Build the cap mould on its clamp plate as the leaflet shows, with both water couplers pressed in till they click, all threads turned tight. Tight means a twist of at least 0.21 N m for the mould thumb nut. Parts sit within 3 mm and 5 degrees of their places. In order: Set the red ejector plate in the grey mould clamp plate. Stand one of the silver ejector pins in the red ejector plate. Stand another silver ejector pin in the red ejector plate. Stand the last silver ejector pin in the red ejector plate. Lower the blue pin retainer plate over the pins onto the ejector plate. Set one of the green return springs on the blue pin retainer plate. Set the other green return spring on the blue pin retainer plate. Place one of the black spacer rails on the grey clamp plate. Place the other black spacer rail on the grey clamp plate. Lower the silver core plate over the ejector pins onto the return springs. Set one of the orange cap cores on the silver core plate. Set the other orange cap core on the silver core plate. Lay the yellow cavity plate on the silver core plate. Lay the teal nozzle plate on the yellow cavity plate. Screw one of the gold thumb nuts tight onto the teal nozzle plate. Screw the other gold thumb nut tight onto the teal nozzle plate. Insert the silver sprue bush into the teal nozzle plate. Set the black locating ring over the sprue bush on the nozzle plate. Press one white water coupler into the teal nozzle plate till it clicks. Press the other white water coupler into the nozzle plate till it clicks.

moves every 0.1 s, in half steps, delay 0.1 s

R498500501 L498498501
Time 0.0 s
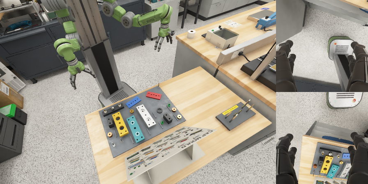C551 R397654402500600500576500565126t518426647i518574647m482574647r482426647e376618471 L542656493500600500424500435126t518574647i518426647m482426647r482574647e474613524

B500502498
B501507492
R499498503 B503513484
B505520477
B506527469
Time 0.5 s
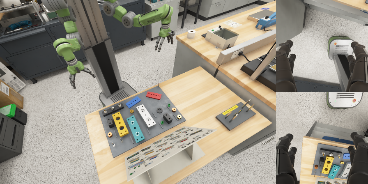C551 R396654404500600500578500563126t518426647i518574647m482574647r482426647e377618473 L543656490500600500422501437126t518574647i518426647m482426647r482574647e476613523

B507534462
B509539455
B511544450
B512548444
B513552439
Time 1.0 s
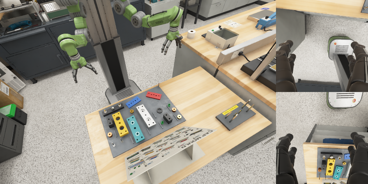C551 R398654416500600500587500549126t518426647i518574647m482574647r482426647e389618486 L557656476500600500413500451126t518574647i518426647m482426647r482574647e494613520

B515555435
B516558432
B516561430
B516563428
B516563426
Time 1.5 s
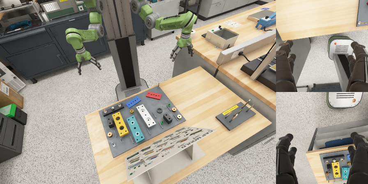C551 R402654432500600500597500525126t518426647i518574647m482574647r482426647e411618502 L572656450500600500403500475126t518574647i518426647m482426647r482574647e522613509

B517562426
B517562428
B516561429
B515559431
B514556435
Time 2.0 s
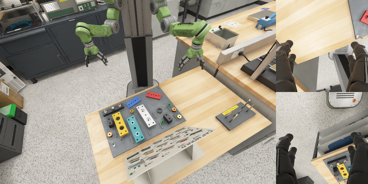C551 R412654448500600500600500497126t518426647i518574647m482574647r482426647e439618513 L580656418500600500400500502126t518574647i518426647m482426647r482574647e548613489

B513552439
B512548444
B511544449
B509539455
B508533462
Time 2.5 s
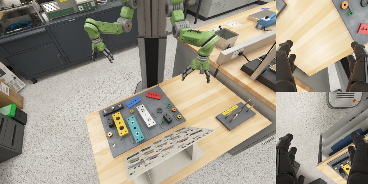C551 R422654458500600500597500476126t518426647i518574647m482574647r482426647e464618516 L580656393500600500403500524126t518574647i518426647m482426647r482574647e564613468

B506527469
B505521476
B503514483
B501507491
hold
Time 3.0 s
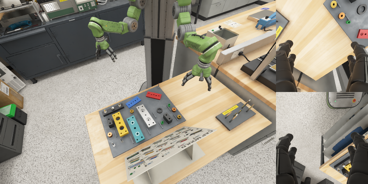C551 R428654462500600500594500467126t518426647i518574647m482574647r482426647e476618515 L578656381500600500406500533126t518574647i518426647m482426647r482574647e570613456

hold
hold
hold
hold
hold
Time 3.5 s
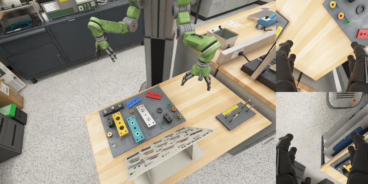C551 R427654462500600500594500466126t518426647i518574647m482574647r482426647e476618515 L577656382500600500406500533126t518574647i518426647m482426647r482574647e570613456

hold
hold
hold
hold
R501506502e500508500 L499506503e500506500
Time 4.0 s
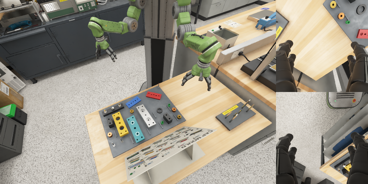C551 R427654462500600500594500466126t518426647i518574647m482574647r482426647e476618515 L578656382500600500406500533126t518574647i518426647m482426647r482574647e571613456

R501518502e500520500 L501518502e500520500
R501530502e500532500 L501532502e499532498
R500542500e500540500 L500540500e500540500
R501552502e500550500 L501550502e500548500
R501552502e500552500 L501552502e501550502
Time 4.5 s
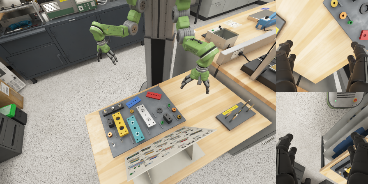C551 R427663462500600500594500467126t518426647i518574647m482574647r482426647e476625515 L578664381500600500406500533126t518574647i518426647m482426647r482574647e570619456

R501548502e500548500 L501548502e500546500
R501542502e500544500 L501542502e500544500
R501542502e500544500 L501542504e500544500
R501542502e500542500 L501542502e500544500
R499542503e500542500 L501542502e500544500
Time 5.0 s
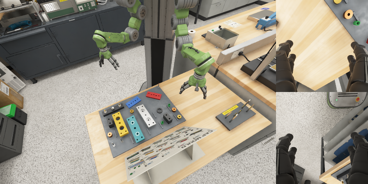C551 R427676462500600500594500466126t518426647i518574647m482574647r482426647e476638515 L578678382500600500406500533126t518574647i518426647m482426647r482574647e570632456

R499542503e500544500 L499540503e500542500
R501540502e500542500 L499540503e500542500
R501538502e500540500 L501538502e499540498
R501538502e499540498 L501536502e499540498
R501532502e499536498 L501532502e499538498
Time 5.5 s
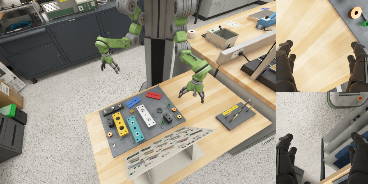C551 R427687462500600500594500467126t518426647i518574647m482574647r482426647e476650515 L578689382500600500406500533126t518574647i518426647m482426647r482574647e570644456

R501522502e499526498 L501522502e501530496
Le499514498
hold
hold
hold
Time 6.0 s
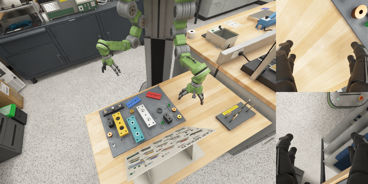C551 R427691462500600500594500466126t518426647i518574647m482574647r482426647e476655515 L578693382500600500406500533126t518574647i518426647m482426647r482574647e571650456

hold
L481500507500508500500t500494500i500506500m500506500r500494500
L462498514500516500500t500489500i500511500m500511500r500489500
L450496520500526500500t500488500i500512500m500512500r500488500
L441496524500536500500t500491500i500511500m500511500r500489500
L432494525500548500500t500493500i500511500m500511500r500489500
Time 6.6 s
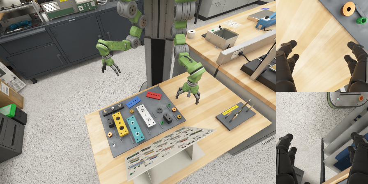C551 R427691462500600500594500466126t518426647i518574647m482574647r482426647e476655515 L571693384500600500410500544112t518564647i518436647m482436647r482564647e569650459

L429496528501556502500t500495500i500511500m500511500r500489500
L429498528501558502500t500495500i500511500m500511500r500489500
L430496525501558502500t500494500i500511500m500511500r500489500
L432496525501560502500t500493500i500511500m500511500r500489500
L434494524501560502500t500492500i500504500m500504500r500496500
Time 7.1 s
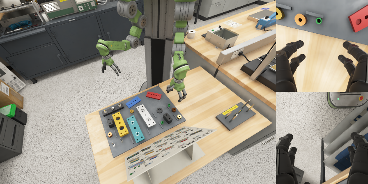C551 R427691462500600500594500466126t518426647i518574647m482574647r482426647e476655515 L552692391500600500444500583086t518554647i518452647m482452647r482548647e565651464

L435496526500558500500t500491500i500505500m500505500r500495500
L433496527500558500500t500491500i500504500m500504500r500496500
L429496528501558502500t500500499i500505500m500505500r500495500
L429496528501556502500t500487498i500524495m500524495r500476495
L433496527501550502500t500497500i500501500m500501500r500499500
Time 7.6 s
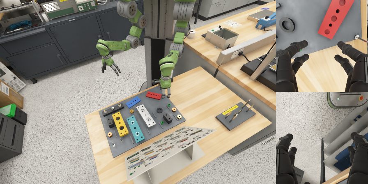C551 R427691462500600500594500466126t518426647i518574647m482574647r482426647e476655515 L532691398500600499497501600066t518543647i518460647m482460647r482540647e562651465

L436494523501542502500t500487499i500512498m500512498r500488498
L447494519500530500500t500503501i500489502m500489502r500511502
L461496516500520500500i500492501m500492501r500508501
L478498510
L493500505501502502500t500502500
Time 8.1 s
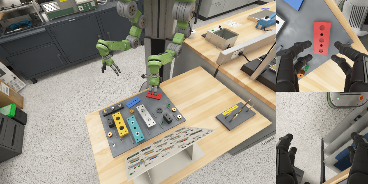C551 R427691462500600500594500466126t518426647i518574647m482574647r482426647e476655515 L517690403501600500532500595055t518537647i518466647m482466647r482534647e557651464

hold
hold
L503498501
hold
L502512499
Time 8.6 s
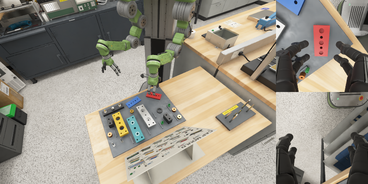C551 R427691462500600500594500466126t518426647i518574647m482574647r482426647e476655515 L516690404500600500533500594061t518539647i518462647m482462647r482538647e557651464

L503534497
L503550497e504518505
L502556499
L503550501t500494500i500506500m500506500r500494500
L503536501t500489500i500511500m500511500r500489500
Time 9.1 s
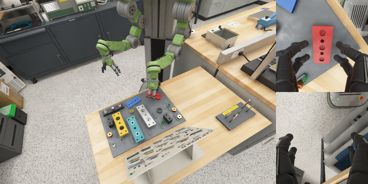C551 R427691462500600500594500466126t518426647i518574647m482574647r482426647e476655515 L516701403500600500533500594061t518539647i518462647m482462647r482538647e558654465

L503522501t500488500i500512500m500512500r500488500
L501508502t500495500i500505500m500505500r500495500
Lt500491498i500513497m500513497r500487497
Lt500479493i500531489m500531489r500470489
Lt500469486i500545478m500545478r500456478
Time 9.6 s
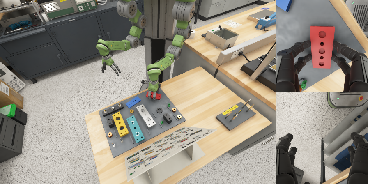C551 R427691462500600500594500466126t518426647i518574647m482574647r482426647e476655515 L516705403500600500533500594045t518530647i518469647m482469647r482531647e558657466

Lt500469487
Lr500457480
Lr500458480
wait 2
L501496502
L501488502
L501480502
L503476501
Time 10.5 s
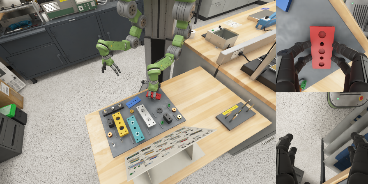C551 R427691462500600500594500466126t518426647i518574647m482574647r482426647e476655515 L516704403500600500533500594043t518529646i518470646m482470646r482529646e558656466

L503480501
L500488500
hold
hold
hold
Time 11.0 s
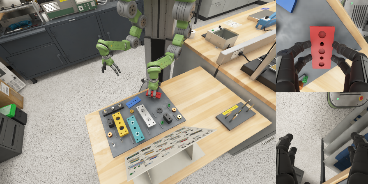C551 R427691462500600500594500466126t518426647i518574647m482574647r482426647e476655515 L516701403500600500533500594043t518529646i518470646m482470646r482529646e558655465

hold
L503498503
hold
L501498504
hold
hold
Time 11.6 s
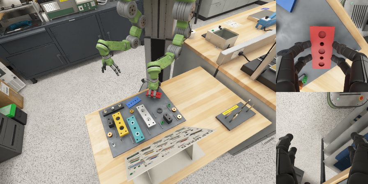C551 R427691462500600500594500466126t518426647i518574647m482574647r482426647e476655515 L516701403500600500533500594043t518529646i518470646m482470646r482529646e558655466

hold
L519490495500498500500
L538482488500496500500
L553476483500494500500
L566472478500492500500
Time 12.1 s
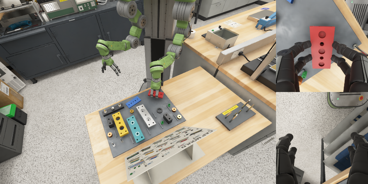C551 R427691462500600500594500466126t518426647i518574647m482574647r482426647e476655515 L521698401500600500531500595043t518529646i518470646m482470646r482529646e559654466

L579466471500490500500
L590462467500486500500
L601458463500484500500
L610456462499482498500
L612454461499480498500
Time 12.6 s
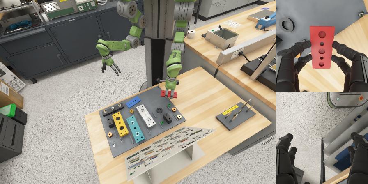C551 R427691462500600500594500466126t518426647i518574647m482574647r482426647e476655515 L546689392499600500519500598043t518529646i518470646m482470646r482529646e563649464

L612452461499480498500
L612454461499478498500
L611456460499478498500
Re500502500 L613456459499478498500e530456455
L613458459499478498500
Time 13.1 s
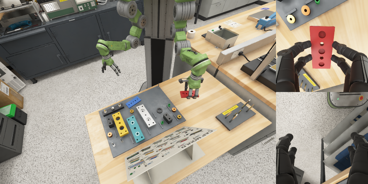C551 R427691462500600500594500466126t518426647i518574647m482574647r482426647e476655515 L576677381499600500499500600043t518529646i518470646m482470646r482529646e570640455

L615462458499478498500
L615466458499476498500
L615468458497476499500
L616472457497478499500
L617480459499480498500
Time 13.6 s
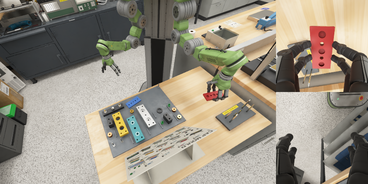C551 R427691462500600500594500467126t518426647i518574647m482574647r482426647e476655515 L608668369499600501477499597043t518529646i518470646m482470646r482529646e582629440

L616488457499480498500
L614504456497480497500
Re499502498 L608520458497482497500e562468454
L588542468497486497500
L566558476497488497500
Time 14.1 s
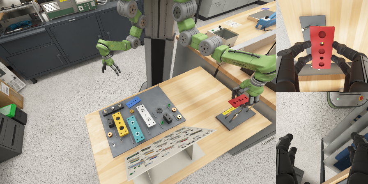C551 R427691462500600500594500467126t518426647i518574647m482574647r482426647e476656515 L639670358498600501460498592043t518529646i518470646m482470646r482529646e600620424

R497500503 L539566486497490497500
L518562491497492497500
L503552497
L497536499
L496520499
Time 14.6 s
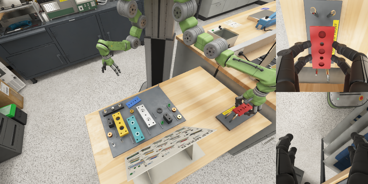C551 R427691462500600500594500466126t518426647i518574647m482574647r482426647e476656515 L648687355499600500454499589043t518529646i518470646m482470646r482529646e607622420

hold
hold
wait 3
L497496503
L495494504
hold
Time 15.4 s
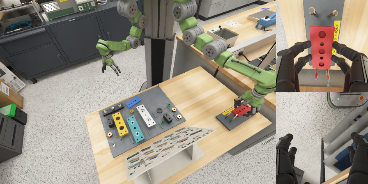C551 R427691462500600500594500466126t518426647i518574647m482574647r482426647e476656515 L647689355499600500454500589043t518529646i518470646m482470646r482529646e606624420

hold
hold
L492496501e497508497
L487498498
L487502498
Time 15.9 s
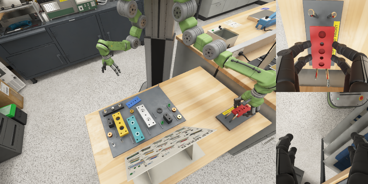C551 R427691462500600500594500466126t518426647i518574647m482574647r482426647e476656515 L646688355499600500454500589043t518529646i518470646m482470646r482529646e606624420

L489504500
hold
hold
hold
L507496506
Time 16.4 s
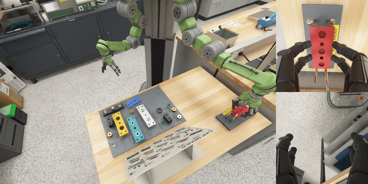C551 R427691462500600500594500466126t518426647i518574647m482574647r482426647e476656515 L644690354500600500454500589043t518529646i518470646m482470646r482529646e605626420

L514496510r500458481
L512496509
L504496505499500498500
hold
L497496503
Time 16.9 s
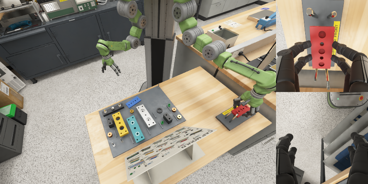C551 R427691462500600500594500466126t518426647i518574647m482574647r482426647e476656515 L647690355500600500454500589043t518529646i518470646m482470646r482529646e606626421

hold
hold
L499498503
L499500503
L499502503
L497506503
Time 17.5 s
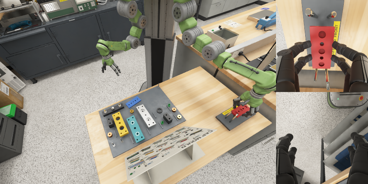C551 R427691462500600500594500466126t518426647i518574647m482574647r482426647e476656515 L647690355500600500454500589043t518529646i518470646m482470646r482529646e605626421

L497508503
L499508503
L499506503500500500500
L499506504
L499506503
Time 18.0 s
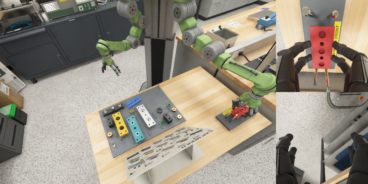C551 R427691462500600500594500466126t518426647i518574647m482574647r482426647e476656515 L646693355500600500454500589043t518529646i518470646m482470646r482529646e605627421

L499508503500500500500
L499508503
L499506503
L499506503
L499508503
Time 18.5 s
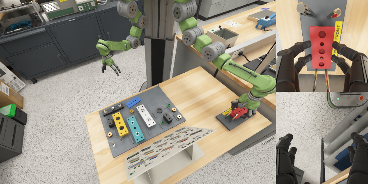C551 R427691462500600500594500466126t518426647i518574647m482574647r482426647e476656515 L646696355500600500454500589043t518529646i518470646m482470646r482529646e606627420

L499508503
L499506503
L499506503
L497508503
L497508503
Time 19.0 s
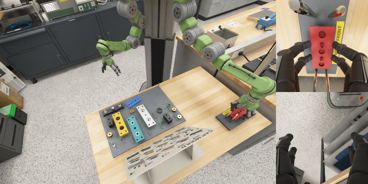C551 R427691462500600500594500466126t518426647i518574647m482574647r482426647e476656515 L647699355500600500454500589043t518529646i518470646m482470646r482529646e606628420

L499506503
L499506503
L499506503
L499506503
L499506503
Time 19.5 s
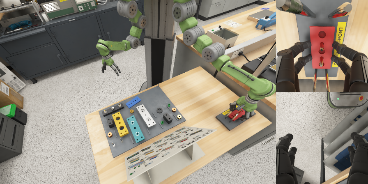C551 R427691462500600500594500466126t518426647i518574647m482574647r482426647e476656515 L646702355500600500454500589043t518529646i518470646m482470646r482529646e606629420

L499502503
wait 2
Lt500477492i500535486m500534486r500467488
Lt500492498i500513497m500513497r500488497
Lt500501500i500500501m500500501r500500501
Lt500501500i500499500m500499500r500501500
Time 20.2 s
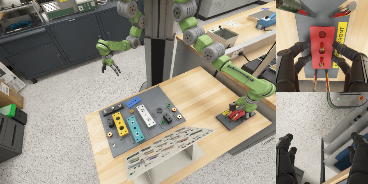C551 R427691462500600500594500466126t518426647i518574647m482574647r482426647e476656515 L646703355500600500454500589045t518530646i518469646m482469646r482531646e606629420

L499498503t500501500i500498500m500499500r500501500
L499496503t500501500i500498500m500498500r500501500
L499484503t500505500i500495500m500495500r500505500
L499468503t500507500i500495500m500494500r500507500
L497448503500504500500t500505500r500505500
L491436505500510500500t500497500i500504500m500504500r500496500
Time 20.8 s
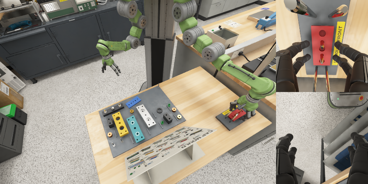C551 R427691462500600500594500466126t518426647i518574647m482574647r482426647e476656515 L647698355500600500455500589057t518537646i518463647m482463647r482536647e606628420

L481424505500514500500t500489500i500510500m500511500r500489500
L467416508500518500500t500488500i500512500m500512500r500488500
L444414510501524502500t500489500i500512500m500512500r500488500
L420422514503528501500t500489500i500512500m500512500r500488500
L398440518502530499500t500496499i500506498m500507498r500494498e446504522
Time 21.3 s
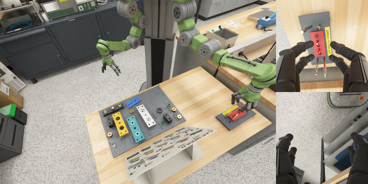C551 R427691462500600500594500466126t518426647i518574647m482574647r482426647e476656515 L637677357500600499471501596033t518524646i518475647m482475647r482524647e601625423

L384460521503532501500t500486496i500520493m500521493r500480493
L376480522503536501500t500497500i500503500m500503500r500497500
L375494520501536502500t500494498i500510497m500509497r500491497
L376506522501538502500t500486494i500521491m500520491r500480491
L375514524503540501500t500503502i500496502m500495502r500505502
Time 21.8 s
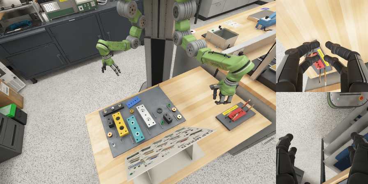C551 R427691462500600500594500466126t518426647i518574647m482574647r482426647e476656515 L605670362501600499502501600008t518514644i518489644m482489644r482511643e584628432

L376518528503540501500
L377518530501538504500t500508504i500487505
L378518538501538504500
L380518546503540501500r500502501
L386518556503540501500
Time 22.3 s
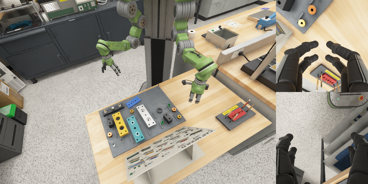C551 R427691462500600500594500466126t518426647i518574647m482574647r482426647e476656515 L572674370501600500539500592017t518517647i518484646m482484646r482517646e570633443

L394518564501538502500e471524553
L400518577501538502500e478526561
L411518588501536502500e487520569
Re499498498 L424518600503534501500e498522575
Re500496500 L437518606503532501500e507522576
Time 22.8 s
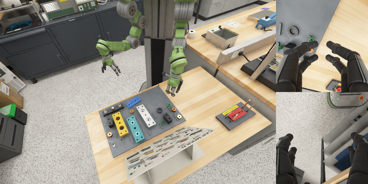C551 R427691462500600500594500466126t518426647i518574647m482574647r482426647e476656515 L545679390501600499568500573018t518517647i518483646m482483646r482517647e563638460

L447516605503528501500
L453516598503524501500
L461520585503520501500
L468524569503516503500
L477530549503512501500
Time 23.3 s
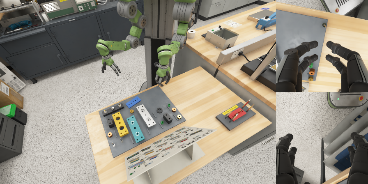C551 R427691462500600500594500466126t518426647i518574647m482574647r482426647e476655515 L532683415501600499583500555018t518517647i518483646m482483646r482517647e567642479

L486532531503508501500
L494522517
hold
hold
L501500502
hold
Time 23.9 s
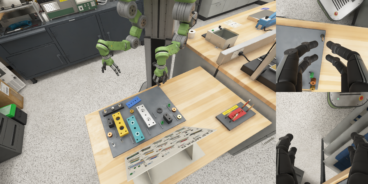C551 R427691462500600500594500466126t518426647i518574647m482574647r482426647e476655515 L529689421500600500586500551018t518517647i518483646m482483646r482517647e570645483

hold
hold
L503502501
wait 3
L502520499
L502538499t500497500i500502500m500502500r500497500
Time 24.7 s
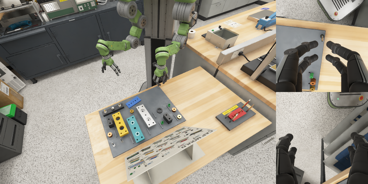C551 R427691462500600500594500466126t518426647i518574647m482574647r482426647e476655515 L530689421500600500586500551018t518517647i518483646m482483646r482517647e570645484

L502538499t500494500i500504500m500504500r500495500
L501528502r500495500
L501514502t500494500i500505500m500504500r500495500
Lt500495500i500505500m500504500r500495500
Lt500495500m500504500r500495500
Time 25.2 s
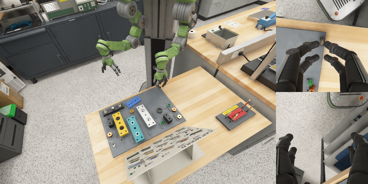C551 R427691462500600500594500466126t518426647i518574647m482574647r482426647e476655515 L530697421500600500586500551008t518511647i518487646m482487646r482512647e571649484

Li500502500m500505500r500495500
Lt500500499i500500499m500505500r500495500
Li500500499m500505500
Lt500496499i500504499m500502499r500497499
Lt500491497i500510496m500508496r500491495
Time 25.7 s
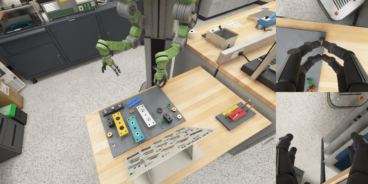C551 R427691462500600500594500466126t518426647i518574647m482574647r482426647e476655515 L530697421500600500586500551004t518509647i518488647m482492647r482506647e571649484

Lt500488495i500516494m500513493r500485492
Lt500488494i500518492m500515492r500484491
L501492502i500518492
L501484502
L500478500
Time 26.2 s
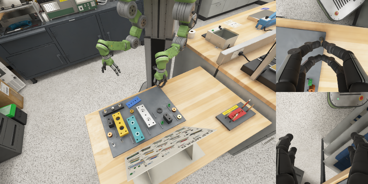C551 R427691462500600500594500466126t518426647i518574647m482574647r482426647e476655515 L530696421500600500586500551001t518506646i518490646m482494646r482505646e571649484

L500478500
L501486502
hold
hold
hold
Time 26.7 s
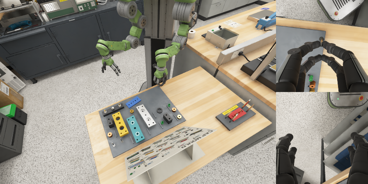C551 R427691462500600500594500466126t518426647i518574647m482574647r482426647e476655515 L530692421500600500586500551000t518506646i518490646m482494646r482504646e570647484

L509488488499504498500
L516476473499506498500
L525476457500508500500
L534484441500512500500
L542488423500516500500
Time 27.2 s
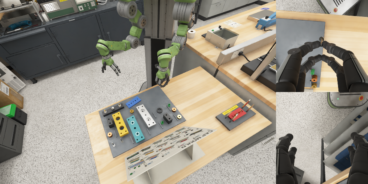C551 R427691462500600500594500466126t518426647i518574647m482574647r482426647e476655515 L535688412500600500589500545000t518506646i518490646m482494646r482504646e567646478

L549490412500520500500
L558490402500526500500
L565488398498530501500e492486420
L578488404497530499500
L590488414497532499500
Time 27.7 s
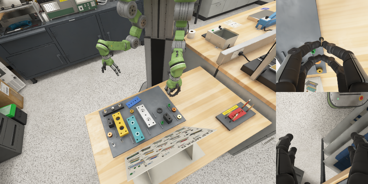C551 R427691462500600500594500466126t518426647i518574647m482574647r482426647e476655515 L549686388500600501597500525000t518506646i518490646m482494646r482504646e564644462

L600486425497534499500e521488435
L606486436497536499500
L613486448497536499500
L618486455497536499500
L620488462497536499500
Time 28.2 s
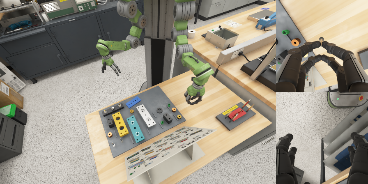C551 R427691462500600500594500466126t518426647i518574647m482574647r482426647e476655515 L578683369500600501600500493000t518506646i518490646m482494646r482504646e570641444

L621488471499536498500
L622488479499536498500
L623486481497536499500
L624486483497534499500
L624488484499532498500
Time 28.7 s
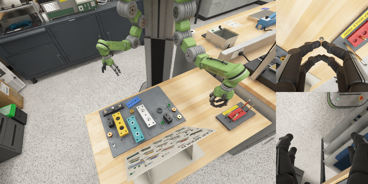C551 R427691462500600500594500466126t518426647i518574647m482574647r482426647e476655515 L611680361499600501592501460000t518506646i518490646m482494646r482504646e585638432

L624492484499530498500
L620496486497528499500
L610504485497524499500
L596514488499520496500
L572528493499516496500
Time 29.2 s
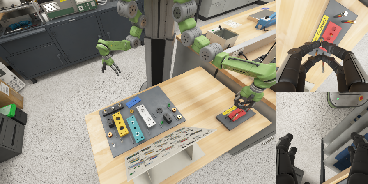C551 R427691462500600500594500466126t518426647i518574647m482574647r482426647e476655515 L644680357499600502579502438000t518506646i518490646m482494646r482504646e603630422

L547540494497512497500
L522542496
L506536500499502498500
L499520503
hold
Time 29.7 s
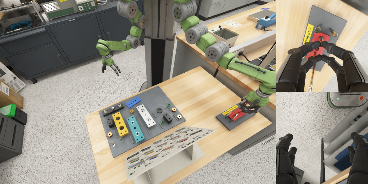C551 R427691462500600500594500466126t518426647i518574647m482574647r482426647e476655515 L653689356500600502574502432000t518506646i518490646m482494646r482504646e610626419

L497500503497500499500
hold
hold
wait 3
L497496503
hold
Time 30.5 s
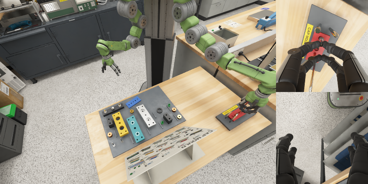C551 R427691462500600500594500466126t518426647i518574647m482574647r482426647e476655515 L653690356500600501574500432000t518506646i518490646m482494646r482504646e609627419

hold
hold
hold
L497500503503500501500
L497504503
L496506501
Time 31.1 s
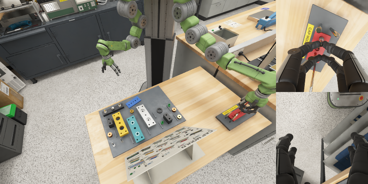C551 R427691462500600500594500466126t518426647i518574647m482574647r482426647e476655515 L653690356500600502574502432000t518506646i518490646m482494646r482504646e610627419

L497508503
L499508503
L499508503
L499506503
L499506504
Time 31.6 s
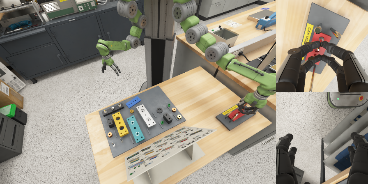C551 R427691462500600500594500466126t518426647i518574647m482574647r482426647e476655515 L652693356500600502574502432000t518506646i518490646m482494646r482504646e610627419

hold
hold
hold
Lt500495498i500509497m500507497r500492497
L499498503t500501500i500501500m500501500r500499500
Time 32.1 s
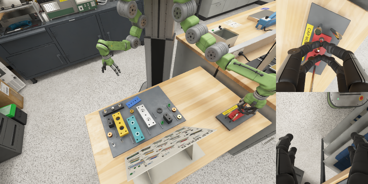C551 R427691462500600500594500466126t518426647i518574647m482574647r482426647e476655515 L653693356500600502574501432000t518506646i518490646m482494646r482505646e610627419

Li500499500m500499500r500501500
Lt500501500i500498500m500499500r500502500
L499498503t500501499i500498499m500498499r500502499
L499494503t500503500i500497500m500498500r500502500
L499480503t500508500i500493500m500493500r500508500
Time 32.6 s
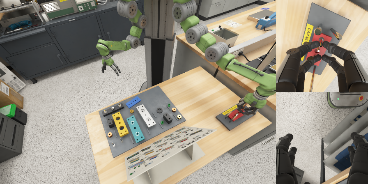C551 R427691462500600500594500466126t518426647i518574647m482574647r482426647e476655515 L653693356500600502574502432005t518508646i518487646m482491646r482507646e610627419

L496464501i500495500
L487450500498496501500i500498500r500507500
L475444501500492500500m500497501
L448446498500488500500t500501500m500498500r500503500
L421454493500482500500
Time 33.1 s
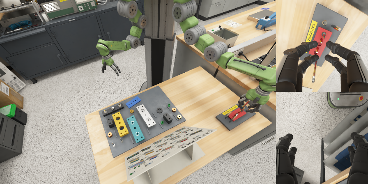C551 R427691462500600500594500466126t518426647i518574647m482574647r482426647e476655515 L649682355500600501577501436017t518516647i518483647m482485646r482515646e608627419

L397464491500476500500m500499500
L381472488500472500500
L374478487500468500500
L372482487501466502500
L372484487501462502500
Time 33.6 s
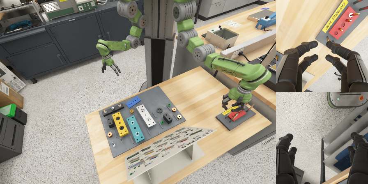C551 R427691462500600500594500466126t518426647i518574647m482574647r482426647e476655515 L619674352501600500590499457018t518517647i518483647m482483646r482517646e593630421

L372484487501460502500
L370484488501460502500
L370484488501460502500e442486493
L372486487501460502500
L373486485500462500500
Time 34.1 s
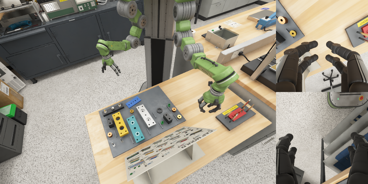C551 R427691462500600500594500466126t518426647i518574647m482574647r482426647e476655515 L584670348501600501600499493018t518517647i518483647m482483646r482517646e576627422

L372488487500462500500
L372490487499462503500
L374492487499464503500
L376492488498466501500
L381494490498470501500
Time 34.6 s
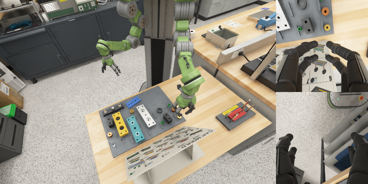C551 R427691462500600500594500466126t518426647i518574647m482574647r482426647e476655515 L549668343501600501596499528018t518517647i518483647m482483646r482517646e561620419

L390494489499474503500
L407496489499478503500e454478479
L421496493498484501500e459482481
L437498495498488501500e465484485
Re497498499 L452498498499492503500e474494486
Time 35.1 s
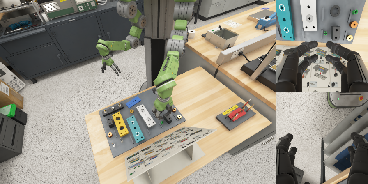C551 R427691462500600500594500467126t518426647i518574647m482574647r482426647e476655515 L522667340501600500588499547018t518517647i518483647m482483646r482517646e547613414

Re499496498 L477498500e486502492
hold
L503498501500500500500
hold
hold
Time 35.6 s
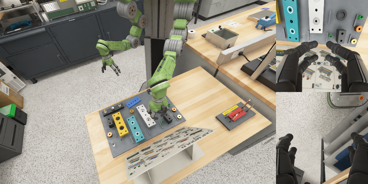C551 R427691462500600500594500467126t518426647i518574647m482574647r482426647e477655515 L517667340500600500587500550018t518517647i518483647m482483646r482517646e543612412

hold
hold
L503498503
L505498502
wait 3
B502498500
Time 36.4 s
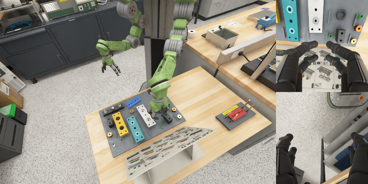C551 R427691462500600500594500466126t518426647i518574647m482574647r482426647e477655515 L518667340500600500587500550018t518517647i518483647m482483646r482517646e544612412

B508492500
B517482501
B526473502
B534466502
B539460502
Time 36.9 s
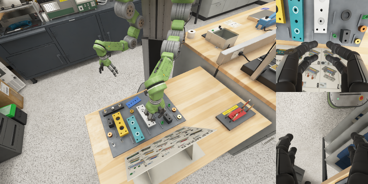C551 R420690458499600500594501467126t518426647i518574647m482574647r482426647e468655511 L511667336500600500587500550018t518517647i518483647m482483646r482517646e535612408

B542457502
B544455502
B544456502
B541459502
B536463502
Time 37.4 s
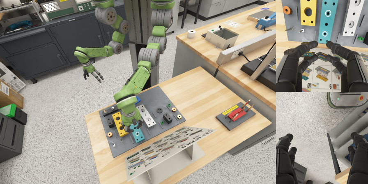C551 R389691443500600500595500468126t518426647i518574647m482574647r482426647e438655497 L481667321500600500586500551018t518517647i518483647m482483646r482517646e506612394

B530469502
B523476501
B514485500
B506494500
hold
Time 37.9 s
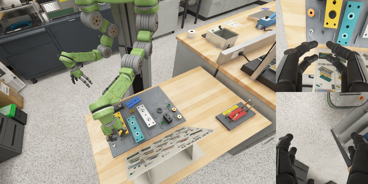C551 R369692433501600500595500468126t518426647i518574647m482574647r482426647e419655487 L461668312501600501586499551018t518517647i518483647m482483646r482517646e487612385

hold
hold
hold
hold
hold
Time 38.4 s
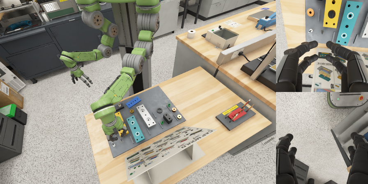C551 R370691433500600500595500468126t518426647i518574647m482574647r482426647e419655487 L463667312500600500586500551018t518517647i518483647m482483646r482517646e487612385

hold
hold
hold
hold
R500508500e497510499 L501508502e499508498
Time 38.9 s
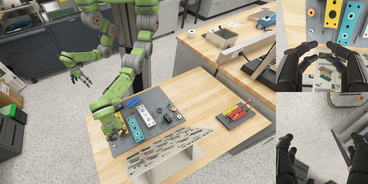C551 R370691433500600500595500468126t518426647i518574647m482574647r482426647e418655487 L462667312500600500586500551018t518517647i518483647m482483646r482517646e487612385

R500524500e497524499 L499524503e499524498
R501538502e499538498 L501538502e499538498
R501548502e499548498 L501546502e499544498
R501552502e499552498 L501550502e499548498
R501548502e499548498 L501548502e499546498
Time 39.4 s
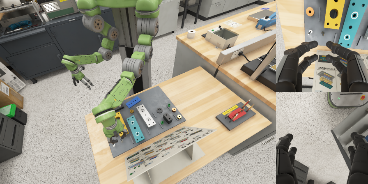C551 R370699433500600500595500468126t518426647i518574647m482574647r482426647e418663487 L462675312500600500586500551018t518517647i518483647m482483646r482517646e487619385

R501542502e499544498 L501542502e499544498
R501540502e499542498 L501538504e499542498
R501534502e497536499 L501532504e499536498
R501520502e497524497 L501518502e501524496
R501504502
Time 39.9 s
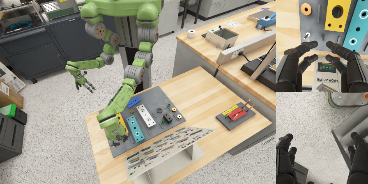C551 R370711433500600500595500468126t518426647i518574647m482574647r482426647e418675487 L462688312500600500586500551018t518517647i518483647m482483646r482517646e487631385

hold
hold
hold
hold
L508514504
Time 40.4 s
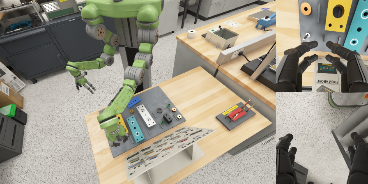C551 R370712433500600500595500468126t518426647i518574647m482574647r482426647e418676487 L462688312500600500586500551018t518517647i518483647m482483646r482517646e487633385

L510528505
L508534504
L503530503t500497500i500503500m500502500r500498500
L503524501t500495500i500505500m500504500r500496500
L501516502498500501500t500495500m500504500
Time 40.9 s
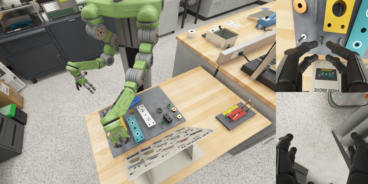C551 R370712433500600500595500468126t518426647i518574647m482574647r482426647e418676487 L464696312500600501586500551015t518515647i518484647m482484646r482516646e488637386

L501508502t500495500i500505500m500504500r500496500
Lt500495500i500505500m500505500r500496500
Lt500495500i500505500r500496500
Lt500495500i500505500m500505500r500496500
Lt500500499i500500499m500505500r500496500
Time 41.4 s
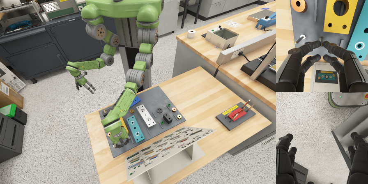C551 R370712433500600500595500468126t518426647i518574647m482574647r482426647e418676487 L464697312500600500586500551003t518508647i518489647m482491646r482510646e488638386

Lt500501499i500500499m500505500r500496500
Lr500496500
Lt500495498i500506498m500503498r500497498
Lt500491497i500512495m500509495r500491495
L501496504t500487495i500518492m500515492r500485492
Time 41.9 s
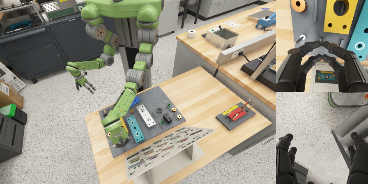C551 R370712433500600500595500468126t518426647i518574647m482574647r482426647e418676487 L464697312500600500586500551003t518508646i518490647m482494647r482507646e488638386

L501488504i500518492m500515492
L501476502
L501464502
L501454502
L501448502
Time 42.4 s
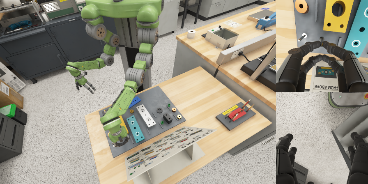C551 R370712433500600500595500468126t518426647i518574647m482574647r482426647e418676487 L464692312500600500586500551000t518507646i518491646m482495646r482506645e488636386

L501448502e497478492
L501454502e497488492
L501466504
L501480504
L501492502
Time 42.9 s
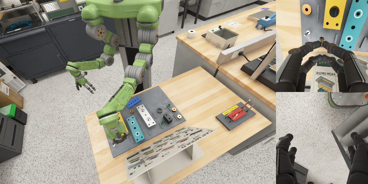C551 R370712433500600500595500468126t518426647i518574647m482574647r482426647e418676487 L464680312500600500586500551000t518507646i518491646m482495646r482506645e488631385

hold
hold
B499501500
B494507500
B484517500
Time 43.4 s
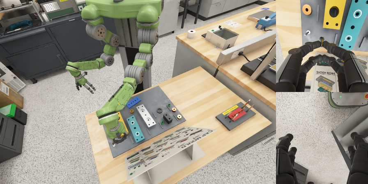C551 R370712433500600500595500468126t518426647i518574647m482574647r482426647e418676487 L464680312500600500586500551000t518507646i518491646m482495646r482506645e488630385

B473528500
B466534500
B465535500
B470531500
B480522500
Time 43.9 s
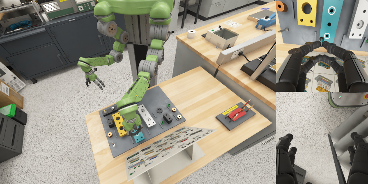C551 R391711444500600500595500468126t518426647i518574647m482574647r482426647e437676496 L486679323499600499586501551000t518507646i518491646m482495646r482506645e506630394

B492509500
hold
hold
hold
hold
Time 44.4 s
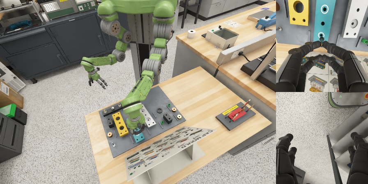C551 R394713445501600500595500468126t518426647i518574647m482574647r482426647e443676498 L488681324500600500586500551000t518507646i518491646m482495646r482506645e513630397

hold
hold
hold
hold
hold
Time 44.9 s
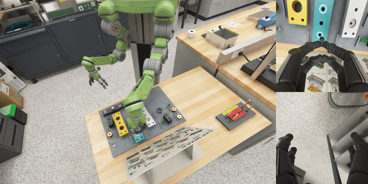C551 R395712445500600500595500468126t518426647i518574647m482574647r482426647e444676499 L489680324500600500586500551000t518507646i518491646m482495646r482506645e513630397

L520498508500498500500
L545496511500496500500
L562496513500492500500
L573498514500490500500
L587498517500486500500
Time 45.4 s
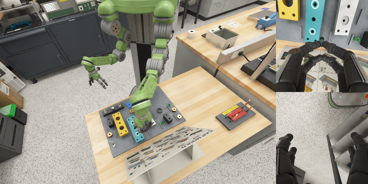C551 R395712445500600500595500468126t518426647i518574647m482574647r482426647e444676499 L499680326500600500584500555000t518507646i518491646m482495646r482506645e517632399

L600496519500482500500
L612494521500480500500
L622490524502478499500
L624488525502474499500e555502516
L625488522502472499500e554504514
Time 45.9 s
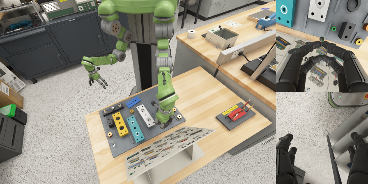C551 R395712445500600500595500468126t518426647i518574647m482574647r482426647e444676499 L529678331500600499572501569000t518507646i518491646m482495646r482506645e531635406

L623486523502472499500
L622482524499472498500
L622480524499472498500
L622478524502470499500
L621476522502470499500
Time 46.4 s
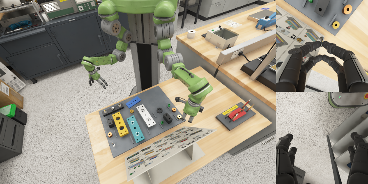C551 R395712445500600500595500468126t518426647i518574647m482574647r482426647e444676499 L563674337499600499551501586000t518507646i518491646m482495646r482506645e546634410

L621474522499470498500
L622472524499470498500
L620470524499472498500e559484493
L619472523499472498500e562490490
L619478523499472498500e564484489
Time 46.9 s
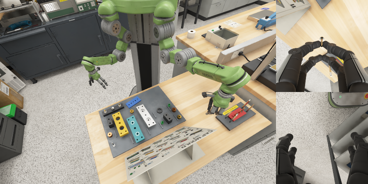C551 R395712445500600500595500468126t518426647i518574647m482574647r482426647e444676499 L596667343499600500525500597000t518507646i518491646m482495646r482506645e562627410

L622484524499472498500e567480492
Re499498498 L622496524499474498500e569488492
L617514523499476498500
L608534522499478498500
L585554516499482496500
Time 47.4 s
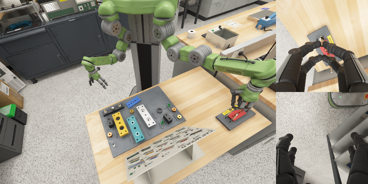C551 R395712445500600500595500468126t518426647i518574647m482574647r482426647e444676499 L630668349499600501500499600000t518507646i518491646m482495646r482506645e581622407

L559570510499484496500
L534572507497488497500
L514566503497492497500
L503554501499494498500
L498538501
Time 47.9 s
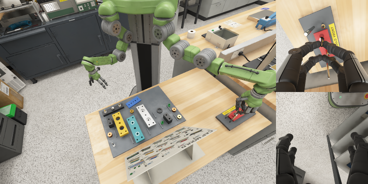C551 R395712445500600500595500468126t518426647i518574647m482574647r482426647e443676499 L642686351500600500487500599000t518507646i518491646m482495646r482506645e590629408

L498520501
hold
hold
Lt500488494
hold
hold
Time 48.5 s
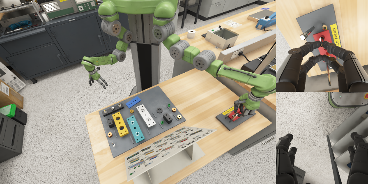C551 R395712445500600500595500468126t518426647i518574647m482574647r482426647e444676499 L642690351500600500487500599000t518507646i518491646m482495646r482506645e590632408

L497496503
L495496504
hold
hold
hold
hold
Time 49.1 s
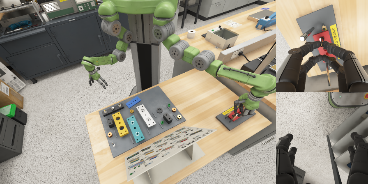C551 R395712445500600500595500468126t518426647i518574647m482574647r482426647e444676499 L642690351500600500487500599000t518507646i518491646m482495646r482506645e589632408

L499498503
L499500504497500499500
L499504504
L499508503
L499506503
L499508503
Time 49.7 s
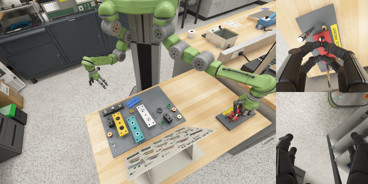C551 R395712445500600500595500468126t518426647i518574647m482574647r482426647e444676499 L642691351501600499487501599000t518507646i518491646m482495646r482506645e589634408

L499510503
L499508503
L499504503
hold
hold
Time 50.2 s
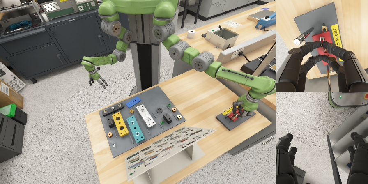C551 R395712445500600500595500468126t518426647i518574647m482574647r482426647e444676499 L642693351501600499487501599000t518507646i518491646m482495646r482506645e589635408

Lt500494498i500509497m500507497r500493497
Lt500501500i500501500m500501500r500499500
Li500499500m500499500r500501500
L497498503t500501500i500498500m500499500r500502500
Lt500502499i500498499m500498499r500502499
L499494503t500503500i500498500m500497500r500503500
L499480503t500507500i500494500m500492500r500506500
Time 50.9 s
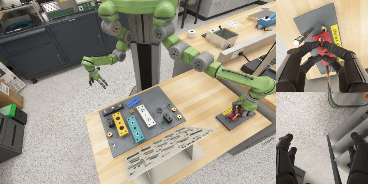C551 R395712445500600500595500468126t518426647i518574647m482574647r482426647e444676499 L642694351501600499487501599006t518510646i518488647m482493646r482509646e589635408

L499466503i500496500m500492501r500506501
L499452503
L496438501t500502500i500499500m500496501r500503501
L478428499497506499500i500499500r500503500
L458426496497510499500m500498500r500502500
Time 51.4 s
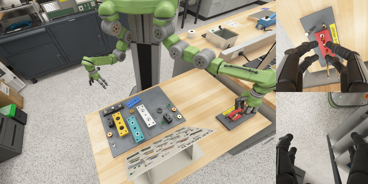C551 R395712445500600500595500468126t518426647i518574647m482574647r482426647e444676499 L641682351501600499487502599016t518516647i518484647m482485647r482515646e589630408

L427438493497512497500
L400454488497516497500
L384474485497518497500
L377486485496520495500
L375496484496520495500
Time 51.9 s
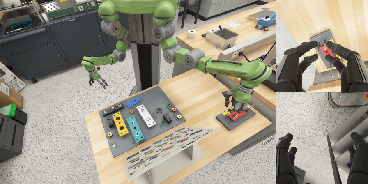C551 R395712445500600500595500468126t518426647i518574647m482574647r482426647e443676499 L614669347505600493504507600017t518517647i518483647m482483647r482517646e571632412

L377502483498522494500
L377506483498522494500
L374508482496524495500
L375510484495524493500
L375510484497524492500
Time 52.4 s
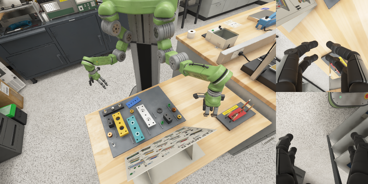C551 R395712445500600500595500468126t518426647i518574647m482574647r482426647e444676499 L584670342510599488523509597017t518517647i518483647m482483647r482517646e556638415

L377510483497526492500
L379512483497526491500
L379514483497524491500
L377514483497524491500
L379514484497524491500
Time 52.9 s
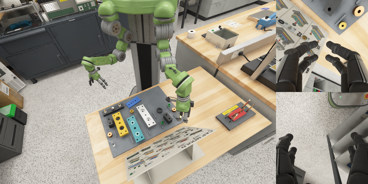C551 R395712445500600500595500468126t518426647i518574647m482574647r482426647e444676499 L547674336517597482548508587017t518517647i518483647m482483647r482517646e536645418

L379514484497522492500
L501498502500500500500
hold
hold
hold
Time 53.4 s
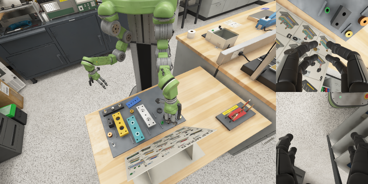C551 R395712445500600500595500468126t518426647i518574647m482574647r482426647e444676499 L540675335518596480552508585018t518517647i518483647m482483647r482517646e533645418

hold
hold
hold
hold
hold
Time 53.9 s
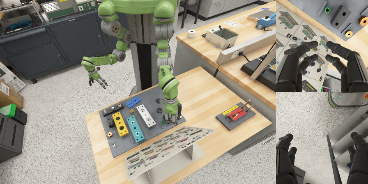C551 R395712445500600500595500468126t518426647i518574647m482574647r482426647e444676499 L540675335518596480552508585018t518517647i518483647m482483647r482517646e533645418

hold
hold
hold
B503497500
B512488500
B523477501
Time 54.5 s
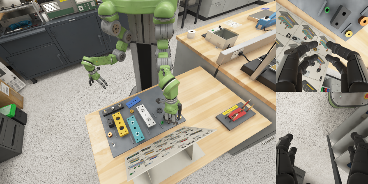C551 R394712445500600500595500468126t518426647i518574647m482574647r482426647e441676497 L540675335517596480552508585018t518517647i518483647m482483647r482517646e531645417

B533468501
B538463500
B539462500
B535465501
B527473501
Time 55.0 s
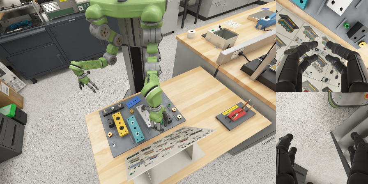C551 R372713433500600500595500468126t518426647i518574647m482574647r482426647e421676487 L518675323518596480552507585018t518517647i518483647m482483647r482517646e511645407

B516484500
hold
hold
hold
hold
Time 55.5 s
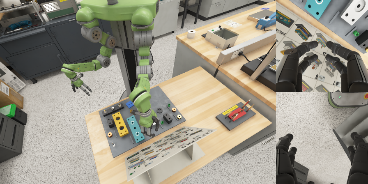C551 R363712429500600500595500468126t518426647i518574647m482574647r482426647e412676483 L509675319518596480552508585018t518517647i518483647m482483647r482517646e502645402

hold
hold
hold
hold
hold
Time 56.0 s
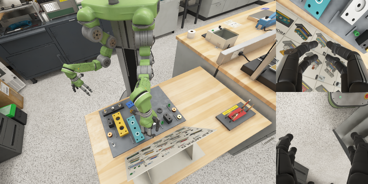C551 R363712429500600500595500468126t518426647i518574647m482574647r482426647e412676482 L509675319518596480552508585018t518517647i518483647m482483647r482517646e502645402

hold
L480504499500504500500
L460508495499510498500
L444512493499518498500
L433514491499524498500
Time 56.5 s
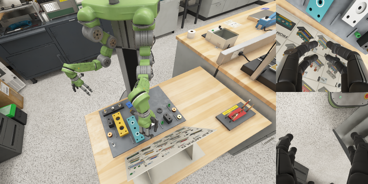C551 R363712429500600500595500468126t518426647i518574647m482574647r482426647e412676482 L505676318517596480555508583018t518517647i518483647m482483647r482517646e500646402

L419518489497532497500
L407520489496542495500
L395524487496550495500
L390526485495554493500
L393526486495552491500
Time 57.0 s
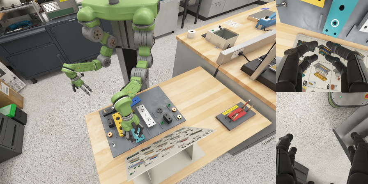C551 R363712429500600500595500468126t518426647i518574647m482574647r482426647e412676482 L481681314513595473580506560018t518517647i518483647m482483647r482517646e491650401

L402524487495546491500
L415518488495536493500
L428516490494528496500
L444512493495518498500
L457510494497512499500
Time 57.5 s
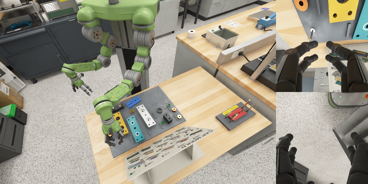C551 R363712429500600500595500468126t518426647i518574647m482574647r482426647e412676482 L455688310508593465597501524018t518517647i518483647m482483647r482517646e481652399

L476504498
hold
hold
hold
hold
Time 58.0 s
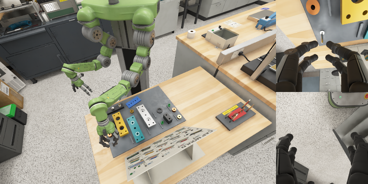C551 R363712429500600500595500468126t518426647i518574647m482574647r482426647e412676482 L449689309507593463598500519018t518517647i518483647m482483647r482517646e478652399

hold
L503500501
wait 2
L503498501
hold
L502500499
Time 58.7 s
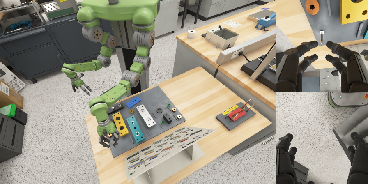C551 R363712429500600500595500468126t518426647i518574647m482574647r482426647e412676482 L450689309507593463598500519018t518517647i518483647m482483647r482517646e478652399

L502514495
L503526490t500497500i500503500m500503500r500498500
L503526490t500495500i500505500m500505500r500496500
L502518493t500495500i500505500r500496500
L501510497t500495500i500505500m500505500r500495500
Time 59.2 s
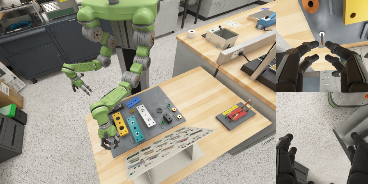C551 R363712429500600500595500468126t518426647i518574647m482574647r482426647e412676482 L450695307507593464598500519011t518513647i518486647m482486647r482515646e479653398

Lt500495500i500505500m500505500r500495500
Lt500495500i500505500m500505500r500495500
Lt500495500i500506500m500505500r500495500
Lt500501500i500501499m500505500r500495500
Lt500498499i500503499m500501500r500499500
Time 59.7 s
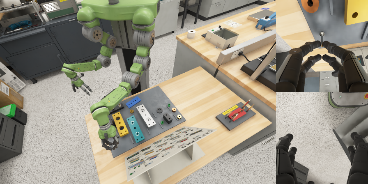C551 R363712429500600500595500468126t518426647i518574647m482574647r482426647e412676482 L450695307507593463598500519002t518508647i518490648m482493647r482508647e479654397

Lt500493497i500510496m500506497r500494497
Lt500488495i500515493m500512493r500488494
Lt500487494i500519491m500516491r500485492
Lm500515492
L503488501t500488494
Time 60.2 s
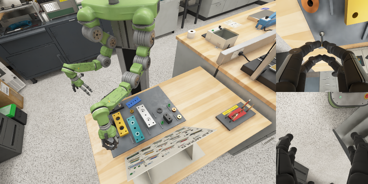C551 R363712429500600500595500468126t518426647i518574647m482574647r482426647e412676482 L450695307507593463598500519000t518507647i518491647m482495645r482506646e479654397

L503478501
L501466502
L501456502499500498500
L501450502
L501448502
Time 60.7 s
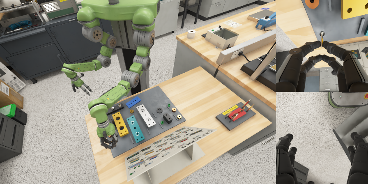C551 R363712429500600500595500468126t518426647i518574647m482574647r482426647e412676482 L450688307507593463598500519000t518507647i518491647m482495645r482506646e478651397

L501456502e497484492
L503468501e497488492
L503480501e499492496
Le499496498
hold
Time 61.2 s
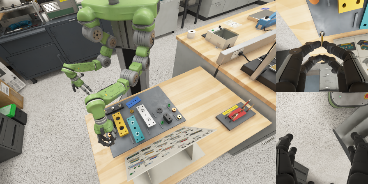C551 R363712429500600500595500468126t518426647i518574647m482574647r482426647e412676482 L450679307507593463598500519000t518507647i518491647m482495645r482506646e477647395

hold
B498502500
B492508500
B484516500
B476524500
B468532500
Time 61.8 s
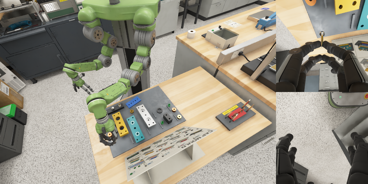C551 R366713431501600500595499468126t518426647i518574647m482574647r482426647e416676485 L453679308508593463598499519000t518507646i518491647m482495645r482506646e482647398

B462538500
B458542499
B456544499
B455545500
B456544500
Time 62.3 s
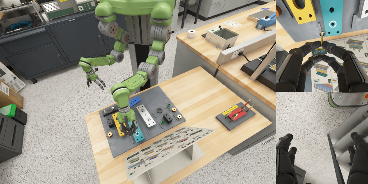C551 R394712444500600500595500468126t518426647i518574647m482574647r482426647e443676498 L481679322507593463598500519000t518507647i518491647m482495645r482506646e508647411

B458542500
B462538500
B467532500
B474525499
B482518500
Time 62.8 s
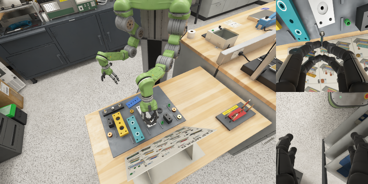C551 R422712458500600500595500468126t518426647i518574647m482574647r482426647e470676512 L509679336507593463598500519000t518507647i518491647m482495645r482506646e536647424

B491509500
hold
hold
hold
hold
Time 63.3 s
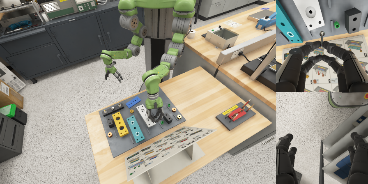C551 R428712461500600500595500468126t518426647i518574647m482574647r482426647e476676515 L514679339507593463598500519000t518507647i518491647m482495645r482506646e542647427

hold
hold
hold
hold
hold
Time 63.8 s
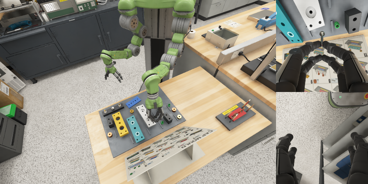C551 R428712461500600500595500468126t518426647i518574647m482574647r482426647e476676515 L515679339507593463598500519000t518507647i518491647m482495645r482506646e542647427

hold
L522496501
L544494499500502500500
L563492498500504500500
L577492495500504500500
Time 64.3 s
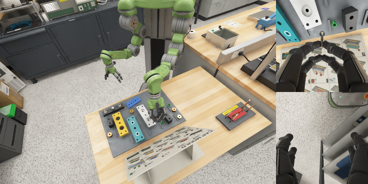C551 R428712461500600500595500468126t518426647i518574647m482574647r482426647e476676515 L519678339507593463598500518000t518507646i518491647m482495645r482506646e544647428

L593490494500506500500
L606488493500508500500
L619486493501508502500
L625486493503510501500
L629486491502510499500
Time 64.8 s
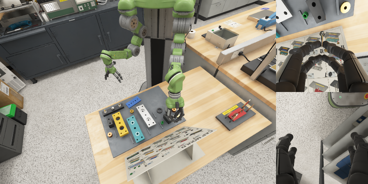C551 R428712461500600500595500468126t518426647i518574647m482574647r482426647e476676515 L545676337504593463599500512000t518507646i518491647m482495645r482506646e557650428

L628486494500510500500
L629484498500512500500
L628484500499512498500
L627484505499512498500
L629484508500512500500e565490491
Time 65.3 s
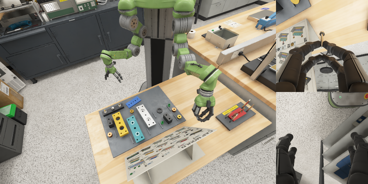C551 R428712461500600500595500468126t518426647i518574647m482574647r482426647e476676515 L580672335500593463600501501000t518507646i518491647m482495645r482506646e574648427

L628486513500510500500e566488493
L626486520500510500500e565484498
L624484529500512500500e565482504
L620486537497512499500e563484509
L616494545497510499500e561490514
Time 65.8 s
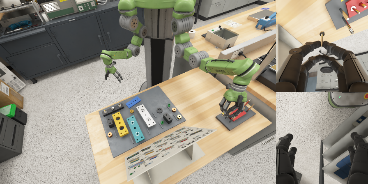C551 R428712461500600500595500468126t518426647i518574647m482574647r482426647e476676515 L615669339495593464599501489000t518507646i518491647m482495645r482506646e592644426

L611508549500508500500e557498517
L499498503500500500500
hold
hold
hold
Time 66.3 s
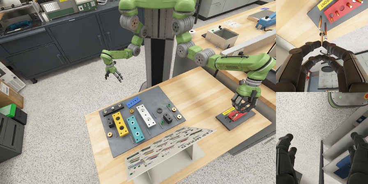C551 R428712461500600500595500468126t518426647i518574647m482574647r482426647e476676515 L629668343493593463599502485000t518507646i518491647m482495645r482506646e599643427

hold
R498498501 L504498505
R479498490 L514502510
R456500480e471492468 L526510514500502500500
R438500469 L539518520500504500500
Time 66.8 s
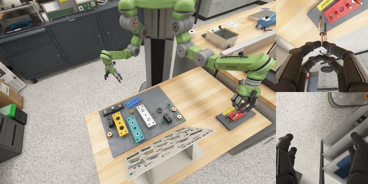C551 R425712460500600500595500468126t518426647i518574647m482574647r482426647e473675511 L631669345493593463599501485000t518507646i518491647m482495645r482506646e600643428

R428500465 L547524523500504500500
R425498464 L552534526500504500500
R428498465 L552544526499506498500
R435498468 L539550520497506499500
R448498474 L522550513
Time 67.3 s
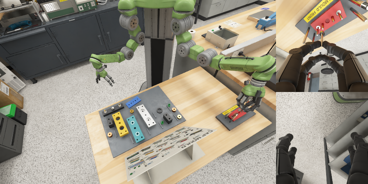C551 R408712451501600501595500468126t518426647i518574647m482574647r482426647e460674500 L643677350491593464598501480000t518507646i518491647m482495645r482506646e606646431

R470498488 L509542507
L501530504
L499514503
L499504504500500500500
hold
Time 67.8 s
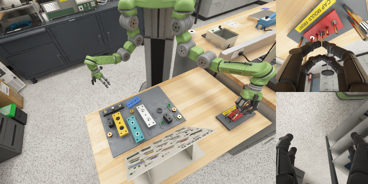C551 R400712447500600500595500468126t518426647i518574647m482574647r482426647e455673496 L646688351491593463598501479000t518507646i518491647m482495645r482506646e607651433

R498500501
hold
hold
L496496501
R499500504
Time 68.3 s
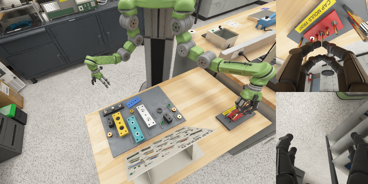C551 R400712447500600500595500468126t518426647i518574647m482574647r482426647e455673496 L646688351491593463598501479000t518507646i518491647m482495645r482506646e607651433

L497496503
hold
hold
hold
hold
L500500500502500499500
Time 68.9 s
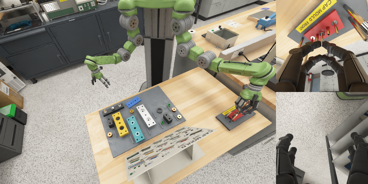C551 R400712447500600500595500468126t518426647i518574647m482574647r482426647e455673496 L646688351491593463598501479000t518507646i518491647m482495645r482506646e606652433

L500504500
L498506501
L499506503
L499504503
L499506503
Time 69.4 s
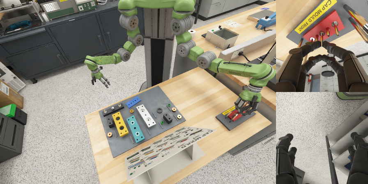C551 R400712447500600500595500468126t518426647i518574647m482574647r482426647e455673496 L646689351491593464598501479000t518507646i518491647m482495645r482506646e606652432

L499506503
L499506503
L499506503
L499504503
hold
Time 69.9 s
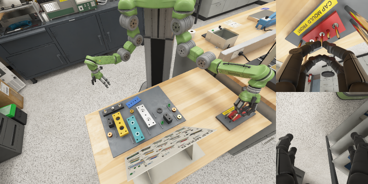C551 R400712447500600500595500468126t518426647i518574647m482574647r482426647e455673496 L646692351491593464598501479000t518507646i518491647m482495645r482506646e606653433

L499500503
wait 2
L499498503t500494498i500509497m500507497r500493497
Lt501500500i500501500m500501500r500499500
Lt500501500i500499500m500499500r500501500
L499498503t500501500i500499500m500499500r500502500
Lt500502499i500498499m500498499r500502499
L499494503t500503499i500497499m500497499r500502499
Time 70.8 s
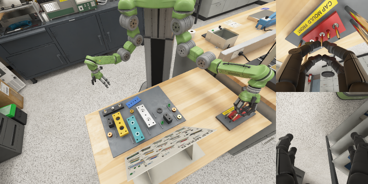C551 R400712447500600500595500468126t518426647i518574647m482574647r482426647e455673496 L646692351491593464598501479004t519509647i518489647m482493646r482508646e606653433

L501480502t500507499i500494499m500493500r500506500
L498466501t500506500i500495500m500493501r500507501
L488452502499502498500i500497500m500494501
L472444504501504497500t500503501i500498501m500495501r500505501
L447446507503506497500t500507500i500493500m500491500r500509500
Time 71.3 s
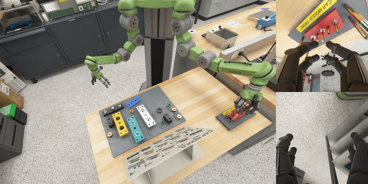C551 R400712447500600500595500468126t518426647i518574647m482574647r482426647e455673496 L644684351492593464598500478016t519516646i518484647m482486646r482515646e605649432

L421456510503508497500t500512500i500487500m500486500r500513500
L397472510505510496500t500516500i500483500m500483500r500517500
L383486511507512495500t500517500i500482500m500482500r500518500
L374498512507512495500
L371506513507514495500
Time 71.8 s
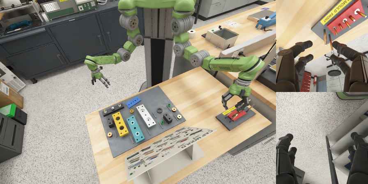C551 R400712447500600500595500468126t518426647i518574647m482574647r482426647e455673496 L622676353493594468596497471049t519533647i518468647m482468646r482532646e594650434

L373510512507516495500
L373512512508516497500i500499500
L372514511509516497500
L373514512509516495500
L373514514509516495500e449504506
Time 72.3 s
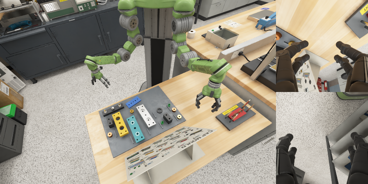C551 R400712447500600500595500468126t518426647i518574647m482574647r482426647e455673496 L587679356494597475591495458062t519539646i518461647m482461646r482539646e577653439

L374512516509518497500e451504501
L375512518509518497500
L376514522508516497500
L377512526508516497500
L377512530509518497500
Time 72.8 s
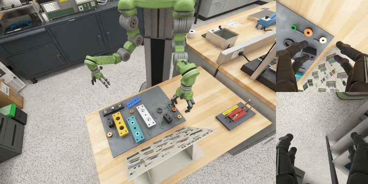C551 R400712447500600500595500468126t518426647i518574647m482574647r482426647e455673496 L553683361496599483583494444062t519539646i518461647m482461646r482539646e564653441

L378512532509518497500
L380512533508516497500
L382512539508516497500
L384512543506516500500
L384512544506514500500e449494500
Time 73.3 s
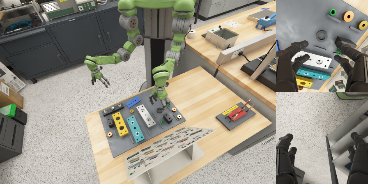C551 R400712447500600500595500468126t518426647i518574647m482574647r482426647e455673496 L519686370499600492573495431062t519539646i518461647m482461646r482539646e550650441

L387512546506512500500e446492498
L394510547506512500500e449490500
L404508546506510500500e451490501
L417508541504508501500e456492501
L430506536503506501500e462492501
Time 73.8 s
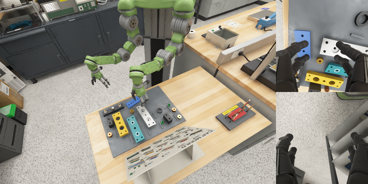C551 R400712447500600500595500468126t518426647i518574647m482574647r482426647e455673496 L488690382500600498564498423062t519539646i518461647m482461646r482539646e535647441

L446504528503504501500e470494500
L461502521501504502500
L480502514501502502500
hold
L503498501
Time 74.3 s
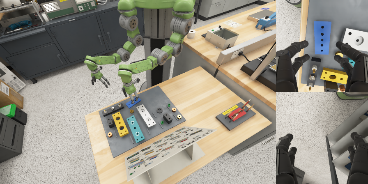C551 R400712447500600500595500468126t518426647i518574647m482574647r482426647e455673496 L474691389500600500561499421062t519539646i518461647m482461646r482539646e528646442

hold
L503502501
L504522501
L504542499
L504552499
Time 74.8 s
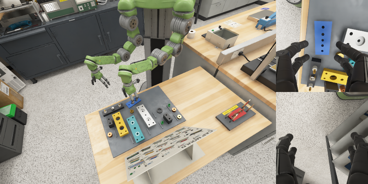C551 R400712447500600500595500468126t518426647i518574647m482574647r482426647e455673496 L474693389500600500561500421062t519539646i518461647m482461646r482539646e528647442

L504552499t500497500i500503500m500503500r500497500
L503542501t500492500i500508500m500508500r500492500
L503528503t500488500i500512500m500512500r500488500
L503514503t500488500i500512500m500512500r500488500
Lt500499500i500502500m500501500r500499500
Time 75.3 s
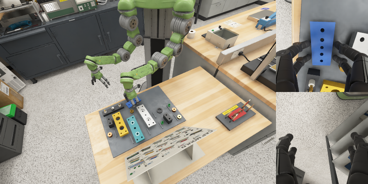C551 R400712447500600500595500468126t518426647i518574647m482574647r482426647e455673496 L475705389500600500561500421050t519532647i518466647m482467646r482533646e529653443

Lt500488496i500521494m500519494r500482495
Lt500475490i500539484m500538484r500464485
Lt500466484i500550474m500549474r500452475
Li500548476m500548476
Lt500471487i500542479m500542479r500458479
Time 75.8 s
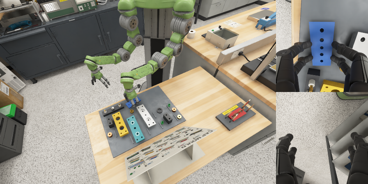C551 R400712447500600500595500468126t518426647i518574647m482574647r482426647e455673496 L474705388499600499561500421036t519526645i518473645m482474645r482526645e529653443

Li500542478m500542478r500457477
hold
L505512502
L505504502
L503496503
L503488503
L503480503
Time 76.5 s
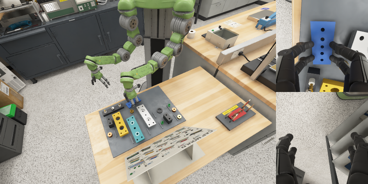C551 R400712447500600500595500468126t518426647i518574647m482574647r482426647e455674496 L474704388500600500561500421033t519523644i518474645m482475645r482527645e529653443

L503482503
L503490503
hold
hold
hold
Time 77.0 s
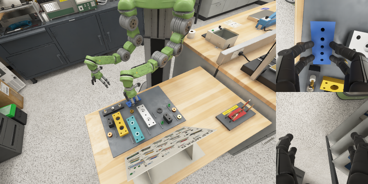C551 R400712447500600500595500468126t518426647i518574647m482574647r482426647e455673496 L475702389500600500561500421033t519523644i518474645m482475645r482527645e529652443

hold
L504498501
L506498500
hold
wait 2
L509482501
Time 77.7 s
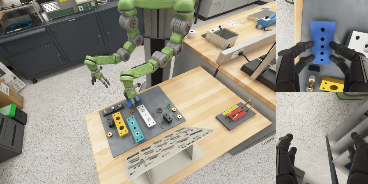C551 R400712447500600500595500468126t518426647i518574647m482574647r482426647e455673496 L475702388500600500561500421033t519523644i518474645m482475645r482527645e529652443

L518464498
R503498501 L536458489500502500500
L555460482
L575464477
L590468472500502500500
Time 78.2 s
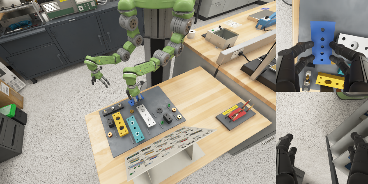C551 R400712447500600500595500468126t518426647i518574647m482574647r482426647e455673496 L482694386500600500560500420033t519523644i518474645m482475645r482527645e533649442

L603472467502504499500
L612476463
L616478462500502500500e551484494
L616478462500504500500e548484491
L616478462499504498500e544486486
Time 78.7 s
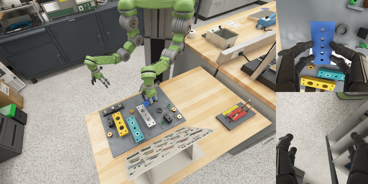C551 R400712447500600500595500468126t518426647i518574647m482574647r482426647e455673496 L513686375499600500558501419033t519523644i518474645m482475645r482527645e549645441

L616478462499504498500
L614478463
L614478463499504498500
L617478464499504498500
L617478466500504500500
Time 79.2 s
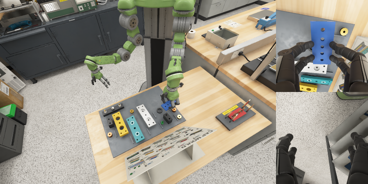C551 R400712447500600500595500468126t518426647i518574647m482574647r482426647e455673496 L541681366499600500555501417033t519523644i518474645m482475645r482527645e558642437

L616476468498504501500
L616476473497504499500
L617476476499504498500
L618478478
L618478480499504498500
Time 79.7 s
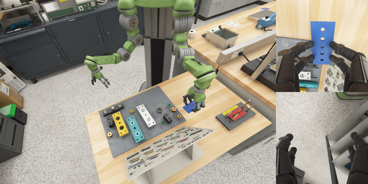C551 R400712447500600500595500468126t518426647i518574647m482574647r482426647e455673496 L574675357499600500552501414033t519523644i518474645m482475645r482527645e571638430

L620476484
L620476490497502499500
L620476497497504499500
L618478502
L618482504499502498500
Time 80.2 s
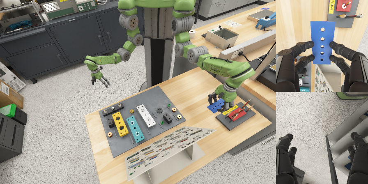C551 R400712447500600500595500468126t518426647i518574647m482574647r482426647e455673496 L607670353498600500549501413033t519523644i518474645m482475645r482527645e587632422

L617494506499502498500
L613506506497504499500
L596528506
L574546505
L544556505
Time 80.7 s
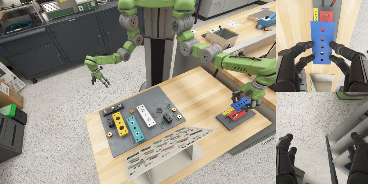C551 R400712447500600500595500468126t518426647i518574647m482574647r482426647e455673496 L638671354498600500546501411033t519523644i518474645m482475645r482527645e604631418

L522556503499502498500
L505550502499502498500
L499536503
L497520503
hold
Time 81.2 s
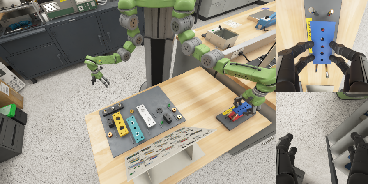C551 R400712447500600500595500468126t518426647i518574647m482574647r482426647e455673496 L645685354498600500546501411033t519523644i518474645m482475645r482526645e607639419

hold
hold
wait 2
L494496502
hold
L497496503
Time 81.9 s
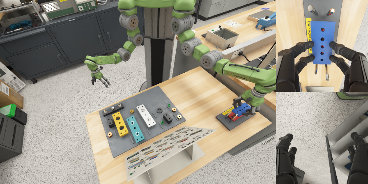C551 R400712447500600500595500468126t518426647i518574647m482574647r482426647e455673496 L645686354499600500546500411033t519523644i518474645m482475645r482526645e607640419

hold
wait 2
L497498503
L497502503
L497506503
L499508503
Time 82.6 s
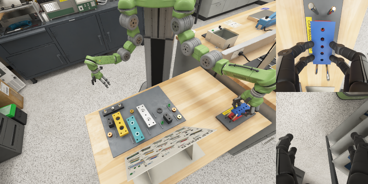C551 R400712447500600500595500468126t518426647i518574647m482574647r482426647e455673496 L644687354499600500546500411033t519523644i518474645m482475645r482526645e606641419

L499508503
L499506503
L499506503
L499506503
L499508503
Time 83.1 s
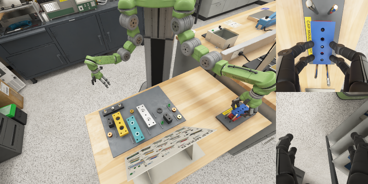C551 R400712447500600500595500468126t518426647i518574647m482574647r482426647e455673496 L644690354499600500546500411033t519523644i518474645m482475645r482526645e606642419

L499508503
L499508503
L497506503
L497506503
L499506503
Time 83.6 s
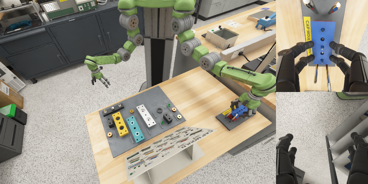C551 R400712447500600500595500468126t518426647i518574647m482574647r482426647e455673496 L644692354499600500546500411033t519523644i518474645m482475645r482527645e606644419

L499508503
L499508503
L499508503
L499508503
L499506503
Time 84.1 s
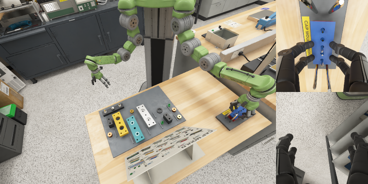C551 R400712447500600500595500468126t518426647i518574647m482574647r482426647e455673496 L644696354499600500546500411033t519523644i518474645m482475645r482527645e606646420

L499506503
L499508503
L499508503
L499508503
L499506503
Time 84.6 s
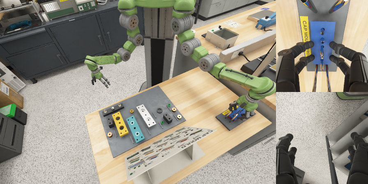C551 R400712447500600500595500468126t518426647i518574647m482574647r482426647e455673496 L644699354499600500546500411033t519523644i518474645m482475645r482526645e606647420

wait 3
L499500503t500475489i500539480m500539480r500460480
Lt500489496i500523492m500523492r500476492
Lt500507501i500499500m500499500r500501500
L499498503t500514502i500488501m500488501r500511501
Lt500517503i500485502m500485502r500513502
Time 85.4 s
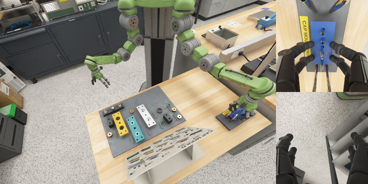C551 R400712447500600500595500468126t518426647i518574647m482574647r482426647e455673496 L644699354499600500546500411034t519525644i518475645m482475645r482527645e606647420

L499496503t500516502r500512501
L499482503t500505501i500495501m500495501r500505501
L497466503t500499500r500501500
L494452507500502500500r500499500
L490438508500504500500i500503500m500503500r500497500
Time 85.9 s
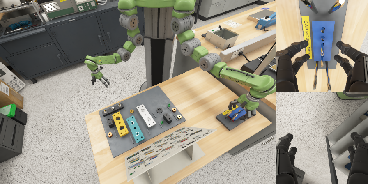C551 R400712447500600500595500468126t518426647i518574647m482574647r482426647e455673496 L644694354499600500546500411062t519540647i518461647m482461647r482539647e606646420

L478428516500506500500t500493500i500508500m500508500r500492500
L462426529500508500500t500488500i500512500m500512500r500488500
L435442545502510499500t500488500i500512500m500513500r500488500
L413466559502512499500t500494499i500504499m500504499r500496499
L397492563503514501500t500489497i500515496m500515496r500485496
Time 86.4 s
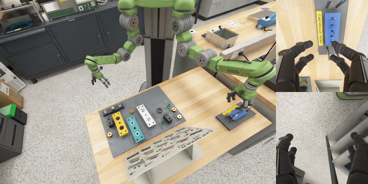C551 R400712447500600500595500468126t518426647i518574647m482574647r482426647e455673496 L633678361500600499539499408039t519527647i518473647m482473647r482527647e600641424

L390510559503516501500t500497500i500503500m500503500r500497500
L383518547503516501500t500494499i500509498m500509498r500491498
L379520536503516503500t500483494i500524491m500524490r500476491
L378522528503516503500t500497499i500504499m500505499r500495499
L378522521501516502500t500505502i500493503m500492503r500507503
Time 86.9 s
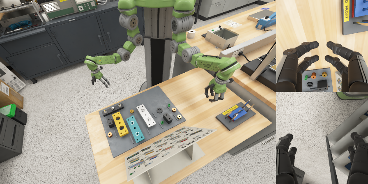C551 R400712447500600500595500468126t518426647i518574647m482574647r482426647e455673496 L599681375500600499524499403002t519511642i518493641m482493641r482507641e579647444

L376522516501516502500
L375522514503516501500
L374522510503514501500
L377520507501514502500
L385520506501512504500e465518498
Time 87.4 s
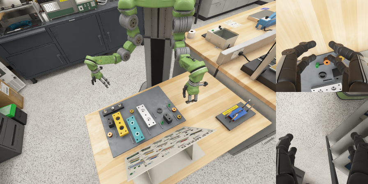C551 R400712447500600500595500468126t518426647i518574647m482574647r482426647e455673496 L568686377501600500511500401028t519522647i518479647m482478647r482521647e569650450

L395516504501510502500e468516495
L410514503501508502500
L424512502499508503500
L439510503
L454506502501502502500
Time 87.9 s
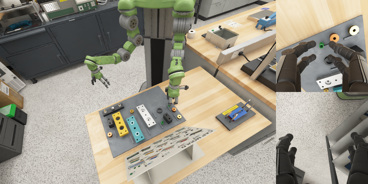C551 R400712447500600500595500468126t518426647i518574647m482574647r482426647e455673496 L543691378500600500502500400028t519522647i518478647m482478647r482522647e561653449

L475504503
hold
L501500502
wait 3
L503500501
L504500501
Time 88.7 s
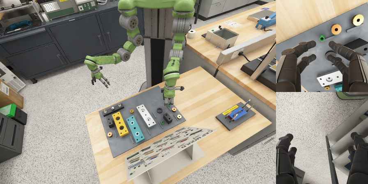C551 R400712447500600500595500468126t518426647i518574647m482574647r482426647e455673496 L538691378500600500502500400028t519522647i518478647m482478647r482522647e559653448

hold
hold
hold
L499518503
L497538503
L499544504497502499500
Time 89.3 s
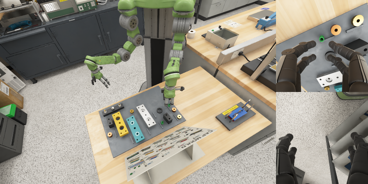C551 R400712447500600500595500468126t518426647i518574647m482574647r482426647e455673496 L538693378499600500502500400028t519522647i518478647m482478647r482522647e559654448

L499540503t500497500i500503500m500503500r500497500e501522508
L501532502500500500500t500495500i500505500m500505500r500495500
L503522501i500505500m500505500r500495500
Lt500495500i500505500m500505500r500495500
L501502502t500495500i500505500m500505500r500495500
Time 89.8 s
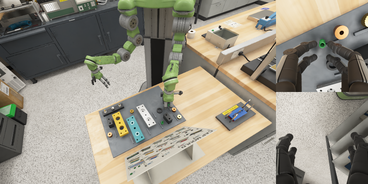C551 R400712447500600500595500468126t518426647i518574647m482574647r482426647e455673496 L538703378500600500501500400020t519518647i518482647m482482647r482518647e559660450

Lt500495500i500505500m500505500r500495500
Lt500495500i500505500m500505500r500495500
Lt499500500i500501500m500505500r500494500
Lm500505500r500494500
Li500500499m500505500r500494500
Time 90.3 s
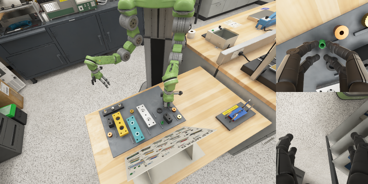C551 R400712447500600500595500468126t518426647i518574647m482574647r482426647e455673496 L538703378500600500501500400013t519514647i518486648m482489647r482511647e559660450

Lm500506500r500495500
Lt500497499i500505498m500503498r500497498
L501500502t500494498i500511497m500507496r500493496
L501494502t500491496i500515494m500511493r500488493
L501486502t500490496m500512494r500488494
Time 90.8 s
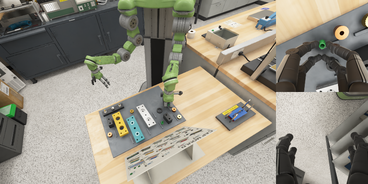C551 R400712447500600500595500468126t518426647i518574647m482574647r482426647e455673496 L538703378500600500501500400012t518514646i518487647m482493646r482506646e559660450

L501478502
L501478502
L501484502i500513495
hold
hold
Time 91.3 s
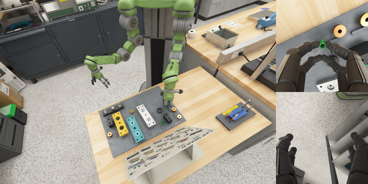C551 R400712447500600500595500468126t518426647i518574647m482574647r482426647e455673496 L537699378500600500501500400010t518514646i518488646m482494645r482505646e559657449

hold
L521494499500490500500
L543490495500480500500
L559486491500468500500
L569482490500456500500
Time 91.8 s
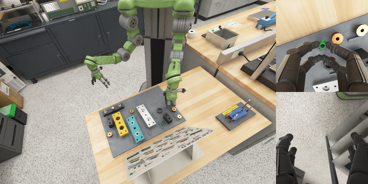C551 R400712447500600500595500468126t518426647i518574647m482574647r482426647e455673496 L545697377500600500516500401010t518514646i518488646m482494645r482505646e561655449

L577480489500446500500e521490494
L579480488499438498500e523494492
L576480487499436498500e522490490
L573482490499436498500e521490488
L569484492499436498500
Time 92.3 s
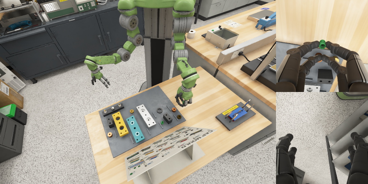C551 R400712447500600500595500468126t518426647i518574647m482574647r482426647e455673496 L564693374500600500562500422010t518514646i518488646m482494645r482505646e566653448

L567482491500436500500
L565482491500436500500e522488484
L565484491499436498500
L562486490499436498500
L560486491499436498500
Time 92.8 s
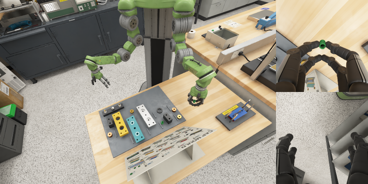C551 R400712447500600500595500468126t518426647i518574647m482574647r482426647e455673496 L582688371500600500596500472010t518514646i518488646m482494645r482505646e573649444

L561486493499438498500
L561484493499438498500
L559486491499436498500
L559486491497436499500
L561488493497436499500e525490482
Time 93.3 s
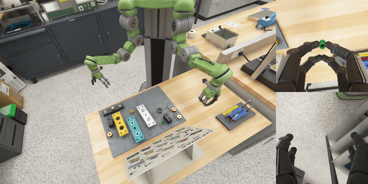C551 R400712447500600500595500468126t518426647i518574647m482574647r482426647e455673496 L599685368501600501595499532010t518514646i518488646m482494645r482505646e579643440

L561488493499436498500e528494477
L561488493499436498500e528488477
L562488490497436499500e529482481
L563490492497436499500e531482480
L566490493499436498500e532488478
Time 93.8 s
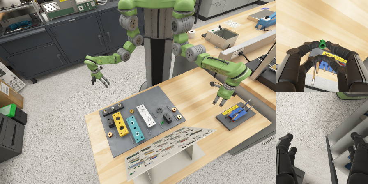C551 R400712447500600500595500468126t518426647i518574647m482574647r482426647e455673496 L616682365501600501558499581010t518514646i518488646m482494645r482505646e587638435

L567490491499436498500e535490474
L569492490499438498500e537492474
L573494490497438497500e540490475
L575496490497436497500
L577498489497438499500
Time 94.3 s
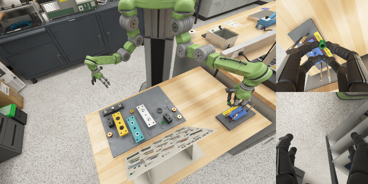C551 R400712447500600500595500468126t518426647i518574647m482574647r482426647e455674496 L635681362502600501501499600010t518514646i518488646m482494645r482505646e597635428

L577502489497442499500
L571512491499450496500
L559522493499460496500
L535528496497476497500
L510530498497490499500
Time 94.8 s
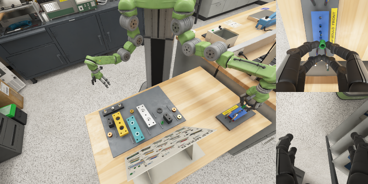C551 R401712447500600500595500468126t518426647i518574647m482574647r482426647e455674496 L655686359502600502454499589010t518514646i518488646m482494645r482505646e610628421

L500520500
hold
hold
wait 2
L497498503
L495496504
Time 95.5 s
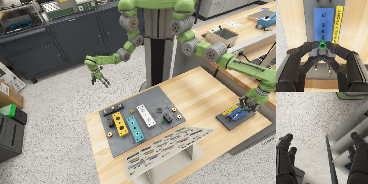C551 R400712447500600500595500468126t518426647i518574647m482574647r482426647e455674496 L655688359502600501454500589010t518514646i518488646m482494645r482505646e610630421

hold
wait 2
L499498503
L497500503
L497502503501500497500e497512499
Re499500498 L499506503e499520496
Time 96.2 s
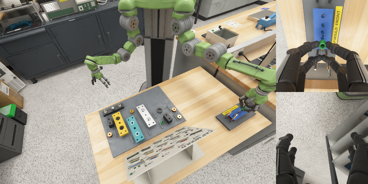C551 R400712447500600500595500468126t518426647i518574647m482574647r482426647e455674496 L654688359502600501454500589010t518514646i518488646m482494645r482505646e610630422

Re499498498 L499508503500500500500e501518497
Re499496498 L499508503t501490496i499512495e501516497
L499508503
L497508503
L497508503
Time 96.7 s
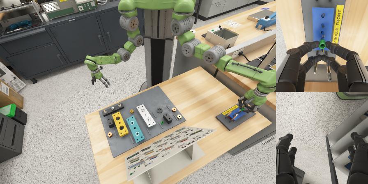C551 R400712447500600500595500468126t518426647i518574647m482574647r482426647e455673496 L654691359503600502454499589010t519514646i518487646m482494645r482505646e610635421

L499508503
L499506503
L499506503
L499508503
L499508503
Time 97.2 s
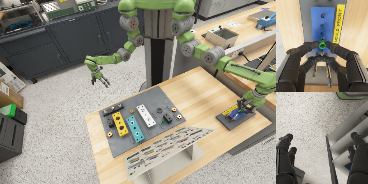C551 R400712447500600500595500468126t518426647i518574647m482574647r482426647e455673496 L654694359503600502454499589010t519513646i518487646m482494645r482505646e609636422

L499508503
L499508503
L499504503
L499502503
hold
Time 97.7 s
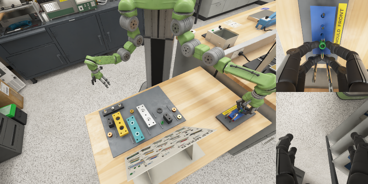C551 R400712447500600500595500468126t518426647i518574647m482574647r482426647e455673496 L654696359503600502454500589010t519513646i518487646m482494645r482505646e609638422

hold
Lt500495498i500506498m500506498r500494498
L499500503t500499500i500500501m500501500r500499500
Lt500501500i500499500m500499500r500501500
Lt500502500i500499500m500498500r500502500
L499498503t500502499i500498499m500498499r500502499
L499494503t500503500i500497500m500497500r500503500
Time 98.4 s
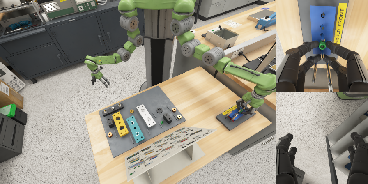C551 R400712447500600500595500468126t518426647i518574647m482574647r482426647e455673496 L654696359503600502454499589014t519515646i518485647m482492646r482507646e609638422

L499480503t500507500i500493500m500489500r500512500
L497466503500502500500t500506501i500495500m500489501r500512501
L494450502498510501500t500503501m500491501
L485440499499520503500i500498500m500494501r500506501
L461436499499532504500
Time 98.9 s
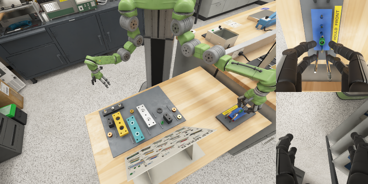C551 R400712447500600500595500468126t518426647i518574647m482574647r482426647e455673496 L654688359502600501458500591026t519522647i518480647m482481646r482519647e609634422

L437440495498542505500t499500500
L417458494496552506500i500499500
L404476493496560508500
L402490493496562508500
L404496493494564507500
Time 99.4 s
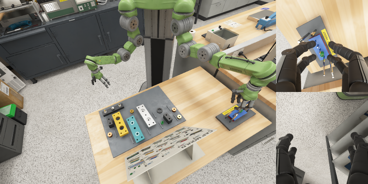C551 R400712447500600500595500468126t518426647i518574647m482574647r482426647e455673496 L633677356497600498504502600027t518521647i518478647m482479647r482521647e601631424

L408502493492564507500
L411504494492564507500
L413504494491562505500
L415506495491562503500
L419506493489562504500
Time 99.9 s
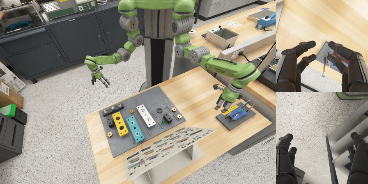C551 R400712447500600500595500468126t518426647i518574647m482574647r482426647e455673496 L609678354491599493559511580027t518521647i518478647m482479647r482521647e590637427

L421506493489562504500
L421506495489562504500
L420508495486562503500
L419508493484562502500
L419508493484560502500
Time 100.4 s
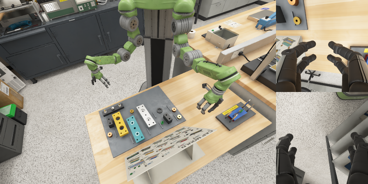C551 R400712447500600500595500468126t518426647i518574647m482574647r482426647e455673496 L586680352483598489593519531027t518521647i518478647m482479647r482521647e581643429

L419508493485560501500
L419508493483560500500
L417510494481560501500
L414510493481560501500
L410510492480560499500
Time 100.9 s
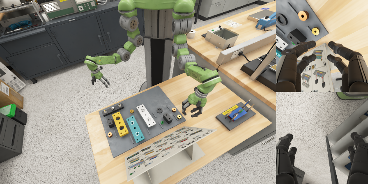C551 R400712447500600500595500468126t518426647i518574647m482574647r482426647e455673496 L563683349476596485594519472027t518521647i518478647m482479647r482521647e573651430

L406510494480560497500
L404512493478558497500
L403512491478554499500
L414516493482544498500
L430520494487534498500
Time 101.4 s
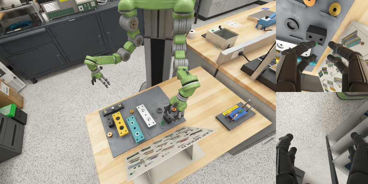C551 R400712447500600500595500468126t518426647i518574647m482574647r482426647e455673496 L537686346470594482565507425027t518521647i518478647m482479647r482521647e564658428

L450526497489526500500
L470526498491518499500
L485518501
L497504503498502501500
hold
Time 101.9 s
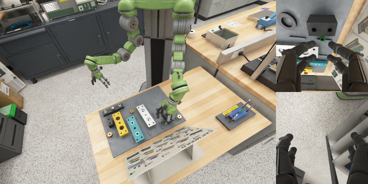C551 R400712447500600500595500468126t518426647i518574647m482574647r482426647e455673496 L526692345468593481551500414027t518521647i518478647m482479647r482521647e559662428

L503498501
L502502499e501490502
Re499494498 L497514497e498496501
L492528495
L489536493
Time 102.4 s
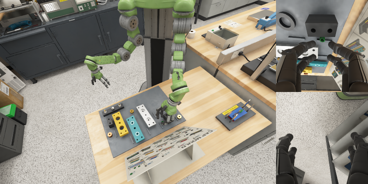C551 R400712447500600500595500468126t518426647i518574647m482574647r482426647e455673496 L526695345468593481551500414027t518521647i518478647m482479647r482521647e559661428

L489532493t500496500i500503500m500503500r500496500
L492526496t500494500i500505500m500505500r500494500
L495516498t500494500i500505500m500506500
L496506501t500494500i500505500m500506500r500494500
L499500503t500494500i500505500m500506500r500494500
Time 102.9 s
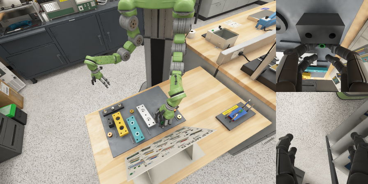C551 R400712447500600500595500468126t518426647i518574647m482574647r482426647e455673496 L523702343468593481551500414017t518516647i518482647m482483647r482516647e558664428

Lt500494500i500505500m500506500r500494500
Lt500499500i500501500m500506500r500494500
Lm500506499r500494499
Lm500506500r500494499
Lt500496499i500504499m500502499r500498499
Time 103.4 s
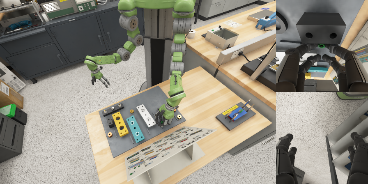C551 R400712447500600500595500468126t518426647i518574647m482574647r482426647e455673496 L523702343468593481551500414013t518513648i518484647m482492647r482508647e558664428

Lt500493497i500509497m500505497r500494497
Lt500489496i500514495m500510495r500490495
Lt500489495i500516494m500512494r500487494
L503492501
L503482501
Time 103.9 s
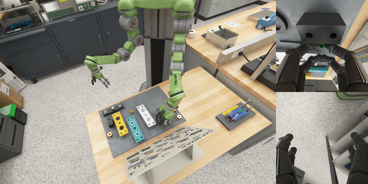C551 R400712447500600500595500468126t518426647i518574647m482574647r482426647e455673496 L523702343468593481551500414010t518511647i518485647m482494646r482505646e558664428

L501476502i500515494r500489495
L499478503
L501486502
hold
hold
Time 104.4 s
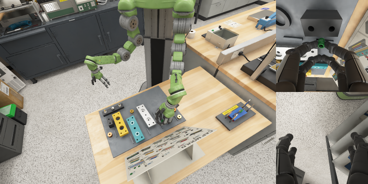C551 R400712447500600500595500468126t518426647i518574647m482574647r482426647e455673496 L523697343468593481551500414010t518511647i518485647m482494646r482505646e558662427

hold
hold
hold
L503498501
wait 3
L505480502
L514460503
L531448504
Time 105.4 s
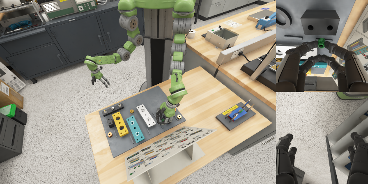C551 R400712447500600500595500468126t518426647i518574647m482574647r482426647e455673496 L524695343468593481551500414010t518511647i518485647m482494646r482505646e558662427

L551446505
L575448507
L595454508503502501500
L610462509
L620470507
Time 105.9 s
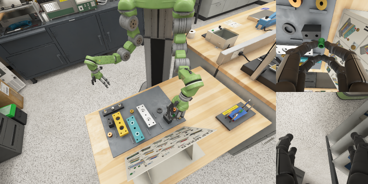C551 R400712447500600500595500468126t518426647i518574647m482574647r482426647e455673496 L543681344467593481551501414010t518511647i518485647m482494646r482505646e565656426

L625476510500502500500
L627480509
L627482509502502499500
L625484510
L625486510502502499500
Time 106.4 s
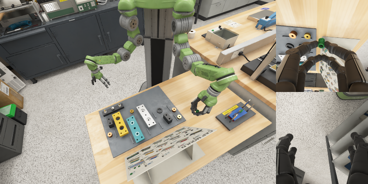C551 R400712447500600500595500468126t518426647i518574647m482574647r482426647e455673496 L577676346466593483549501413010t518511647i518485647m482494646r482505646e580649426

L627488511e559460493
L627488511500502500500e560460491
L626490512e566468489
L623496510e565470487
L620498509499500498500e565468485
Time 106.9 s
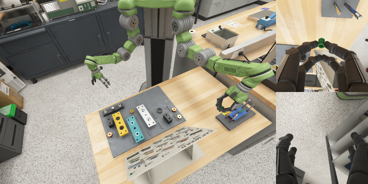C551 R400712447500600500595500468126t518426647i518574647m482574647r482426647e455672496 L613673349465592484548503412010t518511647i518485647m482494646r482505646e598639424

Re499500498 L610510509e563480486
L595522508499500498500
L569536507
L544546505499500498500
L520548501
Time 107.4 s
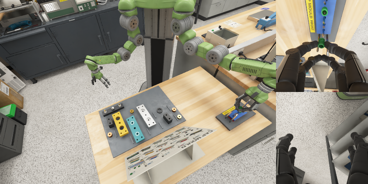C551 R401712447500600500595500468126t518426647i518574647m482574647r482426647e455672496 L638680351465592485547503412010t518511647i518485647m482494646r482505646e614634421

L503538501
L496520501
hold
hold
L499498503
hold
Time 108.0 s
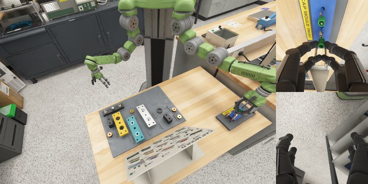C551 R400712447500600500595500468126t518426647i518574647m482574647r482426647e455672496 L640687350465593485547503412010t518511647i518485647m482494646r482505646e615638421

L496500501502500499500
L494502502504500499500t500491496i500516493
L494504502
L497506503
L499508503
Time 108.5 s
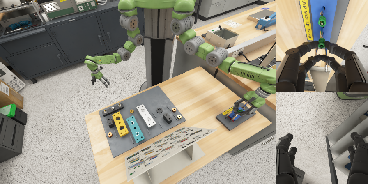C551 R400712447500600500595500468126t518426647i518574647m482574647r482426647e455672496 L639688350466593486547504412010t518511647i518486647m482494646r482505646e615638420

L499508504
L499508504
L499508503
L499506503
L499506503
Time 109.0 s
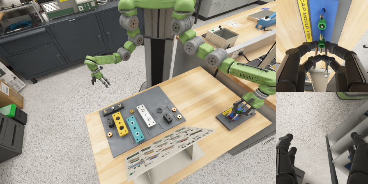C551 R400712447500600500595500468126t518426647i518574647m482574647r482426647e455672496 L639691350466593486547504412010t518511647i518486647m482494646r482505646e615640421

L499508503
L499508503
L497508503
L497508503
L499508503
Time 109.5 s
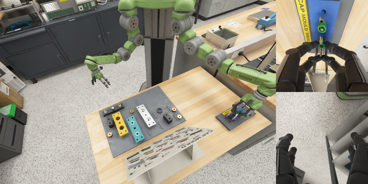C551 R400712447500600500595500468126t518426647i518574647m482574647r482426647e455672496 L639694350466593486547504412010t518511647i518486647m482494646r482505646e614641421

L499506503
L499502503
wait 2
L499500503t500495498i500508497m500506497r500494497
L499498503t500499500i500500501m500501500r500499500
Lt500501500i500499500m500499500r500501500
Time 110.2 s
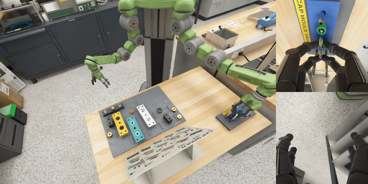C551 R400712447500600500595500468126t518426647i518574647m482574647r482426647e455672496 L639695350466593486547504412010t518512647i518485647m482493646r482505646e614642421

Lt500502500i500499500m500498500r500502500
L499498503t500502499i500498499m500498499r500502499
L499494503t500503500i500498500m500497500r500503500
L499482503t500508500i500492500m500489501r500512501
L499466503i500493500m500489501r500512501
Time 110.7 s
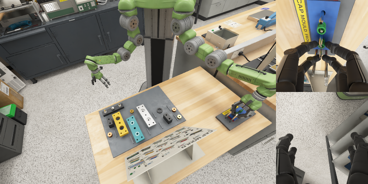C551 R400712447500600500595500468126t518426647i518574647m482574647r482426647e455672496 L639694350466593486547504412017t518515647i518482647m482490646r482509646e614642421

L496450501502494499500i500496500r500510501
L492438503506486500500t501500500i500501500r500504500
L482426502510480498500t501504500i500497500m500493500r500507500
L467418503512476498500t500508500i500493500m500491500r500510500
L437424504514468497500i500493500
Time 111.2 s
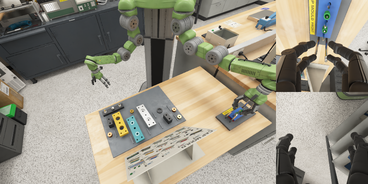C551 R400712447500600500595500468126t518426647i518574647m482574647r482426647e455672496 L637679350469594487557508418030t519523647i518477647m482478646r482522647e613635420

L410438503516460496500i500496500m500495500
L389466504518456496500e428492512
L378492504518452496500e424508513
L375512503518448496500e423518515
L375522503519446495500
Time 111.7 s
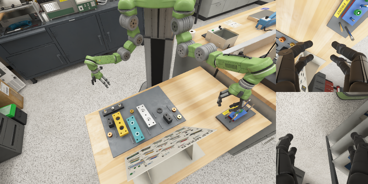C551 R400712447500600500595500468126t518426647i518574647m482574647r482426647e455672496 L610669351478597490585514450042t518529647i518471647m482471647r482529647e596630424

L375528503517444494500
L377530502514444493500
L380532503514446493500
L380534503512446493500e439518501
L382536503510448492500e440522499
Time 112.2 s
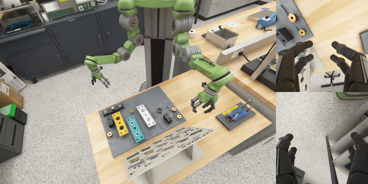C551 R400712447500600500595500468126t518426647i518574647m482574647r482426647e455672496 L577677351489599495599511502042t518529647i518471647m482471647r482529647e577634428

L386536503508452493500e443514495
L393532503506456493500
L401532504504462494500
L416528503502470495500
L430524502501478497500
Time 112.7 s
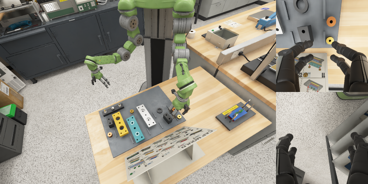C551 R400712447500600500595500468126t518426647i518574647m482574647r482426647e455672496 L547687351498600499591502542042t518529647i518471647m482471647r482529647e561637428

L443518502501484497500
L456512503501490497500
L477506502500494500500
L494502502
hold
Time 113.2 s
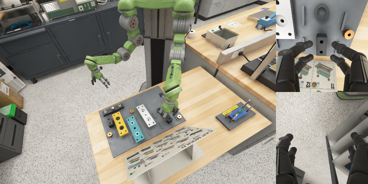C551 R400712447500600500595500468126t518426647i518574647m482574647r482426647e455672496 L536691351501600500585499553042t518529647i518471647m482471647r482529647e554637426

hold
Re499498498 L502518499e501518496
Re499496498 L501538497t500496500i500503500m500503500r500497500e500536494
L502538499t500491500i500509500m500508500r500491500
L501526502t500487500i500513500m500512500r500488500
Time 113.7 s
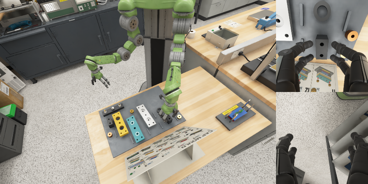C551 R400712447500600500595500468126t518426647i518574647m482574647r482426647e455672496 L536696351500600500585500553039t518527647i518472647m482473647r482528647e554641426

L501514504t500488500i500513500m500512500r500488500
Lt500499500i500501500m500503500r500494500
Lt500488495i500518493m500516494r500484494
Lt500476488i500534482m500532483r500468483
Lt500467482i500545472m500543473r500457473
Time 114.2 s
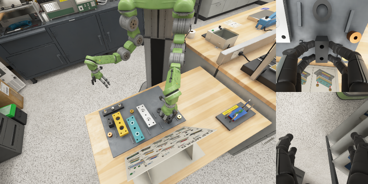C551 R400712447500600500595500468126t518426647i518574647m482574647r482426647e455672496 L536699351500600500585500552025t518520647i518479647m482479647r482520647e554643426

Lm500542474r500458474
Lt500469483m500542475r500459475
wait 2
L500498500
L500492500
L501484502
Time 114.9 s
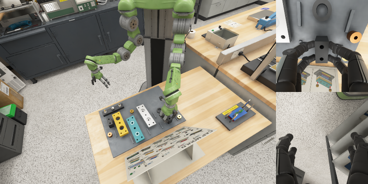C551 R400712447500600500595500468126t518426647i518574647m482574647r482426647e455672496 L536699351500600500585500553023t518519646i518480647m482480646r482519646e554643426

L501476502
L501476502
L501482502
hold
hold
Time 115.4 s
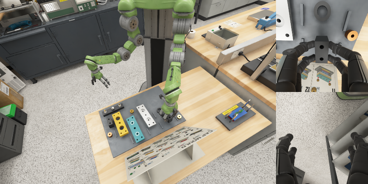C551 R400712447500600500595500468126t518426647i518574647m482574647r482426647e455672496 L536695351500600500585500552023t518519646i518480647m482480646r482519646e554641426

hold
L514484503
L532470505
L551468507500502500500
L572474510
L591476511
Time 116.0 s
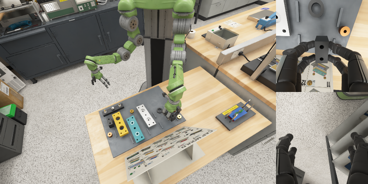C551 R400712447500600500595500468126t518426647i518574647m482574647r482426647e455672496 L542690352500600500585500552023t518519646i518480647m482480646r482519646e557639427

L604476511500502500500
L616476513
L623476515500502500500
L624474514500502500500
L624474514502502499500
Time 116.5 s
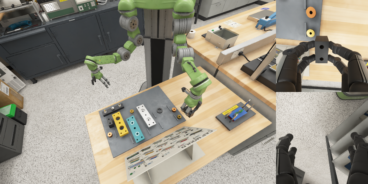C551 R400712447500600500595500468126t518426647i518574647m482574647r482426647e455672496 L571684355500600499586500550023t518519646i518480647m482480646r482519646e570638431

L626472513501504497500
L626474513
L624472514499502498500
L624472514500502500500
L624472514500502500500
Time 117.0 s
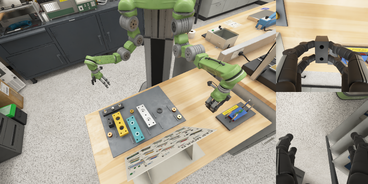C551 R400712447500600500595500468126t518426647i518574647m482574647r482426647e455672496 L606677358500600500588500548023t518519646i518480647m482480646r482519646e584634430

L624474514499502498500
L623472515499502498500
L620472514499502498500
L611474513
L600476512497502499500
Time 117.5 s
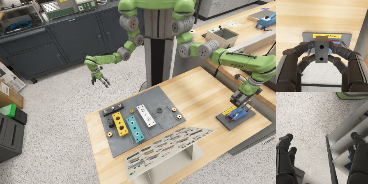C551 R400712447500600500595500468126t518426647i518574647m482574647r482426647e455672496 L640671361499600501589501546023t518519646i518480647m482480646r482519646e602626425

L583480510
L567484508499502496500
L547496506
L527506503
L511506502
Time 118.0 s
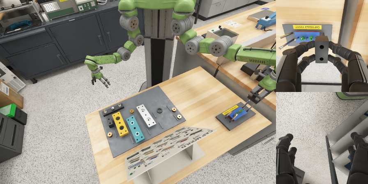C551 R400712447500600500595500468126t518426647i518574647m482574647r482426647e455672496 L663668364500600501589500545023t518519646i518480647m482480646r482519646e616621423

hold
hold
hold
hold
hold
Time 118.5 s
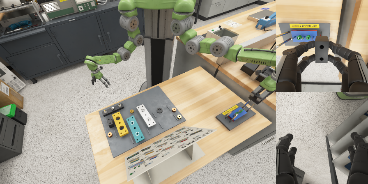C551 R400712447500600500595500468126t518426647i518574647m482574647r482426647e455672496 L664669364500600500589500545023t518519646i518480647m482480646r482519646e616621423

L494496502
hold
hold
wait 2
L499498503498498501500
L499502503
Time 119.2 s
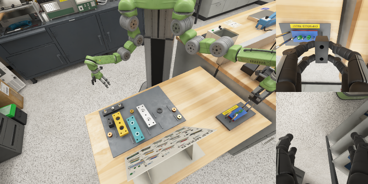C551 R400712447500600500595500468126t518426647i518574647m482574647r482426647e455672496 L663669364500600500589500545023t518519646i518480647m482480646r482519646e616621423

L499506504
L499506504
L499506503e501512497
L497508503e501512496
L497508503e499510498
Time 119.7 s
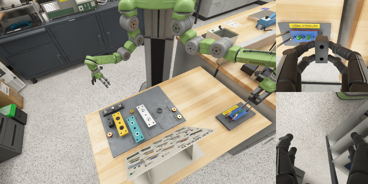C551 R400712447500600500595500468126t518426647i518574647m482574647r482426647e455672496 L663671364500600500589500546023t518519646i518480647m482480646r482519646e616624423

L499508503e499508498
Re499498498 L499508503e501508497
L497506503
L497506503
L499506503
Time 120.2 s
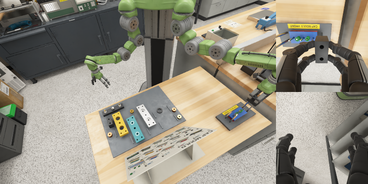C551 R400712447500600500595500468126t518426647i518574647m482574647r482426647e455672496 L663674364500600500589500545023t518519646i518480647m482480646r482519646e616626423

L499508503
L499506503
hold
hold
hold
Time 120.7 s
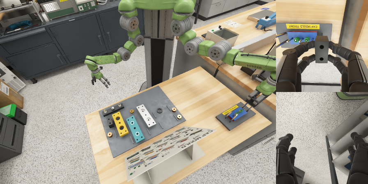C551 R400712447500600500595500468126t518426647i518574647m482574647r482426647e455672496 L663676363500600500589500546023t518519646i518480647m482480646r482519646e616628423

L499510503
L499528503
L499546503
L499554503
L497556503
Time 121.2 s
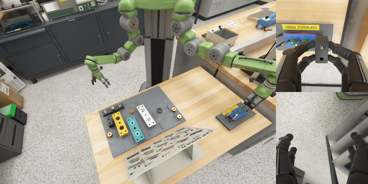C551 R400712447500600500595500468126t518426647i518574647m482574647r482426647e455672496 L663684363500600500589500546023t518518646i518480647m482480646r482519646e616632423

L499552503
L499542503
L499528503t500477489i500535482m500534483r500467483
Lt500492497i500513496m500513496r500488496
Lt500501500i500499500m500500501r500501500
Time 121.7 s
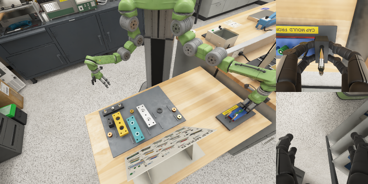C551 R400712447500600500595500468126t518426647i518574647m482574647r482426647e455672496 L663696363500600500589500546023t518519646i518479647m482480646r482519646e615640424

Lt500501500m500499500
Lt500501500i500498500m500498500r500501500
Lt500501500i500498500r500501500
L499494503t500505500i500495500m500495500r500505500
L497482503t500508500i500494500m500493500r500507500
L499466503t500506500i500496500m500495500r500505500
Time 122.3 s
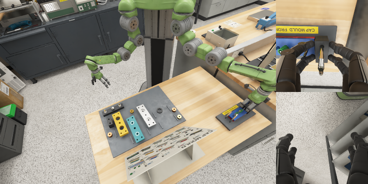C551 R400712447500600500595500468126t518426647i518574647m482574647r482426647e455672496 L663696364500600500589500545034t518524647i518475647m482475647r482524647e615640424

L499450503t500502500m500498500
L497436503t500501500m500499500r500502500
L486426503
L469422503
L430442502
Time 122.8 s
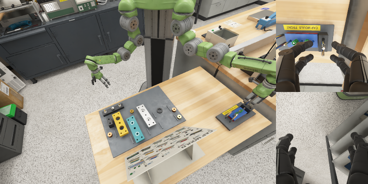C551 R400712447500600500595500468126t518426647i518574647m482574647r482426647e455672496 L661680363500600499589500546041t518529647i518472647m482471647r482529647e615632424

L394470502e439506514
L377492502e430520517
L373504502503502501500e428522520
L373512502
L373514502
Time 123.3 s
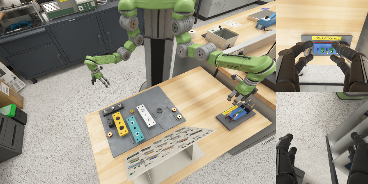C551 R400712447500600500595500468126t518426647i518574647m482574647r482426647e455671496 L632675363501600499589500545041t518529647i518472647m482471647r482529647e599633429

L373514502
L373512502e440516518
L373512502501502502500e444518516
Re499498498 L373514502e447520513
Re500494500 L373512502e448520510
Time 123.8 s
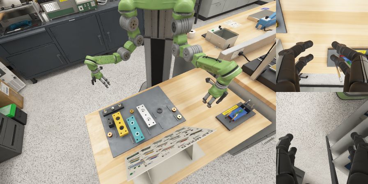C551 R400712447500600500595500468126t518426647i518574647m482574647r482426647e455672496 L598678363501600499590500544041t518529647i518472647m482471647r482529647e581638435

L373512502501502502500
L373514502
L375514501
L375512501
L375510503501502502500
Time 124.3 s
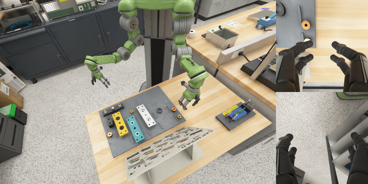C551 R400712447500600500595500468126t518426647i518574647m482574647r482426647e456671496 L560682363501600500590499543041t518529647i518472647m482471647r482529647e565641437

L377510502
L377510500
L377512500
L377512502499502503500
L377510502
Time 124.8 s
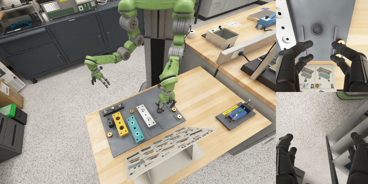C551 R400712447500600500595500468126t518426647i518574647m482574647r482426647e456671496 L529685363501600500591499542041t518529647i518472647m482471647r482529647e554639435

L379510502
L379510500
L379510500
L386508501498502501500
L396508502
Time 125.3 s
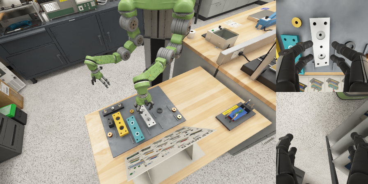C551 R400712447500600500595500468126t518426647i518574647m482574647r482426647e456671496 L495688363501600500591499542041t518529647i518472647m482471647r482529647e537635429

L411508501
L425506500
L442502500
L457500499
L478500499
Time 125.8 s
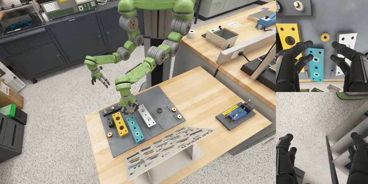C551 R400712447500600500595500468126t518426647i518574647m482574647r482426647e456671496 L473690363501600500591499541041t518529647i518472647m482471647r482529647e522629424

hold
hold
hold
L503498501
B501499500
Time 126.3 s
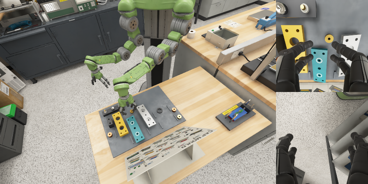C551 R400712447500600500595500468126t518426647i518574647m482574647r482426647e456671496 L471691363501600500591500541041t518529647i518472647m482471647r482529647e520628423

B506494500
B516484500
B527473500
B535465501
B539461501
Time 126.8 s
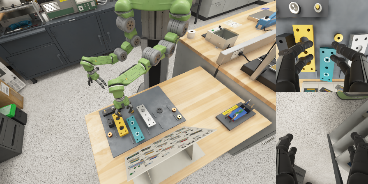C551 R391711442499600500595500468126t518426647i518574647m482574647r482426647e447671492 L462690358500600499591501541041t518529647i518472647m482471647r482529647e512628419

B538462500
B532468500
B523476500
B513487500
hold
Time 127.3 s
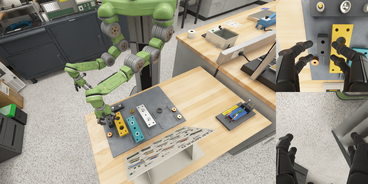C551 R367713430501600500595499468126t518426647i518574647m482574647r482426647e423671480 L437691346501600500591499541041t518529647i518472647m482471647r482529647e487628407

hold
hold
hold
hold
hold
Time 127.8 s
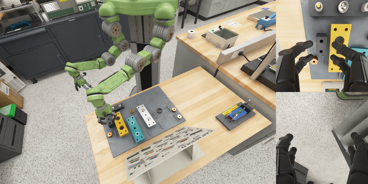C551 R368712431500600500595500468126t518426647i518574647m482574647r482426647e423671480 L439690347500600499591500541041t518529647i518472647m482471647r482529647e488628407

hold
hold
hold
hold
L505520502
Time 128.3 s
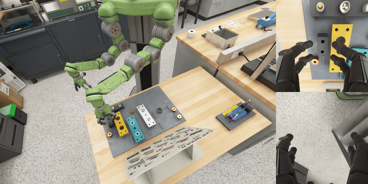C551 R368712431500600500595500468126t518426647i518574647m482574647r482426647e423671480 L438690347500600499591500541041t518529647i518472647m482471647r482529647e487628407

L507538502501500502500t500496500i500504500m500504500r500496500
L507540502t500491500i500510500m500509500r500491500
L505528502t500487500i500513500m500513500r500487500
L503514503t500488500i500512500m500513500r500487500
Lt500493497i500512495m500511496r500489496
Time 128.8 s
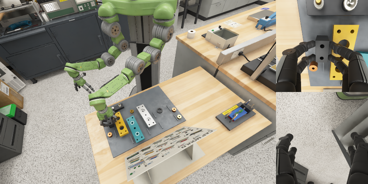C551 R367712431500600500595500468126t518426647i518574647m482574647r482426647e423671480 L439698347500600500591500541026t518521648i518479648m482479647r482521647e488633407

Lt500482490i500529485m500527486r500473486
Lt500471483i500543473m500541474r500460475
Li500542474m500541475r500460476
Li500541475m500540476
hold
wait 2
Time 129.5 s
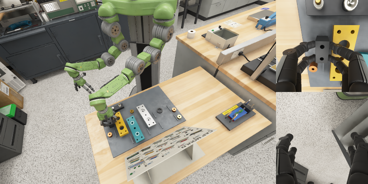C551 R367712431500600500595500468126t518426647i518574647m482574647r482426647e423671480 L439699347500600500591500541023t518520646i518481646m482480646r482520646e488633407

L503498501
L503492501
L503484501
L503476501
L503474503
L503480503
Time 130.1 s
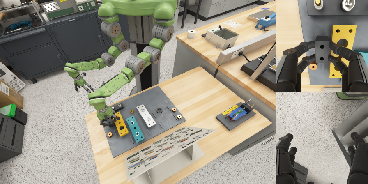C551 R367712431500600500595500468126t518426647i518574647m482574647r482426647e423671480 L439696347500600500591500541023t518520646i518481646m482480646r482520646e488632407

hold
L503496501
hold
L504494501
L516484503e506506500
L531474504e516514503
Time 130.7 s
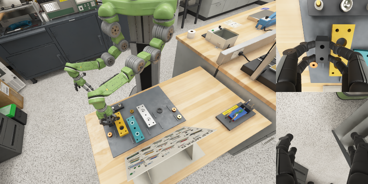C551 R367712431500600500595500468126t518426647i518574647m482574647r482426647e423671480 L439694347500600500591500541023t518520646i518481646m482480646r482520646e488630407

L552474502e527528505
L570476500e539532507
L588482502e549526512
L601484502e556520514
L613484501e561520514
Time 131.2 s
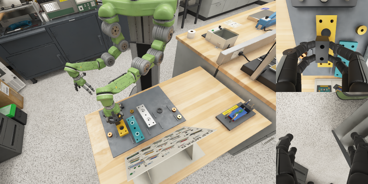C551 R367712431500600500595500468126t518426647i518574647m482574647r482426647e423671480 L454689347499600499591501541023t518520646i518481646m482480646r482520646e498638410

Re499502498 L621484500e563514515
Re499504498 L626484501502498499500e564504517
L626482501
L626482501
L626484501501498497500
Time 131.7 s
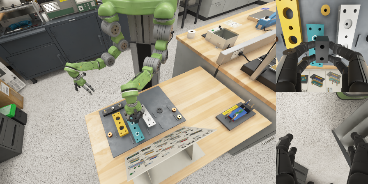C551 R368712431500600500595500468126t518426647i518574647m482574647r482426647e423671480 L486684347499600500591501542023t518520646i518481646m482480646r482520646e515641416

L626484501
L626482501e550504503
L626482501e547504500
L626482501e547496500
L624482502500498500500e545490496
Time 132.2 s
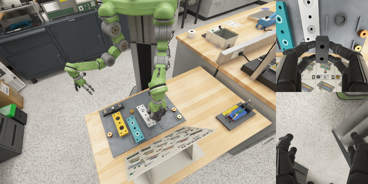C551 R368712431500600500595500468126t518426647i518574647m482574647r482426647e423672480 L520680346499600500590501543023t518520646i518481646m482480646r482520646e530642419

L624484502
L624482502499498498500
L622482502501498497500
L622482502
L621480500499498498500
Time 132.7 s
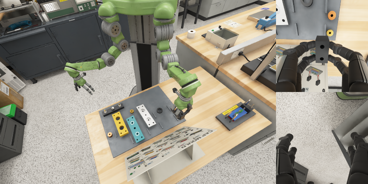C551 R368712431500600500595500468126t518426647i518574647m482574647r482426647e423671480 L558676346499600501590500544023t518520646i518481646m482480646r482520646e546638417

L621480500
L622482502
L622482502499498498500
L622480502
L618480502
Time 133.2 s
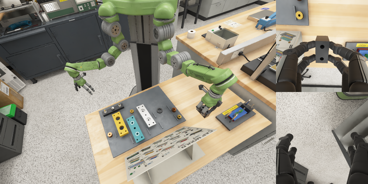C551 R368712431500600500595500468126t518426647i518574647m482574647r482426647e423671480 L588672346499600501589500545023t518520646i518481646m482480646r482520646e559634413

L615482501
L607482501
L594482502
L579486501497498499500
L564490500
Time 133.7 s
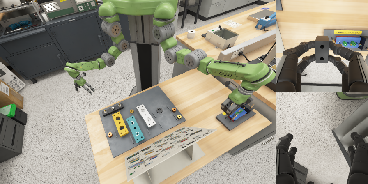C551 R368712431500600500595500468126t518426647i518574647m482574647r482426647e423671480 L619668346499600501589500546023t518520646i518481646m482480646r482520646e577627406

L543498501
L526508501
hold
L500500500
L496498501499500498500
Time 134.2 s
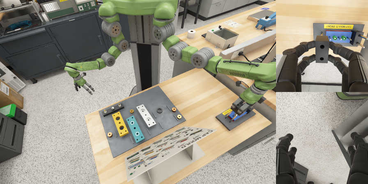C551 R368712431500600500595500468126t518426647i518574647m482574647r482426647e423671480 L631668346499600500589501546023t518520646i518481646m482480646r482520646e585625405

hold
hold
L497498503
L495500504
L495502504
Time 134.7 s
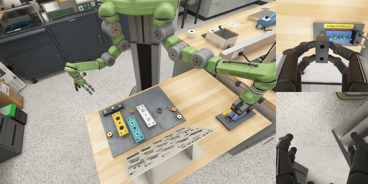C551 R368712431500600500595500468126t518426647i518574647m482574647r482426647e423671480 L630669346500600500589500546023t518520646i518481646m482480646r482520646e584626405

L495504504
L497508503
L499508503
L499508503
L499506503
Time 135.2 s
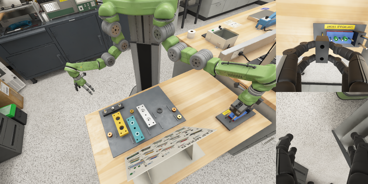C551 R368712431500600500595500468126t518426647i518574647m482574647r482426647e423671480 L630671346500600500589500546023t518520646i518481646m482480646r482520646e584628405

L497506503
L497506503
L499506503
L499508503
L499508503
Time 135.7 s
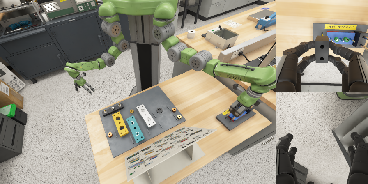C551 R368712431500600500595500468126t518426647i518574647m482574647r482426647e423671480 L630674346500600500589500546023t518520646i518481646m482480646r482520646e584630405

L497508503
hold
hold
hold
hold
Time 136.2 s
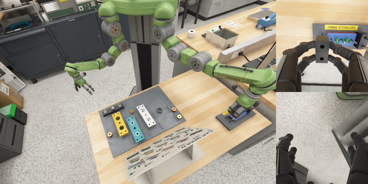C551 R368712431500600500595500468126t518426647i518574647m482574647r482426647e423671480 L630676346500600500589500546023t518520646i518481646m482480646r482520646e583632405

L499512503
L499530503
L499546503
L499554503
L499556503
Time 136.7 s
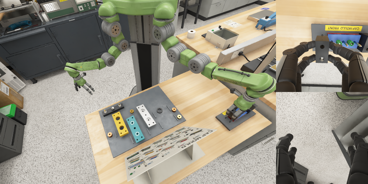C551 R368712431500600500595500468126t518426647i518574647m482574647r482426647e423671480 L630684346500600500589500546023t518520646i518481646m482480646r482520646e583636405

L499552503
L497540503
L497530503t501478490i500533483m500531484r500469484
L499512503t500492497i500512496m500512496r500488496
Lt500501500i500500501m500499500r500500501
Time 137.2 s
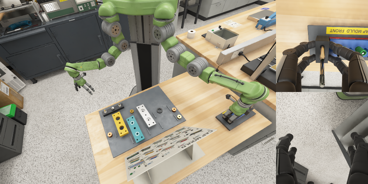C551 R368712431500600500595500468126t518426647i518574647m482574647r482426647e423671480 L630696346500600500589500546023t518520646i518480646m482480646r482520646e583643406

L499498503t500501500i500499500m500499500r500501500
L499498503t500501500i500498500m500499500r500501500
L499498503t500501500m500499500r500501500
L499494503t500505500i500494500m500494500r500505500
L499482503t500506500i500494500m500493500r500506500
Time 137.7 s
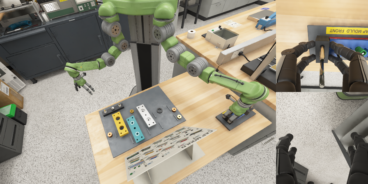C551 R368712431500600500595500468126t518426647i518574647m482574647r482426647e423671480 L630696346500600500589500546029t518523646i518478647m482478646r482523647e583643406

L499466503t500504500m500495500e501492497
L497448503
L492436503t500503500i500497500m500497500r500503500
L468432505t500508500i500492500m500492500r500508500
L441438509499498503500t500513500i500487500m500487500r500513500
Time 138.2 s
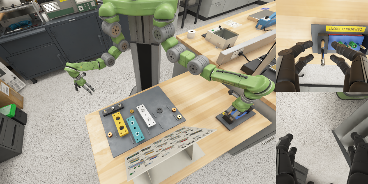C551 R368712431500600500595500468126t518426647i518574647m482574647r482426647e423672480 L629684346500600500589500546042t518529646i518471647m482471646r482529647e583639406

L411458513t500512500i500487500m500487500r500513500
L390476515
L378494515499500504500m500496500
L374506516500500506500
Re499502498 L372514517500500506500e430498542
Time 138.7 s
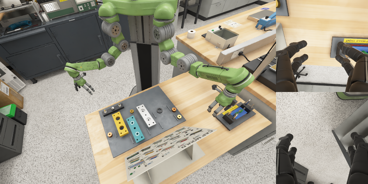C551 R368712431500600500595500468126t518426647i518574647m482574647r482426647e423672480 L602677349499600498588502547069t518543646i518457647m482457647r482543647e568639412

L374518516500500506500
L374520516500500506500
L374522516500500506500e444526533
Re500496500 L374520516500500506500e447534530
L374520516500500506500e452534526
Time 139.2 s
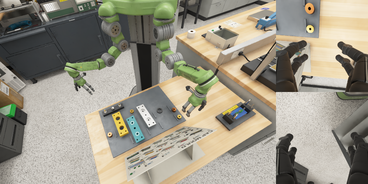C551 R368712431500600500595500468126t518426647i518574647m482574647r482426647e423672480 L567682353495600497588506547069t518543646i518457647m482457647r482543647e550643424

L373518514498500505500
L373520514498500505500
L372518517500500506500
L374520516500500506500
L382520515
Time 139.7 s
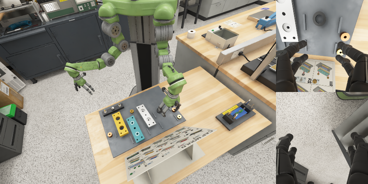C551 R368712431500600500595500468126t518426647i518574647m482574647r482426647e423672480 L533687357492600495588510547069t518543646i518457647m482457647r482543647e538650432

L392518514499500504500
L404514512
L419512511499500504500
L437510508
L451508507
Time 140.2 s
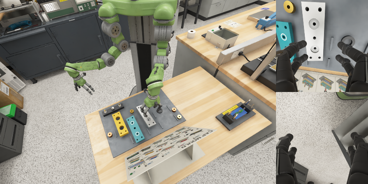C551 R368712431500600500595500468126t518426647i518574647m482574647r482426647e423672480 L506691359490599495587512547069t518543646i518457647m482457647r482543647e529653434

L472504506
hold
hold
hold
Le498540488
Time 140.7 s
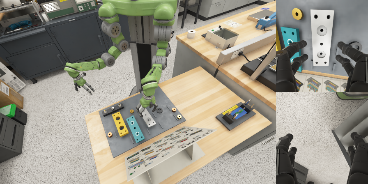C551 R368712431500600500595500468126t518426647i518574647m482574647r482426647e423672480 L501692360489599494587512547069t518543646i518457647m482457647r482543647e527653434

Le498540488
L504500501
hold
hold
hold
L496518501
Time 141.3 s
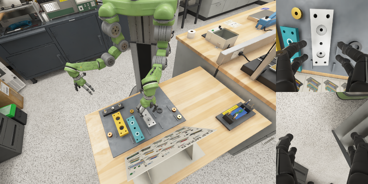C551 R368712431500600500595500468126t518426647i518574647m482574647r482426647e423672480 L502692360489599494587512547069t518543646i518457647m482457647r482543647e528653434

L493536498499500498500
L493544498
L496540499t500497500i500503500m500503500r500497500
L498534501t500491500i500508500m500508500r500492500
L498522501t500488500i500512500m500512500r500488500
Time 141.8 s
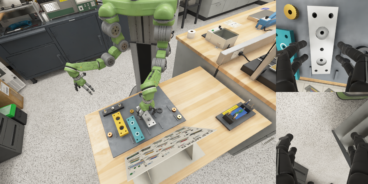C551 R367712431500600500595500468126t518426647i518574647m482574647r482426647e423672480 L500702359490599495587512547067t518541646i518458647m482458647r482542647e527658435

L500510500t500488500i500512500m500512500r500488500
Lt500496500i500507499m500507499r500493499
L501502502t500483496i500524494m500524494r500476494
Lt500472490i500541484m500540484r500461484
L501502502t500468488i500545481m500545481r500456481
hold
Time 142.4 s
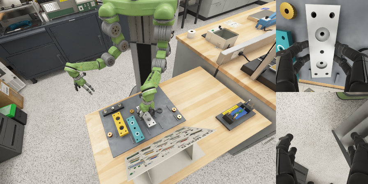C551 R368712431500600500595500468126t518426647i518574647m482574647r482426647e423672480 L500704359490599494587512547052t518534646i518466646m482466646r482534646e527660435

Lr500457482
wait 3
L501492502
L501484502
L500476500
L500474500
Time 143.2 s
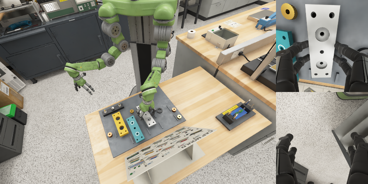C551 R368712431500600500595500468126t518426647i518574647m482574647r482426647e423672480 L500702359490599495587512547051t518533646i518466646m482466646r482533646e527659435

L501478502
hold
hold
hold
L520492501500504500500
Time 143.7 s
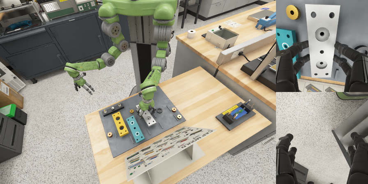C551 R368712431500600500595500468126t518426647i518574647m482574647r482426647e423672480 L500700359490599494587512547051t518533646i518466646m482466646r482533646e527657434

Re499498498 L540488500499508498500e512512498
L558486500497510499500
L570484500497514499500
L583480500499520496500
L593478498499526496500
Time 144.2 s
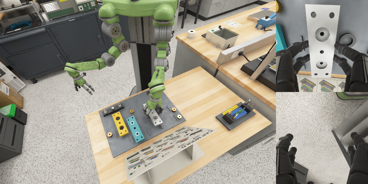C551 R368712431500600500595500468126t518426647i518574647m482574647r482426647e423671480 L513697359490599494592511538051t518533646i518466646m482466646r482533646e530659435

L606478498499530496500
L616476498498534494500
L619474499497538492500
L619474499497540492500
L618474497498542494500
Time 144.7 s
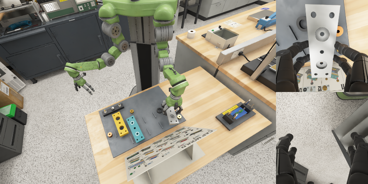C551 R368712431500600500595500468126t518426647i518574647m482574647r482426647e423671480 L547691358493600495600507503051t518533646i518466646m482466646r482533646e541656432

L618474497498544494500
L618474497497544492500
L619474499497544492500e544474473
Re500498500 L619474499499544492500e547462477
Re499502498 L617472500499544492500e549460476
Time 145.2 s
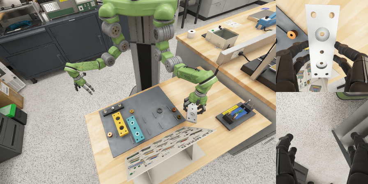C551 R368712431500600500595500468126t518426647i518574647m482574647r482426647e423671480 L577685357495600496594503465051t518533646i518466646m482466646r482533646e551652427

L616474498497544492500
L618474497497542492500
L618472497500540494500
L616472498500538494500
L614472499497536492500
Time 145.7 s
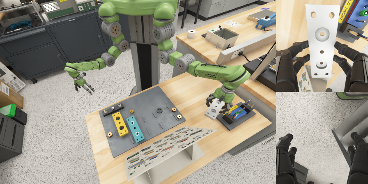C551 R368712431500600500595500468126t518426647i518574647m482574647r482426647e423671480 L610679356498600497572499431051t518533646i518466646m482466646r482533646e567644418

L610472498497534492500
L601472497498530494500
L589476497499524496500
L576480498500518494500
L561484499498512494500
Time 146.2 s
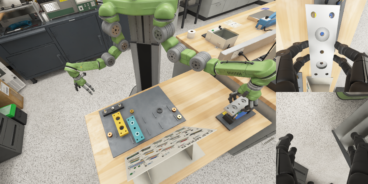C551 R368712431500600500595500468126t518426647i518574647m482574647r482426647e423671480 L638674355500600497550498413051t518533646i518466646m482466646r482533646e586636411

L540494500499506496500
L523504500
L510504498
L502498499497500499500
hold
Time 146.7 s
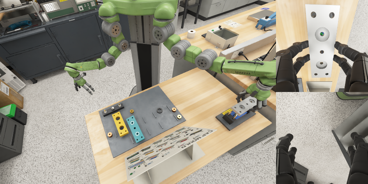C551 R368712431500600500595500468126t518426647i518574647m482574647r482426647e423671480 L647675355502600497546497411051t518533646i518466646m482466646r482533646e593632409

hold
hold
hold
L494494502
L492492503
hold
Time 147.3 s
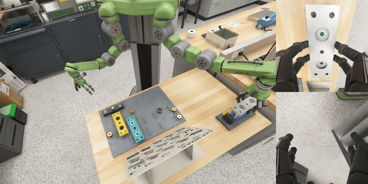C551 R368712431500600500595500468126t518426647i518574647m482574647r482426647e423671480 L647674354502600497546496411051t518533646i518466646m482466646r482533646e593632409

hold
hold
hold
L498498505499500498500
L498502505
L497504503
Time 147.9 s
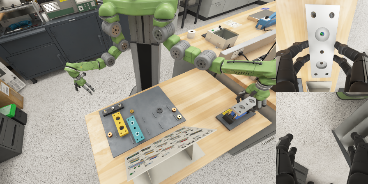C551 R368712431500600500595500468126t518426647i518574647m482574647r482426647e423671480 L646675355503600497546496411051t518533646i518466646m482466646r482533646e592634410

L499502503
L497504503
L497506503
L497506503
L497506503
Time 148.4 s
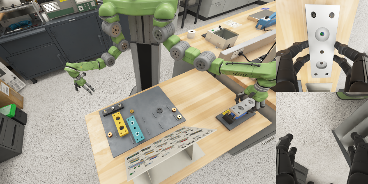C551 R368712431500600500595500468126t518426647i518574647m482574647r482426647e423671480 L646678355503600497546496411051t518533646i518466646m482466646r482533646e592635410

L499506503
L499506503
L499504504
L497504503
L497504503
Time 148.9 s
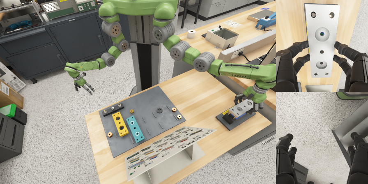C551 R368712431500600500595500468126t518426647i518574647m482574647r482426647e423671480 L646681355503600497546496411051t518533646i518466646m482466646r482533646e592637410

L499506503
L499506503
L497506503
L497504503
L499504503
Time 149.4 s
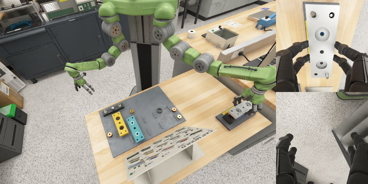C551 R368712431500600500595500468126t518426647i518574647m482574647r482426647e423671480 L646684355503600497546496411051t518533646i518466646m482466646r482533646e591639410

L499506503
L498506505
L497506503
L499506503
L499506503
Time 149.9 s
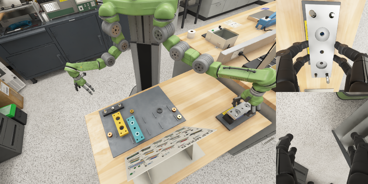C551 R368712431500600500595500468126t518426647i518574647m482574647r482426647e423671480 L646687355503600497546496411051t518533646i518466646m482466646r482533646e591640410

L498506505
L497504503
L499504503
L499504503
L499506503
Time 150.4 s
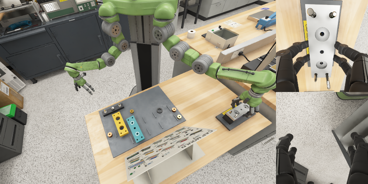C551 R368712431500600500595500468126t518426647i518574647m482574647r482426647e423671480 L646690355503600497546496411051t518533646i518466646m482466646r482533646e591642411

L497506503
L497502503
hold
hold
L499500503t500482495i500526493m500526493r500475493
Lt500498500i500503500m500503500r500497500
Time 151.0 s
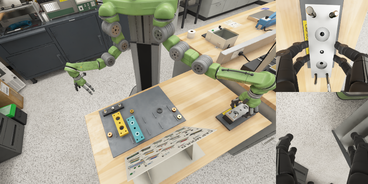C551 R368712431500600500595500468126t518426647i518574647m482574647r482426647e423671480 L646691355503600497546496411051t518533646i518466646m482466646r482533646e591643411

L499498503t500501500i500499500m500499500r500501500
Lt500501500i500499500m500499500r500501500
Lt500501500i500499500m500499500r500501500
L499496503t500502500i500498500m500498500r500502500
L499482503t500507500i500494500m500494500r500507500
L497466503m500494500
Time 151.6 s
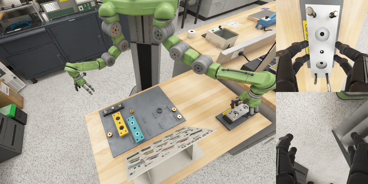C551 R368712431500600500595500468126t518426647i518574647m482574647r482426647e423671480 L646691355503600497546496411058t518537646i518462647m482463646r482537646e591643411

L490452502t500504500i500496500m500496500r500504500
L479442501500504500500t500496500i500504500m500504500r500496500
L455442499500506500500t500490500i500510500m500510500r500490500
L428448496502506499500t500488500i500512500m500512500r500488500
L404460494503508501500t500497500i500504500m500504500r500496500
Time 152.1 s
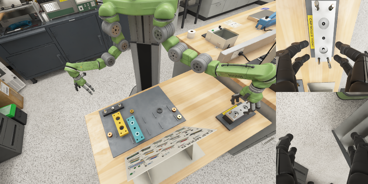C551 R368712431500600500595500468126t518426647i518574647m482574647r482426647e423671480 L639678354503600496543495410055t518535646i518464647m482464646r482536647e589639410

L388472492501510502500t500487498i500519496m500519496r500481496
L378484491501510502500t500497500i500504500m500503500r500496500
L374494493503510503500t500492499i500512498m500511498r500489498
L374500493503512503500t500502501i500496502m500496502r500505502
L373504491503514503500i500496501
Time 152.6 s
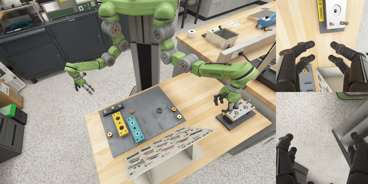C551 R368712431500600500595500468126t518426647i518574647m482574647r482426647e423671480 L608672352503600497535496406032t518525646i518477645m482476645r482523645e571641413

L373506491503512503500
L373508491503512501500
L373512491503514501500
L373514491501514504500m500499500
L373514491501514504500
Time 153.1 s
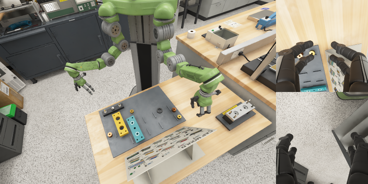C551 R368712431500600500595500468126t518426647i518574647m482574647r482426647e423671480 L574675348503600498522497403039t518527646i518472647m482473647r482528647e552642417

L375514490503514501500
L375516490503516501500
L376518492501514504500
L378518491501514504500
L378518491501514502500
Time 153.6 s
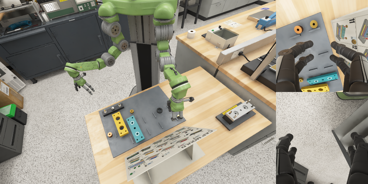C551 R368712431500600500595500468126t518426647i518574647m482574647r482426647e423671480 L539679346502600499509499400039t518527646i518472647m482472647r482528647e538644419

L378518491501514502500
L378518491501512502500
L380518491501512502500
L380518491499512503500
L380518491499512503500
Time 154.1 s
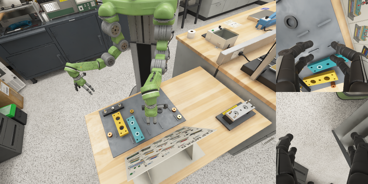C551 R368712431500600500595500468126t518426647i518574647m482574647r482426647e423671480 L505685343501600500497500400039t518527646i518472647m482472647r482528647e524645415

L381516490499512503500
L388516492499510503500
L397514493499508503500
L413512494499506503500
Re499502498 L425510493499506503500e460464485
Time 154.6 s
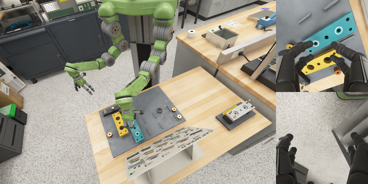C551 R367712431500600500595500468126t518426647i518574647m482574647r482426647e423671480 L474689340501600501487501401039t518527646i518472647m482472647r482528647e509643408

L441508496
L458504496498502501500
L478504499
hold
hold
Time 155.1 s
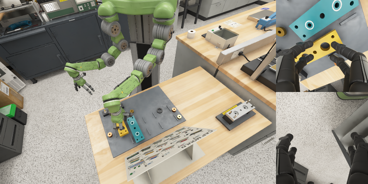C551 R367712431500600500595500468126t518426647i518574647m482574647r482426647e423672480 L461692339501600500485501401039t518527646i518472647m482472647r482528647e500637405

L504498501
hold
B501499500
B507493500
B518483499
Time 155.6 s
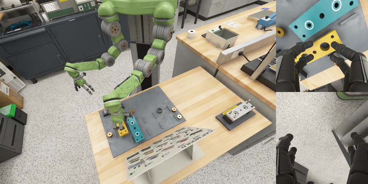C551 R367712431500600500595500468126t518426647i518574647m482574647r482426647e423672480 L461691339500600500485500401039t518527646i518472647m482472647r482528647e500637405

B528473499
B534467499
B534467499
B528473499
B517483500
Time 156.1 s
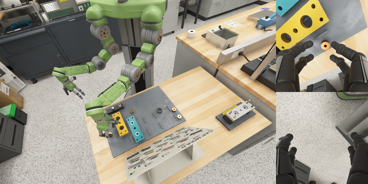C551 R346713420501600500595499468126t518426647i518574647m482574647r482426647e404672471 L440692328501600501484501401039t518527646i518472647m482472647r482528647e482637396

hold
hold
hold
hold
hold
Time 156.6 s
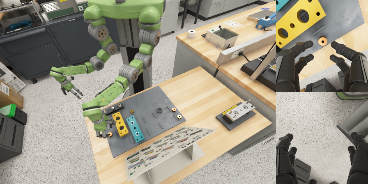C551 R345711420500600500595500468126t518426647i518574647m482574647r482426647e400672469 L439691328500600500484500401039t518527646i518472647m482472647r482528647e477638394

hold
hold
hold
hold
hold
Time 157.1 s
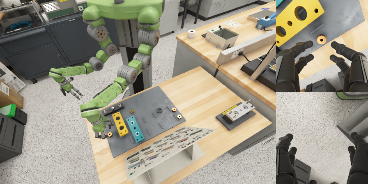C551 R344712419500600500595500468126t518426647i518574647m482574647r482426647e399672468 L438691327500600500484500401039t518527646i518472647m482472647r482528647e477637393

L497518503
L493538505
L496544506
L499540504t500498500i500503500m500503500r500497500
L503530501t500492500i500508500m500509500r500491500
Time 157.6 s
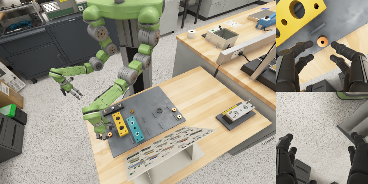C551 R344712419500600500595500468126t518426647i518574647m482574647r482426647e399672468 L436700328501600500484500401039t518527646i518472647m482472647r482528647e476642394

L503522501t500488500i500512500m500512500r500488500
L503510501t500488500i500512500m500512500r500487500
Lt500499499i500503499m500503499r500496499
L503500503t500493496i500513494m500510495r500489495
Lt500485492i500525488m500520489r500480489
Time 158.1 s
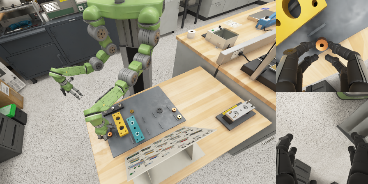C551 R344712419500600500595500468126t518426647i518574647m482574647r482426647e399672468 L437703327500600500484500401023t518519647i518480647m482484646r482515646e476643394

Lt500479490i500530485m500526486r500474486
Li500528486m500519490r500482490
Lt501478490i500530485m500517491r500483491
hold
Lt500478491m500517492
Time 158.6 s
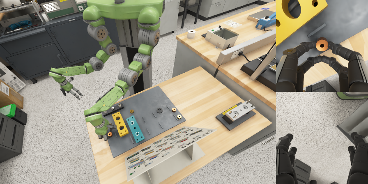C551 R344712419500600500595500468126t518426647i518574647m482574647r482426647e399672468 L437704328500600500484500401020t518518645i518482646m482494641r482505641e476644394

L503496501i500531485
L503488501
L503476501
L501464502
L501452502
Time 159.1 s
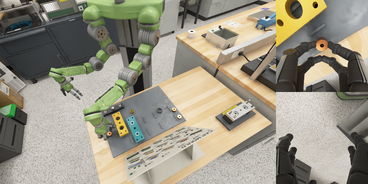C551 R344712419500600500595500468126t518426647i518574647m482574647r482426647e399672468 L437699327500600500484500401019t518517646i518482646m482495642r482505642e476641394

L503446503
L503444503
L503454501
L501464502
L503480501
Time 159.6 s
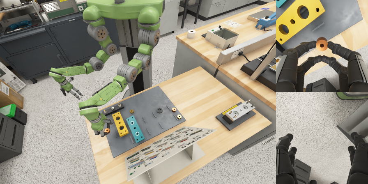C551 R344712419500600500595500468126t518426647i518574647m482574647r482426647e399672468 L437688327500600500484500401019t518517646i518482646m482495642r482505642e476635393

hold
hold
hold
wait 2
L506500504
hold
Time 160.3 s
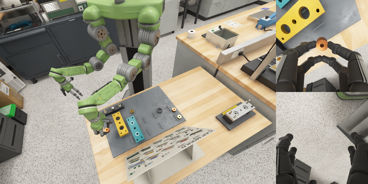C551 R344712419500600500595500468126t518426647i518574647m482574647r482426647e399672468 L437686327500600500484500401019t518517646i518482646m482495642r482505642e476634393

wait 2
L503498501
hold
B495504500
B486514500
B475525500
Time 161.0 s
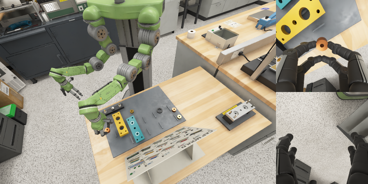C551 R344713419500600500595500468126t518426647i518574647m482574647r482426647e400672469 L437687328501600500484500401019t518517646i518482646m482495642r482505642e477634394

L514492508499500503500 B466533501
B461537501
B461537501
B466532500
B474524500
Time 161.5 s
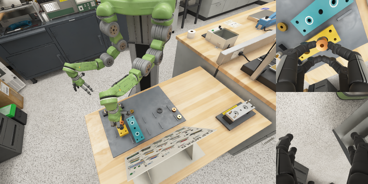C551 R368711431500600500595500468126t518426647i518574647m482574647r482426647e423672480 L462686340499600500485500401019t518517646i518482646m482495642r482505642e500634406

B485515500
hold
hold
hold
hold
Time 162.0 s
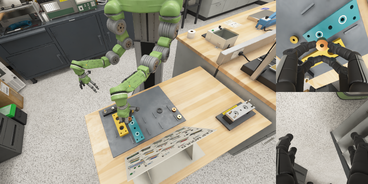C551 R376712435500600500595500468126t518426647i518574647m482574647r482426647e431672484 L470686344500600500484500401019t518517646i518482646m482495642r482505642e509634410

L507494506
hold
hold
hold
hold
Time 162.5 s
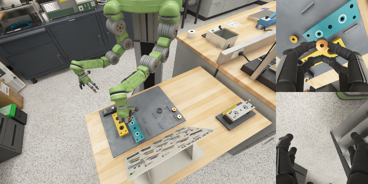C551 R376712436500600500595500468126t518426647i518574647m482574647r482426647e431672485 L470686344500600500485500401019t518517646i518482646m482495642r482505642e509634410

hold
L523496504500498500500
L545494507500496500500
L564492506500494500500
L577492506500492500500
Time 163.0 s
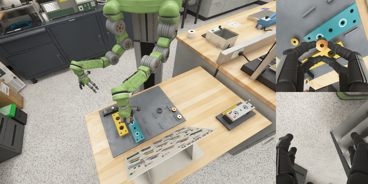C551 R376712435500600500595500468126t518426647i518574647m482574647r482426647e431672485 L474686344500600500486500401019t518517646i518482646m482495642r482505642e511635411

L592492507500490500500
L605490508500488500500
L617488511500484500500
L625490510502482499500
L629490510502480499500
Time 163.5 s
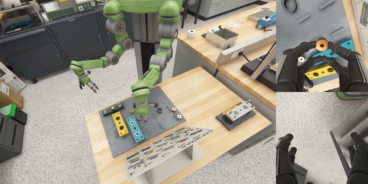C551 R376712435500600500595500468126t518426647i518574647m482574647r482426647e431672485 L500684346499600499497499400019t518517646i518482646m482495642r482505642e526639418

L629488510501480497500
L629488508501480497500
L629490508502478499500
L627490511500476500500
L627488511499476498500
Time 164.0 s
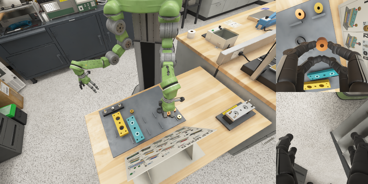C551 R376712435500600500595500468126t518426647i518574647m482574647r482426647e431672485 L535681348499600500516500401019t518517646i518482646m482495642r482505642e541639423

L627488511501478497500
L627488509501478497500
L625490510499476498500
L626492512499476498500
L626490512499478498500e555498486
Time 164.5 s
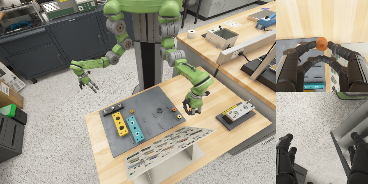C551 R376712435500600500595500468126t518426647i518574647m482574647r482426647e431672484 L570678351500600500538500407019t518517646i518482646m482495642r482505642e554637423

L625490510499478498500e558498483
L627492509499478498500
L627494511499478498500
L625494510499480498500
L625494510499480498500
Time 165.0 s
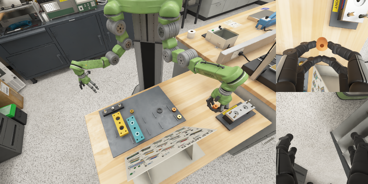C551 R376712435500600500595500468126t518426647i518574647m482574647r482426647e431672484 L605677353500600500557500418019t518517646i518482646m482495642r482505642e571635419

L625496510497480499500
L620498509497482497500
L612498508499486496500
L599500509499488496500
L581510507497490497500
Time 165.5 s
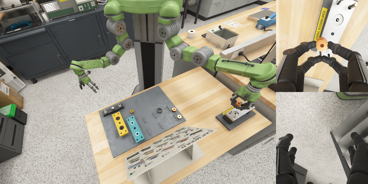C551 R376712435500600500595500468126t518426647i518574647m482574647r482426647e431672484 L638677355499600500570501428019t518517646i518482646m482495642r482505642e591629414

L562520505497494497500
L535526502499496498500
L511528500
L500518500
L498506501
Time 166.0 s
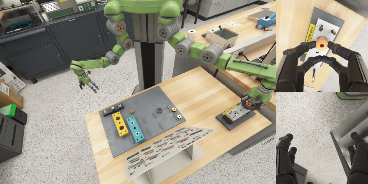C551 R376712435500600500595500468126t518426647i518574647m482574647r482426647e431672484 L653683357499600499574500433019t518517646i518482646m482495642r482505642e600626413

hold
L496496501499500498500
hold
hold
hold
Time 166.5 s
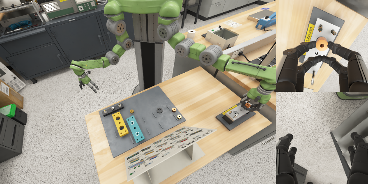C551 R376712435500600500595500468126t518426647i518574647m482574647r482426647e431672484 L653684356501600499574499432019t518517646i518482646m482495642r482505642e599628413

L499498503
hold
L497500503
L495502504
L495504504
L497506503
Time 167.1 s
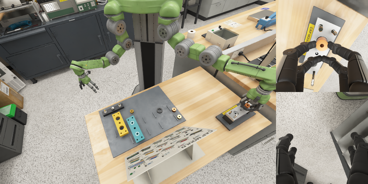C551 R376712435500600500595500468126t518426647i518574647m482574647r482426647e431672484 L653685356501600499574499432019t518517646i518482646m482495642r482505642e599628413

L499506503
L499506503
L499504503
L499504503
L499504503
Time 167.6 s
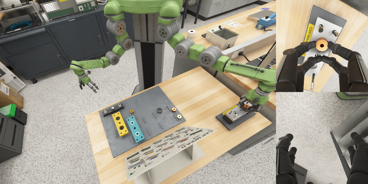C551 R376712435500600500595500468126t518426647i518574647m482574647r482426647e431672484 L653687356500600499574499432019t518517646i518482646m482495642r482505642e599630413

L499504503
hold
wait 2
Lt500489496i500516494m500509496r500491496
L497500503t500501500i500501500m500501500r500499500
Li500499500m500499500r500501500
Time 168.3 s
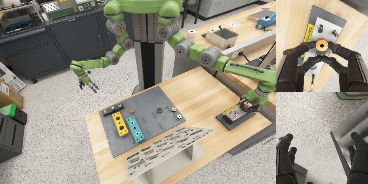C551 R376712435500600500595500468126t518426647i518574647m482574647r482426647e431672484 L653688356501600499574499432020t518518646i518482646m482494642r482506642e599630413

Lt500501500i500499500m500499500r500501500
L499500503t500501500i500498500m500498500r500502500
L499496503t500502500i500497500m500498500r500502500
L499484503498500501500t500508500i500491500m500487502r500513502
L496468501t500508500i500492501m500484503r500515503
L482454504500502500500t500505500i500495501m500485503r500515503
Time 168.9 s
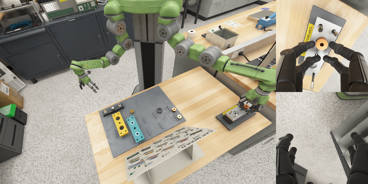C551 R376712435500600500595500468126t518426647i518574647m482574647r482426647e431672484 L653686356500600499574499432033t518524646i518475646m482487643r482513643e599630413

L466448506t500501500i500500501m500491502r500509502
L440458509500504500500t501500500i500499500m500494501r500506501
L414472510501506502500i500500499m500496501r500504501
L392488512501508502500i500499500
L379498512503508501500
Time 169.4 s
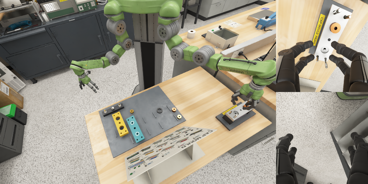C551 R376712435500600500595500468126t518426647i518574647m482574647r482426647e431672484 L637676358501600498571498430039t519528646i518472646m482473646r482527646e591630416

Re500498500 L373508514503510501500e424534530
L373514514501512502500
L373518514501512504500
L373520514503512503500
L373524512503512503500
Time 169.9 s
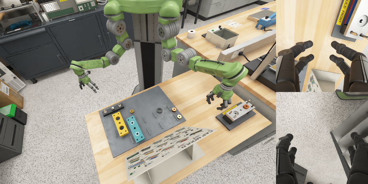C551 R376712435500600500595500468126t518426647i518574647m482574647r482426647e431672484 L603679361501600498564498423040t519528646i518472647m482473647r482527647e570639426

L373526512503510503500
L374526512501510502500
L377528513501512502500
L383528513503510503500
L392526512503508503500
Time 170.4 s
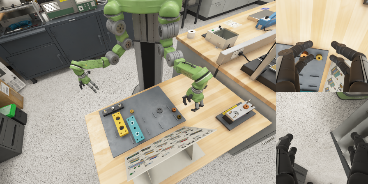C551 R376712435500600500595500468126t518426647i518574647m482574647r482426647e431672484 L570686364501600499555499417040t519528646i518472647m482473647r482527647e554647435

L406522511501506502500
L421518510501504502500
L437514508501504502500
L453512505
L474508503
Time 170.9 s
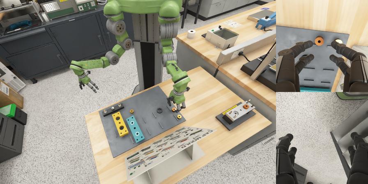C551 R376712435500600500595500468126t518426647i518574647m482574647r482426647e431672484 L547691366501600500551499414040t519528646i518472647m482473647r482527647e546652439

hold
L501498502
hold
L501502502
L501518502
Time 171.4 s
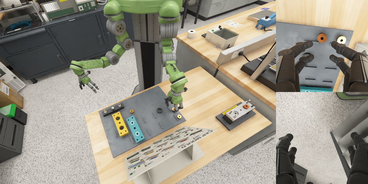C551 R376712435500600500595500468126t518426647i518574647m482574647r482426647e431672484 L545692366500600500551500414040t519528646i518472647m482473647r482527647e545652440

L501534502
L501542502
L501542502t500498500i500503500m500503500r500497500
L501532504t500492500i500509500m500508500r500492500
L501522504t500489500i500512500m500512500r500488500
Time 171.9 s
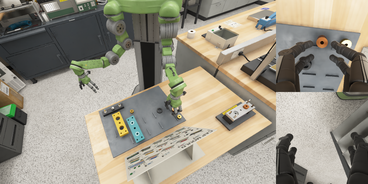C551 R376712435500600500595500468126t518426647i518574647m482574647r482426647e431672484 L545701366500600500551500414038t519527646i518473647m482474647r482526647e545658440

L501512502t500489500i500512500m500512500r500488500
Lt499499500i500503499m500503499r500497499
Lt499492496i500514494m500511495r500489495
Lt500484492i500526487m500520489r500480489
Lt500479490i500531484m500525486r500475486
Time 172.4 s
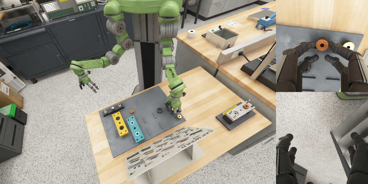C551 R376712436500600500595500468126t518426647i518574647m482574647r482426647e431672484 L545703366500600500551500414023t518520646i518481646m482488644r482512644e545660441

Lm500517491r500483491
Lt500483494i500524491m500510497r500490497
Lt500490497i500514496m500501501r500499501
hold
L501496502i500516495
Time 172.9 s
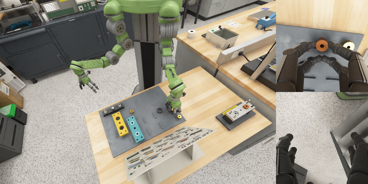C551 R376712435500600500595500468126t518426647i518574647m482574647r482426647e431672484 L545703366500600500551500414022t519519646i518481646m482494642r482506642e545660441

L501490502
L501484502
L501478502
L501478502
L501484502t500487495i499519492m500506497r500494497
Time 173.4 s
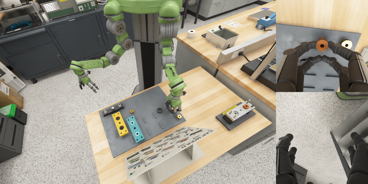C551 R376712435500600500595500468126t518426647i518574647m482574647r482426647e431672484 L545700366500600500551500414022t519519646i518481647m482493643r482507643e545658441

Lt500484494i499522491m500509496r500491496
Lt500482493i499525489m500512494r500488494
Lt500480491i499528487m500514492r500486492
L504498501t500478490i499532484m500518490r500482490
L521492499500492500500i499532484
L539488496500480500500t500477490i499533484m500518490r500481490e511498490
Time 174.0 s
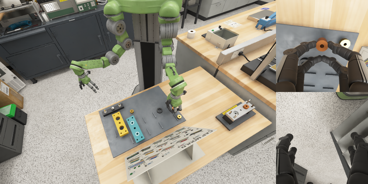C551 R376712435500600500595500468126t518426647i518574647m482574647r482426647e431672484 L546699366500600500552500415020t519518646i518482646m482495642r482505642e545657440

L555482493500466500500e516494486
L565478491500456500500e520488484
L571478491500446500500e523486481
L571478491500440500500e525486480
L571476491499438498500
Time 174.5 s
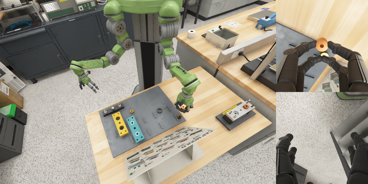C551 R376712435500600500595500468126t518426647i518574647m482574647r482426647e431672484 L562694364499600500581501442020t519518646i518482646m482495642r482505642e550655437

L567476492499438498500
L566478493500436500500
L563480492500436500500i499533483
L561480493499438498500
L559480493499438498500
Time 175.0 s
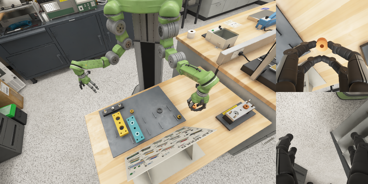C551 R376712435500600500595500468126t518426647i518574647m482574647r482426647e431672484 L581689361499600500600501498020t519518646i518482646m482495642r482505642e557647432

L557480494499436498500
L557480494499436498500e529482479
L557480494500438500500e530486476
L557480494500438500500e530482478
L557480494499436498500
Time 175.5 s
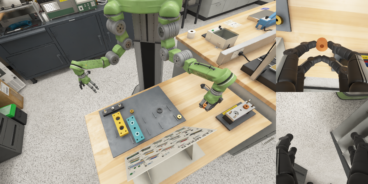C551 R376712435500600500595500468126t518426647i518574647m482574647r482426647e431672484 L597684359499600501583500555020t519518646i518482646m482495642r482505642e565641426

L557480494499436498500i499533484e531482480
L557480494499438498500i499533484e534484477
L559480493499438498500i499533484e536482476
L561480493499436498500i499533484e538482476
L564480494499436498500i499533483e540482477
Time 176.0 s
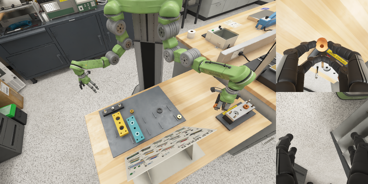C551 R376712435500600500595500468126t518426647i518574647m482574647r482426647e431672484 L615678356500600501531499595020t519518646i518482646m482495642r482505642e576634419

L567480492499438498500i499533483e542480476
L569482492497438499500i499533483e544478475
Re499498498 L571488491497440499500i499533484e547478477
Re499496498 L572498493499442498500i499533484e547484477
L561514493499450498500i498533483
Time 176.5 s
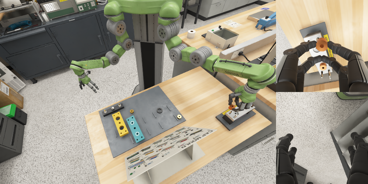C551 R376712435500600500595500468126t518426647i518574647m482574647r482426647e431672484 L633676353499600501478499598020t519517646i518482646m482495642r482505642e586629414

L547530495499460498500i498533483
L525536497497476499500i498533483
L506532500497490497500i498533484
L499518503i498533484
Li498533483
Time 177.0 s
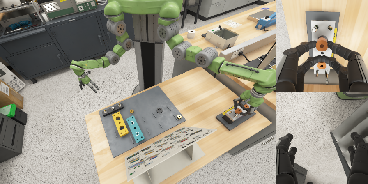C551 R376712435500600500595500468126t518426647i518574647m482574647r482426647e431672484 L641684352500600501454499589020t519517646i518482646m482495642r482505642e593629411

L498498501i498533483
Li498533483
Li498533484
Li498533484
Li498533483
L495496504i498533483
Li498533483
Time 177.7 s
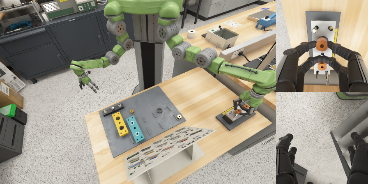C551 R376712435500600500595500468126t518426647i518574647m482574647r482426647e431672484 L641684352500600501454500589020t519517646i518482646m482495642r482505642e593630411

L497496503i498533484
Li498533484
Li498533483
Li498533483
L498498505i498533483
L498500505i498533484
L498502505i498533484
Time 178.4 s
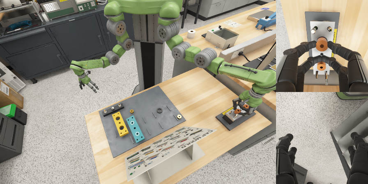C551 R376712435500600500595500468126t518426647i518574647m482574647r482426647e431672484 L641684352500600501454500589020t519517646i518482646m482495642r482505642e592631411

L497504503i498533483
L499506503i498533483
L499506503i498533483
L499506503i498533484
L497506503499500498500i498533484
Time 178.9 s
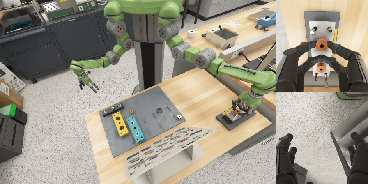C551 R376712435500600500595500468126t518426647i518574647m482574647r482426647e431672484 L641686352500600501454500589020t519517646i518482646m482495642r482505642e592632412

L497504503i498533483
L499504503i498533483
L499504503i498533483
Li498533484
Li498533484
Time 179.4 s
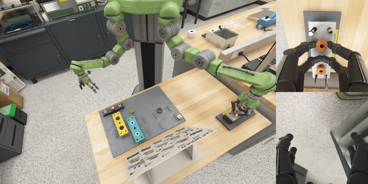C551 R376712435500600500595500468126t518426647i518574647m482574647r482426647e431672484 L641688352501600500454500589020t519517646i518482646m482495642r482505642e592634412

Li498533484
Li497533484
Lt500488495i499518493m500510495r500490495
L499500504t500501500i500501500m500501500r500499500
Li500499500m500499500r500501500
L499500503t500501500i500499500m500499500r500501500
Lt500501500i500498500m500498500r500502500
L499498503t500502500i500498500m500498500r500502500
L499490503t500509500i500491500m500487502r500514502
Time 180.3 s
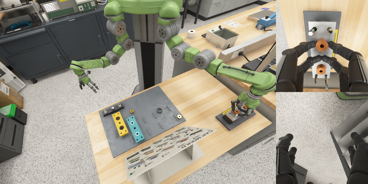C551 R376712435500600500595500468126t518426647i518574647m482574647r482426647e431672484 L641688352501600500454500589025t519520646i518479646m482492643r482508643e592634412

L499476503t500509500i500490500m500485503r500516503
L492460503500502500500t500505500i500494500m500485503r500515503
L482446502498506501500t500499500i500499500r500509502e492480501
L462446501498510501500t500503500i500498500m500490501r500510501e479486501
L436452500500514500500t500509500i500492500m500487501r500513501e463496505
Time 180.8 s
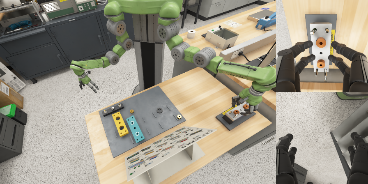C551 R376712435500600500595500468126t518426647i518574647m482574647r482426647e431671484 L638679352501600499457501590040t519527646i518471646m482475646r482524646e591630412

L408468499500518500500t500515500i500486500m500483500r500517500e447506511
L389482500500522500500m500487500r500513500
L379494500500526500500
L374504499501528502500
L374510499503528501500
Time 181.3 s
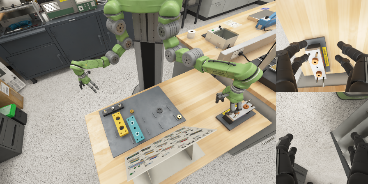C551 R376712435500600500595500468126t518426647i518574647m482574647r482426647e431671485 L611673351502600498476503597068t519542647i518458647m482458646r482542647e576633417

L373514497503530501500
L373514497500532500500e440526516
L374514499500534500500
L374516499501536502500
L373514497501536502500
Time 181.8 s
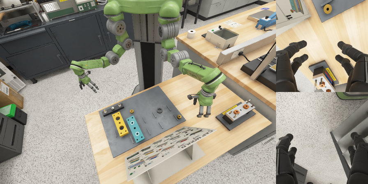C551 R376712435500600500595500468126t518426647i518574647m482574647r482426647e431671485 L577677350503600497506502600069t519543647i518458646m482458646r482542646e558639422

L373516497500536500500
Re499498498 L376514498500536500500e450520503
L376514498500536500500
L376514498500536500500
L378514498500534500500
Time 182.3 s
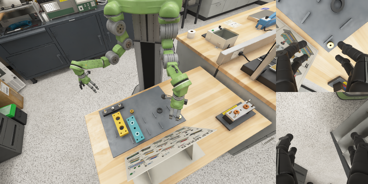C551 R376712435500600500595500468126t518426647i518574647m482574647r482426647e431671485 L542681349503600497539502592069t519543647i518458646m482458646r482542646e544643424

L378514498498534501500
L378514498498534501500
L376514498500534500500
L378514498500534500500
L378512498497532499500
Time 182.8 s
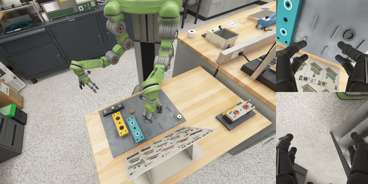C551 R376712435500600500595500468126t518426647i518574647m482574647r482426647e431671485 L508685348503600496567501574069t519543647i518458646m482458646r482542646e530645422

L378512498497530499500
L378512498498528501500
L384512498498526501500
L390512497498522501500
L404510499498518501500
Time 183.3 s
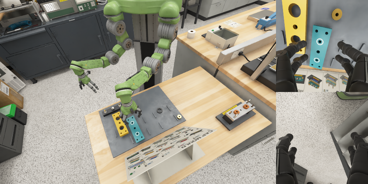C551 R376712435500600500595500468126t518426647i518574647m482574647r482426647e431671485 L474689347504600494584500554069t519543647i518458646m482458646r482542646e513642416

L418508498498516501500
L435506498498512501500
L450504497499508503500
L468502499
L489500500
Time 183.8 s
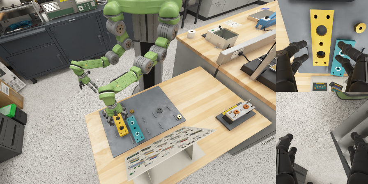C551 R376712436500600500595500468126t518426647i518574647m482574647r482426647e431671485 L454691347503600494590500543069t519543647i518458646m482458646r482542646e500637412

Re497498499 Le497510497
hold
L503500503500500500500
hold
L503508501
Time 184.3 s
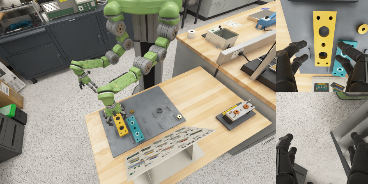C551 R376712436500600500595500468126t518426647i518574647m482574647r482426647e432671485 L453692347503600493590500543069t519543647i518458646m482458646r482542646e499637412

L506526498
L507540495
L506544498
L504538499t500494500i500506500m500506500r500494500
L504528501t500489500i500511500m500511500r500489500
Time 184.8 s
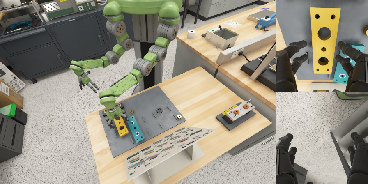C551 R376712435500600500595500468126t518426647i518574647m482574647r482426647e432671485 L454700346503600494590500543069t519543647i518458646m482458646r482542646e499641411

L503516501t500488500i500512500m500512500r500488500
Lt500499500i500507500m500507500r500499500
Lt500490498i500515497m500515497r500485497
L503502501t500477493i500532489m500533489r500468489
Lt500467488i500543481m500543481r500455481
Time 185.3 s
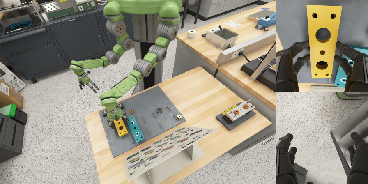C551 R376712436500600500595500468126t518426647i518574647m482574647r482426647e431671485 L454703345503600493590500543053t519536647i518467646m482466646r482536646e499642411

Lt500468489i500542482m500542482r500456482
hold
Lt500470490r500457483
L503496501
L503488501
L503480501
L503472501
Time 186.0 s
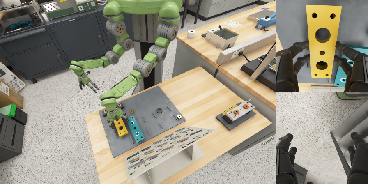C551 R376712435500600500595500468126t518426647i518574647m482574647r482426647e431671485 L454703345503600494590500543051t519534646i518467646m482467646r482534646e499642411

L503476503
hold
L503492503
hold
hold
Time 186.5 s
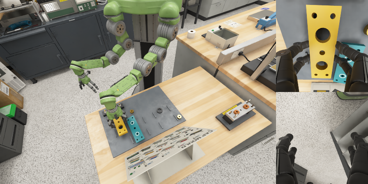C551 R376712435500600500595500468126t518426647i518574647m482574647r482426647e432671485 L454699345503600493590500543051t519534646i518467646m482467646r482534646e499641411

hold
hold
L505494502
L507496502
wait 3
L520492503500498500500
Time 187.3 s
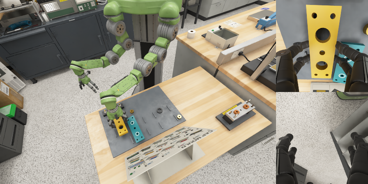C551 R376712435500600500595500468126t518426647i518574647m482574647r482426647e432671485 L455699345503600494590500543051t519534646i518467646m482467646r482534646e500641411

L542488504500496500500
L562488505500492500500
L574488505501488502500
L589486506501484502500
L600484506500480500500
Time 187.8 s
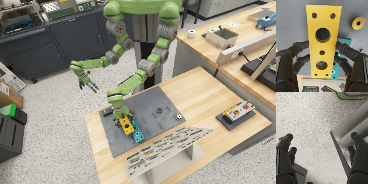C551 R376712435500600500595500468126t518426647i518574647m482574647r482426647e432671485 L466697346503600494587501549051t519534646i518467646m482467646r482534646e507645414

L611480506500476500500
L620480507503474501500
L624480508503472501500
L626480507501470502500e560506519
L626480507501468502500e556508514
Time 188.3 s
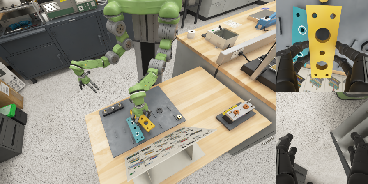C551 R376712435500600500595500468126t518426647i518574647m482574647r482426647e431671485 L497693347502600494574502567051t519534646i518467646m482467646r482534646e524649420

L626480507503466501500e553500511
Re499500498 L626480507503464501500e551490511
L624480508502466499500
L624482508502466499500
L624480508501464502500
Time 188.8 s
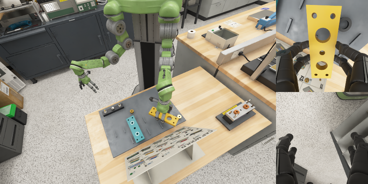C551 R376712435500600500595500468126t518426647i518574647m482574647r482426647e431671485 L531688349502600496550503587051t519534646i518467646m482467646r482534646e539649425

L622480509501464502500
L622480509502464499500
L622478509502464499500
L622478509500464500500e548488487
L622478507500466500500
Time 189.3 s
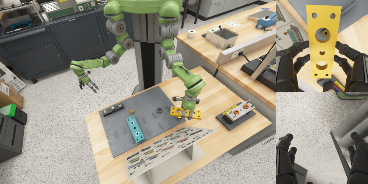C551 R376712435500600500595500468126t518426647i518574647m482574647r482426647e431671485 L565684351501600498517502598051t519534646i518467646m482467646r482534646e552644425

L622478507500466500500
L622478509500466500500
L620480509500468500500
L620478509500470500500
L620478507500472500500
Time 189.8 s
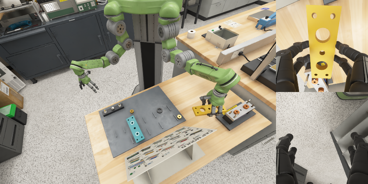C551 R376712435500600500595500468126t518426647i518574647m482574647r482426647e431671485 L598679352500600499485501599051t519534646i518467646m482467646r482534646e567638421

L620478507499474498500e568474475
L615478507499474498500e568474475
Re499498498 L605478507499478498500e564478477
Re499494498 L594480506499482498500e559480481
L579484505499486498500
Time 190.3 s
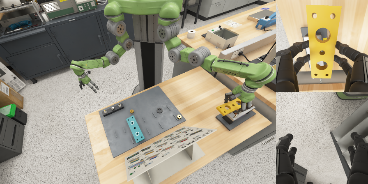C551 R376712435500600500595500468126t518426647i518574647m482574647r482426647e431671485 L631675354499600500461500592051t519534646i518467646m482467646r482534646e586630414

L563486505499490498500
L544496503
L526506501499498496500
L509506501
hold
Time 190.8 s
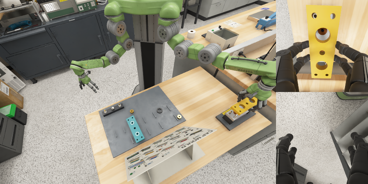C551 R376712435500600500595500468126t518426647i518574647m482574647r482426647e431671485 L647674355499600500453499588051t519534646i518467646m482467646r482534646e596625412

hold
hold
hold
hold
L494496502
L492496503
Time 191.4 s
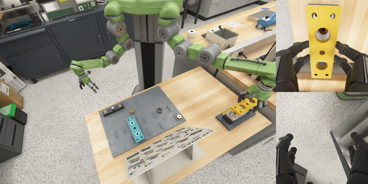C551 R376712435500600500595500468126t518426647i518574647m482574647r482426647e431671485 L647675355500600500453500588051t519534646i518467646m482467646r482534646e596625412

hold
hold
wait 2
L499496503498500501500
L497498503
L497502503
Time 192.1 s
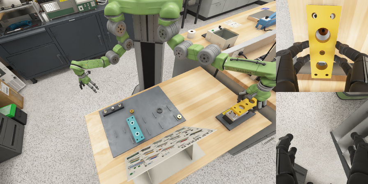C551 R376712435500600500595500468126t518426647i518574647m482574647r482426647e431671485 L647675355500600499453501588051t519534646i518467646m482467646r482534646e596626412

L497504503
L499506503
L499506503
L498506505
L497506503
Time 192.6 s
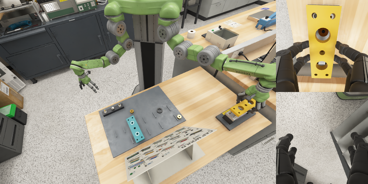C551 R376712435500600500595500468126t518426647i518574647m482574647r482426647e431671485 L647678355500600499453501588051t519534646i518467646m482467646r482534646e596628412

L499506503
L499504503
L497506503
L497506503
L499504503
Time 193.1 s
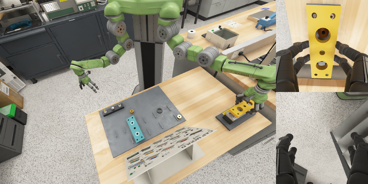C551 R376712435500600500595500468126t518426647i518574647m482574647r482426647e431671485 L646681355500600499453501588051t519534646i518467646m482467646r482534646e596630412

L499504504
L499504504
L497506503
L497506503
L499506503
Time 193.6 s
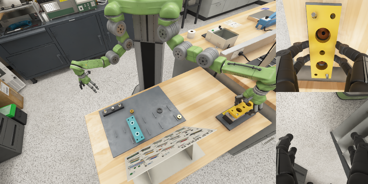C551 R376712435500600500595500468126t518426647i518574647m482574647r482426647e431671485 L646683355500600499453501588051t519534646i518467646m482467646r482534646e596632413

L499504503
L499504503
L497506503
L497506503
L499506503
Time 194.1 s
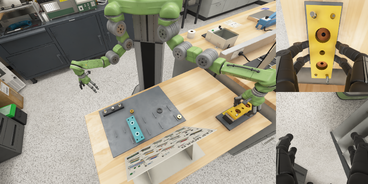C551 R376712435500600500595500468126t518426647i518574647m482574647r482426647e431671485 L646686355500600499453501588051t519534646i518467646m482467646r482534646e596633413

L499504503
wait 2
L499500503t500480495i500529491m500529491r500471492
Lt500495499i500507499m500507499r500493499
Lt500501500i500499500m500499500r500501500
Lt500501500i500499500m500499500r500501500
L497498503t500502500i500499500m500499500r500501500
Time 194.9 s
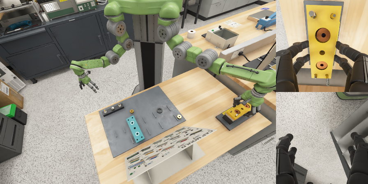C551 R376712435500600500595500468126t518426647i518574647m482574647r482426647e431671485 L646688355500600499453501588054t519536646i518466646m482465646r482535646e596634413

L499496503t500502500i500498500m500498500r500502500
L499484503t500506500i500494500m500494500r500506500
L497468503i500493500m500494500r500506500
L490452502500504500500t500503501i500495501m500495501r500504501
L478444499500508500500t500501501e490476497
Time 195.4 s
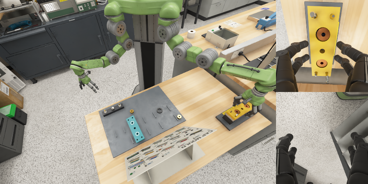C551 R376712435500600500595500468126t518426647i518574647m482574647r482426647e431671485 L646685355500600499453501588065t519541646i518460646m482460646r482541646e595632413

L454446497500512500500t500501500i500499500m500498500r500501500e476490498
L428456494502516499500m500499500
L404474493502522499500
L388488490502526499500
L379500489504530499500
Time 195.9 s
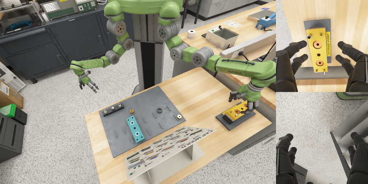C551 R376712435500600500595500468126t518426647i518574647m482574647r482426647e431670485 L631673353501600499466501594069t519543646i518458646m482457647r482543646e586630413

L377508490504532499500
L377514490502534499500
L377514490504536499500e436524506
L376516488504536501500e439520501
L376518488504538501500e439510503
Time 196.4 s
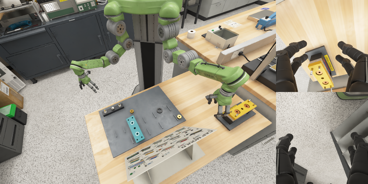C551 R376712435500600500595500468126t518426647i518574647m482574647r482426647e432671485 L598675349504600500496500600070t519543646i518458646m482457647r482543646e567637417

L376516488504540499500
L379516489504538499500
L378516487504538501500
L378516487504540501500
L379516489504540499500
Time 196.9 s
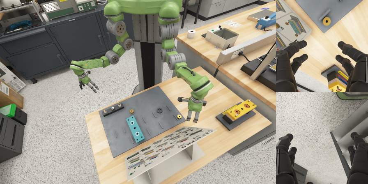C551 R376712435500600500595500468126t518426647i518574647m482574647r482426647e432670485 L565680345506600502532496595070t519543646i518458646m482457647r482543646e551639417

L379516489504538499500
Re499498498 L379514489504536501500e446510479
L381516488504536501500
L383516488504536501500
L381514488504534501500
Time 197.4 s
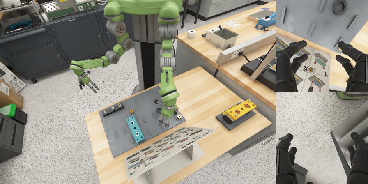C551 R376712435500600500595500468126t518426647i518574647m482574647r482426647e432670485 L531684342509599504564491577070t519543646i518458646m482457647r482543646e536642413

L381514488503532501500
L381514490503530501500
L390514489503528501500
L400514490503524501500
L416510490501518502500
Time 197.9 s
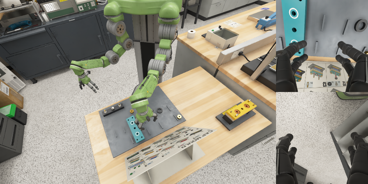C551 R376712435500600500595500468126t518426647i518574647m482574647r482426647e432670485 L499689338511599506583487554070t519543646i518458646m482457647r482543646e519639406

L430508494500514500500
L443506495500510500500
L456504497499506503500
Re497498499 L478500497e486500492
hold
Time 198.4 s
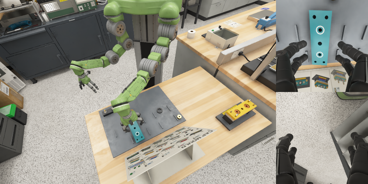C551 R376712435500600500595500468126t518426647i518574647m482574647r482426647e432670485 L479692336512599506589486542070t519543646i518458646m482457647r482543646e508633401

hold
hold
L503500503
hold
L505510502
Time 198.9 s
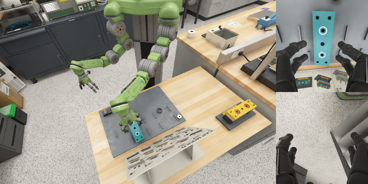C551 R376712436500600500595500468126t518426647i518574647m482574647r482426647e432670485 L479692336512599505590487542070t519543646i518458646m482457647r482543646e508634401

L510528503
L512542504
L510544505
L508538504498502501500t500494500i500506500m500506500r500494500
L506530504t500488500i500511500m500511500r500488500
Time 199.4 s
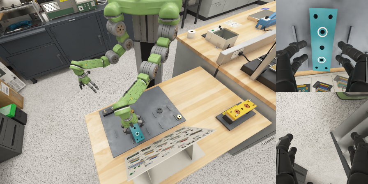C551 R376712435500600500595500468126t518426647i518574647m482574647r482426647e432670485 L480700336512599506590487543070t519543646i518458646m482457647r482543646e509639401

L504518505t500488500i500512500m500512500r500488500
Lt500489500i500511500m500512500r500489500
Lt500493499i500512498m500511498r500489498
Lt500481495i500530491m500529491r500472492
Lt500470489i500545481m500544481r500457482
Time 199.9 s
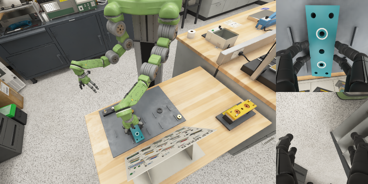C551 R376712436500600500595500468126t518426647i518574647m482574647r482426647e432670485 L481704336511599505590488542053t519534647i518465647m482465647r482534646e509642402

Lt500469489i500545481m500544481r500457482
hold
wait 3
L503496501
L503490501
L503480501
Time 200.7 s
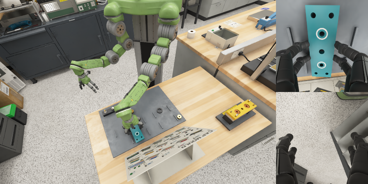C551 R376712435500600500595500468126t518426647i518574647m482574647r482426647e432670485 L481704336512599505590487542051t519533646i518466646m482466646r482533646e509642402

L503472501
L503476503
L503484503
hold
hold
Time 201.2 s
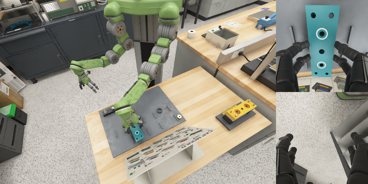C551 R376712436500600500595500468126t518426647i518574647m482574647r482426647e432670485 L481700336512599505590488542051t519533646i518466646m482466646r482533646e509640402

hold
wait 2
L504496505
L506498504
hold
hold
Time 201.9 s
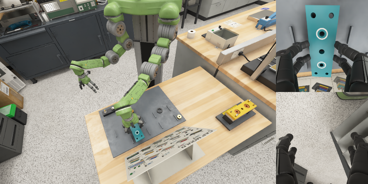C551 R376712435500600500595500468126t518426647i518574647m482574647r482426647e432670485 L481700336512599505590487542051t519533646i518466646m482466646r482533646e509641402

hold
L521492510500496500500
L540488517500494500500
L558488524498490501500
L570486528498486501500
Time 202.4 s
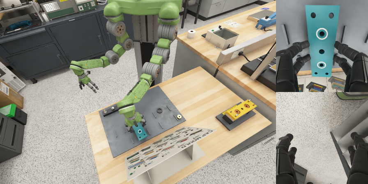C551 R376712435500600500595500468126t518426647i518574647m482574647r482426647e432670485 L486699338511599505589488545051t519533646i518466646m482466646r482533646e512643404

L586484532498480501500
L600480534498476501500
L611480536497472499500
L618478538496468499500
L624478536496464499500
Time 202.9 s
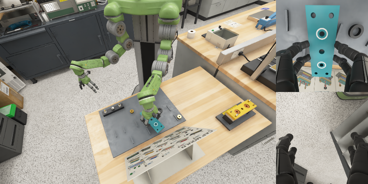C551 R376712435500600500595500468126t518426647i518574647m482574647r482426647e432670485 L512695347509600503577491563051t519533646i518466646m482466646r482533646e526649416

L624478531498462501500
Re499502498 L625478527498462501500e552480532
L626478524496460499500e550486526
L626476520496458499500
L626478518496458501500
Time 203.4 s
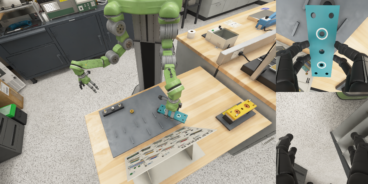C551 R376712435500600500595500468126t518426647i518574647m482574647r482426647e432670485 L546689354507600501550495587051t519533646i518466646m482466646r482533646e542648427

L624476514496460501500e548496502
L626478512496460501500e547498494
L624476508496458499500e549490488
L625474503496458499500
L624476502496460501500
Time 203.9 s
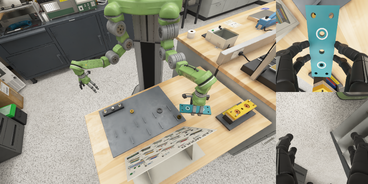C551 R376712435500600500595500468126t518426647i518574647m482574647r482426647e431670485 L580683357505600500513499599051t519533646i518466646m482466646r482533646e555646427

L623476500496462501500
L623476500496464501500
L623476500496464499500
L623474498496466499500e567474473
L618474497496470501500e571472472
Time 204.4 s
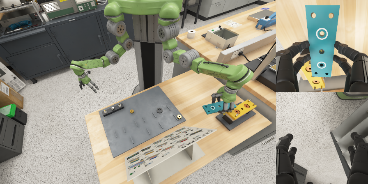C551 R376712435500600500595500468126t518426647i518574647m482574647r482426647e431670485 L614678356502600499477502597051t519533646i518466646m482466646r482533646e573638421

L608476499496474501500
L596478499496478499500
L581480500497482499500
L566484499497488499500
L546496498497494497500
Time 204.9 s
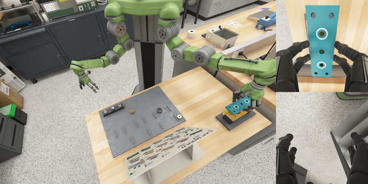C551 R376712435500600500595500468126t518426647i518574647m482574647r482426647e431671485 L641673356500600498456502590051t519533646i518466646m482466646r482533646e591628415

L527506499
L511506500499500498500
hold
hold
hold
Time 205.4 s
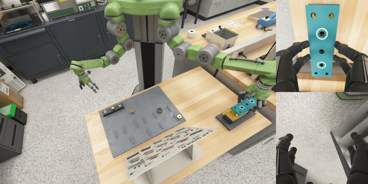C551 R376712435500600500595500468126t518426647i518574647m482574647r482426647e431671485 L647675355501600497455503589051t519533646i518466646m482466646r482533646e596626414

hold
L496496501
L494496500
hold
hold
hold
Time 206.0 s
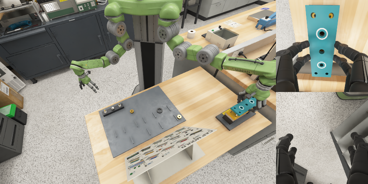C551 R376712435500600500595500468126t518426647i518574647m482574647r482426647e431671485 L647675355502600497455503589051t519533646i518466646m482466646r482533646e595627414

L498496505
hold
L496500506
L497504503
L497506503
L499504503
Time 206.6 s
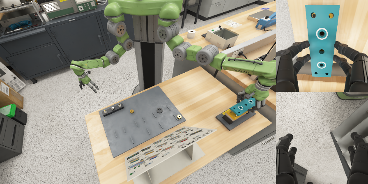C551 R376712435500600500595500468126t518426647i518574647m482574647r482426647e431671485 L646676355502600497455503589051t519533646i518466646m482466646r482533646e595628414

L499504503
L499506504
L498506505
L497504503
L499504503
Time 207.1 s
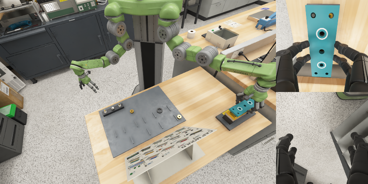C551 R376712435500600500595500468126t518426647i518574647m482574647r482426647e431671485 L646679355502600497455503589051t519533646i518466646m482466646r482533646e595630414

L499506503
L499504503
L497504503
L497504503
L499506503
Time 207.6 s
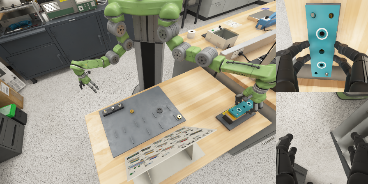C551 R376712435500600500595500468126t518426647i518574647m482574647r482426647e431671485 L646681355502600497455503589051t519533646i518466646m482466646r482533646e595631414

L499506503
L497506503
L497504503
hold
hold
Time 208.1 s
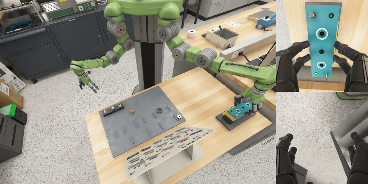C551 R376712435500600500595500468126t518426647i518574647m482574647r482426647e431671485 L646684355502600497455504589051t519533646i518466646m482466646r482533646e594633414

Lt500483495i500527493m500526493r500475493
Lt500498500i500503500m500503500r500497500
Lt500501500i500499500m500499500r500501500
L499498504t500501500i500499500m500499500r500501500
Lt500501500i500499500m500499500r500501500
L499494503t500502500i500498500m500498500r500502500
L499482503t500507500i500494500m500494500r500507500
L497468503i500494500m500494500r500506500
L486456503i500496500m500496500e491484499
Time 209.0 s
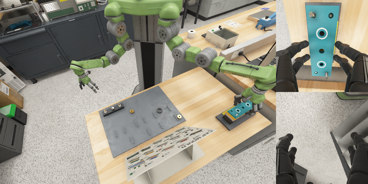C551 R376712435500600500595500468126t518426647i518574647m482574647r482426647e431671485 L646682355502600497455503589063t519539647i518460647m482460647r482539646e594631414

L469450503t500496500i500504500m500504500r500496500e483486500
L444458503502498499500t500489500i500510500m500510500r500490500
L420472502t500488500i500512500m500512500r500488500
L399490503502498499500t500499500i500502500m500502500r500498500e439520514
L386504503504498499500t500491498i500514497m500514497r500487497e432530516
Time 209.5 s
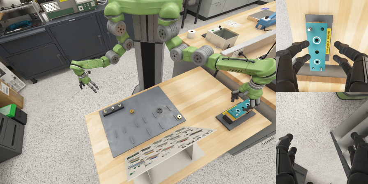C551 R376712435500600500595500468126t518426647i518574647m482574647r482426647e431670485 L635672355503600497454504589051t519533647i518465647m482466647r482534646e587629416

L380516503t500498500i500502500m500502500r500498500e430530519
L378524504504496501500t500496500i500504500m500504500r500496500e431526521
L378530504504496501500t500490498i500515497m500514497r500486497e434524522
L378534504504496501500t500499501i500501501m500500501r500500501e435522521
L380536503504498501500i500498501m500498501e441524519
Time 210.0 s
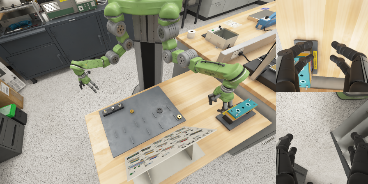C551 R376712435500600500595500468126t518426647i518574647m482574647r482426647e431671485 L603677356505600500452503588037t519527646i518474646m482474646r482526645e568638422

L382536503504498501500
L391536504504498499500
L401534502502498499500
L414530504503498501500
L429524503
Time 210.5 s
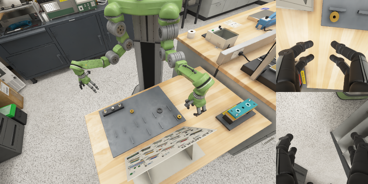C551 R376712435500600500595500468126t518426647i518574647m482574647r482426647e431671485 L573687356507600502450501587039t519527647i518472647m482473647r482528647e553644428

L443520502
L456514501501498502500
L475506503
L492502503500500500500
hold
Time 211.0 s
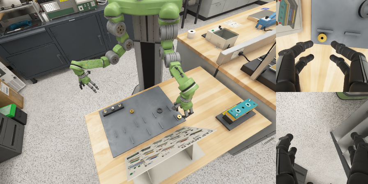C551 R376712435500600500595500468126t518426647i518574647m482574647r482426647e431671485 L558691356506600504449500586039t519527647i518472647m482472647r482528647e548645429

hold
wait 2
L503500501
hold
L503500501
hold
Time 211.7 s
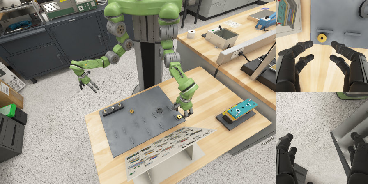C551 R376712435500600500595500468126t518426647i518574647m482574647r482426647e431671485 L559692356506600504449500586039t519527647i518472647m482472647r482528647e548645429

hold
hold
L501518504
L504538505
L504546505
L503544503t500496500i500503500m500503500r500497500
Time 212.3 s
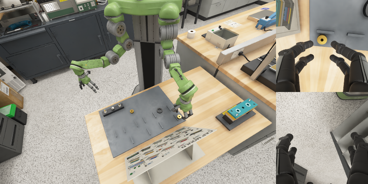C551 R376712435500600500595500468126t518426647i518574647m482574647r482426647e431671485 L559697357506600504449500586039t519527647i518472647m482472647r482528647e548648430

L503534503t500490500i500509500m500509500r500492500
L501522504t500487500i500512500m500512500r500488500
L501512504t500489500i500512500m500512500r500488500
Lt499498499i500502499m500501499r500498499
Lt499490495i500515494m500511495r500490495
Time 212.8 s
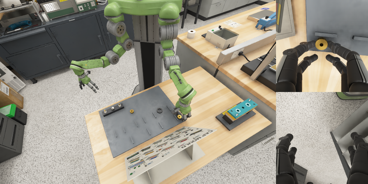C551 R376712436500600500595500468126t518426647i518574647m482574647r482426647e431671485 L560704357506600504449500586022t519518648i518479648m482484647r482516647e548652431

Lt500481490i500528486m500522488r500479488
L500500500t500475487i500535481m500530483r500471484
Li500534482m500521488r500479488
Lt500475488i500536482m500519490r500481490
hold
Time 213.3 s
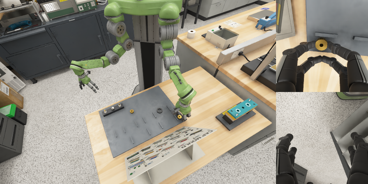C551 R376712435500600500595500468126t518426647i518574647m482574647r482426647e431671485 L560704357506600504449500586019t518516646i518481646m482495641r482506640e548653431

hold
L501496502
L501490502
L501484502
L501478502
L501478502
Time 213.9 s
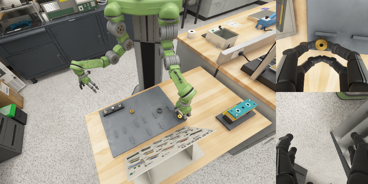C551 R376712435500600500595500468126t518426647i518574647m482574647r482426647e431671485 L560702357506600504449500586019t518516646i518481646m482495641r482506641e548652431

L501486502
hold
hold
hold
L517492505500496500500
Re499498498 L537488508498494501500e514508497
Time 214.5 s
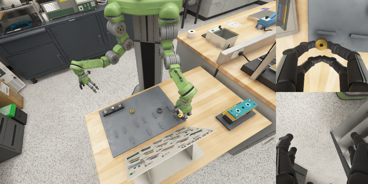C551 R376712435500600500595500468126t518426647i518574647m482574647r482426647e431671485 L560700357506600504449500586019t518516646i518481646m482495641r482506641e548650430

L553484511498490501500i499536481m500519489
L564482511500486500500
L579474512500482500500
L588474515500476500500
L600470517500470500500i499536481
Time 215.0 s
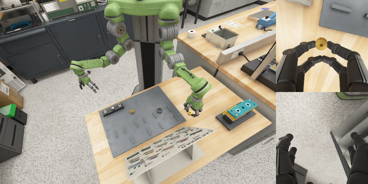C551 R376712435500600500595500468126t518426647i518574647m482574647r482426647e431670485 L577695359505600504438500578019t518516646i518481646m482495641r482506641e554649430

L609468518500468500500i499536481
L613468518498464501500i499536481
L613466518497462499500i499536481
L613466518499462498500i498536481
L611466517499462498500i498536481
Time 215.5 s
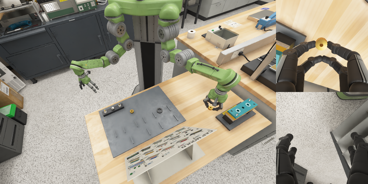C551 R376712435500600500595500468126t518426647i518574647m482574647r482426647e431670485 L607686364503600505415500553019t518516646i518481646m482495641r482506641e567641427

L611466517499462498500i498536481
L613466518499462498500i498536481
L611466517499466498500i498536481
L606466517499468498500i498536481
L597468516499474498500i498536481
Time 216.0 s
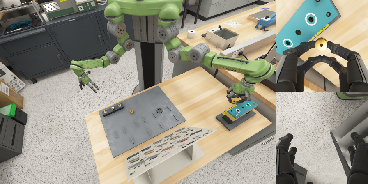C551 R376712435500600500595500468126t518426647i518574647m482574647r482426647e431670485 L638678368500600506402499521019t518516646i518481646m482495641r482506641e586629422

L584472514499478498500i498536481
L570476511499484496500i498536481
L558482508499488496500i498536481
L541496506499494498500i498536481
L525506504499498498500i498536481
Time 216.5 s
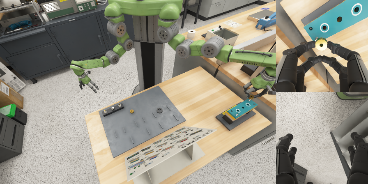C551 R376712435500600500595500468126t518426647i518574647m482574647r482426647e431670485 L659672372499600507400499504019t518516646i518481646m482495641r482506641e601619419

L511506500i498536481
Li498536481
Li498536481
L497498503i498536481
Li497536481
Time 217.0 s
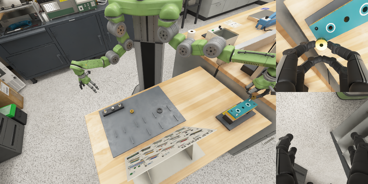C551 R376712435500600500595500468126t518426647i518574647m482574647r482426647e431670485 L661674372500600506400500504019t518516646i518481646m482495641r482506641e604619418

Li497536481
Li497536481
Li497536481
L496496501i497536481
Li497536481
L497496503i497536481
Li497536481
Li497536481
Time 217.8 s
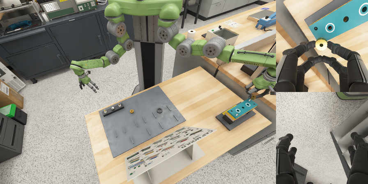C551 R376712435500600500595500468126t518426647i518574647m482574647r482426647e431670485 L661674372500600506400500504019t518516646i518481646m482495641r482506641e603619419

Li497536481
L499498503i497536481
L499500503i497536480
L497502503497500499500i497536480
L497506503t501476489i497536481
L499506503i497536481
L499506503i497536481
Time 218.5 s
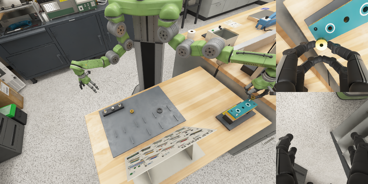C551 R376712435500600500595500468126t518426647i518574647m482574647r482426647e431670485 L661675372501600505400500504019t519516646i518481646m482495641r482506641e603620419

L499506503i497536481
L499508503i497536481
L497508503i497536481
L497506503i497536481
L499506503i497536481
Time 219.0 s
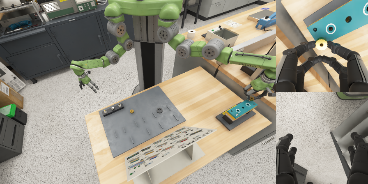C551 R376712435500600500595500468126t518426647i518574647m482574647r482426647e431670485 L661678372501600505400500504019t519516646i518481646m482495641r482506641e603622419

L499508503i497536481
Li497536481
Li497536481
L498502501i497536481
Li497536481
Li497536481
L503502501500526500500t500478490i497533484m500516492r500484492
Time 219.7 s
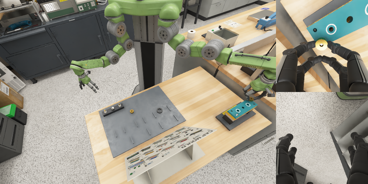C551 R376712435500600500595500468126t518426647i518574647m482574647r482426647e431670485 L661679372501600505400500504019t519516646i518481646m482495641r482506641e603623419

L509502501500574500500t500480491i497530486m500513493r500486494
L514502497500606500500t500481492i497528487m500511494r500488494
L514502493500616500500t499483493i497527488m500510495r500489495
L512502491500618500500i497526489m500509495r500490495
L509502488500618500500i497525490m500509496r500491496
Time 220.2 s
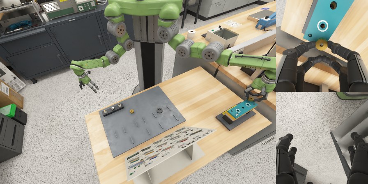C551 R376712435500600500595500468126t518426647i518574647m482574647r482426647e431670485 L664679371504600504425500566020t519517646i518481646m482495642r482506642e604627419

L506502487499618498500t500484494i497525490
L501502485499620498500i497524490m500508496r500492496
L497502486500618500500i497524490
L495502485500618500500i497524490
L491502486500618500500i497524490
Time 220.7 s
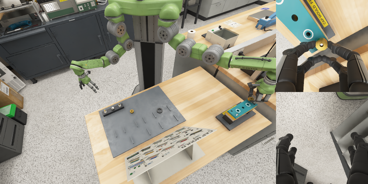C551 R376712435500600500595500468126t518426647i518574647m482574647r482426647e431670485 L666679366505600498526501597020t518517647i518481646m482495642r482506642e605631417

L488502490500618500500i496524490m500508496
L485502493499618498500i496524490
L482502496500618500500i496524490
L480502499500620500500i496524490
L480502503500620500500i496523490
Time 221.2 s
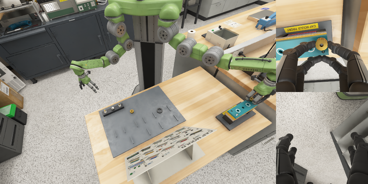C551 R376712435500600500595500468126t518426647i518574647m482574647r482426647e431670485 L662679363501600495598500521020t519517647i518481646m482495642r482506642e606633416

L481502507500618500500i496523490
L483502511500616500500i496523490
L484502514501618502500t500485494i496524491r500493497
L487502517501618502500i496523491
L493502515500592500500i496523490
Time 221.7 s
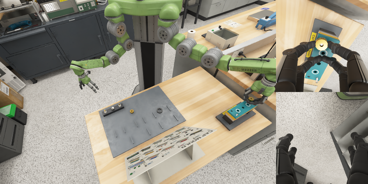C551 R376712435500600500595500468126t518426647i518574647m482574647r482426647e431670485 L658679364496600497562500421020t519517647i518481646m482495642r482506642e605636416

L497502510500544500500i496524490
L498502505501512502500i496524490
Li496524490
Li496523490
L499502503500496500500t500492497i498512496m500504498r500496498
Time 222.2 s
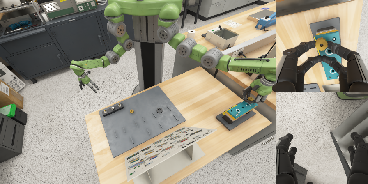C551 R376712435500600500595500468126t518426647i518574647m482574647r482426647e431670485 L657679366495600499524500403020t519517647i518480646m482495642r482506642e605637416

L501502502500488500500t500501500i500501500m500501500r500499500
L502502499500462500500i500499500m500499500r500501500
L504502494500424500500t500502500i500499500m500498500r500502500
L509500490500398500500t500502500i500498500m500498500r500502500
L512496491498390501500t500502500i500498500m500497500r500503500
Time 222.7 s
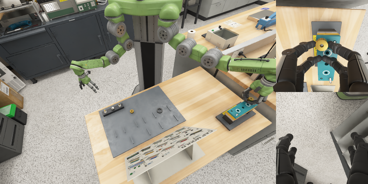C551 R376712435500600500595500468126t518426647i518574647m482574647r482426647e431670485 L658680365496600498553501415024t518519647i518479647m482493643r482508643e605636416

L513494495498388501500t500505500i500494500m500489502r500511502
L513496500500388500500i500494500m500487503r500512503
L514494503500390500500i500497500m500488503r500512503
L515496505500390500500i500501500m500492502
L514498508500390500500i500503500r500505502
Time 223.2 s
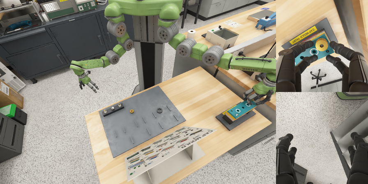C551 R376712435500600500595500468126t518426647i518574647m482574647r482426647e431670485 L662679363499600495600501504036t518525647i518472647m482481645r482519645e605632417

L512496510499390498500m500497501r500503501
L509496514499390498500
L506498517500390500500
L504498518500390500500
L502496516500390500500
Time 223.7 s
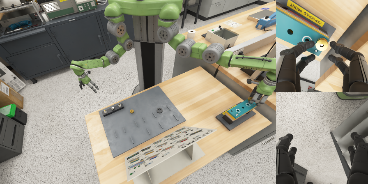C551 R376712435500600500595500468126t518426647i518574647m482574647r482426647e431670485 L665679365505600497546500589034t518525647i518475647m482476646r482524647e605628418

L498496518500388500500
L494496519500388500500
L491496516500390500500
L488496515500390500500
L486496514500390500500
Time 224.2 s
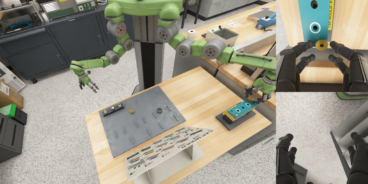C551 R376712435500600500595500468126t518426647i518574647m482574647r482426647e431670485 L665679370505600503446500584034t518525647i518475647m482476647r482524647e604620419

L484498510500388500500
L483498506500388500500
L484498504500390500500
L485496501500406500500t500493500i500506500m500505500r500494500
L490496502500434500500t500487500i500511500m500511500r500489500
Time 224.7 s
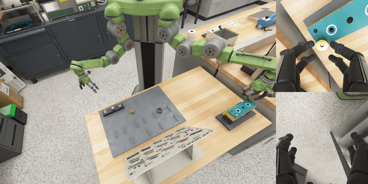C551 R376712435500600500595500468126t518426647i518574647m482574647r482426647e431670485 L661679371500600506400500495034t518525647i518475647m482476647r482524647e603620419

L492498503500462500500t500491500i500509500m500509500r500491500
L497498503500484500500t500496498i500506498m500506498r500494498
L499498504500504500500t500491495i500514494m500510495r500490495
L502498506500524500500t500485493i500522490m500516492r500483492
L506498504500552500500t500485493i500521491
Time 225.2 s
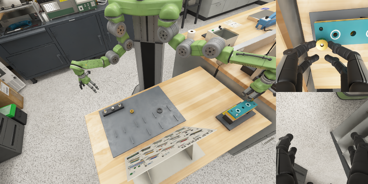C551 R376712435500600500595500468126t518426647i518574647m482574647r482426647e431670485 L660679371498600506407500464022t518518647i518481647m482487645r482513645e603620419

L510496503500582500500t500483494i500522491m500511496r500489496
L513496502498602501500t500483493
L515496499497610499500
L513496495497610499500
L511496494500610500500
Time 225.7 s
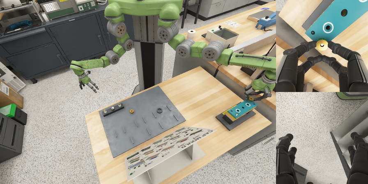C551 R376712435500600500595500468126t518426647i518574647m482574647r482426647e431670485 L663679371502600505408500540020t519518647i518482646m482494642r482506643e604625419

L509496490500610500500
L507496489500610500500
L502496489500610500500
L500496487498612501500
L497496486498610501500
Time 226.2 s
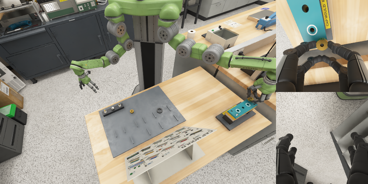C551 R376712435500600500595500468126t518426647i518574647m482574647r482426647e431670485 L665679367505600500498500600020t519518647i518482646m482494642r482506643e605631417

L493496488499610498500
L490496489499612498500
L486498492500610500500
L485498495501610502500
L484496497500610500500
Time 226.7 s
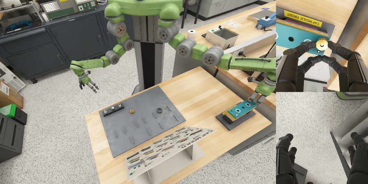C551 R376712435500600500595500468126t518426647i518574647m482574647r482426647e431670485 L664679364503600496580500560020t519518647i518482646m482494642r482506643e605633417

L483496500498610501500
L482496502500610500500
L483498506500610500500
L484498510500610500500
L486496514500610500500
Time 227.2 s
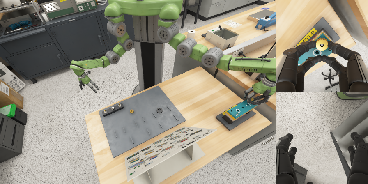C551 R376712435500600500595500468126t518426647i518574647m482574647r482426647e431670485 L659679363497600495587500451020t519517647i518481646m482494642r482506643e605636416

L488496515500610500500
L491498516500610500500
L494496517500610500500
L497496516500586500500
L499496509500542500500
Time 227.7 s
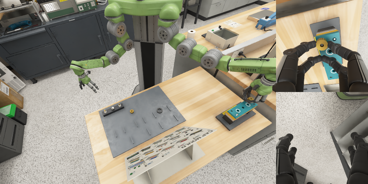C551 R376712435500600500595500468126t518426647i518574647m482574647r482426647e431670485 L657679366495600500512500401020t519517647i518481646m482494642r482506643e605637416

hold
hold
L499498503500490500500t500488496i501518494m500507497r500493497
L498498501500478500500t500496499i500506498m500502499r500498499
L499496496500444500500t500501500i500499500m500499500r500501500
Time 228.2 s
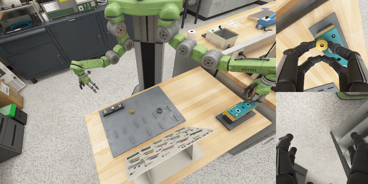C551 R376712435500600500595500468126t518426647i518574647m482574647r482426647e431670485 L657679367494600501496501400020t519518647i518481647m482494642r482506643e605637416

L501498491500408500500m500499500r500501500
L505498490500392500500t500501500i500498500m500498500r500502500
L507496489499390498500t500502500i500498500m500498500r500502500
L510498492499390498500t500505499i500494500m500492501r500508501
L511498494500396500500t500506499i500494499m500488502r500512502
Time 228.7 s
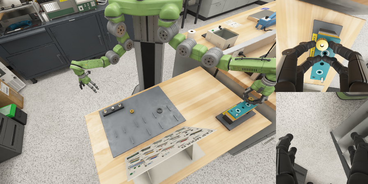C551 R376712435500600500595500468126t518426647i518574647m482574647r482426647e431670485 L658679364496600497570501428026t518521647i518478647m482492643r482508643e605635416

L508498499500422500500t500503500i500497500m500487503r500513503
L504496501500450500500i500501500m500490502r500510502
L503498501500462500500t500499500i500502500m500494502r500506502
L503498501500464500500
L503498503500464500500m500498501
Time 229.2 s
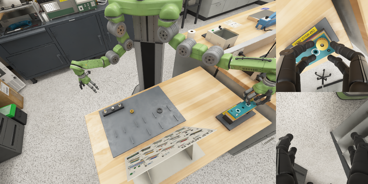C551 R376712435500600500595500468126t518426647i518574647m482574647r482426647e431670485 L661679363499600495600501491034t518525647i518475647m482477646r482523646e605632416

L505496502499460498500r500501500
L508496505499434498500
L511498507498406501500
L512498510500394500500
L511498513500392500500
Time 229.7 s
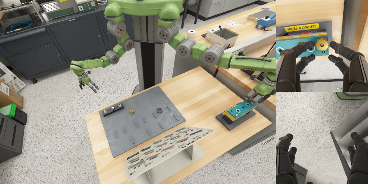C551 R376712435500600500595500468126t518426647i518574647m482574647r482426647e431670485 L663679363502600495590501543033t518525646i518476646m482476647r482524647e605630417

L507498514500390500500
L504498516500390500500
L502496516500392500500
L499496520500390500500
L496496518500390500500
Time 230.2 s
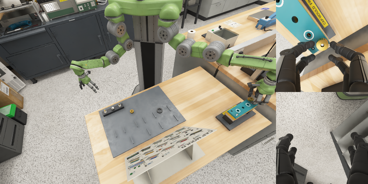C551 R376712435500600500595500468126t518426647i518574647m482574647r482426647e431670485 L665679367505600499509500600033t518525646i518476646m482476647r482524647e604624418

L494498517500390500500
L491496516500390500500
L488496513500390500500
L484498510500392500500
L484498508500392500500
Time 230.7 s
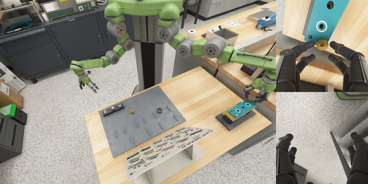C551 R376712435500600500595500468126t518426647i518574647m482574647r482426647e431670485 L664679371503600504418500557033t518525646i518476646m482476647r482524647e604619419

L483498506500390500500
L484498502500390500500
L484498497500390500500
L484498497500394500500t500498500i500503500m500503500r500497500
L489498498500420500500t500492500i500508500m500509500r500492500
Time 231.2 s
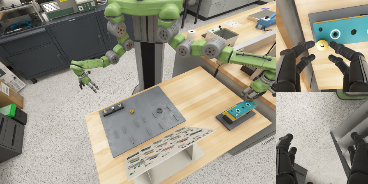C551 R376712435500600500595500468126t518426647i518574647m482574647r482426647e431670485 L660679371498600505409500459033t518525646i518476646m482476647r482524647e603620419

L493498498500448500500t500488500i500512500m500512500r500488500
L496498499500474500500t500498499i500503499m500503499r500497499
L497498503500494500500t500495497i500509496m500507496r500493496
L499498504500514500500t500490495i500518492m500513493r500487494
L502498506500536500500t500489496
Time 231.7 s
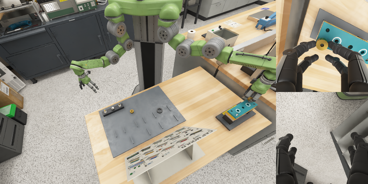C551 R376712435500600500595500468126t518426647i518574647m482574647r482426647e431670485 L658679370496600504435500424024t518520646i518480647m482485646r482516645e603620419

L507496508500568500500t500494498i500510497m500503500r500497500
L510496509500598500500t500496499i500507498m500495503r500505502
L513496506500610500500t500495498i500508497m500497501r500504501
L514496503500612500500t500493497i500511496m500500499r500500499
L513498502498614501500t500491497i500514495m500504498r500496498
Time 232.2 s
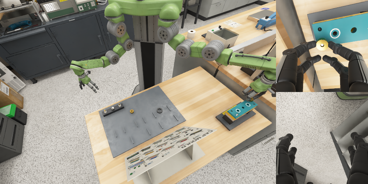C551 R376712435500600500595500468126t518426647i518574647m482574647r482426647e431670485 L661679371499600506401500483023t518520646i518481646m482490644r482510644e603624418

L514498497498614501500t500490496i500515494m500506497r500494497
L513496495500612500500t500489496i500517493m500507497r500493497
L510496492499612498500t500487495i500519492m500507497r500493497
L507496489499614498500
L505496490500614500500t500485495i500521492m500508497r500492497
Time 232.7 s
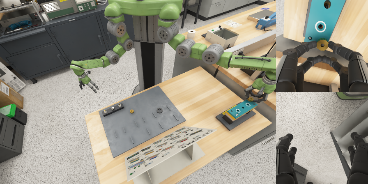C551 R376712435500600500595500468126t518426647i518574647m482574647r482426647e431670485 L665679370504600503438500578021t518519646i518482646m482494641r482507641e605631418

L502496489500612500500
L498496488498612501500
L493496488498612501500
L491498488500614500500
L490498491500614500500
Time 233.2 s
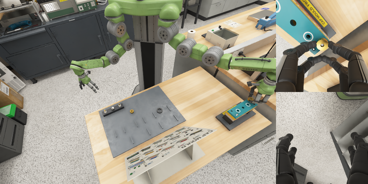C551 R376712435500600500595500468126t518426647i518574647m482574647r482426647e431670485 L665679365505600497539501592021t519519646i518482646m482495642r482506642e605633417

L486496492500612500500
L483496495500612500500
L484498497500612500500
L484498502498612501500
L483496506498614501500
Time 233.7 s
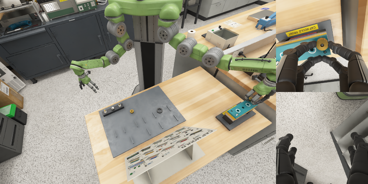C551 R376712435500600500595500468126t518426647i518574647m482574647r482426647e431670485 L662679363500600495599500510021t519518646i518481646m482495642r482506642e606635416

L484498508500614500500
L485498512500612500500
L488498515500612500500
L491498516500612500500
L494498517500612500500
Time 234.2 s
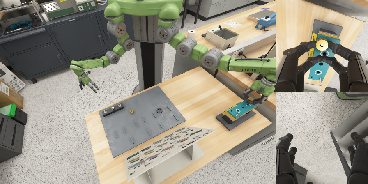C551 R376712435500600500595500468126t518426647i518574647m482574647r482426647e431670485 L658679365495600497556501417021t518518646i518481646m482495642r482506642e605637416

L496498518500604500500
L498498511500566500500
hold
hold
L499496503500500500500
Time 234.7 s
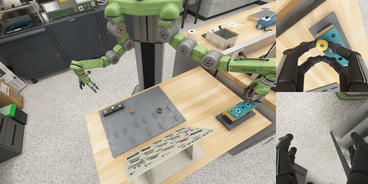C551 R376712435500600500595500468126t518426647i518574647m482574647r482426647e431670485 L657679368495600501488501401021t518518646i518481646m482495642r482506642e605638416

Lt500488496i500519493m500505498r500495498
L499498503500498500500t500490496i500515494
L499498503500492500500t500497499i500505498m500502499r500498499
L498498501500478500500t500501500i500499500m500499500r500501500
L500498494500444500500t500501500i500499500
L500498489500410500500t500502500i500498500m500498500r500502500
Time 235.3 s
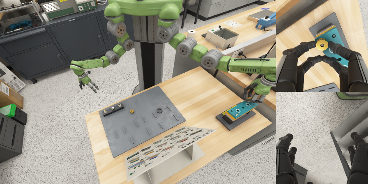C551 R376712435500600500595500468126t518426647i518574647m482574647r482426647e431670485 L657679367494600501496501400023t518519646i518480646m482494642r482507642e605638416

L502496489499394498500t500502500i500498500m500498500r500502500
L505496490499390498500t500505500i500495500m500492501r500508501
L507498491500390500500i500495500m500488503r500511503
L511498494500390500500t500502500i500497500m500487503r500512503
L514498497499392498500i500500499m500490503r500509503
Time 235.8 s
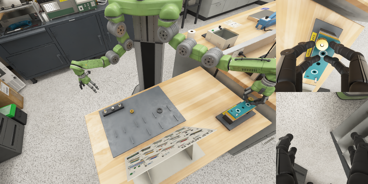C551 R376712435500600500595500468126t518426647i518574647m482574647r482426647e431670485 L659679364496600496580501439033t518524647i518475647m482487643r482514643e605635416

L515498501499392498500i500501500m500494502r500506502
L514496503500390500500m500496501
L513496506498390501500
L512498509499392498500r500501500
L511498513500392500500r500501500
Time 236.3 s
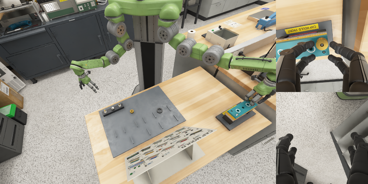C551 R376712435500600500595500468126t518426647i518574647m482574647r482426647e431670485 L663679363502600495588500547033t518524647i518475647m482476646r482523647e605631417

L507498514500390500500
L506498517500390500500
L502498516500390500500
L500496517500390500500
L496496518500392500500
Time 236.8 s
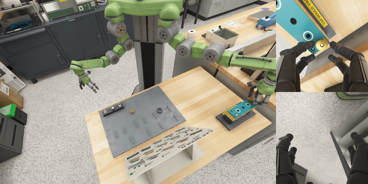C551 R376712435500600500595500468126t518426647i518574647m482574647r482426647e431670485 L665679366505600499514500599033t518524647i518475647m482476646r482524647e605626418

L494496517499392498500
L491498516500390500500
L488498515500390500500
L487496511500390500500
L484498508500390500500
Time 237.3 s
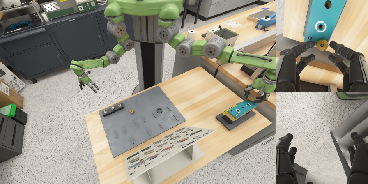C551 R376712435500600500595500468126t518426647i518574647m482574647r482426647e431670485 L664679370504600504422500562033t518524647i518475647m482476646r482524647e603619419

L483498506500390500500
L482498504500390500500
L483496500500390500500
L484498497500396500500t500497500i500503500m500502500r500497500
L488498496500420500500t500492500i500508500m500508500r500492500
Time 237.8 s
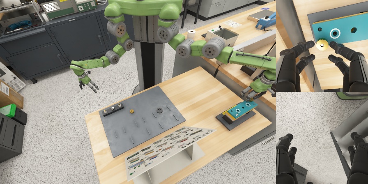C551 R376712435500600500595500468126t518426647i518574647m482574647r482426647e431670485 L660679371498600505407500463033t518524647i518475647m482476646r482524647e603620419

L493498498500448500500t500488500i500512500m500512500r500488500
L496498501500474500500t500499500i500502500m500502500r500498500
L499498503500494500500t500496497i500508496m500506497r500494497
L501500504500516500500t500490495i500516493m500511494r500488494
L502498506500536500500t500485494i500521491m500517492r500482492
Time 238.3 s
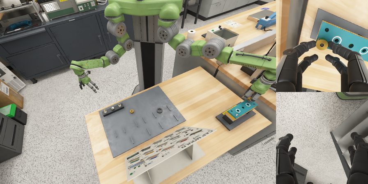C551 R376712435500600500595500468126t518426647i518574647m482574647r482426647e431670485 L658679370496600504431501428023t518519647i518480647m482483646r482516646e603620419

L507496508500568500500r500487494
L512496509500596500500t500485495i500521492m500509497r500491497
L513496506498608501500t500485494
L514496503498612501500
L515498499499612498500
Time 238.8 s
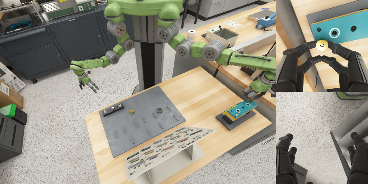C551 R376712435500600500595500468126t518426647i518574647m482574647r482426647e431670485 L661679371499600506401500489020t518518646i518481646m482494642r482505642e603625418

L514498497499612498500
L512498493500612500500
L510498492500612500500
L507496489498612501500
L504498488500612500500
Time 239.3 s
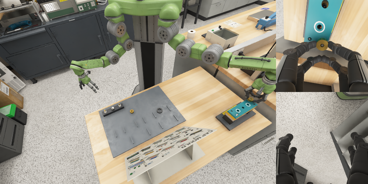C551 R376712435500600500595500468126t518426647i518574647m482574647r482426647e431670485 L665679370505600503442500581020t518518646i518482646m482494642r482505642e605631418

L502498487500612500500
L497496486500612500500
L493498488498612501500
L491498488498612501500
L488496490500612500500
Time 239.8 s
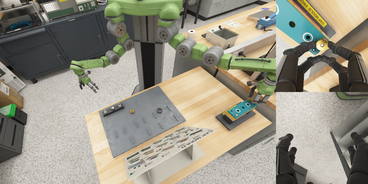C551 R376712435500600500595500468126t518426647i518574647m482574647r482426647e431670485 L665679365504600497543500590020t518518646i518482646m482494642r482505642e606633417

L486496492499612498500
L483498495500612500500
L482498498500612500500
L484498502498612501500
L483496506498612501500
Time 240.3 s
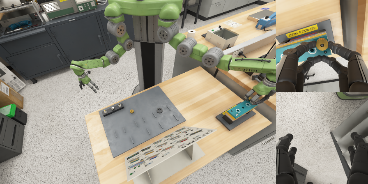C551 R376712435500600500595500468126t518426647i518574647m482574647r482426647e431670485 L661680363500600495600500506020t518518646i518482646m482494642r482505642e605635416

L484498508500612500500
L485498512500612500500
L488496515500612500500
L491498516500612500500
L494498517500612500500
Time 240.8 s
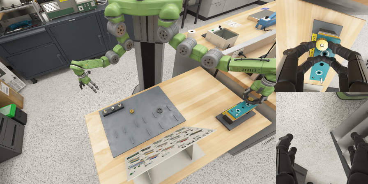C551 R376712435500600500595500468126t518426647i518574647m482574647r482426647e431670485 L658680365495600497554500416020t518518646i518481646m482494642r482505642e605637416

L495498517500604500500
L498498511500564500500
L498498505500522500500
hold
hold
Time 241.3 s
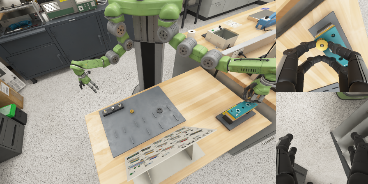C551 R376712435500600500595500468126t518426647i518574647m482574647r482426647e431670485 L657680368495600501486501401020t518518646i518481646m482494642r482505642e605638416

L498496501500492500500t500492497i500511496m500504498r500496498
L498496501500478500500t500501500i500501500m500501500r500499500
L500498494500440500500i500499500m500499500r500501500
L500498489500404500500t500502500i500499500m500498500r500502500
L502496489499388498500t500502500i500498500m500498500r500502500
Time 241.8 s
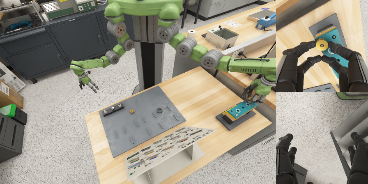C551 R376712435500600500595500468126t518426647i518574647m482574647r482426647e431670485 L657680367494600500508501400023t518519646i518480647m482493643r482506643e605637416

L507498489499386498500t500502500i500498500m500497500r500503500
L510498492500386500500t500505500i500495500m500490502r500512502
L513496495500386500500t500504500i500497500m500488503r500513503
L514496497499386498500t500502500m500488503r500512503
L513498502499384498500m500492502r500508502
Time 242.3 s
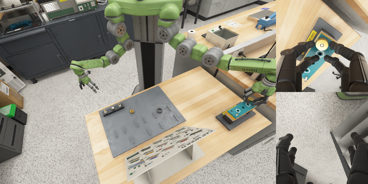C551 R376712435500600500595500468126t518426647i518574647m482574647r482426647e431670485 L660679363497600496592501460033t518524646i518475647m482484644r482516644e605634416

L514498503498384501500
L513498506498386501500r500503501
L512498510500386500500
L509498514500384500500
L508496516500384500500m500499501
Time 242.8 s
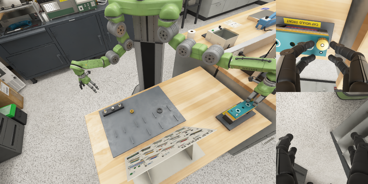C551 R376712435500600500595500468126t518426647i518574647m482574647r482426647e431670485 L664680364503600496578501563033t518524646i518475647m482477646r482524647e605630417

L504498518500390500500t500498500i500503500m500501501r500497500
L503496514500418500500t500492501i500509500m500507501r500491500
L499498509500448500500t500489500i500513500m500512500r500488500
L498496505500474500500t500499500i500503499m500503499r500497499
L499498503500496500500t500495497i500509496m500508496r500492496
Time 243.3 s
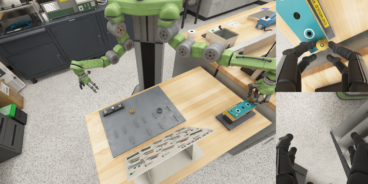C551 R376712435500600500595500468126t518426647i518574647m482574647r482426647e431670485 L665680367505600499503500600023t518519647i518481647m482481647r482518647e604626418

L498498501500516500500t500489494i500517492m500513493r500487493
L497496499499534498500t500485494i500521491m500518492r500482492
L495496493499564498500r500487494
L494496489500590500500t500485495i500522492m500509497r500491497
L492496490500600500500
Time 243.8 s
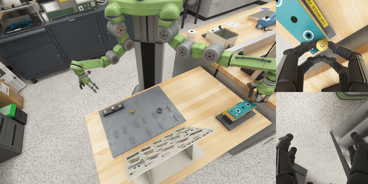C551 R376712435500600500595500468126t518426647i518574647m482574647r482426647e431670485 L665680366506600498527500596020t518519646i518482646m482494641r482505641e604627418

L488496491500602500500
L487496494500604500500
L486498497500604500500
L485496499500604500500
L484498502500604500500
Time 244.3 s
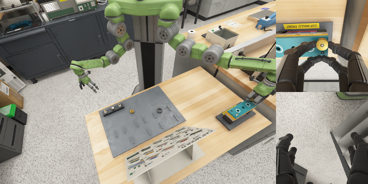C551 R376712435500600500595500468126t518426647i518574647m482574647r482426647e431670485 L663680363502600495595500532020t518518646i518482647m482494642r482505642e605631417

L484498504500602500500
L485496505500602500500
L486498509500604500500
L487498511500604500500
L490498514501602502500
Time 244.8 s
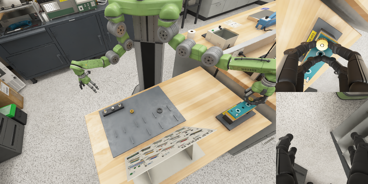C551 R376712435500600500595500468126t518426647i518574647m482574647r482426647e431670485 L659680364497600496579500439020t518518646i518482647m482494642r482505642e604634417

L491498516501602502500
L494498517500604500500
L497498516500596500500
L498498511500560500500
hold
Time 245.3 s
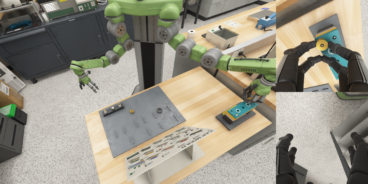C551 R376712435500600500595500468126t518426647i518574647m482574647r482426647e431670485 L657680367495600501496501400020t518518646i518482647m482494642r482505642e605636417

hold
hold
L498496501498492501500t500493497i500512496m500505498r500496498
L497496499498478501500t500499500i500501500m500501500r500499500
L498498494500444500500t500501500i500499500m500499500r500501500
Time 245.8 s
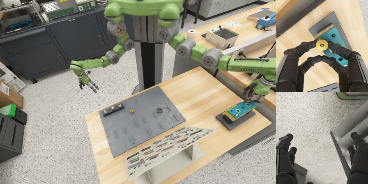C551 R376712435500600500595500468126t518426647i518574647m482574647r482426647e431670485 L657680368495600501489501401020t518518646i518482647m482494642r482505642e605636417

L500498489500410500500t500502500i500499500m500498500r500502500
L504498488500394500500t500502500i500498500m500498500r500502500
L507498489500390500500t500503500i500498500m500497500r500503500
L508496493500390500500t500506500i500495499m500489502r500511502
L511496494499390498500t500504500i500496499m500487503r500513503
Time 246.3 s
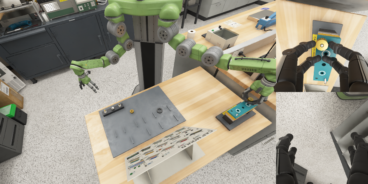C551 R376712435500600500595500468126t518426647i518574647m482574647r482426647e431670485 L658680364495600497564501423027t518522647i518478648m482491643r482508643e605633417

L514498497499390498500t500501500i500498500m500488503r500512503e500492500
L513498500500390500500r500508502e502490499
L514498503500390500500i500501500m500496501r500505501e502486499
L513498506500392500500
L512498509500392500500
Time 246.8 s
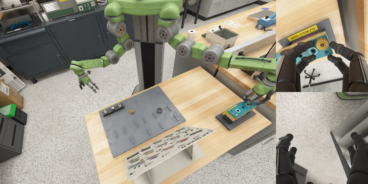C551 R376712435500600500595500468126t518426647i518574647m482574647r482426647e431670485 L662680363500600495599501517033t518524647i518475647m482477646r482523646e605629417

L510498511500390500500m500499500
L509496514499390498500e502502499
L505496515499390498500e500508500
L502498516500390500500e502506499
L500496517500392500500e501500502
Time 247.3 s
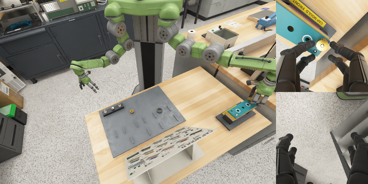C551 R376712435500600500595500468126t518426647i518574647m482574647r482426647e431670485 L665679366505600498525500597033t518524647i518476647m482476646r482524646e604627418

L496500518500392500500e499500503
L494496519500390500500e501502502
L492498518500390500500e498504501
L490498514500390500500e498498501
Re500500500 L486498509500390500500e498496501
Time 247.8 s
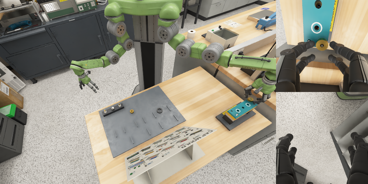C551 R376712435500600500595500468126t518426647i518574647m482574647r482426647e431670485 L664680370505600503438500578033t518524647i518476647m482476646r482524646e604628418

L484498508500390500500e498500501
L483498506500390500500e499504498
Re499502498 L482498504500390500500e497500499
L483498500500390500500e499498498
L484496497500396500500t500496500i500503500m500502500r500498500e501500497
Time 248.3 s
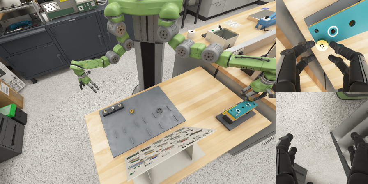C551 R376712435500600500595500468126t518426647i518574647m482574647r482426647e431670485 L660680371500600506401500485033t518524647i518476647m482476646r482524646e603628418

L489496498500420500500t500491500i500509500m500508500r500492500
L493498498500448500500t500488500i500512500m500512500r500489500
L496498499500474500500t500495498i500506498m500506498r500495498
L497498503500494500500t501484492i500524488m500520490r500480490
L499498504500512500500t501472484i500540475m500533479r500467479
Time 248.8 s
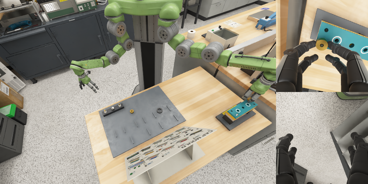C551 R376712435500600500595500468126t518426647i518574647m482574647r482426647e431671485 L658680370496600504429500429022t518518648i518480648m482485646r482516646e603626418

L502496506500526500500t500467480i500546469m500537475r500463475
L504496505499540498500m500528481r500472481
L505496507497550499500t500466480i500547469m500530480r500470480
L507494506498558501500
L507494506500558500500
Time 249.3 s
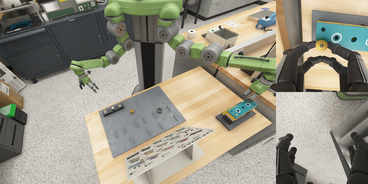C551 R376712435500600500595500468126t518426647i518574647m482574647r482426647e431671485 L659680371498600505413500452019t518516646i518481646m482495640r482505640e603629418

L504494505499538498500e503516497
hold
hold
hold
L507494502500548500500
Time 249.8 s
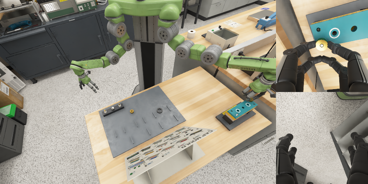C551 R376712435500600500595500468126t518426647i518574647m482574647r482426647e431671485 L660680371499600506402501478019t519516646i518482646m482495641r482505641e603631418

L513494502500598500500
L515494499498614501500
L515494495498616501500
L512494491498616501500
L509494488498614501500
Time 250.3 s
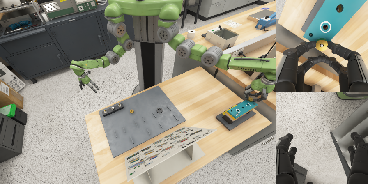C551 R376712435500600500595500468126t518426647i518574647m482574647r482426647e431671485 L663680371503600505416500554019t519517646i518482646m482495641r482505641e605634417

L507494489497602499500
L502494489497588499500
L500494489500580500500
L498494490500576500500
L497494492498562501500
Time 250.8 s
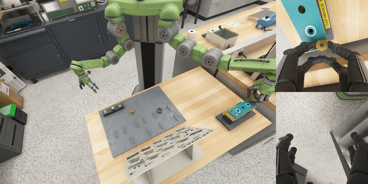C551 R376712435500600500595500468126t518426647i518574647m482574647r482426647e431671484 L666680368506600501493500600019t519517646i518482646m482495641r482505641e606636417

L495494493498548501500
L496494495500544500500
L494494496500542500500i501547469
L494494496500542500500t499467481i501547468
L494494496498542501500i501547469
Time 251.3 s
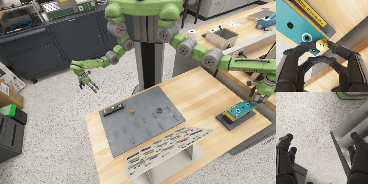C551 R376712435500600500595500468126t518426647i518574647m482574647r482426647e431671485 L665680365505600498541500591019t519517646i518482646m482495641r482505641e606636416

L492494496498540501500i501547469
L492494496500540500500i502547469
L492494496500542500500i502547469
L492494496500542500500i502547469
L493494498500542500500i502547469
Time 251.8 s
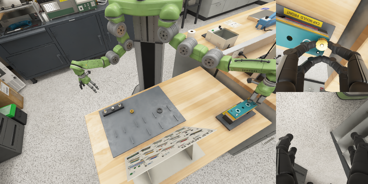C551 R376712435500600500595500468126t518426647i518574647m482574647r482426647e431671485 L664680364504600496573500568019t518517646i518482646m482495641r482505641e606637416

L491494499500542500500i502547468
L491494499500542500500i502547468
L491494499500542500500i502547468
L491494499500542500500i502547468
L492494501500540500500i502547468
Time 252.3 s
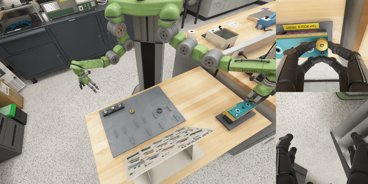C551 R376712435500600500595500468126t518426647i518574647m482574647r482426647e431671485 L663680363502600495594500535019t519517646i518482646m482495641r482505641e606637416

L492494501500532500500i502547468
L494494502500520500500i502547468
L499496503500494500500i502547468
Li502547468
Li502547468
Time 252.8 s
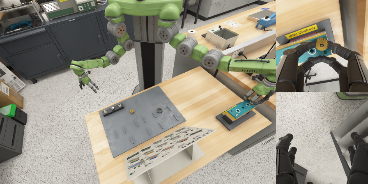C551 R376712435500600500595500468126t518426647i518574647m482574647r482426647e431671485 L662680363501600494599500516019t519517646i518482646m482495641r482505641e606637416

L497496503i502547468
Li502547468
L497496503500504500500i502547468
L494496502500516500500i502547468
L494496502500526500500i502547468
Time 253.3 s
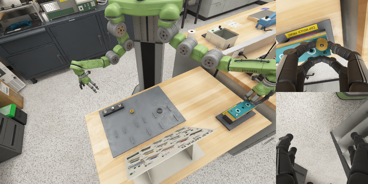C551 R376712435500600500595500468126t518426647i518574647m482574647r482426647e431671485 L662680363501600494599500517019t519517646i518482646m482495641r482505641e606637416

L492496503500532500500i502547468
L492496503500530500500i502547468
L494496502500518500500i503547468
L497496503i503547468
Li503547468
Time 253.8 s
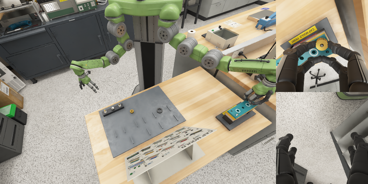C551 R376712435500600500595500468126t518426647i518574647m482574647r482426647e431671485 L661680363499600494600500494019t519517646i518482646m482495641r482505641e606637416

Li503547468
Li503547468
Li503547468
Li503547468
Li503547468
Li503547468
Li503547468
Li503547468
Li504547468
L495494504500510500500i504547468
L493494505500524500500i504547468
L493496505500532500500i504547468
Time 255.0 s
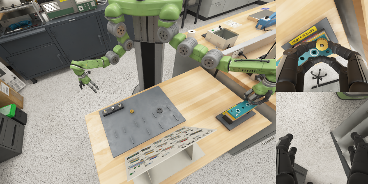C551 R376712435500600500595500468126t518426647i518574647m482574647r482426647e431671485 L661680363499600494600500490019t519517646i518482646m482495641r482505641e606637416

L491496505500534500500i504547468
L493494505500526500500i504547468
Li504547468
Li504547468
Li504547468
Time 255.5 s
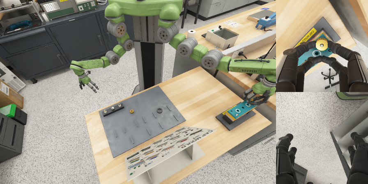C551 R376712435500600500595500468126t518426647i518574647m482574647r482426647e431671485 L660680363498600495596500471019t520517646i518482646m482495641r482505641e606638416

Lt498468482i503546469m500528480r500471480
Lt499484493i503525489m500515492r500485492
Lt500501500i500501500m500501500r500499500
Li500499500m500499500r500501500
L498494505t500501500i500499500m500499500r500501500
Lt500501499i500499499m500499499r500501499
L497496503t500502500i500498500m500498500r500502500
L497486503t499508500i500492500m500487503r500513503
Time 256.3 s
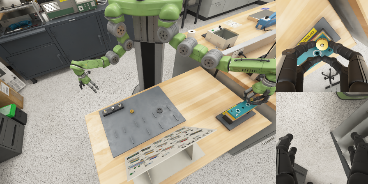C551 R376712435500600500595500468126t518426647i518574647m482574647r482426647e431671485 L660680363498600495596500470026t520521646i518479646m482493641r482508641e606638416

L497472503t499505500i500496500m500488504r500512504
L483468500t499505500i500495500m500486504r500514504
L459470498499496498500m500489502r500511502
L430484496500492500500m500492501
L411496494500490500500m500494501r500505501e443518506
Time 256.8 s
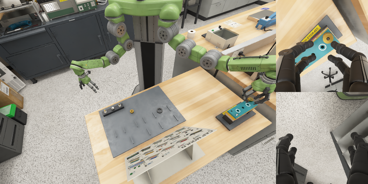C551 R376712435500600500595500468126t518426647i518574647m482574647r482426647e431671485 L654673362499600494596499472039t519527646i518473647m482476646r482524646e604638415

L395506492501488502500
L380510491501484502500
L371516490503482501500r500501500
L370512488503480501500
L371512490501478502500
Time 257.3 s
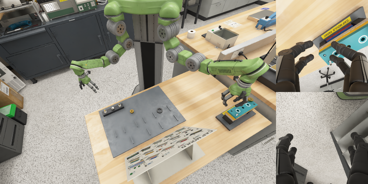C551 R376712435500600500595500468126t518426647i518574647m482574647r482426647e432670485 L623676359501600494599499486039t519528646i518472647m482472647r482527647e584644419

L371514490501478502500
L370514488501478504500
L370512488501476504500
L368514489501476502500
L369514490501476502500
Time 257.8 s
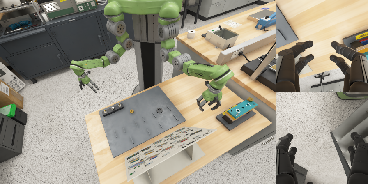C551 R376712435500600500595500468126t518426647i518574647m482574647r482426647e432670485 L588679355501600494600499507039t519528646i518472647m482472647r482528646e564647425

L370514494501476502500
L372514498501476502500
L370514501501476502500e450512508
L372512504499476503500e450518503
L373512508499476503500e453512506
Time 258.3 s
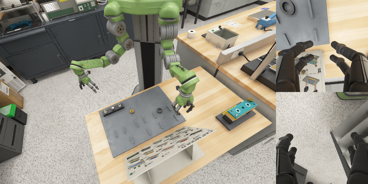C551 R376712435500600500595500468126t518426647i518574647m482574647r482426647e432670485 L553683354503600495595499530039t519528646i518472647m482472647r482528646e548649429

L372512511500476500500e452508503
L373514514500478500500
L374512516499478503500
L373512521499480503500
L374512523499480503500
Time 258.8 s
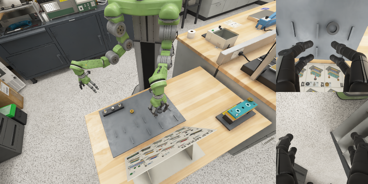C551 R376712435500600500595500468126t518426647i518574647m482574647r482426647e431671485 L517687357504600495587499550039t519528646i518472647m482472647r482528646e535650431

L382512526499482503500
L391510527501484502500e454498497
L403510525501488502500
L416508522498490501500
L432506518498492501500
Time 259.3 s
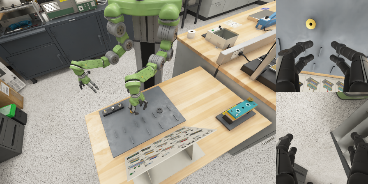C551 R376712435500600500595500468126t518426647i518574647m482574647r482426647e431671485 L484690364505600495577499563039t519528646i518472647m482472647r482528646e520648431

L446504515
L467500510501498502500
L489500506
hold
L504498501499500503500
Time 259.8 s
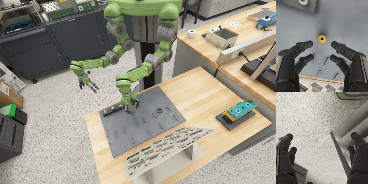C551 R376712435500600500595500468126t518426647i518574647m482574647r482426647e431671485 L476691367505600495576499565039t519528646i518472647m482472647r482528646e516647431

hold
hold
L502512499
L506532498
L508544497
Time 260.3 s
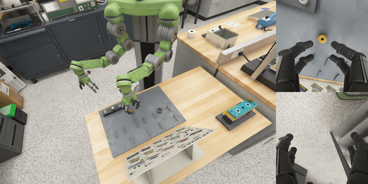C551 R376712436500600500595500468126t518426647i518574647m482574647r482426647e431671485 L477695366505600495576500565039t519528646i518472647m482472647r482528646e517650431

L506546498m500501500
L506540498t500495500i500506500m500506500r500494500
L504530499t500489500i500512500m500512500r500489500
L503516501t500489500i500512500m500512500r500488500
Lt500489500i500511500m500511500r500489500
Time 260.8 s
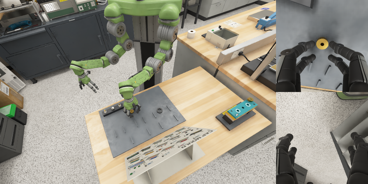C551 R376712435500600500595500468126t518426647i518574647m482574647r482426647e431671485 L477704365505600495576500565026t519521646i518479647m482479647r482521647e518655431

Lt500495498i500510496m500508497r500492497
L503502501t500487493i500523489m500518490r500482491
Lt500478488i500535480m500527483r500473483
Li500533483m500522487r500478487
Lt500475488i500534482m500520489r500480489
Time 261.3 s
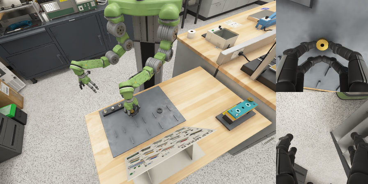C551 R376712435500600500595500468126t518426647i518574647m482574647r482426647e431671485 L478704365504600495576500565020t519519646i518482646m482495641r482506641e518655431

hold
hold
hold
L501492502
L501482502
L503470501
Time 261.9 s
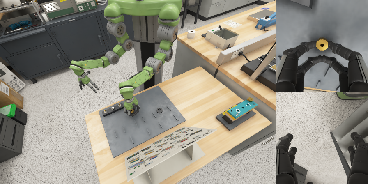C551 R376712435500600500595500468126t518426647i518574647m482574647r482426647e431671485 L478704365505600495576500565020t519518646i518482646m482495641r482506641e518655431

L503460501
L501452502
L501448502
L503454501
L502462499
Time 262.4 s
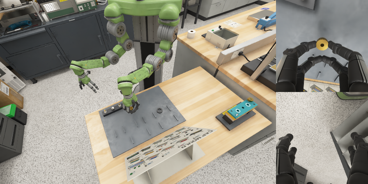C551 R376712435500600500595500468126t518426647i518574647m482574647r482426647e431671485 L477692365504600494576500565020t519518646i518482646m482495641r482506641e517647431

L503474501
hold
hold
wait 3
L504500501
L506500500
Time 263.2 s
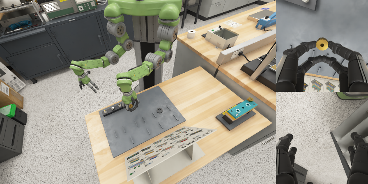C551 R376712435500600500595500468126t518426647i518574647m482574647r482426647e431671485 L478688365504600495576500565020t519518646i518482646m482495641r482506641e517645430

L504500501
hold
hold
L521498499500498500500
L545498494500494500500
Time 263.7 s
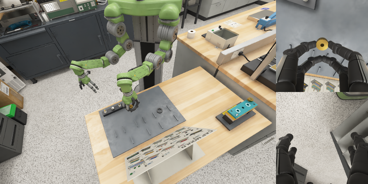C551 R376712435500600500595500468126t518426647i518574647m482574647r482426647e431671485 L478688365504600495576500565020t519518646i518482646m482495641r482506641e517645430

L563498492500492500500
L578498491500490500500
L594498489500488500500
L606498487500484500500
L618496485500480500500
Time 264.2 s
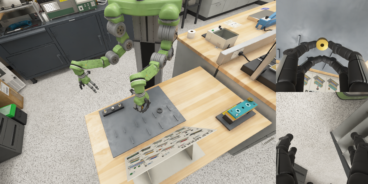C551 R376712435500600500595500468126t518426647i518574647m482574647r482426647e431671485 L499688362505600495569500572020t519518646i518482646m482495641r482506641e526646433

L626492484500478500500
L629492485500476500500
L629492485502474499500
L628490483502474499500
L628488483500474500500t499475489i501534483
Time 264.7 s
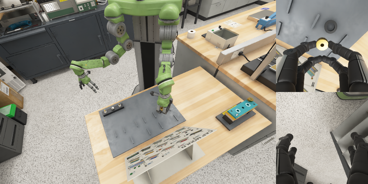C551 R376712435500600500595500468126t518426647i518574647m482574647r482426647e431671485 L533686357504600497551500586020t519518646i518482646m482495641r482506641e539648433

L626486484499474498500
L626484484499472498500
L626482484499472498500t500476489i501535482
L626480484499472498500
L626478484499472498500
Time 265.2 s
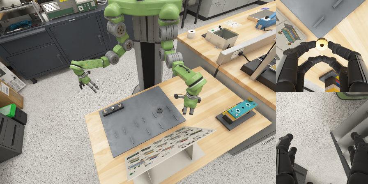C551 R376712435500600500595500468126t518426647i518574647m482574647r482426647e431671485 L568683353505600498528500596020t518517646i518481646m482495641r482506641e551644427

L626478484499474498500
L626478484499474498500
L624476483499476498500
L624476483499478498500
L622476483499478496500
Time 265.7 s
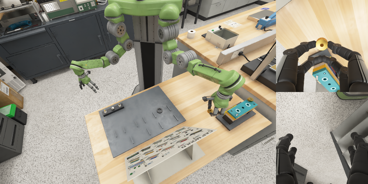C551 R376712435500600500595500468126t518426647i518574647m482574647r482426647e431671485 L603677348505600501504499600020t519517646i518481646m482495641r482506641e567636416

L612478485497482497500
L600480487497484497500
L583482489497488497500
L567486491499492498500
L546498492499496498500
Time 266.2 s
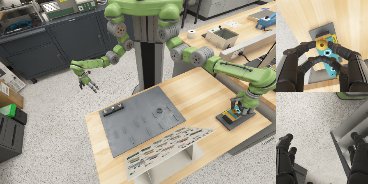C551 R376712435500600500595500468126t518426647i518574647m482574647r482426647e431671485 L631673344505600501488499599020t519517646i518481646m482495641r482506641e585625408

L528506494
L511506496
hold
Le501538497
Le501536497
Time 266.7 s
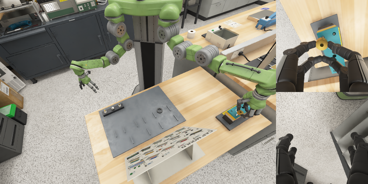C551 R376712435500600500595500468126t518426647i518574647m482574647r482426647e431671485 L637674343506600501487499599020t519517646i518481646m482495641r482506641e590622405

Le501532497
hold
hold
hold
L494498507497500499500
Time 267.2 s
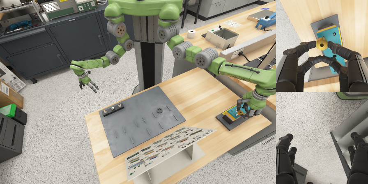C551 R376712435500600500595500468126t518426647i518574647m482574647r482426647e431671485 L637674343506600501487500599020t519517646i518481646m482495641r482506641e590626405

L492502507
L494506507
L497506503
L499506503
L499508503
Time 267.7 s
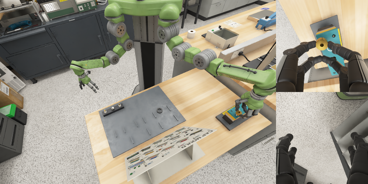C551 R376712435500600500595500468126t518426647i518574647m482574647r482426647e431671485 L636676343506600500487501599020t519517646i518481646m482495641r482506641e589629406

L499508503
L499508503
L497508503
L497508503
hold
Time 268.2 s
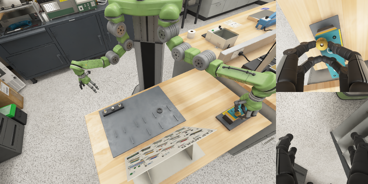C551 R376712435500600500595500468126t518426647i518574647m482574647r482426647e431671485 L636679343507600500487501599020t519517646i518481646m482495641r482506641e589630406

L499496503
hold
hold
L497498503
hold
hold
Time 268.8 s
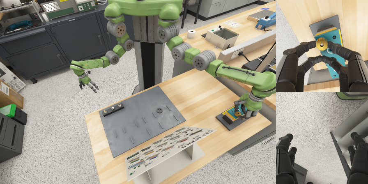C551 R376712435500600500595500468126t518426647i518574647m482574647r482426647e431671485 L636679343506600500487501599020t519517646i518481646m482495641r482506641e589631406

L499498496500546500500t500478490i501533483m500518490r500482490
L498498490500592500500t500480491i501530485m500515492r500485492
L495498487500606500500t500482492i501528487m500513494r500487494
L493498488499608498500t500483493i501527489m500511495r500488495
L490498491497610499500t500484493i501525489m500510495r500489495
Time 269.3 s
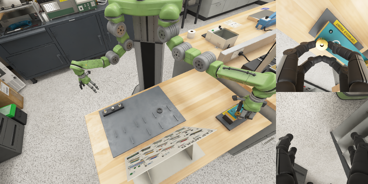C551 R376712435500600500595500468126t518426647i518574647m482574647r482426647e431671485 L635679340505600496558500582020t519518646i518481646m482495642r482506642e589633405

L488498491500610500500t499484494i501525490m500510495r500490495
L487498494500608500500t499485494i501524490m500509496
L485498499500608500500i501524490r500491496
L485498501500610500500t500485494i501523490
L484498504500610500500m500509496
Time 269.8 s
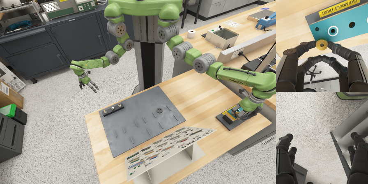C551 R376712435500600500595500468126t518426647i518574647m482574647r482426647e431671485 L632679338499600494600501502021t518518646i518481646m482495642r482506642e590635404

L486498507498608501500t500486495
L486498509498608501500r500492496
L488498513500610500500
L490498514500610500500
L494500517500610500500
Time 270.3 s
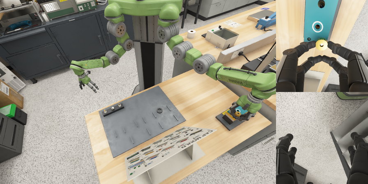C551 R376712435500600500595500468126t518426647i518574647m482574647r482426647e431671485 L628679340494600497553501415021t518517646i518481647m482495642r482506642e590636404

L497498516500602500500
L500498511500562500500
L500498506500522500500
Le500512500
hold
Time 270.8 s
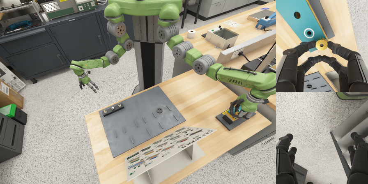C551 R376712435500600500595500468126t518426647i518574647m482574647r482426647e431671485 L627679343493600501496501400021t518517646i518481647m482495642r482506642e590637403

hold
L501500502500490500500t500490496i500518493m500506497r500494497
L502500499500476500500t500496499i500506498m500502499r500498499
L502498495500442500500t500501500i500499500m500499500r500501500
L505498490500406500500t500501500i500499500m500499500r500501500
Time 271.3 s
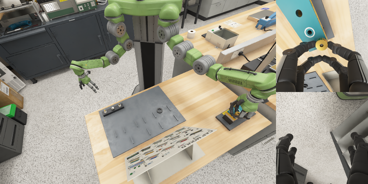C551 R376712435500600500595500468126t518426647i518574647m482574647r482426647e431671485 L627679342493600500509501400022t518518646i518479647m482494642r482507643e590637403

L509500488500390500500t500502500i500499500m500498500r500502500
L509498490499388498500t500502500i500499500m500498500r500502500
L510496492499388498500t500506500i500496500m500492501r500508501
L511498496500390500500t500504500i500496500m500487503r500512503
L513496500500390500500m500487503r500512503
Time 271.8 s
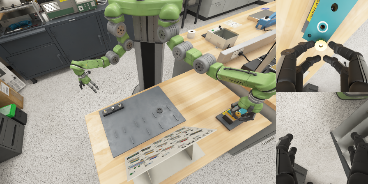C551 R376712435500600500595500468126t518426647i518574647m482574647r482426647e431671485 L630679338496600495590501457031t518523647i518476647m482489643r482512643e590635404

L513496502500390500500i500500499m500490503r500509503
L513498506500390500500i500502499
L514498508499390498500i500502500m500496501r500503501
L512498510499390498500r500502500
L509496514500388500500
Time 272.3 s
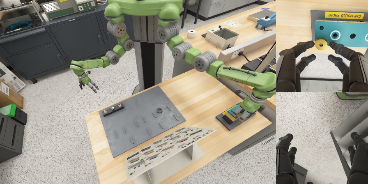C551 R376712435500600500595500468126t518426647i518574647m482574647r482426647e431671485 L635679339503600494583500556033t518524647i518475646m482477646r482523647e590632405

L506496517500388500500
L504496518500390500500
L500498517500390500500
L498496518499390498500
L494496517499390498500
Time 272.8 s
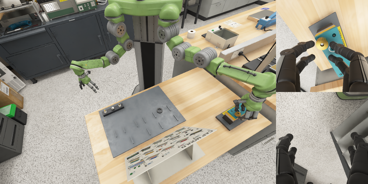C551 R376712435500600500595500468126t518426647i518574647m482574647r482426647e431671485 L636679343506600500492500600033t518524647i518475647m482476646r482524646e589626406

L491498516500390500500
L490496514500390500500
L488498513500388500500
L484498510500388500500
L483498506500394500500t500497500i500503500m500502500r500498500
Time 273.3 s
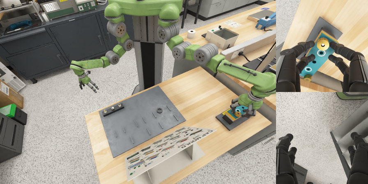C551 R376712435500600500595500468126t518426647i518574647m482574647r482426647e431671485 L634679346503600506409500542033t518524647i518475647m482476646r482524646e588620406

L487496505500420500500t500492500i500509500m500508500r500492500
L491498503500448500500t500488500i500512500m500512500r500488500
L495498504500474500500t501499499i500503499m500502499r500498499
L499498503500494500500t501495497i500507496m500505497r500495497
L503500503500514500500t501490494i500516492m500511494r500489494
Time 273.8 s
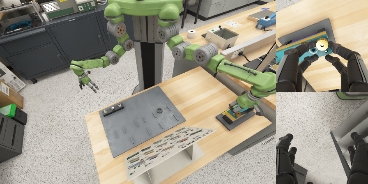C551 R376712435500600500595500468126t518426647i518574647m482574647r482426647e431671485 L631679347500600507401500489023t518520647i518481647m482483646r482516646e588620406

L505498502498536501500t500486494i500519491m500516493r500484493
L509496501497568499500i500517493m500512495r500488495
L513496500499596498500t500484495i500519493m500508498r500492498
L513496495500608500500m500506498r500494498
L512496493500610500500
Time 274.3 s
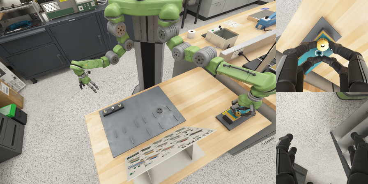C551 R376712435500600500595500468126t518426647i518574647m482574647r482426647e431671485 L634679346504600506411500546020t519519646i518483646m482494641r482506642e588624406

L510496492498610501500
L507496491500610500500
L504498488499612498500
L502498487497612499500
L498496488498610501500
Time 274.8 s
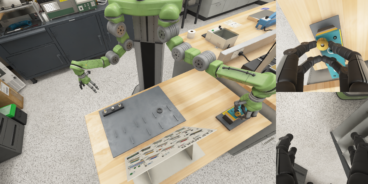C551 R376712435500600500595500468126t518426647i518574647m482574647r482426647e431671485 L636679343507600500497500600020t519519646i518483646m482494642r482506642e589631405

L496496489500610500500t499485494i501520492
L494498489500612500500i501520491
L490496491500612500500t499486494i501521491
L489496493500610500500i502521491
L488498496498610501500i502521491
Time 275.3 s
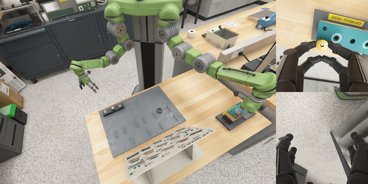C551 R376712435500600500595500468126t518426647i518574647m482574647r482426647e431671485 L634679339503600495585500553020t519518646i518482646m482494642r482506642e590634404

L485496499498612501500i502521491
L486496503500612500500i502521491
L485498505500612500500i502521491
L486498507500612500500t500488495i502522491
L487496511500610500500i502522491
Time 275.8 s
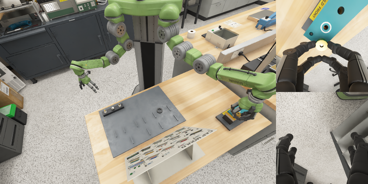C551 R376712435500600500595500468126t518426647i518574647m482574647r482426647e431671485 L630679339496600495588501452020t518517646i518481646m482494642r482506642e590636404

L490496514498610501500i502522491
L493498515498612501500i502523490
L494496519500612500500i502522491
L499496520499612498500i502522491
L502498516500604500500t500487495i502522491
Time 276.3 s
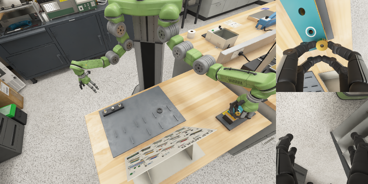C551 R376712435500600500595500468126t518426647i518574647m482574647r482426647e431671485 L628679342493600501502501400020t518518646i518481646m482494642r482506642e590637404

L502496512500564500500i502522491
L500496506500522500500i502522491
Li502522491
Li502521491
Lt500490496i502516494m500505498r500495498
L501496502500492500500t500497499i501506498m500502499r500498499
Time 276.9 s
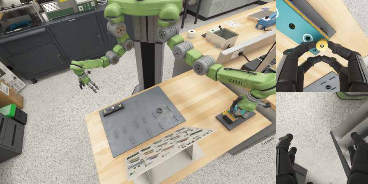C551 R376712435500600500595500468126t518426647i518574647m482574647r482426647e431671485 L628679344494600503463501407020t518518646i518482646m482494642r482506642e590638403

L500496500500478500500t500501500i500499500m500499500r500501500
L498498494499442498500t500501500i500499500
L498498490499406498500t500501500i500498500m500498500r500502500
L500498487500392500500t500502500i500498500m500498500r500502500
L500498489500392500500t500505500i500496500m500492501r500508501
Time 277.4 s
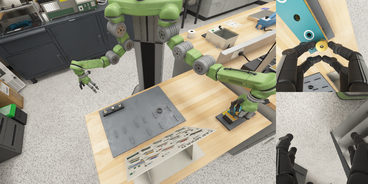C551 R376712435500600500595500468126t518426647i518574647m482574647r482426647e431671485 L628679342494600500504501400025t518520646i518479647m482492642r482508642e590637404

L505496490500392500500t500504500i500496500m500488503r500512503
L507498491500390500500m500488504r500512504
L511498494500390500500i500499500m500491503r500510503
L512498498500390500500m500494502r500506502
L513498500499390498500i500501500
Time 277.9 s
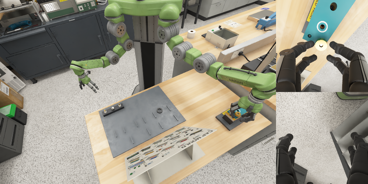C551 R376712435500600500595500468126t518426647i518574647m482574647r482426647e431671485 L630679339496600495588501453034t518524647i518475647m482479646r482521646e590634404

L514498503499392498500
L513496506500392500500r500501500
L512496509500390500500m500499500
L510496511500390500500
L509498514500392500500
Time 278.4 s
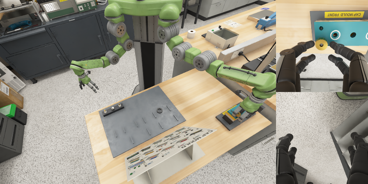C551 R376712435500600500595500468126t518426647i518574647m482574647r482426647e431671485 L634679339503600494585500553033t518524647i518475647m482476646r482524646e589630405

L505498515499392498500
L504498518499390498500
L500498517500390500500
L498496518498390501500
L494496517500392500500
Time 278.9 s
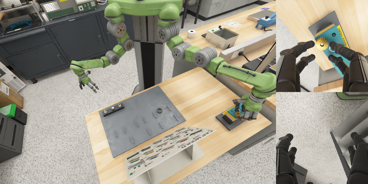C551 R376712435500600500595500468126t518426647i518574647m482574647r482426647e431671485 L636679343507600500498500600033t518524647i518475647m482476646r482524646e589624406

L491498516500390500500
L488496515500390500500
L488498513500390500500
L486496509500390500500
L483498506500390500500
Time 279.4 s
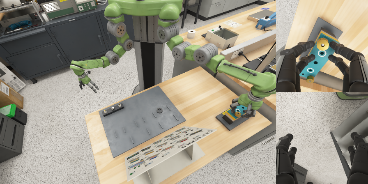C551 R376712435500600500595500468126t518426647i518574647m482574647r482426647e431671485 L634679346504600506413500549033t518524647i518475647m482476646r482524646e588620407

L482498504500392500500
L484498502500396500500t500497500i500503500m500502500r500498500
L487498500500420500500t500492500i500509500m500508500r500492500
L492498501500448500500t500488500i500512500m500512500r500489500
L496498501500474500500t500499499i500502499m500502499r500498499
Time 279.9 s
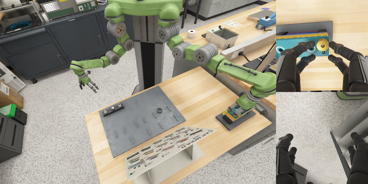C551 R376712435500600500595500468126t518426647i518574647m482574647r482426647e431671485 L630679346498600506409500458027t518521647i518478647m482478646r482522646e588620406

L499498503500494500500t500495497i500506496m500505497r500495497
L501498504500514500500t501490494i500515492m500511494r500489494
L504498505500536500500t501486494i500519492m500516493r500484493
L508496505500568500500m500512495
L512496504499596498500t500485495i500519493m500508497r500492497
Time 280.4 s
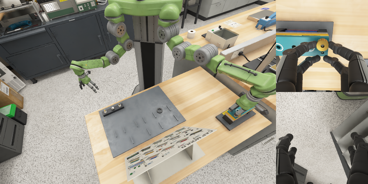C551 R376712435500600500595500468126t518426647i518574647m482574647r482426647e431671485 L630679346497600507409500459021t519519646i518482645m482492642r482508641e588621406

L514496503497610499500m500506498r500494498
L515496501498612501500
L516496496500612500500
L512496493500612500500
L510496492499612498500
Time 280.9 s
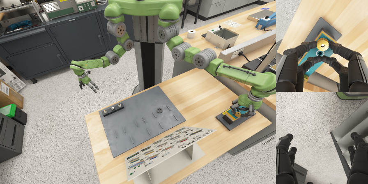C551 R376712435500600500595500468126t518426647i518574647m482574647r482426647e431671485 L634679346504600505416500554020t519519646i518483645m482494641r482506641e589628406

L507496491499612498500
L505496490500612500500
L502496489500612500500
L500496487498612501500
L496496489498614501500
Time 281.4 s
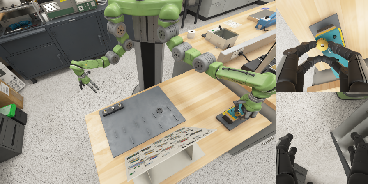C551 R376712435500600500595500468126t518426647i518574647m482574647r482426647e431671485 L636679342507600499507500600020t519519646i518482646m482494641r482506641e589634405

L492496490500612500500
L490496491500612500500i501520492
L489496493500612500500i501520492
L486496497498614501500i501520492
L485498499498614501500t499487495i502521492
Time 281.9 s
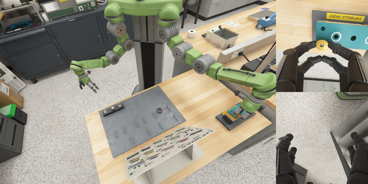C551 R376712435500600500595500468126t518426647i518574647m482574647r482426647e431671485 L634679339502600494591500542020t519518646i518481646m482494641r482506641e590636404

L486498503500612500500i502521492
L485496505500612500500i502521492
L486498509500612500500i502521491
L487498511498612501500i502522491
L490496514498614501500i502521491
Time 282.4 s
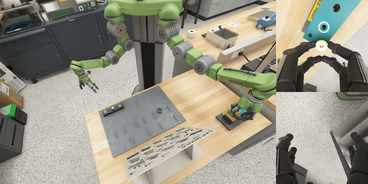C551 R376712435500600500595500468126t518426647i518574647m482574647r482426647e431671485 L629679339495600495581501441020t518517646i518481646m482494641r482506641e590637404

L494498517500614500500i502521491
L495498517500612500500i502522491
L498496518500612500500i502521491
L502498518500606500500i502521492
L502498512500566500500i502521491
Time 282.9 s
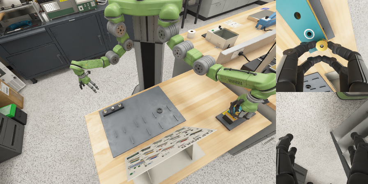C551 R376712435500600500595500468126t518426647i518574647m482574647r482426647e431671485 L628679343493600502487501401020t518518646i518481646m482494641r482506641e590638403

Li502521491e499512498
Li502521491e499512498
Li502521492e499512498
Li502521492
Li502521492
Lt500490496i502516494m500505498r500495498
L499498503500492500500t500497499i501506499m500502500r500498500
L498498501500478500500t500501500i500499500m500499500r500501500
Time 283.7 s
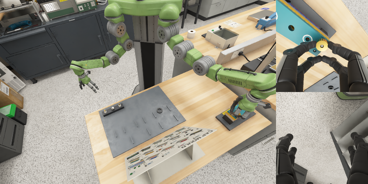C551 R376712435500600500595500468126t518426647i518574647m482574647r482426647e431671485 L628679344494600504459501409020t518518646i518482646m482494641r482506641e590639403

L498498494500442500500t500501500i500499500m500499500r500501500
L498498490500406500500t500501500i500498500m500498500r500502500
L500498489500392500500t500502500i500498500m500498500r500502500
L500498489499390498500t500504500i500495500m500492501r500508501
L502496489499390498500i500495500m500489503r500511503
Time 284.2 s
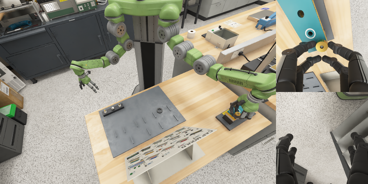C551 R376712435500600500595500468126t518426647i518574647m482574647r482426647e431671485 L628679342493600500520501402026t518520647i518478647m482492642r482508642e591637403

L505498490500390500500t501502500i500497500m500488504r500512504
L510496492500392500500t501501500i500500499m500491503r500510503
L514498497500392500500i500501500m500494502
L513498500498390501500m500496501r500504501
L513498502499390498500
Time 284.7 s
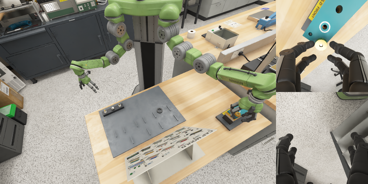C551 R376712435500600500595500468126t518426647i518574647m482574647r482426647e431671485 L631679338497600494595501468033t519524647i518475646m482478646r482522646e590634404

L513496506500392500500
L512496509500392500500
L510498511500390500500
L509498512500390500500
L507498514500390500500
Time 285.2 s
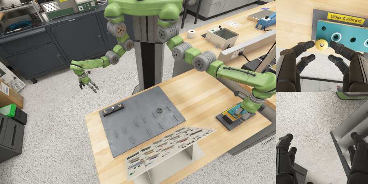C551 R376712435500600500595500468126t518426647i518574647m482574647r482426647e431671485 L635679339504600495576501566033t519524647i518475647m482476647r482524646e589631405

L504496518500390500500
L501496519500392500500
L498496518500392500500
L495498517500390500500
L493498515500390500500
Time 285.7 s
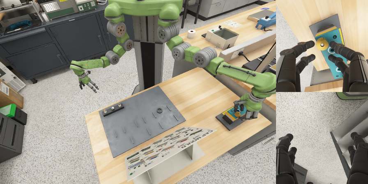C551 R376712435500600500595500468126t518426647i518574647m482574647r482426647e431671485 L636679343506600501482501598033t519524647i518475647m482476647r482524646e589625406

L488498515502390499500
L488496513500390500500
L484498510500390500500
L484498508500390500500
L484496504500392500500
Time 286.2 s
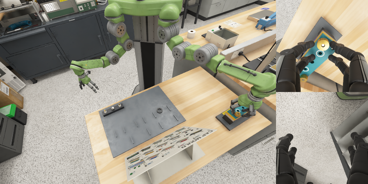C551 R376712435500600500595500468126t518426647i518574647m482574647r482426647e431671485 L633679346502600506406500533033t519524647i518475647m482476647r482524646e588620406

L484498502500396500500t500497500i500503500m500503500r500498500
L487498500500420500500t500492500i500509500m500508500r500492500
L492498501500448500500t500488500i500512500m500512500r500488500
L496496501500474500500t500497499i500504499m500504499r500496499
L499498503500494500500t500494496i500508496m500507496r500493496
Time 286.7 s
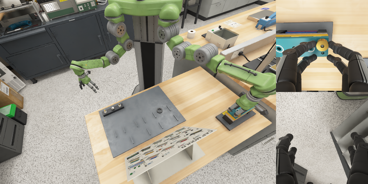C551 R376712435500600500595500468126t518426647i518574647m482574647r482426647e431671485 L630679346497600506411500454023t519520647i518481647m482482647r482518647e588620406

L502500506500514500500t500489494i500517492m500513493r500488493
L504498505500536500500t500486494i500519491m500515493r500485493
L508496505499568498500t500484494i500519492m500513495r500487495
L512496504499596498500r500492498
L514496503500608500500r500493498
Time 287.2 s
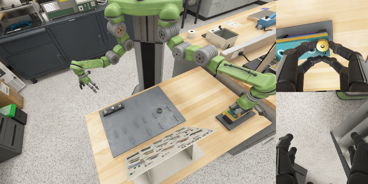C551 R376712435500600500595500468126t518426647i518574647m482574647r482426647e431671485 L631680347499600507402501478020t519519646i518483645m482494641r482506641e588623406

L515496501500612500500m500507497
L514496497500612500500
L513496495500612500500
L512496491498612501500
L509496490498610501500
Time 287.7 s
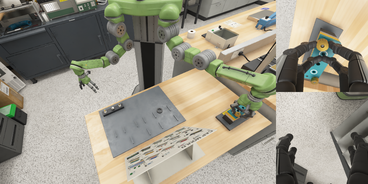C551 R376712435500600500595500468126t518426647i518574647m482574647r482426647e431671485 L635680345505600505432500574020t519519646i518483645m482494642r482506642e589630405

L505496490499610498500
L502496489499612498500
L500496487498612501500
L498496488498612501500
L494496489500612500500
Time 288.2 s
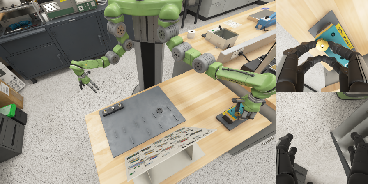C551 R376712435500600500595500468126t518426647i518574647m482574647r482426647e431671485 L636680341506600498531500595020t519519646i518482646m482494642r482506642e590635405

L492496490500612500500
L489496493498612501500t499486495i500521492
L488496496498612501500
L487496498500612500500
L484496502500612500500
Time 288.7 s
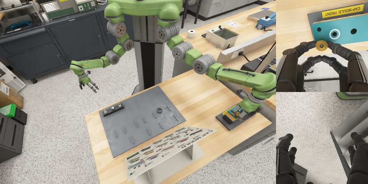C551 R376712435500600500595500468126t518426647i518574647m482574647r482426647e431671485 L633680339500600494598501519020t519517646i518481646m482494642r482506642e590637404

L484496504498610501500
L486496507498612501500
L487496511500612500500
L488496515500612500500
L491496516498612501500
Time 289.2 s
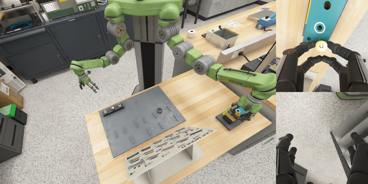C551 R376712435500600500595500468126t518426647i518574647m482574647r482426647e431671485 L629680340494600497565501424020t518517646i518481646m482494642r482506642e590637404

L495496517498612501500
L499496520500612500500
L501496519500604500500
L502498512500564500500
L500498506500522500500
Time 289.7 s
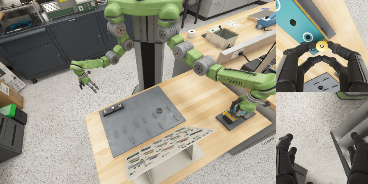C551 R376712435500600500595500468126t518426647i518574647m482574647r482426647e431671485 L628680344493600503467501406020t518518646i518482646m482494642r482506642e590639403

hold
hold
L499496503500492500500t500490496i500516494m500505498r500495498
L498496501499478498500t500496499i500506498m500502499r500498499
L498498494499442498500t500501500i500499500m500499500r500501500
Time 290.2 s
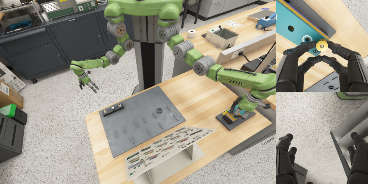C551 R376712435500600500595500468126t518426647i518574647m482574647r482426647e431671485 L628680344494600503460501408020t518518646i518482646m482494642r482506642e590639403

L497496491500408500500t500501500m500499500
L500496489500392500500t500502500i500498500m500498500r500502500
L502498489500388500500t500502500i500498500m500498500r500502500
L504498488500388500500t500505500i500495500m500492501r500508501
L505498490500390500500t500503500i500495500m500488503r500512503
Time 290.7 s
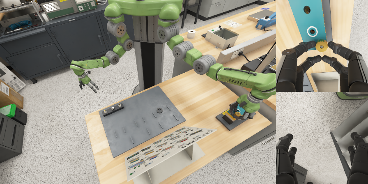C551 R376712435500600500595500468126t518426647i518574647m482574647r482426647e431671485 L629680341493600498539501408027t518521647i518478647m482492642r482508642e590637404

L508498493499390498500i500497500m500488504r500512504e499500503
L511498496499390498500t501501500i500500499m500490503r500509503e498504501
L515496499498390501500i500501500r500506502
L513498502498390501500i500501500
L513498506500390500500m500498500
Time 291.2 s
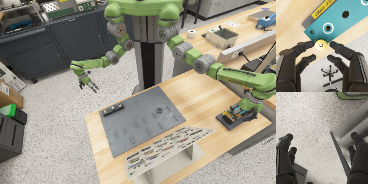C551 R376712435500600500595500468126t518426647i518574647m482574647r482426647e431671485 L632680338498600493599501488033t519525647i518475646m482478646r482522646e590636404

L512496509500390500500
L510496511500388500500r500501500
L509498514500388500500e498490501
L508498516500390500500e498490501
L504498518500390500500
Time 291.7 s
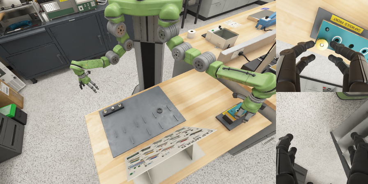C551 R376712435500600500595500468126t518426647i518574647m482574647r482426647e431671485 L635680340505600495559501581033t519525647i518475646m482476646r482524647e589633405

L502498516500390500500
L498498518500390500500
L494496517500390500500e499492498
L491498516500390500500e499502498
L490496514500388500500e499498498
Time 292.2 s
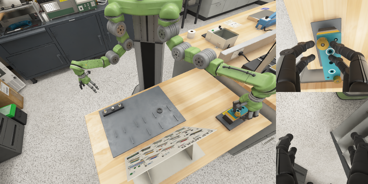C551 R376712435500600500595500468126t518426647i518574647m482574647r482426647e431671485 L636680344506600502459501591033t519525647i518475646m482476646r482524647e589629406

L488496513500394500500t500497500i500503500m500502500r500497500e499492498
L489498510500420500500t500491500i500508500m500507500r500491500e501502497
L491498505500448500500t500488500i500512500m500511500r500488500e499502498
L495498504500474500500t500497499i500502499m500502500r500498499e499498498
L499496503500494500500t500496498i500503498m500503499r500497498
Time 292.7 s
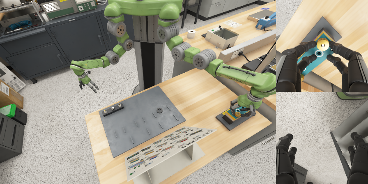C551 R376712435500600500595500468126t518426647i518574647m482574647r482426647e431671485 L633680347503600506405501532023t519520648i518481647m482481646r482518647e589629406

L503498501500514500500t500491495i500512494m500508495r500491495
L504498501500530500500t500486494i500519492m500516493r500483493
L504498499500536500500i500517493r500486494
L504496499500538500500t500483494i500519493m500511496r500489496
L502496499499538498500r500493497
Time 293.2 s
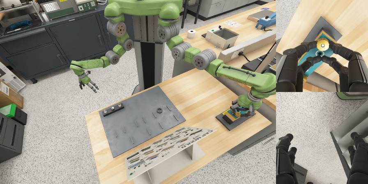C551 R376712435500600500595500468126t518426647i518574647m482574647r482426647e431671485 L634680346503600506411500546021t519520646i518483645m482493641r482505641e589629406

L504496499497538499500
L504496499498538501500
L504496499500542500500
L504496494500568500500
L505496492500596500500
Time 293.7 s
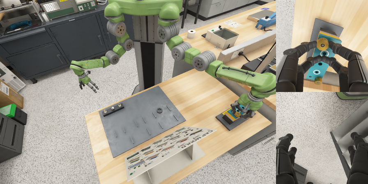C551 R376712435500600500595500468126t518426647i518574647m482574647r482426647e431671485 L635680345505600504434500575020t519519647i518483646m482494642r482505642e589632405

L504498488498610501500
L502498487498614501500
L498496488500612500500
L496496489499612498500
L492498490500614500500
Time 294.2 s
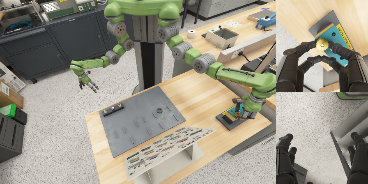C551 R376712435500600500595500468126t518426647i518574647m482574647r482426647e431671485 L636680341506600498527501596020t519519647i518482646m482494642r482505642e590636405

L488498491500614500500
L487498494500612500500
L486498497500612500500t499485494i500521491m500507497
L485498501500614500500
L484496504500614500500
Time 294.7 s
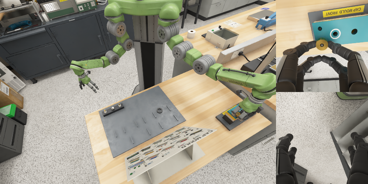C551 R376712435500600500595500468126t518426647i518574647m482574647r482426647e431671485 L632680338500600494599501512020t519518646i518481646m482493642r482505642e590637404

L486496507500614500500
L487498511500612500500
L488498513500612500500
L491496516500614500500
L494496517500614500500
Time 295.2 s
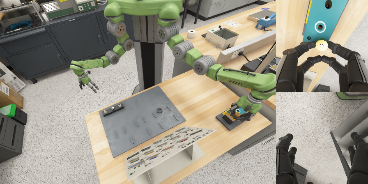C551 R376712435500600500595500468126t518426647i518574647m482574647r482426647e431671485 L629680340495600496566501425020t518517646i518481646m482493642r482505642e590638403

L496498518500614500500
L501498519500612500500
L504496518500606500500
L502498512500566500500
L502498506500524500500
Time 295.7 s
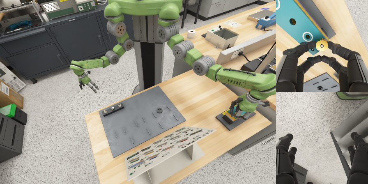C551 R376712435500600500595500468126t518426647i518574647m482574647r482426647e431671485 L628680344494600503468501405020t518517646i518481646m482493642r482505642e590639403

Le502510499
Le500508500
hold
hold
L501496504t501487495i499522491
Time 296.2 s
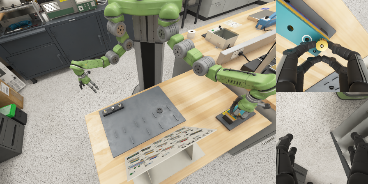C551 R376712435500600500595500468126t518426647i518574647m482574647r482426647e431671485 L628680344494600504458501409020t518517646i518481646m482493642r482505642e590639403

hold
hold
L501498502499490498500t500490496i499517494m500505498r500495498
L500498500499476498500t500496498i500506498m500502499r500498499
L501498496500442500500t500501500i500499500m500499500r500501500
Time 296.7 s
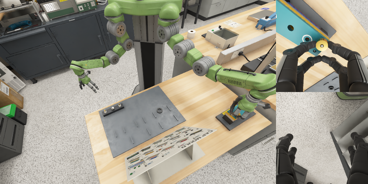C551 R376712435500600500595500468126t518426647i518574647m482574647r482426647e431671485 L628680344494600504460501408020t518518647i518481646m482493642r482505642e590640403

L500498489500406500500t500501500m500499500r500501500
L500498487500390500500t500501500i500498500m500498500r500502500
L500498489500388500500t500502500i500498500m500498500r500502500
L503496490498390501500t500505500i500495500m500492501r500508501e500506500
L505496492499390498500i500495500m500489503r500512503e500506500
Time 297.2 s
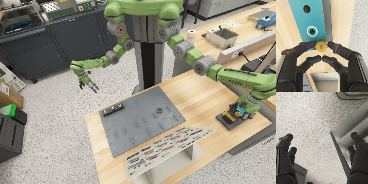C551 R377712435500600500595500468126t518426647i518574647m482574647r482426647e431671485 L629680341493600499540501408026t518520647i518478646m482491642r482508642e590638403

L511498494500390500500i500496500m500488504r500513504
L513498495500390500500i500499500m500491503r500510503
L513500500500390500500t501500500i500502500m500494502r500506502
L513496502500390500500r500504501
L513496506500390500500
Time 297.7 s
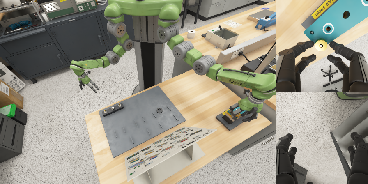C551 R376712435500600500595500468126t518426647i518574647m482574647r482426647e431671485 L632680338498600494599501489034t518524647i518474647m482478646r482522646e590638404

L512498509499390498500m500499500
L510498511499388498500
L509498514500388500500
L507496514500390500500
L504498518500390500500
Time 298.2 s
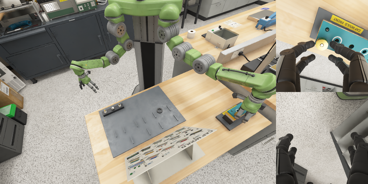C551 R376712435500600500595500468126t518426647i518574647m482574647r482426647e431671485 L635680340505600496558500581033t519524647i518476646m482476646r482524647e590636405

L501498519500390500500
L498496518500390500500
L494496517500388500500
L491498516500390500500
L488498515500390500500
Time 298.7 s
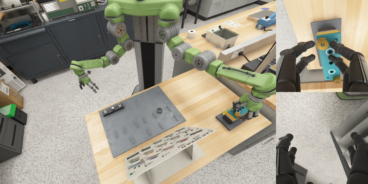C551 R376712435500600500595500468126t518426647i518574647m482574647r482426647e431671485 L636680344506600502459500591033t519524647i518476646m482476646r482524647e589630406

L487496511499394498500t500496500i500502500m500502500r500497500
L490496508499418498500t500491500i500508500m500508500r500492500
L491498505500448500500t500488500i500512500m500512500r500488500
L495498504500476500500t500496498i500505498m500505498r500495498
Lt500486493i500518492m500517492r500482492
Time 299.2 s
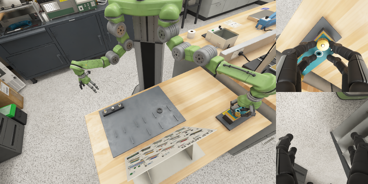C551 R376712435500600500595500468126t518426647i518574647m482574647r482426647e431671485 L633680347503600506405501531023t519520648i518481647m482482647r482518647e588622406

L503500501500512500500t500474485i500535479m500531481r500469480
L504496501498528501500t500467481i500542472m500537475r500463474
L504496501498540501500m500528481r500472480
L506494498500550500500t500465480i500543472m500530480r500470480
L508494497500558500500
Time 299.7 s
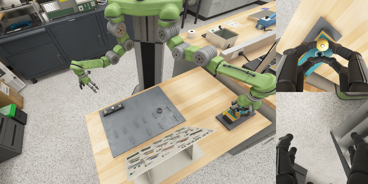C551 R376712435500600500595500468126t518426647i518574647m482574647r482426647e431671485 L634680346503600506411500545019t519518646i518483645m482495640r482505640e588624407

L508494497497560499500
L504494499497538499500r500470479
L503494501500514500500
L501494502
Le502544495
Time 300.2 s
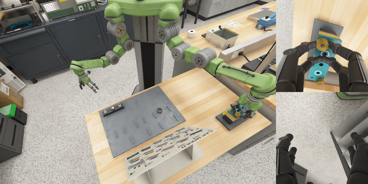C551 R376712435500600500595500468126t518426647i518574647m482574647r482426647e431671485 L635680345505600504434500575019t519518646i518483645m482495641r482505641e588626406

hold
hold
L503494497497548499500
L507494489498598501500
L506494487500614500500
L502494487498612501500
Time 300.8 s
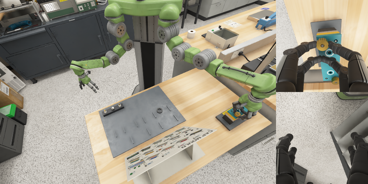C551 R376712435500600500595500468126t518426647i518574647m482574647r482426647e431671485 L636680344506600502476500597019t519518646i518483645m482495641r482505641e589629406

L498494490498600501500
L497494492497588499500
L495494493499580498500t499466481i500544471m500530479
L495494493500576500500
L494494496500564500500
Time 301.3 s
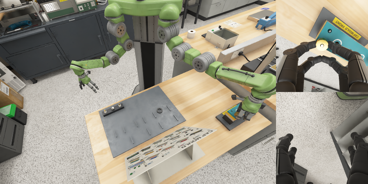C551 R376712435500600500595500468126t518426647i518574647m482574647r482426647e431671485 L635680340505600496559500581019t519517646i518482645m482495641r482505641e589633405

L495494498500550500500
L497494499500542500500
L496494499498540501500
L498494501500530500500
L498494501500520500500t500467482i500545470
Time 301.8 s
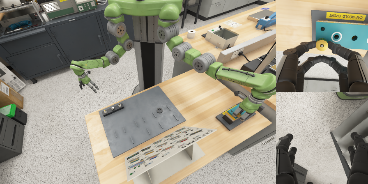C551 R376712435500600500595500468126t518426647i518574647m482574647r482426647e431671485 L634680339502600494588501547019t518517646i518482645m482495641r482505641e590635405

L499494503500514500500
L499494503500512500500
L499494503500512500500
L499494503499516498500
L497494503499526498500
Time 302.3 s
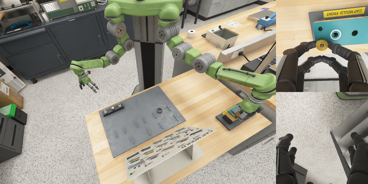C551 R376712435500600500595500468126t518426647i518574647m482574647r482426647e431671485 L633680339501600494594501534019t519517646i518482646m482495641r482505641e590634405

L496494501500536500500
L496494501500540500500
L495494504500540500500
L501498502500490500500
L503498503
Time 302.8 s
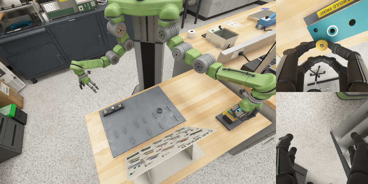C551 R376712435500600500595500468126t518426647i518574647m482574647r482426647e431671485 L632680338500600493600501505019t519516646i518482646m482495641r482505641e590635405

hold
hold
hold
L499498503500512500500
L496498501500524500500
L494496502500530500500
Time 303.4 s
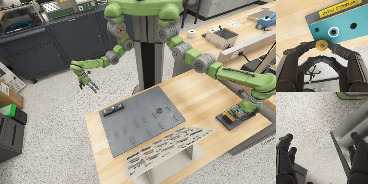C551 R376712435500600500595500468126t518426647i518574647m482574647r482426647e431671485 L632680338500600493599501512019t518517646i518482646m482495641r482505641e590635405

L494498502500530500500
L497498503500518500500
hold
hold
L497498503500514500500
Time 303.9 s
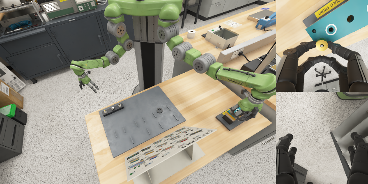C551 R376712435500600500595500468126t518426647i518574647m482574647r482426647e431671485 L631680338499600494600501493019t519517646i518482646m482495641r482505641e590635404

L495496504500528500500
L495496504500532500500
L495498504499530498500
L497496503499518498500
L499496503500508500500
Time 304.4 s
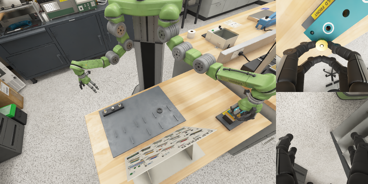C551 R376712435500600500595500468126t518426647i518574647m482574647r482426647e431671485 L631680338498600494596501472019t519517646i518482646m482495641r482505641e590636404

hold
hold
L497496503500514500500
L495498504500526500500
L495498504500532500500t499468482i500546469
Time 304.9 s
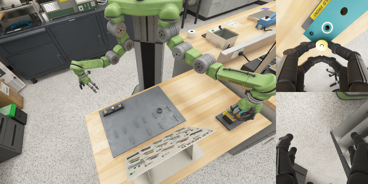C551 R376712435500600500595500468126t518426647i518574647m482574647r482426647e431671485 L630680338497600494594501465019t519517646i518482646m482495641r482505641e590635404

L496496506500530500500
L498496505498520501500
hold
hold
Lt500475488i500537479m500523485r500476485
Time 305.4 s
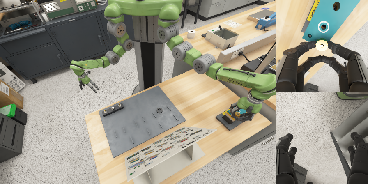C551 R376712435500600500595500468126t518426647i518574647m482574647r482426647e431671485 L629680339495600495585501448019t519517646i518482646m482495641r482505641e590636404

Lt500491497i500514495m500509496r500491496
L499494503t500501500i500500501m500500501r500500501
Lt500501500i500499500m500499500r500501500
Lt500502499i500499499m500499499r500501499
L499494503t500502499i500499499m500499499r500501499
L499482503t500506500i500496500m500492501r500508501
L495470504t500507500i500493500m500486503r500515503
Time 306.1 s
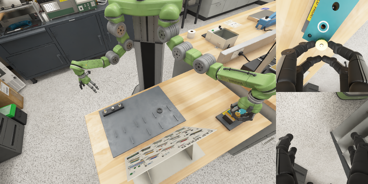C551 R376712435500600500595500468126t518426647i518574647m482574647r482426647e431671485 L630680339495600495585501447025t519520646i518478646m482492641r482507642e590635404

L475468507499498498500t499505501i500493500m500485504r500516504
L453472511501496497500i500498500
L428486513502494499500i500501500m500493502r500506502e456508514
L410498516501494502500r500503501
L392508520503492501500r500502501
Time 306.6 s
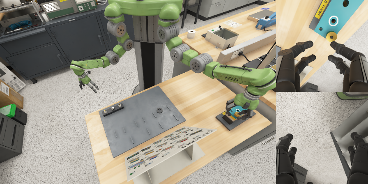C551 R376712435500600500595500468126t518426647i518574647m482574647r482426647e431670485 L621673340497600495586500450037t518526647i518473646m482477645r482524646e584635406

L382514522503488501500
L378510521503486501500
L374512523503486501500
L373512521503486503500
L373512521503486503500
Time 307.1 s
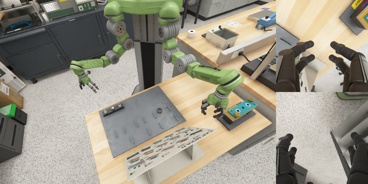C551 R376712435500600500595500468126t518426647i518574647m482574647r482426647e432670485 L589676345498600495591500459036t518526647i518474646m482475646r482525647e565642416

L373512521503486501500
L374512523503484501500
L374512523503484503500
L376512522503482503500e450510516
L375514520503482501500
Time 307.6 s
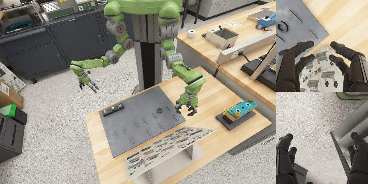C551 R376712435500600500595500468126t518426647i518574647m482574647r482426647e432670485 L555679351498600496596501472036t518526647i518474646m482475646r482525647e549643425

L375514520503484501500e452512509
L375512520503484501500e453510506
L376512522503484501500e455506504
L376510522503484501500e454500502
L378512521503484501500
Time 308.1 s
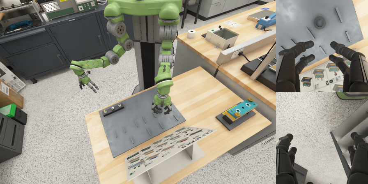C551 R376712435500600500595500468126t518426647i518574647m482574647r482426647e431671485 L521683356499600498599500488036t518526647i518474646m482475646r482525647e536647429

L378512521503484501500
L378512521501484502500
L380512520501484502500
L380510520501486502500
L380510520500486500500e438494487
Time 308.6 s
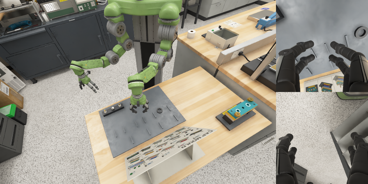C551 R376712435500600500595500468126t518426647i518574647m482574647r482426647e431671485 L487687361500600499600500504036t518526647i518474646m482475646r482525647e522644428

L382510520500488500500
L387510518501490502500
L397508516499490503500
L412508515499492503500
L426506514499494503500
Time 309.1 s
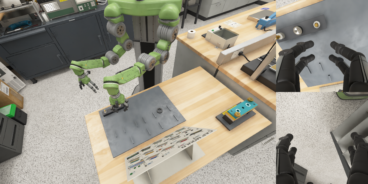C551 R376712435500600500595500468126t518426647i518574647m482574647r482426647e431671485 L452690367501600500599499516036t518526647i518474646m482475646r482525647e501639424

L442504511499496503500
L456502508499498503500
L478500504
Le492516495
L502498499
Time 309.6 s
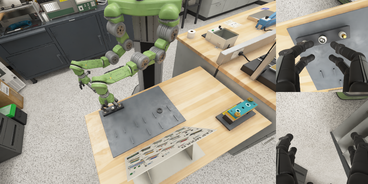C551 R376712435500600500595500468126t518426647i518574647m482574647r482426647e432671485 L440691369501600500598499519036t518526647i518474646m482475646r482525647e495637423

hold
hold
L507518502
L510538503t500497500i500502500m500501500r500497500
L508540504t500495500i500504500m500504500r500495500
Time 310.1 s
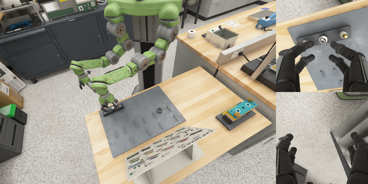C551 R376712436500600500595500468126t518426647i518574647m482574647r482426647e431671485 L440693369500600500598500519036t518526647i518474646m482475646r482525647e495639423

L503526503500500500500
L503514503t500495500i500504501m500503501r500495500
L503504501t500495500i500504500m500504500r500495500
Lt500495500i500504500m500504500r500495500
Lt500495500i500505500m500505500r500495500
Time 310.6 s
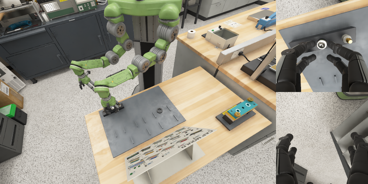C551 R376712436500600500595500468126t518426647i518574647m482574647r482426647e431671485 L441700369500600500598500519025t518519647i518478647m482479646r482519647e496643423

Lt501500500i500505500m500504500r500495500
Li500499500m500504500r500495500
Li500500499m500504500r500495500
Lm500504500
Lm500504500
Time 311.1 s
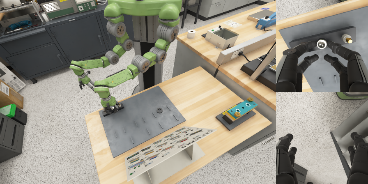C551 R376712436500600500595500468126t518426647i518574647m482574647r482426647e431671485 L441700369500600500598500519022t519518647i518480647m482485646r482512647e496643423

L503496501t499496499i500505499m500504499r500496498
L501488502t499488496i500516495m500514494r500485493
L501478502t500481492i500526489m500522488r500476487
L503466501t500480490i500528486m500523486r500476486
L503458501t500479490i500529486r500478487
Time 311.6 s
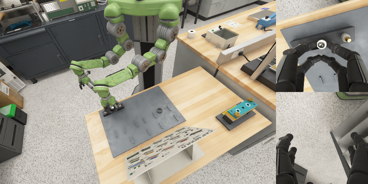C551 R376712435500600500595500468126t518426647i518574647m482574647r482426647e431671485 L441698369500600500598500519018t518516646i518482646m482493644r482504644e496642423

L503450501m500522488
L503450503t500480491
L503456501
L503466501
L503480501
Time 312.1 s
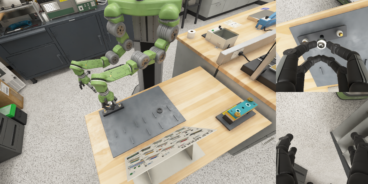C551 R376712436500600500595500468126t518426647i518574647m482574647r482426647e431671485 L441686369500600500598500519017t518515646i518482646m482493644r482503643e495634423

hold
hold
B499501500
B493507499
B483518499
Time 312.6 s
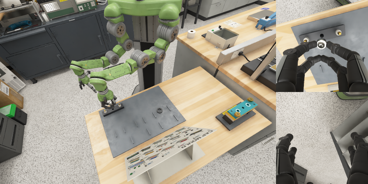C551 R376712436500600500595500468126t518426647i518574647m482574647r482426647e432671485 L441684369500600500598500519017t518515646i518482646m482493644r482503643e495633423

B474527498
B472529498
B477524498
B489512499
hold
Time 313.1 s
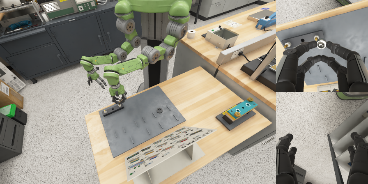C551 R394711445499600500595501467126t518426647i518574647m482574647r482426647e447671493 L459682378499600500598501518017t518515646i518482646m482493644r482503643e511633430

hold
Li499529487
Li499529487
Li499529487
Li499529486
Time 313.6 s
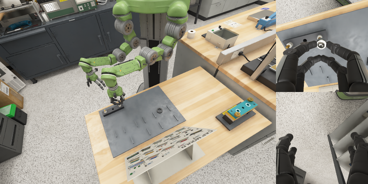C551 R391712444500600500595500467126t518426647i518574647m482574647r482426647e448671493 L456683377500600500598500518017t518515646i518482646m482493644r482503643e511633430

Li498529486
Li498529486
Li498529486
L503498501i498529486
L518496498i498529486
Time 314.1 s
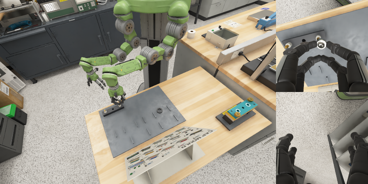C551 R391712444500600500595500467126t518426647i518574647m482574647r482426647e447671493 L455684377500600500598500518017t518515646i518482646m482493644r482503643e511633430

L537494491500502500500i498529486
L554494485500506500500i498529486
L565496479500506500500i498529486
L579494471500508500500i498529486
L591492469500510500500i498529486
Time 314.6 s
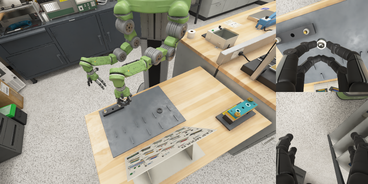C551 R392712444500600500595500467126t518426647i518574647m482574647r482426647e448671493 L468683372500600500599500514017t518515646i518482646m482493644r482503643e517634430

L603492467500512500500i498529486
L613492465500516500500i498529486
L617490466502516499500i498529486
L618490468502516499500i498529486
L619492471499518498500i498529486
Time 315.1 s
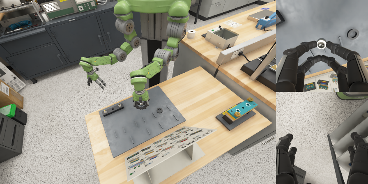C551 R392712444500600500595500467126t518426647i518574647m482574647r482426647e447671493 L497681363499600500600501501017t518515646i518482646m482493644r482503643e532637429

L620492473499520498500i497529486
L621490477499520498500i497529486
L620490480499518498500i497529486
L619490482500518500500i497529486
L620492486500520500500i497529486
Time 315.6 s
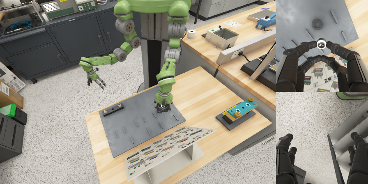C551 R392712444500600500595500467126t518426647i518574647m482574647r482426647e447671493 L530678356500600500598500483017t518515646i518482646m482493644r482503643e547639428

L623492487499522498500i497529486
L623492491499520498500i497529486
L621490494499520498500i497529486
L620490497499520498500i497529486
L621490498499520498500i497529486
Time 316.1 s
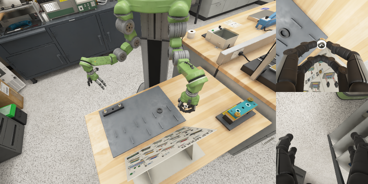C551 R392712444500600500595500467126t518426647i518574647m482574647r482426647e447671493 L564676352499600499593500463017t518515646i518482646m482493644r482503643e561639426

L621490500499520498500t501481491i497529486
L621492500499518498500i497529486e552490485
L621492500499518498500i497529486e554486485
L621490500499518498500i497529486
L620490501499516498500i497529486
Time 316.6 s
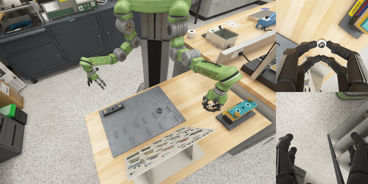C551 R392712444500600500595500467126t518426647i518574647m482574647r482426647e447671493 L598675352500600500585500447017t519515646i518482646m482493644r482503643e575637422

L617490500499516498500i497529486
L617490500499514498500i497529486
L608490499497512499500i497529486
L594490500497510499500i497529486
L579492501497508497500i497529485
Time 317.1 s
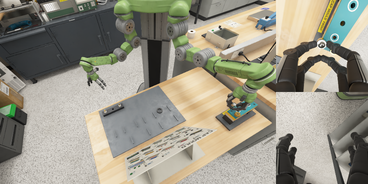C551 R392712444500600500595500467126t518426647i518574647m482574647r482426647e447671493 L629673351499600500577501436017t519515646i518482646m482493644r482503643e593634416

L566494501499506496500i497529485
L547502500499504498500i497529486
L527510499i497529486
L513510502i497529486
Li497529486
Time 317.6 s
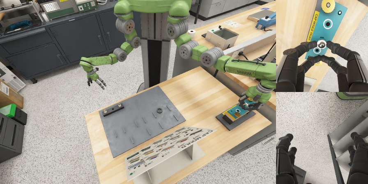C551 R392712444500600500595500467126t518426647i518574647m482574647r482426647e447671493 L644674351499600500574500433017t519516646i518482646m482493644r482503643e603632413

Li497529486
Li497529486
Li497529486
Li497529486
L496496501i497529486
Li497529486
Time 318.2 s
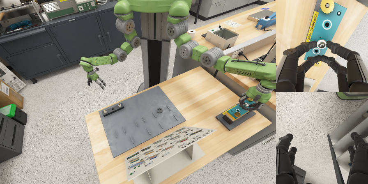C551 R392712444500600500595500467126t518426647i518574647m482574647r482426647e447671493 L644674351500600499574500433017t519516646i518482646m482493644r482503643e603632414

L497496503i497529486
Li497529486
Li497529486
Li497529486
L497498503i497529486
L497500503498500501500i497529486
L498502505i498529486
L498506505498500501500i498529486
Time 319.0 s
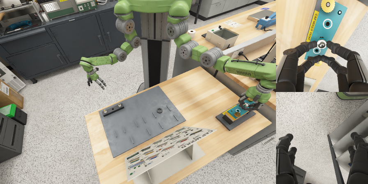C551 R392712444500600500595500467126t518426647i518574647m482574647r482426647e447671493 L643674351500600499574499433017t519516646i518482646m482493644r482503643e602633414

L499508503i498529486
L499506503i498529486
L499506503i498529486
L499508503i498529486
L499508503i498529486
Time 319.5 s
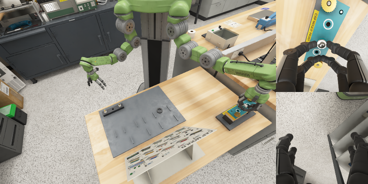C551 R392712444500600500595500467126t518426647i518574647m482574647r482426647e447671493 L643677351499600498574499433017t519516646i518482646m482493644r482503643e602635414

L497508503i498529486
L497508503i498529486
L499508503i498529486
L499508503i498529486
L499508503i498529486
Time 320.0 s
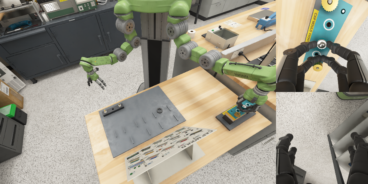C551 R392712444500600500595500467126t518426647i518574647m482574647r482426647e447671493 L643680351499600498574499433017t519516646i518482646m482493644r482503643e602637415

L499506503i498529486
Li498529486
Li498529486
Li498529486
Li498529486
Lt500488496i499518493m500514494r500487494
Lt500498499i500503499m500503499r500498499
L499500503t500501500i500499500m500499500r500501500
Lt500501500i500499500m500499500r500501500
Lt500502500i500498500m500498500r500501500
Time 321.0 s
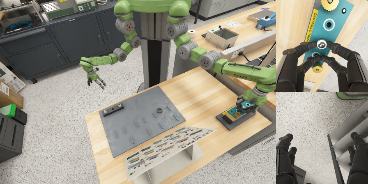C551 R392712444500600500595500467126t518426647i518574647m482574647r482426647e447671493 L643681351500600498574499433021t519517646i518481646m482492645r482505644e602638414

Lt500502500i500498500m500498500r500502500
L498494505t500508500i500492501m500489501r500512501
L498480505t499510500i500490501m500487501r500517502
L491468503500498500500t499507500i500493500m500488501r500516502
L472466504500492500500t499501500i500499500m500492501e482474504
L448472508501484502500t500502500i500498500m500493501r500508501
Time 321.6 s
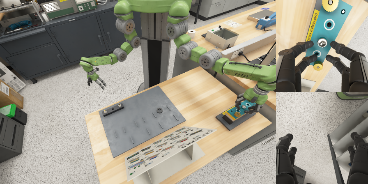C551 R392712444500600500595500467126t518426647i518574647m482574647r482426647e447671493 L642678351499600498574499433039t519527646i518472647m482479646r482520646e602636415

L426482514501478502500t500507500i500493500m500489500r500511500
L410494516500472500500t500509500m500489500r500511500
L397498514500464500500t500506500m500492500
L387504516503456501500
L381508518503450503500
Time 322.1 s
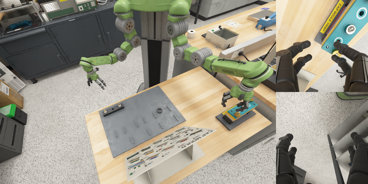C551 R392712444500600500595500467126t518426647i518574647m482574647r482426647e448670493 L622674354500600497588499452052t518534646i518466646m482467646r482533646e589635421

L379512519501446504500e439514531
L378516517501444504500e442528528
L378520517503444503500e445528524
L378520517503444501500e447524524
L380522516503442501500e451522522
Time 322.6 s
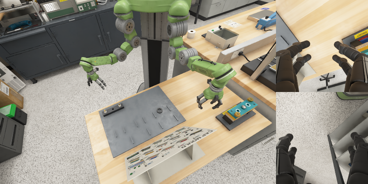C551 R392712444500600500595500467126t518426647i518574647m482574647r482426647e448671493 L589678358500600498600500500054t518535646i518465646m482465646r482535646e572641430

L381524518501442504500
L381526518501444504500
L383526517503448501500
L387526516503452501500
L397524514501458502500
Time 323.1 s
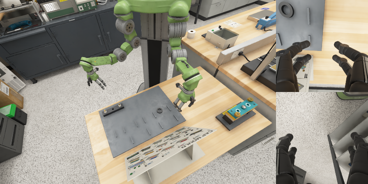C551 R392712444500600500595500467126t518426647i518574647m482574647r482426647e447671493 L557684363501600500586500551054t518535646i518465646m482465646r482535646e559645437

L407522513501466502500
L419518512501472502500
L434516511499480503500
L448512508498486501500
L464508507500490500500
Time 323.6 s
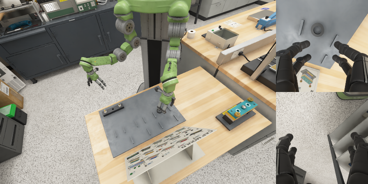C551 R392712444500600500595500467126t518426647i518574647m482574647r482426647e447671493 L532690366500600500567500575054t518535646i518465646m482465646r482535646e551646439

L482502504
hold
hold
hold
hold
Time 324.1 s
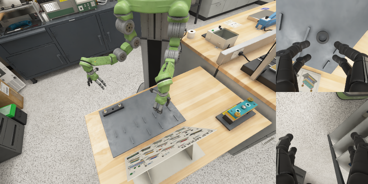C551 R392712444500600500595500467126t518426647i518574647m482574647r482426647e447671493 L527691366500600500563500578054t518535646i518465646m482465646r482535646e549646439

L503500501
L504500501
L504500501
hold
hold
L503520503
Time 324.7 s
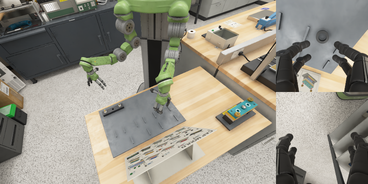C551 R392712444500600500595500467126t518426647i518574647m482574647r482426647e447671493 L527692366500600500563500577054t518535646i518465646m482465646r482535646e549646438

L503542503
L501550504
L501548504t500498500i500502500m500502500r500497500
L501538502t500492500i500508500m500508500r500492500
L501526502t500488500i500512500m500512500r500488500
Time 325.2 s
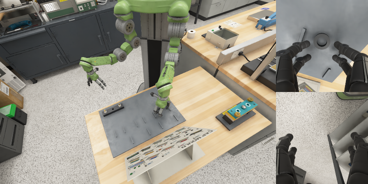C551 R392712444500600500595500467126t518426647i518574647m482574647r482426647e447671493 L528703367501600500563499577052t518534646i518466646m482466646r482534646e549652440

L503512501t500488500i500512500m500512500r500488500
Lt500499500i500501500m500501500r500499500
Lt500495498i500509498m500507498r500493498
Lt500488495i500521493m500517494r500483494
Lt500480492i500530488m500527488r500473488
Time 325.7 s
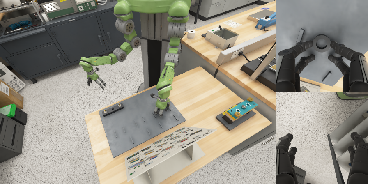C551 R392712444500600500595500467126t518426647i518574647m482574647r482426647e447671493 L528705367500600500563500577035t518525646i518473646m482478646r482522646e549654440

Lm500521491r500479491
Lt500479492i500531488m500514494r500486494
Lt500479493m500509497r500491497
Li500531488
L501498502
L501492502
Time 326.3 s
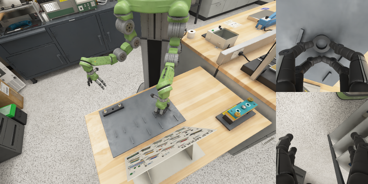C551 R392712444500600500595500467126t518426647i518574647m482574647r482426647e447671493 L528705367500600500563500577033t518523646i518474646m482494640r482506640e549654440

L501484502
L501478502
L501478502
L500484500
hold
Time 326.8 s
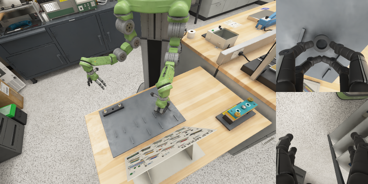C551 R392712444500600500595500467126t518426647i518574647m482574647r482426647e447671493 L528702367500600500563500577033t518523646i518475646m482494640r482506640e549652440

L503498501
hold
L505498502
L519492499
L537486497500502500500
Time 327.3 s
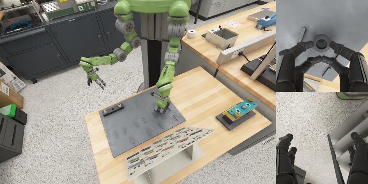C551 R392712444500600500595500467126t518426647i518574647m482574647r482426647e447671493 L529701367500600500563500577033t518523646i518475646m482494640r482506640e549651440

L556480495500504500500
L567474492500506500500
L582470491500506500500
L594466489500508500500
L604462488500510500500
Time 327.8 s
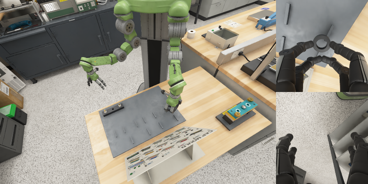C551 R392712444500600500595500467126t518426647i518574647m482574647r482426647e447671493 L546694364500600500567500574033t518523646i518475646m482494640r482506640e555649439

L612460487500512500500
L617458487499512498500
L617460487499512498500
L617462487499514498500
L619464487499514498500
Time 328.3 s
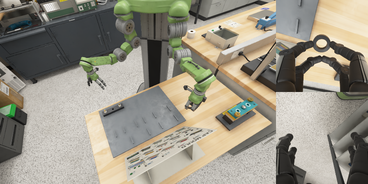C551 R392712444500600500595500467126t518426647i518574647m482574647r482426647e447671493 L578684360500600500575500566032t518523646i518475646m482494640r482506640e566643434

L619466487499514498500
L619466487499514498500
L619470487499514498500
L619474487499512498500
L619482487499512498500
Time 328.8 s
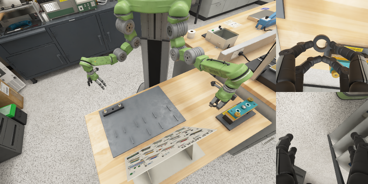C551 R392712444500600500595500467126t518426647i518574647m482574647r482426647e447671493 L610676356500600501583500555032t518523646i518475646m482494640r482506640e581636425

L617488487499510498500
L607492489499508498500
L594496489497508497500
L579498490497506497500
L565500491497504497500
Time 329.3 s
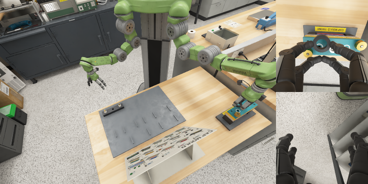C551 R392712444500600500595500467126t518426647i518574647m482574647r482426647e447671493 L640674352500600501588500548032t518523646i518475646m482494640r482506641e599630416

L543506495
L524514496
L510510498499500498500
hold
L496498501
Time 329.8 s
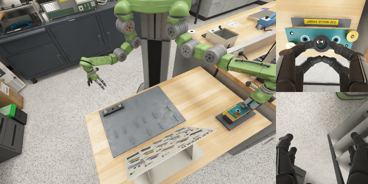C551 R392712444500600500595500467126t518426647i518574647m482574647r482426647e447671493 L649676351501600500589499546032t518523646i518475646m482494640r482506641e605628413

hold
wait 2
L497498503
L495496504
hold
hold
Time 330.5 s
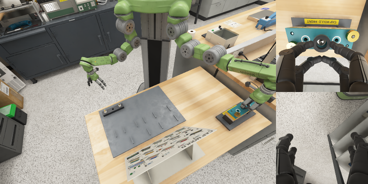C551 R392712444500600500595500467126t518426647i518574647m482574647r482426647e447671493 L649676351501600500589499547032t518523646i518475646m482494640r482506641e605628413

hold
L499500503
L496500501
L496502501
L497504503
L499506504
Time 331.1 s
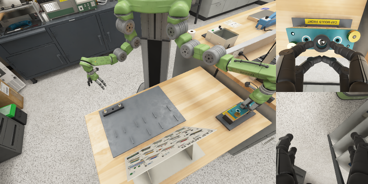C551 R392712444500600500595500467126t518426647i518574647m482574647r482426647e447671493 L648677351501600500589499547032t518523646i518475646m482494640r482506641e605629413

L499506503
L499506503
L499508503
L499506503
L499506503
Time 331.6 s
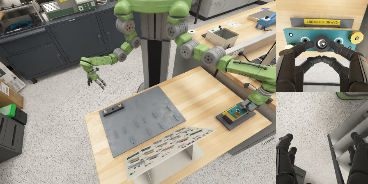C551 R392712444500600500595500467126t518426647i518574647m482574647r482426647e447671493 L648679351501600500589499546032t518523646i518475646m482494640r482506641e605631413

L499506503
L498506505
L498504505
hold
L499504503
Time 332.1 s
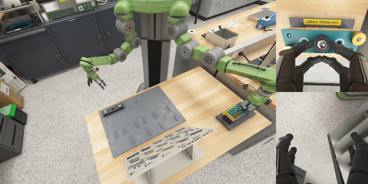C551 R392712444500600500595500467126t518426647i518574647m482574647r482426647e447671493 L648681351501600500588499547032t518523646i518475646m482494640r482506641e605632414

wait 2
L499502503t500489497i500516496m500505498r500495498
Lt500499500i500501500m500501500r500499500
Lt500501500i500499500m500499500r500501500
Lt500501500i500498500m500498500r500502500
Lt500502500i500498500m500498500r500502500
L499498503t500502500i500497500m500497500r500503500
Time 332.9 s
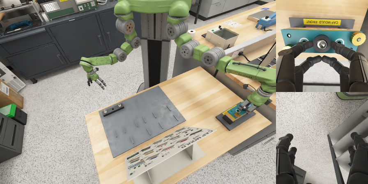C551 R392712444500600500595500467126t518426647i518574647m482574647r482426647e447671493 L648681351501600500588499547036t518525647i518473646m482492641r482507641e605632413

L497486503t500509500i500490501m500484503r500516503
L495470504t500511500i500487501m500479505r500521505
L481460505500504500500t500507500i500492501m500480505r500520505
L460458508500506500500t500496500i500504500m500498503r500501503
L434472511500506500500t500488500i500512500m500503501r500497501
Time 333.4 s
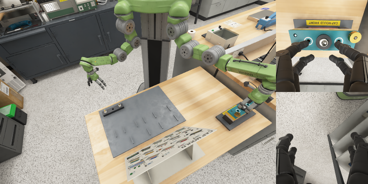C551 R392712444500600500595500467126t518426647i518574647m482574647r482426647e447671493 L646675351501600500589499545058t518535647i518462647m482472646r482528646e604629414

L413486513500508500500t500488500i500512500m500510500
L399502514501512502500t500489500i500512500m500505500r500495500
L387510516501514502500t500495500i500507500m500505500r500495500
L380516516501516502500t500496500i500506500
L376518517503516501500i500502500
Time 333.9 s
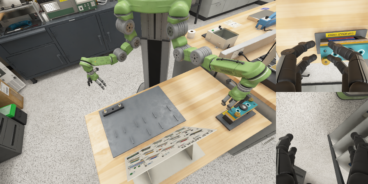C551 R392712444500600500595500467126t518426647i518574647m482574647r482426647e447671493 L620674354502600499593499536027t518520647i518477647m482480647r482520647e589633420

L376518517503516501500t500494498i500508497m500508497r500492497
L376518517501518502500t500499500i500503500m500501500r500499500
L376518517501520504500m500499500r500501500
L378518517503520503500i500499501
L378520517503520501500
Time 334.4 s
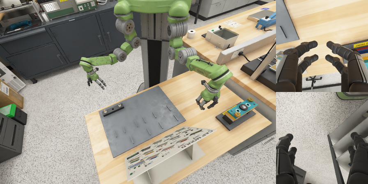C551 R392712444500600500595500467126t518426647i518574647m482574647r482426647e447671493 L587679359501600499598499519020t518518646i518482646m482483646r482517646e572639430

L376520517501520502500
L376518517501520502500
L378518517501522502500
L378518515501522502500
L378516517501520502500
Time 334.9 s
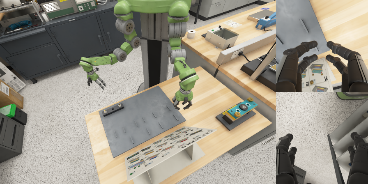C551 R392712444500600500595500467126t518426647i518574647m482574647r482426647e447671493 L553684363501600500600499500020t518518647i518482646m482482646r482518646e559644436

L380512516501520502500
L380512516501520502500
L378510517501520502500
L380508516501520502500
L380508516499520503500
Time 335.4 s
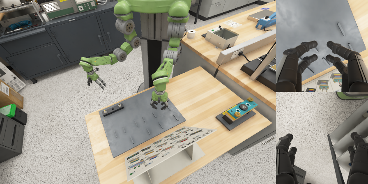C551 R392712444500600500595500467126t518426647i518574647m482574647r482426647e447671493 L519688367501600500598499481020t518518647i518482646m482482646r482518646e546645437

L380506516499520503500
L381504518501518502500
L380502516501516502500
L380502516499516503500
L382500515499516503500
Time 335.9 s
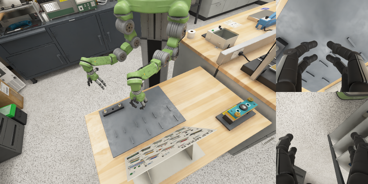C551 R392712444500600500595500467126t518426647i518574647m482574647r482426647e447671493 L486689371501600501593499464020t518518647i518482646m482482646r482518646e531643433

L390498515499514503500
L400498513499512503500
L415498512499510503500
L427498510499508503500
L443498508
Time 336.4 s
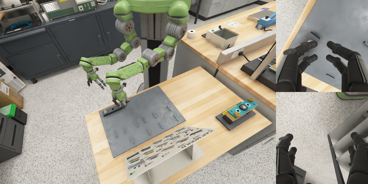C551 R392712444500600500595500467126t518426647i518574647m482574647r482426647e448671493 L457690375501600501588499453020t518518647i518482646m482482646r482518646e513636429

L457498505499502503500
L479498501499502503500
L496498501
hold
hold
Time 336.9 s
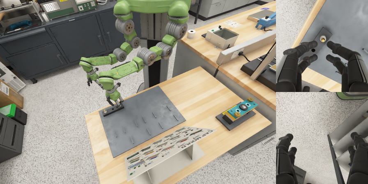C551 R392712444500600500595500467126t518426647i518574647m482574647r482426647e448671493 L449690376500600500587500451020t518518647i518482646m482482646r482518646e506633428

hold
hold
L506498500
hold
hold
L505518502
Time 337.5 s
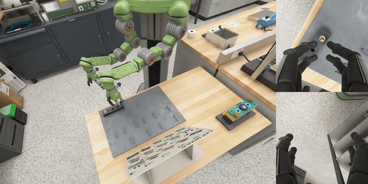C551 R392712444500600500595500467126t518426647i518574647m482574647r482426647e448671493 L450690375500600500587500451020t518518647i518482646m482482646r482518646e506633428

L505534502t500497500i500502500m500502500r500498500
L505534502t500495500i500505500m500504500r500496500
L503524501t500495500
L503512501t500495500i500505500m500504500r500496500
Lt500495500i500505500m500504500r500496500
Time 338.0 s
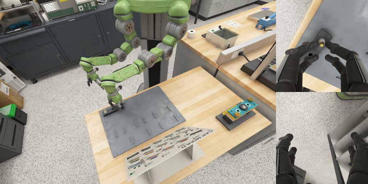C551 R392712444500600500595500467126t518426647i518574647m482574647r482426647e448671493 L450697375500600500587500451011t518513647i518486646m482485646r482515646e507637428

Lt500495500i500505500m500504500r500496500
Lt500500499i500499500m500504501r500496501
Lt500501499i500500499m500504500r500496500
Lm500505500r500495500
Lm500506500r500494500
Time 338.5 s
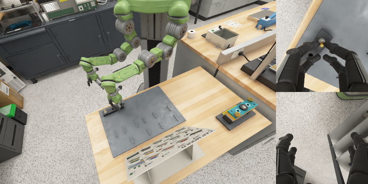C551 R392712444500600500595500467126t518426647i518574647m482574647r482426647e448671493 L450697375500600500587500451009t518512646i518487647m482491647r482510647e507638428

Lt500499500i500502500m500501500r500499500
Lt500494498i500509497m500507496r500493496
hold
L503490501t500494498i500509497m500507497r500492497
L503480501t500493498i500509497m500508497r500492497
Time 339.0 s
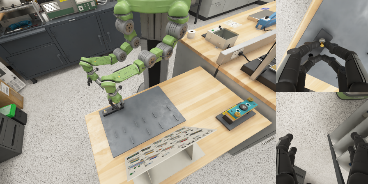C551 R392712444500600500595500467126t518426647i518574647m482574647r482426647e448671493 L450697375500600500587500451007t518511646i518488646m482494646r482506646e507638428

L503472501t500493497i500511496m500509496r500490496
L503472503t500492497i500512495m500511495r500489495
L503482503t500491496i500514494m500513494r500488494
L503492501t500490495i500515493m500514493r500486493
Lt500489495i500516493m500515493r500485493
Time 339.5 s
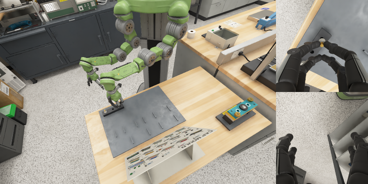C551 R392712444500600500595500467126t518426647i518574647m482574647r482426647e448671493 L450692376500600500587500451005t518510646i518489646m482494646r482506646e507635428

Lt500488495i500518492m500516492r500484492
L507498502i500519491m500517491r500483491
L523498500t500487494i500520490m500518490r500482490
L542498498500498500500t500486493i500521489m500520489r500481489
L561500497500496500500t500485493i500522489m500521489r500479489
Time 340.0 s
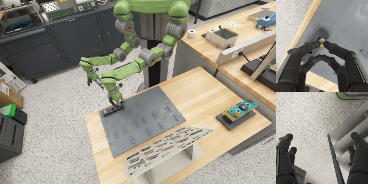C551 R392712444500600500595500467126t518426647i518574647m482574647r482426647e448671493 L453691375500600500587500451004t518510646i518489646m482495645r482505646e508635428

L575500496500496500500t500484492i500523488m500522488r500478488
L591500492500494500500
L605498489500492500500t500482491i500525487m500524486r500476486
L616498492502492499500i500526485m500525485r500475485
L624498491502492499500t500481490i500528485m500526484r500474484
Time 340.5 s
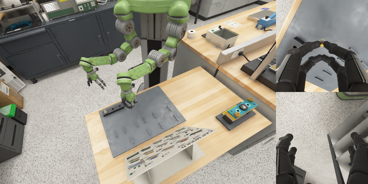C551 R392712444500600500595500467126t518426647i518574647m482574647r482426647e447671493 L476691373499600499590501456004t518510646i518489646m482495645r482505646e523641432

L628496489500490500500t500480489i500529484m500527483r500473483
L629494487500488500500t500479489i500530483m500528483r500472483
L627492488502488499500t500479488i500531482m500529481r500471481
L628490489502488499500t500478488i500532481m500530481r500470481
L628490489501488497500t500477487i500533480m500531479r500469479
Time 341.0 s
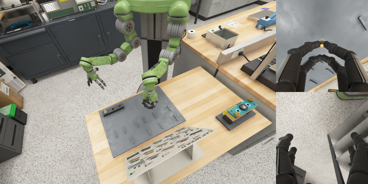C551 R392712444500600500595500467126t518426647i518574647m482574647r482426647e447671493 L510690370498600499594502466004t518509646i518490646m482495645r482505645e541645438

L628488489501488497500i500534479m500532478r500468478
L627486488500486500500t500476486i500535478r500467477
L626486488500486500500t500475485i500536477m500533476r500466476
L626484490500486500500i500537475m500534475r500465475
L626482488500488500500t500474484i500538475m500535474r500464474
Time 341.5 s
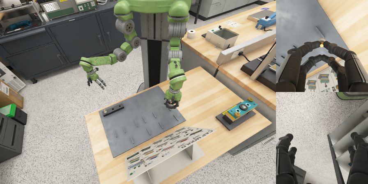C551 R392712444500600500595500467126t518426647i518574647m482574647r482426647e447671493 L545686366497600499597502478003t518509646i518489646m482495645r482505645e555648440

L626480488501488497500
L624478489501486497500
L622476490500486500500
L624474491500486500500
L624474491499488498500
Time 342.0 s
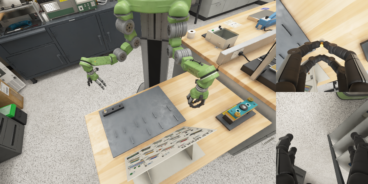C551 R392712444500600500595500467126t518426647i518574647m482574647r482426647e447671493 L579681363497600500599503490003t518509646i518489646m482495645r482505645e567644435

L622474490497488499500
L622476490497488499500
L622476490499488498500
L622474490499488498500
L622474490499490498500
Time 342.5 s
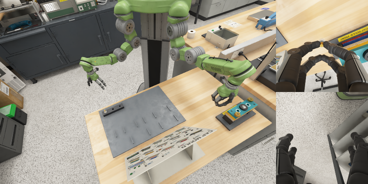C551 R392712444500600500595500467126t518426647i518574647m482574647r482426647e447671493 L613674360496600499600504502003t518509646i518489646m482495645r482505645e583637427

L622474490499490498500
L617474489497490499500
L607478491497492499500
L597484490497494499500
L580494492499494498500
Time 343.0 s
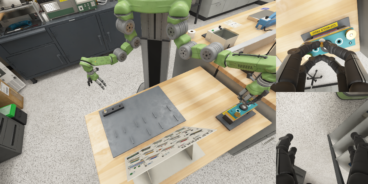C551 R392712444500600500595500467126t518426647i518574647m482574647r482426647e447671493 L645669357495600500599505510003t518509646i518489646m482495645r482505645e602627418

L562506494499496496500
L535520496497498497500
L512528498
L501520497
hold
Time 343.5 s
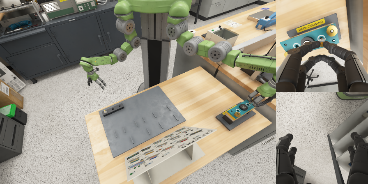C551 R392712444500600500595500467126t518426647i518574647m482574647r482426647e447671493 L657673356496600499599504513003t518509646i518489646m482495645r482505645e612624415

L496498501
hold
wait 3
L497496503
L493496505
hold
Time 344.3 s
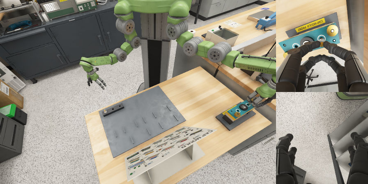C551 R392712444500600500595500467126t518426647i518574647m482574647r482426647e447671493 L657674355496600499599504513003t518509646i518489646m482495645r482505645e611625415

hold
hold
Le504516492
L499498503502500499500
L499500503503500501500
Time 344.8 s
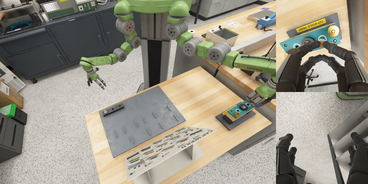C551 R392712444500600500595500467126t518426647i518574647m482574647r482426647e447671493 L656674355496600499599504513003t518509646i518489646m482495645r482505645e611626415

L499502503
L499506503
L499506503
L499508503
L499508503
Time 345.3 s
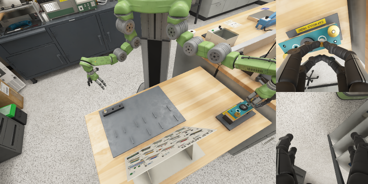C551 R392712444500600500595500467126t518426647i518574647m482574647r482426647e447671493 L656675355496600500599504513003t518509646i518489646m482495645r482505645e611626414

L497508503
L497508503
L499506503
L499504503
Le502510495
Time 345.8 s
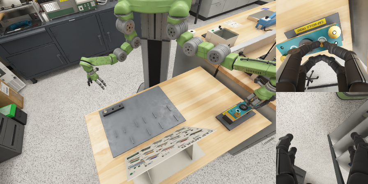C551 R392712444500600500595500467126t518426647i518574647m482574647r482426647e447671493 L656678355496600500599504513003t518509645i518489646m482495645r482505645e611628415

L499498503
hold
Lt500475485i500539474
hold
hold
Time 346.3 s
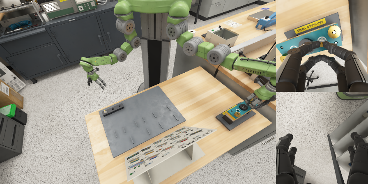C551 R392712444500600500595500467126t518426647i518574647m482574647r482426647e447671493 L657678355496600500599504513003t518509645i518489646m482495645r482505645e612629414

hold
L499500504
L499508504
L499516504
L499522503
L499530503
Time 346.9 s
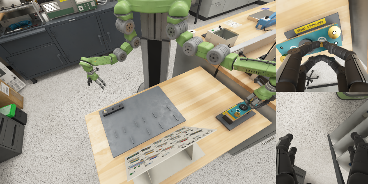C551 R392712444500600500595500467126t518426647i518574647m482574647r482426647e447671493 L656678355496600499599504513003t518509645i518489646m482495645r482505645e612629415

L499536503
L499538504
L501542504
L501544504
hold
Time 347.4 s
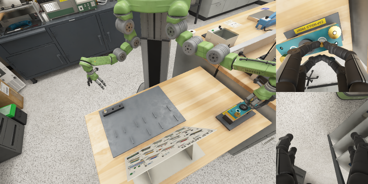C551 R391712444500600500595500467126t518426647i518574647m482574647r482426647e447671492 L656678355496600499599504513003t518509645i518490645m482495645r482505645e612629414

hold
L501534504
L501524504
L501514504
L501502504
L499492504500500500500
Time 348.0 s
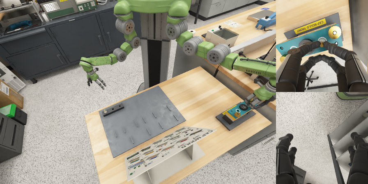C551 R392712444500600500595500467126t518426647i518574647m482574647r482426647e447671492 L656678355496600500599504513003t518509645i518490646m482495645r482505645e612628414

L499482504
L499482504
L499482504
hold
Lt500474484i500538474
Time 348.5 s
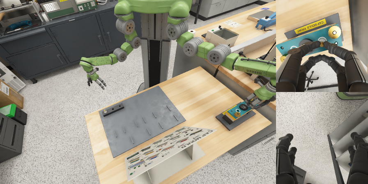C551 R392712444500600500595500467126t518426647i518574647m482574647r482426647e447671493 L656678355495600501599505513003t518509645i518490646m482495645r482505645e611628415

Lt500480489i500530482m500528482r500472482
L499482504t500493497i500511495m500510495r500489495
Lt500501500i500499500m500499500r500501500
L499482504t500501500m500499500
Lt500502500i500499500m500499500r500502500
Lt500503500i500499499m500499499r500502499
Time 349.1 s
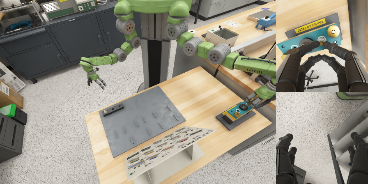C551 R392712444500600500595500467126t518426647i518574647m482574647r482426647e447671493 L657675355496600500599504513007t518510646i518487647m482493646r482507646e612627415

L496500501t500506500i500495500m500493500r500507500
L498484501m500491500r500509500
L494470502t500504501i500497500m500492501r500508501
L475466503500498500500m500495501
L451474501t500502501i500499500m500496501r500503501
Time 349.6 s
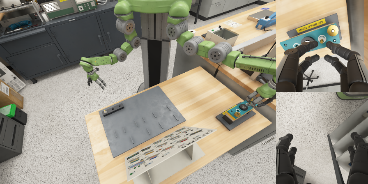C551 R392712444500600500595500467126t518426647i518574647m482574647r482426647e447671493 L656672355496600500599504513017t518516646i518483647m482485646r482515646e611624414

L428486496500496500500
L410500492500494500500r500502500
L395508492500494500500i500499500
L384510491502492499500
L377512490503490501500
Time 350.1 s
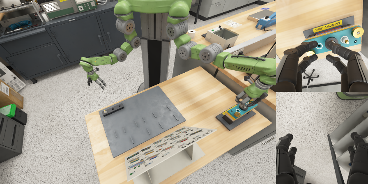C551 R392712444500600500595500467126t518426647i518574647m482574647r482426647e447671493 L636670353497600499598503517020t518518647i518482647m482482647r482518647e599628417

L375512490501490502500
L375512495501490502500
L373512497503490501500
L372514500503490501500
L372514504500490500500
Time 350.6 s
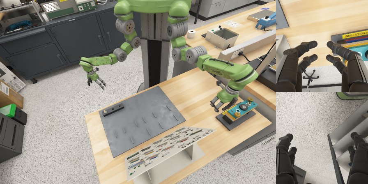C551 R392712444500600500595500467126t518426647i518574647m482574647r482426647e447671493 L602673351497600500596503526020t518518647i518482647m482482647r482518646e580631421

L374514510500488500500
L374512512501488502500
L376512516501488502500
L376514517503488501500
L377514519502488499500
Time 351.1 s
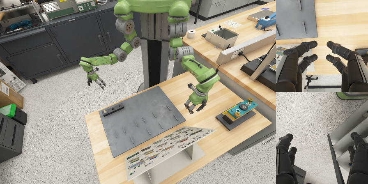C551 R392712444500600500595500467126t518426647i518574647m482574647r482426647e447671493 L568677353498600499593502537020t518518647i518482647m482482647r482519646e564634428

L378514521500488500500
L377514526501488502500
L380512527501488502500
L380512527500490500500
L378512528500490500500
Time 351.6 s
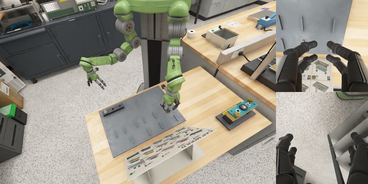C551 R392712444500600500595500467126t518426647i518574647m482574647r482426647e447671493 L534681358499600500588501547020t518518647i518482647m482482647r482519646e551636432

L380512527501488502500
L380512527501488502500
L381512529500490500500
L381512529500490500500
L382512528501492502500
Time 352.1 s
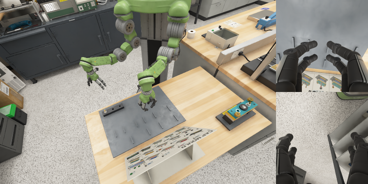C551 R392712444500600500595500467126t518426647i518574647m482574647r482426647e447671493 L500685366500600500583500556020t518518647i518482647m482482647r482519646e536636433

L384510525499492503500
L388510526499492503500
L400510524498494501500
L413508519498494501500
L427506516
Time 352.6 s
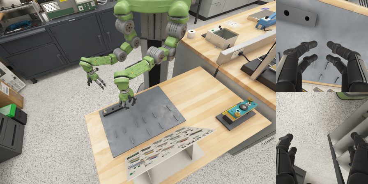C551 R392712444500600500595500467126t518426647i518574647m482574647r482426647e448671493 L469688373501600500578499563020t518518647i518482647m482482647r482519646e519634431

L443504512499498503500
L457502511499498503500
L479500506
hold
hold
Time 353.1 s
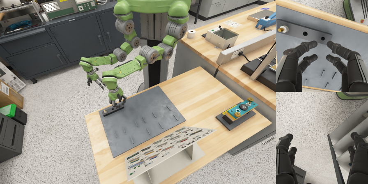C551 R392712444500600500595500467126t518426647i518574647m482574647r482426647e448671493 L454690376501600500576500565020t518518647i518482647m482482647r482519646e510631430

hold
L503498501
hold
B503497500
B512488500
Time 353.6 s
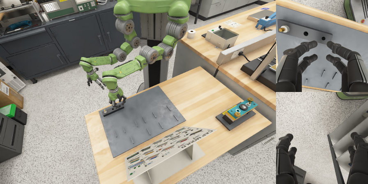C551 R392712444500600500595500467126t518426647i518574647m482574647r482426647e448671493 L454690376500600500576500565020t518518647i518482647m482482647r482519646e510631429

B523477501
B532469501
B535466501
B532468501
B524476501
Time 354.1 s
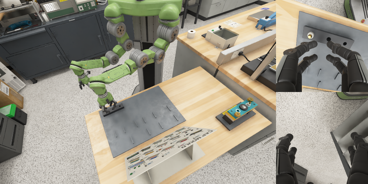C551 R373713434500600500595500468126t518426647i518574647m482574647r482426647e431671484 L435690366500600500576500565020t518518647i518482647m482482647r482519646e494631421

B512488501
hold
hold
hold
hold
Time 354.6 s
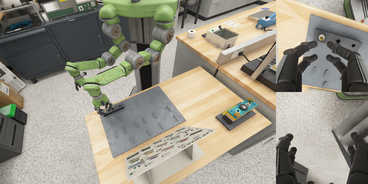C551 R369711432500600500595500468126t518426647i518574647m482574647r482426647e424671481 L432689364500600499576501565020t518518647i518482647m482482647r482519646e487631418

hold
hold
L503498503
hold
hold
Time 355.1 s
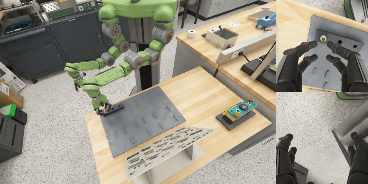C551 R368712431500600500595500468126t518426647i518574647m482574647r482426647e423671480 L430690363500600500576500565020t518518647i518482647m482482647r482519646e486631417

L504516505
L504534505t500497500i500503500m500503500r500498500
L503534503t500494500i500505500m500505500r500495500
L503524503501498502500i500505500m500505500
L503512503t500494500i500505500m500505500r500495500
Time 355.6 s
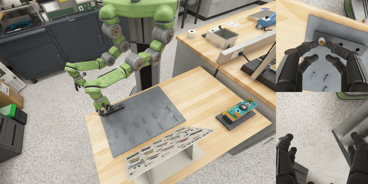C551 R368712431500600500595500468126t518426647i518574647m482574647r482426647e423671480 L430696364500600500576500565013t518514647i518485647m482485647r482516646e486634418

L504502501500500500500t500494500i500505500m500505500r500495500
Lt500497500i500502500m500505500r500495500
Lt500500499i500500499m500505500r500495500
Lm500505500r500495500
Lm500505500r500495500
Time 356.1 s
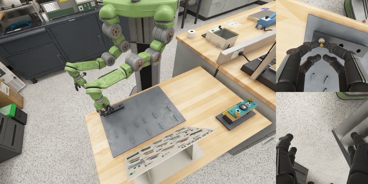C551 R368712431500600500595500468126t518426647i518574647m482574647r482426647e423671480 L431697364500600500576500565009t518511647i518486647m482491647r482509647e487635418

Lt500494498i500507497m500507497r500494497
Lt500493498i500509497m500508496r500493496
Li500509497r500493496
Lt500493497i500511496m500508495r500492496
L503490503t500492497i500512496m500510495r500490496
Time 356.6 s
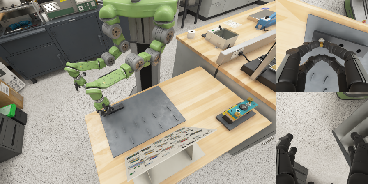C551 R368712431500600500595500468126t518426647i518574647m482574647r482426647e423671480 L431697364500600500576500565006t518510647i518487646m482495646r482507646e487635418

L503480503t500491496i500513495m500511495r500489495
L503474501t500490496i500514495m500512495r500488495
L503472501i500516494m500513494r500487494
L503480501t500489495i500517493m500515493r500486493
Lt500488494i500518492m500516492r500484492
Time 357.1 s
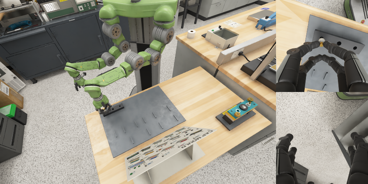C551 R368712431500600500595500468126t518426647i518574647m482574647r482426647e423671480 L431691364500600500576500565005t518509647i518488646m482495646r482506646e487632418

Lt500486493i500519491m500517491r500483491
Li500520490m500518490r500482490
Lt500485493i500522490m500520490r500481490
Lt500484492i500523488m500521488r500480489
L504498501i500524488m500522488r500478489
Lt500483491i500525487m500523486r500477487
L504500501t500482490i500526486m500524485r500476486
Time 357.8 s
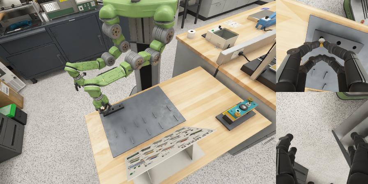C551 R368712431500600500595500468126t518426647i518574647m482574647r482426647e423671480 L431691364500600500576500565005t518509646i518488646m482495646r482506645e487632418

Lt500481490i500527485m500525485r500475485
Lt500480490i500529485m500526484r500474485
Lt500480489i500530483m500527483r500473483
L513496500500498500500t500479489i500531483m500528482r500472483
L530494495500494500500t500478488i500532482m500529481r500471482
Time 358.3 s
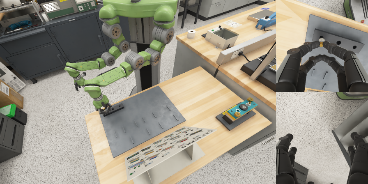C551 R368712431500600500595500468126t518426647i518574647m482574647r482426647e423671480 L431692364500600500576500566004t518508646i518488646m482496646r482505645e487632418

L550494490500490500500t500478487i500533480m500530480r500470480
L565492487500486500500t500477487i500534480m500531479r500469480
L580490481500482500500t500476486i500535479m500532478r500468479
L592490479500478500500i500536478m500533477r500467478
L604490477502472499500t500475485i500537477m500534476r500467477
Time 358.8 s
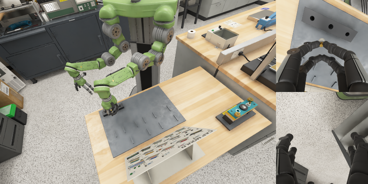C551 R368712431500600500595500468126t518426647i518574647m482574647r482426647e423671480 L448690360500600500566501575004t518508646i518488646m482496645r482505645e496635419

L614488473502466499500t500474484i500538475m500535474r500466475
L620486473501462497500
L623486476501460497500t500473483i500539474r500465474
L625488480499458498500
L624488483499456498500
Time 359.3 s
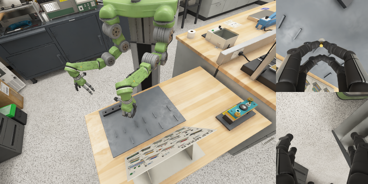C551 R368712431500600500595500468126t518426647i518574647m482574647r482426647e423671480 L483686352500600500533500594004t518508646i518488646m482496645r482505645e515637421

L624486484501454497500
L623486487501454497500
L624488491501454497500t500476486i500536477m500533477r500468478
L623488493501452497500t500475485i500537475m500534475r500467476
L624486495499450496500t500474484i500539474m500536474r500465475
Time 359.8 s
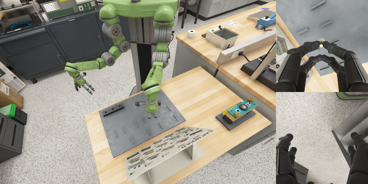C551 R368712431500600500595500468126t518426647i518574647m482574647r482426647e423671480 L513683349500600501494499600004t518508646i518488646m482496645r482505645e526638422

L623486500499450496500
L624486502499452498500t500479489i500532481m500529481r500471482
L625486503499452498500t500479488
L624486506499452498500t500476486i500536477m500533477r500468478
L622488509501452496500t500474484i500539474m500536473r500465474
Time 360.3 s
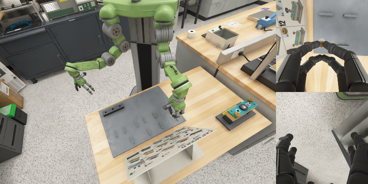C551 R368712431500600500595500468126t518426647i518574647m482574647r482426647e423671480 L547680349501600501449500586004t518508646i518488646m482496646r482505645e539639422

L623486510501452496500
L623486510499452498500
L623486510497454497500
L623486510499456496500
L622486509499458496500
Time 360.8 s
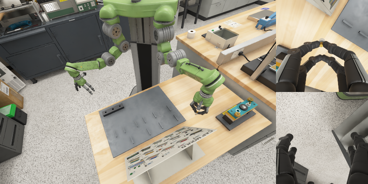C551 R368712431500600500595500468126t518426647i518574647m482574647r482426647e423671480 L582676351502600501417501555004t518508646i518488646m482496645r482505645e552635420

L620486509499460496500
L620486509499462496500
L618486508497464497500
L612486508497468497500
L603486507497474497500
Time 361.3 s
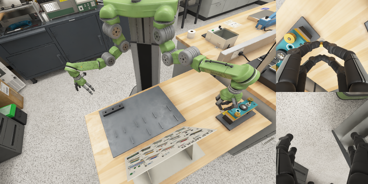C551 R368712431500600500595500468126t518426647i518574647m482574647r482426647e423671480 L615673353503600502402502521004t518508646i518488646m482496645r482505645e569628415

L588488508499480496500
L573490507499484496500
L555496504497490497500
L534506500497496499500
L517510500499498498500
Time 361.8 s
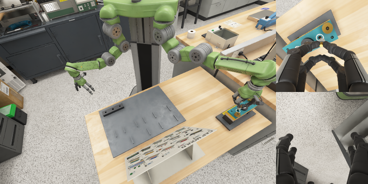C551 R368712431500600500595500468126t518426647i518574647m482574647r482426647e423671480 L636672355503600502400503505004t518508646i518488646m482496645r482505645e583622411

Lt500479489i500532481m500529481r500471482
L498500501t500485493i500524488m500521488r500480489
Lt500488495i500520491m500517491r500484492
hold
hold
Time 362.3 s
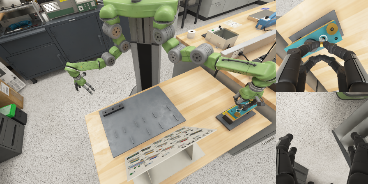C551 R368712431500600500595500468126t518426647i518574647m482574647r482426647e423671480 L638673354504600502400504504005t518509647i518488646m482495646r482506646e585623411

hold
L494498502
hold
hold
hold
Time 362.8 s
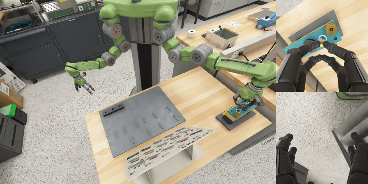C551 R368712431500600500595500468126t518426647i518574647m482574647r482426647e423671480 L637673354504600502400504504005t518509647i518489646m482495646r482506646e584623411

L499498503499500503500
L499500503499500504500
L498502505499500504500
L499504504
L499506503
L499506503
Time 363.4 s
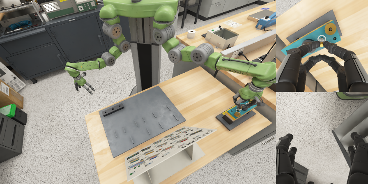C551 R368712431500600500595500468126t518426647i518574647m482574647r482426647e423671480 L637675355501600502400501504005t518509647i518489646m482495646r482506646e585623411

L499506503
L499506503
L499508503
L499508503
L499506503
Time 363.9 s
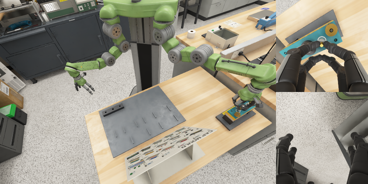C551 R368712431500600500595500468126t518426647i518574647m482574647r482426647e423671480 L637677354501600502400501504005t518509647i518489646m482495646r482506646e585624411

Lt500485493i500521490m500519490r500481490e503546497
Lt500482491i500525487m500523487r500477487
Lt500480489i500529484m500527483r500474484e503544497
L499498503t500476486i500533480m500531479r500469480
Li500534479r500469479
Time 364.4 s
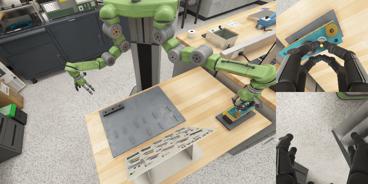C551 R368712431500600500595500468126t518426647i518574647m482574647r482426647e423671480 L637678354502600501400502504004t518509646i518489646m482495646r482505645e585625411

hold
hold
hold
hold
L497508503t500479489i500531482m500528482r500472483
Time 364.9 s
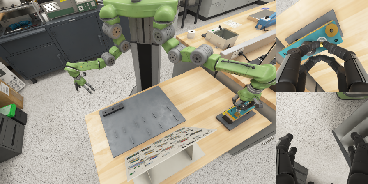C551 R368712431500600500595500468126t518426647i518574647m482574647r482426647e423671480 L637677354501600501400501504004t518508646i518489646m482495646r482505645e585625411

L497516503t500486493i500522489m500520489r500481490
L497522503i500521490m500519490
L499530503t500483491i500525487m500523486r500478487
L499534503t500481490i500529484m500527483r500474484
L499538503t500478488i500532482m500530480r500471481
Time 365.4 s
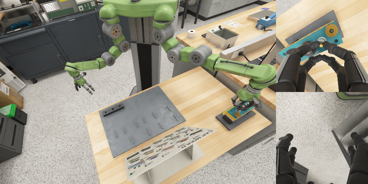C551 R368712432500600500595500468126t518426647i518574647m482574647r482426647e423671480 L637678354503600500400503504004t518508646i518488645m482495646r482505645e585626411

L499540503t500475486i500535480m500533477r500467478
L499542503t500473483i500538476m500536473r500465474
hold
Lt500473484
hold
hold
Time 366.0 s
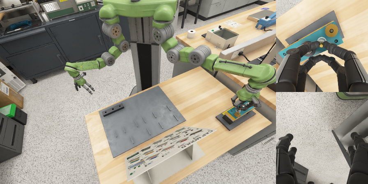C551 R368712432500600500595500468126t518426647i518574647m482574647r482426647e423671480 L637678354504600498400504504002t518507645i518488645m482496645r482505645e585627412

L499532503
L499522503
L499512503
L499502503
L499492503
L499486503
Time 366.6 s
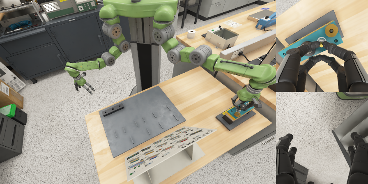C551 R368712431500600500595500468126t518426647i518574647m482574647r482426647e423671480 L637678354502600500400502504003t519507645i518488645m482496645r482505645e585626411

L499484503t500476486i500536478m500533477r500468478
Lt500475484i500537476m500534475r500467476
Lt500473483i500539474m500536473r500465474
hold
Lt499479488i500531482m500528481r500472482
Lt500493496i500511495m500511495r500490495
L499484504t500501500i500499500m500499500r500501500
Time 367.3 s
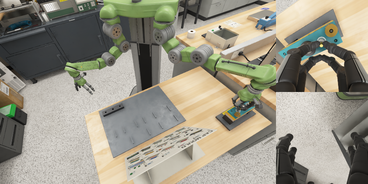C551 R368712431500600500595500468126t518426647i518574647m482574647r482426647e423671480 L637678354501600502400501504004t519508646i518488646m482495645r482505645e585624411

Lt500501500m500499500r500501500
L498492505t500501500i500498500m500498500r500501500
Lt500502500i500497500m500498500r500501500
L499502503t500506500i500494500m500493500r500507500
L498488501t500506500i500494500m500491500r500509500
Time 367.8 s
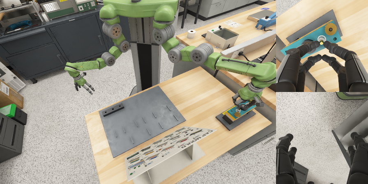C551 R368712431500600500595500468126t518426647i518574647m482574647r482426647e423671480 L637675355502600501400502504008t519511646i518487646m482492646r482508646e585623411

L499472503500502500500i500497500
L497462503500512500500m500495500
L497460503500524500500t500501500i500501500
L496458499499534503500r500502500
L497458497499544503500t500504500i500497500m500496500r500504500
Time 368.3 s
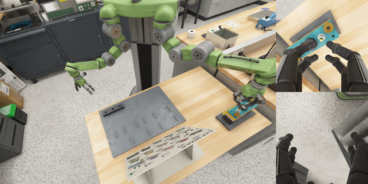C551 R368712431500600500595500468126t518426647i518574647m482574647r482426647e423671480 L637668354502600501401501513019t519517646i518482646m482484646r482516646e585619411

L495456493500552500500t500509500i500491500m500491500r500510500
L493456492500556500500t500514500i500486500m500485500r500514500
L490458489501556502500t500517500i500483500m500482500r500517500
L487458488499556503500t500518500i500482500m500481500r500519500
L488460485498552501500t500518500i500481500m500481500r500519500
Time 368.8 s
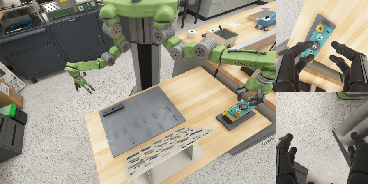C551 R368712431500600500595500468126t518426647i518574647m482574647r482426647e423671480 L635657352500600501419500558044t519531646i518470646m482470646r482530646e586612408

L488464483498546501500t500517500i500482500m500482500r500518500
L487468481500538500500
L487472481500528500500r500507500
L490482489500514500500
Le507540489
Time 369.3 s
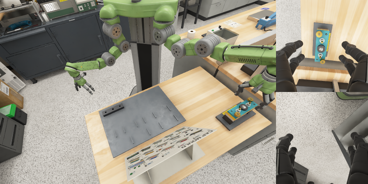C551 R368712431500600500595500468126t518426647i518574647m482574647r482426647e423671480 L632648346500600500448500586089t519553646i518448647m482448646r482552646e586605404

Le507548491
Le507548491
Le507548491
hold
hold
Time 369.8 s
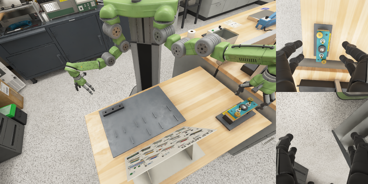C551 R368712431500600500595500468126t518426647i518574647m482574647r482426647e423671480 L632648346500600500449500586090t519553646i518447647m482447646r482553646e585605404

L499498504
hold
hold
Le507546491
Le507546491
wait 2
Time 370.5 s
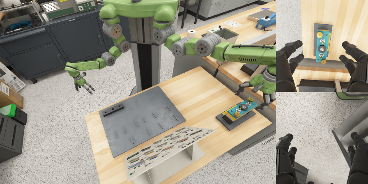C551 R368712431500600500595500468126t518426647i518574647m482574647r482426647e423671480 L632648346500600500449500586090t519553646i518447647m482447646r482553646e585605404

hold
hold
hold
hold
hold
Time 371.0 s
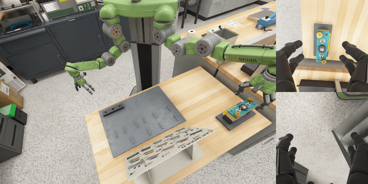C551 R368712431500600500595500468126t518426647i518574647m482574647r482426647e423671480 L632648346500600500449500586090t519553646i518447647m482447646r482553646e585605404

done
